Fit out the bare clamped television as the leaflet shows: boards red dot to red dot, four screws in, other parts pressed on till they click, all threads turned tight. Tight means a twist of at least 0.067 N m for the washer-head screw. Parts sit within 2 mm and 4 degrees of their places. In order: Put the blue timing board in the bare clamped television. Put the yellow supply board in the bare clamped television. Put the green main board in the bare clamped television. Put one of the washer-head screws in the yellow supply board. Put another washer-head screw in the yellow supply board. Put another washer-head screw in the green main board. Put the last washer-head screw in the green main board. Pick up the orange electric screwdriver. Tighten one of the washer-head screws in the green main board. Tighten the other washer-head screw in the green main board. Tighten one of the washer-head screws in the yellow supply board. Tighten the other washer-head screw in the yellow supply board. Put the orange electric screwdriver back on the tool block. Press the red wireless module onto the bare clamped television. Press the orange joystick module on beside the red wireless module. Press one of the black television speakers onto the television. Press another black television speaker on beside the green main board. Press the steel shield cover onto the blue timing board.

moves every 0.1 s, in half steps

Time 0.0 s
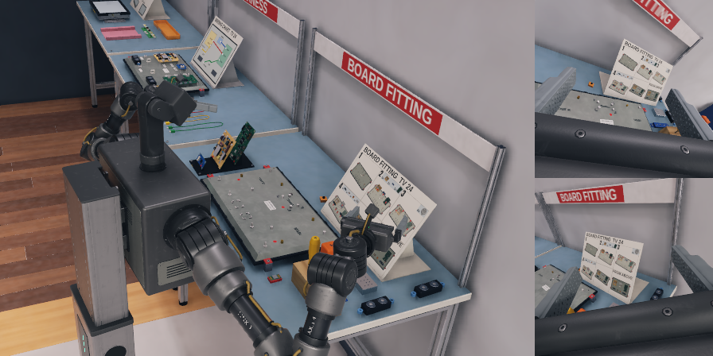C531 R584707553545507589589489456110e535755464 L469724730599513503507464407110e366764717

hold
R500496500 L500496500
R500488500e500488500 L500488500e500488500
R500476500e500476500 L500476500e500476500
R500462500e500464500 L500462500e500464500
R500452500e502452499 L499452498e501454502
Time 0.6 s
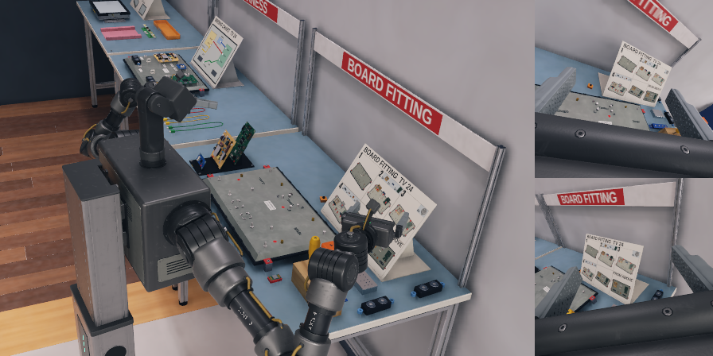C531 R584703553545507589589489456110e535751464 L469719730599513503507464407110e366760717

R500442500e503440497 L500442500e500444504
R500446500e501446497 L500446500e499446503
R499452498e499452498 L500452500e500452500
R500456500e500456500 L500454500e500456500
R500456500e500458500 L500456500e500456500
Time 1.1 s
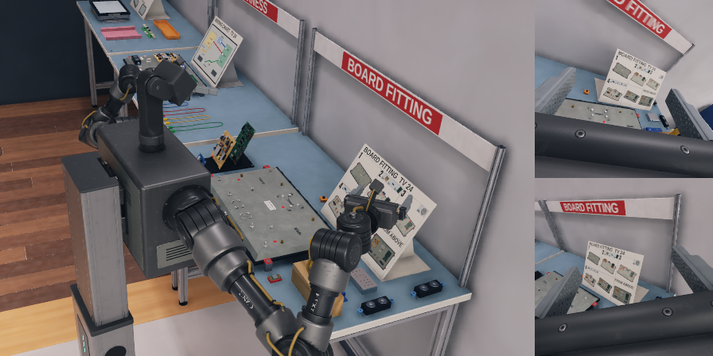C531 R584691552545507589589489456110e535738463 L469707730599513503507464407110e366747718

R500454500e500456500 L500454500e500456500
R500452500e500454500 L500454500e500454500
R500454500e500454500 L500454500e500454500
R500458500e500458500 L500458500e499458498
R500458500e500458500 L500456500e499458498
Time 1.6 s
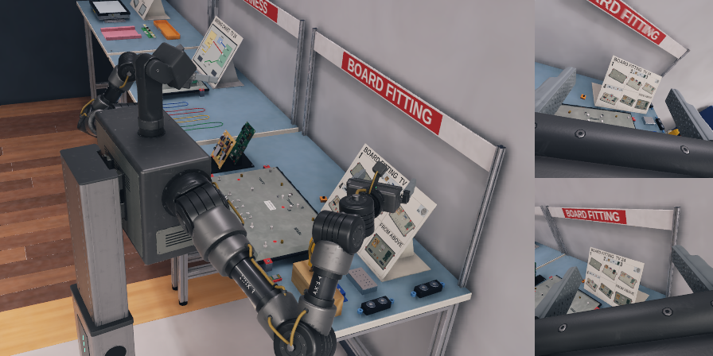C531 R584681553545507589589489456110e535727463 L469697730599513503507464407110e366736718

R500454500e500454500 L500454500e500454500
R500454500e500454500 L500454500e500454500
R498454501e500454500 L500454500e500456500
R498454501e500456500 L500454500e500456500
R500454500e500456500 L500454500e500456500
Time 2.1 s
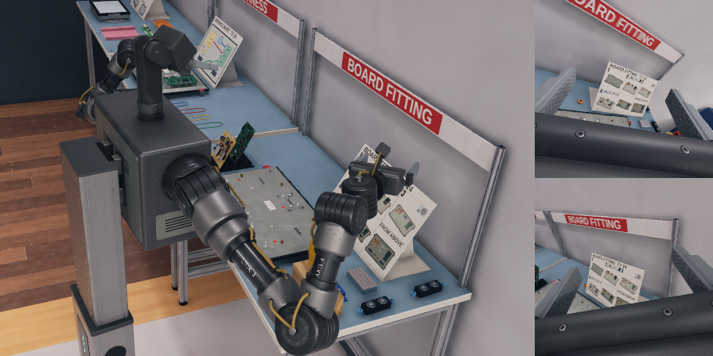C531 R584669553545507589589489456110e535716463 L469685730599513503507464407110e366725718

R499456498e500458500 L500456500e499456498
R500460500e499460503 L500460500e500460496
R500468500e498470505 L499468498e499468494
R500480500e497480503 L499480498e499480494
hold
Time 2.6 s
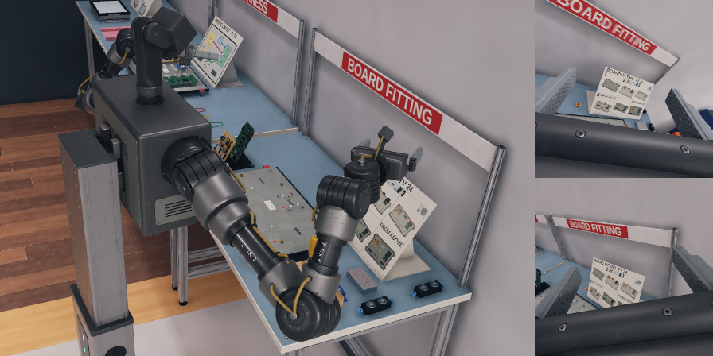C531 R584661553545507589589489456110e535708464 L469677730599513503507464407110e366717717

R500498500
hold
hold
hold
L499500503
L501516506500496504500
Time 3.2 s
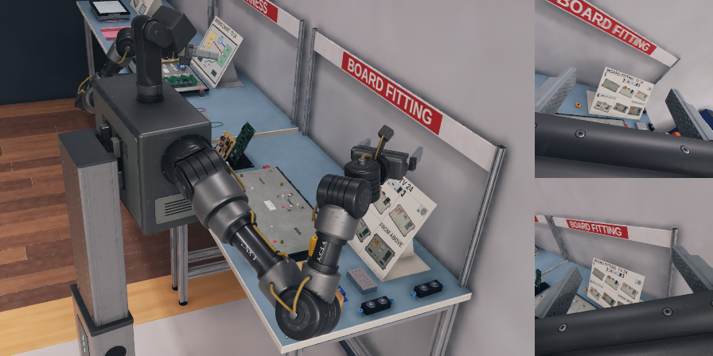C531 R584660552545507589589489456110e535707464 L469677730599513503507465407110e366717717

L506550515497488512500e491502493
L508592525496480521500e478506483
L503634533496472530500e467508475
L487668536495466539500e461508469
L467692529496462547500e455506465
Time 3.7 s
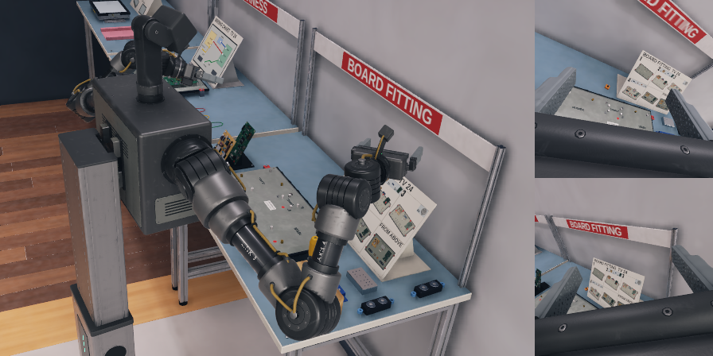C531 R584660553545507589589489456110e535707464 L469705737591535521534466412110e360718712

L444698517500462550500e450500460
L424688506503464553500e447492464
L413668494504470550500e452488464
L412636488506476545500e459486470
L424600485506482534500e467486475
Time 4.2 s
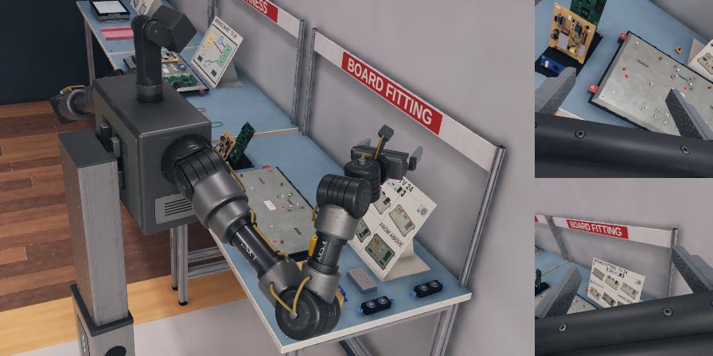C531 R584660552545507589589489456110e535707464 L451745737563565543564488424110e349718703

L445564489504488524500
L473530494501494513500
hold
hold
L500500500
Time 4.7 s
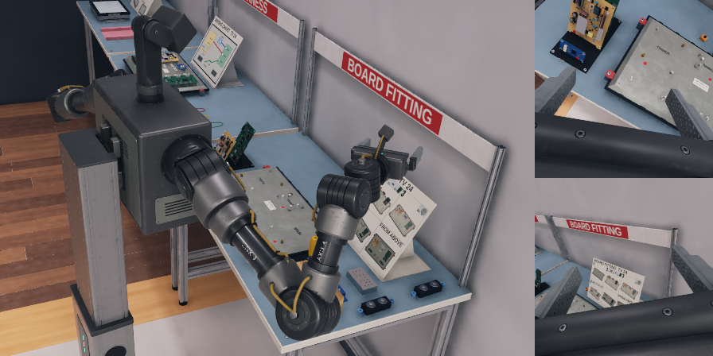C531 R584660553545507589589489456110e535707464 L446751736556569546568494427110e346716701

hold
L498504505500502500488
L497518519502504499500
L494538537505508496500
L492558558508512492500
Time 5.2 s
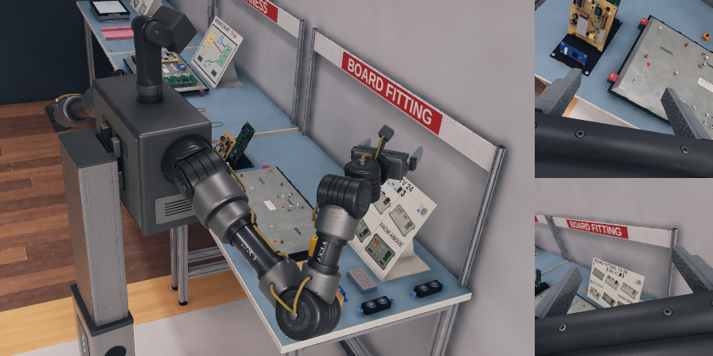C531 R584660552545507589589489456110e535707464 L445756740558568545565494424098e346722696

L488574573509516490500
L486580580511516489500
L485582582511516491500
L487580582511516491500
L488582584511516491500
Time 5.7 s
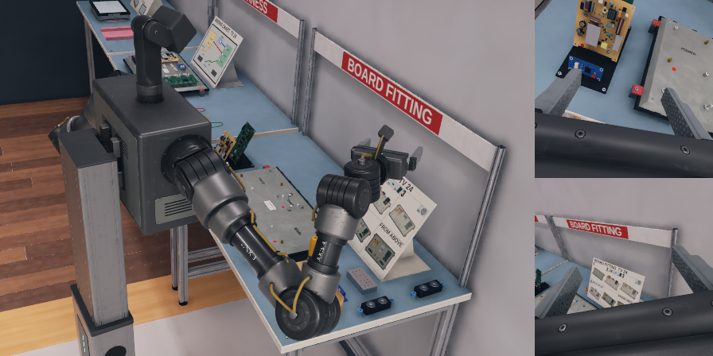C531 R584660552545507589589489456110e535707464 L442774759569559541553496416098e352739685

L485582582511516489500
L485578581511516491500
L487568571509514492500
L489554557508512494500
L492540543507508495500
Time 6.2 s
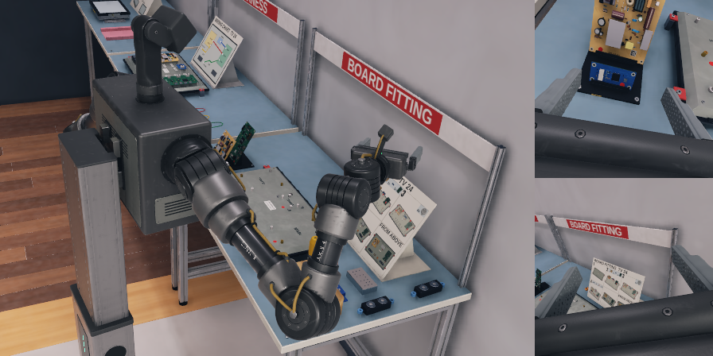C531 R584660553545507589589489456110e535707464 L439791776578551536542499409098e361739694

L495526528
L497514514502502499500
hold
hold
hold
L508510503
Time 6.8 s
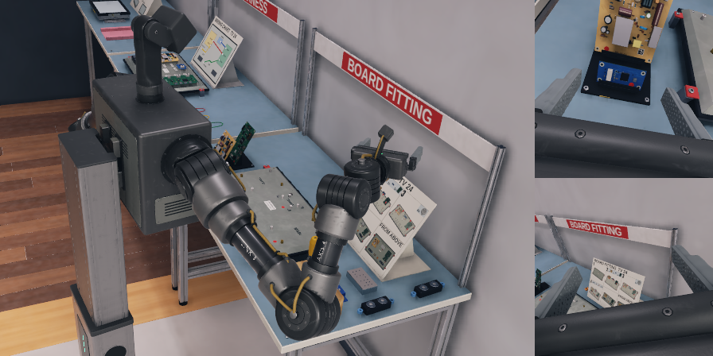C531 R584660553545507589589489456110e535707464 L439794778579550536541500409098e364739698

L518524507
L532542514
L541552519
L543548519
L539538516
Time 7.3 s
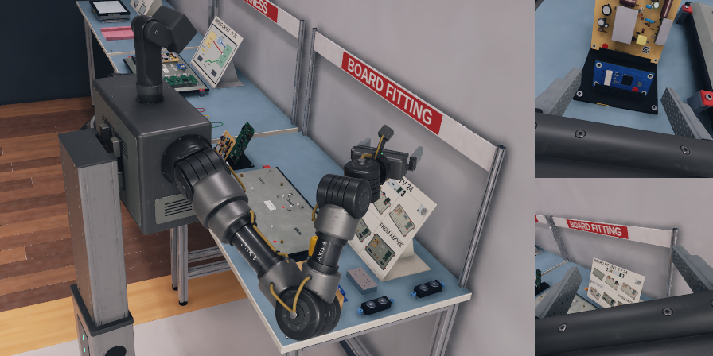C531 R584660553545507589589489456110e535707464 L446803782579550535541500409098e374741703

L530526513e535498522
L521518508e525494518
L509508505e511494511
hold
hold
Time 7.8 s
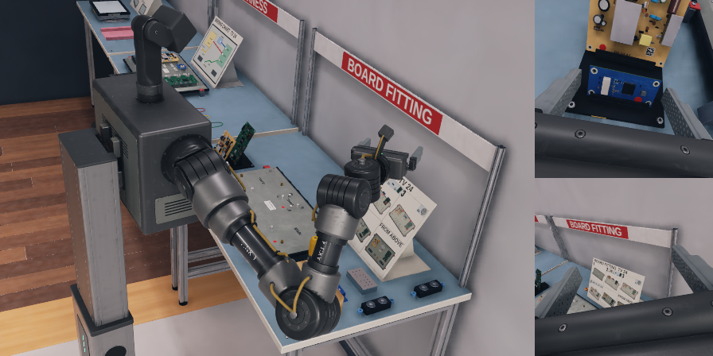C531 R584660553545507589589489456110e535707464 L451807784579550536541500409098e380740706

L500500500
hold
L500500500500500500471
hold
hold
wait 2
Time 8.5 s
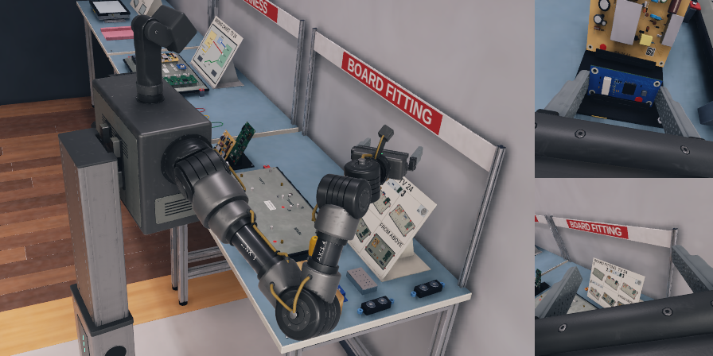C531 R584660553545507589589489456110e535707464 L451807784579550536541500409079e380740706

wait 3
L508480503
L517458504
L525434492498500505500
L532426473495500509500
L549434453494500516500
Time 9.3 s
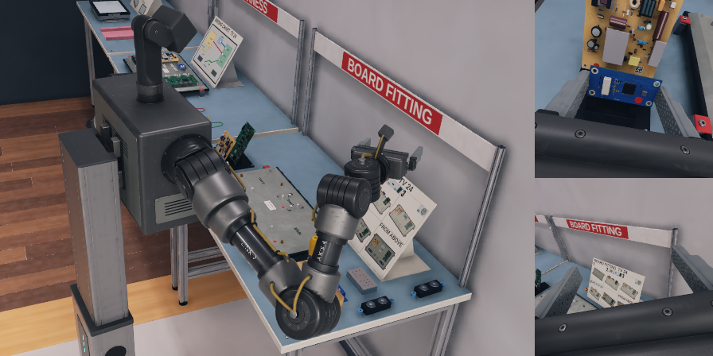C531 R584660553545507589589489456110e535707464 L454799783578552535541500409079e375739705

L569452438492500521500e497500499
L581470430489502524500e521506508
L587478428487502525500e540506518
L586486426488500527500e556504524
L584488427488500527500e570502527
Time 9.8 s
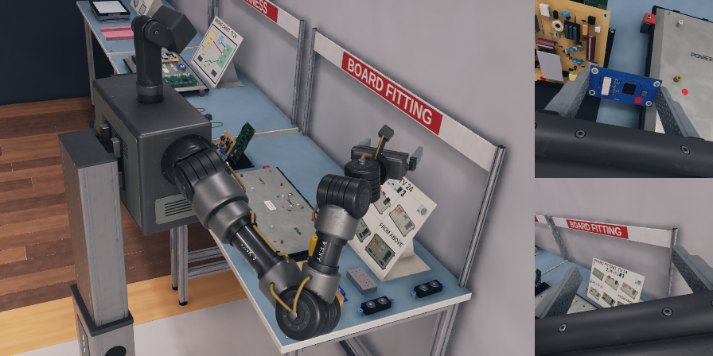C531 R584660553545507589589489456110e535707464 L473789767565570530541500409079e379739707

L584492427488500527500e586504528
L586492426488502527500e603504528
L586494426488500527500e617502524
L586494426488500527500e627496522
L585496424488500527500e630476529
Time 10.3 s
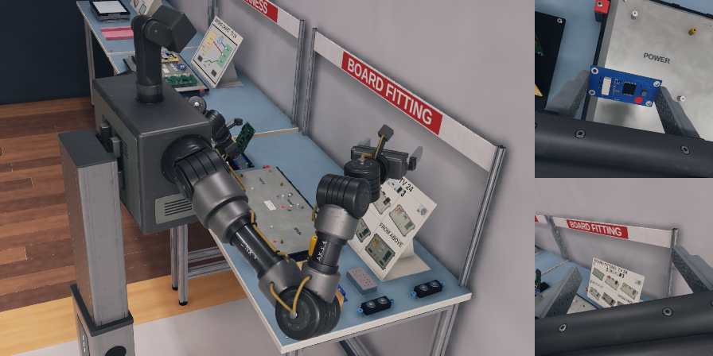C531 R584660553545507589589489456110e535707464 L492787751550584523542500409079e403740713

L585496424486502528500e634456534
L583496425487502530500e638442532
L583496425487500530500e644436521
L583498425488500529500e643424513
L583500425488500527500e643416499
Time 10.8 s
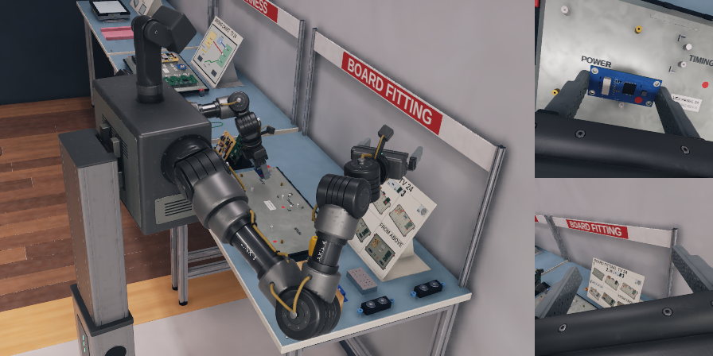C531 R584660553545507589589489456110e535707464 L514787731527595512541500409079e436728719

L583504425488500527500e648418480
L580508427488500527500e649426456
L580512427489500526500e652428433
L574516434491500524500e649430412
L559526449493500518500
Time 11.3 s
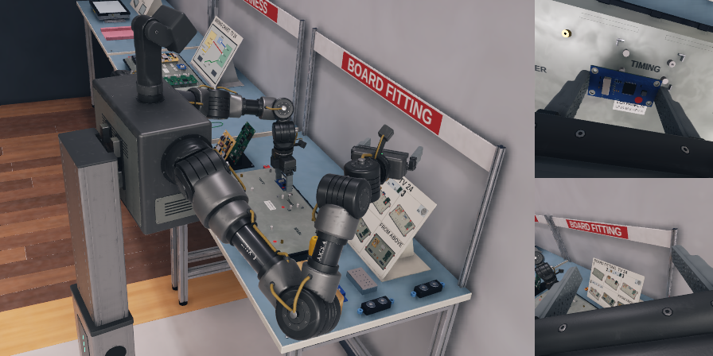C531 R584660553545507589589489456110e535707464 L534789714506600502541500409079e471709708

L539538468495500513500
L515540485
L505534496
L497522503
hold
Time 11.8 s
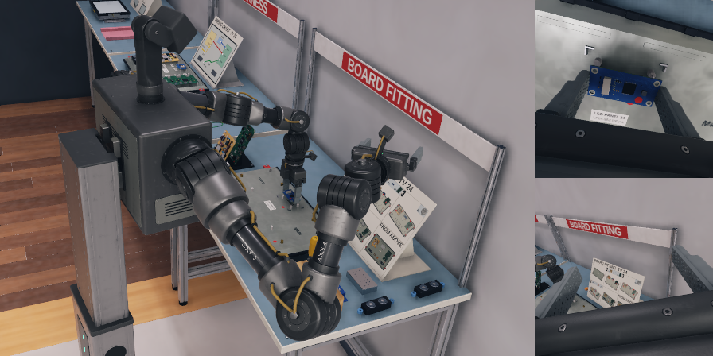C531 R584660552545507589589489456110e535707464 L539797710500600500541500409079e486707692

hold
hold
hold
L500504500
L500508500
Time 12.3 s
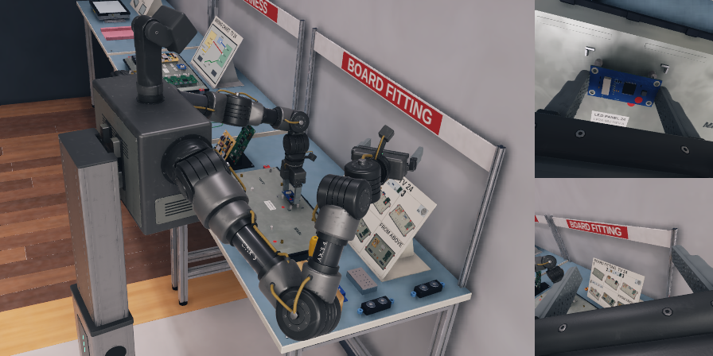C531 R584660552545507589589489456110e535707464 L539797710500600500541500409079e486707692

L500512500
L500510500
L500510500
L500508500
L500506500
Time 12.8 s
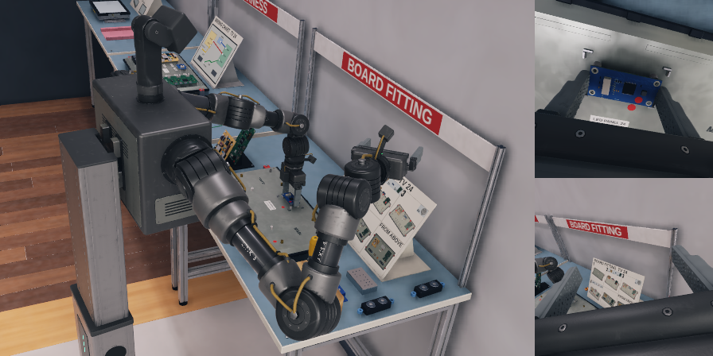C531 R584660552545507589589489456110e535707464 L539800710500600500541500409079e488707688

L500506500502500499500
L502506499
L500508500500500500500
hold
hold
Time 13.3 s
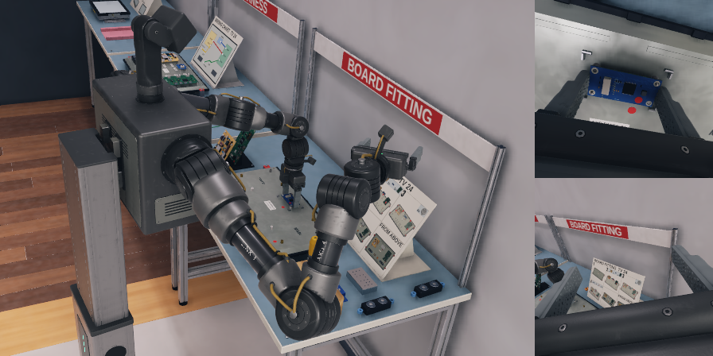C531 R584660553545507589589489456110e535707464 L539801710500600500541500409079e489707686

L499502498
hold
hold
hold
L500502500500500500531
hold
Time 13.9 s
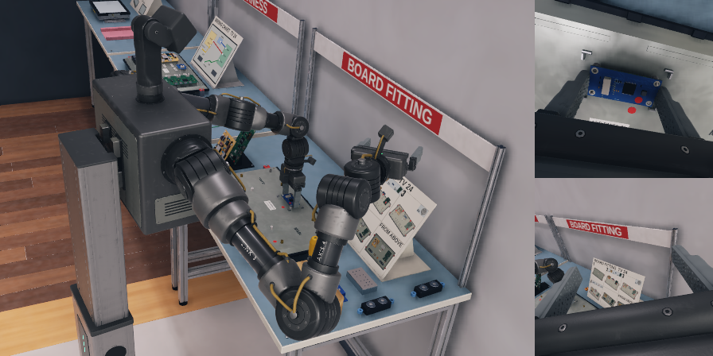C531 R584660553545507589589489456110e535707464 L539801710500600500541500409079e489707685

hold
hold
hold
hold
hold
hold
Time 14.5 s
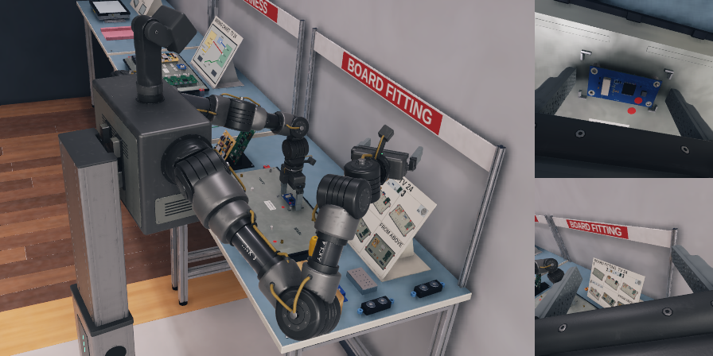C531 R584660552545507589589489456110e535707464 L539801710500600500541500409110e489707685

L506480504501500497500e479496542
L501466502e466492569
L489458505e456486580
L474462515500500496500e438492590
L465462530504500489500
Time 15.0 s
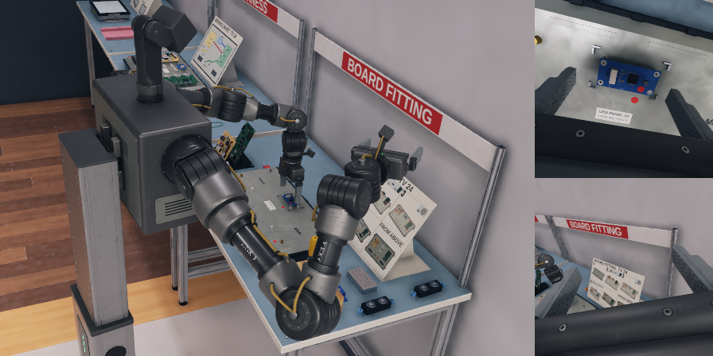C531 R584660552545507589589489456110e535708464 L537794712503600502541501409110e481706699

L456462540505500487500
L446462556507500482500e389488602
L430464569509500475500e367488605
L416470579512500471500
L410478580511500469500
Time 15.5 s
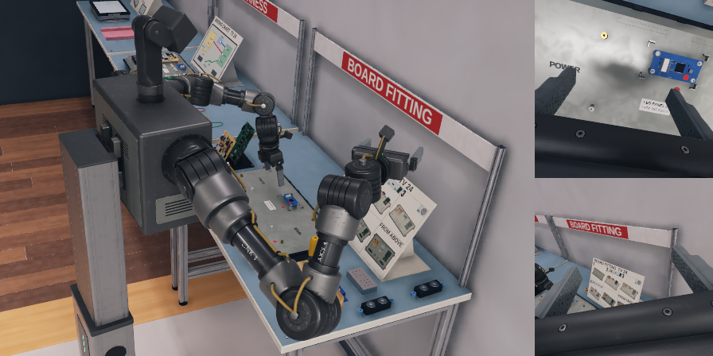C531 R584660552545507589589489456110e535707464 L521786727521597510541501409110e452704724

L413484581511502469500
L414490583512502471500
L416492584513500470500
L414494585513500470500
L412496584513500468500
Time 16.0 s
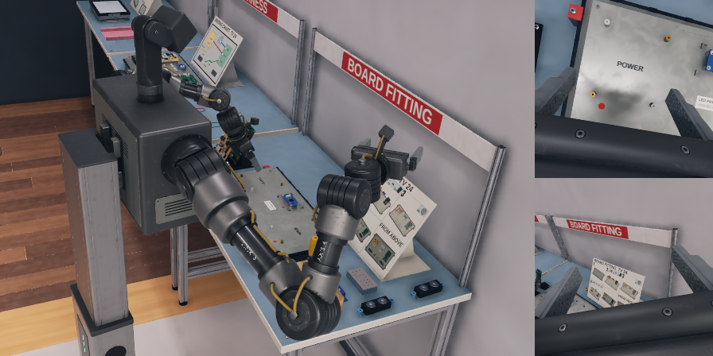C531 R584660552545507589589489456110e535708464 L501783746544588520541501409110e414703734

L412496584513500468500
L412498584513500468500
L413500585513500468500
L413504585513500468500
L414506583513500468500
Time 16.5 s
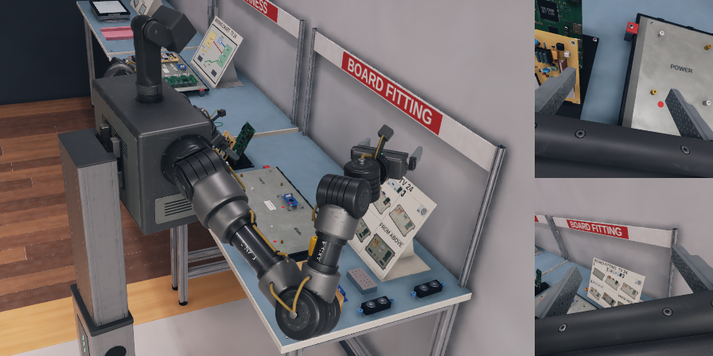C531 R584660553545507589589489456110e535707464 L482783764562573528541500409110e386699732

L410510584515500470500
L412512584515500470500
L420514573512500473500
L435512561510500478500
L454512544508500483500
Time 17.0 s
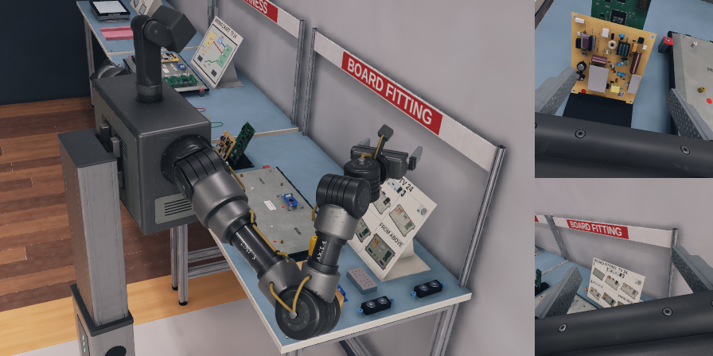C531 R584660553545507589589489456110e535707464 L460786783577553535541500409110e377701729

L468508531506500489500
L483506516503500492500
hold
L498500501
hold
hold
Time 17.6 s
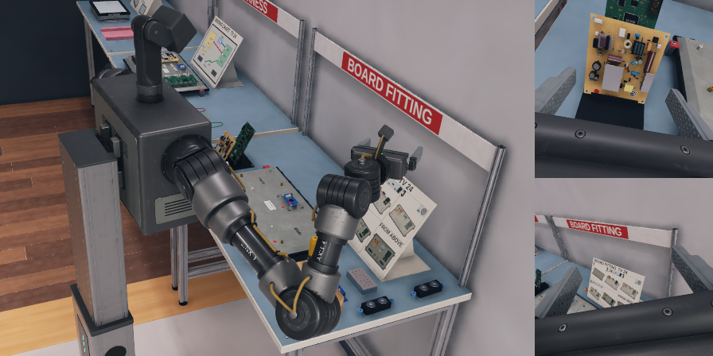C531 R584660553545507589589489456110e535707464 L457787786580549536541500409110e377704728

L508512503
L517526508
L532542513
L540550518499500503500
L542548517
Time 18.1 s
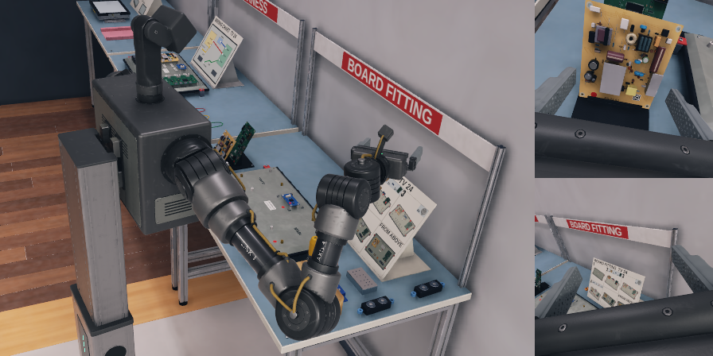C531 R584660553545507589589489456110e535707464 L463795789579550535541500409110e384712727

L538536517
L529524512500498500500
L519514509
L509508505
hold
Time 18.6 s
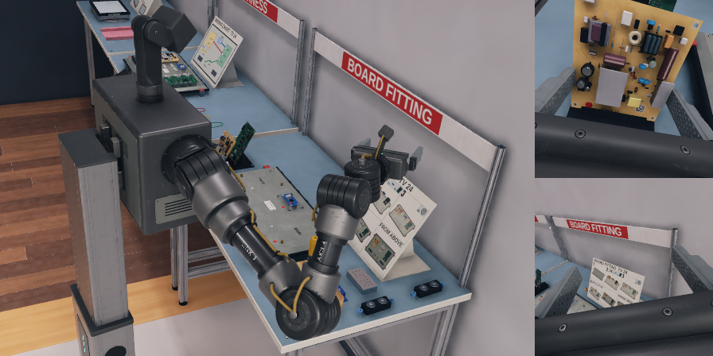C531 R584660552545507589589489456110e535707464 L468799791579550536541500409110e392719726

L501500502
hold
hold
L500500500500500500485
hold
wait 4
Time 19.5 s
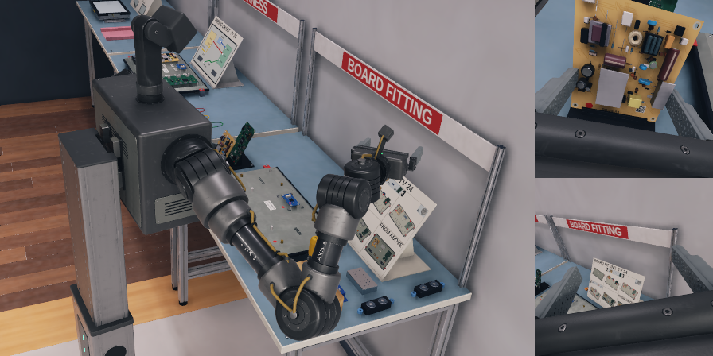C531 R584660552545507589589489456110e535707464 L469800792579550536541500409105e393720726

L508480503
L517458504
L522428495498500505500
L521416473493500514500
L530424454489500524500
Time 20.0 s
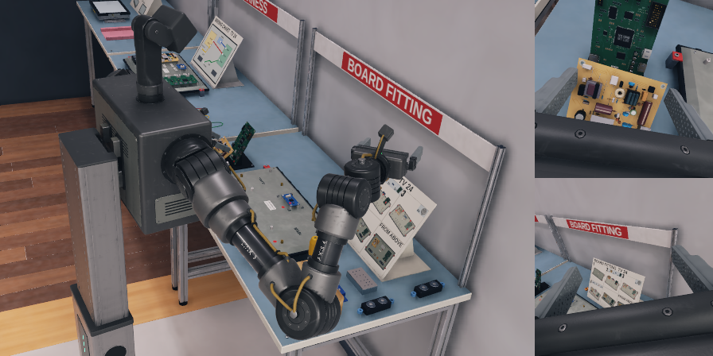C531 R584660553545507589589489456110e535707464 L473786789576555535542500409106e388709730

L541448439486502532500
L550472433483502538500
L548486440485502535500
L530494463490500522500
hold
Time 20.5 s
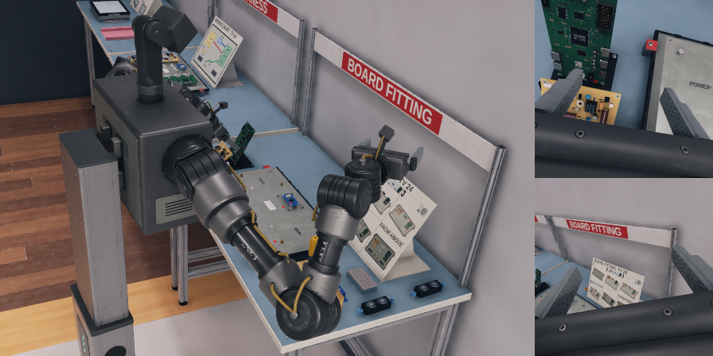C531 R584660552545507589589489456110e535707464 L482781778561574528541500409095e390698734

L499500498
hold
L487504501500500500515
L468512503499500503500
L437524505498500505500
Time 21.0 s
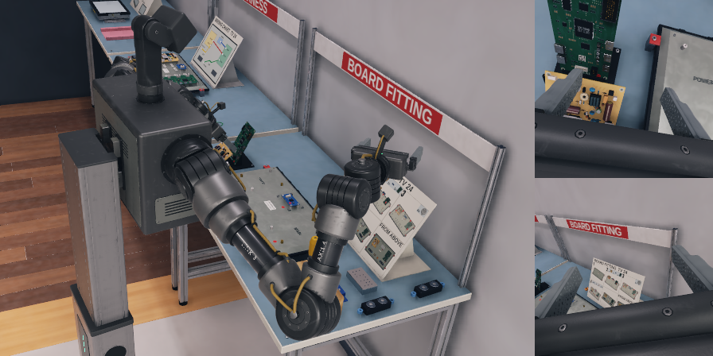C531 R584660553545507589589489456110e535707464 L478782778560575528542500409103e389698733

L410532508499500507500
L394536511499500507500
L404534509499502507500
L425528508498502505500
L448520505498500505500
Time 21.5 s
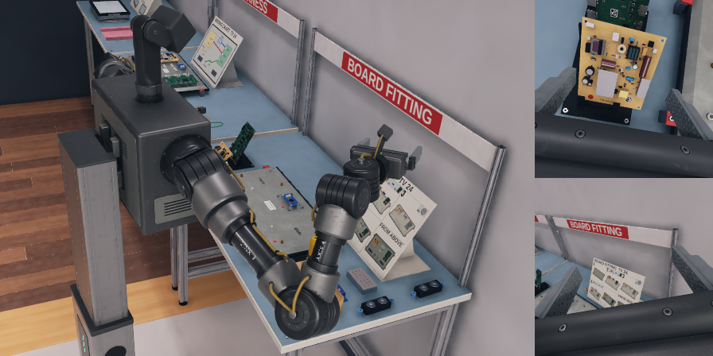C531 R583660553545507589589489456110e535707464 L457790779556579526541501409110e380695732

L469512504
L486506502
L494502501
hold
hold
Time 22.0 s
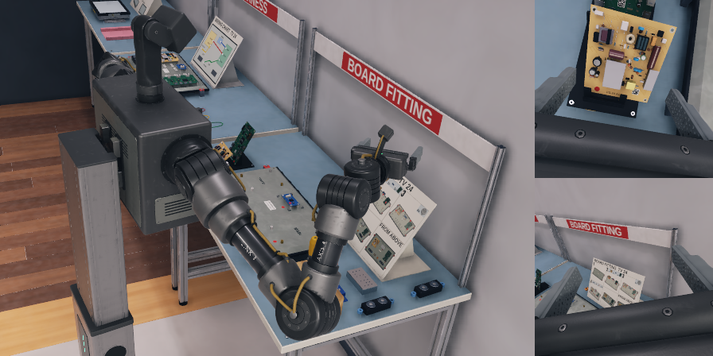C531 R584660553545507589589489456110e535707464 L454791780555579526541501409110e379695731

L507518501
L515538504
L525556509497500499500
L530558513
L526550511
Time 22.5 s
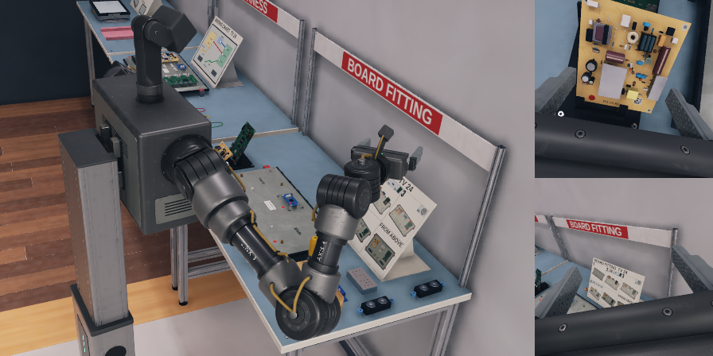C531 R584660552545507589589489456110e535707464 L458800781556579525541500409110e385702731

L518536507
L509518505
L503506501
hold
hold
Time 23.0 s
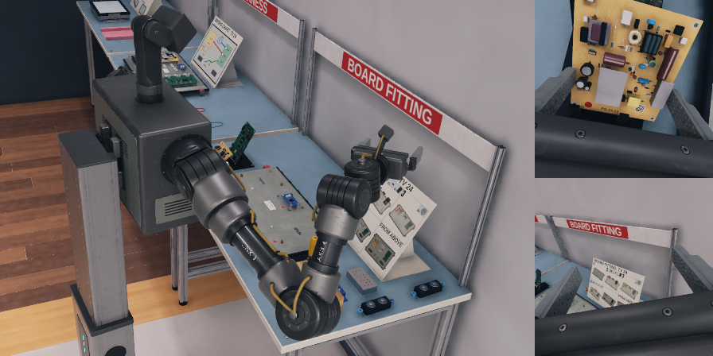C531 R584660552545507589589489456110e535707464 L461804782556579525541500409110e390707731

hold
L500500500500500500485
hold
hold
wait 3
L505490502502500499500
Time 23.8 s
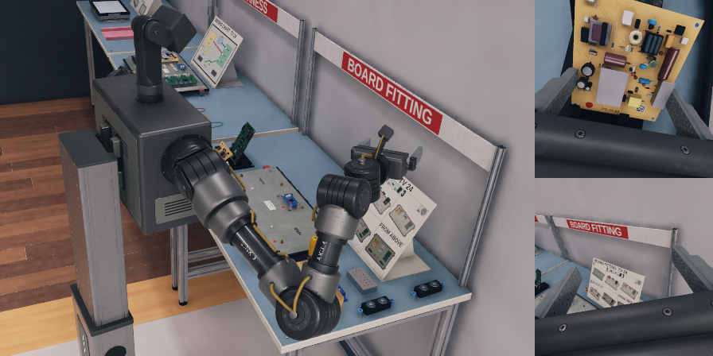C531 R584660553545507589589489456110e535707464 L461804782556579525541500409105e390707731

L511478506501500497500
L517466508503500497500
L518462507502500495500
L523458508
L523454508
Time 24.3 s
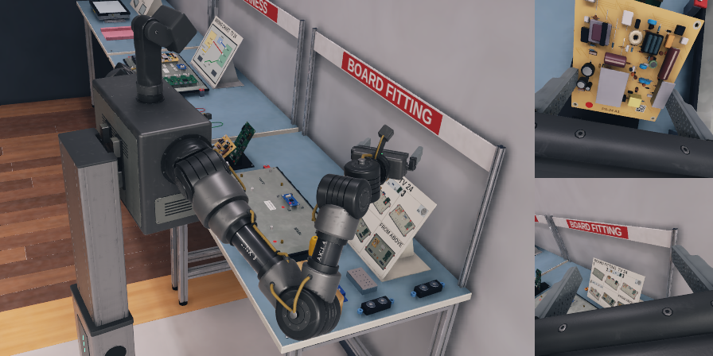C531 R584660553545507589589489456110e535707464 L464798784557578526542500409105e389704732

L520448502500502500500
L517444493497500503500
L533444466493500514500
L557450441489500524500
L577462421486502532500
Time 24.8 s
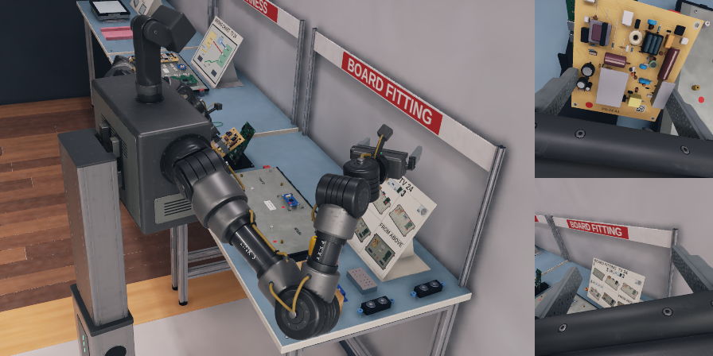C531 R583660553545507589589489456110e535707464 L471785779551582523542500409105e390697734

L586476415485502535500
L587490413483500538500e627500511
L587498413483500538500
L585502414484500539500
L582508413484500539500
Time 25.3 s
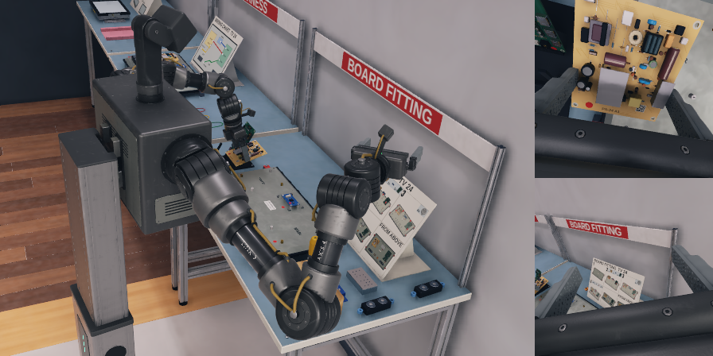C531 R584660553545507589589489456110e535707464 L493783758522597510541500409105e418697736

L582518413485500537500
L578530419486500534500
L558542438489500526500
L537550460494500516500
L514548481497500508500
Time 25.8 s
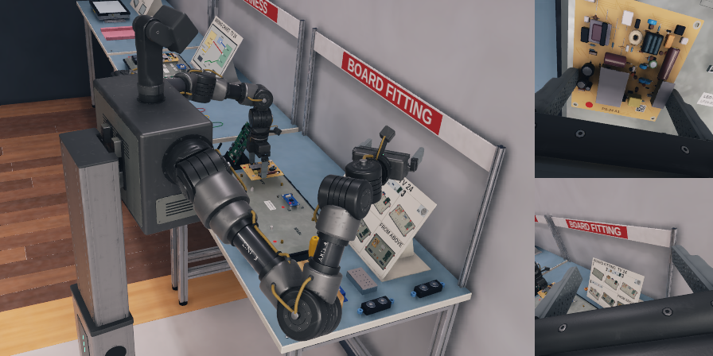C531 R584661552545507589589490456110e535707464 L508790744501600501541500409105e453701724

L502538495
L498518501
hold
hold
L500500500
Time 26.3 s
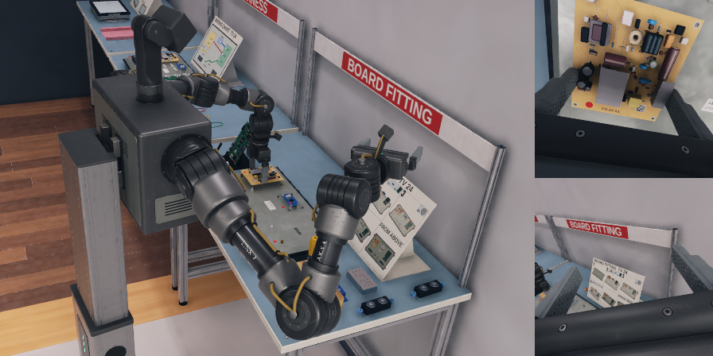C531 R584660553545507589589489456110e535707464 L508795743500600500541500409105e456703722

hold
hold
L500500500
L500504500
L500508500
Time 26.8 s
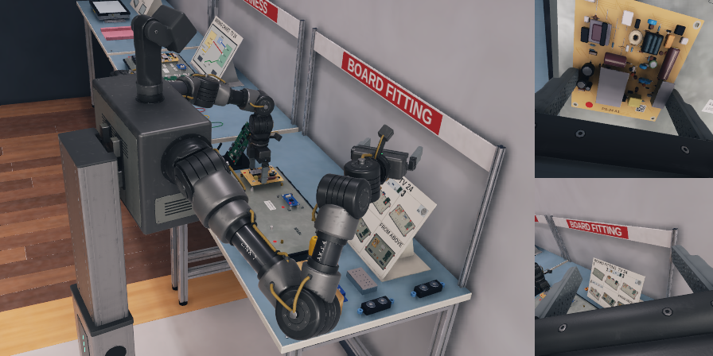C531 R584660553545507589589489456110e535707464 L508796743500600500541500409105e457704721

L500510500
L500510500
L500508500
L500506500
L500506500
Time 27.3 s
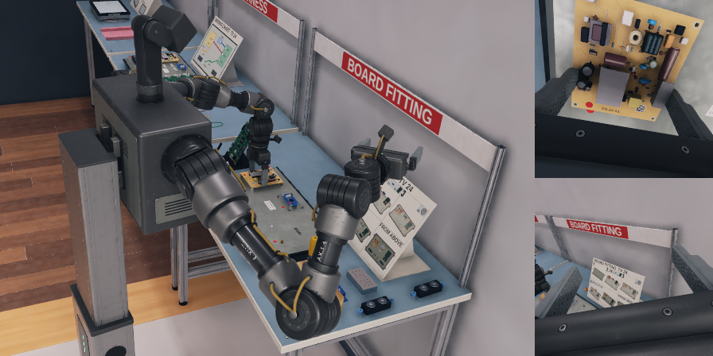C531 R584660553545507589589489456110e535707464 L508799743500600500541500409105e457705721

L500506500
L500506500
hold
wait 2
L500502500500500500510
hold
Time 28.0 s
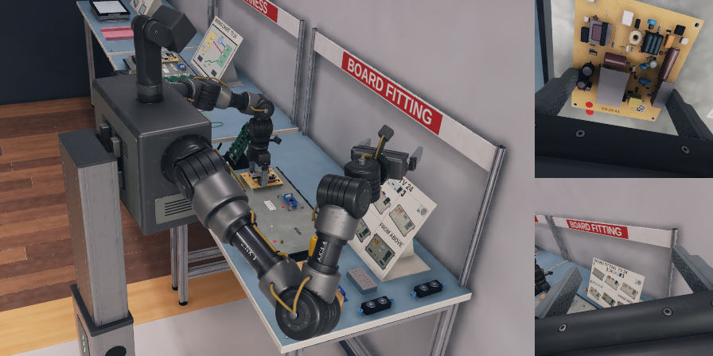C531 R584660552545507589589489456110e535707464 L508799743500600500541500409105e458705720

hold
hold
hold
hold
L498478501
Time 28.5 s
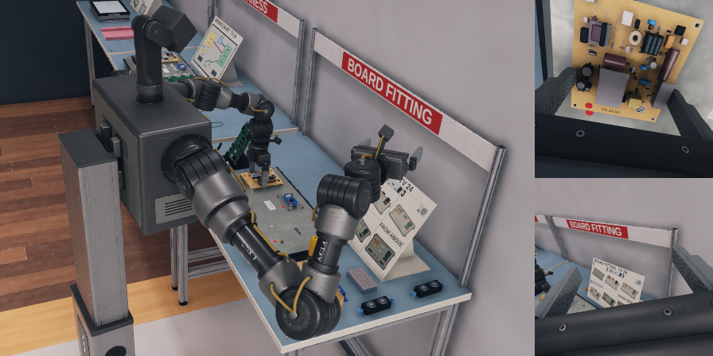C531 R584660553545507589589489456110e535707464 L508800743500600500541500409110e458706720

L497454503
L490430522504500489500
L479424542510500478500
L468430564513500468500
L464444572515500463500
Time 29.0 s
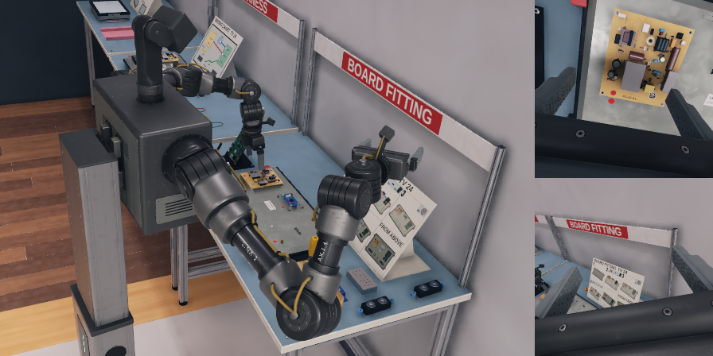C531 R584660552545507589589489456110e535708464 L504784751514599507541500409110e441699730

L462460575515500463500
L464470574517500462500
L466476573515500463500
L464480574517500462500
L464484574516500461500
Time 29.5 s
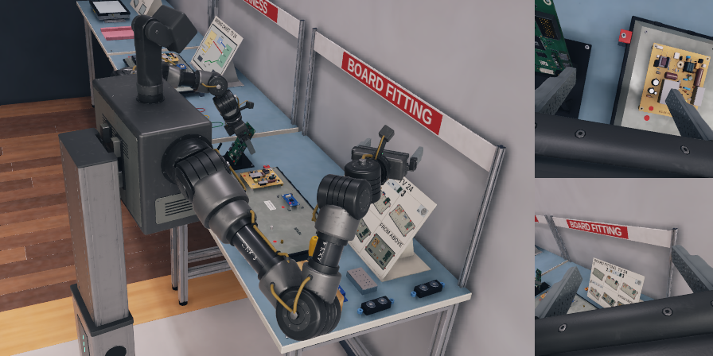C531 R584660552545507589589489456110e535708464 L496778767540590518541500409110e412697736

L462488573516500461500
L460490574516500461500
L462492575517500462500
L462496575518500462500
L464498572517500462500
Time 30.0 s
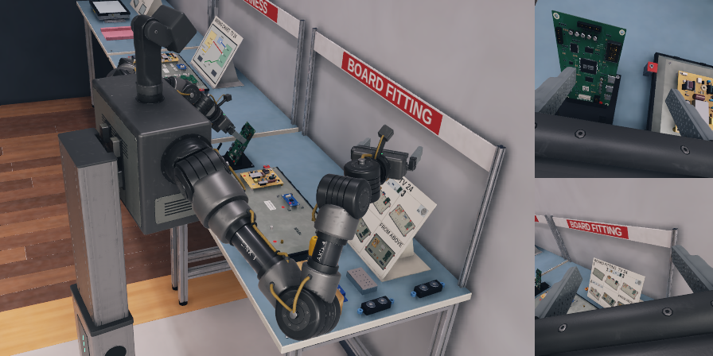C531 R584660553545507589589489456110e535707464 L487775785565570529541500409110e394699734

L466502563514500466500
L471504554512500471500
L478508540510500478500
L484506529509500485500
hold
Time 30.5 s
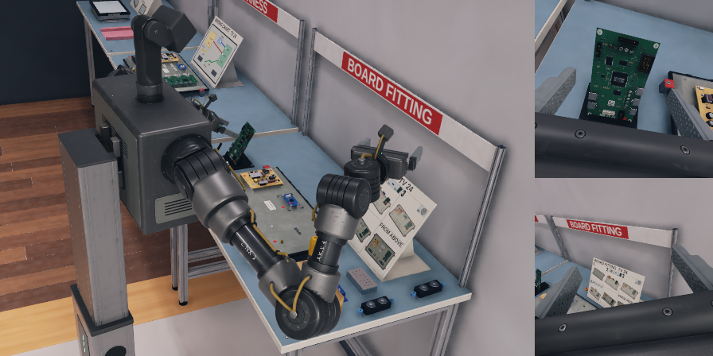C531 R584660553545507589589489456110e535707464 L481776797578552535541500409110e391705732

hold
hold
L500500500
hold
L505506502
L513518505499500498500
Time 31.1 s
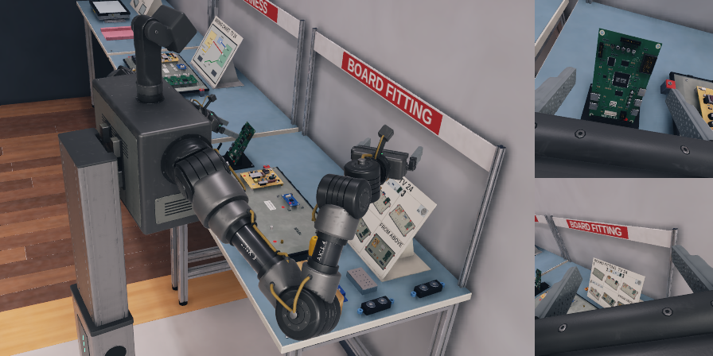C531 R584660553545507589589489456110e535707464 L480776797579550536541500409110e391706732

L525532509
L535548515
L543550519
L543546519
L535532515
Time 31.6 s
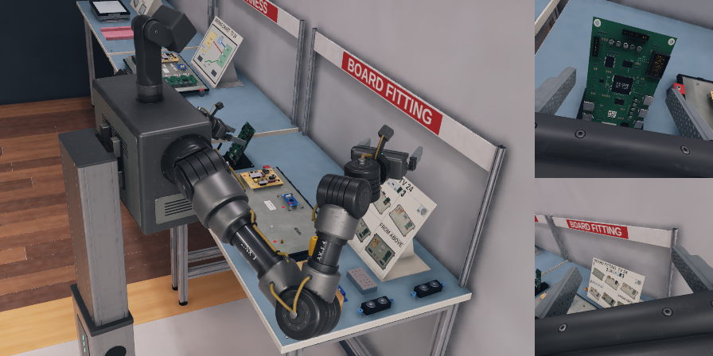C531 R584660553545507589589489456110e535707464 L488786801579550535541500409110e406716729

L526522511
L514512507
L508504503
hold
hold
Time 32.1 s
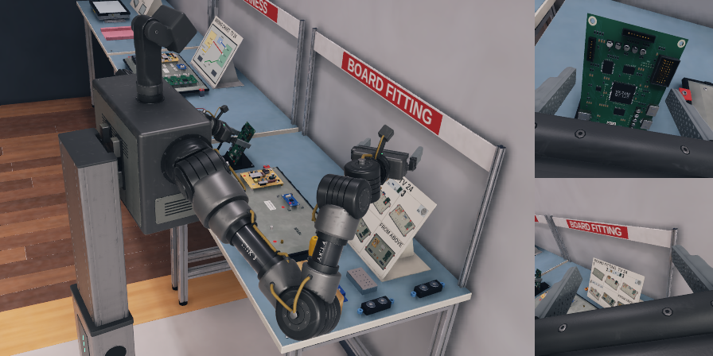C531 R584660552545507589589489456110e535707464 L492789803579550535541500409110e414719728

hold
L500500500500500500475
hold
hold
hold
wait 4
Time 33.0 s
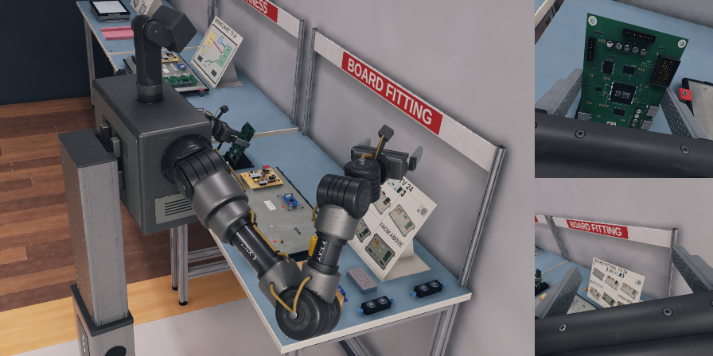C531 R584660553545507589589489456110e535707464 L492789803579550535541500409093e414719728

L508480503
L515456504
L521426493499500503500
L522410471
L534412446498500505500
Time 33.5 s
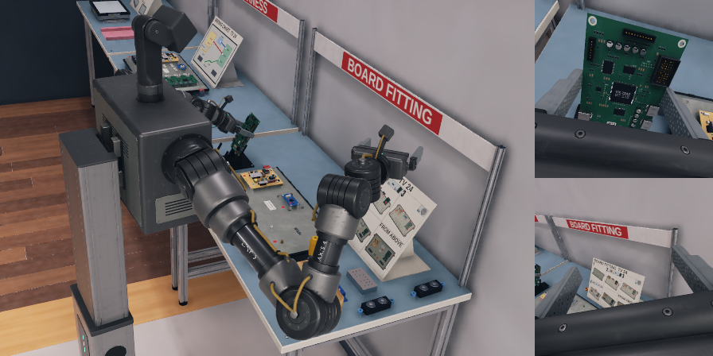C531 R584660553545507589589489456110e535707464 L496778801578551536541500409093e407711732

L550424429496500506500
L562434421495500509500
L565440418496502511500e504458514
L563446414494502511500
L560456411493502514500
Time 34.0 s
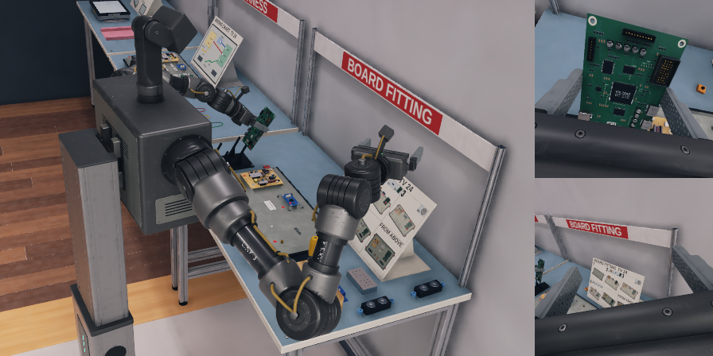C531 R584660553545507589589489456110e535708464 L511761781574558533541500409093e404699735

L556468402492500517500
L554482397493500518500
L551498391492500521500
L548508388490500522500
L543520388489500524500
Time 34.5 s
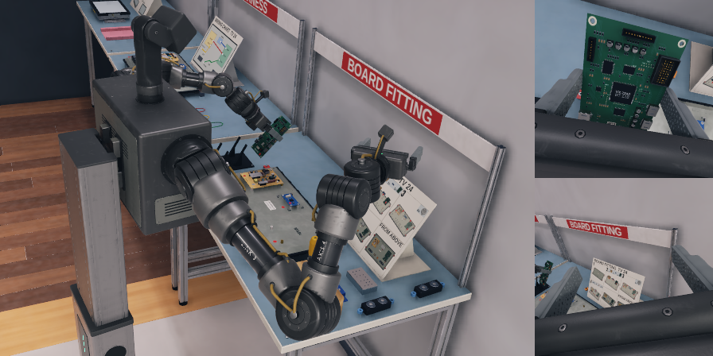C531 R584660553545507589589489456110e535707464 L523759756563572529541500409093e415697736

L539530388489500524500
L534536387489500524500
L531540389489500524500
L531542389488500527500e602506469
L531542389488500527500e608504462
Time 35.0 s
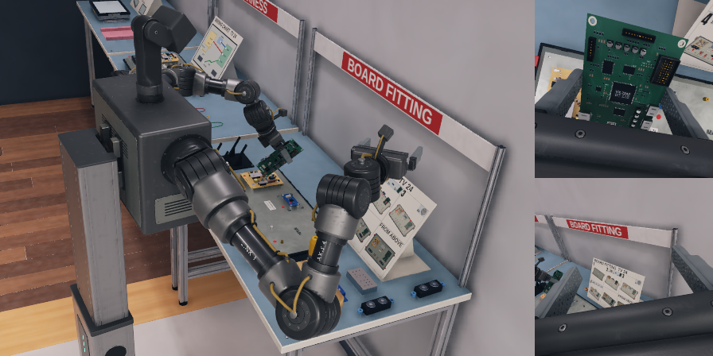C531 R584660553545507589589489456110e535707464 L532768729547586521541500409093e437700731

L529542390489500526500
L529540390489500526500
L530542387489500526500
L531540389489500524500
L530540387489502524500e603494425
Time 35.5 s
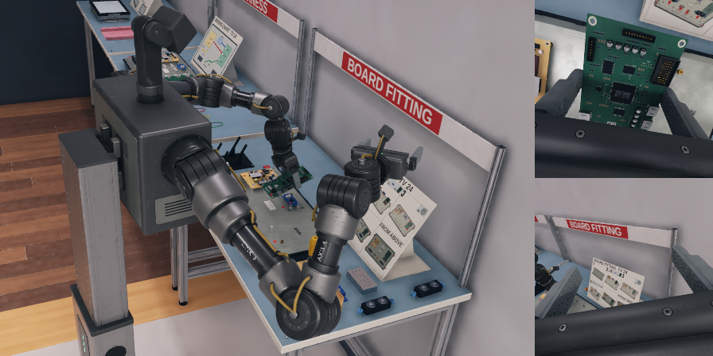C531 R584660553545507589589489456110e535707464 L538777705530594514542500409093e462703718

L528538388488500527500e602478419
L528538388489500526500e604474408
L528538388489500526500e594482399
L530536392491500524500
L528536399490500522500
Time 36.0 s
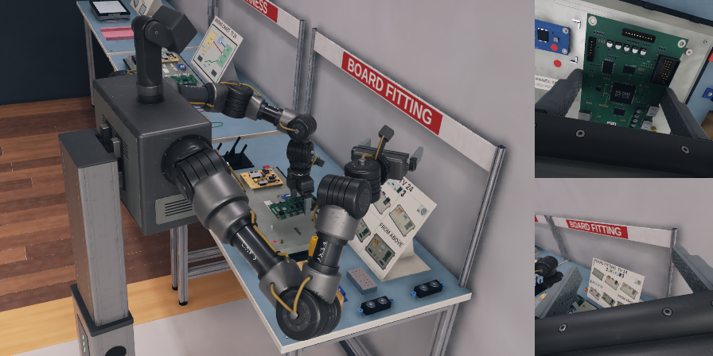C531 R584660552545507589589489456110e535707464 L547787676507600504541500409093e486699696

L521544421492500517500
L511548450494500511500
L503544477498500505500
L501534493
L500520500
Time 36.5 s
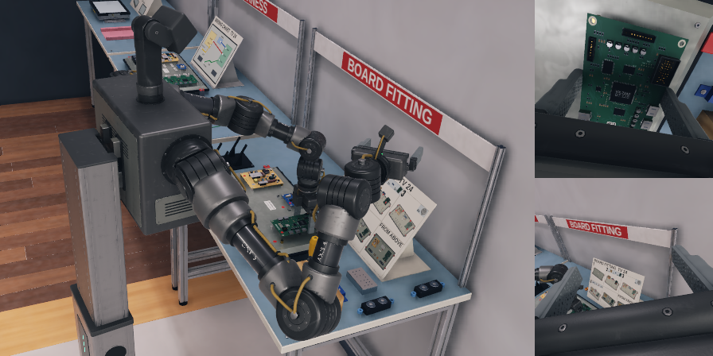C531 R584660552545507589589489456110e535707464 L549797667500600500541500409093e494704678

hold
hold
hold
L498502501
L498508501
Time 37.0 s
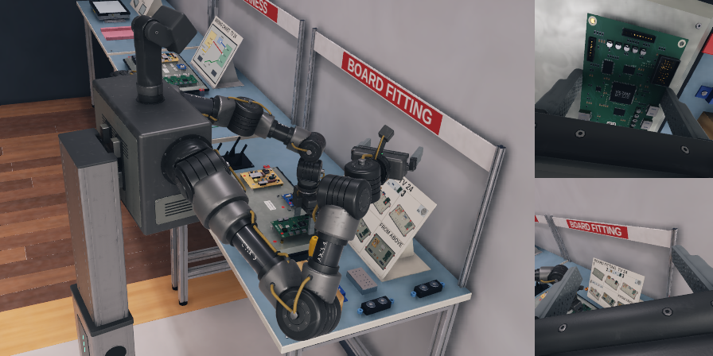C531 R584660552545507589589489456110e535707464 L549798667500600500541500409093e494705677

L496512502
L498512501
L498510501
L500508500
L500508500
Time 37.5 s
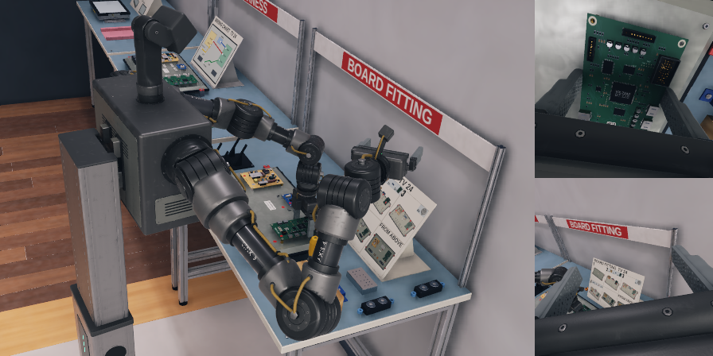C531 R584660552545507589589489456110e535707464 L549800667500600500541500409093e494706676

L500506500
L500506500
L500506500
hold
hold
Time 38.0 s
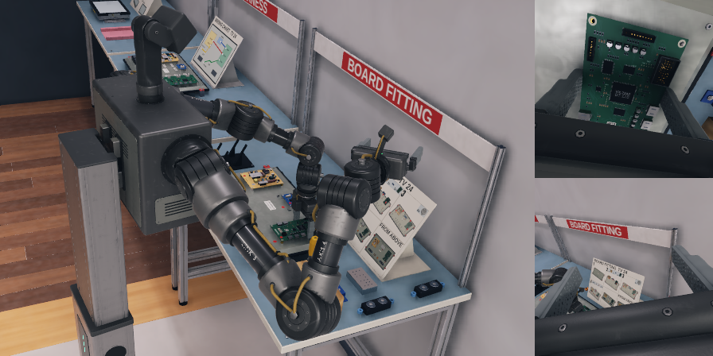C531 R584660552545507589589489456110e535707464 L549802667500600500541500409093e494707675

L500502500500500500517
hold
hold
hold
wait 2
L500478500
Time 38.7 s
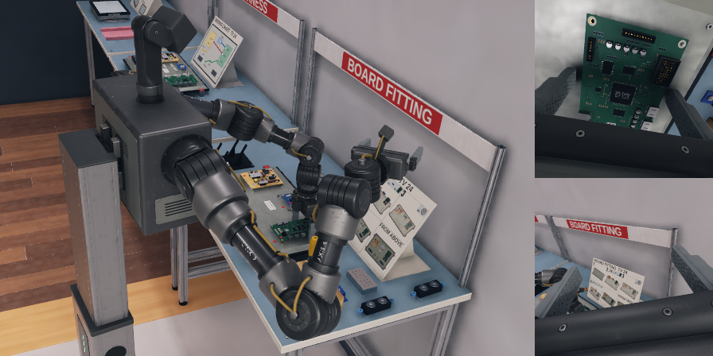C531 R584660552545507589589489456110e535707464 L549802667500600500541500409110e494707674

L496454500501502497500
L487428499503504492500
L473414498503508486500
L462402497505512481500
L453398496507516475500e456432600
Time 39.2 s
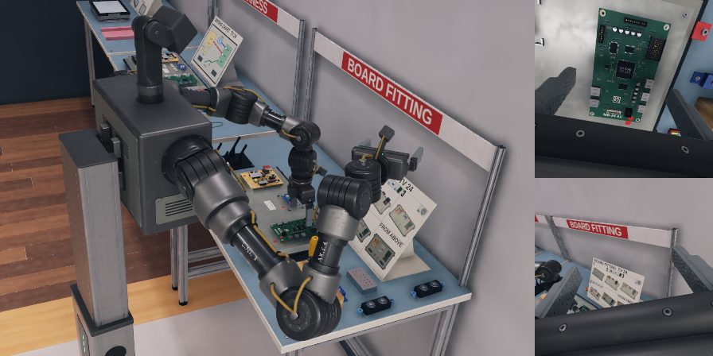C531 R584660552545507589589489456110e535708464 L545786666509600502537499407110e488700692

L447396492508518473500e463404586
L444396491508518473500e467384571
L443398489508518473500e469384555
Re500500500 L446400491507516475500e468398542
L451410493506514478500e473420529
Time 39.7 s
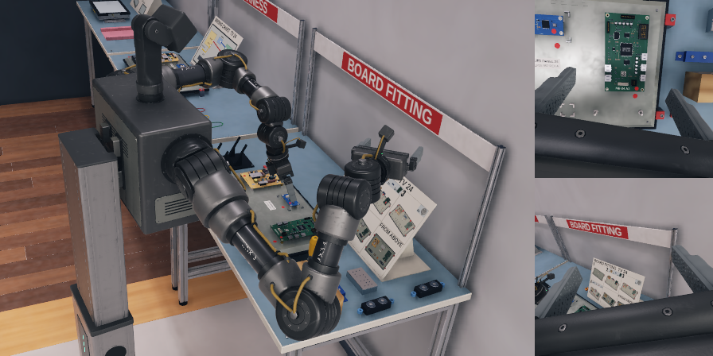C531 R584660552545507589589489456110e535708464 L534763664531595507524499403110e480676708

L458424494505512481500e477426518
L472450497503510488500e487440506
hold
hold
L502500499500500500500
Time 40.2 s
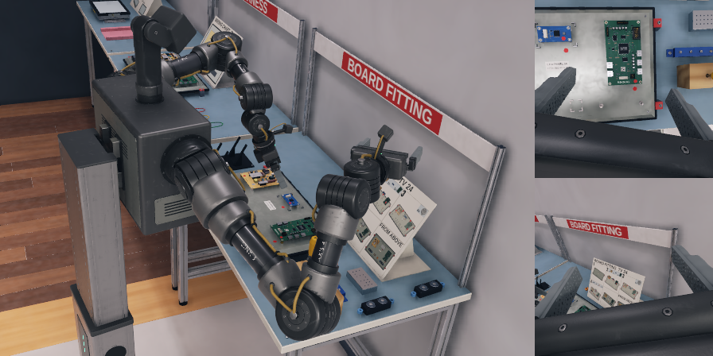C531 R584660552545507589589489456110e535708464 L526750663542591507517500401110e476665711

hold
hold
B500500498
B500500488
B500500471
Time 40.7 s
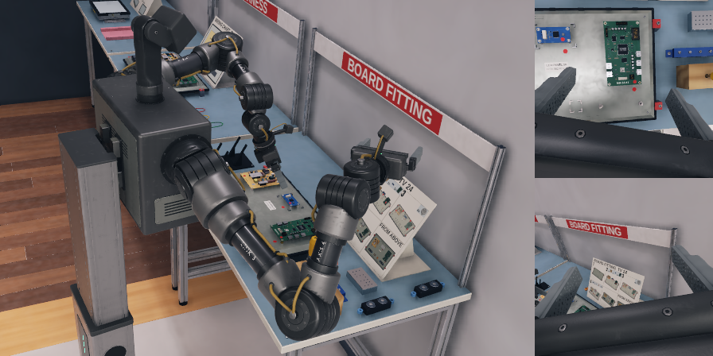C531 R584660552545507589589489455110e534707463 L527750663542591507516500401110e478665710

R500500496 B500500453
L502498495 B500500441
B500500434
R498500494 L500498496 B500500432
B500500435
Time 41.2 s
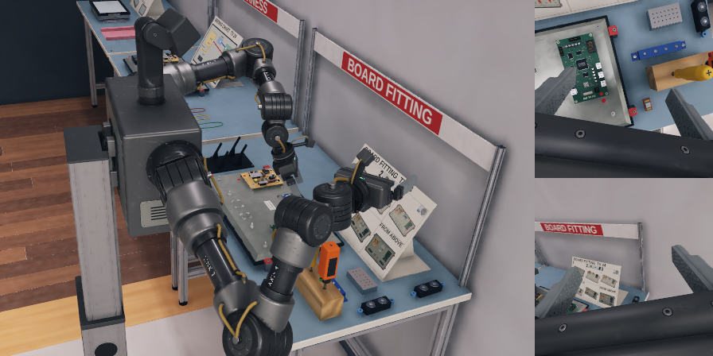C531 R574660519563507577577490437110e508708443 L543750639542591498495500400110e504665697

B500500444
B500500458
L500500504 B500500475
R502500506
R503500507 L499500507
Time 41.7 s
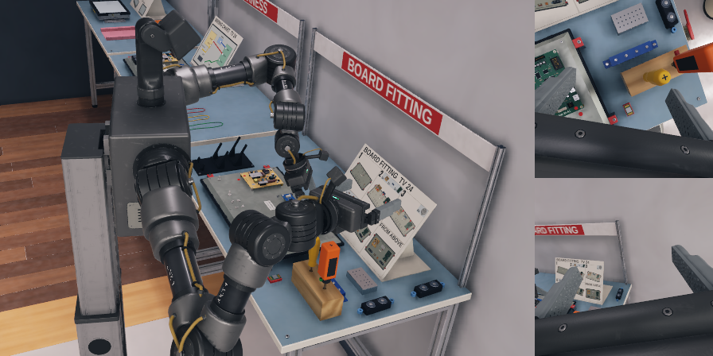C531 R565660500573507568568490428110e489708434 L550750624542591492482500402110e519665686

hold
hold
L499500498
hold
hold
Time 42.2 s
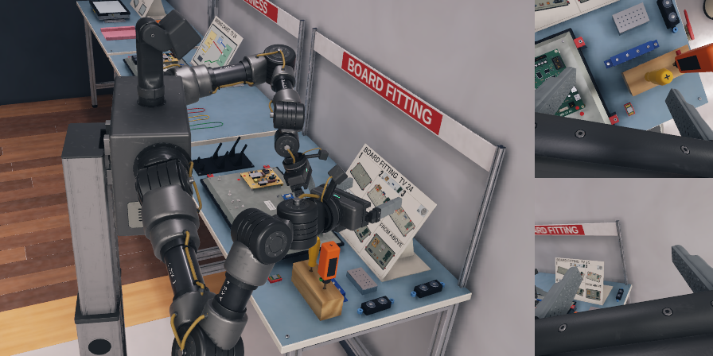C531 R565660501573507568568489428110e489708434 L549750625542591492482500402110e519665686

hold
hold
L511510504499494503460
L525522507499486507460
L541536509497478512460
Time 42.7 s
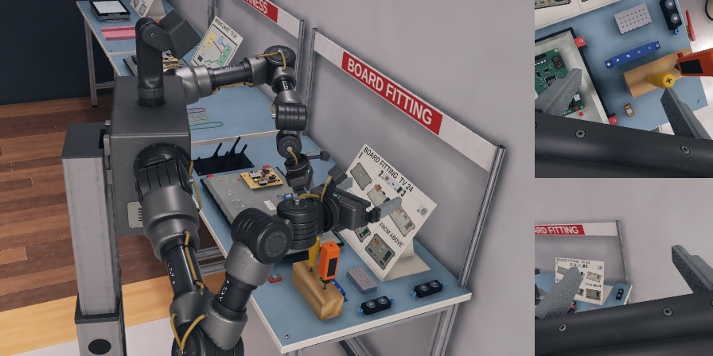C531 R565660501573507568568489428110e489708434 L551751625541591493484499401097e519666686

L553546512496472515460
L558552514496468517460
L556554515496466517460
L554554514496466517469
L550554511496466515500
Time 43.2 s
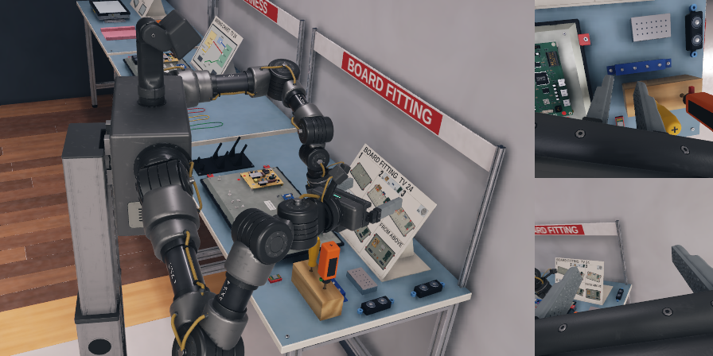C531 R566660501573507568568489428110e489708434 L564764628528596499512496401019e522675680

L545556509496466515500
L540558507496466515500
L532562504496466517500
L524566501496466517500
L507572495496468517500
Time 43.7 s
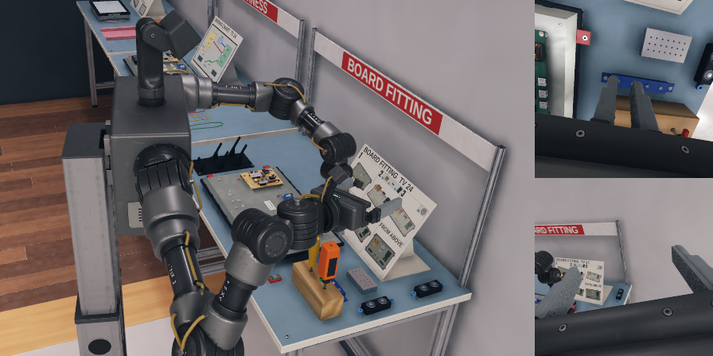C531 R565660501573507568568489428110e489708434 L574779630514599502540496408016e525686668

L486578488496468515500
L463584479496470515500
L448582475497472512500
L451576477498480510500
L464568483499486507500
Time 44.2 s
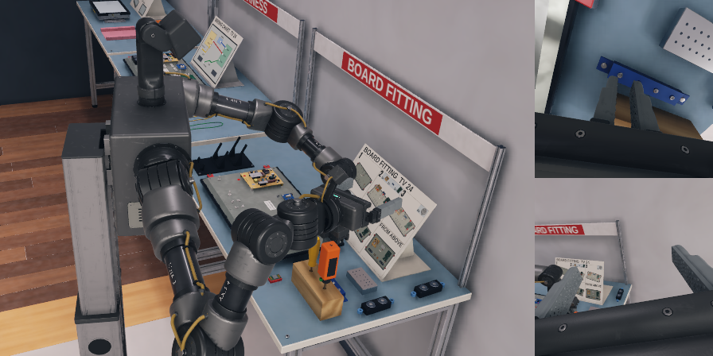C531 R565660501573507568568489428110e489708434 L566798625502600500561499421016e524701660

L482554493
L492540497
L498522501500498500500
hold
hold
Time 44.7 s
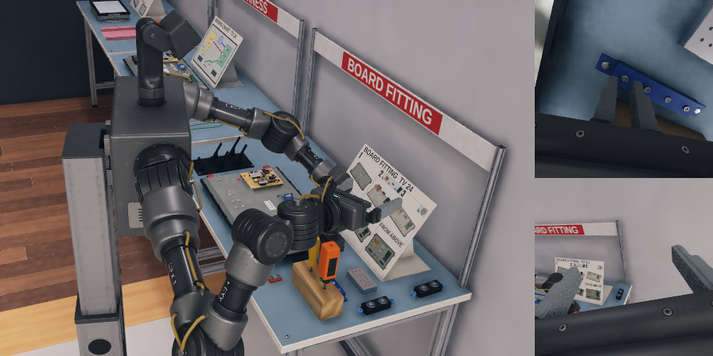C531 R566660501573507568568489428110e489708434 L563806624500600500564500423016e522707657

hold
L500510500
L499520498502502499500
L499524498
L499516498
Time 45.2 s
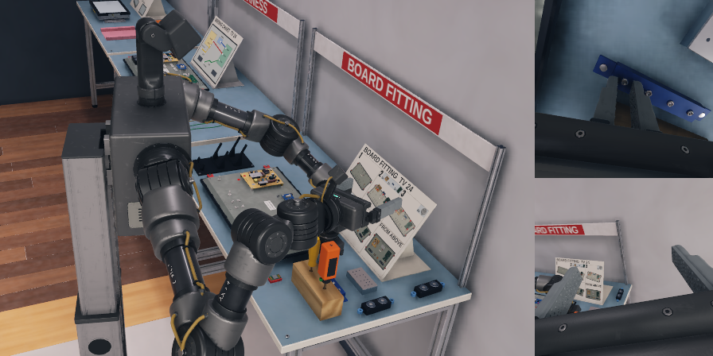C531 R565660501573507568568489428110e489708434 L563809624500600500563500422016e522709655

L500508500
hold
hold
L498500501500500500483
hold
L500500500
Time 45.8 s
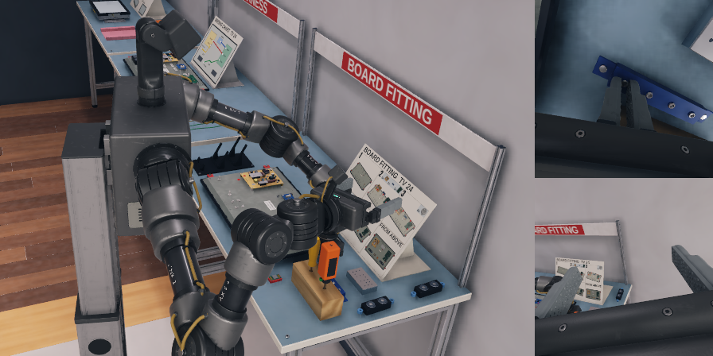C531 R565660501573507568568489428110e489708434 L563810624500600501563500422008e522709655

hold
hold
hold
L496478506
L492456517
L476440545500502500500e500450587
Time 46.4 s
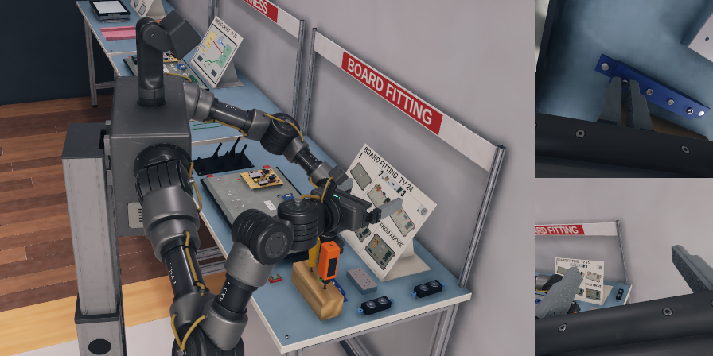C531 R566661501573507568568489428110e489708434 L563807625500600501563500422008e522707658

L460440574498504501500
L446444597498506501500
L446448602498506501500
L443454605501506502500
L444460602501506502500
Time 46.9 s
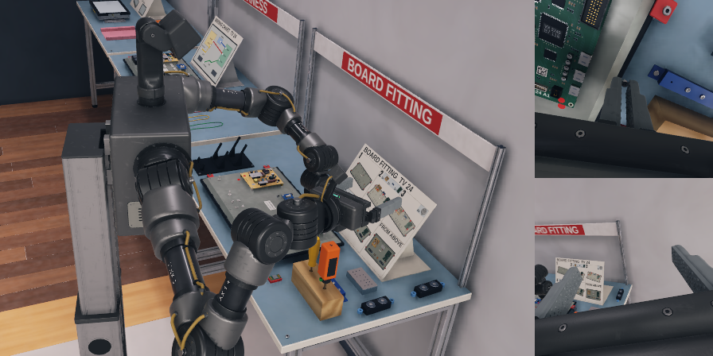C531 R565660501573507568569489428110e490708434 L553795643501600500560499420008e517697687

L441470606501506502500
L441478606498506501500
L440484608498506501500
L439488611500508500500e428478590
L439492611e424478582
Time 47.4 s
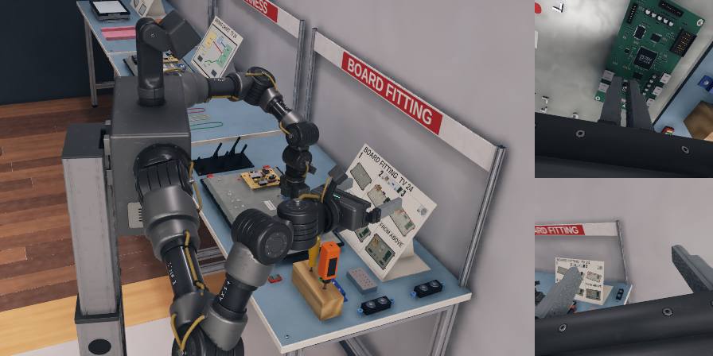C531 R565660501573507568569489428110e489708434 L538789668501600500556499417007e501691711

L441494610501506502500e418478579
L440496608501506502500e412482575
L441496610500508500500e411484566
L438498609500506500500e407484562
L439496611500506500500
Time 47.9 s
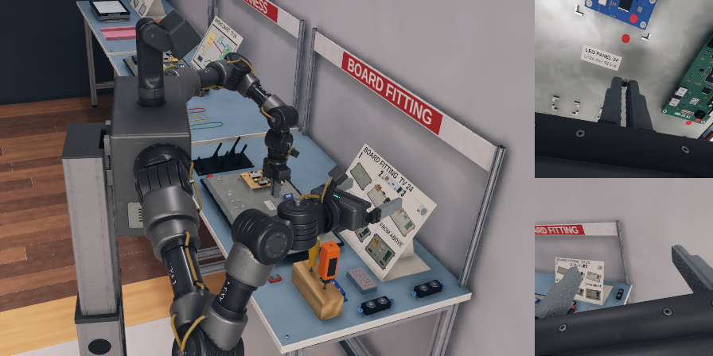C531 R566660501573507568569489428110e489708434 L524787694501600500551500414007e480687728

L439498611500506500500
L441498610500506500500
L440500608500506500500
L440502608501506502500
L440504608501506502500
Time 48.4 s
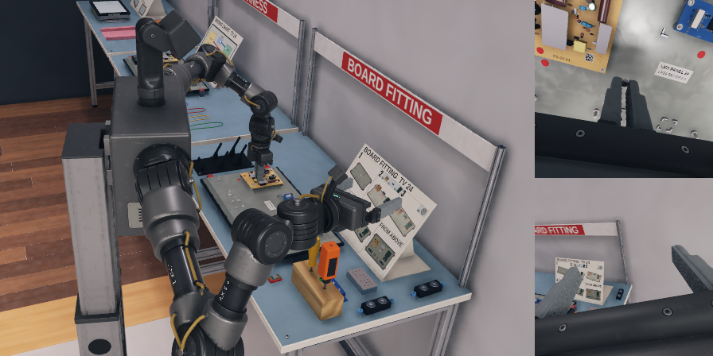C531 R565660501573507568569489428110e490708434 L507787723500600500546500411007e458684737

L442506608500506500500
L442508608502506499500
L444510602502506499500e449492509
L455520582e474500505
L469530559500504500500e494504501
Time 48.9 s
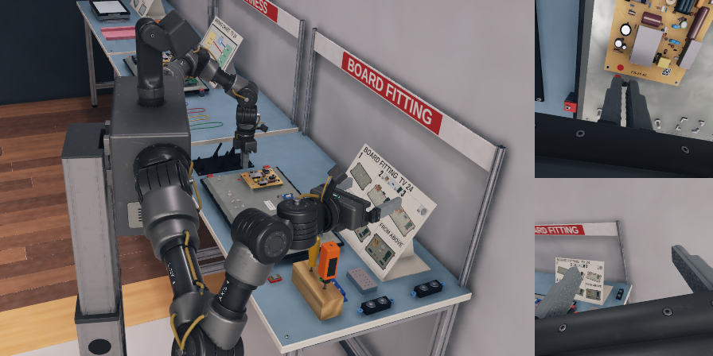C531 R565660501573507568569489428110e490708434 L495789746500600500542500409007e445683740

L484536529e506510498
L496530511e510512498
L500520500
hold
hold
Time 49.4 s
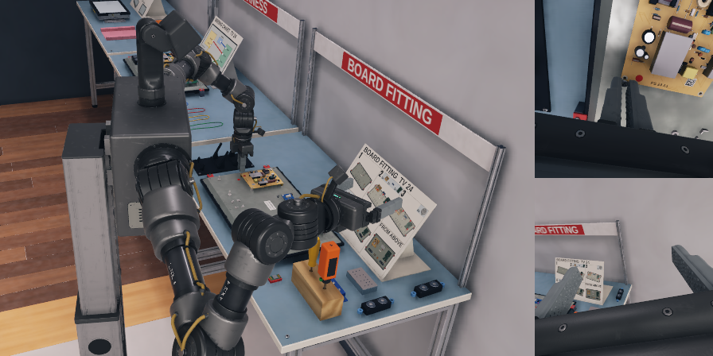C531 R566660501573507568568489428110e490708434 L492796751500600500541500409007e447686739

hold
hold
L500502500
L497506499
L497510499500498500500
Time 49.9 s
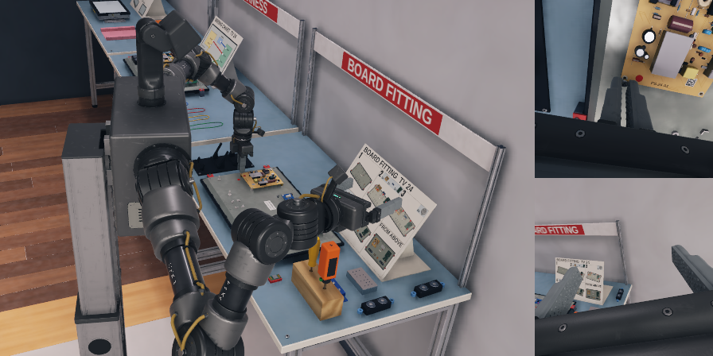C531 R566660501573507568568489428110e490708434 L492796751500600500541500409007e447686739

L497512499
L499510498
L502508499
L502506499
L500506500
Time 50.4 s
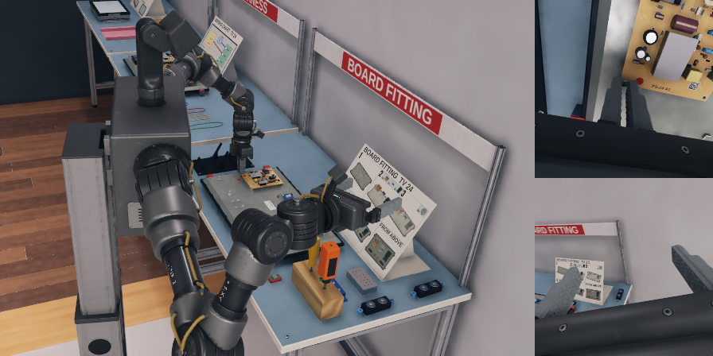C531 R565660501573507568568489428110e490708434 L492798751500600500541500409007e448687739

L498506501
L498506501
L500506500
L500500500
hold
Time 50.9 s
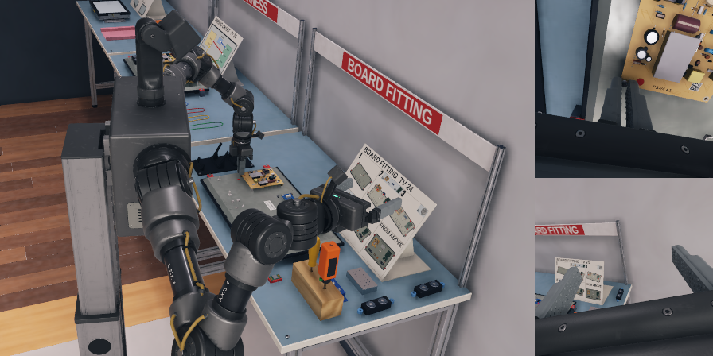C531 R565660501573507568568489428110e490708434 L491799751500600500541500409007e448687739

hold
hold
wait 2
L500500500500500500510
hold
hold
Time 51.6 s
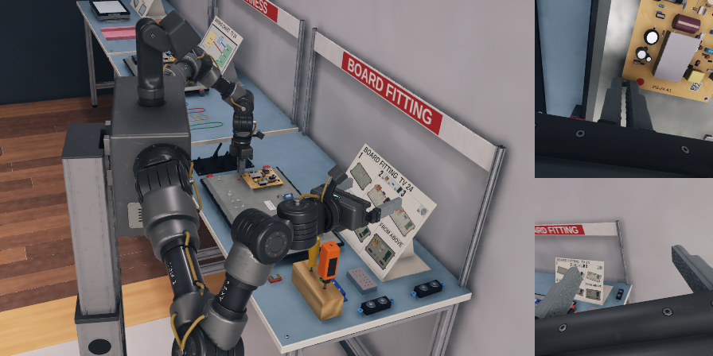C531 R565660501573507568568489428110e490708434 L491799751500600500541500409007e448687739

hold
hold
hold
hold
hold
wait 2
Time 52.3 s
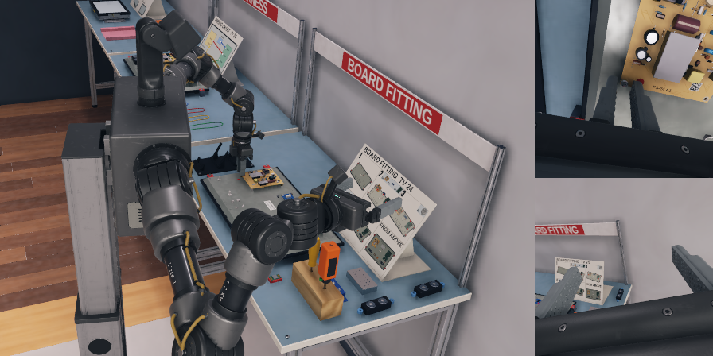C531 R565660501573507568568489428110e490708434 L492799751500600500541500409017e448687739

L502478499
L508458494
L540454476
L572468454
L596480439
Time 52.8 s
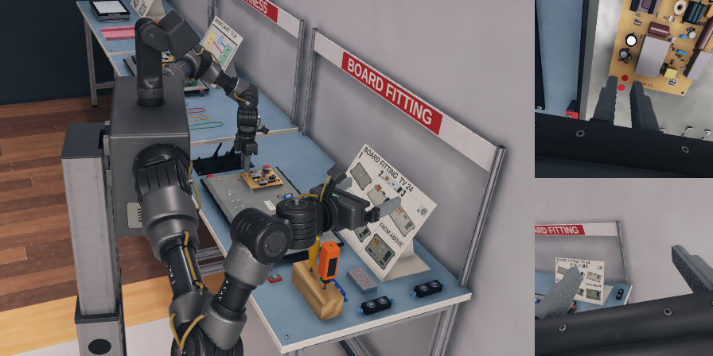C531 R565660501573507568568489428110e490708434 L498792747501600500541500409017e450685739

L601486435
L598490434
L594490429
L586492422
L582494417e582502463
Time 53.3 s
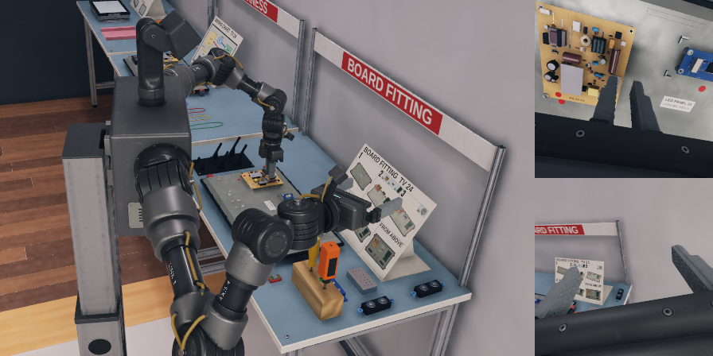C531 R566660501573507568568489428110e490708434 L519790733500600500541500409017e470686733

L577498410e580500459
L574500408
L567504402
L562504402
L559504399
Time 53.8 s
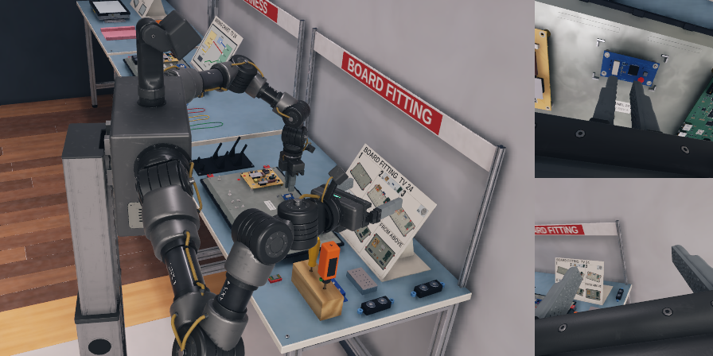C531 R566660501573507568568489428110e490708434 L538790708500600500541500409017e488688722

L557504399
L557506399
L556506398
L556506398
L557506395
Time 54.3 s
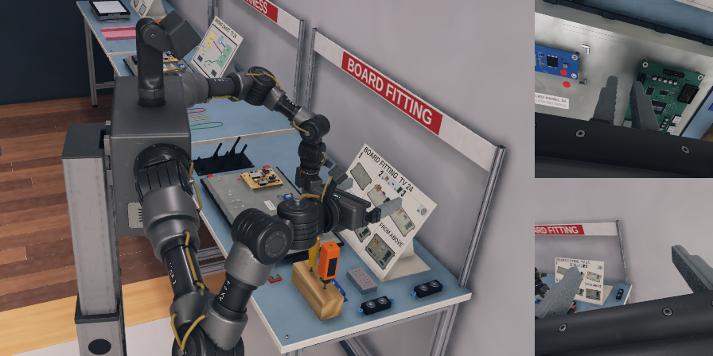C531 R566660501573507568568489428110e490708434 L553791684500600500541500409017e505692707

L554506397
L550506394
L545508392
L540510391
L533514390
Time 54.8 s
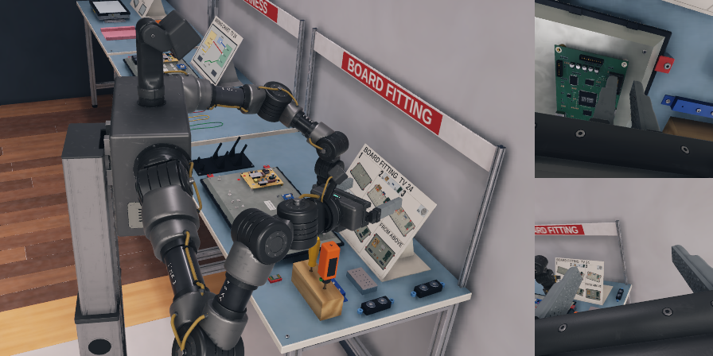C531 R565660501573507568568489428110e490708434 L564793661500600500541500409017e518696685

L526516389e535512400
L517518386
L508518386
L501522386
L496524389
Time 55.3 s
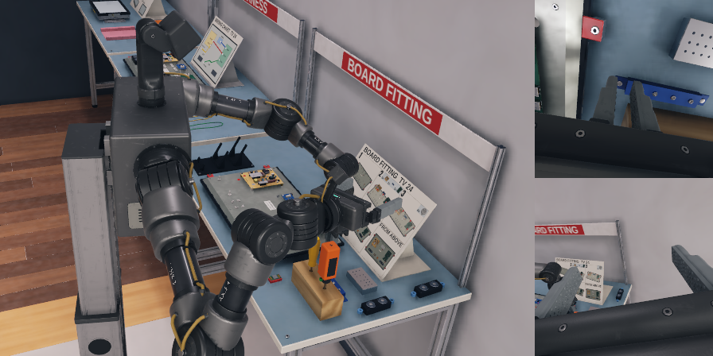C531 R566660501573507568568489428110e490708434 L569797632500600500541500409017e524700662

L495530407500502500500
L497536432
L498540464
L498534486
L500522500
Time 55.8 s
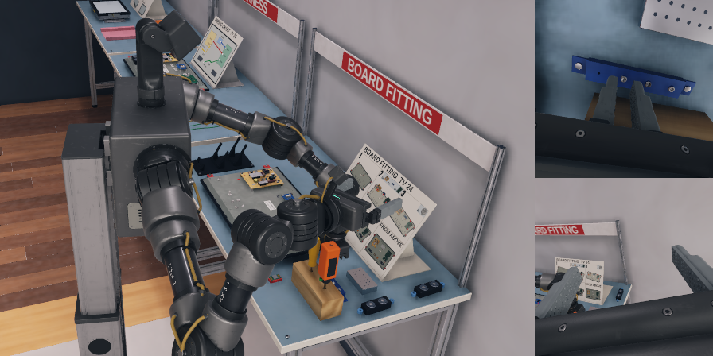C531 R565660501573507568568489428110e490708434 L568805617499600500541500409017e523706646

hold
hold
hold
L500510500
L500520500
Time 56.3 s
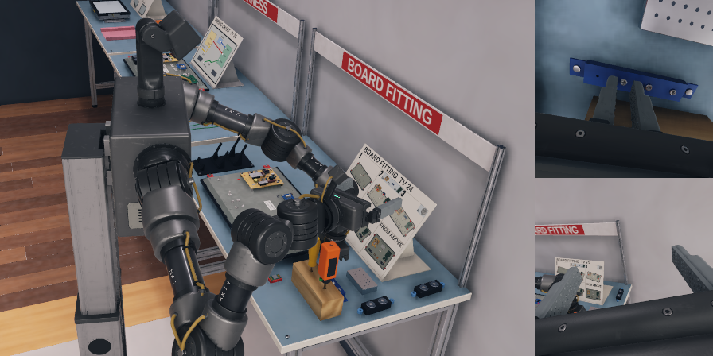C531 R565660501573507568568489428110e490708434 L568807617500600500541500409017e523708645

L500522500
L500514500
L500508500
hold
L500500500
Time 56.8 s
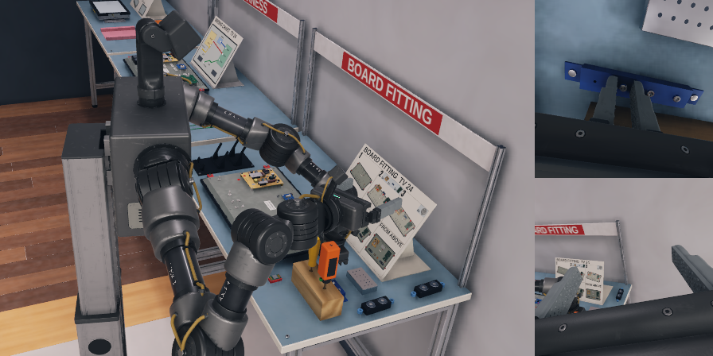C531 R565660501573507568568489428110e490708434 L568811617500600500541500409017e522710642

hold
hold
L501500502499498498483
hold
L500500500500500500500
hold
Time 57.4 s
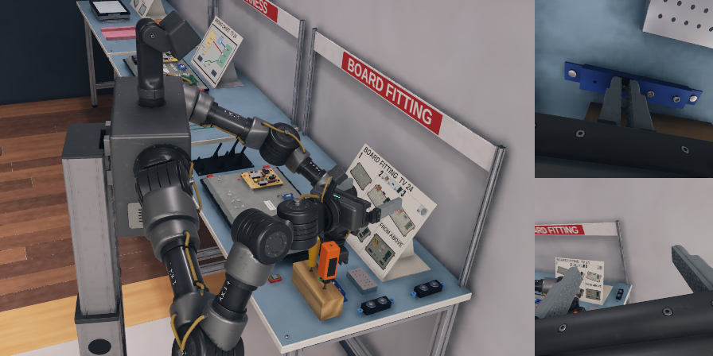C531 R565660501573507568568489428110e490708434 L568810617500600500541500409008e522710643

hold
hold
hold
hold
L498480505
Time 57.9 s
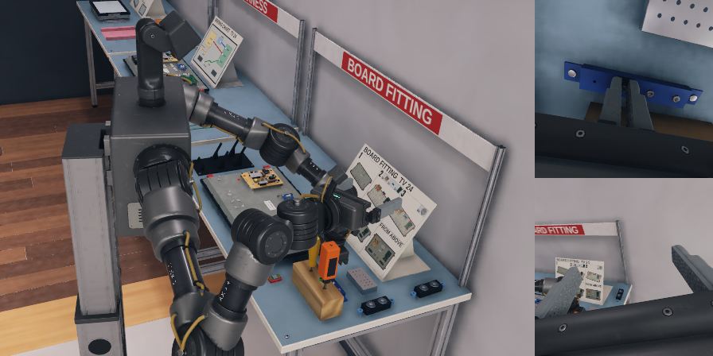C531 R565660501573507568568489428110e490708434 L568810617500600500541500409008e522710642

L496458515500502500500
L487440545500508500500
L477436577500514500500
L473440599500516500500
L471444604498518501500
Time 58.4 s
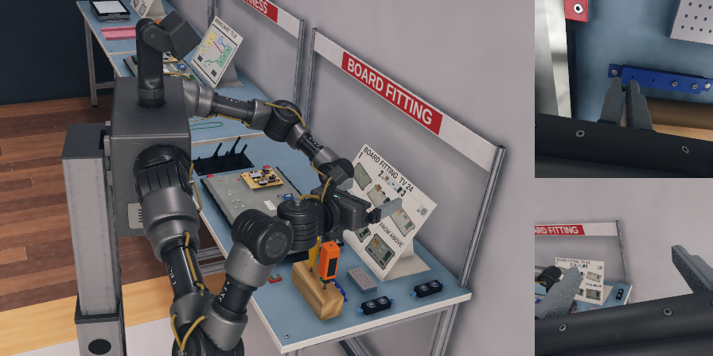C531 R565660501573507568569489428110e490708434 L565798629501600500534500406007e523701664

L469454605499520503500
L468462607501520502500
L466470613501520502500e464462605
L466478613500520500500e461466597
L467484616500522500500
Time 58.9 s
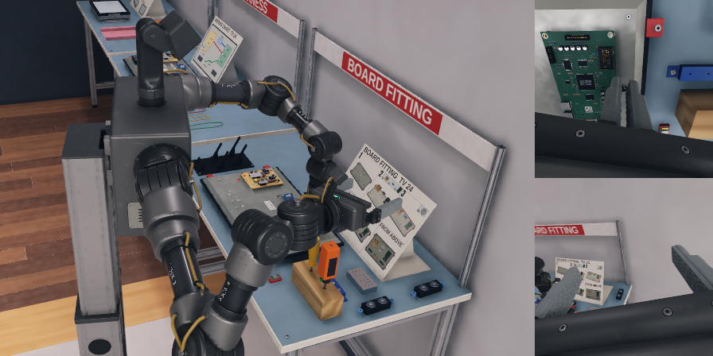C531 R565660501573507568569489428110e490708434 L556789657501600500516500401007e516691690

L466490615500522500500
L466492615501520502500
L466494613501520502500
L466496615501520502500
L467496616500522500500
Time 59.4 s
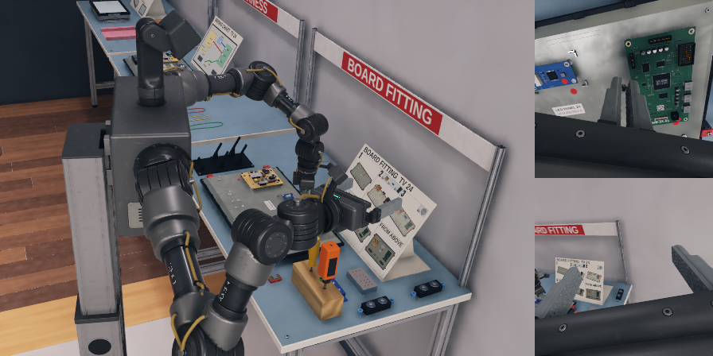C531 R566660501573507568569489428110e490708434 L548787682500600500501500400007e504687709

L467496616500520500500
L466498615500520500500
L466498615500520500500
L466500615500522500500e448484542
L466502615500522500500e452486536
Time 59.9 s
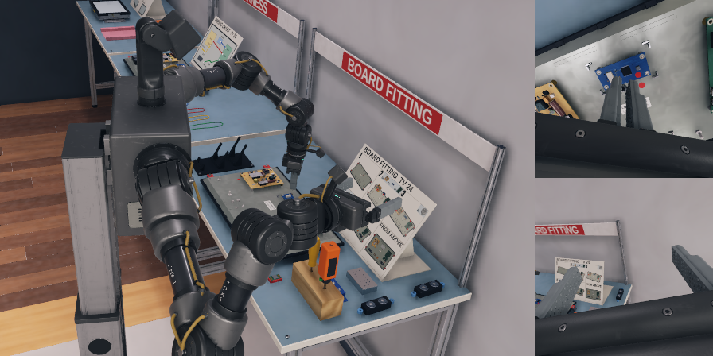C531 R565660501573507568569489428110e490708434 L539787712500600500481500402007e490684721

L468504614500520500500e460488528
L469506611500520500500
L470510608502520499500
L474522587502516499500
L482532560502510499500
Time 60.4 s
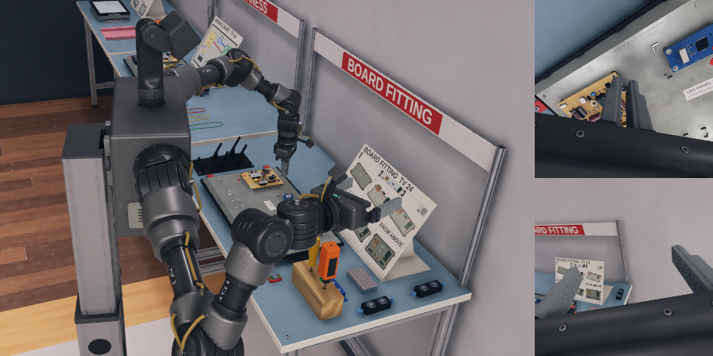C531 R565660501573507568568489428110e490708434 L532790736500600500466500406007e483684727

L491536530
L498532510500502500500
L500518500
hold
L500500500
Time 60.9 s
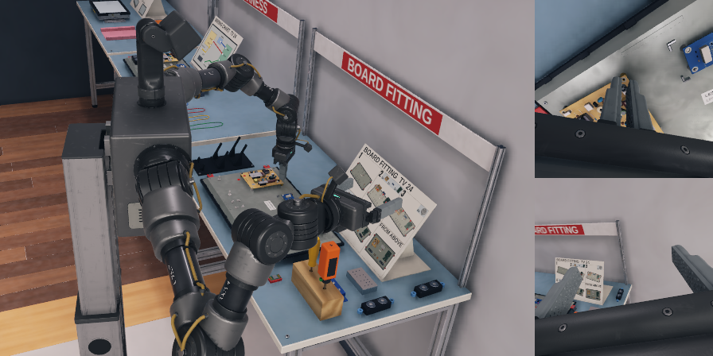C531 R566660501573507568568489428110e490708434 L532795739500600500465500406007e483688726

hold
hold
L500502500
L502506499
L502510499500502500500
L502512499
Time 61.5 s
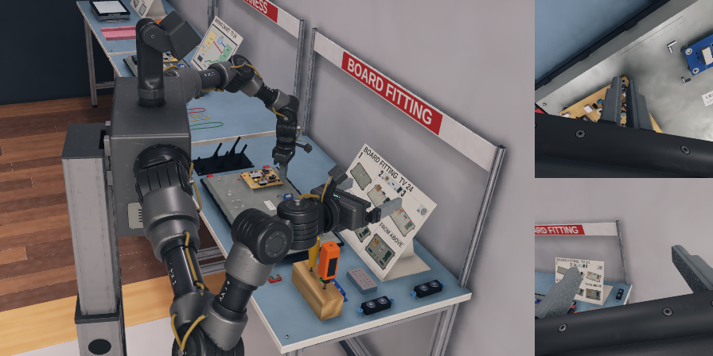C531 R565660501573507568568489428110e490708434 L532796739500600500465500406007e484689725

L500512500
L500510500
L500508500
L500506500
L500506500
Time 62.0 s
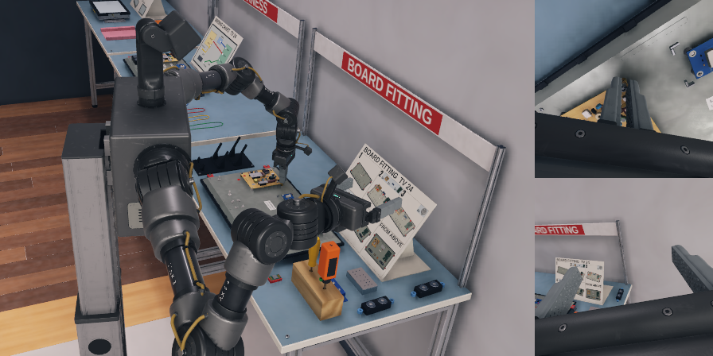C531 R565660501573507568568489428110e490708434 L532799739500600500464500407007e485690725

L500506500
hold
L500500500
hold
hold
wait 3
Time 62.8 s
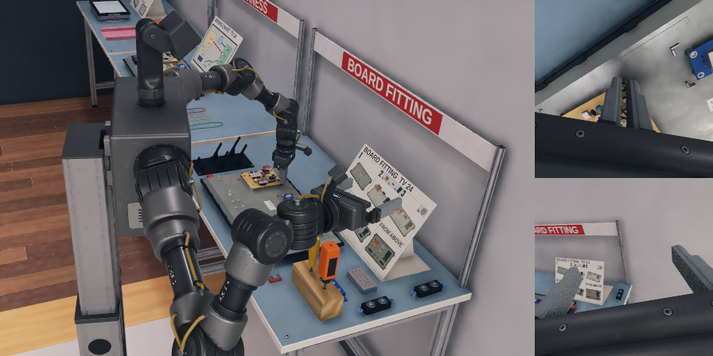C531 R565660501573507568568489428110e490708434 L532799739500600500464500407008e485691724

L500500500500500500510
hold
hold
hold
hold
hold
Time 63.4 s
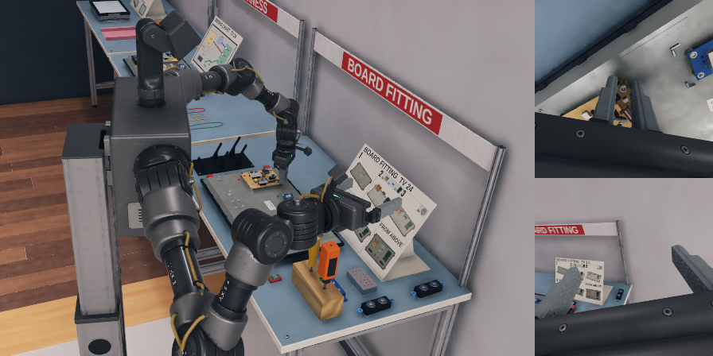C531 R565660501573507568568489428110e490708434 L532799739500600500464500407018e485691724

L497484499
L497470499500498500500
L493450494501494497500e469476524
L489442489501490497500
L485442485500490496500
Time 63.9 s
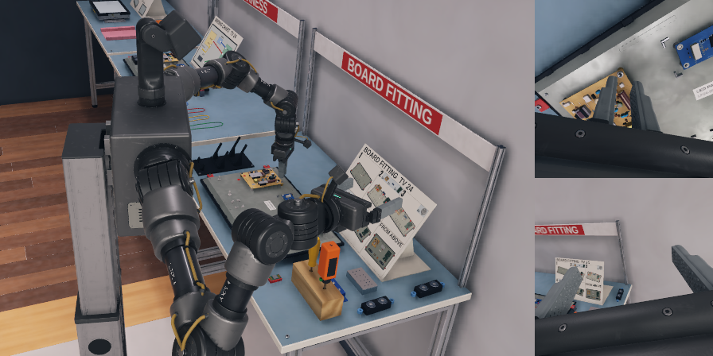C531 R566660501573507568569489428110e490708434 L531790737502600501468501405018e480686728

L485454485500490496500
L489476489501492497500
hold
L500500500
hold
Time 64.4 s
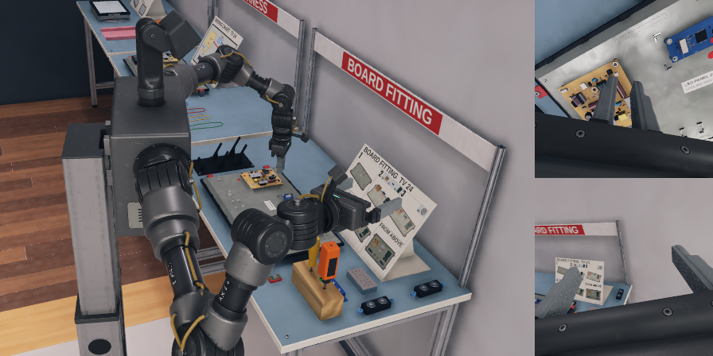C531 R565660501573507568568489428110e490708434 L529785736503600501473502404018e475683731

hold
B500500496
B500500484
B500500466
R499500494 L503498497 B500500449
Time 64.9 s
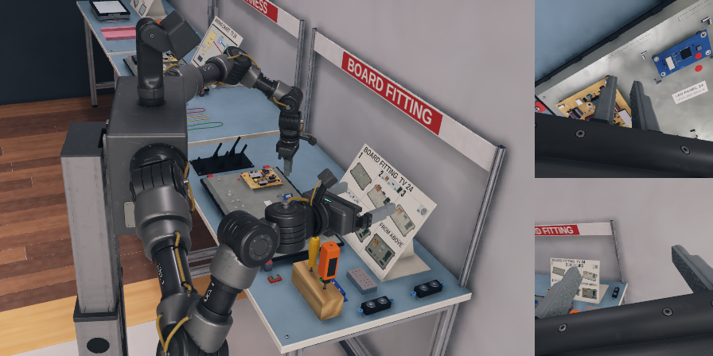C531 R562660496576507565565489425110e483708432 L536785732504600501468502405018e481683729

L504498494 B500500437
B500500432
L500498496 B500500433
R496500502 B500500438
B500500448
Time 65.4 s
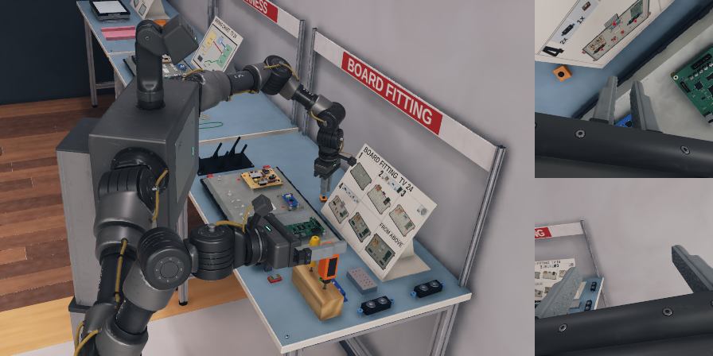C531 R536661464590507544545489411110e448708423 L571785699504600500446502416018e515683712

R500498504 B500500462
L500500504 B500500480
R503500503 L498500505
R504500505
hold
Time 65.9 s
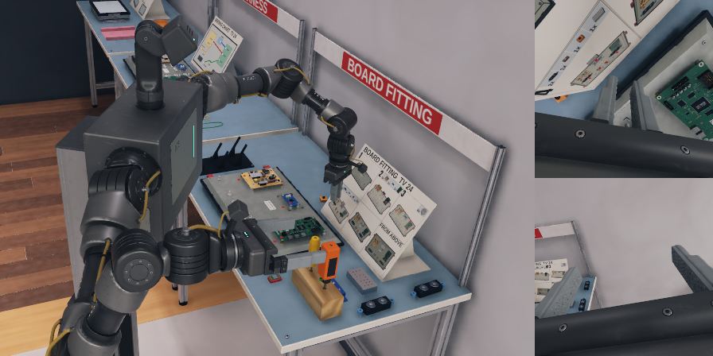C531 R531660459592507539540489409110e436708422 L577785692504600500441502419018e524683706

hold
hold
L499500498
hold
hold
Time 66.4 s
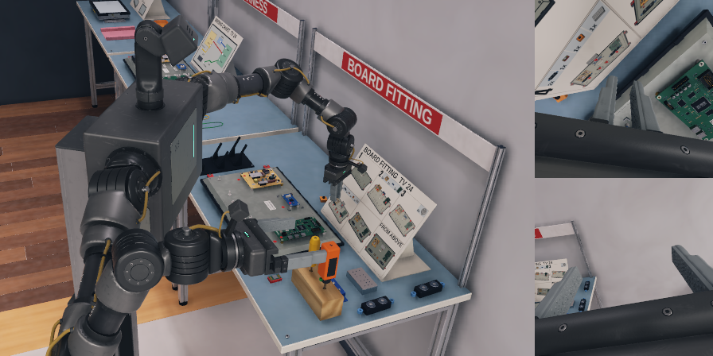C531 R531660459592507539540489409110e437708422 L576785692504600500441502419018e524683706

hold
L499498483500492500500
L496494460500484500500
L494490431500474500500
L493490414498468501500
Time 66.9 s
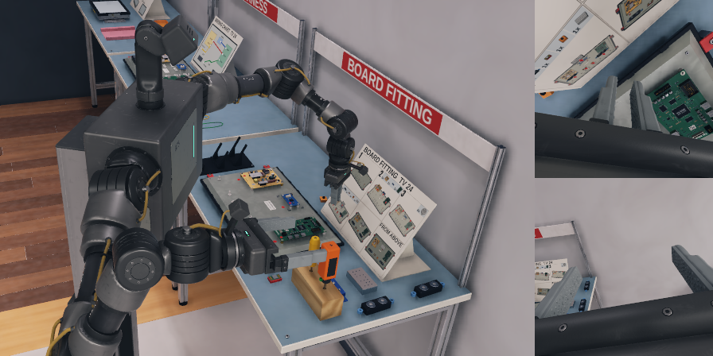C531 R531660459592507539540489409110e437708422 L576784684504600500452502413018e525683705

L495492402499462503500
L495496402499462503500
L494498400499460503500
L493500403500462500500
L492502401498462501500
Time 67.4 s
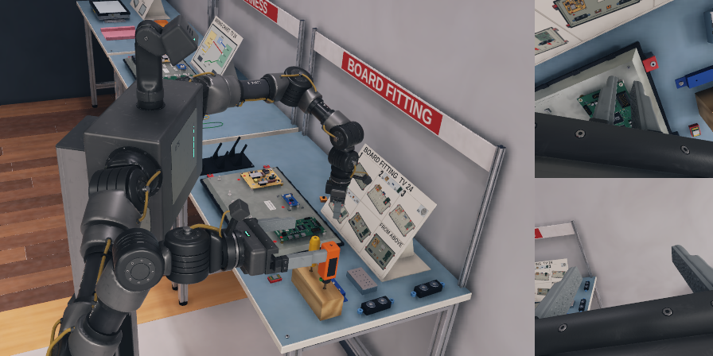C531 R531660459592507539540489409110e437708422 L575783660502600501481501402018e532685696

L492504401498462501500e534510446
L494506400498460501500
L493510403501460502500
L493514403499460503500
L493518403499462503500
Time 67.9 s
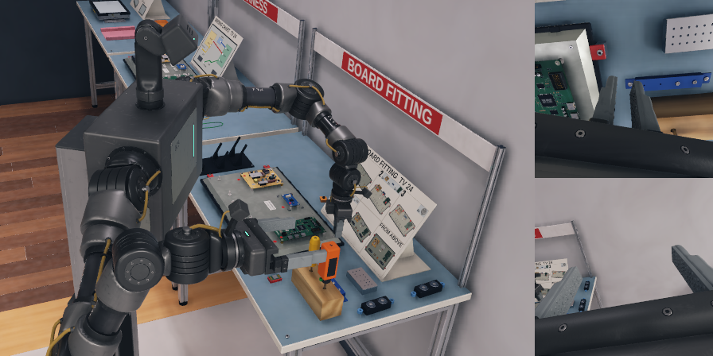C531 R531660459592507539540489409110e437708422 L573786636501600500514500401018e540689682

L493526403498462501500
L492536401500462500500
L494550405500462500500
L494560411498466501500
L494566431498472501500
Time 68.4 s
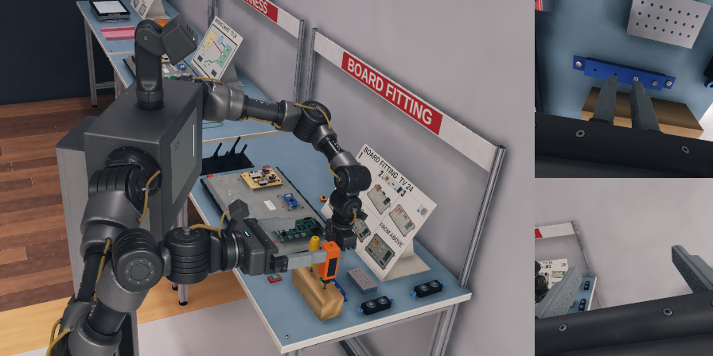C531 R531660459592507539540489409110e437708422 L572797614500600500543500410018e545699663

L497562451500480500500
L499550477
L499538492
L499522503
hold
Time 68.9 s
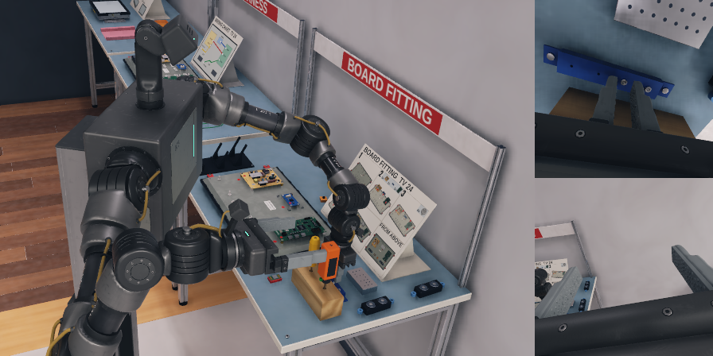C531 R531660459592507539540489409110e437708422 L572806609500600500549500413018e545707654

hold
L500500500
hold
L500506500
L499516498
L499522498
L499520498
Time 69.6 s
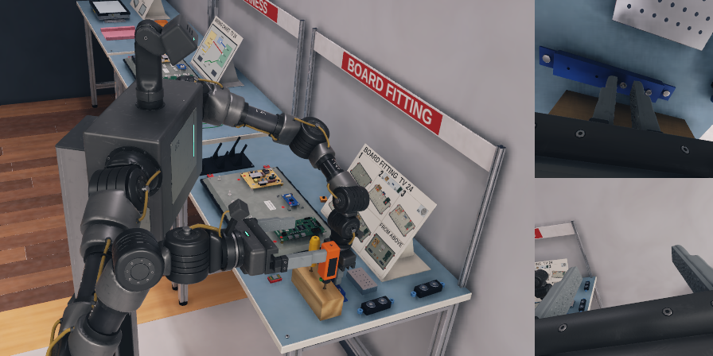C531 R531660459592507539540489409110e437708422 L572809609500600500549500413018e544709653

L500512500
hold
hold
hold
L500500500500500500482
hold
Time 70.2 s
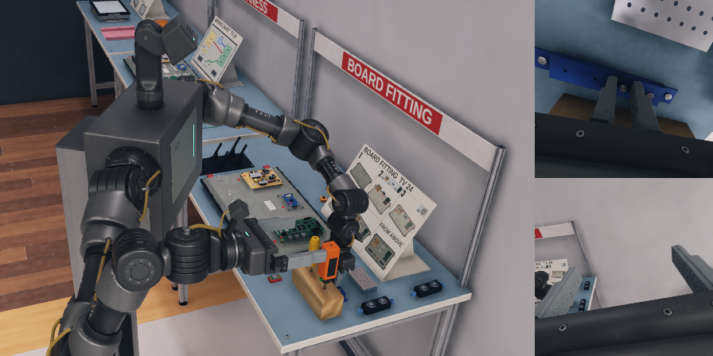C531 R531660459592507539540489409110e437708422 L572810609500600500549500413018e544710653

hold
hold
hold
hold
hold
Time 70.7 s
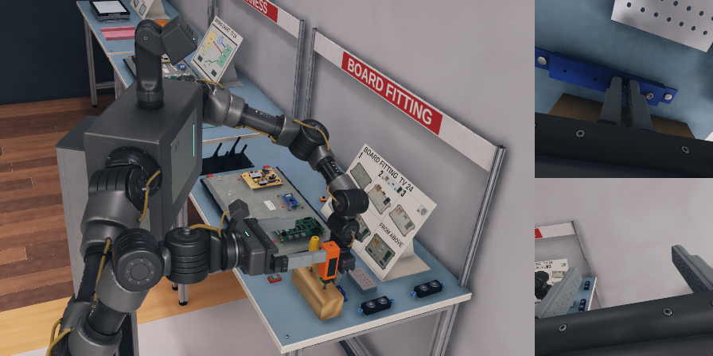C531 R531660459592507539540489409110e437708422 L572810609500600500549500413007e544710653

hold
L500480504498498501500
L498458512e507470527
L495434535500494500500e508450553
L488424559500490500500e500450576
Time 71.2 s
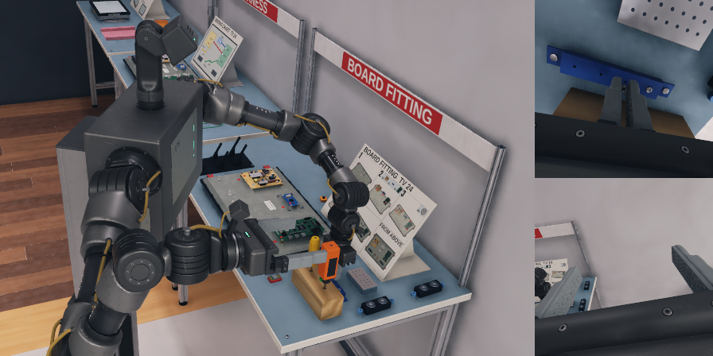C531 R531661459592507539540489409110e437708422 L571804611500600500550500413007e545705658

L485424582500486500500e489454596
L484436594500484500500e480460600
L482452601501484502500e474464596
L482464606501482502500
L481476608501482502500
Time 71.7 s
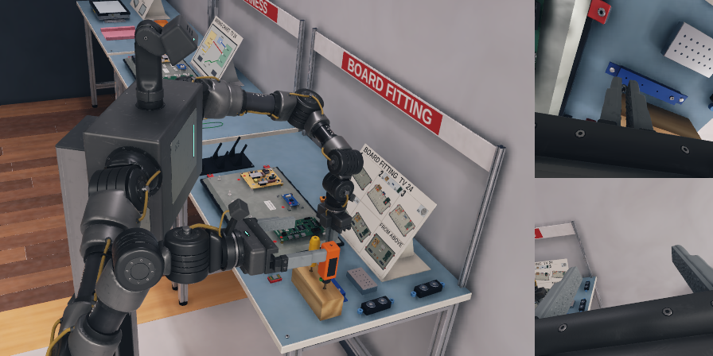C531 R531660459592507539540489409110e437708422 L568790631501600500560499420007e540695681

L481484613500480500500
L481490613498482501500
L479496613500482500500
L481498613500482500500
L481500613500480500500
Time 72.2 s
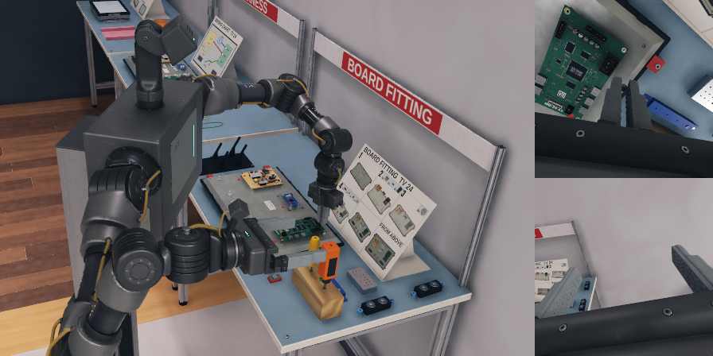C531 R531660459592507539540489409110e437708422 L562787660500600500572499431007e527692702

L482504610501480502500
L481512604501482502500e449486553
L485524582500486500500
L491534556
L495538528502496499500
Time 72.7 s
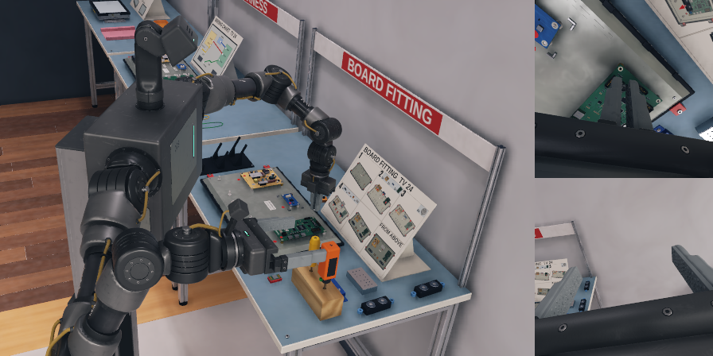C531 R531660459592507539540489409110e437708422 L558791682500600499581500441007e516691713

L499532509
L500520500
hold
hold
hold
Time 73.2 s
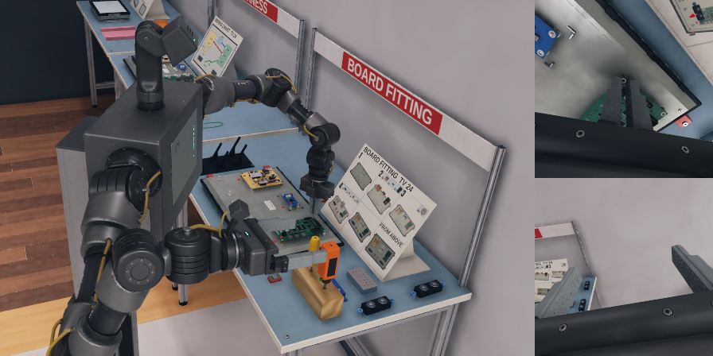C531 R531660459592507539540489409110e437708422 L558796683500600500581500442007e516693712

hold
hold
L500504500498500501500
L502508499
L500512500
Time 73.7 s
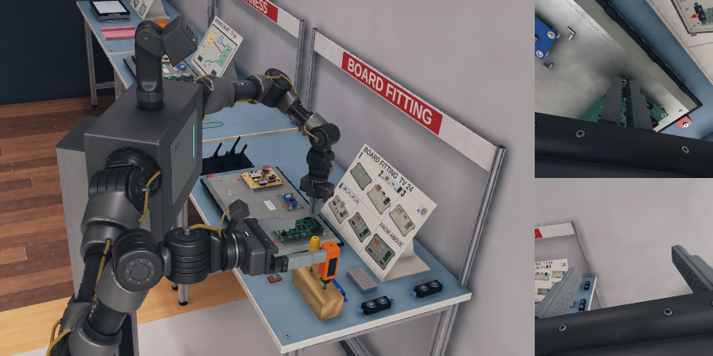C531 R531660459592507539540489409110e437708422 L558796683500600499581500442007e516694712

L499512498
L499510498
L502506499
L500506500
L500506500
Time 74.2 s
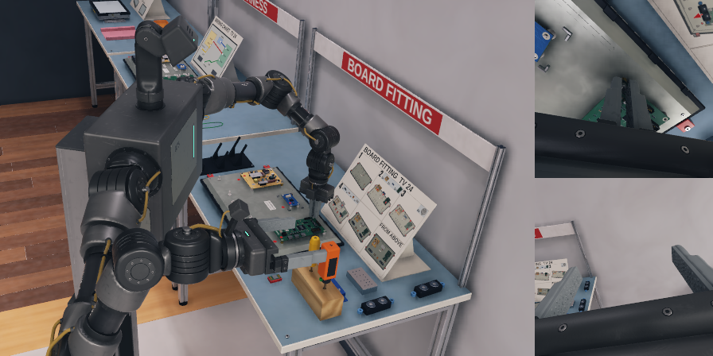C531 R531660459592507539540489409110e437708422 L558799683500600499581500442007e516695711

L500506500
L500506500
L500500500
hold
hold
hold
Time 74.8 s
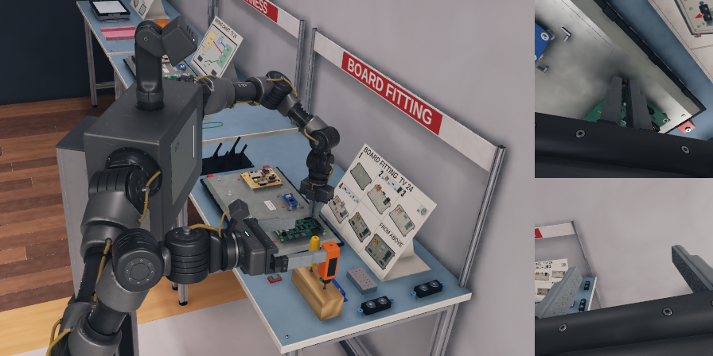C531 R531660459592507539540489409110e437708422 L558799683500600499581500442007e516695711

hold
hold
L500500500500500500510
hold
hold
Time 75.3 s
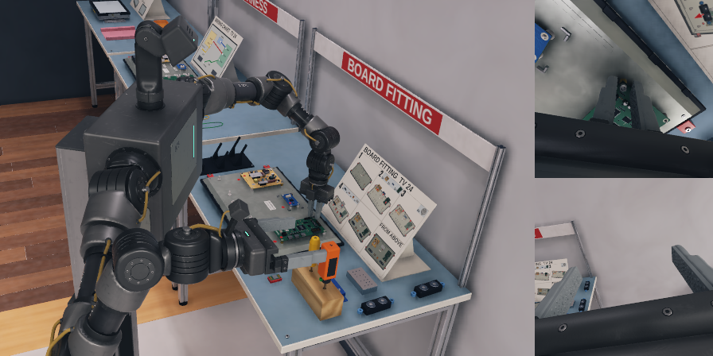C531 R531660459592507539540489409110e437708422 L558799683500600499581500442017e516695711

hold
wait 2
L499478498
L500456489500502500500
L508448453498508501500
L512458416499516503500
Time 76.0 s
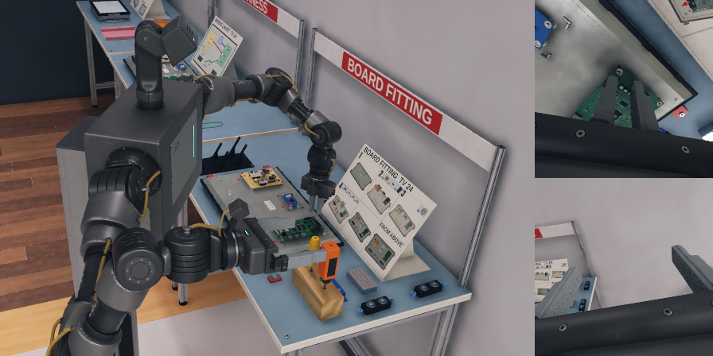C531 R531660459592507539540489409110e437708422 L559792678500600499579500439017e517693712

L519474392497520503500
L521486382498520505500
L523496381498520505500
L521500382497522503500e563506419
L518504384497522503500
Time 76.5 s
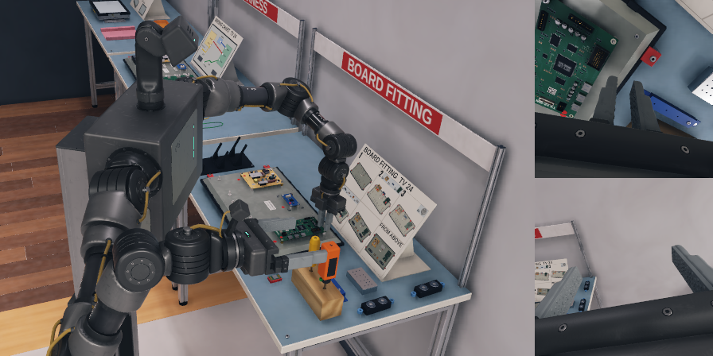C531 R531661459592507539540489409110e437708422 L564790650496600497567501426017e531694696

L518506384497522503500
L519510383497520503500
L519514383495520504500
L519518383495522504500
L518522385497522503500
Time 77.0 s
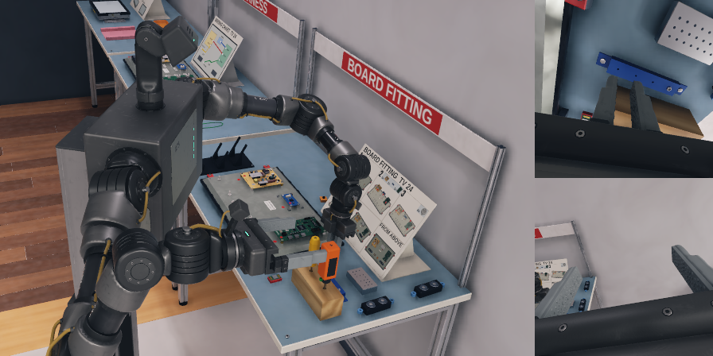C531 R531660459592507539540489409110e437708422 L569792625492600496555501416017e543698673

L517528388497520503500
L517536393497518503500
L514544411498516501500
L512546436498512501500
L506544467
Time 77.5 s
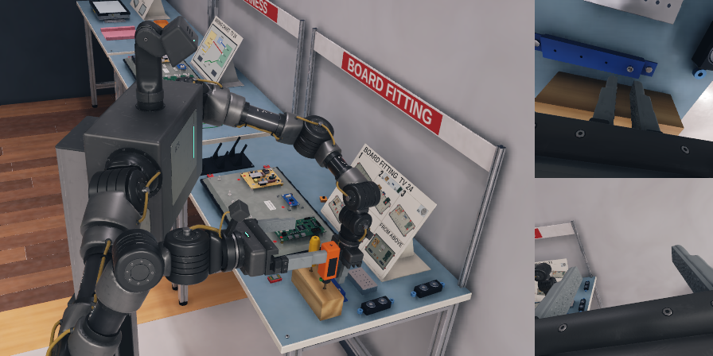C531 R531661459592507539540489409110e437708422 L573801602489599495542500409017e547704647

L502538488
L500522500
hold
hold
L500500500
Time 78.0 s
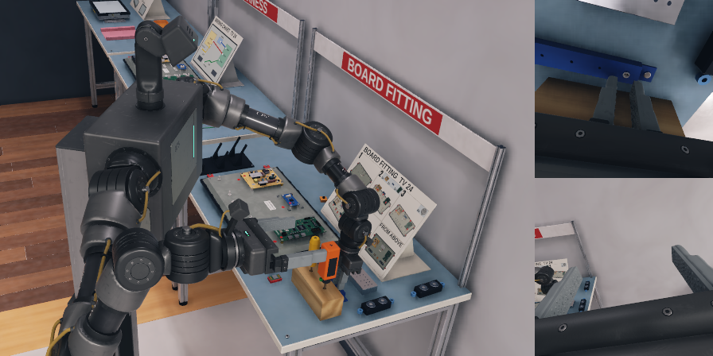C531 R531660459592507539540489409110e437708422 L573806601489599495541500409017e546707644

hold
L502506499
L503516501500502500500
L502522499
L502520499
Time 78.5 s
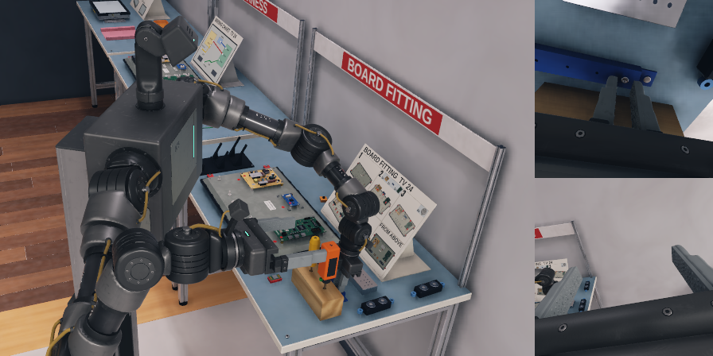C531 R531660459592507539540489409110e437708422 L573809600489599495541500409017e545709642

L500512500
hold
hold
hold
L500500500500500500483
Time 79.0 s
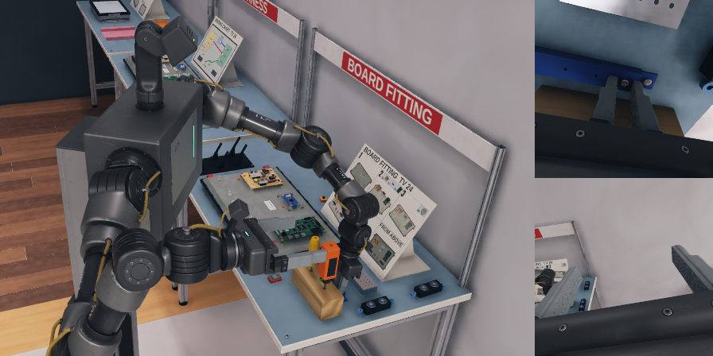C531 R531660459592507539540489409110e437708422 L573810600489599495541500409017e545710641

hold
hold
hold
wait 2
L502480504
L504460514500496500500
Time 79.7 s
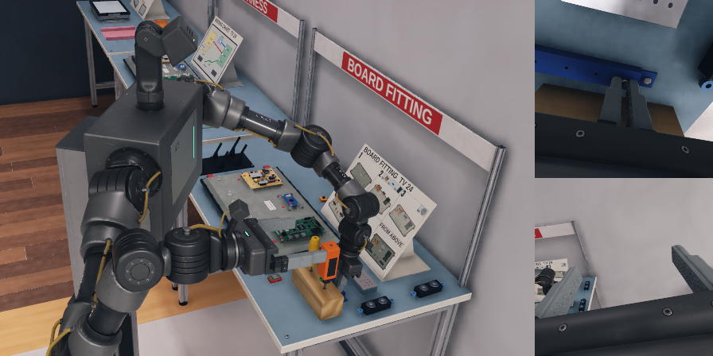C531 R531660459592507539540489409110e437708422 L573809600489599495541500409008e545709642

L512446543499488498500
L516446574500480500500
L515448596500474500500e500460596
L506450600498470501500
L486454600500468500500
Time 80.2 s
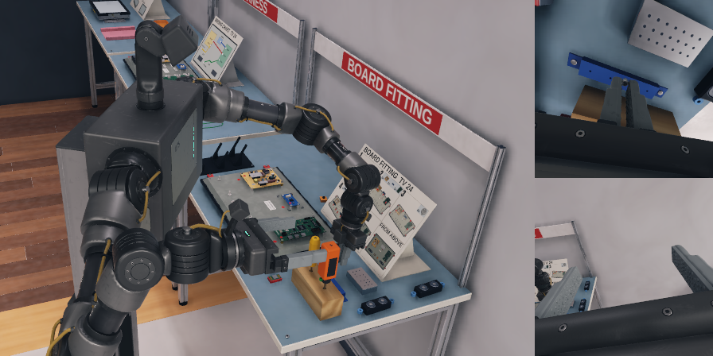C531 R531660459592507539540489409110e437708422 L576796619491599493557499418008e545701661

L467458595500466500500
L444466587501466502500
L429472578499466503500
L414480567499468503500
L406486555500470500500
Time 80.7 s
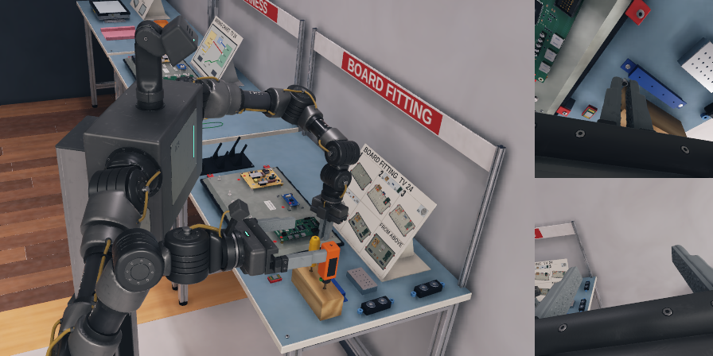C531 R531660459592507539540489409110e437708422 L560788638493599490578499437008e535697689

L397494544500474500500
L394498532500476500500e449498568
L393502524499478503500
L398506520499480503500
L418518516499484503500
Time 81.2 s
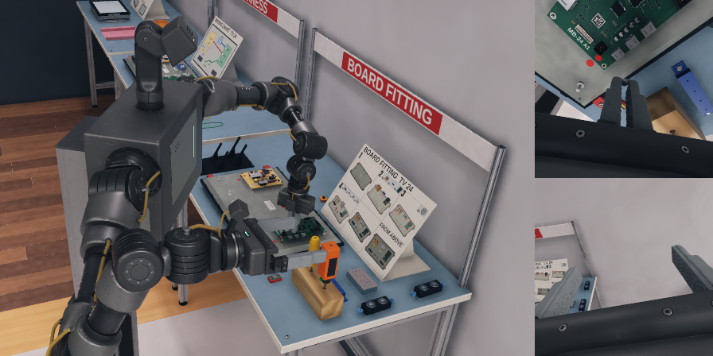C531 R531660459592507539540489409110e437708422 L535789645495599489588499453008e522698705

L442530512500490500500
L472534506500494500500
L490530502
L500518500
L500508500
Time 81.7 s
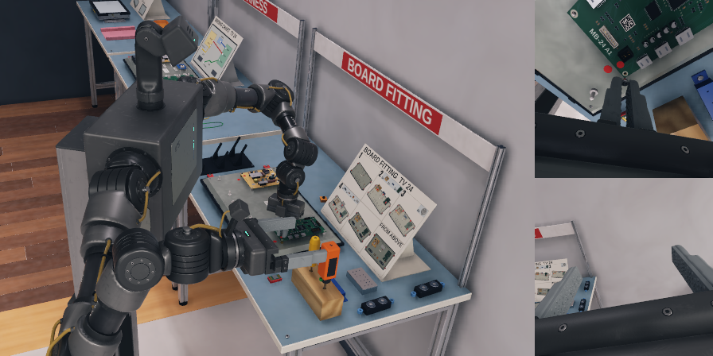C531 R531660459592507539540489409110e437708422 L530795646495599489590500457008e518702708

L500502500
hold
hold
L500502500
L500506500
L500510500
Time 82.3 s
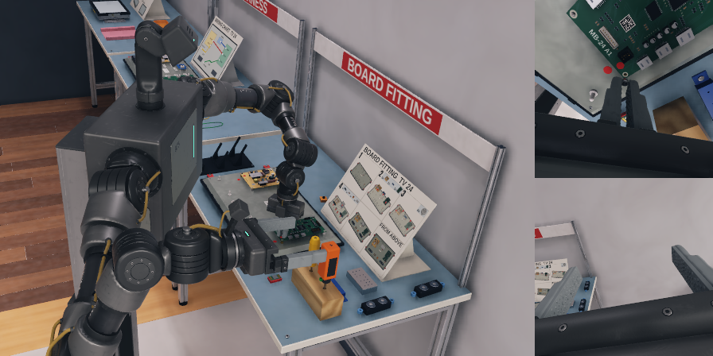C531 R531660459592507539540489409110e437708422 L530795646495599489590499457008e518702707

L500512500
L500512500
L500510500
L500508500
L500506500
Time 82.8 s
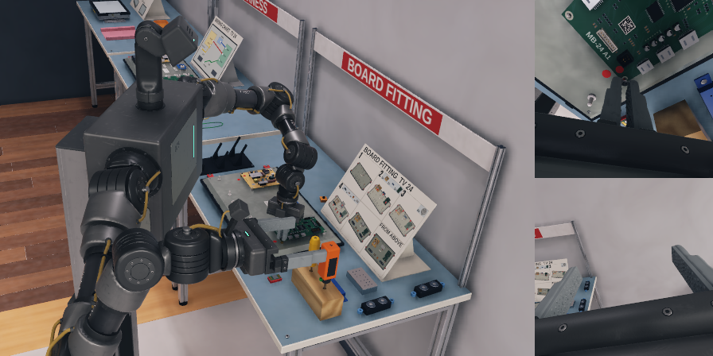C531 R531660459592507539540489409110e437708422 L530798646495599489590499457008e518703707

L500506500
L500506500
hold
L500500500
hold
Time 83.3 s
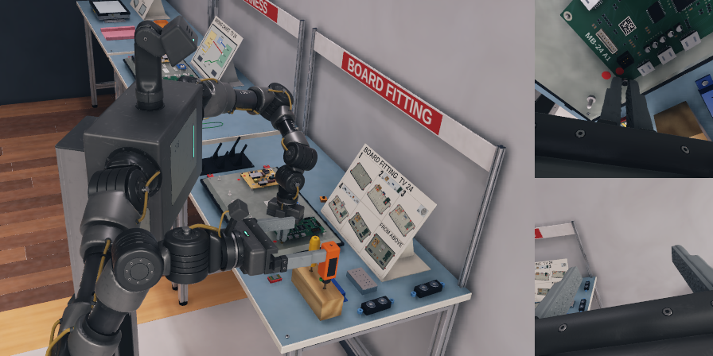C531 R531660459592507539540489409110e437708422 L530799646495599489590499457008e518704707

hold
hold
hold
hold
L500500500501500502510
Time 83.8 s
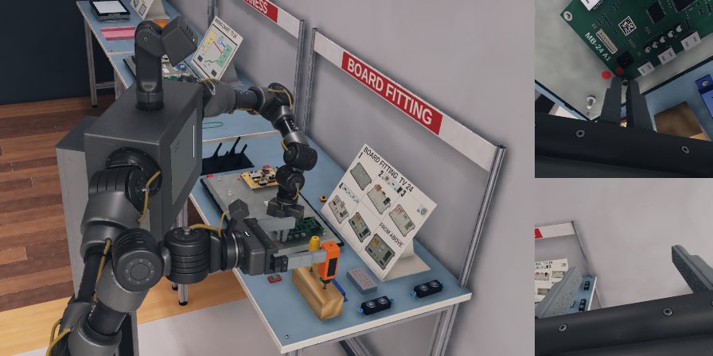C531 R531660459592507539540489409110e437708422 L530799646495599489590500457008e518704707

hold
hold
hold
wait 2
L500498500
L500494500
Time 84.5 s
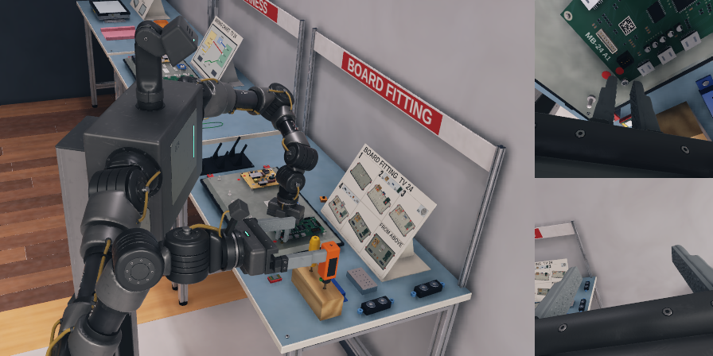C531 R531660459592507539540489409110e437708422 L530799646494599489590500457018e518704706

L500484500
L500470500
L500462500
L500472500
L500488500
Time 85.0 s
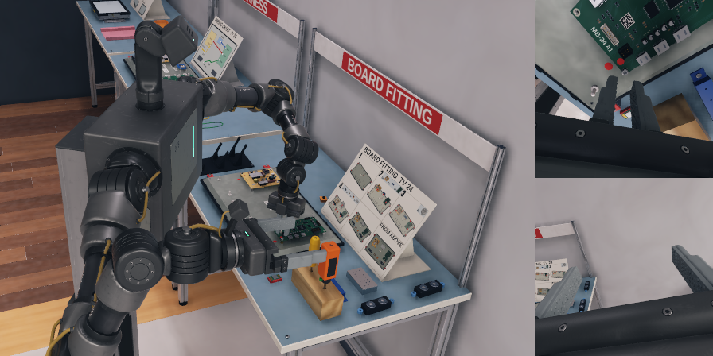C531 R531660459592507539540489409110e437708422 L530793646495599489590500457018e518701707

hold
hold
L496486491499508498540
L491468478499518498540
L485446461499528498540
L483432451499536498539e549456462
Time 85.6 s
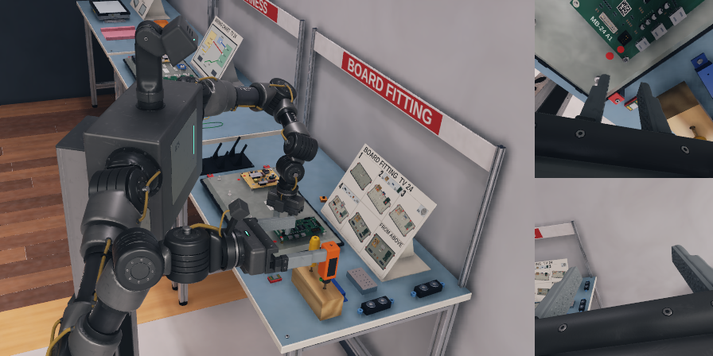C531 R531660459592507539540489409110e437708422 L529787643495599489585499448042e521699706

L483426444499540498500e561434450
L483426446501540497500e564422442
L483430446501542497500e561422435
L485434450501542497500e555420431
L488442451499542498500e546432435
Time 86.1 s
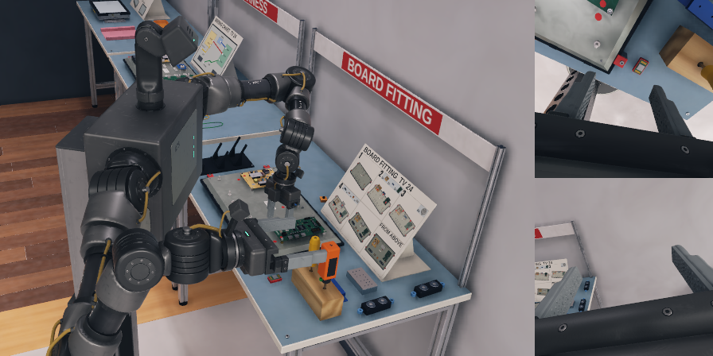C531 R531660459592507539540489409110e437708422 L525772631494599491566497425066e535682692

L492448451500540500500e538434431
L495454452500540500500e533438434
L500460454501540497500e528448434
L503466455499542498500e521462443
L505472456499542498500
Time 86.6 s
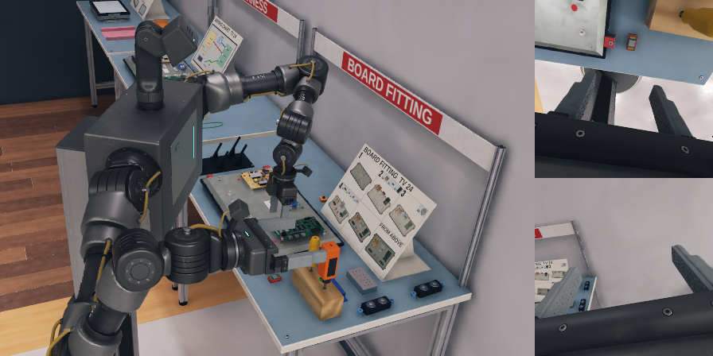C531 R531660459592507539540489409110e437708422 L524759618494600494533497406066e543668677

L508478457499540498500
L511484459498540496500
L513490460499540498500
L516494461501542497500
L521496463501542497500
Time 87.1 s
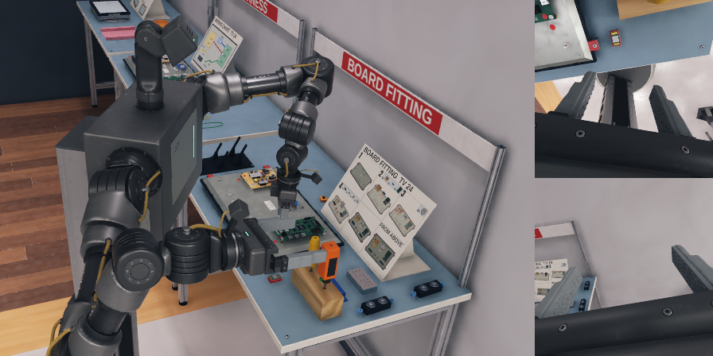C531 R531660459592507539540489409110e437708422 L527756608493600496499496400066e547665665

L524498464498540496500
L527498467498540496500
L530496468498540496500
L535494470501542497500
L537494469501540497500e504484470
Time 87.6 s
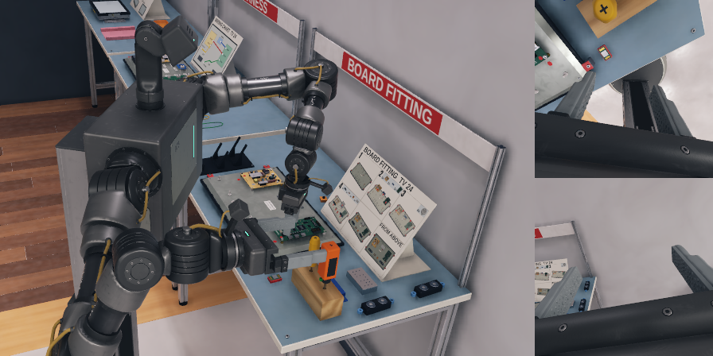C531 R531660459592507539540489409110e437708422 L533755601495600498469496405066e549664657

L539494470500540496500
L540492472498540496500
L545490472498542496500
L546490476499540498500
L549490477500540496500
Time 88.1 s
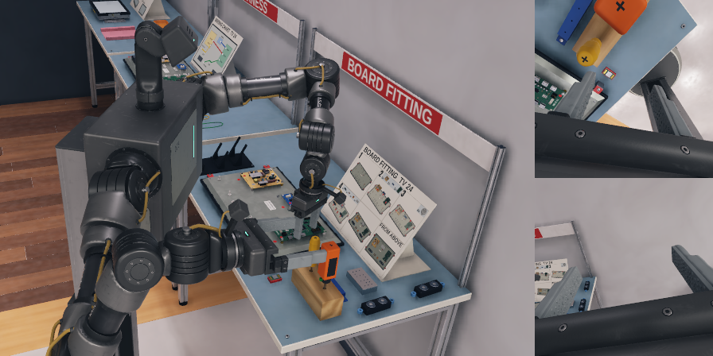C531 R531660459592507539540489409110e437708422 L544753594497600499436497423066e549661650

L549490477500540496500
L553488475498542496500
L553488475499540498500
L549488481499536498500
L541492485500530496500
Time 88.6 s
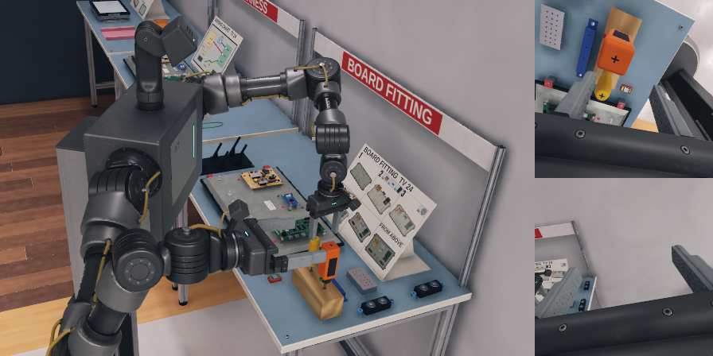C531 R531660459592507539540489409110e437708422 L556750588498600500414499448066e549658644

L530494489498522496500
L520494491499514498500
L511496495500508500500
hold
hold
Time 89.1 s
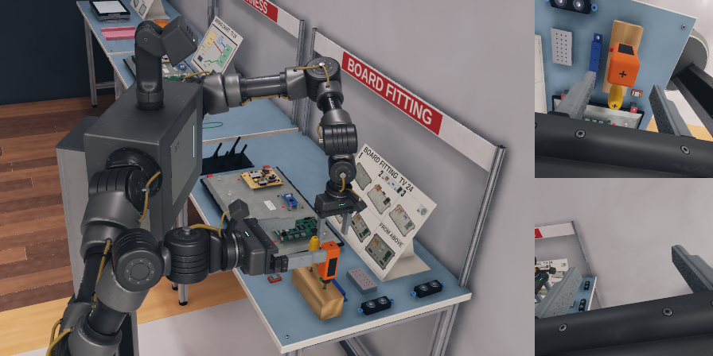C531 R531660459592507539540489409110e437708422 L561749586500600500409500459066e549657642

hold
L501522502
L501548502499498498500
L501582502
L501600502e508564483
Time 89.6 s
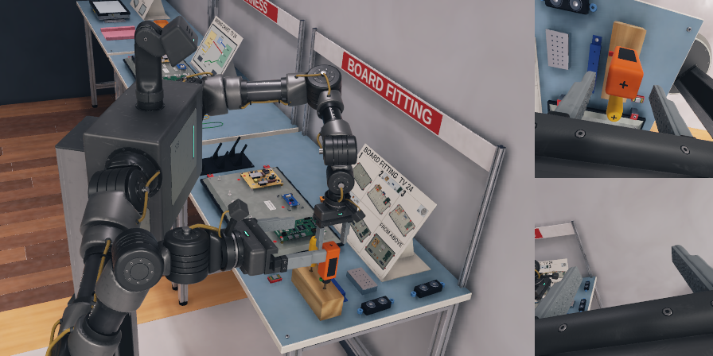C531 R531660459592507539540489409110e437708422 L561760586500600500409500458066e550663641

L500602500
L500584500
L500562500
L499542503
L499524503
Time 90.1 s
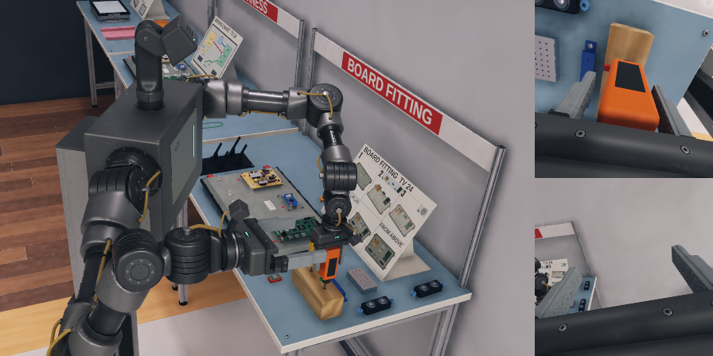C531 R531660459592507539540489409110e437708422 L561777587500600500409500458066e551675638

L500508500500500500500
hold
hold
hold
L498500501500500500464
hold
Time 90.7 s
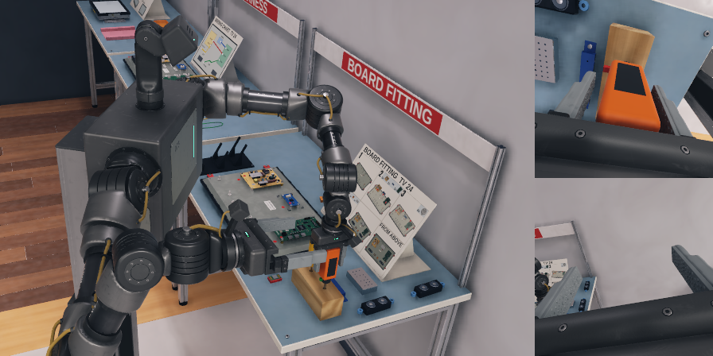C531 R531660459592507539540489409110e437708422 L561777586500600500409500458066e551676638

hold
hold
hold
hold
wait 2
L501480502
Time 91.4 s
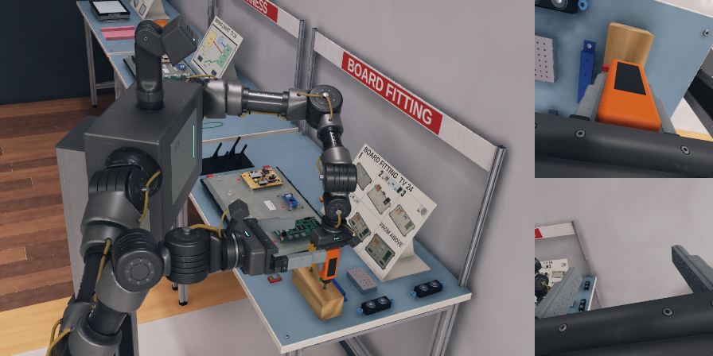C531 R531660459592507539540489409110e437708422 L561777586500600500409500458042e551676638

L501454502
L502420499
L500398500501498497500
L492388501497492497500
L485388506493486494500
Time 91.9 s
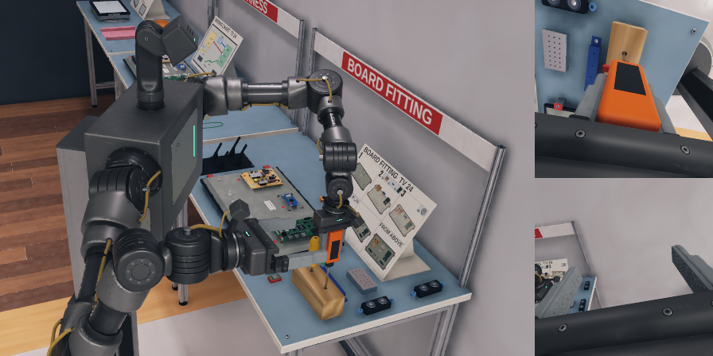C531 R531660459592507539540489409110e437708422 L561759586501600499410501456042e550664641

L480392509489478489500e485428550
L479390511486474487500e479424553
L475392513486470487500
L473390514486470487500
L474392511486470487500e463412540
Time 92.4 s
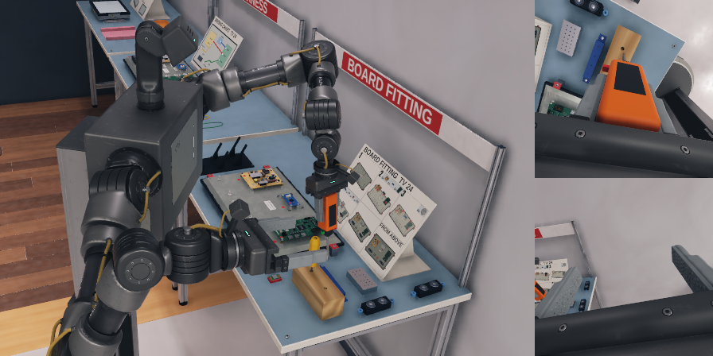C531 R531660459592507539540489409110e437708422 L556734589513599490422504438042e545647654

L476396510486470488500e458410533
L478410509487474490500e461426530
L482428508490480491500e470450526
L490456507493488494500e480470515
L497482503
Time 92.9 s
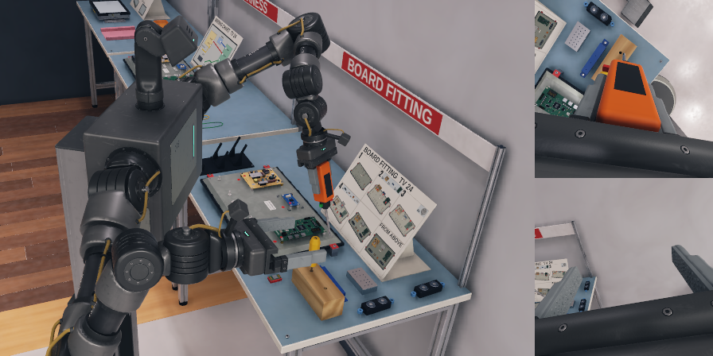C531 R531660459592507539540489409110e437708422 L551715591524596484435504424042e537632661

hold
hold
hold
B500500504
B500500516
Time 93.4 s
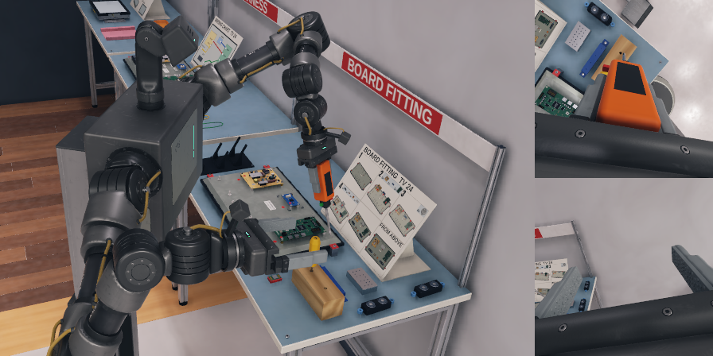C531 R531661459592507539540489409110e437708422 L551715591524596484436503424042e537632661

B500500534
R502500506 L501498506 B500500551
R506498508 B500500562
R504498509 B500500568
B500500567
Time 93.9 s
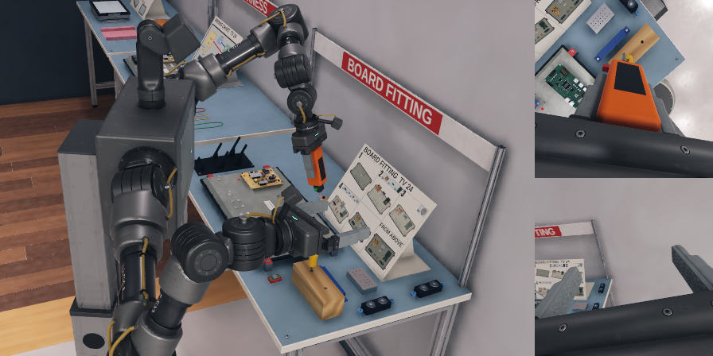C531 R552661480583507555556489418110e465707426 L547715614526596489450503413042e520632679

B500500563
B500500551
B500500537
R498500494 B500500519
L500498496
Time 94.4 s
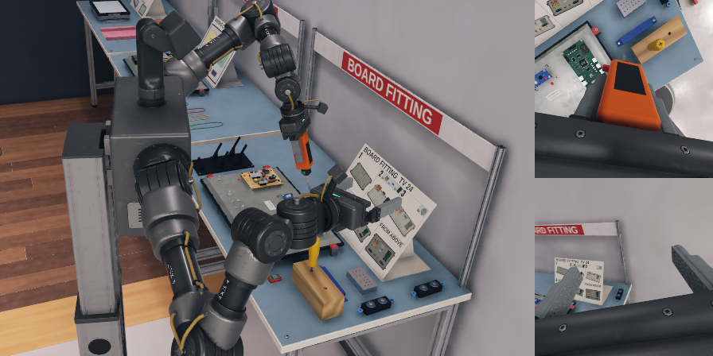C531 R565660501573507568568489428110e490707434 L540715632528596493465503406042e502632693

R497500493
hold
hold
hold
hold
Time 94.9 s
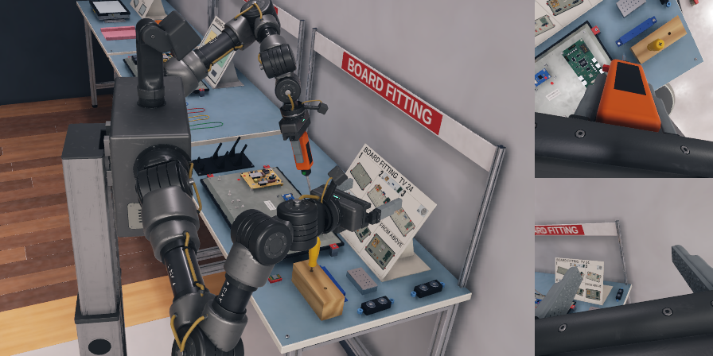C531 R565660500573507568568489428110e489708434 L540714632528596493465503406042e503632693

L496512506501508502500
L493526509504516505500
L487546516506526508500
L486558523508532509500
L484568529509538511500
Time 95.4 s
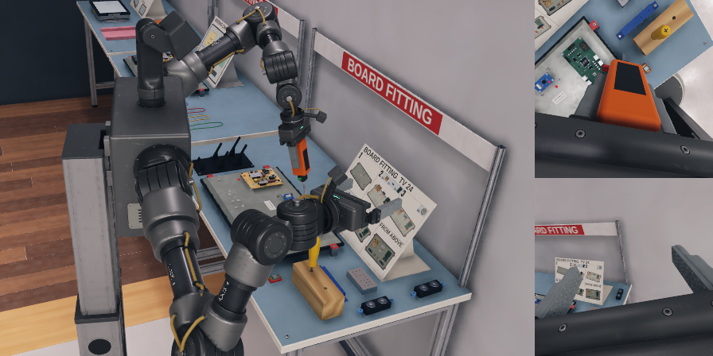C531 R565660500573507568568489428110e489708434 L538723635522597493451505413042e504637695

L484568529509538511500
L483570527507538512500
L482568525507538512500e511542511
L483568527509538511500e511538506
L484566529509538511500e512536502
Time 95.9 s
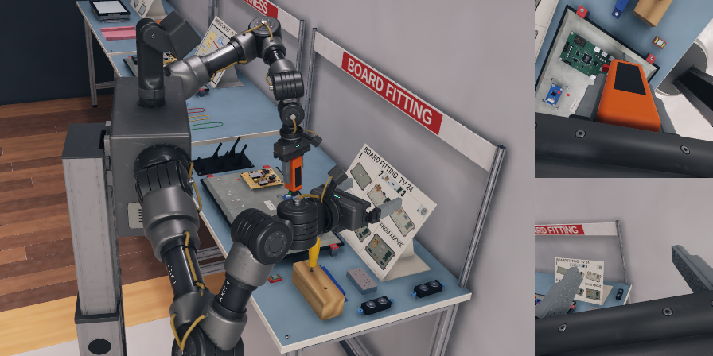C531 R565660501573507568568489428110e489708434 L534740641510599495426504433042e507648698

L484566529509538511500
L485564526507536512500
L488562523506530508500
L492558517505522507500
L493548509503514503500
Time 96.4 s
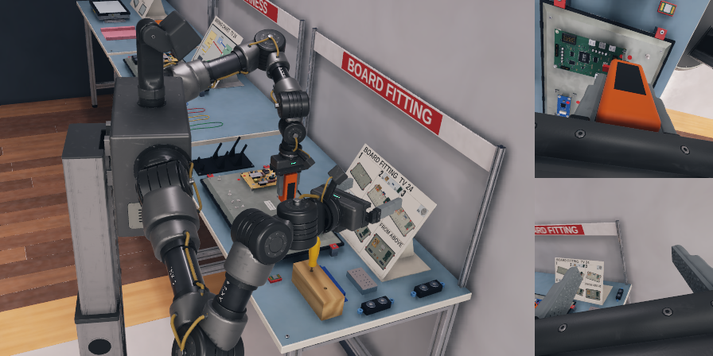C531 R565660501573507568568489428110e489708434 L531756647501600499410500456042e511658698

L496532502
L498516501
hold
hold
hold
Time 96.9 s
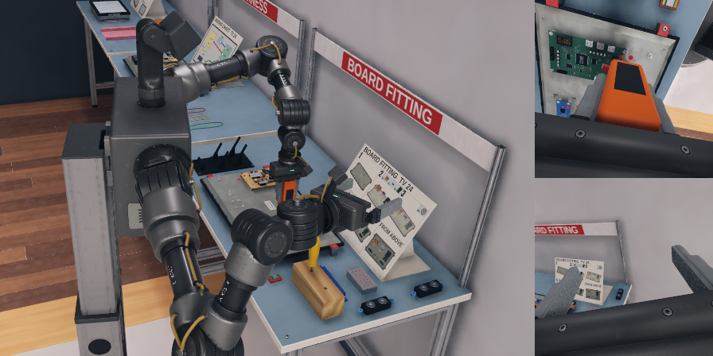C531 R565660501573507568568489428110e489708434 L531760648500600500409500458042e512662698

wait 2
L499500498
L497506499
L497512499
L498514501
L500514500
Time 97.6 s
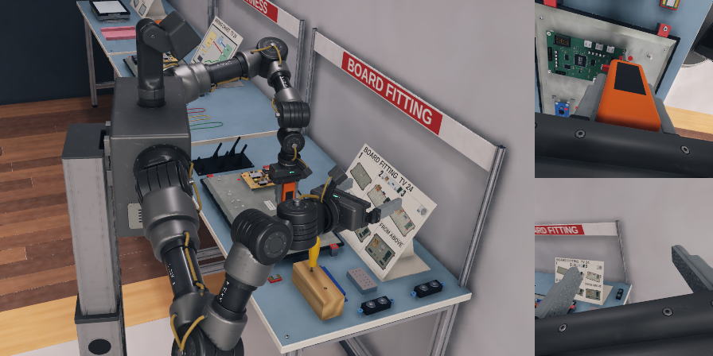C531 R565660501573507568568489428110e489708434 L530762648500600500409500458042e512663698

L500514500
L499514498
L499516498
hold
L501514502
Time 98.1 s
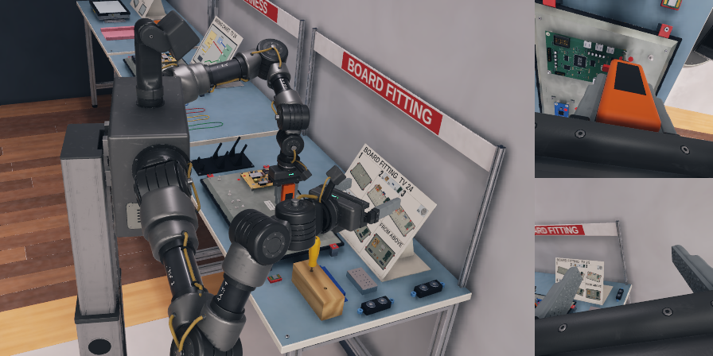C531 R565660500573507568568489428110e489708434 L530764647501600501409501458042e513665697

hold
L501514502498502501500
hold
L498516501
hold
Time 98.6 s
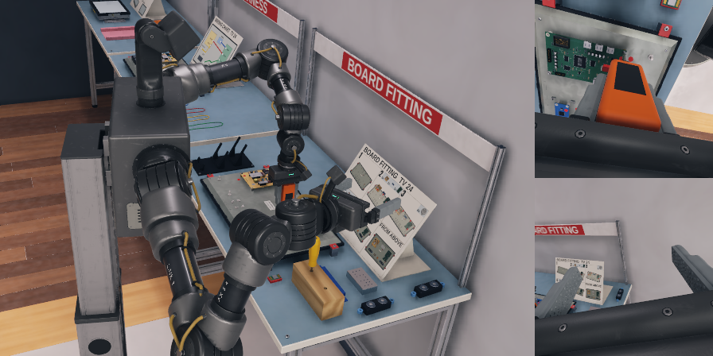C531 R565660500573507568568489428110e489708434 L530764647501600500409501459042e513665697

L501514502
L501514502
hold
L501516502
hold
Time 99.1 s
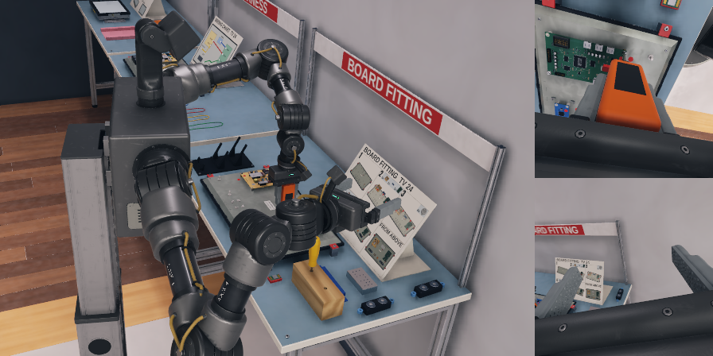C531 R565660500573507568568489428110e489708434 L530764647500600500409501459042e513665697

hold
L500514500
hold
hold
L501516502
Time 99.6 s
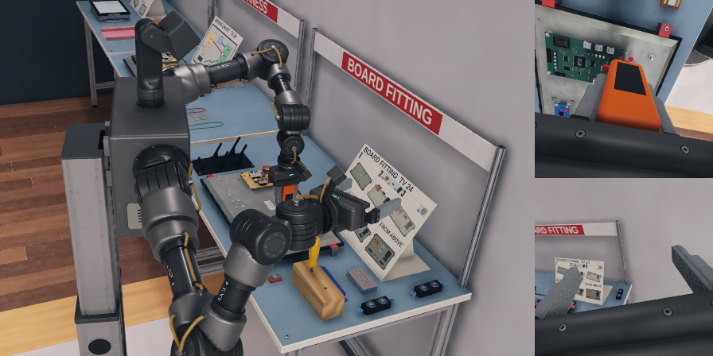C531 R565660500573507568568489428110e489708434 L530764647500600501409501459042e513665697

L501514502498502501500
hold
hold
L500516500
hold
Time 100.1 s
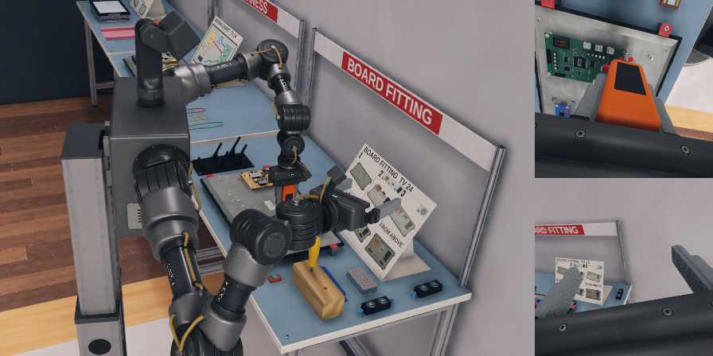C531 R565660500573507568568489428110e489708434 L531764647500600500409500460042e513665697

hold
hold
hold
L499514503
hold
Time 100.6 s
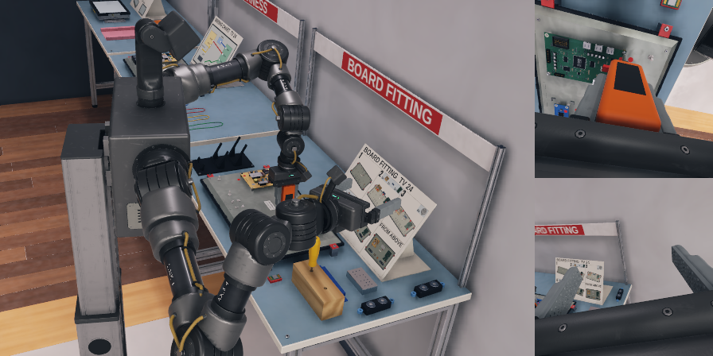C531 R565660500573507568568489428110e489708434 L530764647500600500409501459042e513665697

hold
L503500501500500500500
hold
hold
hold
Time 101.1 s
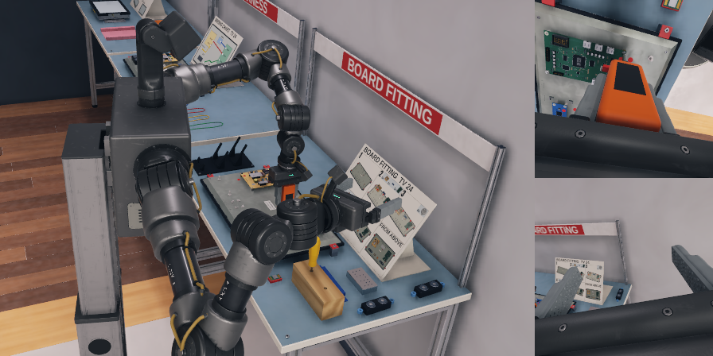C531 R565660501573507568568489428110e489708434 L531764647500600500410500457042e512665697

hold
hold
L500502500
L500508500
L501512502
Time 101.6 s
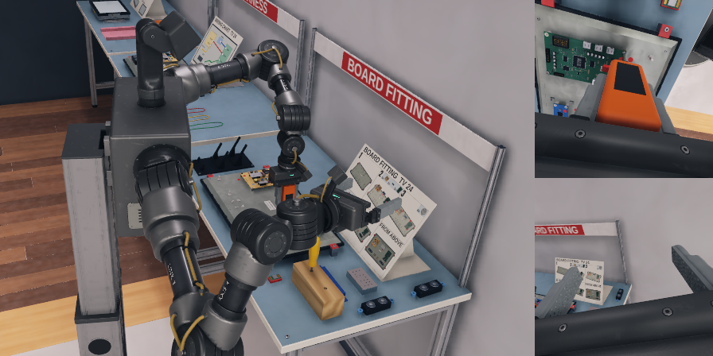C531 R565660501573507568568489428110e489708434 L531764647500600500409500458042e513665697

L501514502500502500500
hold
hold
hold
L501514502
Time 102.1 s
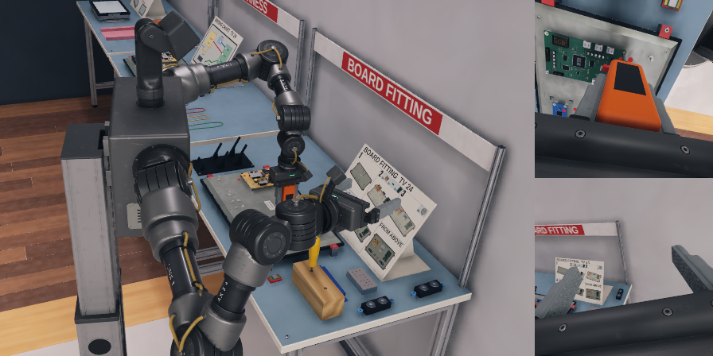C531 R565660500573507568568489428110e489708434 L531764647500600500410500457042e513665697

hold
hold
L501510502500498500500
L502500504500490500500
L512470517500488500500
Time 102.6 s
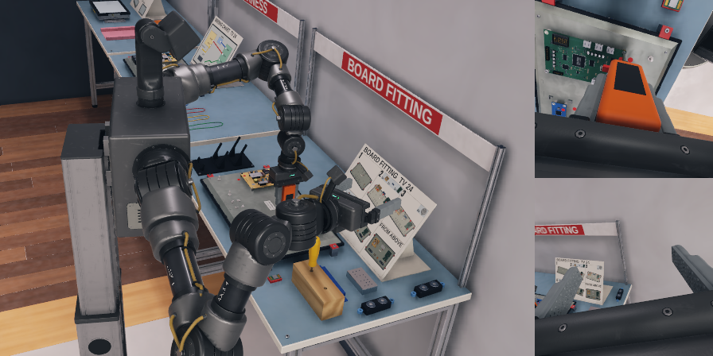C531 R565660500573507568568489428110e489708434 L531764647500600500411500455042e513665697

L525438533
L546430561501498497500
L558450580499504498500
L571472594500506500500
L577484600500506500500
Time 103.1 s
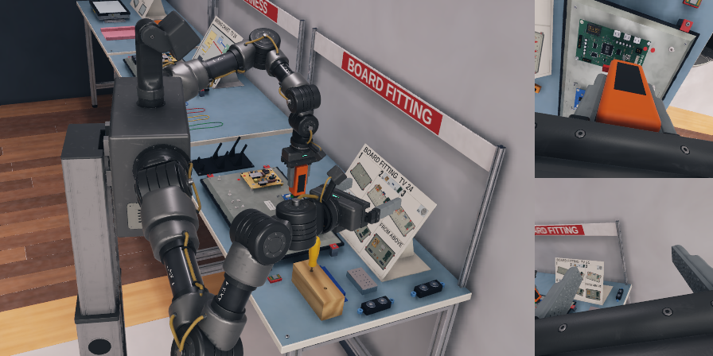C531 R565660500573507568568489428110e489708434 L541753662500600500411500454042e506658704

L577498598502506499500e491496510
L572508593501506497500e499504503
L558522573e508514494
L541532554
L521536528500502500500
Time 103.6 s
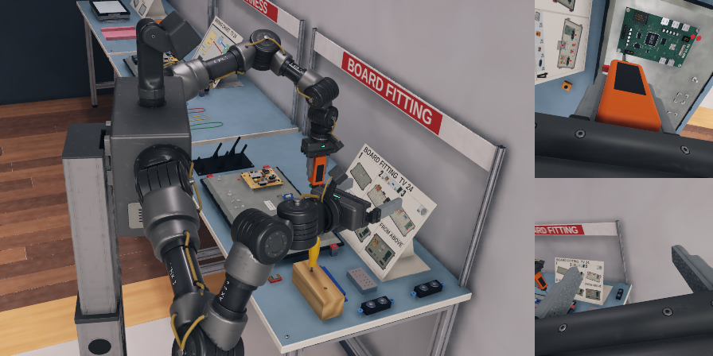C531 R565660501573507568568489428110e489708434 L557756682500600500410500457042e506660705

L509532511
L502518499
L499506498
hold
hold
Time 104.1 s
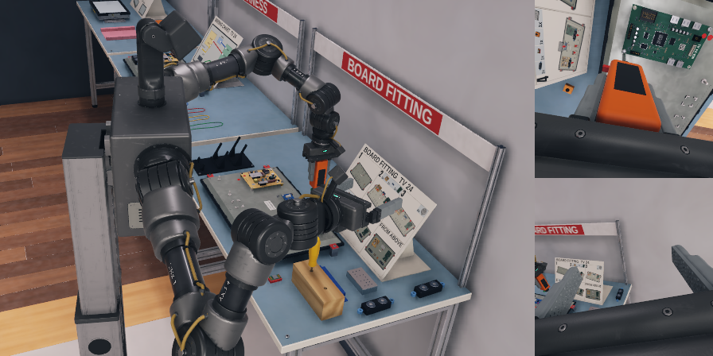C531 R565660501573507568568489428110e489708434 L558761683500600500409500458042e507663704

hold
L500500500
L499506498
L498512496
L498514496
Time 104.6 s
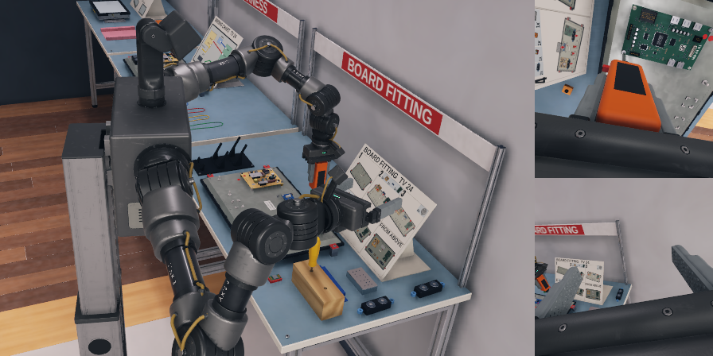C531 R565660501573507568568489428110e489708434 L558762683500600500409500458042e507664704

L499514498
L500512500
L500514500
L498516501
L498518501
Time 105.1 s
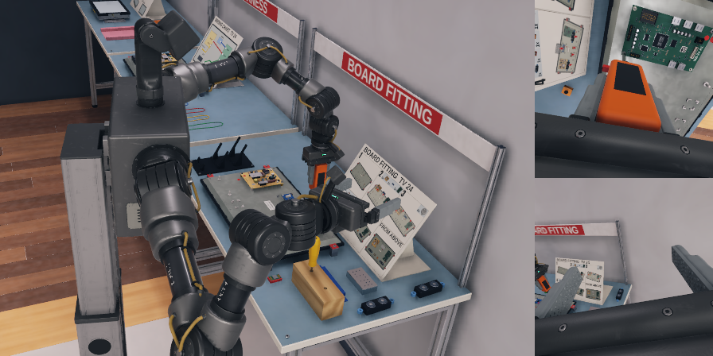C531 R565660500573507568568489428110e489708434 L558764683500600500409501458042e508666704

hold
hold
L501518502498502501500
hold
hold
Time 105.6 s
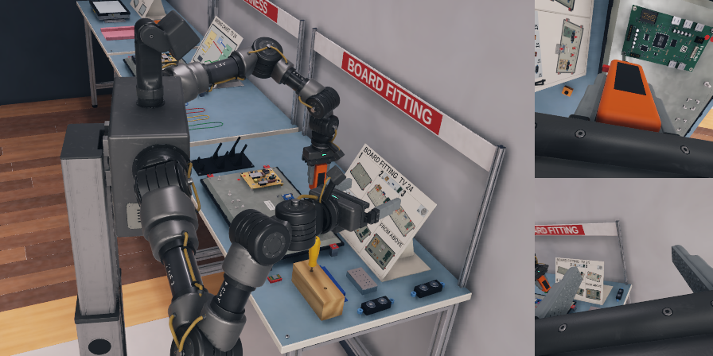C531 R565660500573507568568489428110e489708434 L558764683500600500409501458042e508666704

hold
hold
L499518503
hold
hold
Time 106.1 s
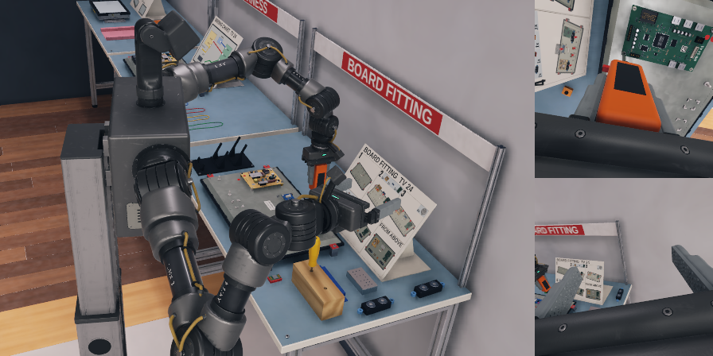C531 R565660500573507568568489428110e489708434 L558764683501600500409501458042e508666704

L501518502
hold
L500520500
hold
L499518503
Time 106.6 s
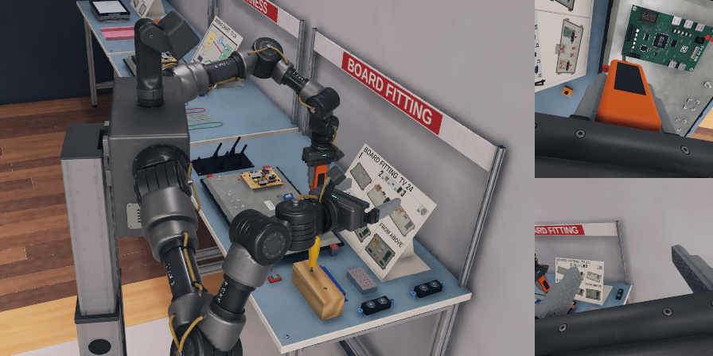C531 R565660500573507568568489428110e489708434 L558764683500600501409501458042e508666704

hold
hold
L501518502
L500518500500502500500
hold
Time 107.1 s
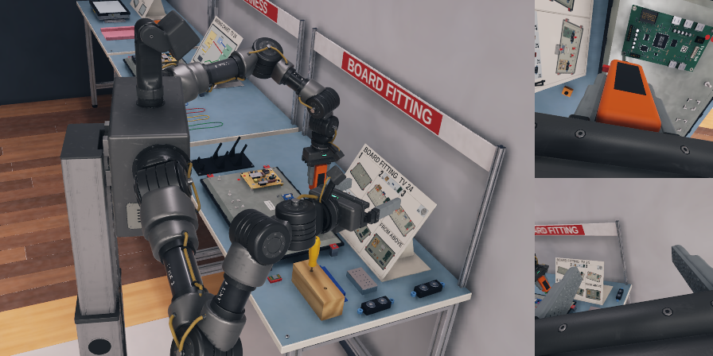C531 R565660500573507568568489428110e489708434 L558764683500600500409501459042e508666704

hold
hold
L501520502
L503500503500500500500
hold
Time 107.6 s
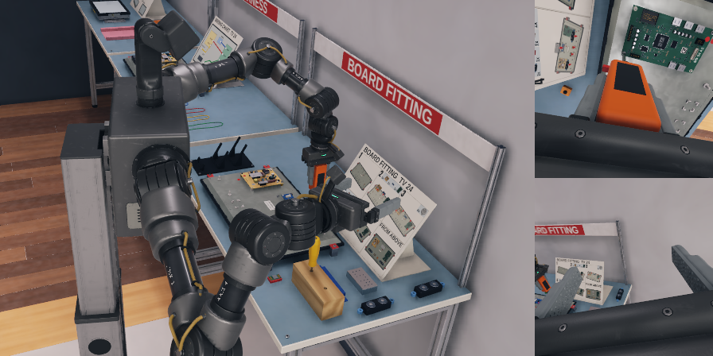C531 R565660501573507568568489428110e489708434 L558764683501600500410501456042e508666704

hold
hold
hold
L500500500502498499500
L499494503502490499500
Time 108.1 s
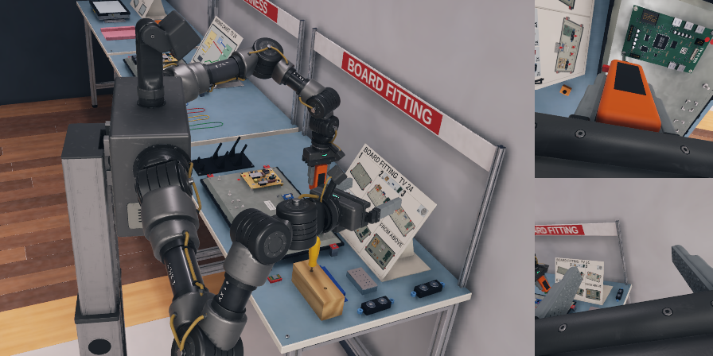C531 R565660501573507568568489428110e489708434 L558764683500600500410500456042e508666704

L495468513502488499500
L486438532
L473430559
L459444581500502500500
L450464597498504501500
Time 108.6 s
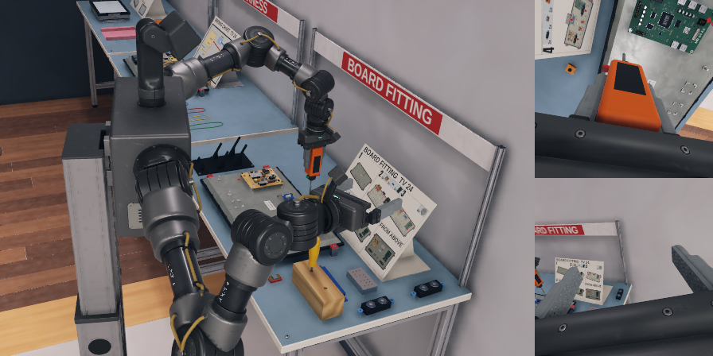C531 R565660500573507568568489428110e489708434 L552753695501600501412501452042e500659711

L451476604
L452488606500504500500
L452490606500504500500
L451494604500506500500
L451498604
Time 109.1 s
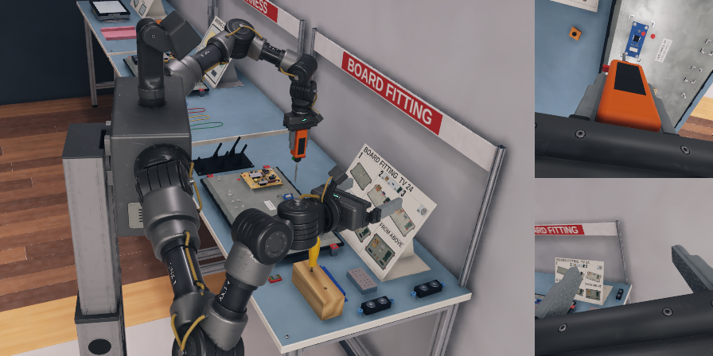C531 R566660501573507568568489428110e489708434 L542750717501600500411501455042e484658724

L452510601502504499500
L454520596502504499500
L464532579501504502500
L474538557
L487536530500502500500e493534509
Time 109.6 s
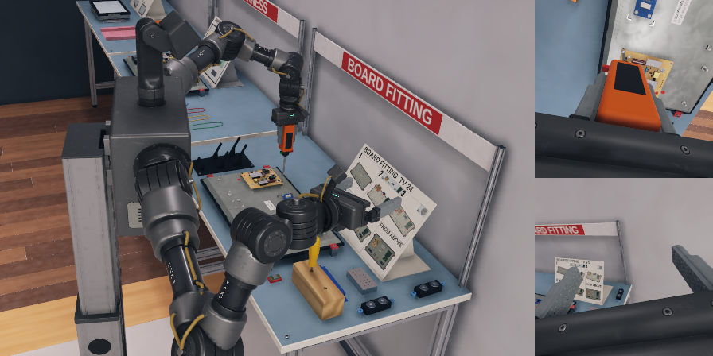C531 R565660501573507568568489428110e489708434 L531757739500600500409500458042e476662730

L495528509
L498516501502500499500
hold
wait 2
L499498498
L498504496
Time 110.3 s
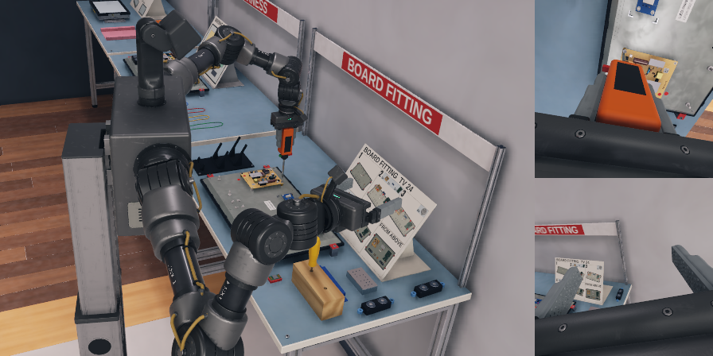C531 R565660501573507568568489428110e489708434 L531760739501600501409501458042e475666731

L498508494
L498512496
L499512498
L500514500
L499514498
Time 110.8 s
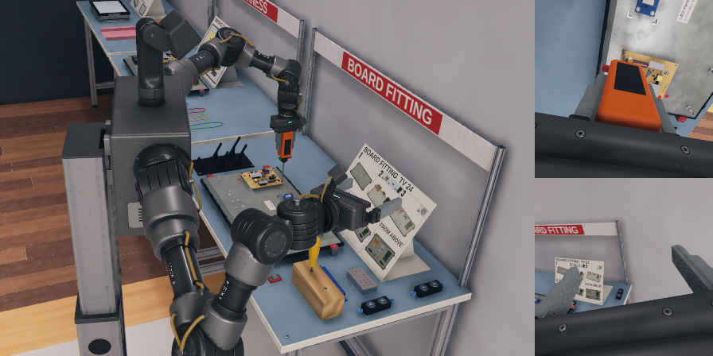C531 R565660501573507568568489428110e489708434 L531763739501600500409501458042e476668731

L499514498500502500500
L499516498
hold
hold
L501518502
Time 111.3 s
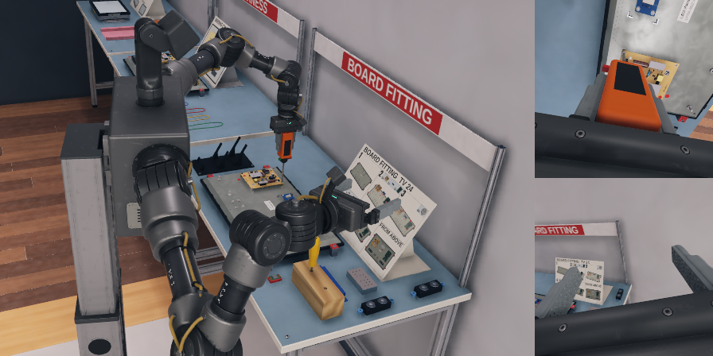C531 R565660500573507568568489428110e489708434 L531764739501600502409501459042e476668730

hold
hold
hold
L499518503
hold
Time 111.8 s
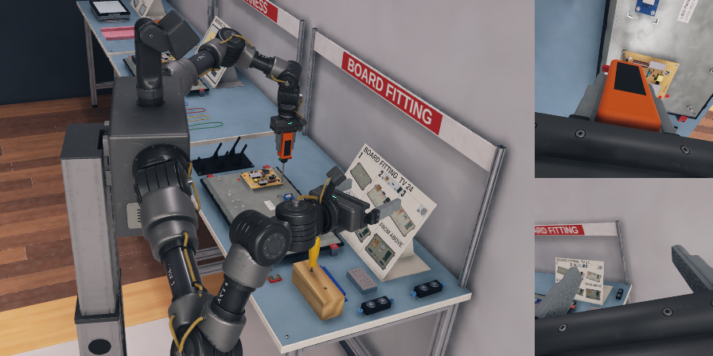C531 R565660500573507568568489428110e489708434 L531764739500600502409501459042e476668730

hold
hold
L500518500
hold
hold
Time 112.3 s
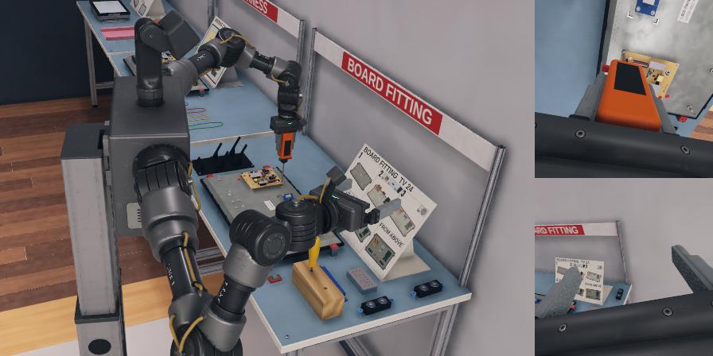C531 R565660500573507568568489428110e489708434 L531764739500600502409501459042e476668730

hold
L499518503497502499500
hold
hold
hold
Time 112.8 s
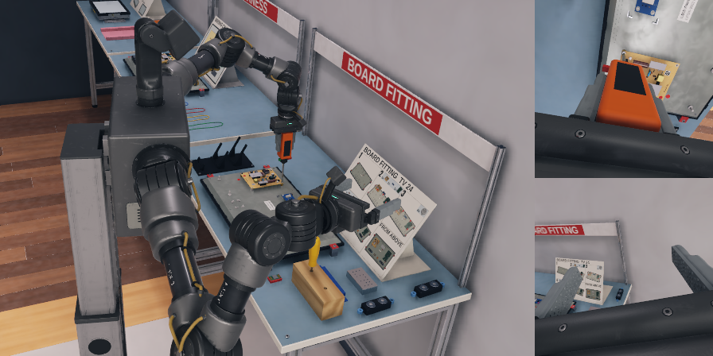C531 R565660500573507568568489428110e489708434 L531764739501600502409501460042e476668730

L501518502
hold
hold
hold
hold
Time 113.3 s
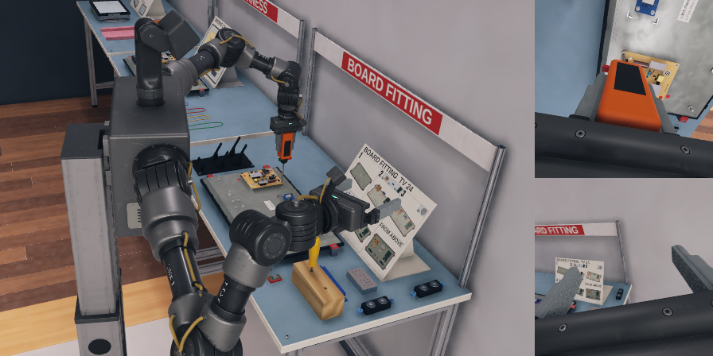C531 R565660500573507568568489428110e489708434 L531764739501600502409501460042e476668730

L501518502
hold
L500520500
hold
L501518502497502499500
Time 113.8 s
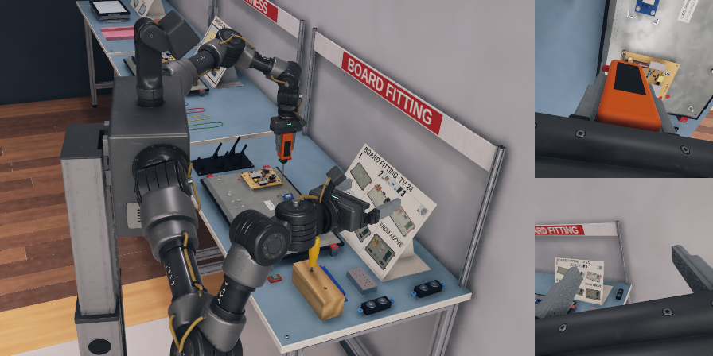C531 R565660500573507568568489428110e489708434 L531764738501600502409502459042e476668730

hold
L503502503500500500500
hold
hold
hold
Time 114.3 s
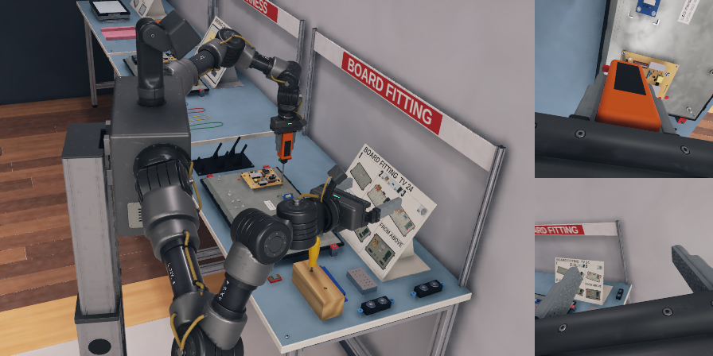C531 R565660501573507568568489428110e489708434 L531764739500600501409501458042e476668730

hold
L501500502502496499500
L499494503502490499500
L485466506502488499500
L466438512
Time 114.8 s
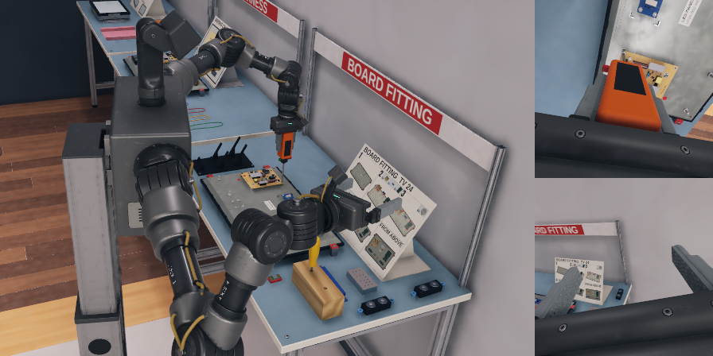C531 R566660501573507568568489428110e489708434 L531763739500600502412501453042e475668731

L435434521499500498500
L408452529497504499500
L390472534498506501500
L389486537498506501500
L396498536499506503500
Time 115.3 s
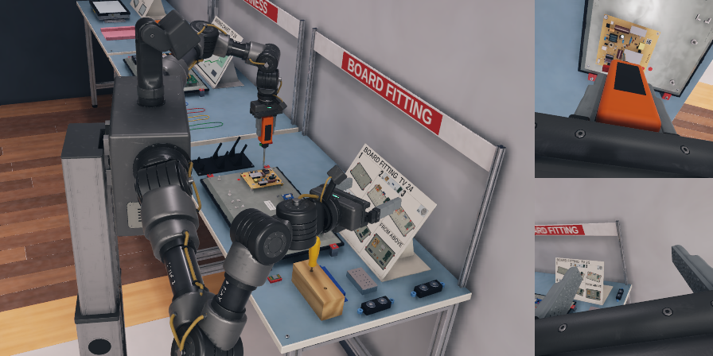C531 R565660501573507568568489428110e489708434 L510753746502600502411502455042e452665738

L401508534499506503500
L420520526499506503500
L442532516
L469534509500502500500
L486530504
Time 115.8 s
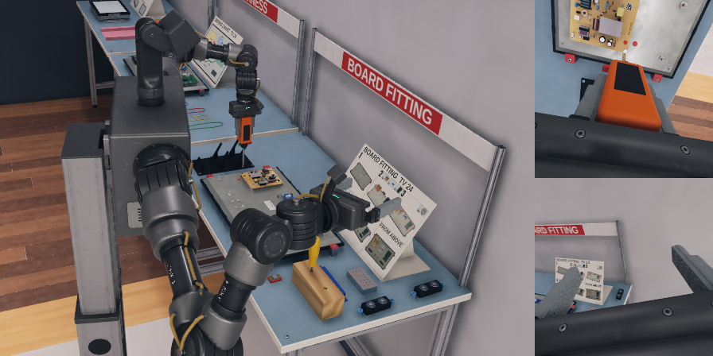C531 R565660501573507568568489428110e489708434 L493758751501600500409501459042e436672741

L498518501
hold
hold
hold
hold
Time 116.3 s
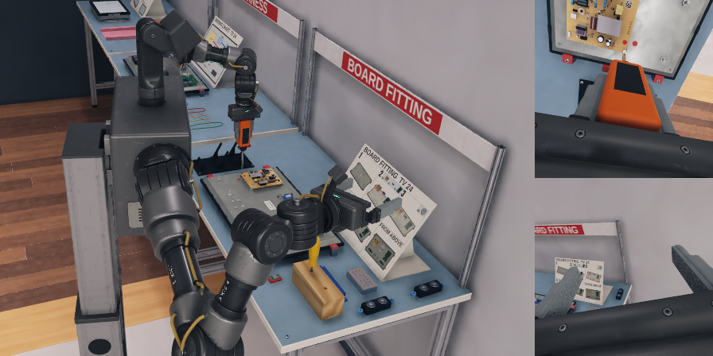C531 R565660501573507568568489428110e489708434 L492761752501600501409501459042e436672741

hold
L502500499
L500506496
L499510494
L498512496
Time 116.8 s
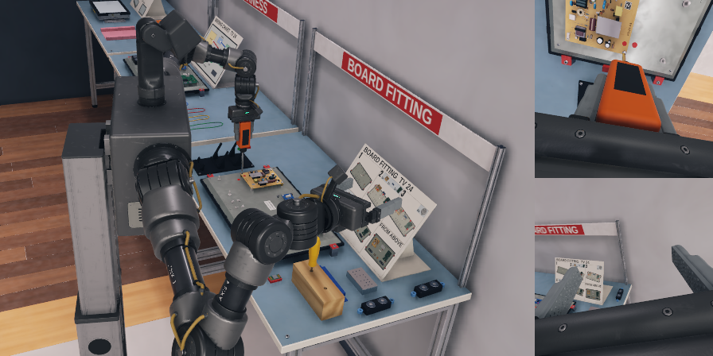C531 R565660501573507568568489428110e489708434 L492762751501600501409501459042e436673741

L499512498
L500514500
L500514500
L500516500
hold
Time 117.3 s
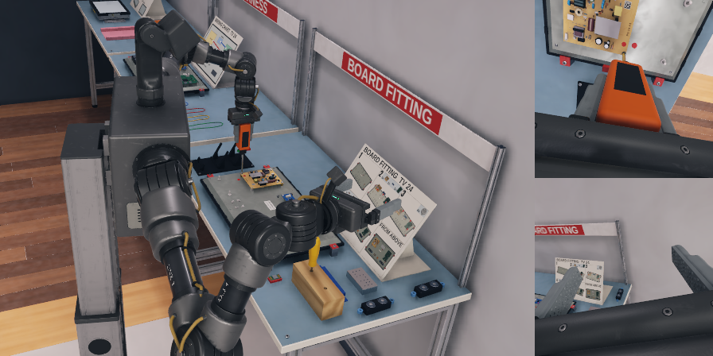C531 R565660500573507568568489428110e489708434 L492764751501600502409501459042e437673741

hold
hold
L499516503497502499500
hold
hold
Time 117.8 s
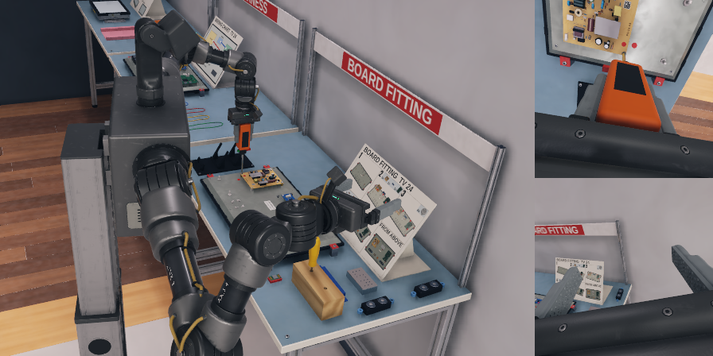C531 R565660500573507568568489428110e489708434 L492764751500600501409501459042e437673741

hold
hold
L499516503
hold
hold
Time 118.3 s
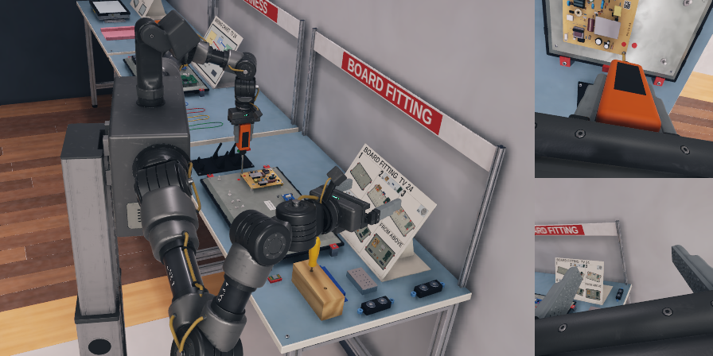C531 R565660500573507568568489428110e489708434 L492764751500600501409501459042e437673741

L501516502
hold
hold
L499516503
hold
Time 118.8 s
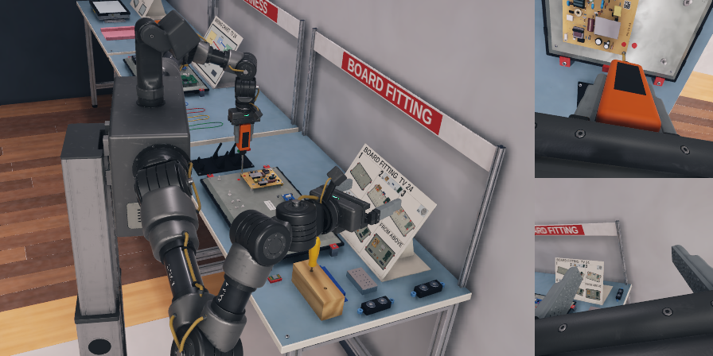C531 R565660500573507568568489428110e489708434 L492764751500600501409501459042e437673741

L499516503
hold
hold
L501516502
hold
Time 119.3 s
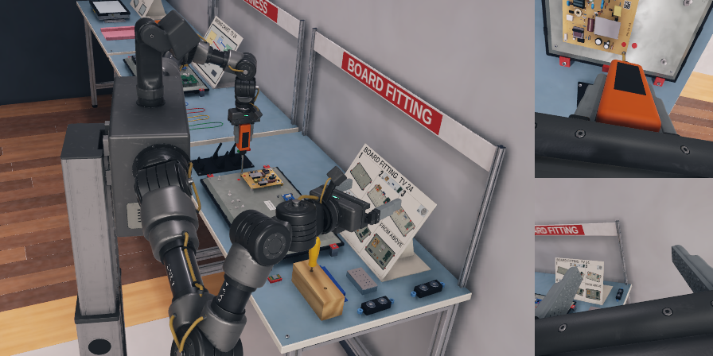C531 R565660500573507568568489428110e489708434 L492764751500600501409501459042e437673741

L499518503
L499516503497502499500
hold
hold
hold
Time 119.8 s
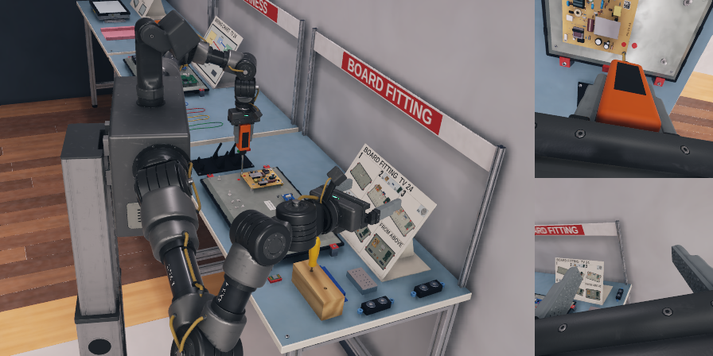C531 R565660500573507568568489428110e489708434 L492764751501600501409501459042e437673741

L501518502
L502502504500500500500
hold
hold
hold
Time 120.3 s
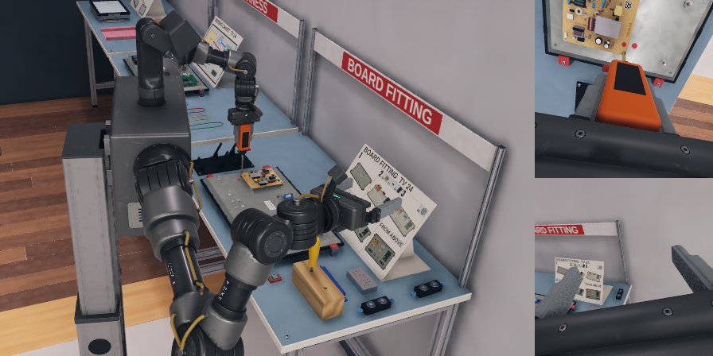C531 R565660501573507568568489428110e489708434 L492764751500600500409501458042e437673741

hold
L501500502502498499500
L504492500502490499500
L522468501502488499500
L548440499502490499500
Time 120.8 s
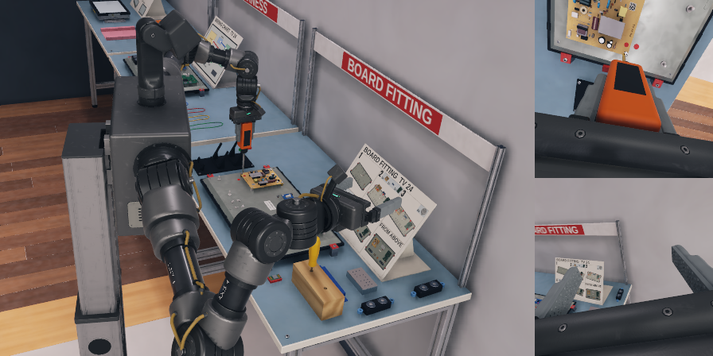C531 R565660501573507568568489428110e489708434 L493763751500600501411500453042e438673741

L579436490
L596450476
L601468450500502500500
L592478426500502500500
L573486406e573476477
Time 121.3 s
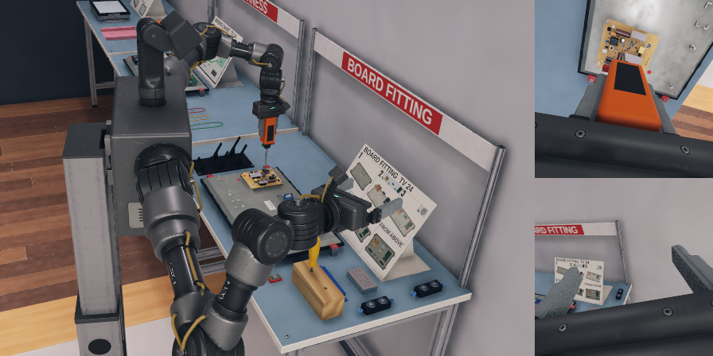C531 R566660501573507568568489428110e489708434 L516752741500600501412501452042e456666737

L560488396500502500500
L550490389
L549492385
L548494384498502501500
L547494386
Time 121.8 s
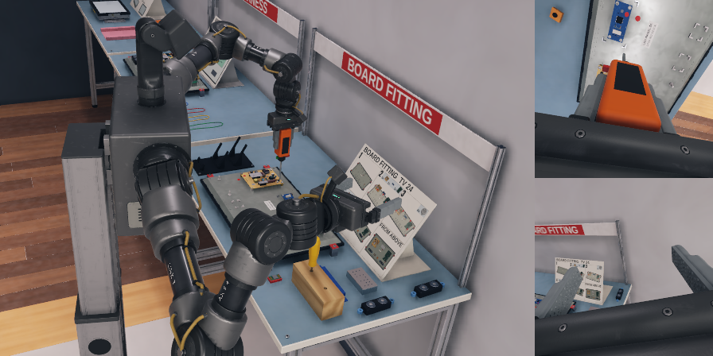C531 R565660501573507568568489428110e489708434 L529751715500600501411501454042e472662731

L545494387e573486458
L543494388499502498500e574488453
L544494383e574486449
L544494383e576478439
L544496385498502501500e579476429
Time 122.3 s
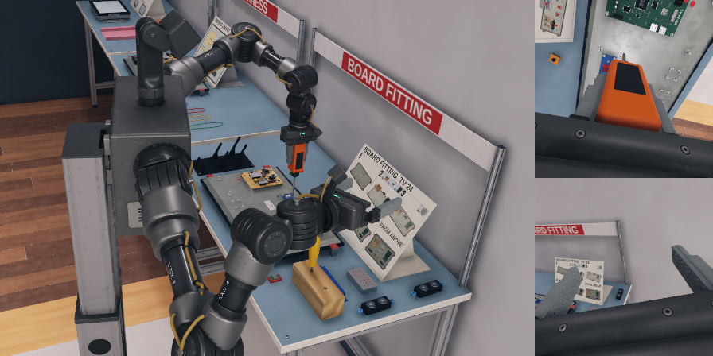C531 R565660501573507568568489428110e489708434 L539750690501600501411501454042e491659720

L545494387e575482426
L545494387500502500500e574492423
L545494387e568496421
L545494387e566500415
L544494385499502498500e562502410
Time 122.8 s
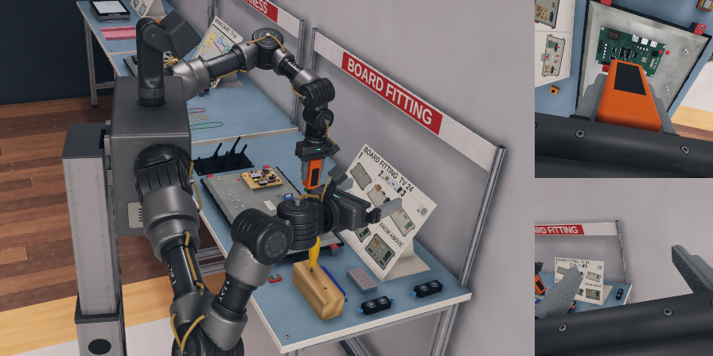C531 R565660501573507568568489428110e489708434 L550749663500600501410500455042e509657701

L544494385e558500406
L544496385500502500500
L545494387500502500500
L544494385
L543494386
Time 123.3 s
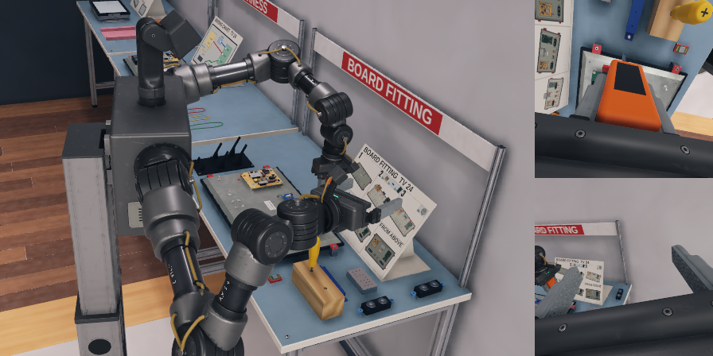C531 R566660501573507568568489428110e489708434 L563748633500600501410500457042e522658676

L541496387499502498500
L536496382
L530498383
L518502379500502500500
L502508382
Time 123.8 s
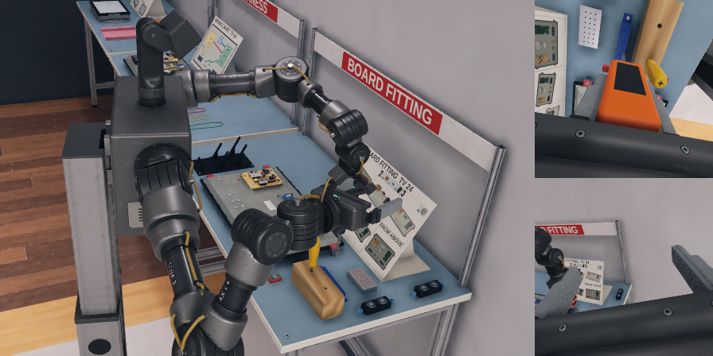C531 R566660501573507568568489428110e489708434 L570749605500600501409500458042e527661648

L474516389
L452524408
L447532431499502498500
L457538455
L475536478
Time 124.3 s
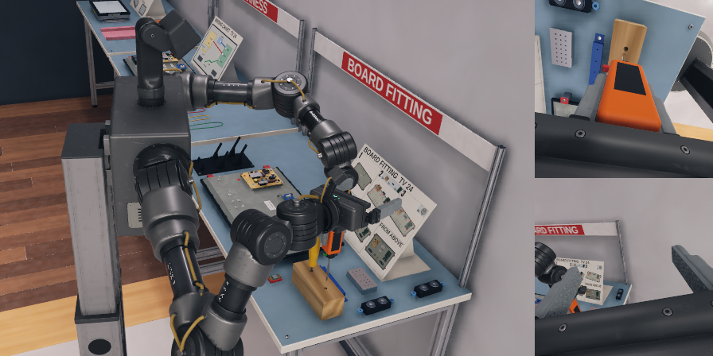C531 R565660501573507568568489428110e489708434 L561756587500600501409501459042e527666633

L490530491498500501500
L497518499
hold
hold
hold
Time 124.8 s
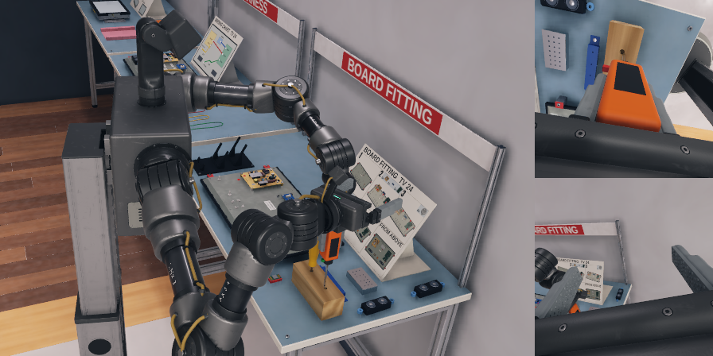C531 R565660501573507568568489428110e489708434 L560760586500600500409500459042e527669633

hold
hold
L503496501
L505496502498498501500
L503504503
L501514502
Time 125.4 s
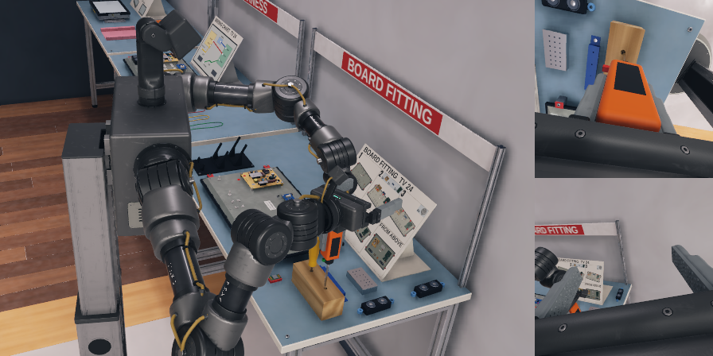C531 R565660501573507568568489428110e489708434 L561760586500600499409500458042e527669633

L499526503
L500534500
L500544500
L497550499
L498550501
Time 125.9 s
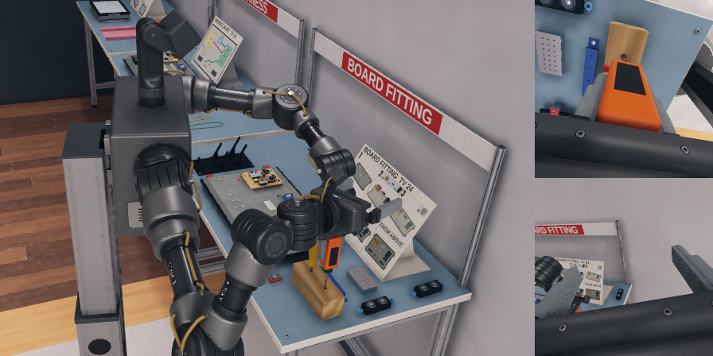C531 R565660501573507568568489428110e489708434 L561769586500600500409500458042e527676632

L498542501
L498532501
L498524501
hold
hold
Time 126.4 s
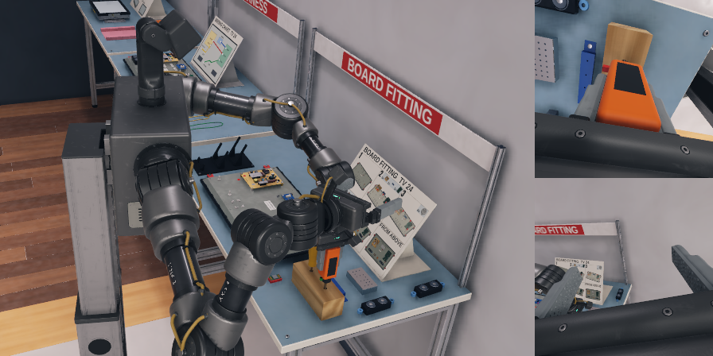C531 R565660501573507568568489428110e489708434 L561777586500600499409500458042e527681631

hold
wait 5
L496498500500500500524
hold
hold
L498498501
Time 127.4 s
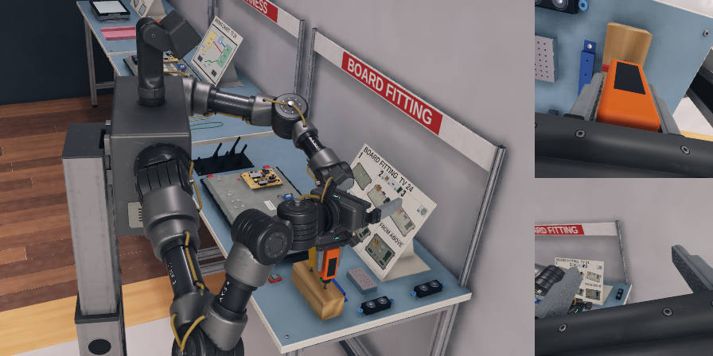C531 R565660501573507568568489428110e489708434 L561777586501600500409500458049e527681631

hold
hold
hold
hold
hold
L498478501
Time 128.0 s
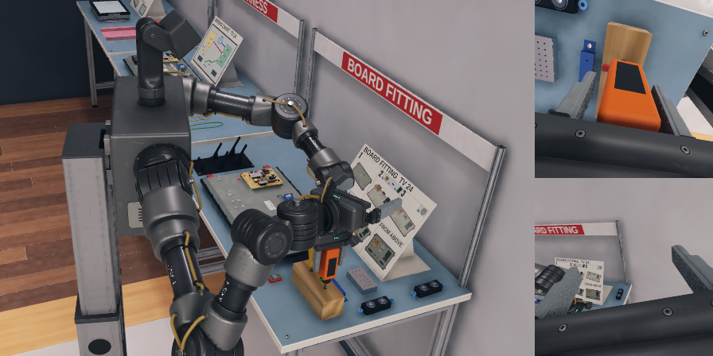C531 R565660501573507568568489428110e489708434 L561777586500600500409500458066e527681631

L500454500
L500420500
L497402503
L486398513495500498500
L469416524490500498500
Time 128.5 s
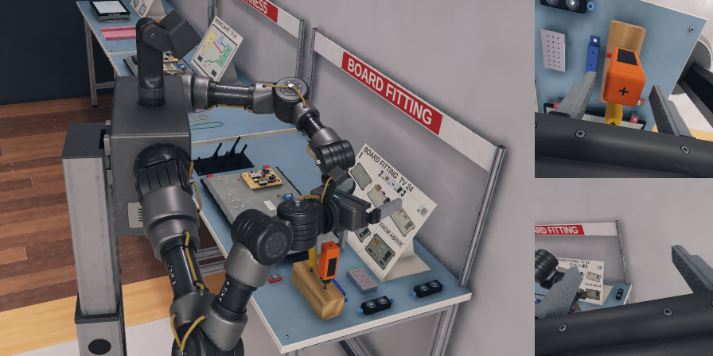C531 R565660500573507568568489428110e489708434 L560759587501600499409500458066e528669636

L445450545484500494500
L426480560479500492500
L414502567474500489500e485512659
L411510566474500489500
L414528563475500491500
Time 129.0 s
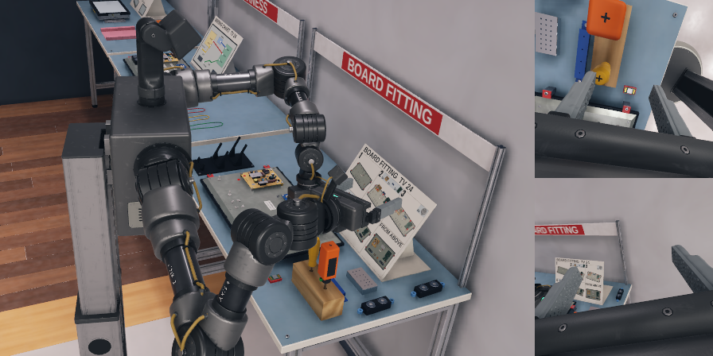C531 R565660501573507568568489428110e489708434 L543753600509598482409501458066e525667668

L420546556477500492500
L433572546480500493500
L449590537484502494500
L464604528489500496500
L476608519492500497500
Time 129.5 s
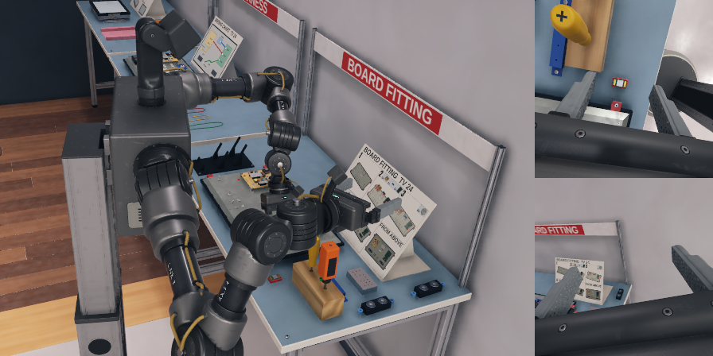C531 R565660501573507568568489428110e489708434 L529770610515593468409500459066e517686691

L485612511
L492610506e473586509
L495602504e477576501
L497584503e480560500
L497562503e483544501
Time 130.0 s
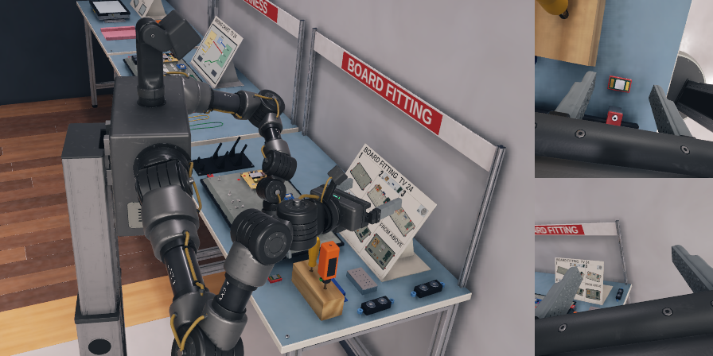C531 R565660501573507568568489428110e489708434 L526795612515593466409500459066e510706693

L496542502497500499500e487528501
L498522501e492514501
Le496508502
hold
hold
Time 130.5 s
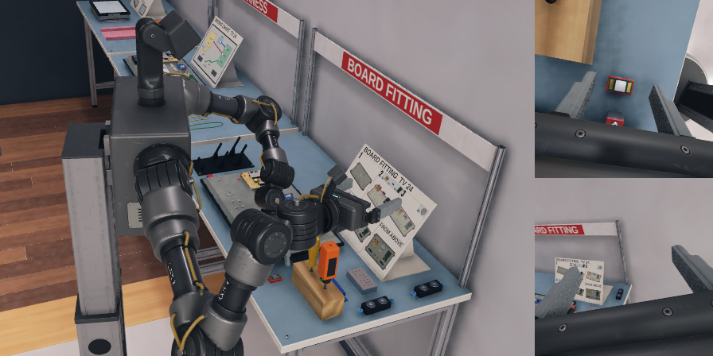C531 R565660501573507568568489428110e489708434 L526801612516592465409500459066e508710693

hold
hold
L500514500500498500496
L500528500
L498542501
L498544501500498500500
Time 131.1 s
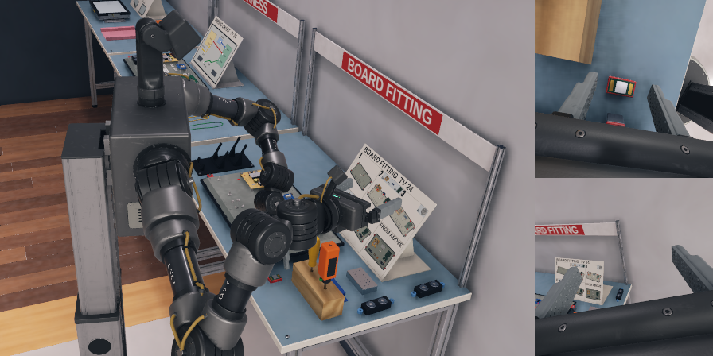C531 R565660501573507568568489428110e489708434 L526805612516592465409500458062e508713692

L500538500
L500528500
L500514500
hold
L500500500
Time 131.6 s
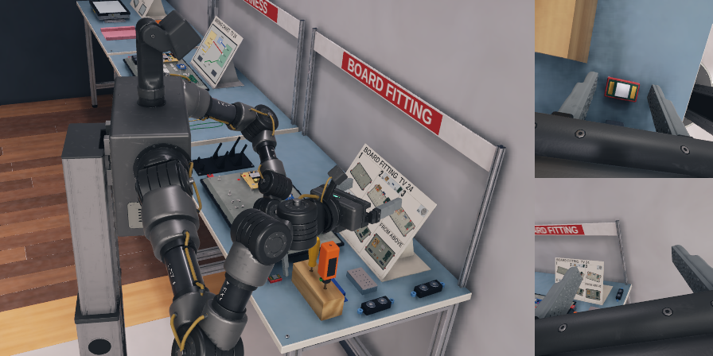C531 R565660501573507568568489428110e489708434 L526811612516592465410500457062e506717691

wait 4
L502500499
hold
hold
hold
L500500500500500500466
hold
hold
hold
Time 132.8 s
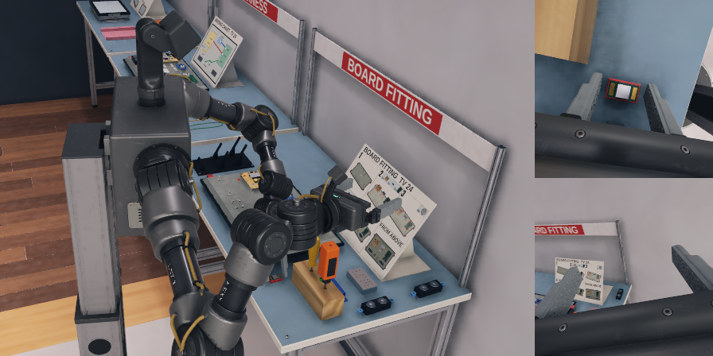C531 R565660501573507568568489428110e489708434 L526811612516592465410500457045e506717691

hold
hold
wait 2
L498478501
L499452503
L498418510500496500500
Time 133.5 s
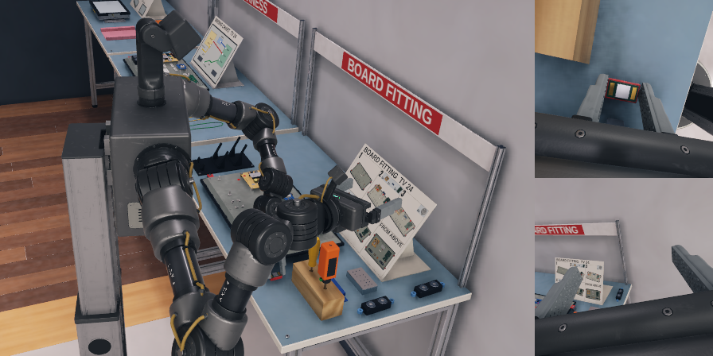C531 R565660501573507568568489428110e489708434 L526807612516592465410500457039e507715692

L493402518500490500500
L486402539500480500500
L481416556500472500500
L475442574501464502500e474452557
L473464579501460502500e466464558
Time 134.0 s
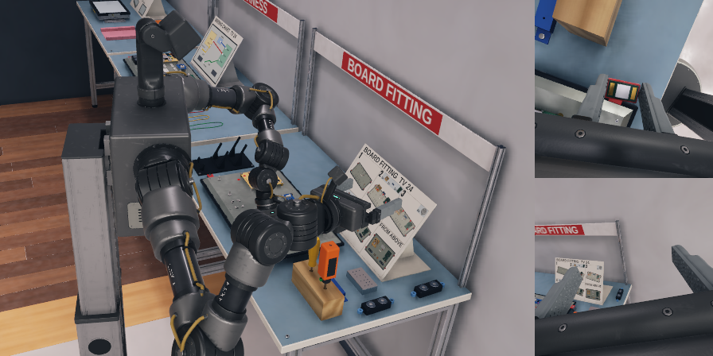C531 R565660500573507568568489428110e489708434 L523788620521592468417500445039e505702703

L471480584500458500500e455476558
L472488582500460500500e449486559
L472492582500460500500
L470496582501460502500
L468500583502458499500
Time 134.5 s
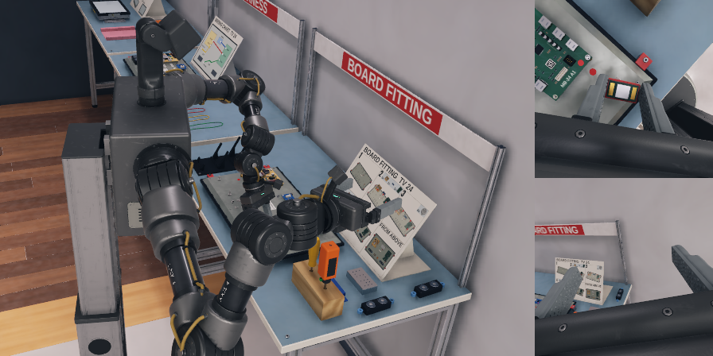C531 R565660501573507568568489428110e489708434 L516784641531592478443500418039e492698717

L470500582502458499500
L470500582500460500500
L472500582500460500500
L470500582500460500500
L470500582500460500500e430482539
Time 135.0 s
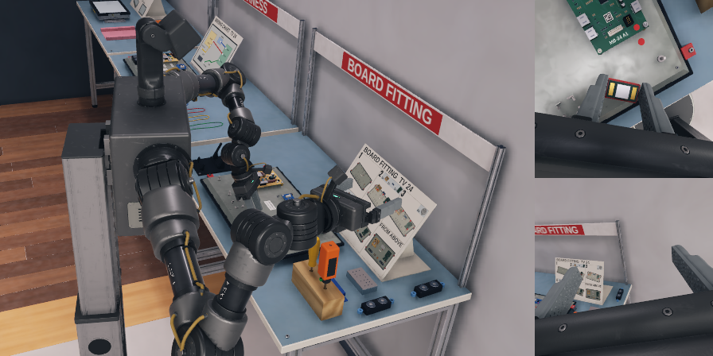C531 R565660501573507568568489428110e489708434 L509784659537592489470500404039e476696729

L469500585500460500500
L469500585500458500500
L468502583502458499500
L470502582502460499500
L468504583500460500500
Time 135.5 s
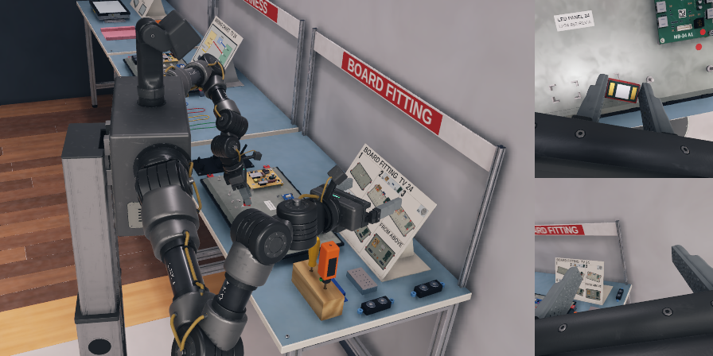C531 R565660501573507568568489428110e489708434 L502784679539592502504500400039e457692736

L468506583500460500500
L467512581500460500500
L470522576500462500500
L477540558500470500500
L486552539500482500500
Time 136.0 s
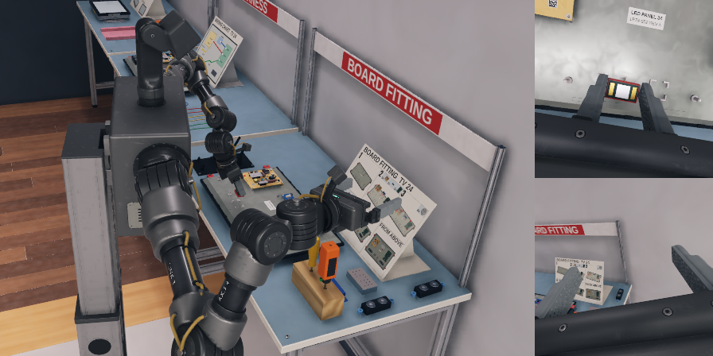C531 R565660501573507568568489428110e489708434 L493788699536592514538500407039e441690739

L494550518502492499500
L499538507e510512498
L500520500e510506498
hold
hold
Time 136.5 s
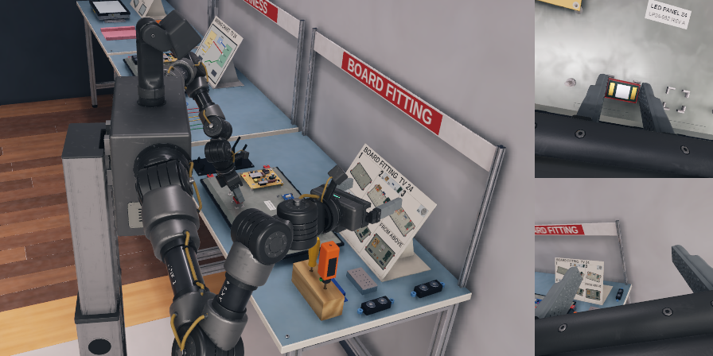C531 R565660501573507568568489428110e489708434 L493796702535592516541500409039e442693739

hold
hold
L499502498
L499506498498500501500
L499510498
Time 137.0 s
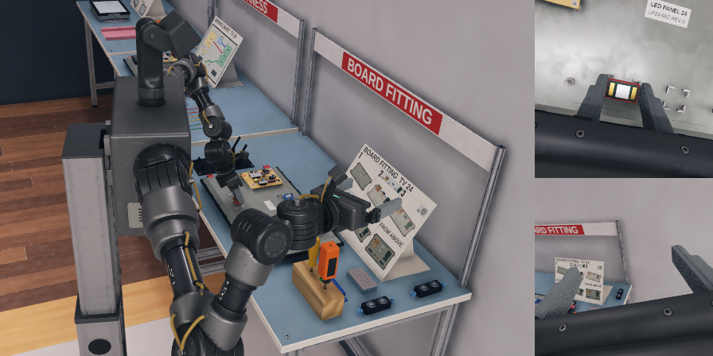C531 R565660501573507568568489428110e489708434 L493797701535592516541500409039e442693739

L500512500
L500512500
L500510500
L500506500
L500504500
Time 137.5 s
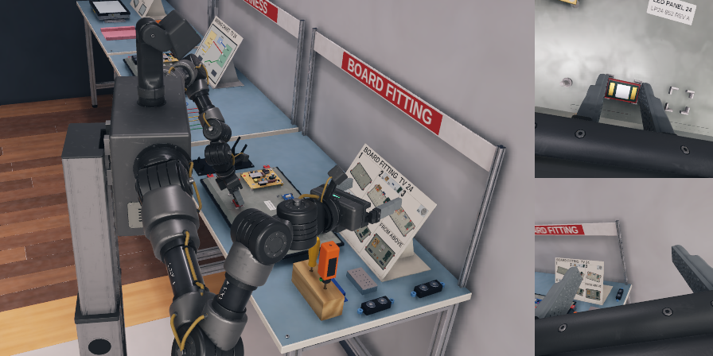C531 R565660501573507568568489428110e489708434 L493799701535592516541500409039e443694739

L500504500
L500506500
hold
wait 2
L500508500
L500514500
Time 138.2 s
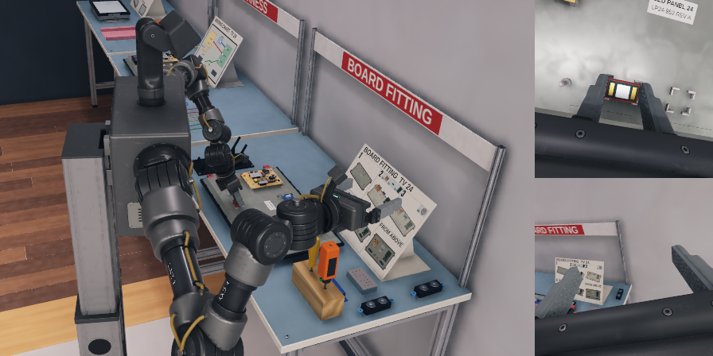C531 R565660501573507568568489428110e489708434 L493800701535592516541500409039e443695738

L500518500
L500520500
L499520498
hold
L499512498
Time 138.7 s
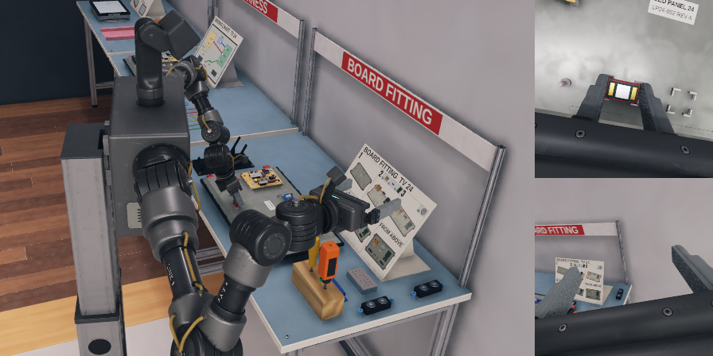C531 R565660500573507568568489428110e489708434 L493800701536592517541500409039e443696738

L499504498
L499498498
L499494498
L499492498
hold
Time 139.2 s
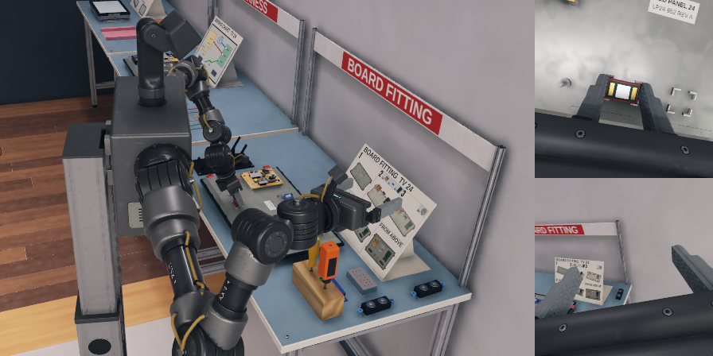C531 R566660501573507568568489428110e489708434 L493800701535592516541500409039e443695738

hold
L499494498500500500515
L499496498
hold
hold
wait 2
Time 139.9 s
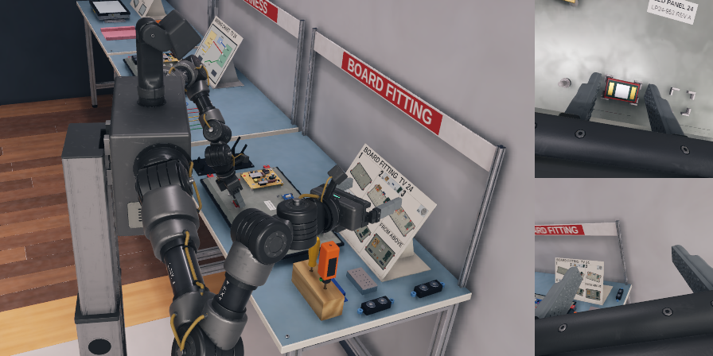C531 R565660501573507568568489428110e489708434 L493800701535592516541500409054e443695738

hold
hold
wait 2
L500478500
L506458504500502500500
L537448515499506498500
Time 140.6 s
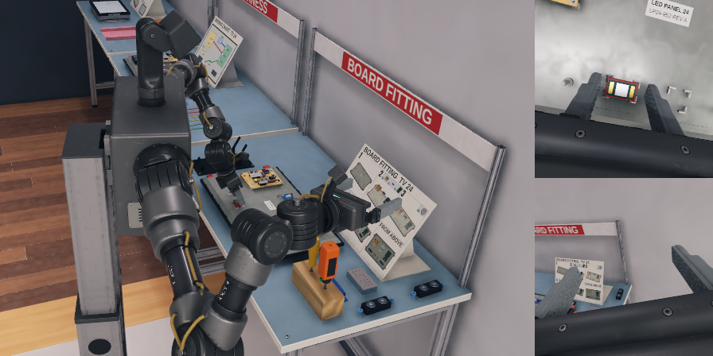C531 R565660501573507568568489428110e489708434 L493796701535592516541500409054e442693739

L571454528501510497500
L596468537501512497500
L607480541501512497500e545490494
L610492542501514497500e551492493
L610498542501514497500
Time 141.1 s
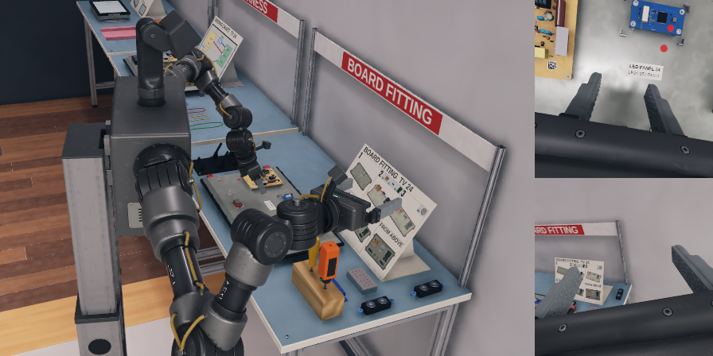C531 R565660501573507568568489428110e489708434 L514789710538591512532499405054e449689739

L608502543501514497500
L610504542500514496500
L610508542500514496500
L609512540502514495500
L610516542503514497500e576512470
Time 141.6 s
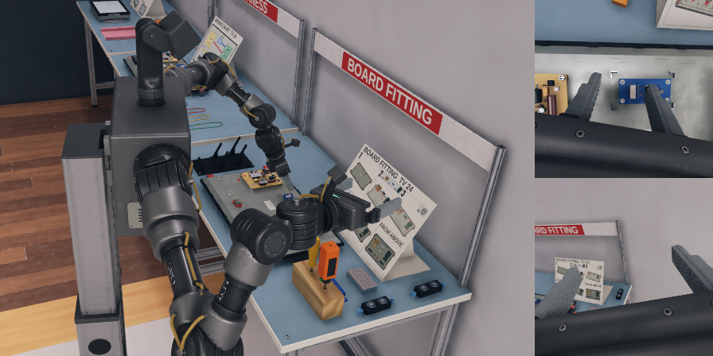C531 R565660501573507568568489428110e489708434 L540791720542590508520499402054e464692735

L607518541502514495500
L607522541500514496500
L602528539500512496500
L589528536501510497500
L574526529503510497500
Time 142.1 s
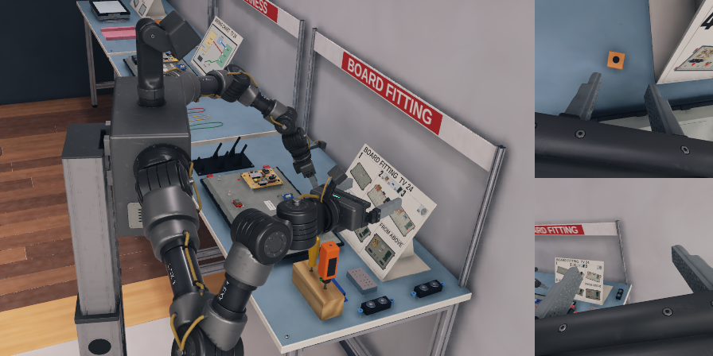C531 R565660501573507568568489428110e489708434 L565797730545589503510499400054e483698724

L554520520
L537516515501504497500
L517510508
L504504505
hold
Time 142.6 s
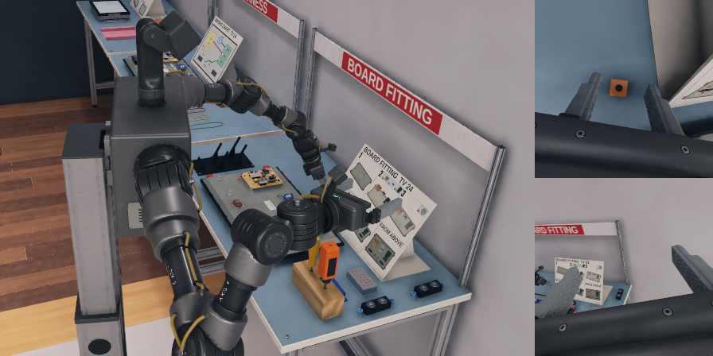C531 R565660501573507568568489428110e489708434 L573800733546589502506499400054e491703717

hold
L500500500
L500502500500500500494
L501514502500496500500
L501530502500490500500
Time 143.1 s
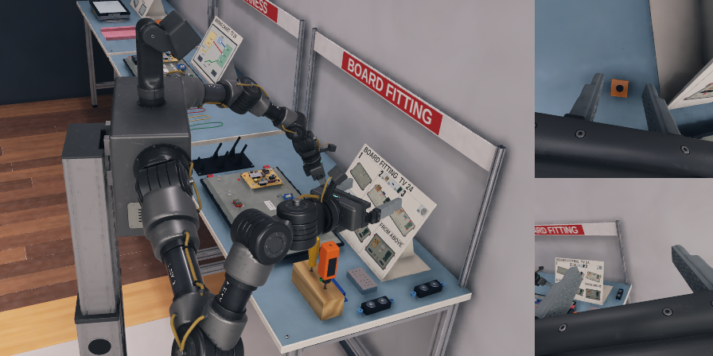C531 R565660501573507568568489428110e489708434 L573801734546589503508499400048e491703716

L501544502500488500500
L502550499502488499500
L501544502
L500532500
L498516501
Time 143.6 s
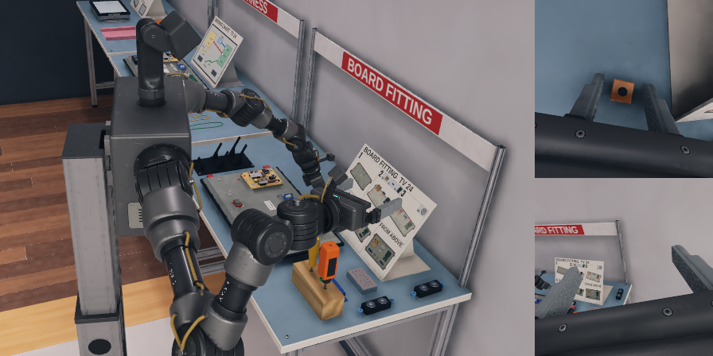C531 R565660501573507568568489428110e489708434 L574810734546588507514500401048e494712710

hold
hold
hold
L501500502
hold
L500500500
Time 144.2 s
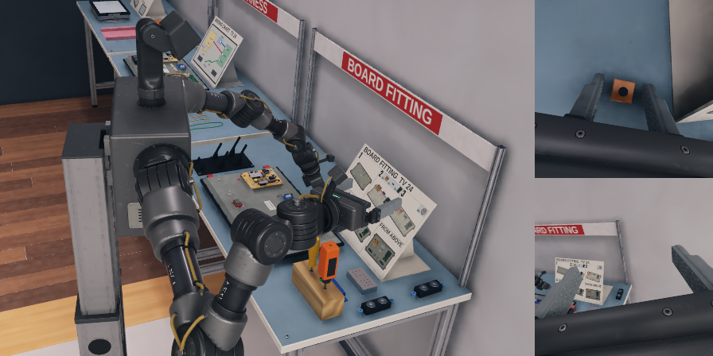C531 R565660501573507568568489428110e489708434 L574811734546588507514500401048e494713709

L499500498500500500466
hold
hold
hold
hold
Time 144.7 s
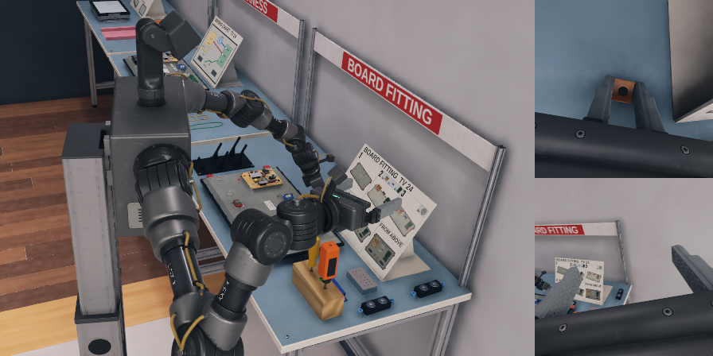C531 R565660501573507568568489428110e489708434 L574811734546588507514500401025e494713709

hold
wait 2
L498478501
L494454496500504500500
L472432481498514501500
L446426460498528501500
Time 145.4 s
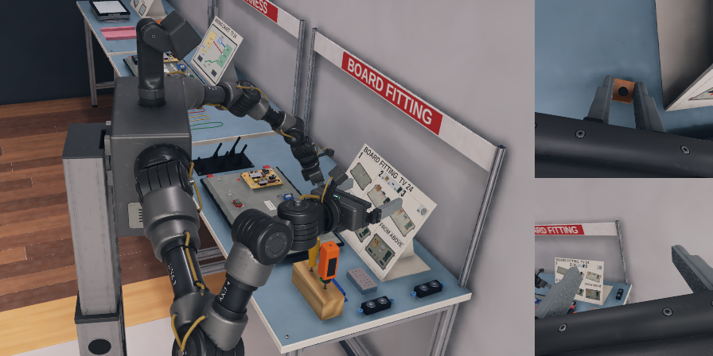C531 R566661501573507568568489428110e489708434 L571803732546588504509500400025e490706716

L425428447498538501500
L418438440498542501500
L418456440498542501500
L418468440498542501500e437460540
L418478440498542501500
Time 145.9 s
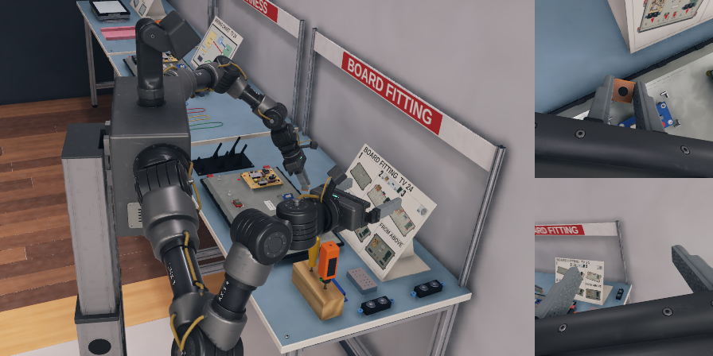C531 R565660501573507568568489428110e489708434 L552791718545588489476500403025e472692731

L418482440498544501500
L418488440498544501500
L418492440498544501500
L416496440498542501500
L416496442500542500500
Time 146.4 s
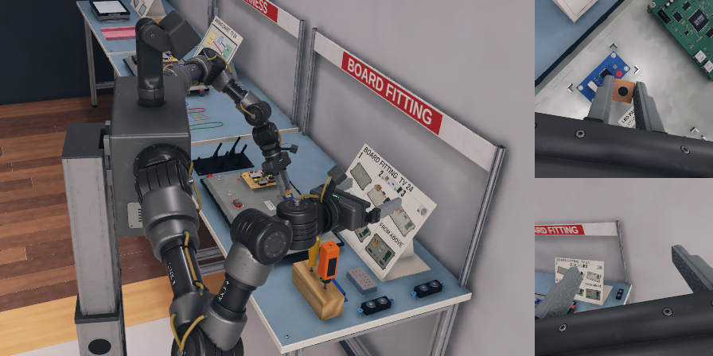C531 R565660501573507568568489428110e489708434 L532788703539588474444500417025e460688736

L416496442500542500500
L416498442498542501500
L416500442498542501500e475492507
L416504442498542501500e476494506
L417506444500540500500e480498504
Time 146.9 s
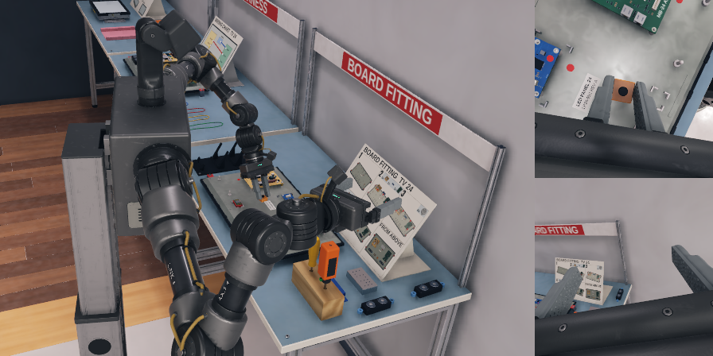C531 R565660501573507568568489428110e489708434 L512788689528588462419500441025e451686739

L421512449500538500500e487506501
L436522458498532501500e496510500
L452532468499524503500e509516496
L473536483e515514496
L491532493500504500500e515512496
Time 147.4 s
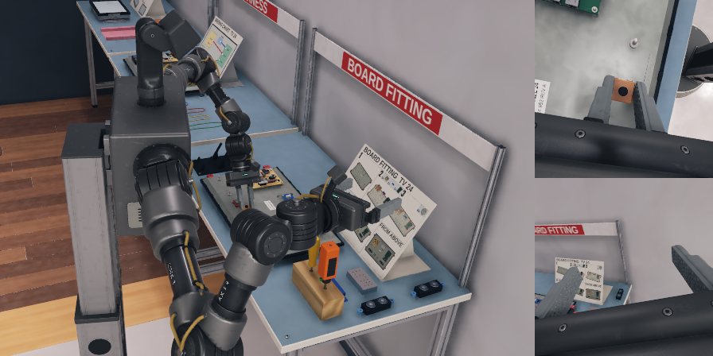C531 R565660501573507568568489428110e489708434 L500794681519588457409499459025e451689738

L500520500e507510497
L500508500
hold
hold
hold
L500502500
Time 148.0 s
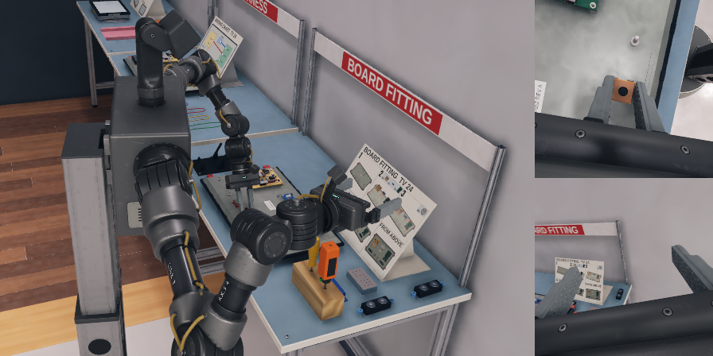C531 R565660501573507568568489428110e489708434 L500796681519588457409500459025e452690738

L500506500
L500510500e499512498
L500512500e499514498
L498512501e499512498
L500508500e501510497
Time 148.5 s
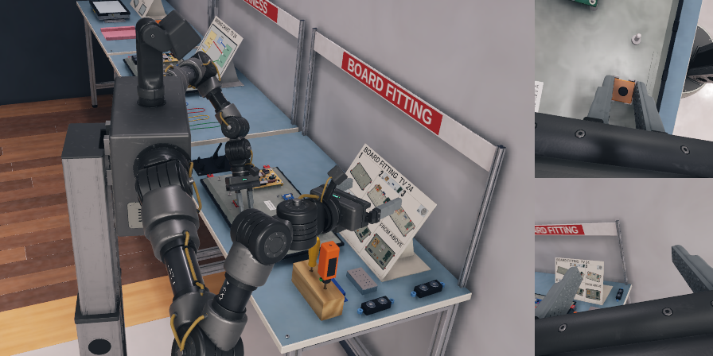C531 R565660501573507568568489428110e489708434 L500798681519588457409500459025e452692738

L500506500
L500506500
L500506500
L500504500
L500504500
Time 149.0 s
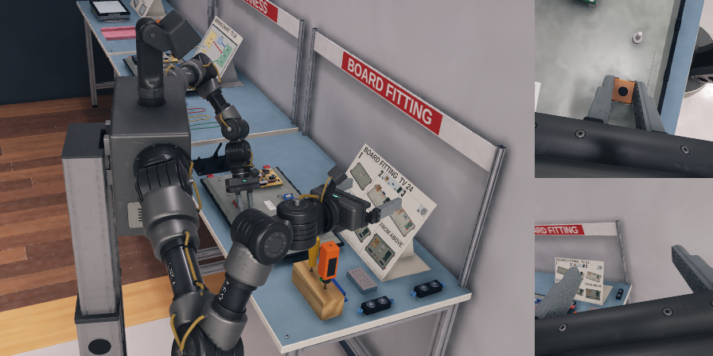C531 R565660501573507568568489428110e489708434 L500799681519588457409500459025e452693737

hold
hold
L500508500
L500514500
L500518500
L500520500
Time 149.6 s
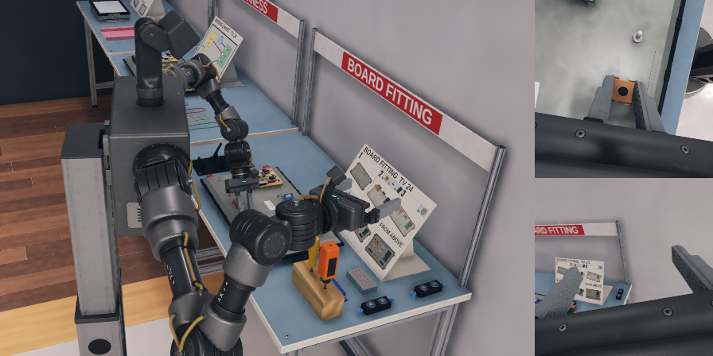C531 R565660500573507568568489428110e489708434 L500800681520588457409500459025e452693737

L500520500
L500518500
L500512500
L500504500
L500500500
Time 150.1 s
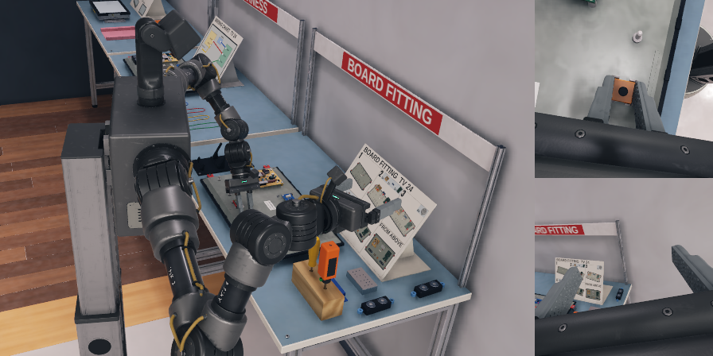C531 R565661501573507568568489428110e489708434 L500800681520588457409500459025e452693737

L500496500
L500494500
hold
hold
L500496500501500502515
L500498500
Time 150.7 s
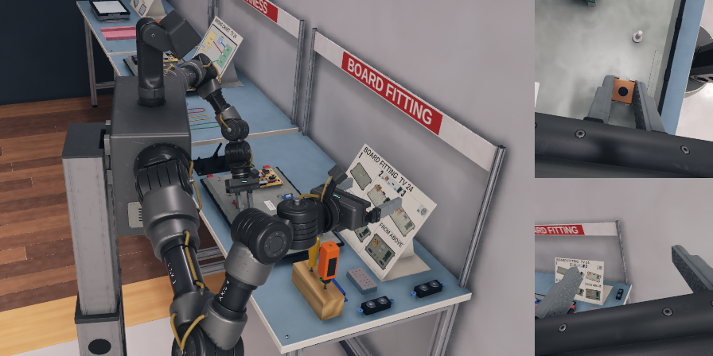C531 R565660501573507568568489428110e489708434 L500800681519588457409500459030e452693737

hold
L500500500500500500500
hold
hold
L498502501
hold
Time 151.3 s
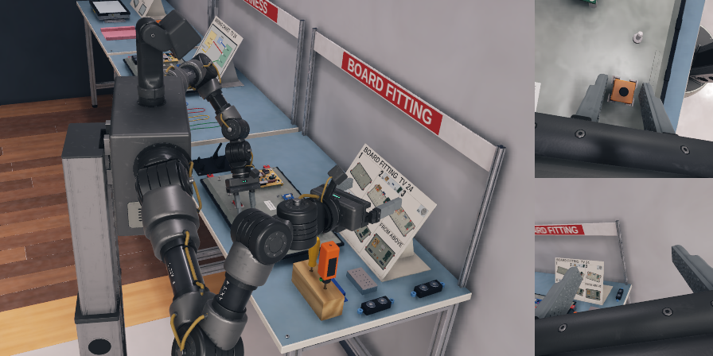C531 R565660501573507568568489428110e489708434 L500800681519588457409500459040e452693737

hold
hold
L500484500
L501468502
L506448504500496500500
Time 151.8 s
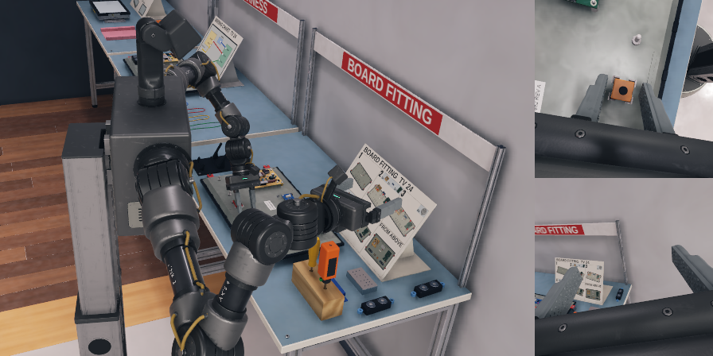C531 R565660501573507568568489428110e489708434 L500797681519588457409500459040e451692738

L511438506500492500500
L517438510500488500500
L519450509500486500500
L511472506
L505490502
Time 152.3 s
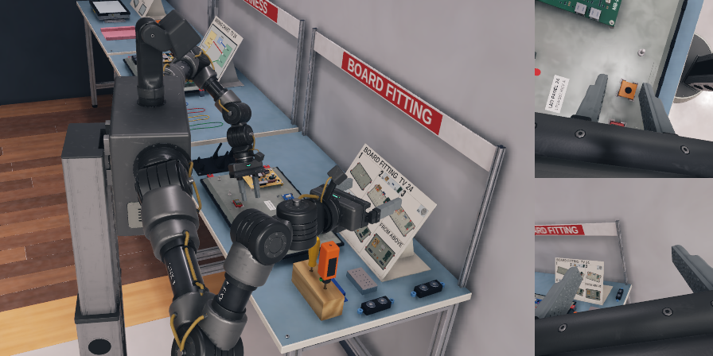C531 R565660501573507568568489428110e489708434 L503785683523588459413500451040e446686739

hold
hold
hold
B498500504
B490500515
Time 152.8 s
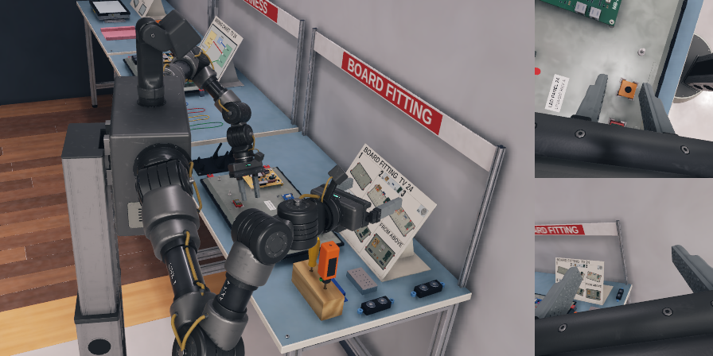C531 R566661501572507569569489428110e490708434 L503785683523588459413500451040e445686739

B480499531
R493496503 L493498503500498500500 B469499547
B461498558
R488494503 B456497567
B453497572
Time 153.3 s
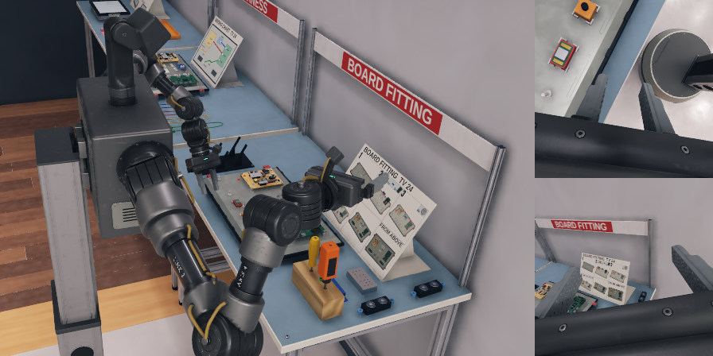C531 R561660522560507580580489441110e498708443 L468785691529588464423499436040e401686736

L499500498 B452497572
B455497567
L501500497 B460498562
B467498549
L504500500 B477499534
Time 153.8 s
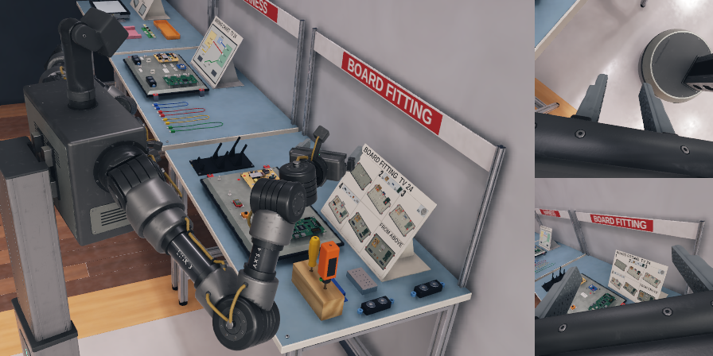C531 R548660549539507592592489462110e507708456 L416785689538588472441500419040e345686718

R507504501 L507502501 B487499519
R509504501 B501500508
R511506500 L512502502 B516500513
L508502503 B532500526
L505504507 B545501539
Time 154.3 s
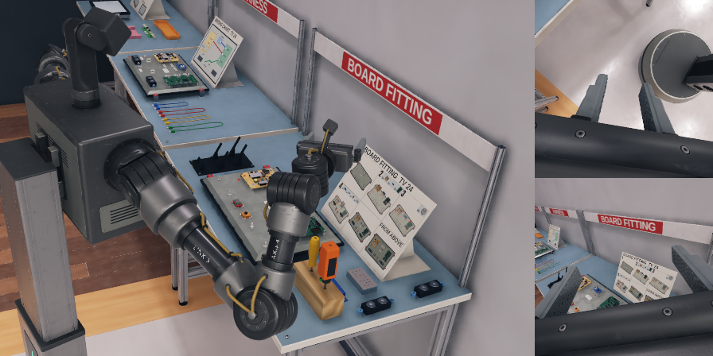C531 R554660561533506594594489468110e515708465 L415784694539589475446500416040e338686717

R509502516 B555502549
B559503553
B560503552
L498500501 B555502546
B546502538
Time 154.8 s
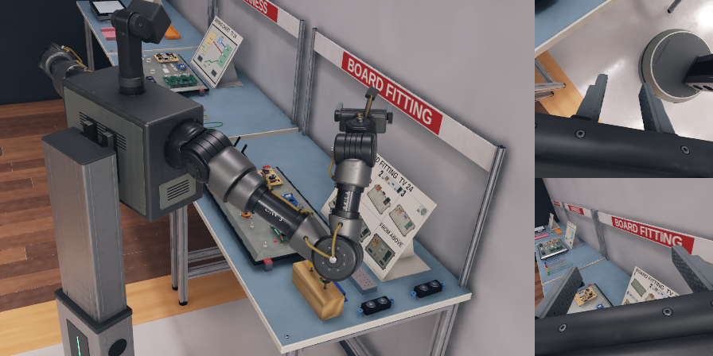C531 R575661612516507599598490485110e553708508 L414785717543589482462499408040e333686724

B532501528
R491496489 B517501515
R490496487 L497496493
R491496484
hold
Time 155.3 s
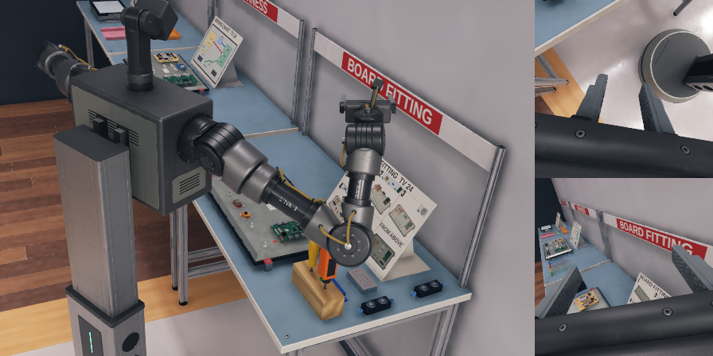C531 R577660621512507599599489489110e563708522 L412785720544588484466500406040e332686726

hold
hold
hold
hold
hold
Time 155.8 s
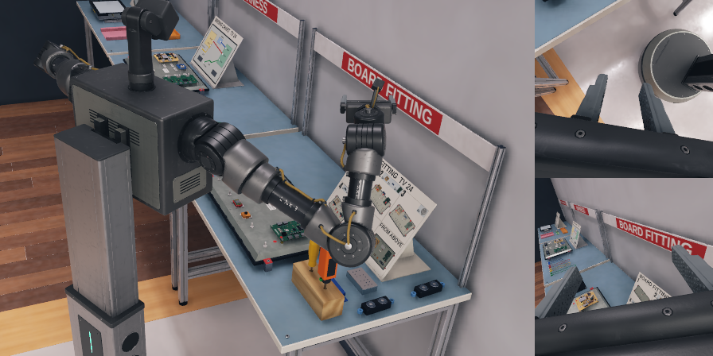C531 R578661622512507599599489489110e562708522 L413785721544588483466499406040e332686726

L499498498
hold
hold
R502502504
R502504504499498503500
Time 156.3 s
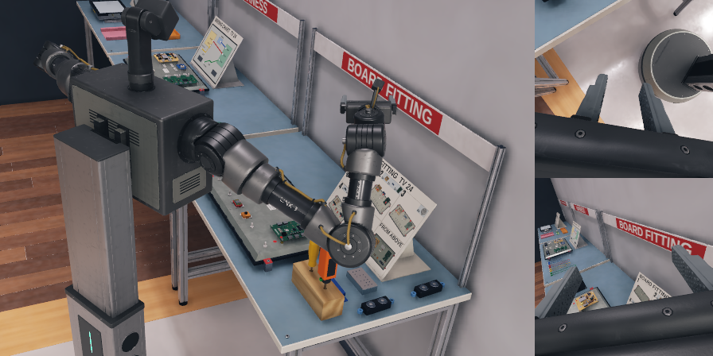C531 R578661622512507599599489489110e562708522 L413785721544588483466499406040e332686727

R504510509499498507500
R509520516497496512500
R515530524494496518500
R518540532490494522500 L500500500
R520550537489494526500
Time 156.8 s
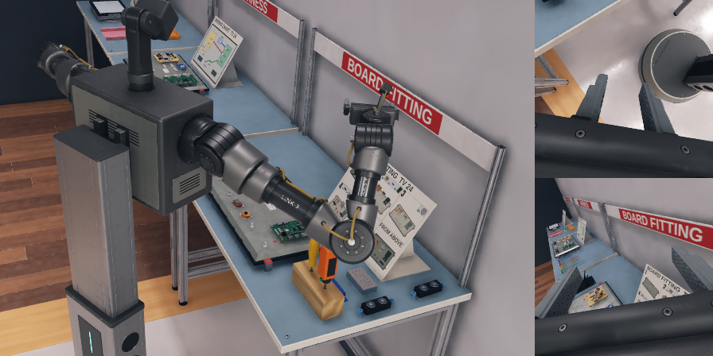C531 R580667627507514599600502493110e563707522 L413785721544588484466499406040e332686726

R523562538487494530500e510494513
R525574539486496534500e510500518
R530588539483498538500e509496516
R533602540480500539500e509490511
R534614538478502540500e509490511
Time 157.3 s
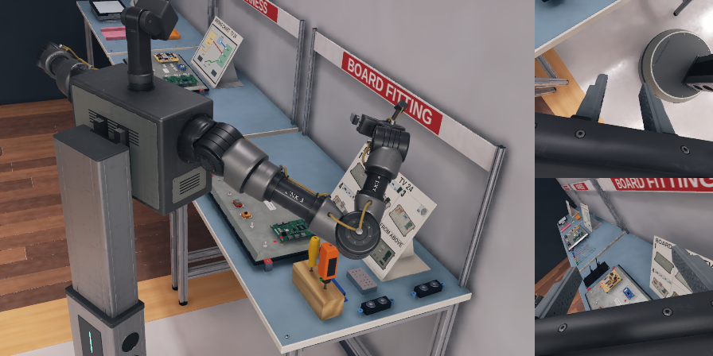C531 R587688637498528596595531493110e565705526 L413785721544588484466499406040e332686726

R534626529476504541500e509490511
R535638520474506541500e509490511
R536648508472510540500e508490508
R535658496470512541500e508490508
R535660481468516538500e504492505
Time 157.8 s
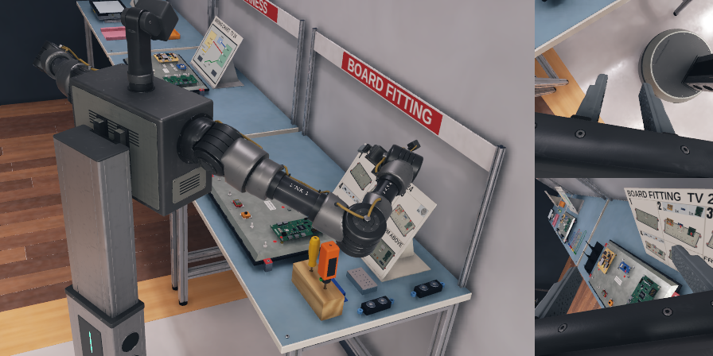C531 R595722640491547588579558478110e567703528 L413785721544588483466499406040e332687726

R533662466467518534500e504490505
R532658452467520529500e503490501
R530656437466520528500e503490501
R527646425467520525500e503492501
R525636415467520520500e502492499
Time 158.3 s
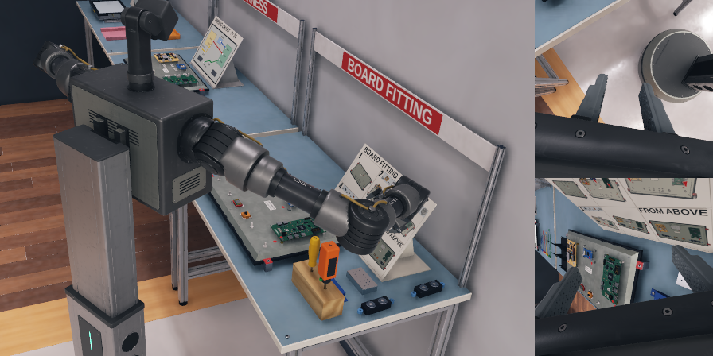C531 R602756628490565575560565452110e568701529 L413785721544588483466499406040e332686726

R522624410468520518500e502492499
R521610406470518515500e503492501
R518594410472518512500e502494499
R516578415475516508500e498496496
R513564423478514505500e498496494
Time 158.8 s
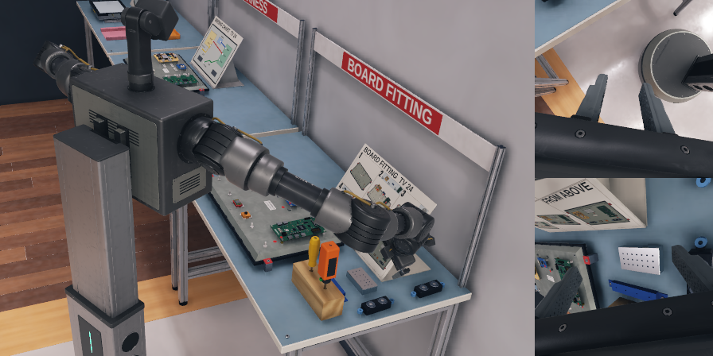C531 R608783605492581558542556429110e569700529 L413785721544588483466499406040e332686726

R510550433482510503500e501496497
R508536449486508504500e499494498
R505524465
R503512481496502500500
hold
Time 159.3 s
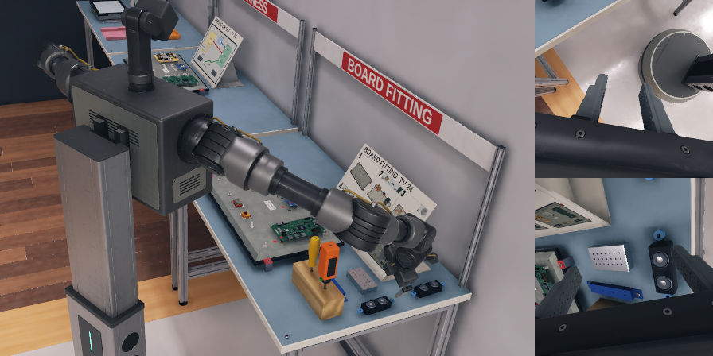C531 R609790595493585552538551422110e569699528 L413785721544588483466499406040e332687726

hold
hold
R516504506496502495460
R534508514490504487460
R558514523484504478460
R575516529480504469460
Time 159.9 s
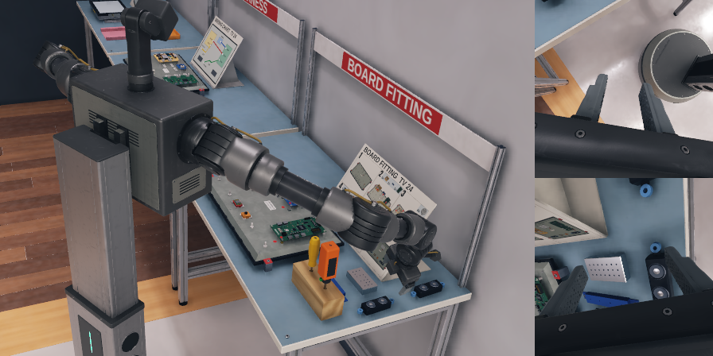C531 R613791597498587548539545420095e570701532 L412785721544588484466499406040e332687726

R584518534477504466469
R588518532476504465500
R588516532476504465500
R587516530478506464500
R577514528480506467500
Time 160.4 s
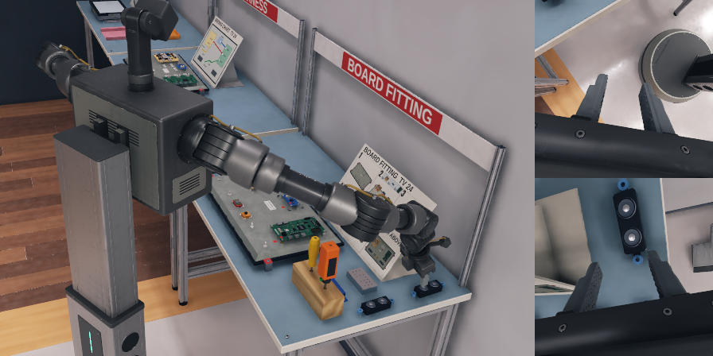C531 R635796605527591531546516412056e573706549 L413785721544589484466499406040e332687726

R564512523484504472500
R549508518487502480500
R533504512489502485500
R518500506
R507500501
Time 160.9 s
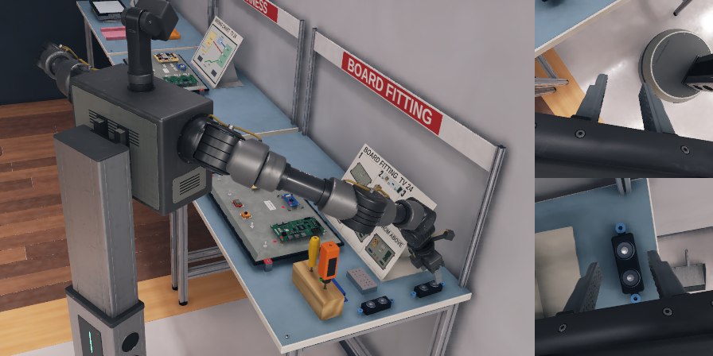C531 R646798610541589521545500411056e573709560 L413785721544588483466499406040e332687726

hold
hold
hold
R500518500
R500538500502498499500
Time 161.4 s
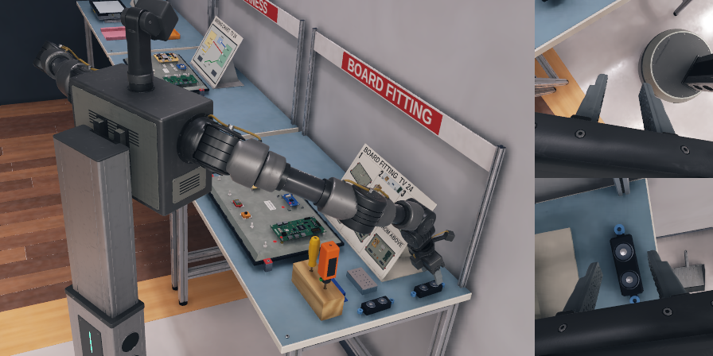C531 R646800609541589521545500411056e573709561 L412785721544588484466499406040e332687726

R498556501
R502556499
R501550502
R501536502
R498520501
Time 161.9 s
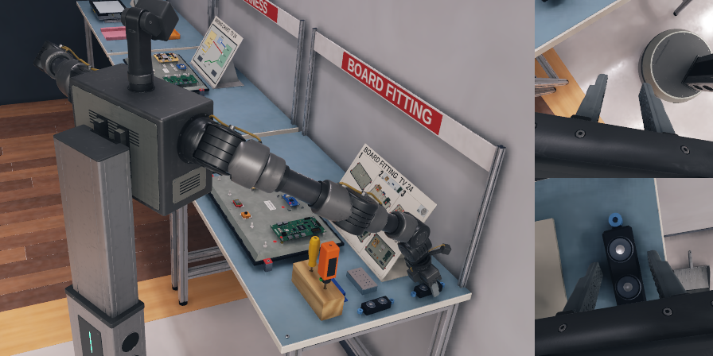C531 R646811610541588522546501411056e570717569 L413785721544589484466499406040e332687726

hold
R500500500
hold
hold
hold
R500500500500500500466
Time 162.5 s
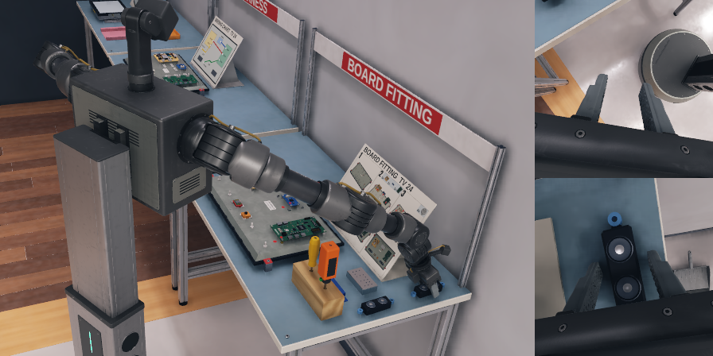C531 R646811610542588522546500411056e569718570 L413785721544588483466499406040e332687726

hold
hold
hold
hold
hold
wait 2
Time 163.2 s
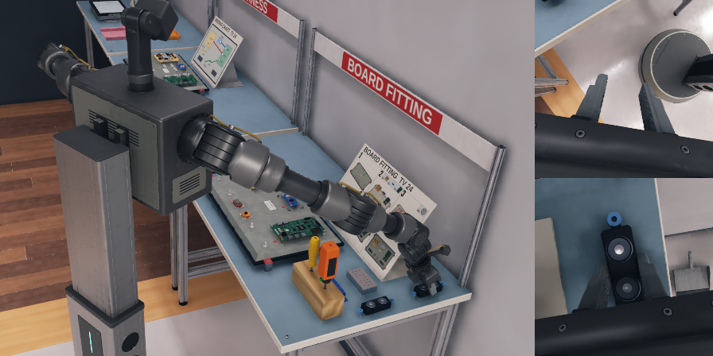C531 R646811610542588522546500411033e569718571 L413785721544588483466499406040e332687726

R497478499
R492456497
R468442487
R441442480
R420442471
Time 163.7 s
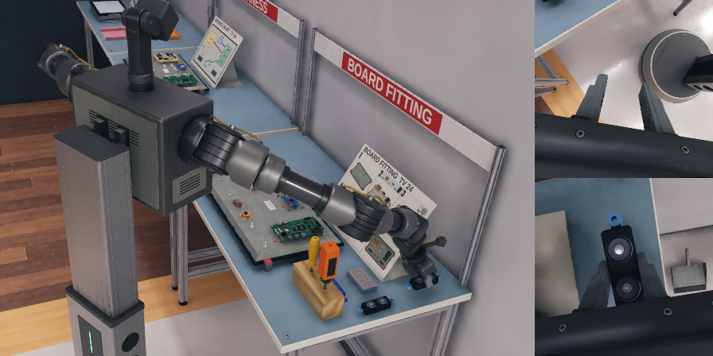C531 R639801607542588521545500411033e572711555 L413785721544588483466499406040e332687726

R409440470
R401442477500496500500
R395446488501492502500
R393454509501488502500
R392464527499482503500
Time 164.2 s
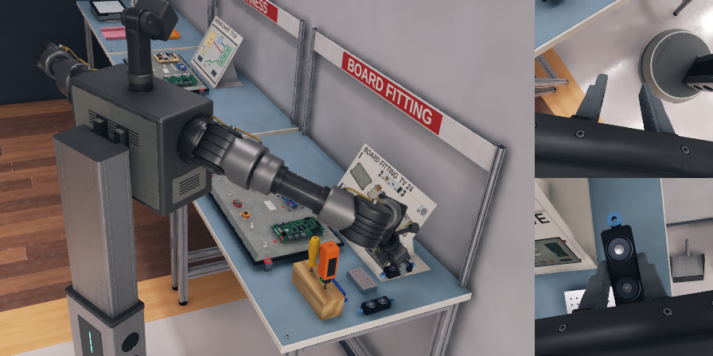C531 R615788604541588524550500414033e570700534 L412785721544588483466499406040e332687726

R394472548498476501500
R398480561500472500500
R402486575501470502500
R405492582501468502500e509516542
R409494587501468502500
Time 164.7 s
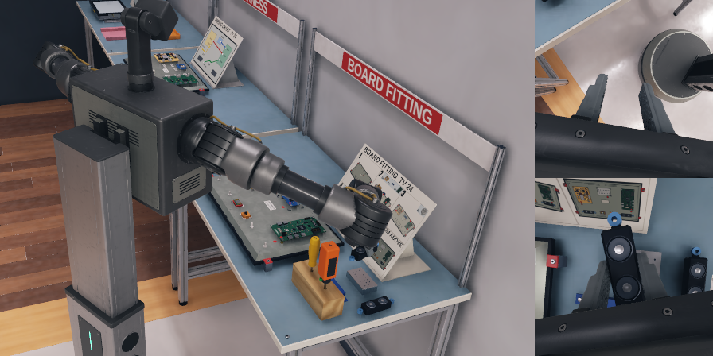C531 R591784620534588533569500428033e571701536 L413785721544588484466499406040e332686726

R413498585500466500500
R412498588500466500500
R413498587500466500500
R411498586500466500500
R413498585500466500500
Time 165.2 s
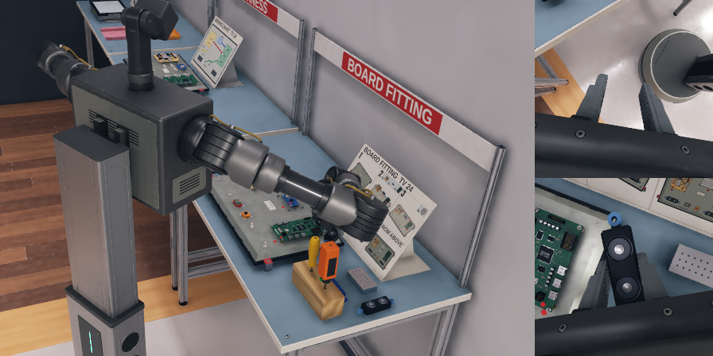C531 R570784640524588541587500450033e572708551 L413785721544589483466499406040e332686726

R413496585501468502500
R413496585501468502500
R411498586500466500500
R413498585500466500500e489516596
R411498586500466500500
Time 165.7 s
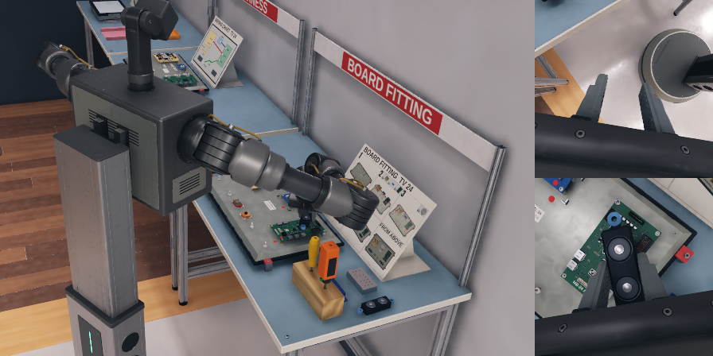C531 R548783661511588546597500476033e571715572 L413785721544589484466499406040e332686726

R413496585500466500500
R412496584500466500500
R412496584500468500500
R412498584500468500500
R412496584500466500500
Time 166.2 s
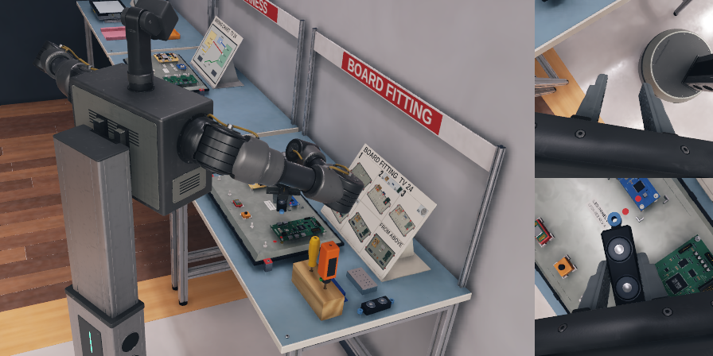C531 R527783681499588547600500503033e564718595 L413785721544589484466499406040e332686726

R414496583500466500500
R412498584501468502500
R412498584501470502500
R412500584500472500500
R414500583502474499500
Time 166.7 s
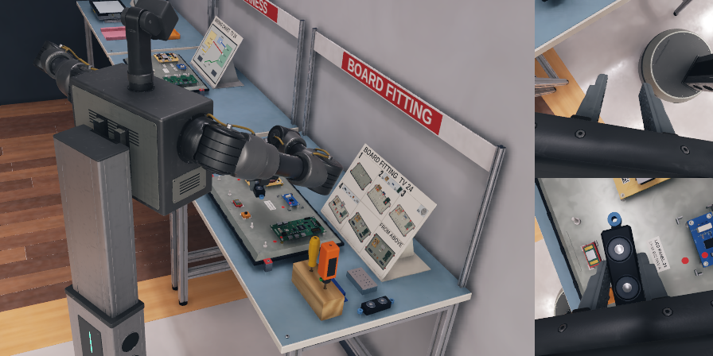C531 R506783701486589544596500529033e552718617 L413785721543589484466499406040e332686726

R414504583502476499500
R414506583502480499500
R416510584500486500500
R418514583500492500500
R423518583
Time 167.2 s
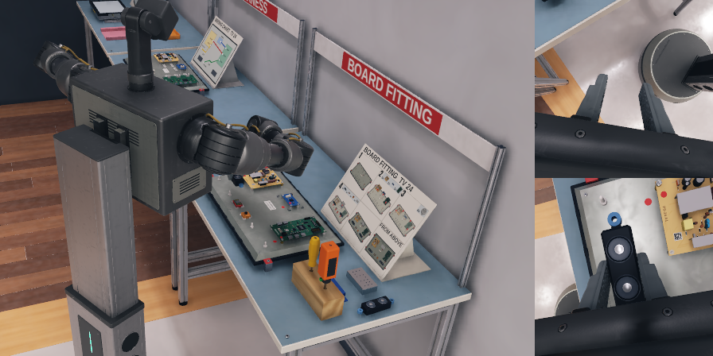C531 R485785721480589542591501541033e532716637 L413785721543589484466499406040e332686726

R436526569
R452534551
R473538529
R489536511
R501524502
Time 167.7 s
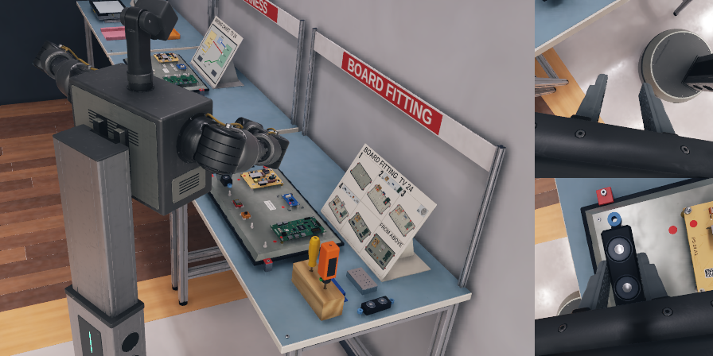C531 R477793730481588542591500541033e515716646 L412785721544588483466499406040e332686726

R502512499
hold
hold
hold
R501500497
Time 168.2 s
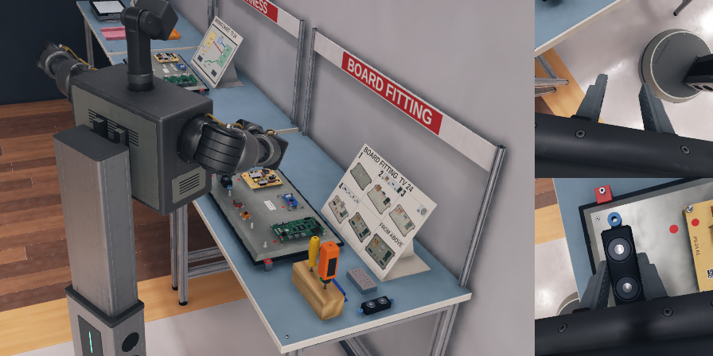C531 R477794730481588543591500541033e514717646 L412785721544588483466499406040e332686726

R503504497
R503508497
R502512499
R500512500
R500510500
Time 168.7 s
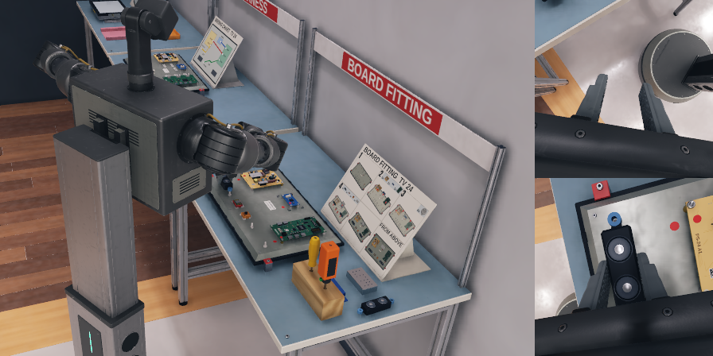C531 R477796730481588543591500541033e514718645 L412785721544588483466499406040e332686726

R499508498
R500508500
R500508500
R500510500
R499508498
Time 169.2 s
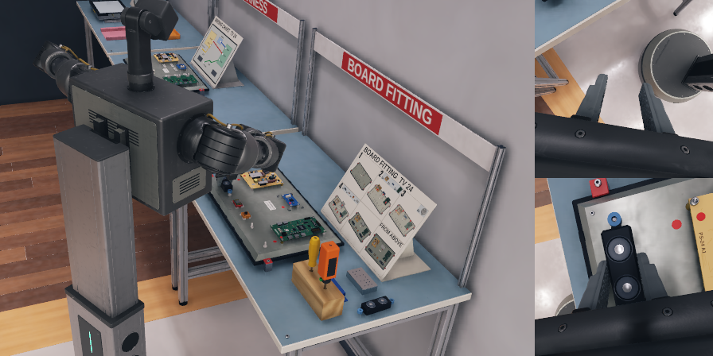C531 R477798730481588543591500541033e513719645 L412785721544588483466499406040e332686726

R499510498
R500508500
R500506500
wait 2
R501508497
R501514497
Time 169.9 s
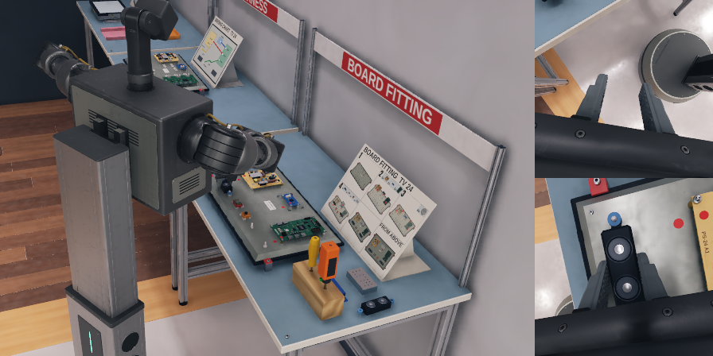C531 R477800730481588543591500541033e512719645 L412785721544588484466499406040e332686726

R501520497
R501524497
R501526497
hold
R501516497
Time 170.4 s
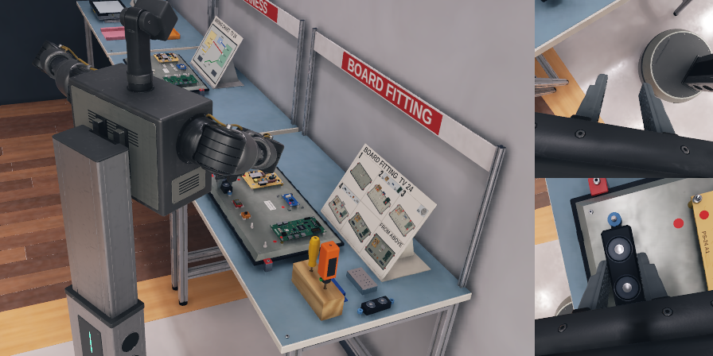C531 R477800730480588544591500541033e511719645 L412785720544588484466500406040e332686726

R501506497
R501500497
R501496497
R501494497
hold
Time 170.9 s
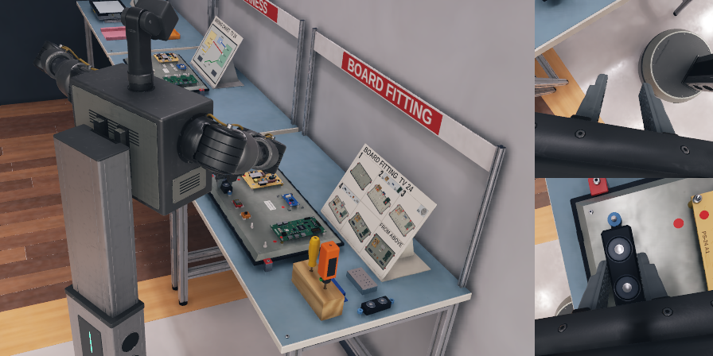C531 R477800730480588543591500541033e513720645 L413785721544588483466499406040e332687726

hold
R499496498500498500515
R499500498
hold
hold
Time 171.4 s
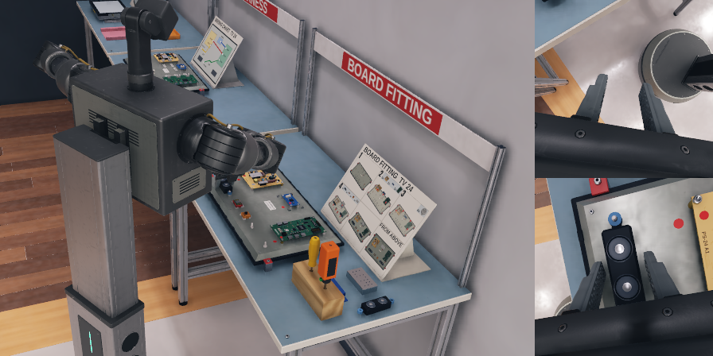C531 R477800730480588543591500542048e513720645 L413785721544588484466499406040e332686726

hold
hold
hold
hold
R502478499499502498508
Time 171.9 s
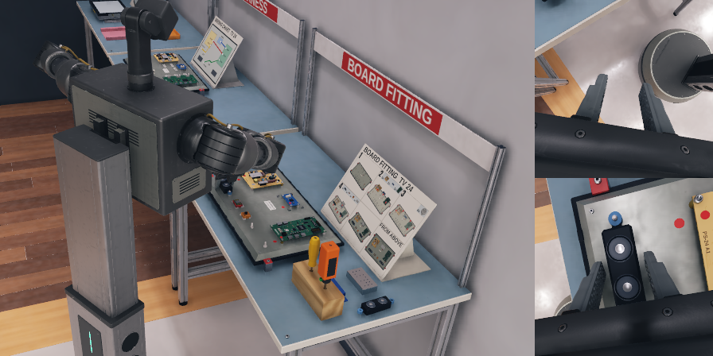C531 R477800730480588543591500542048e512720645 L412785721544588483466499406040e332686726

R507458497
R536452478498510501500
R571464457496516502500
R597478441494522502500
R601486437494524502500
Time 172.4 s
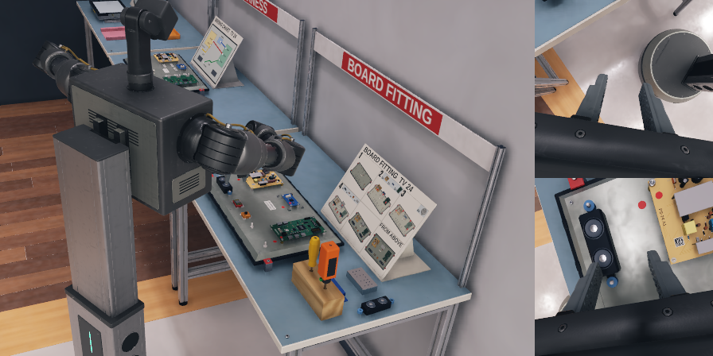C531 R490791722485589543595501531056e527717639 L412785721544588483466499406040e332686726

R605492435494526502500
R601492437494524502500
R601494437494524502500
R599494436496524502500e564508431
R599494431496526502500
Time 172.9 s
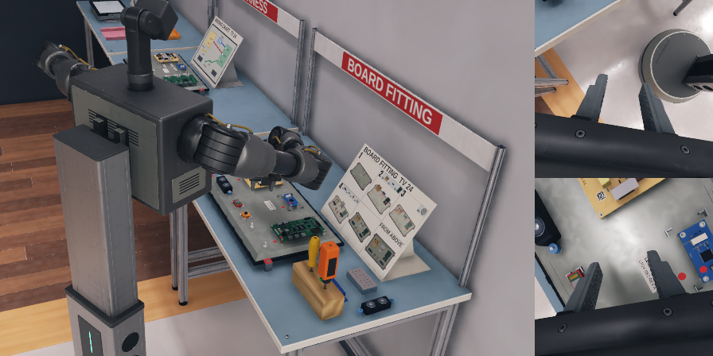C531 R514790707492590542599503511056e545719624 L412785721544588483466499406040e332686726

R599494427494526502500
R597496426494526502500
R591498424494526502500
R591500422494526502500
R589498418494526502500
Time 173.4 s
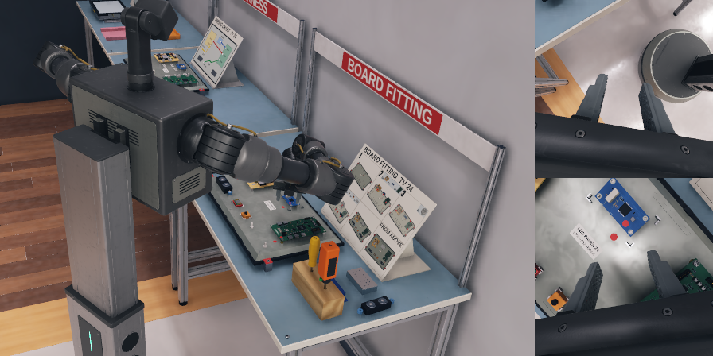C531 R537789689500592539599505488056e559718606 L412785721544588483466499406040e332686726

R587500415494528502500
R585500414494528502500
R581504411494528501500
R579504410494528501500
R579504410494530502500
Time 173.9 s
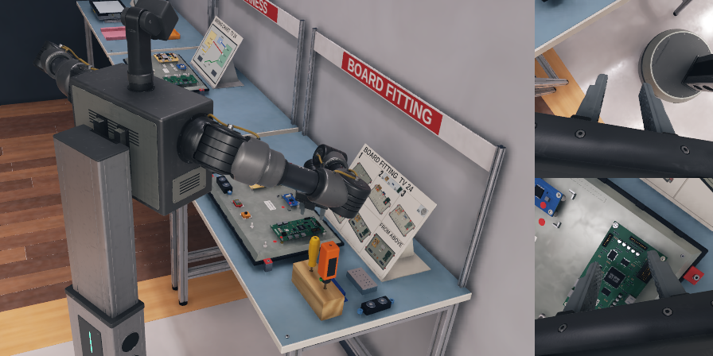C531 R558789668507594534594505465056e567716587 L413785721544588483466499406040e332686726

R578504408494528502500
R577506406494528502500
R574506403494528502500
R571506402494530502500
R566508400494530502500
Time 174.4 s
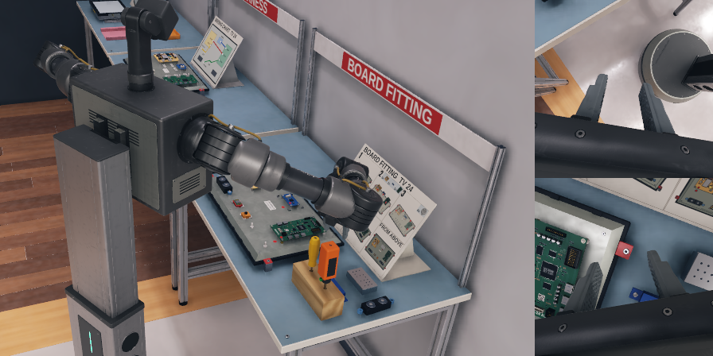C531 R576790645513595528582505444056e572713568 L413785721544588483466499406040e332686726

R562510397494530502500
R560510396494530502500
R556512393494528501500
R551512391494528501500
R547516391494528502500
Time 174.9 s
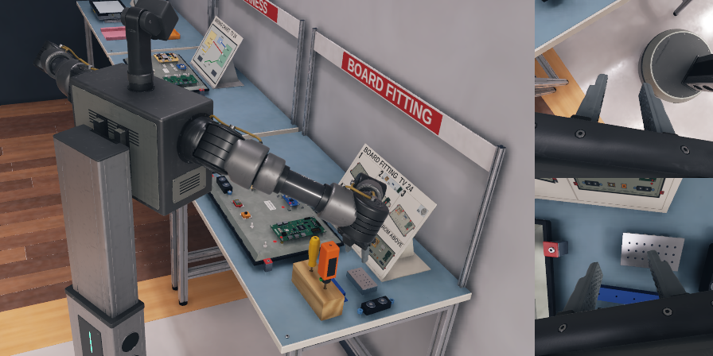C531 R589793620517597520566503425056e572708550 L413785721544588483466499406040e332686726

R544516390494530502500
R543516388494530502500
R540516389494530502500
R534514401494526502500
R528512418496522502500
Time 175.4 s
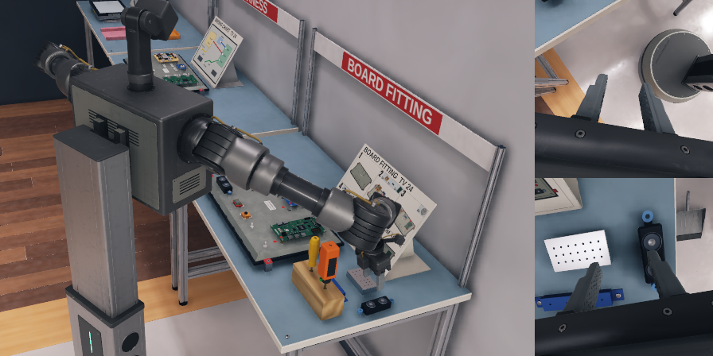C531 R599797595519598511547501412056e570703535 L413785721544588484466499406040e332686726

R520508439496516502500
R514506457498510501500
R508502477
R504502489499502498500
hold
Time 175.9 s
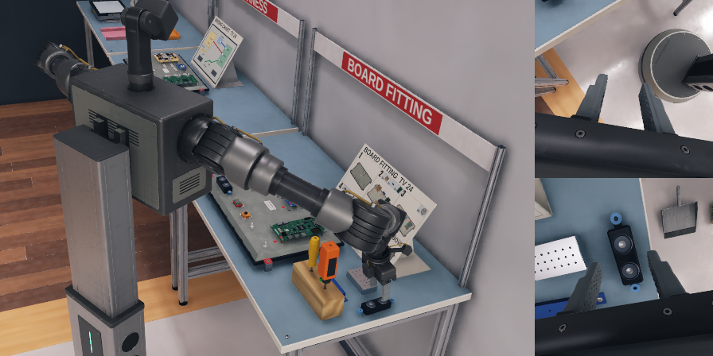C531 R602798587519598509541500409056e569701530 L413785721544588483466499406040e332686726

hold
hold
R498518501498496501500
R498536501499494503500
R497554499499492503500
R501556497500494500500
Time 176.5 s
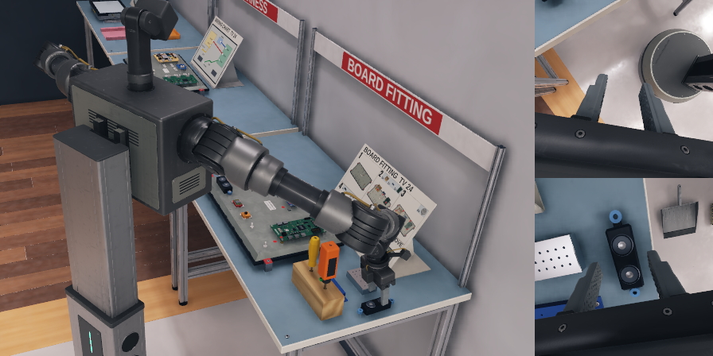C531 R602803587518598509543500410056e569704532 L412785721544588483466499406040e332686726

R499552498
R499536498
R498518501
hold
hold
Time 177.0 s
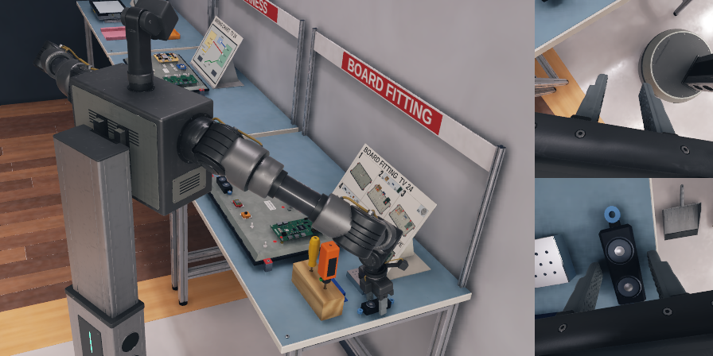C531 R602812587518598509545500411056e568708534 L413785721544588483466499406040e332686726

R500500500
hold
R500500500500500500466
hold
hold
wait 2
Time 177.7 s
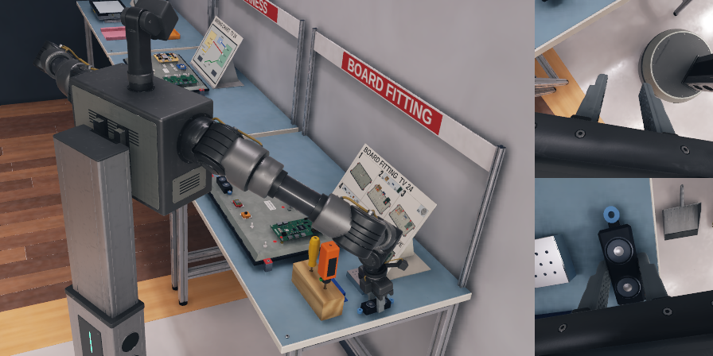C531 R602812587518598509545500411033e568708534 L413785721544588483466499406040e332686726

hold
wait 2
R499478503
R498456510500496500500
R490444537500482500500
R479450568500468500500
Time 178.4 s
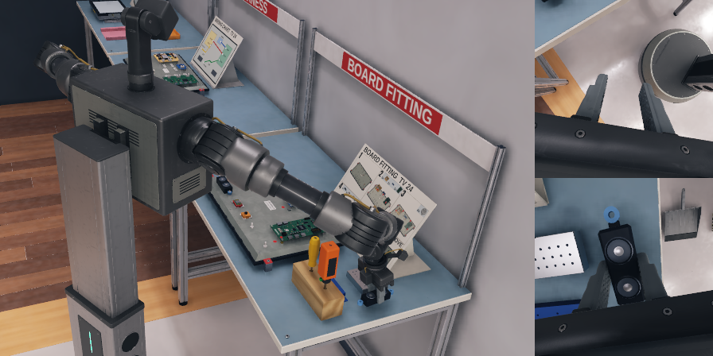C531 R600804591518598511551500414033e569705534 L413785721544588484466499406040e332686726

R474458587500460500500
R472462592500460500500
R466466589500460500500e515500550
R456468586500458500500
R448472581500458500500
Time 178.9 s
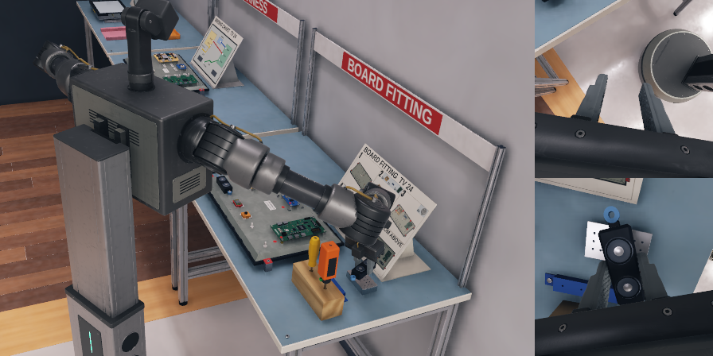C531 R592796612513598516577500437033e572706544 L413785721544589483466499406040e332686726

R441474575501458502500
R433476572501458502500
R426478571500458500500
R420482567500460500500
R415484567500458500500
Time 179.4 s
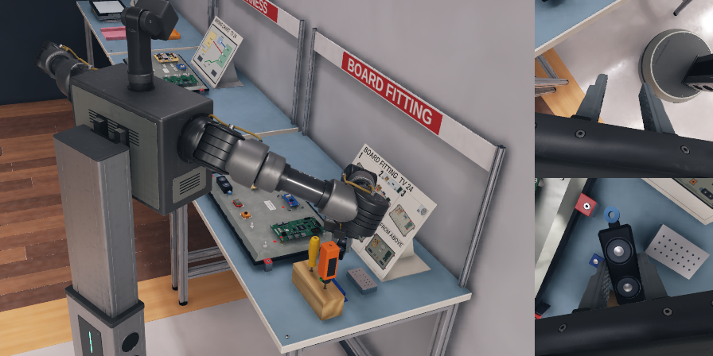C531 R574790629507598520594500467033e573708556 L413785721544589483466499406040e332686726

R411484562498458501500
R404486561498458501500e503502568
R396488558500458500500e503496573
R391492555501460502500e501490578
R386494549501460502500e496490582
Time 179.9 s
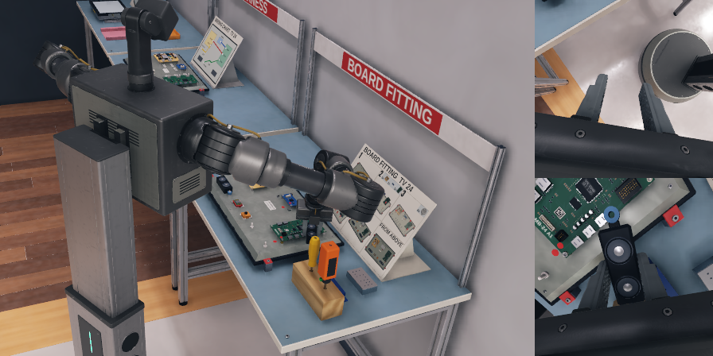C531 R550788643500598521600500500033e573709572 L413785721544588483466499406040e332687726

R384494545501462502500e493484590
R383498537500462500500e487494591
R382500535500464500500e480494596
R383502531498466501500e476496595
R391502529498468501500e468502592
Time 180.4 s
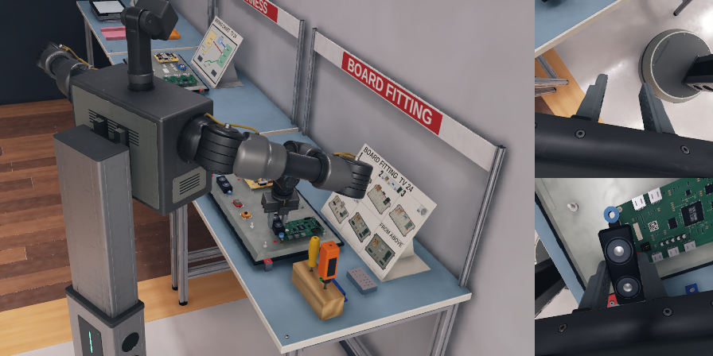C531 R525788651495598520596500528033e569706594 L413785721544588484466499406040e332686726

R410514523500474500500e467518571
R435526517500482500500
R466532506500490500500
R487530501
R499518498
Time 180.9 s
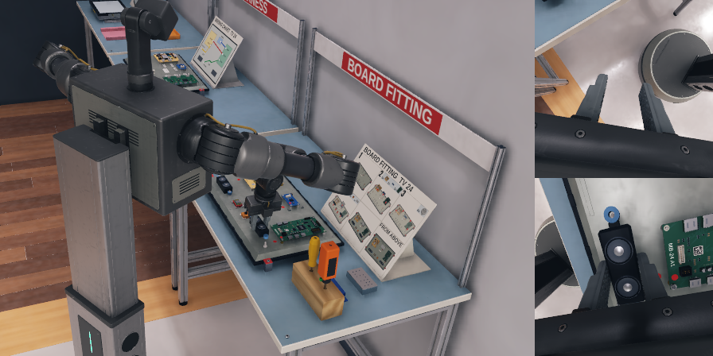C531 R511794654492598518591500541033e563711605 L412785721544588483466499406040e332686726

hold
hold
hold
R500500500
R500504500
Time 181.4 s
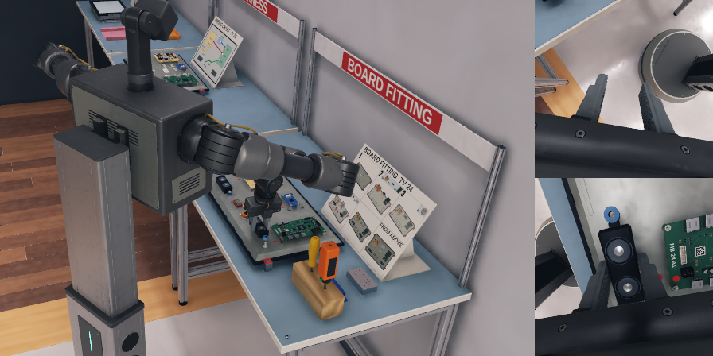C531 R511794654492598518591500541033e563712604 L412785721544588483466499406040e332687726

R500508500501500502500
R500512500
R500512500
R500512500
R500510500
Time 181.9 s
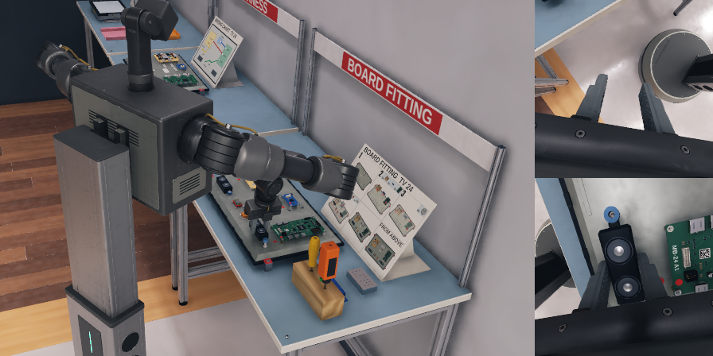C531 R511797654491598519591500541033e563714603 L412785721544588483466499406040e332687726

R500510500
R500508500
R500510500
R500510500
R500510500
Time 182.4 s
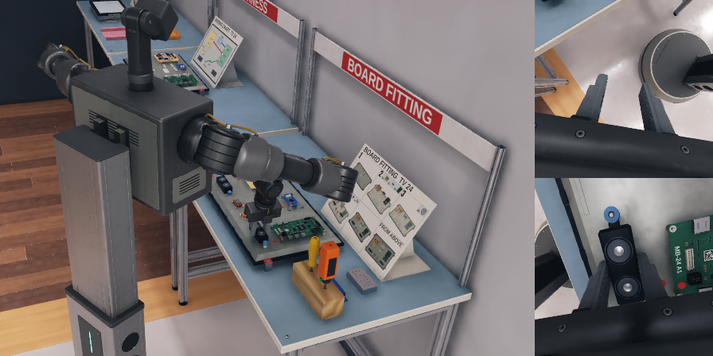C531 R511799654491598519591500541033e562716603 L413785721544588483466499406040e332687726

R500508500
hold
hold
R500502500
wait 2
R500508500
R500514500
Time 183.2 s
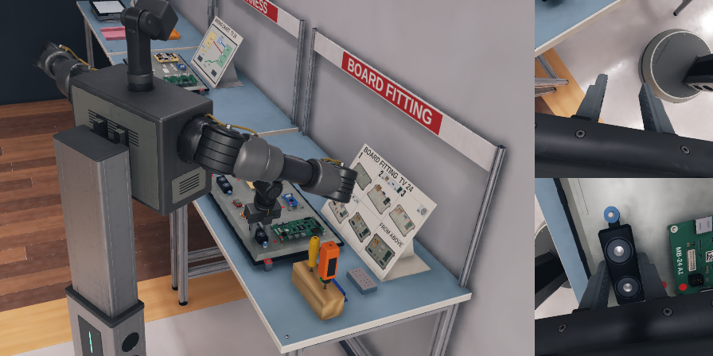C531 R511800654492598519591500541033e562716603 L412785721544588484466499406040e332686726

R500518500
R500524500
hold
hold
R500514500
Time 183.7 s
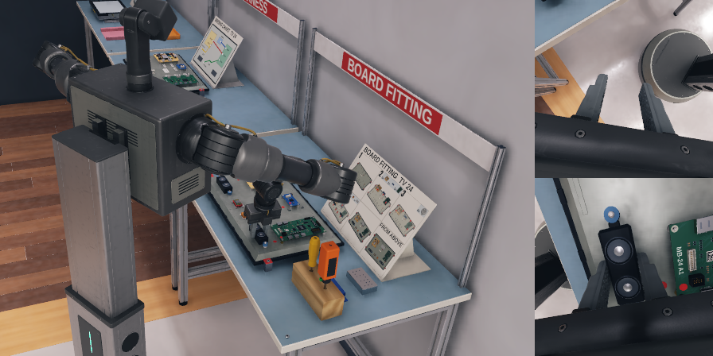C531 R511801654492598519591500541033e562716602 L412785720544588484466500406040e332686726

R500506500
R500500500
R500494500
hold
hold
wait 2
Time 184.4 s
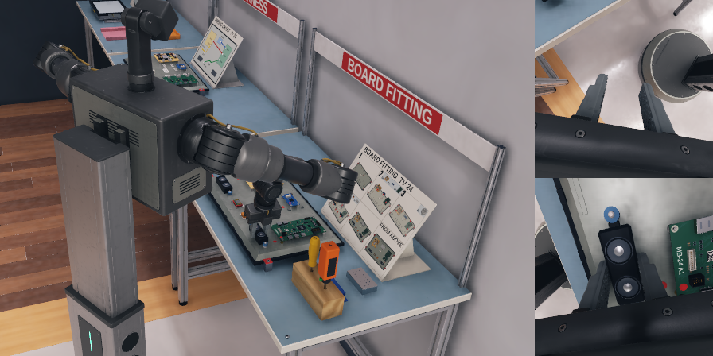C531 R511801654492598519591500541033e562717602 L413785721544588483466499406040e332687726

R500496500500500500515
R500498500
hold
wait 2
R500502500
hold
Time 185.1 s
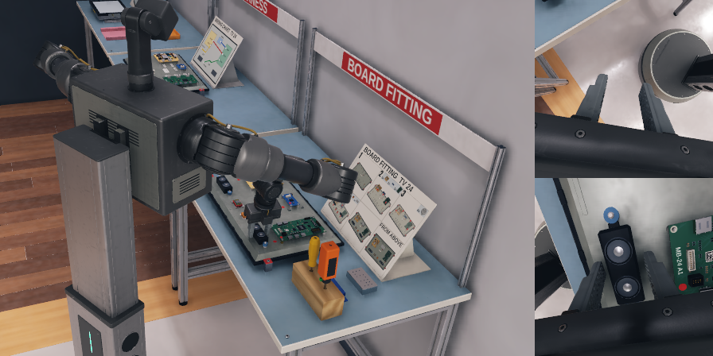C531 R511800654492598519591500541048e562716603 L413785721544588483466499406040e332686726

hold
hold
R501478497500500500528
R507458497
R541452495501500502500
R577462493503500501500
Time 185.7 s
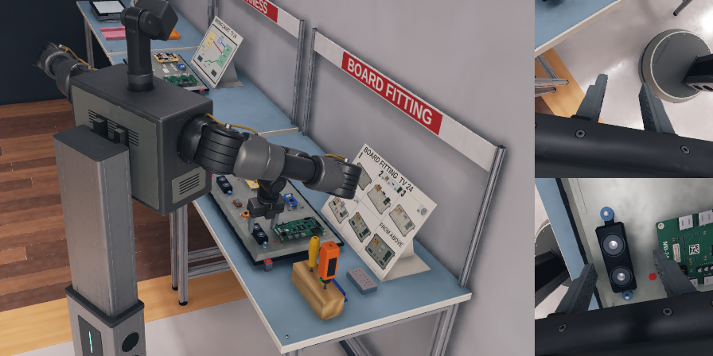C531 R515794654491598519591500541076e564712602 L412785721544588483466499406040e332686726

R605476492503498503500
R615484490505498502500
R616488487505500502500
R616490485505500502500
R614490482505500502500
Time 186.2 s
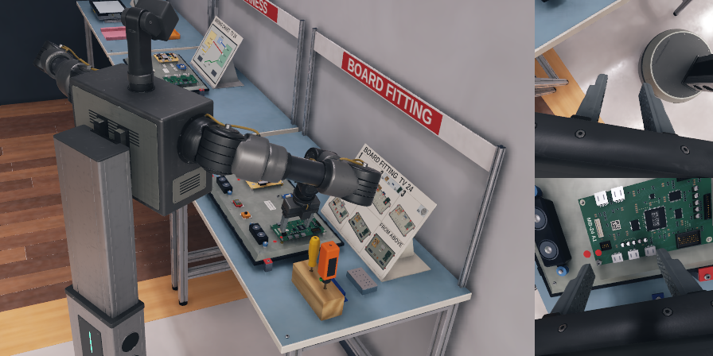C531 R540790651489597522591500542076e573705584 L413785721544588483466499406040e332687726

R612494478505500502500
R614498471505500502500
R613500465508500503500e511476445
R608504458508500503500e508480442
R603506451508500503500
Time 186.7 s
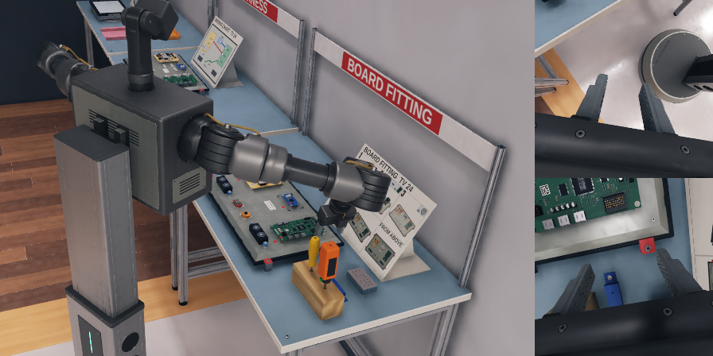C531 R567790645487595527591500542076e576699569 L413785721544588484466499406040e332686726

R595512442508500503500
R588518432508498503500
R578526419508498503500
R566528415510500502500
R550528418508500503500
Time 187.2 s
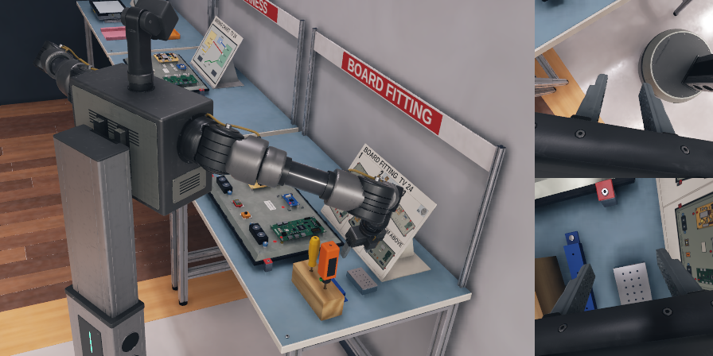C531 R589795626484593534590500543076e576699556 L413785721544588483466499406040e332686726

R535526430508500503500
R523520447
R513514464
R507508480502500499500
hold
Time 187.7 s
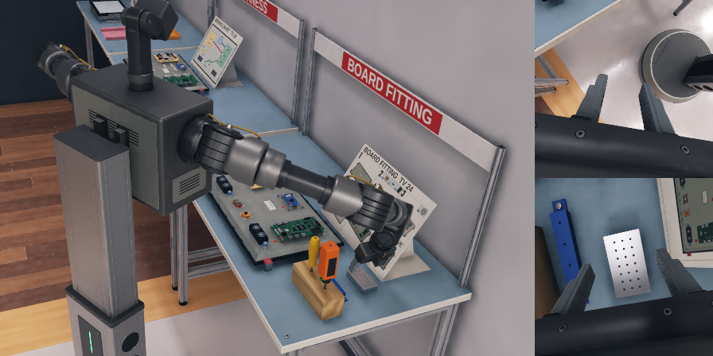C531 R593799616482591537590500543076e575700549 L413785721544588483466499406040e332686726

hold
hold
R500516500
R500534500
R499550498
R500552500498502501500
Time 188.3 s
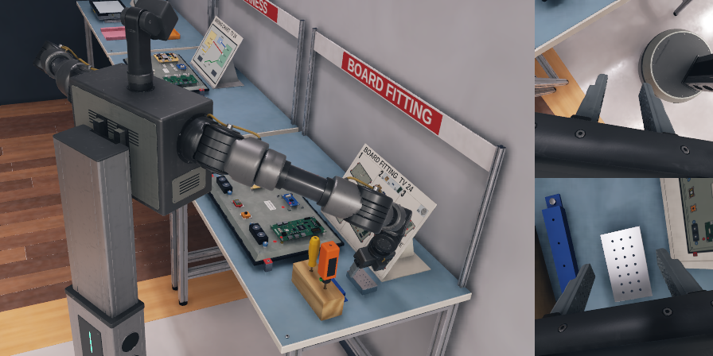C531 R593804616482591537590500543076e574703551 L412785721544588483466499406040e332686726

R499546498
R500532500500500500500
R499516498
hold
hold
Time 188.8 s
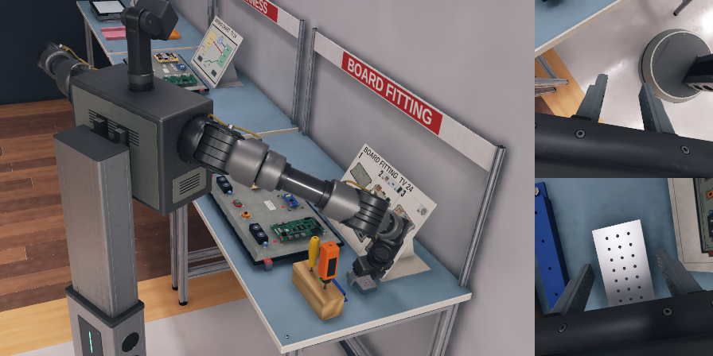C531 R593811616482591537590500543076e573707554 L413785721544588483466499406040e332686726

hold
R501500502500500500466
hold
R500500500
hold
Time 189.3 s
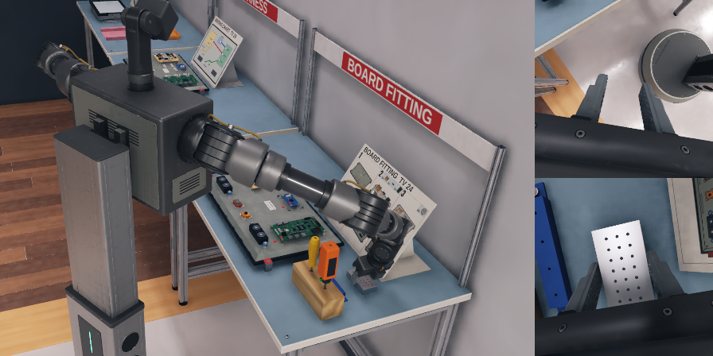C531 R593811616482591537590500543054e573707554 L413785721544588483466499406040e332686726

hold
hold
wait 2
R499478503
R497456508
R485436530
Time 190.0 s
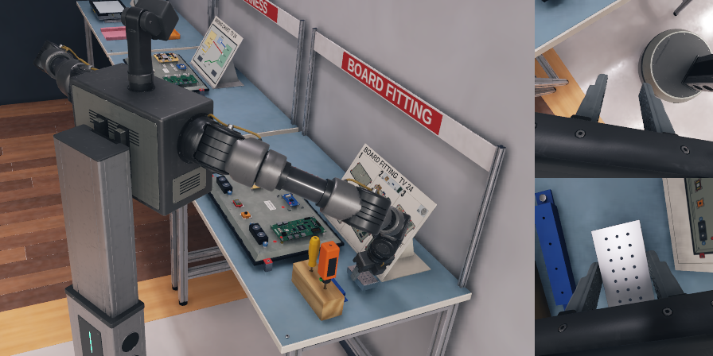C531 R593806617482591537590500543053e574705552 L413785721544588483466499406040e332686726

R465432556
R455432578
R452436586
R450450591500502500500
R449460594
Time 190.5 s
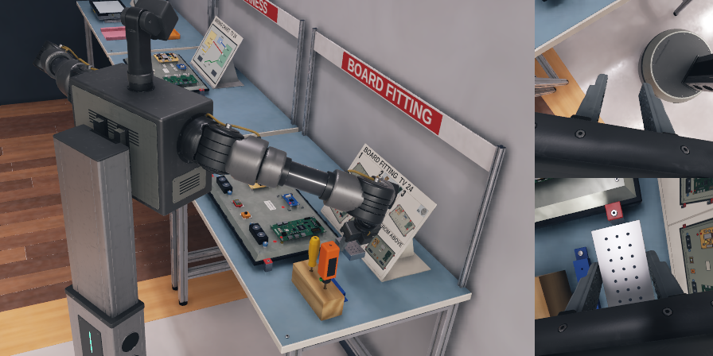C531 R582792636483591537591500542053e576700556 L412785721544588483466499406040e332686726

R446470597
R444476598e502502575
R443482601e499502583
R443488601
R443492601
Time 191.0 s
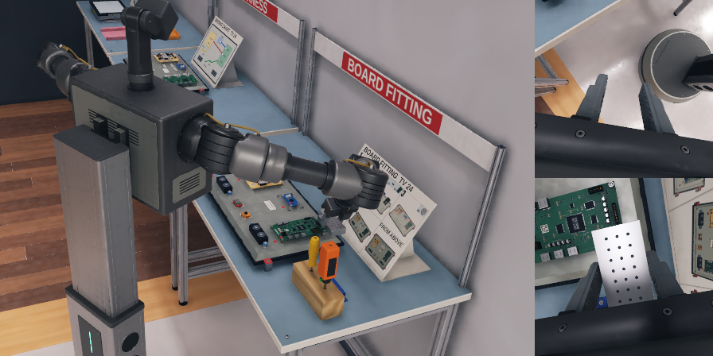C531 R569787659483591537591500542053e575701574 L413785721544588484466499406040e332686726

R443494601
R443494601
R443494601
R443496601
R443498601500502500500
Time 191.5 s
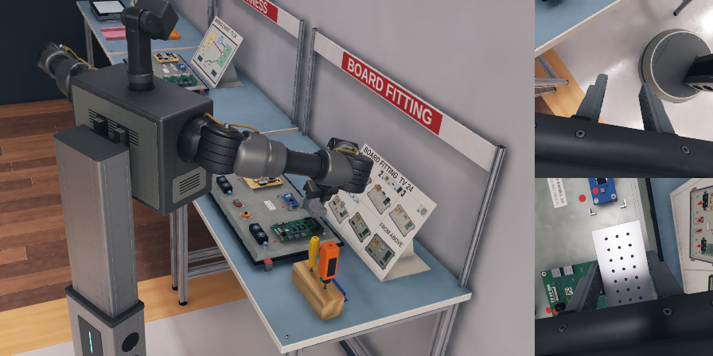C531 R556786681483591537591500542053e570703597 L413785721544589484466499406040e332686726

R443500601
R443502601
R446506597
R448510592
R458520575
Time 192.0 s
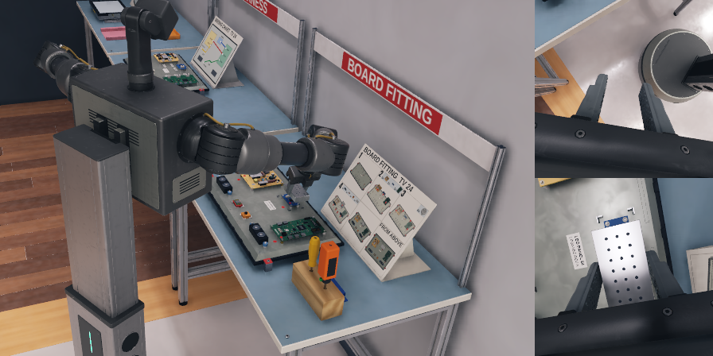C531 R543787704482591537591501541053e556705620 L413785721544589484466499406040e332686726

R470530552
R485534526
R495530509
R502518499
R501508497
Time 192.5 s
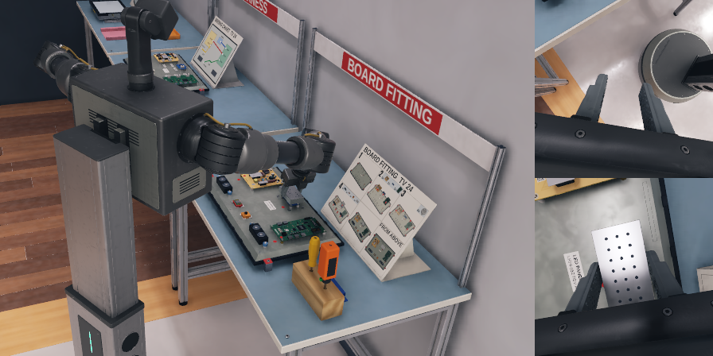C531 R539794711483591537591500541053e548708628 L413785721544588483466499406040e332686726

hold
hold
hold
R499504498
R497508499
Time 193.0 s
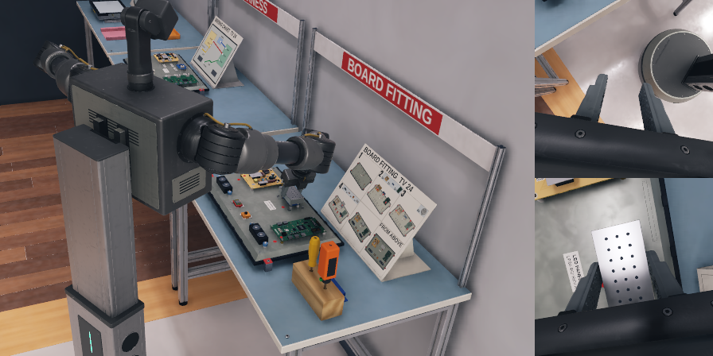C531 R539795711483591537591500541053e548708628 L412785721544588483466499406040e332686726

R497510499502500499500
R498510501
R500510500
R500510500
R500510500
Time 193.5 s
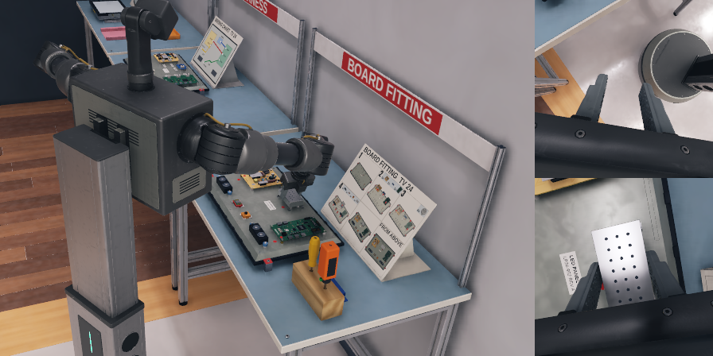C531 R538797711483591538591500541053e547710628 L412785721544588483466499406040e332686726

R500510500
R500508500
R501506497
R499504498
R501506497
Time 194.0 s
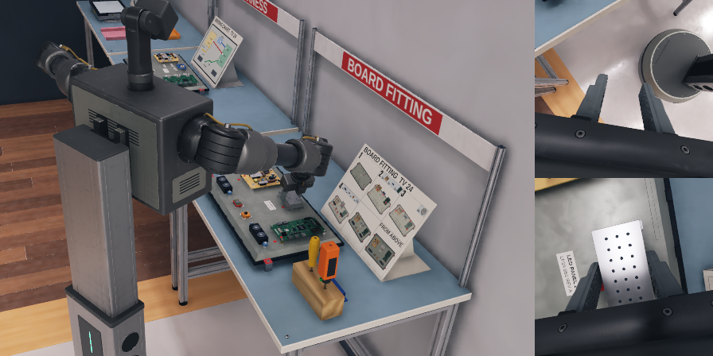C531 R538799711483591538591500541053e546711628 L412785721544588483466499406040e332686726

R500506500
hold
R500502500
R500502500
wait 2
R500508500
R500514500
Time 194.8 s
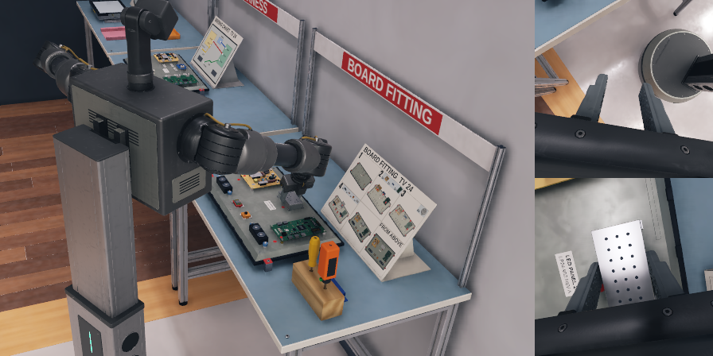C531 R538800711483591538591500541053e546711629 L412785721544588484466499406040e332686726

R500520500
R500524500
hold
hold
R500514500
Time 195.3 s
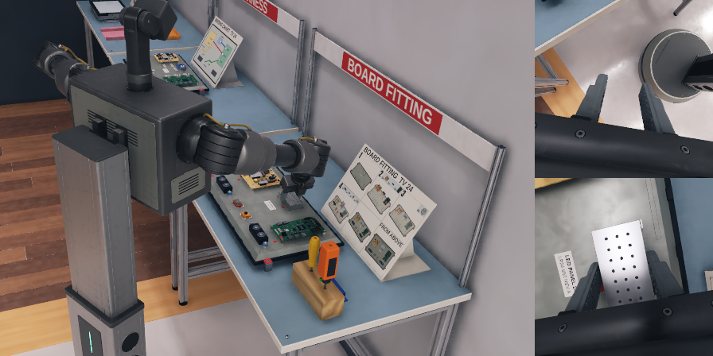C531 R538800711483591539591500541053e545712629 L412785720544588484466500406040e332686726

R500506500
R500500500
R500494500
hold
hold
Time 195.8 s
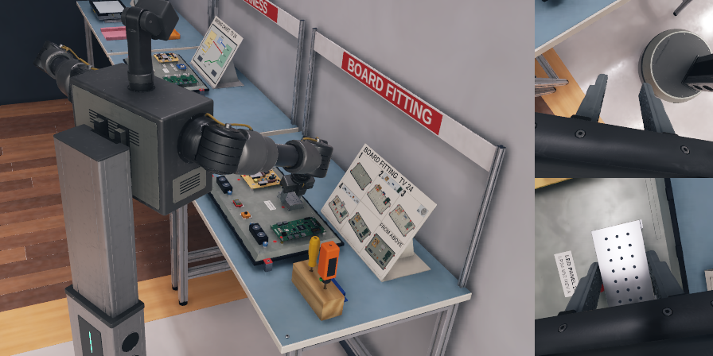C531 R538800711483591538591500541053e546712628 L413785721544589483466499406040e332686726

hold
R500496500498500501515
R500498500
hold
hold
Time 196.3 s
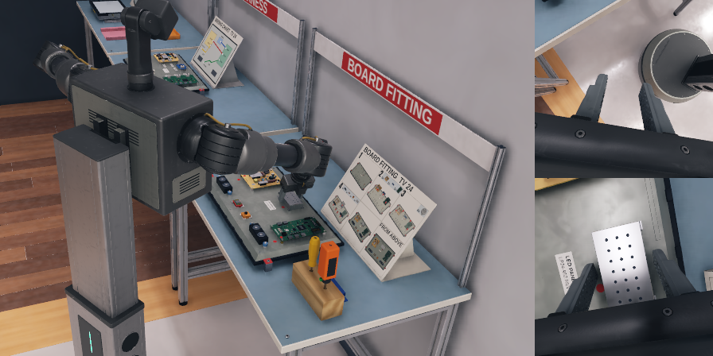C531 R538799711483591538591500541068e546711628 L412785721544588484466499406040e332686726

hold
hold
hold
R500482500
R499460498
R495432489
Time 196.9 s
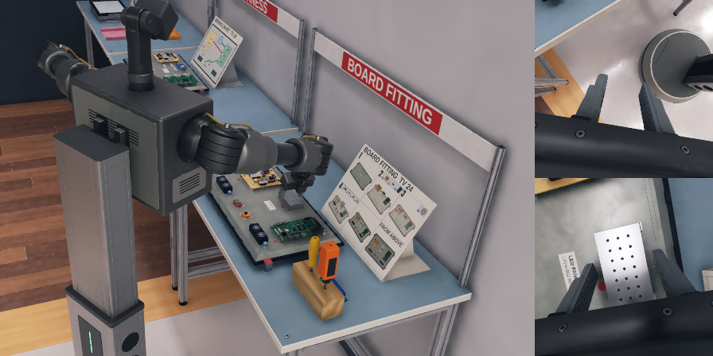C531 R538796711483591538591500541068e547709628 L412785721544588483466499406040e332686726

R492416477
R489406470
R487404464
R483406461
R484408463
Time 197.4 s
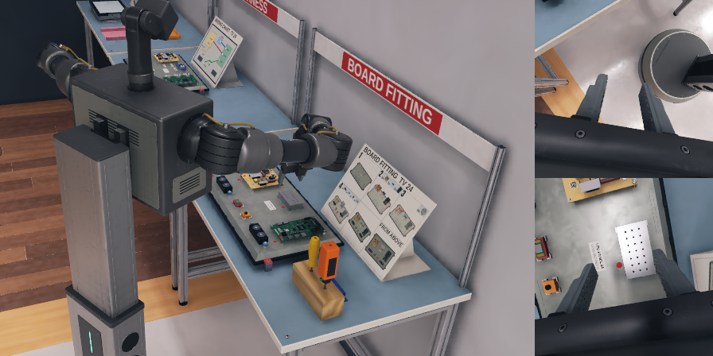C531 R536775704483591538591500541068e559699619 L413785721544588483466499406040e332686726

R485416465
R489428470
R490440476
R492456482
R495474489
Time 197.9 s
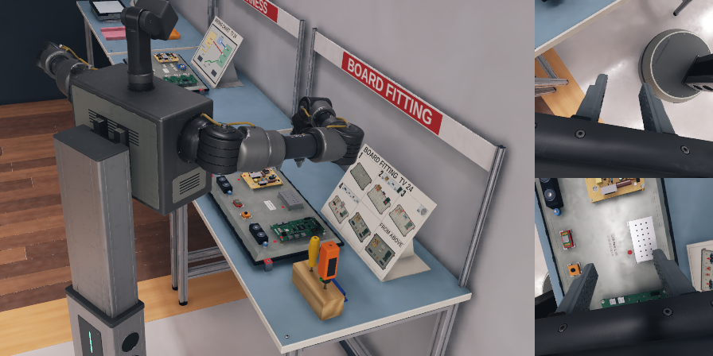C531 R533759698483591538591500541068e564691614 L413785721544588483466499406040e332686726

hold
hold
hold
hold
hold
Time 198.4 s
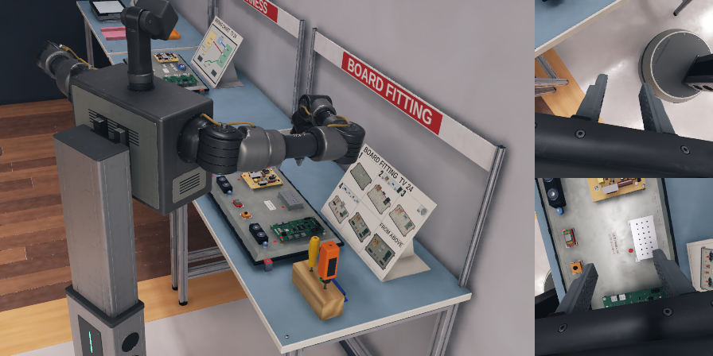C531 R533757697483591538591500541068e565690614 L413785721544588483466499406040e332686726

hold
hold
hold
hold
hold
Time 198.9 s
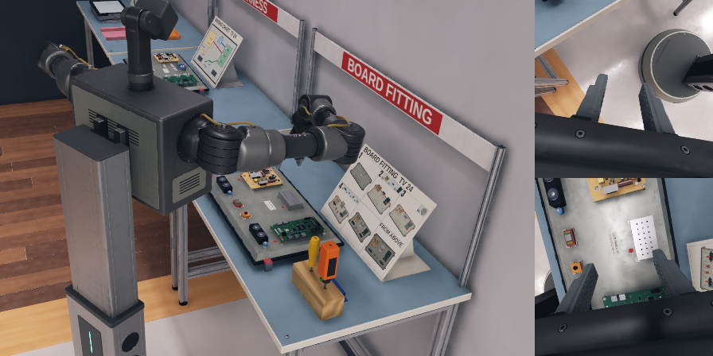C531 R533757697483591538591500541068e565690614 L413785721544588483466499406040e332686726

hold
hold
hold
hold
R500500500
done
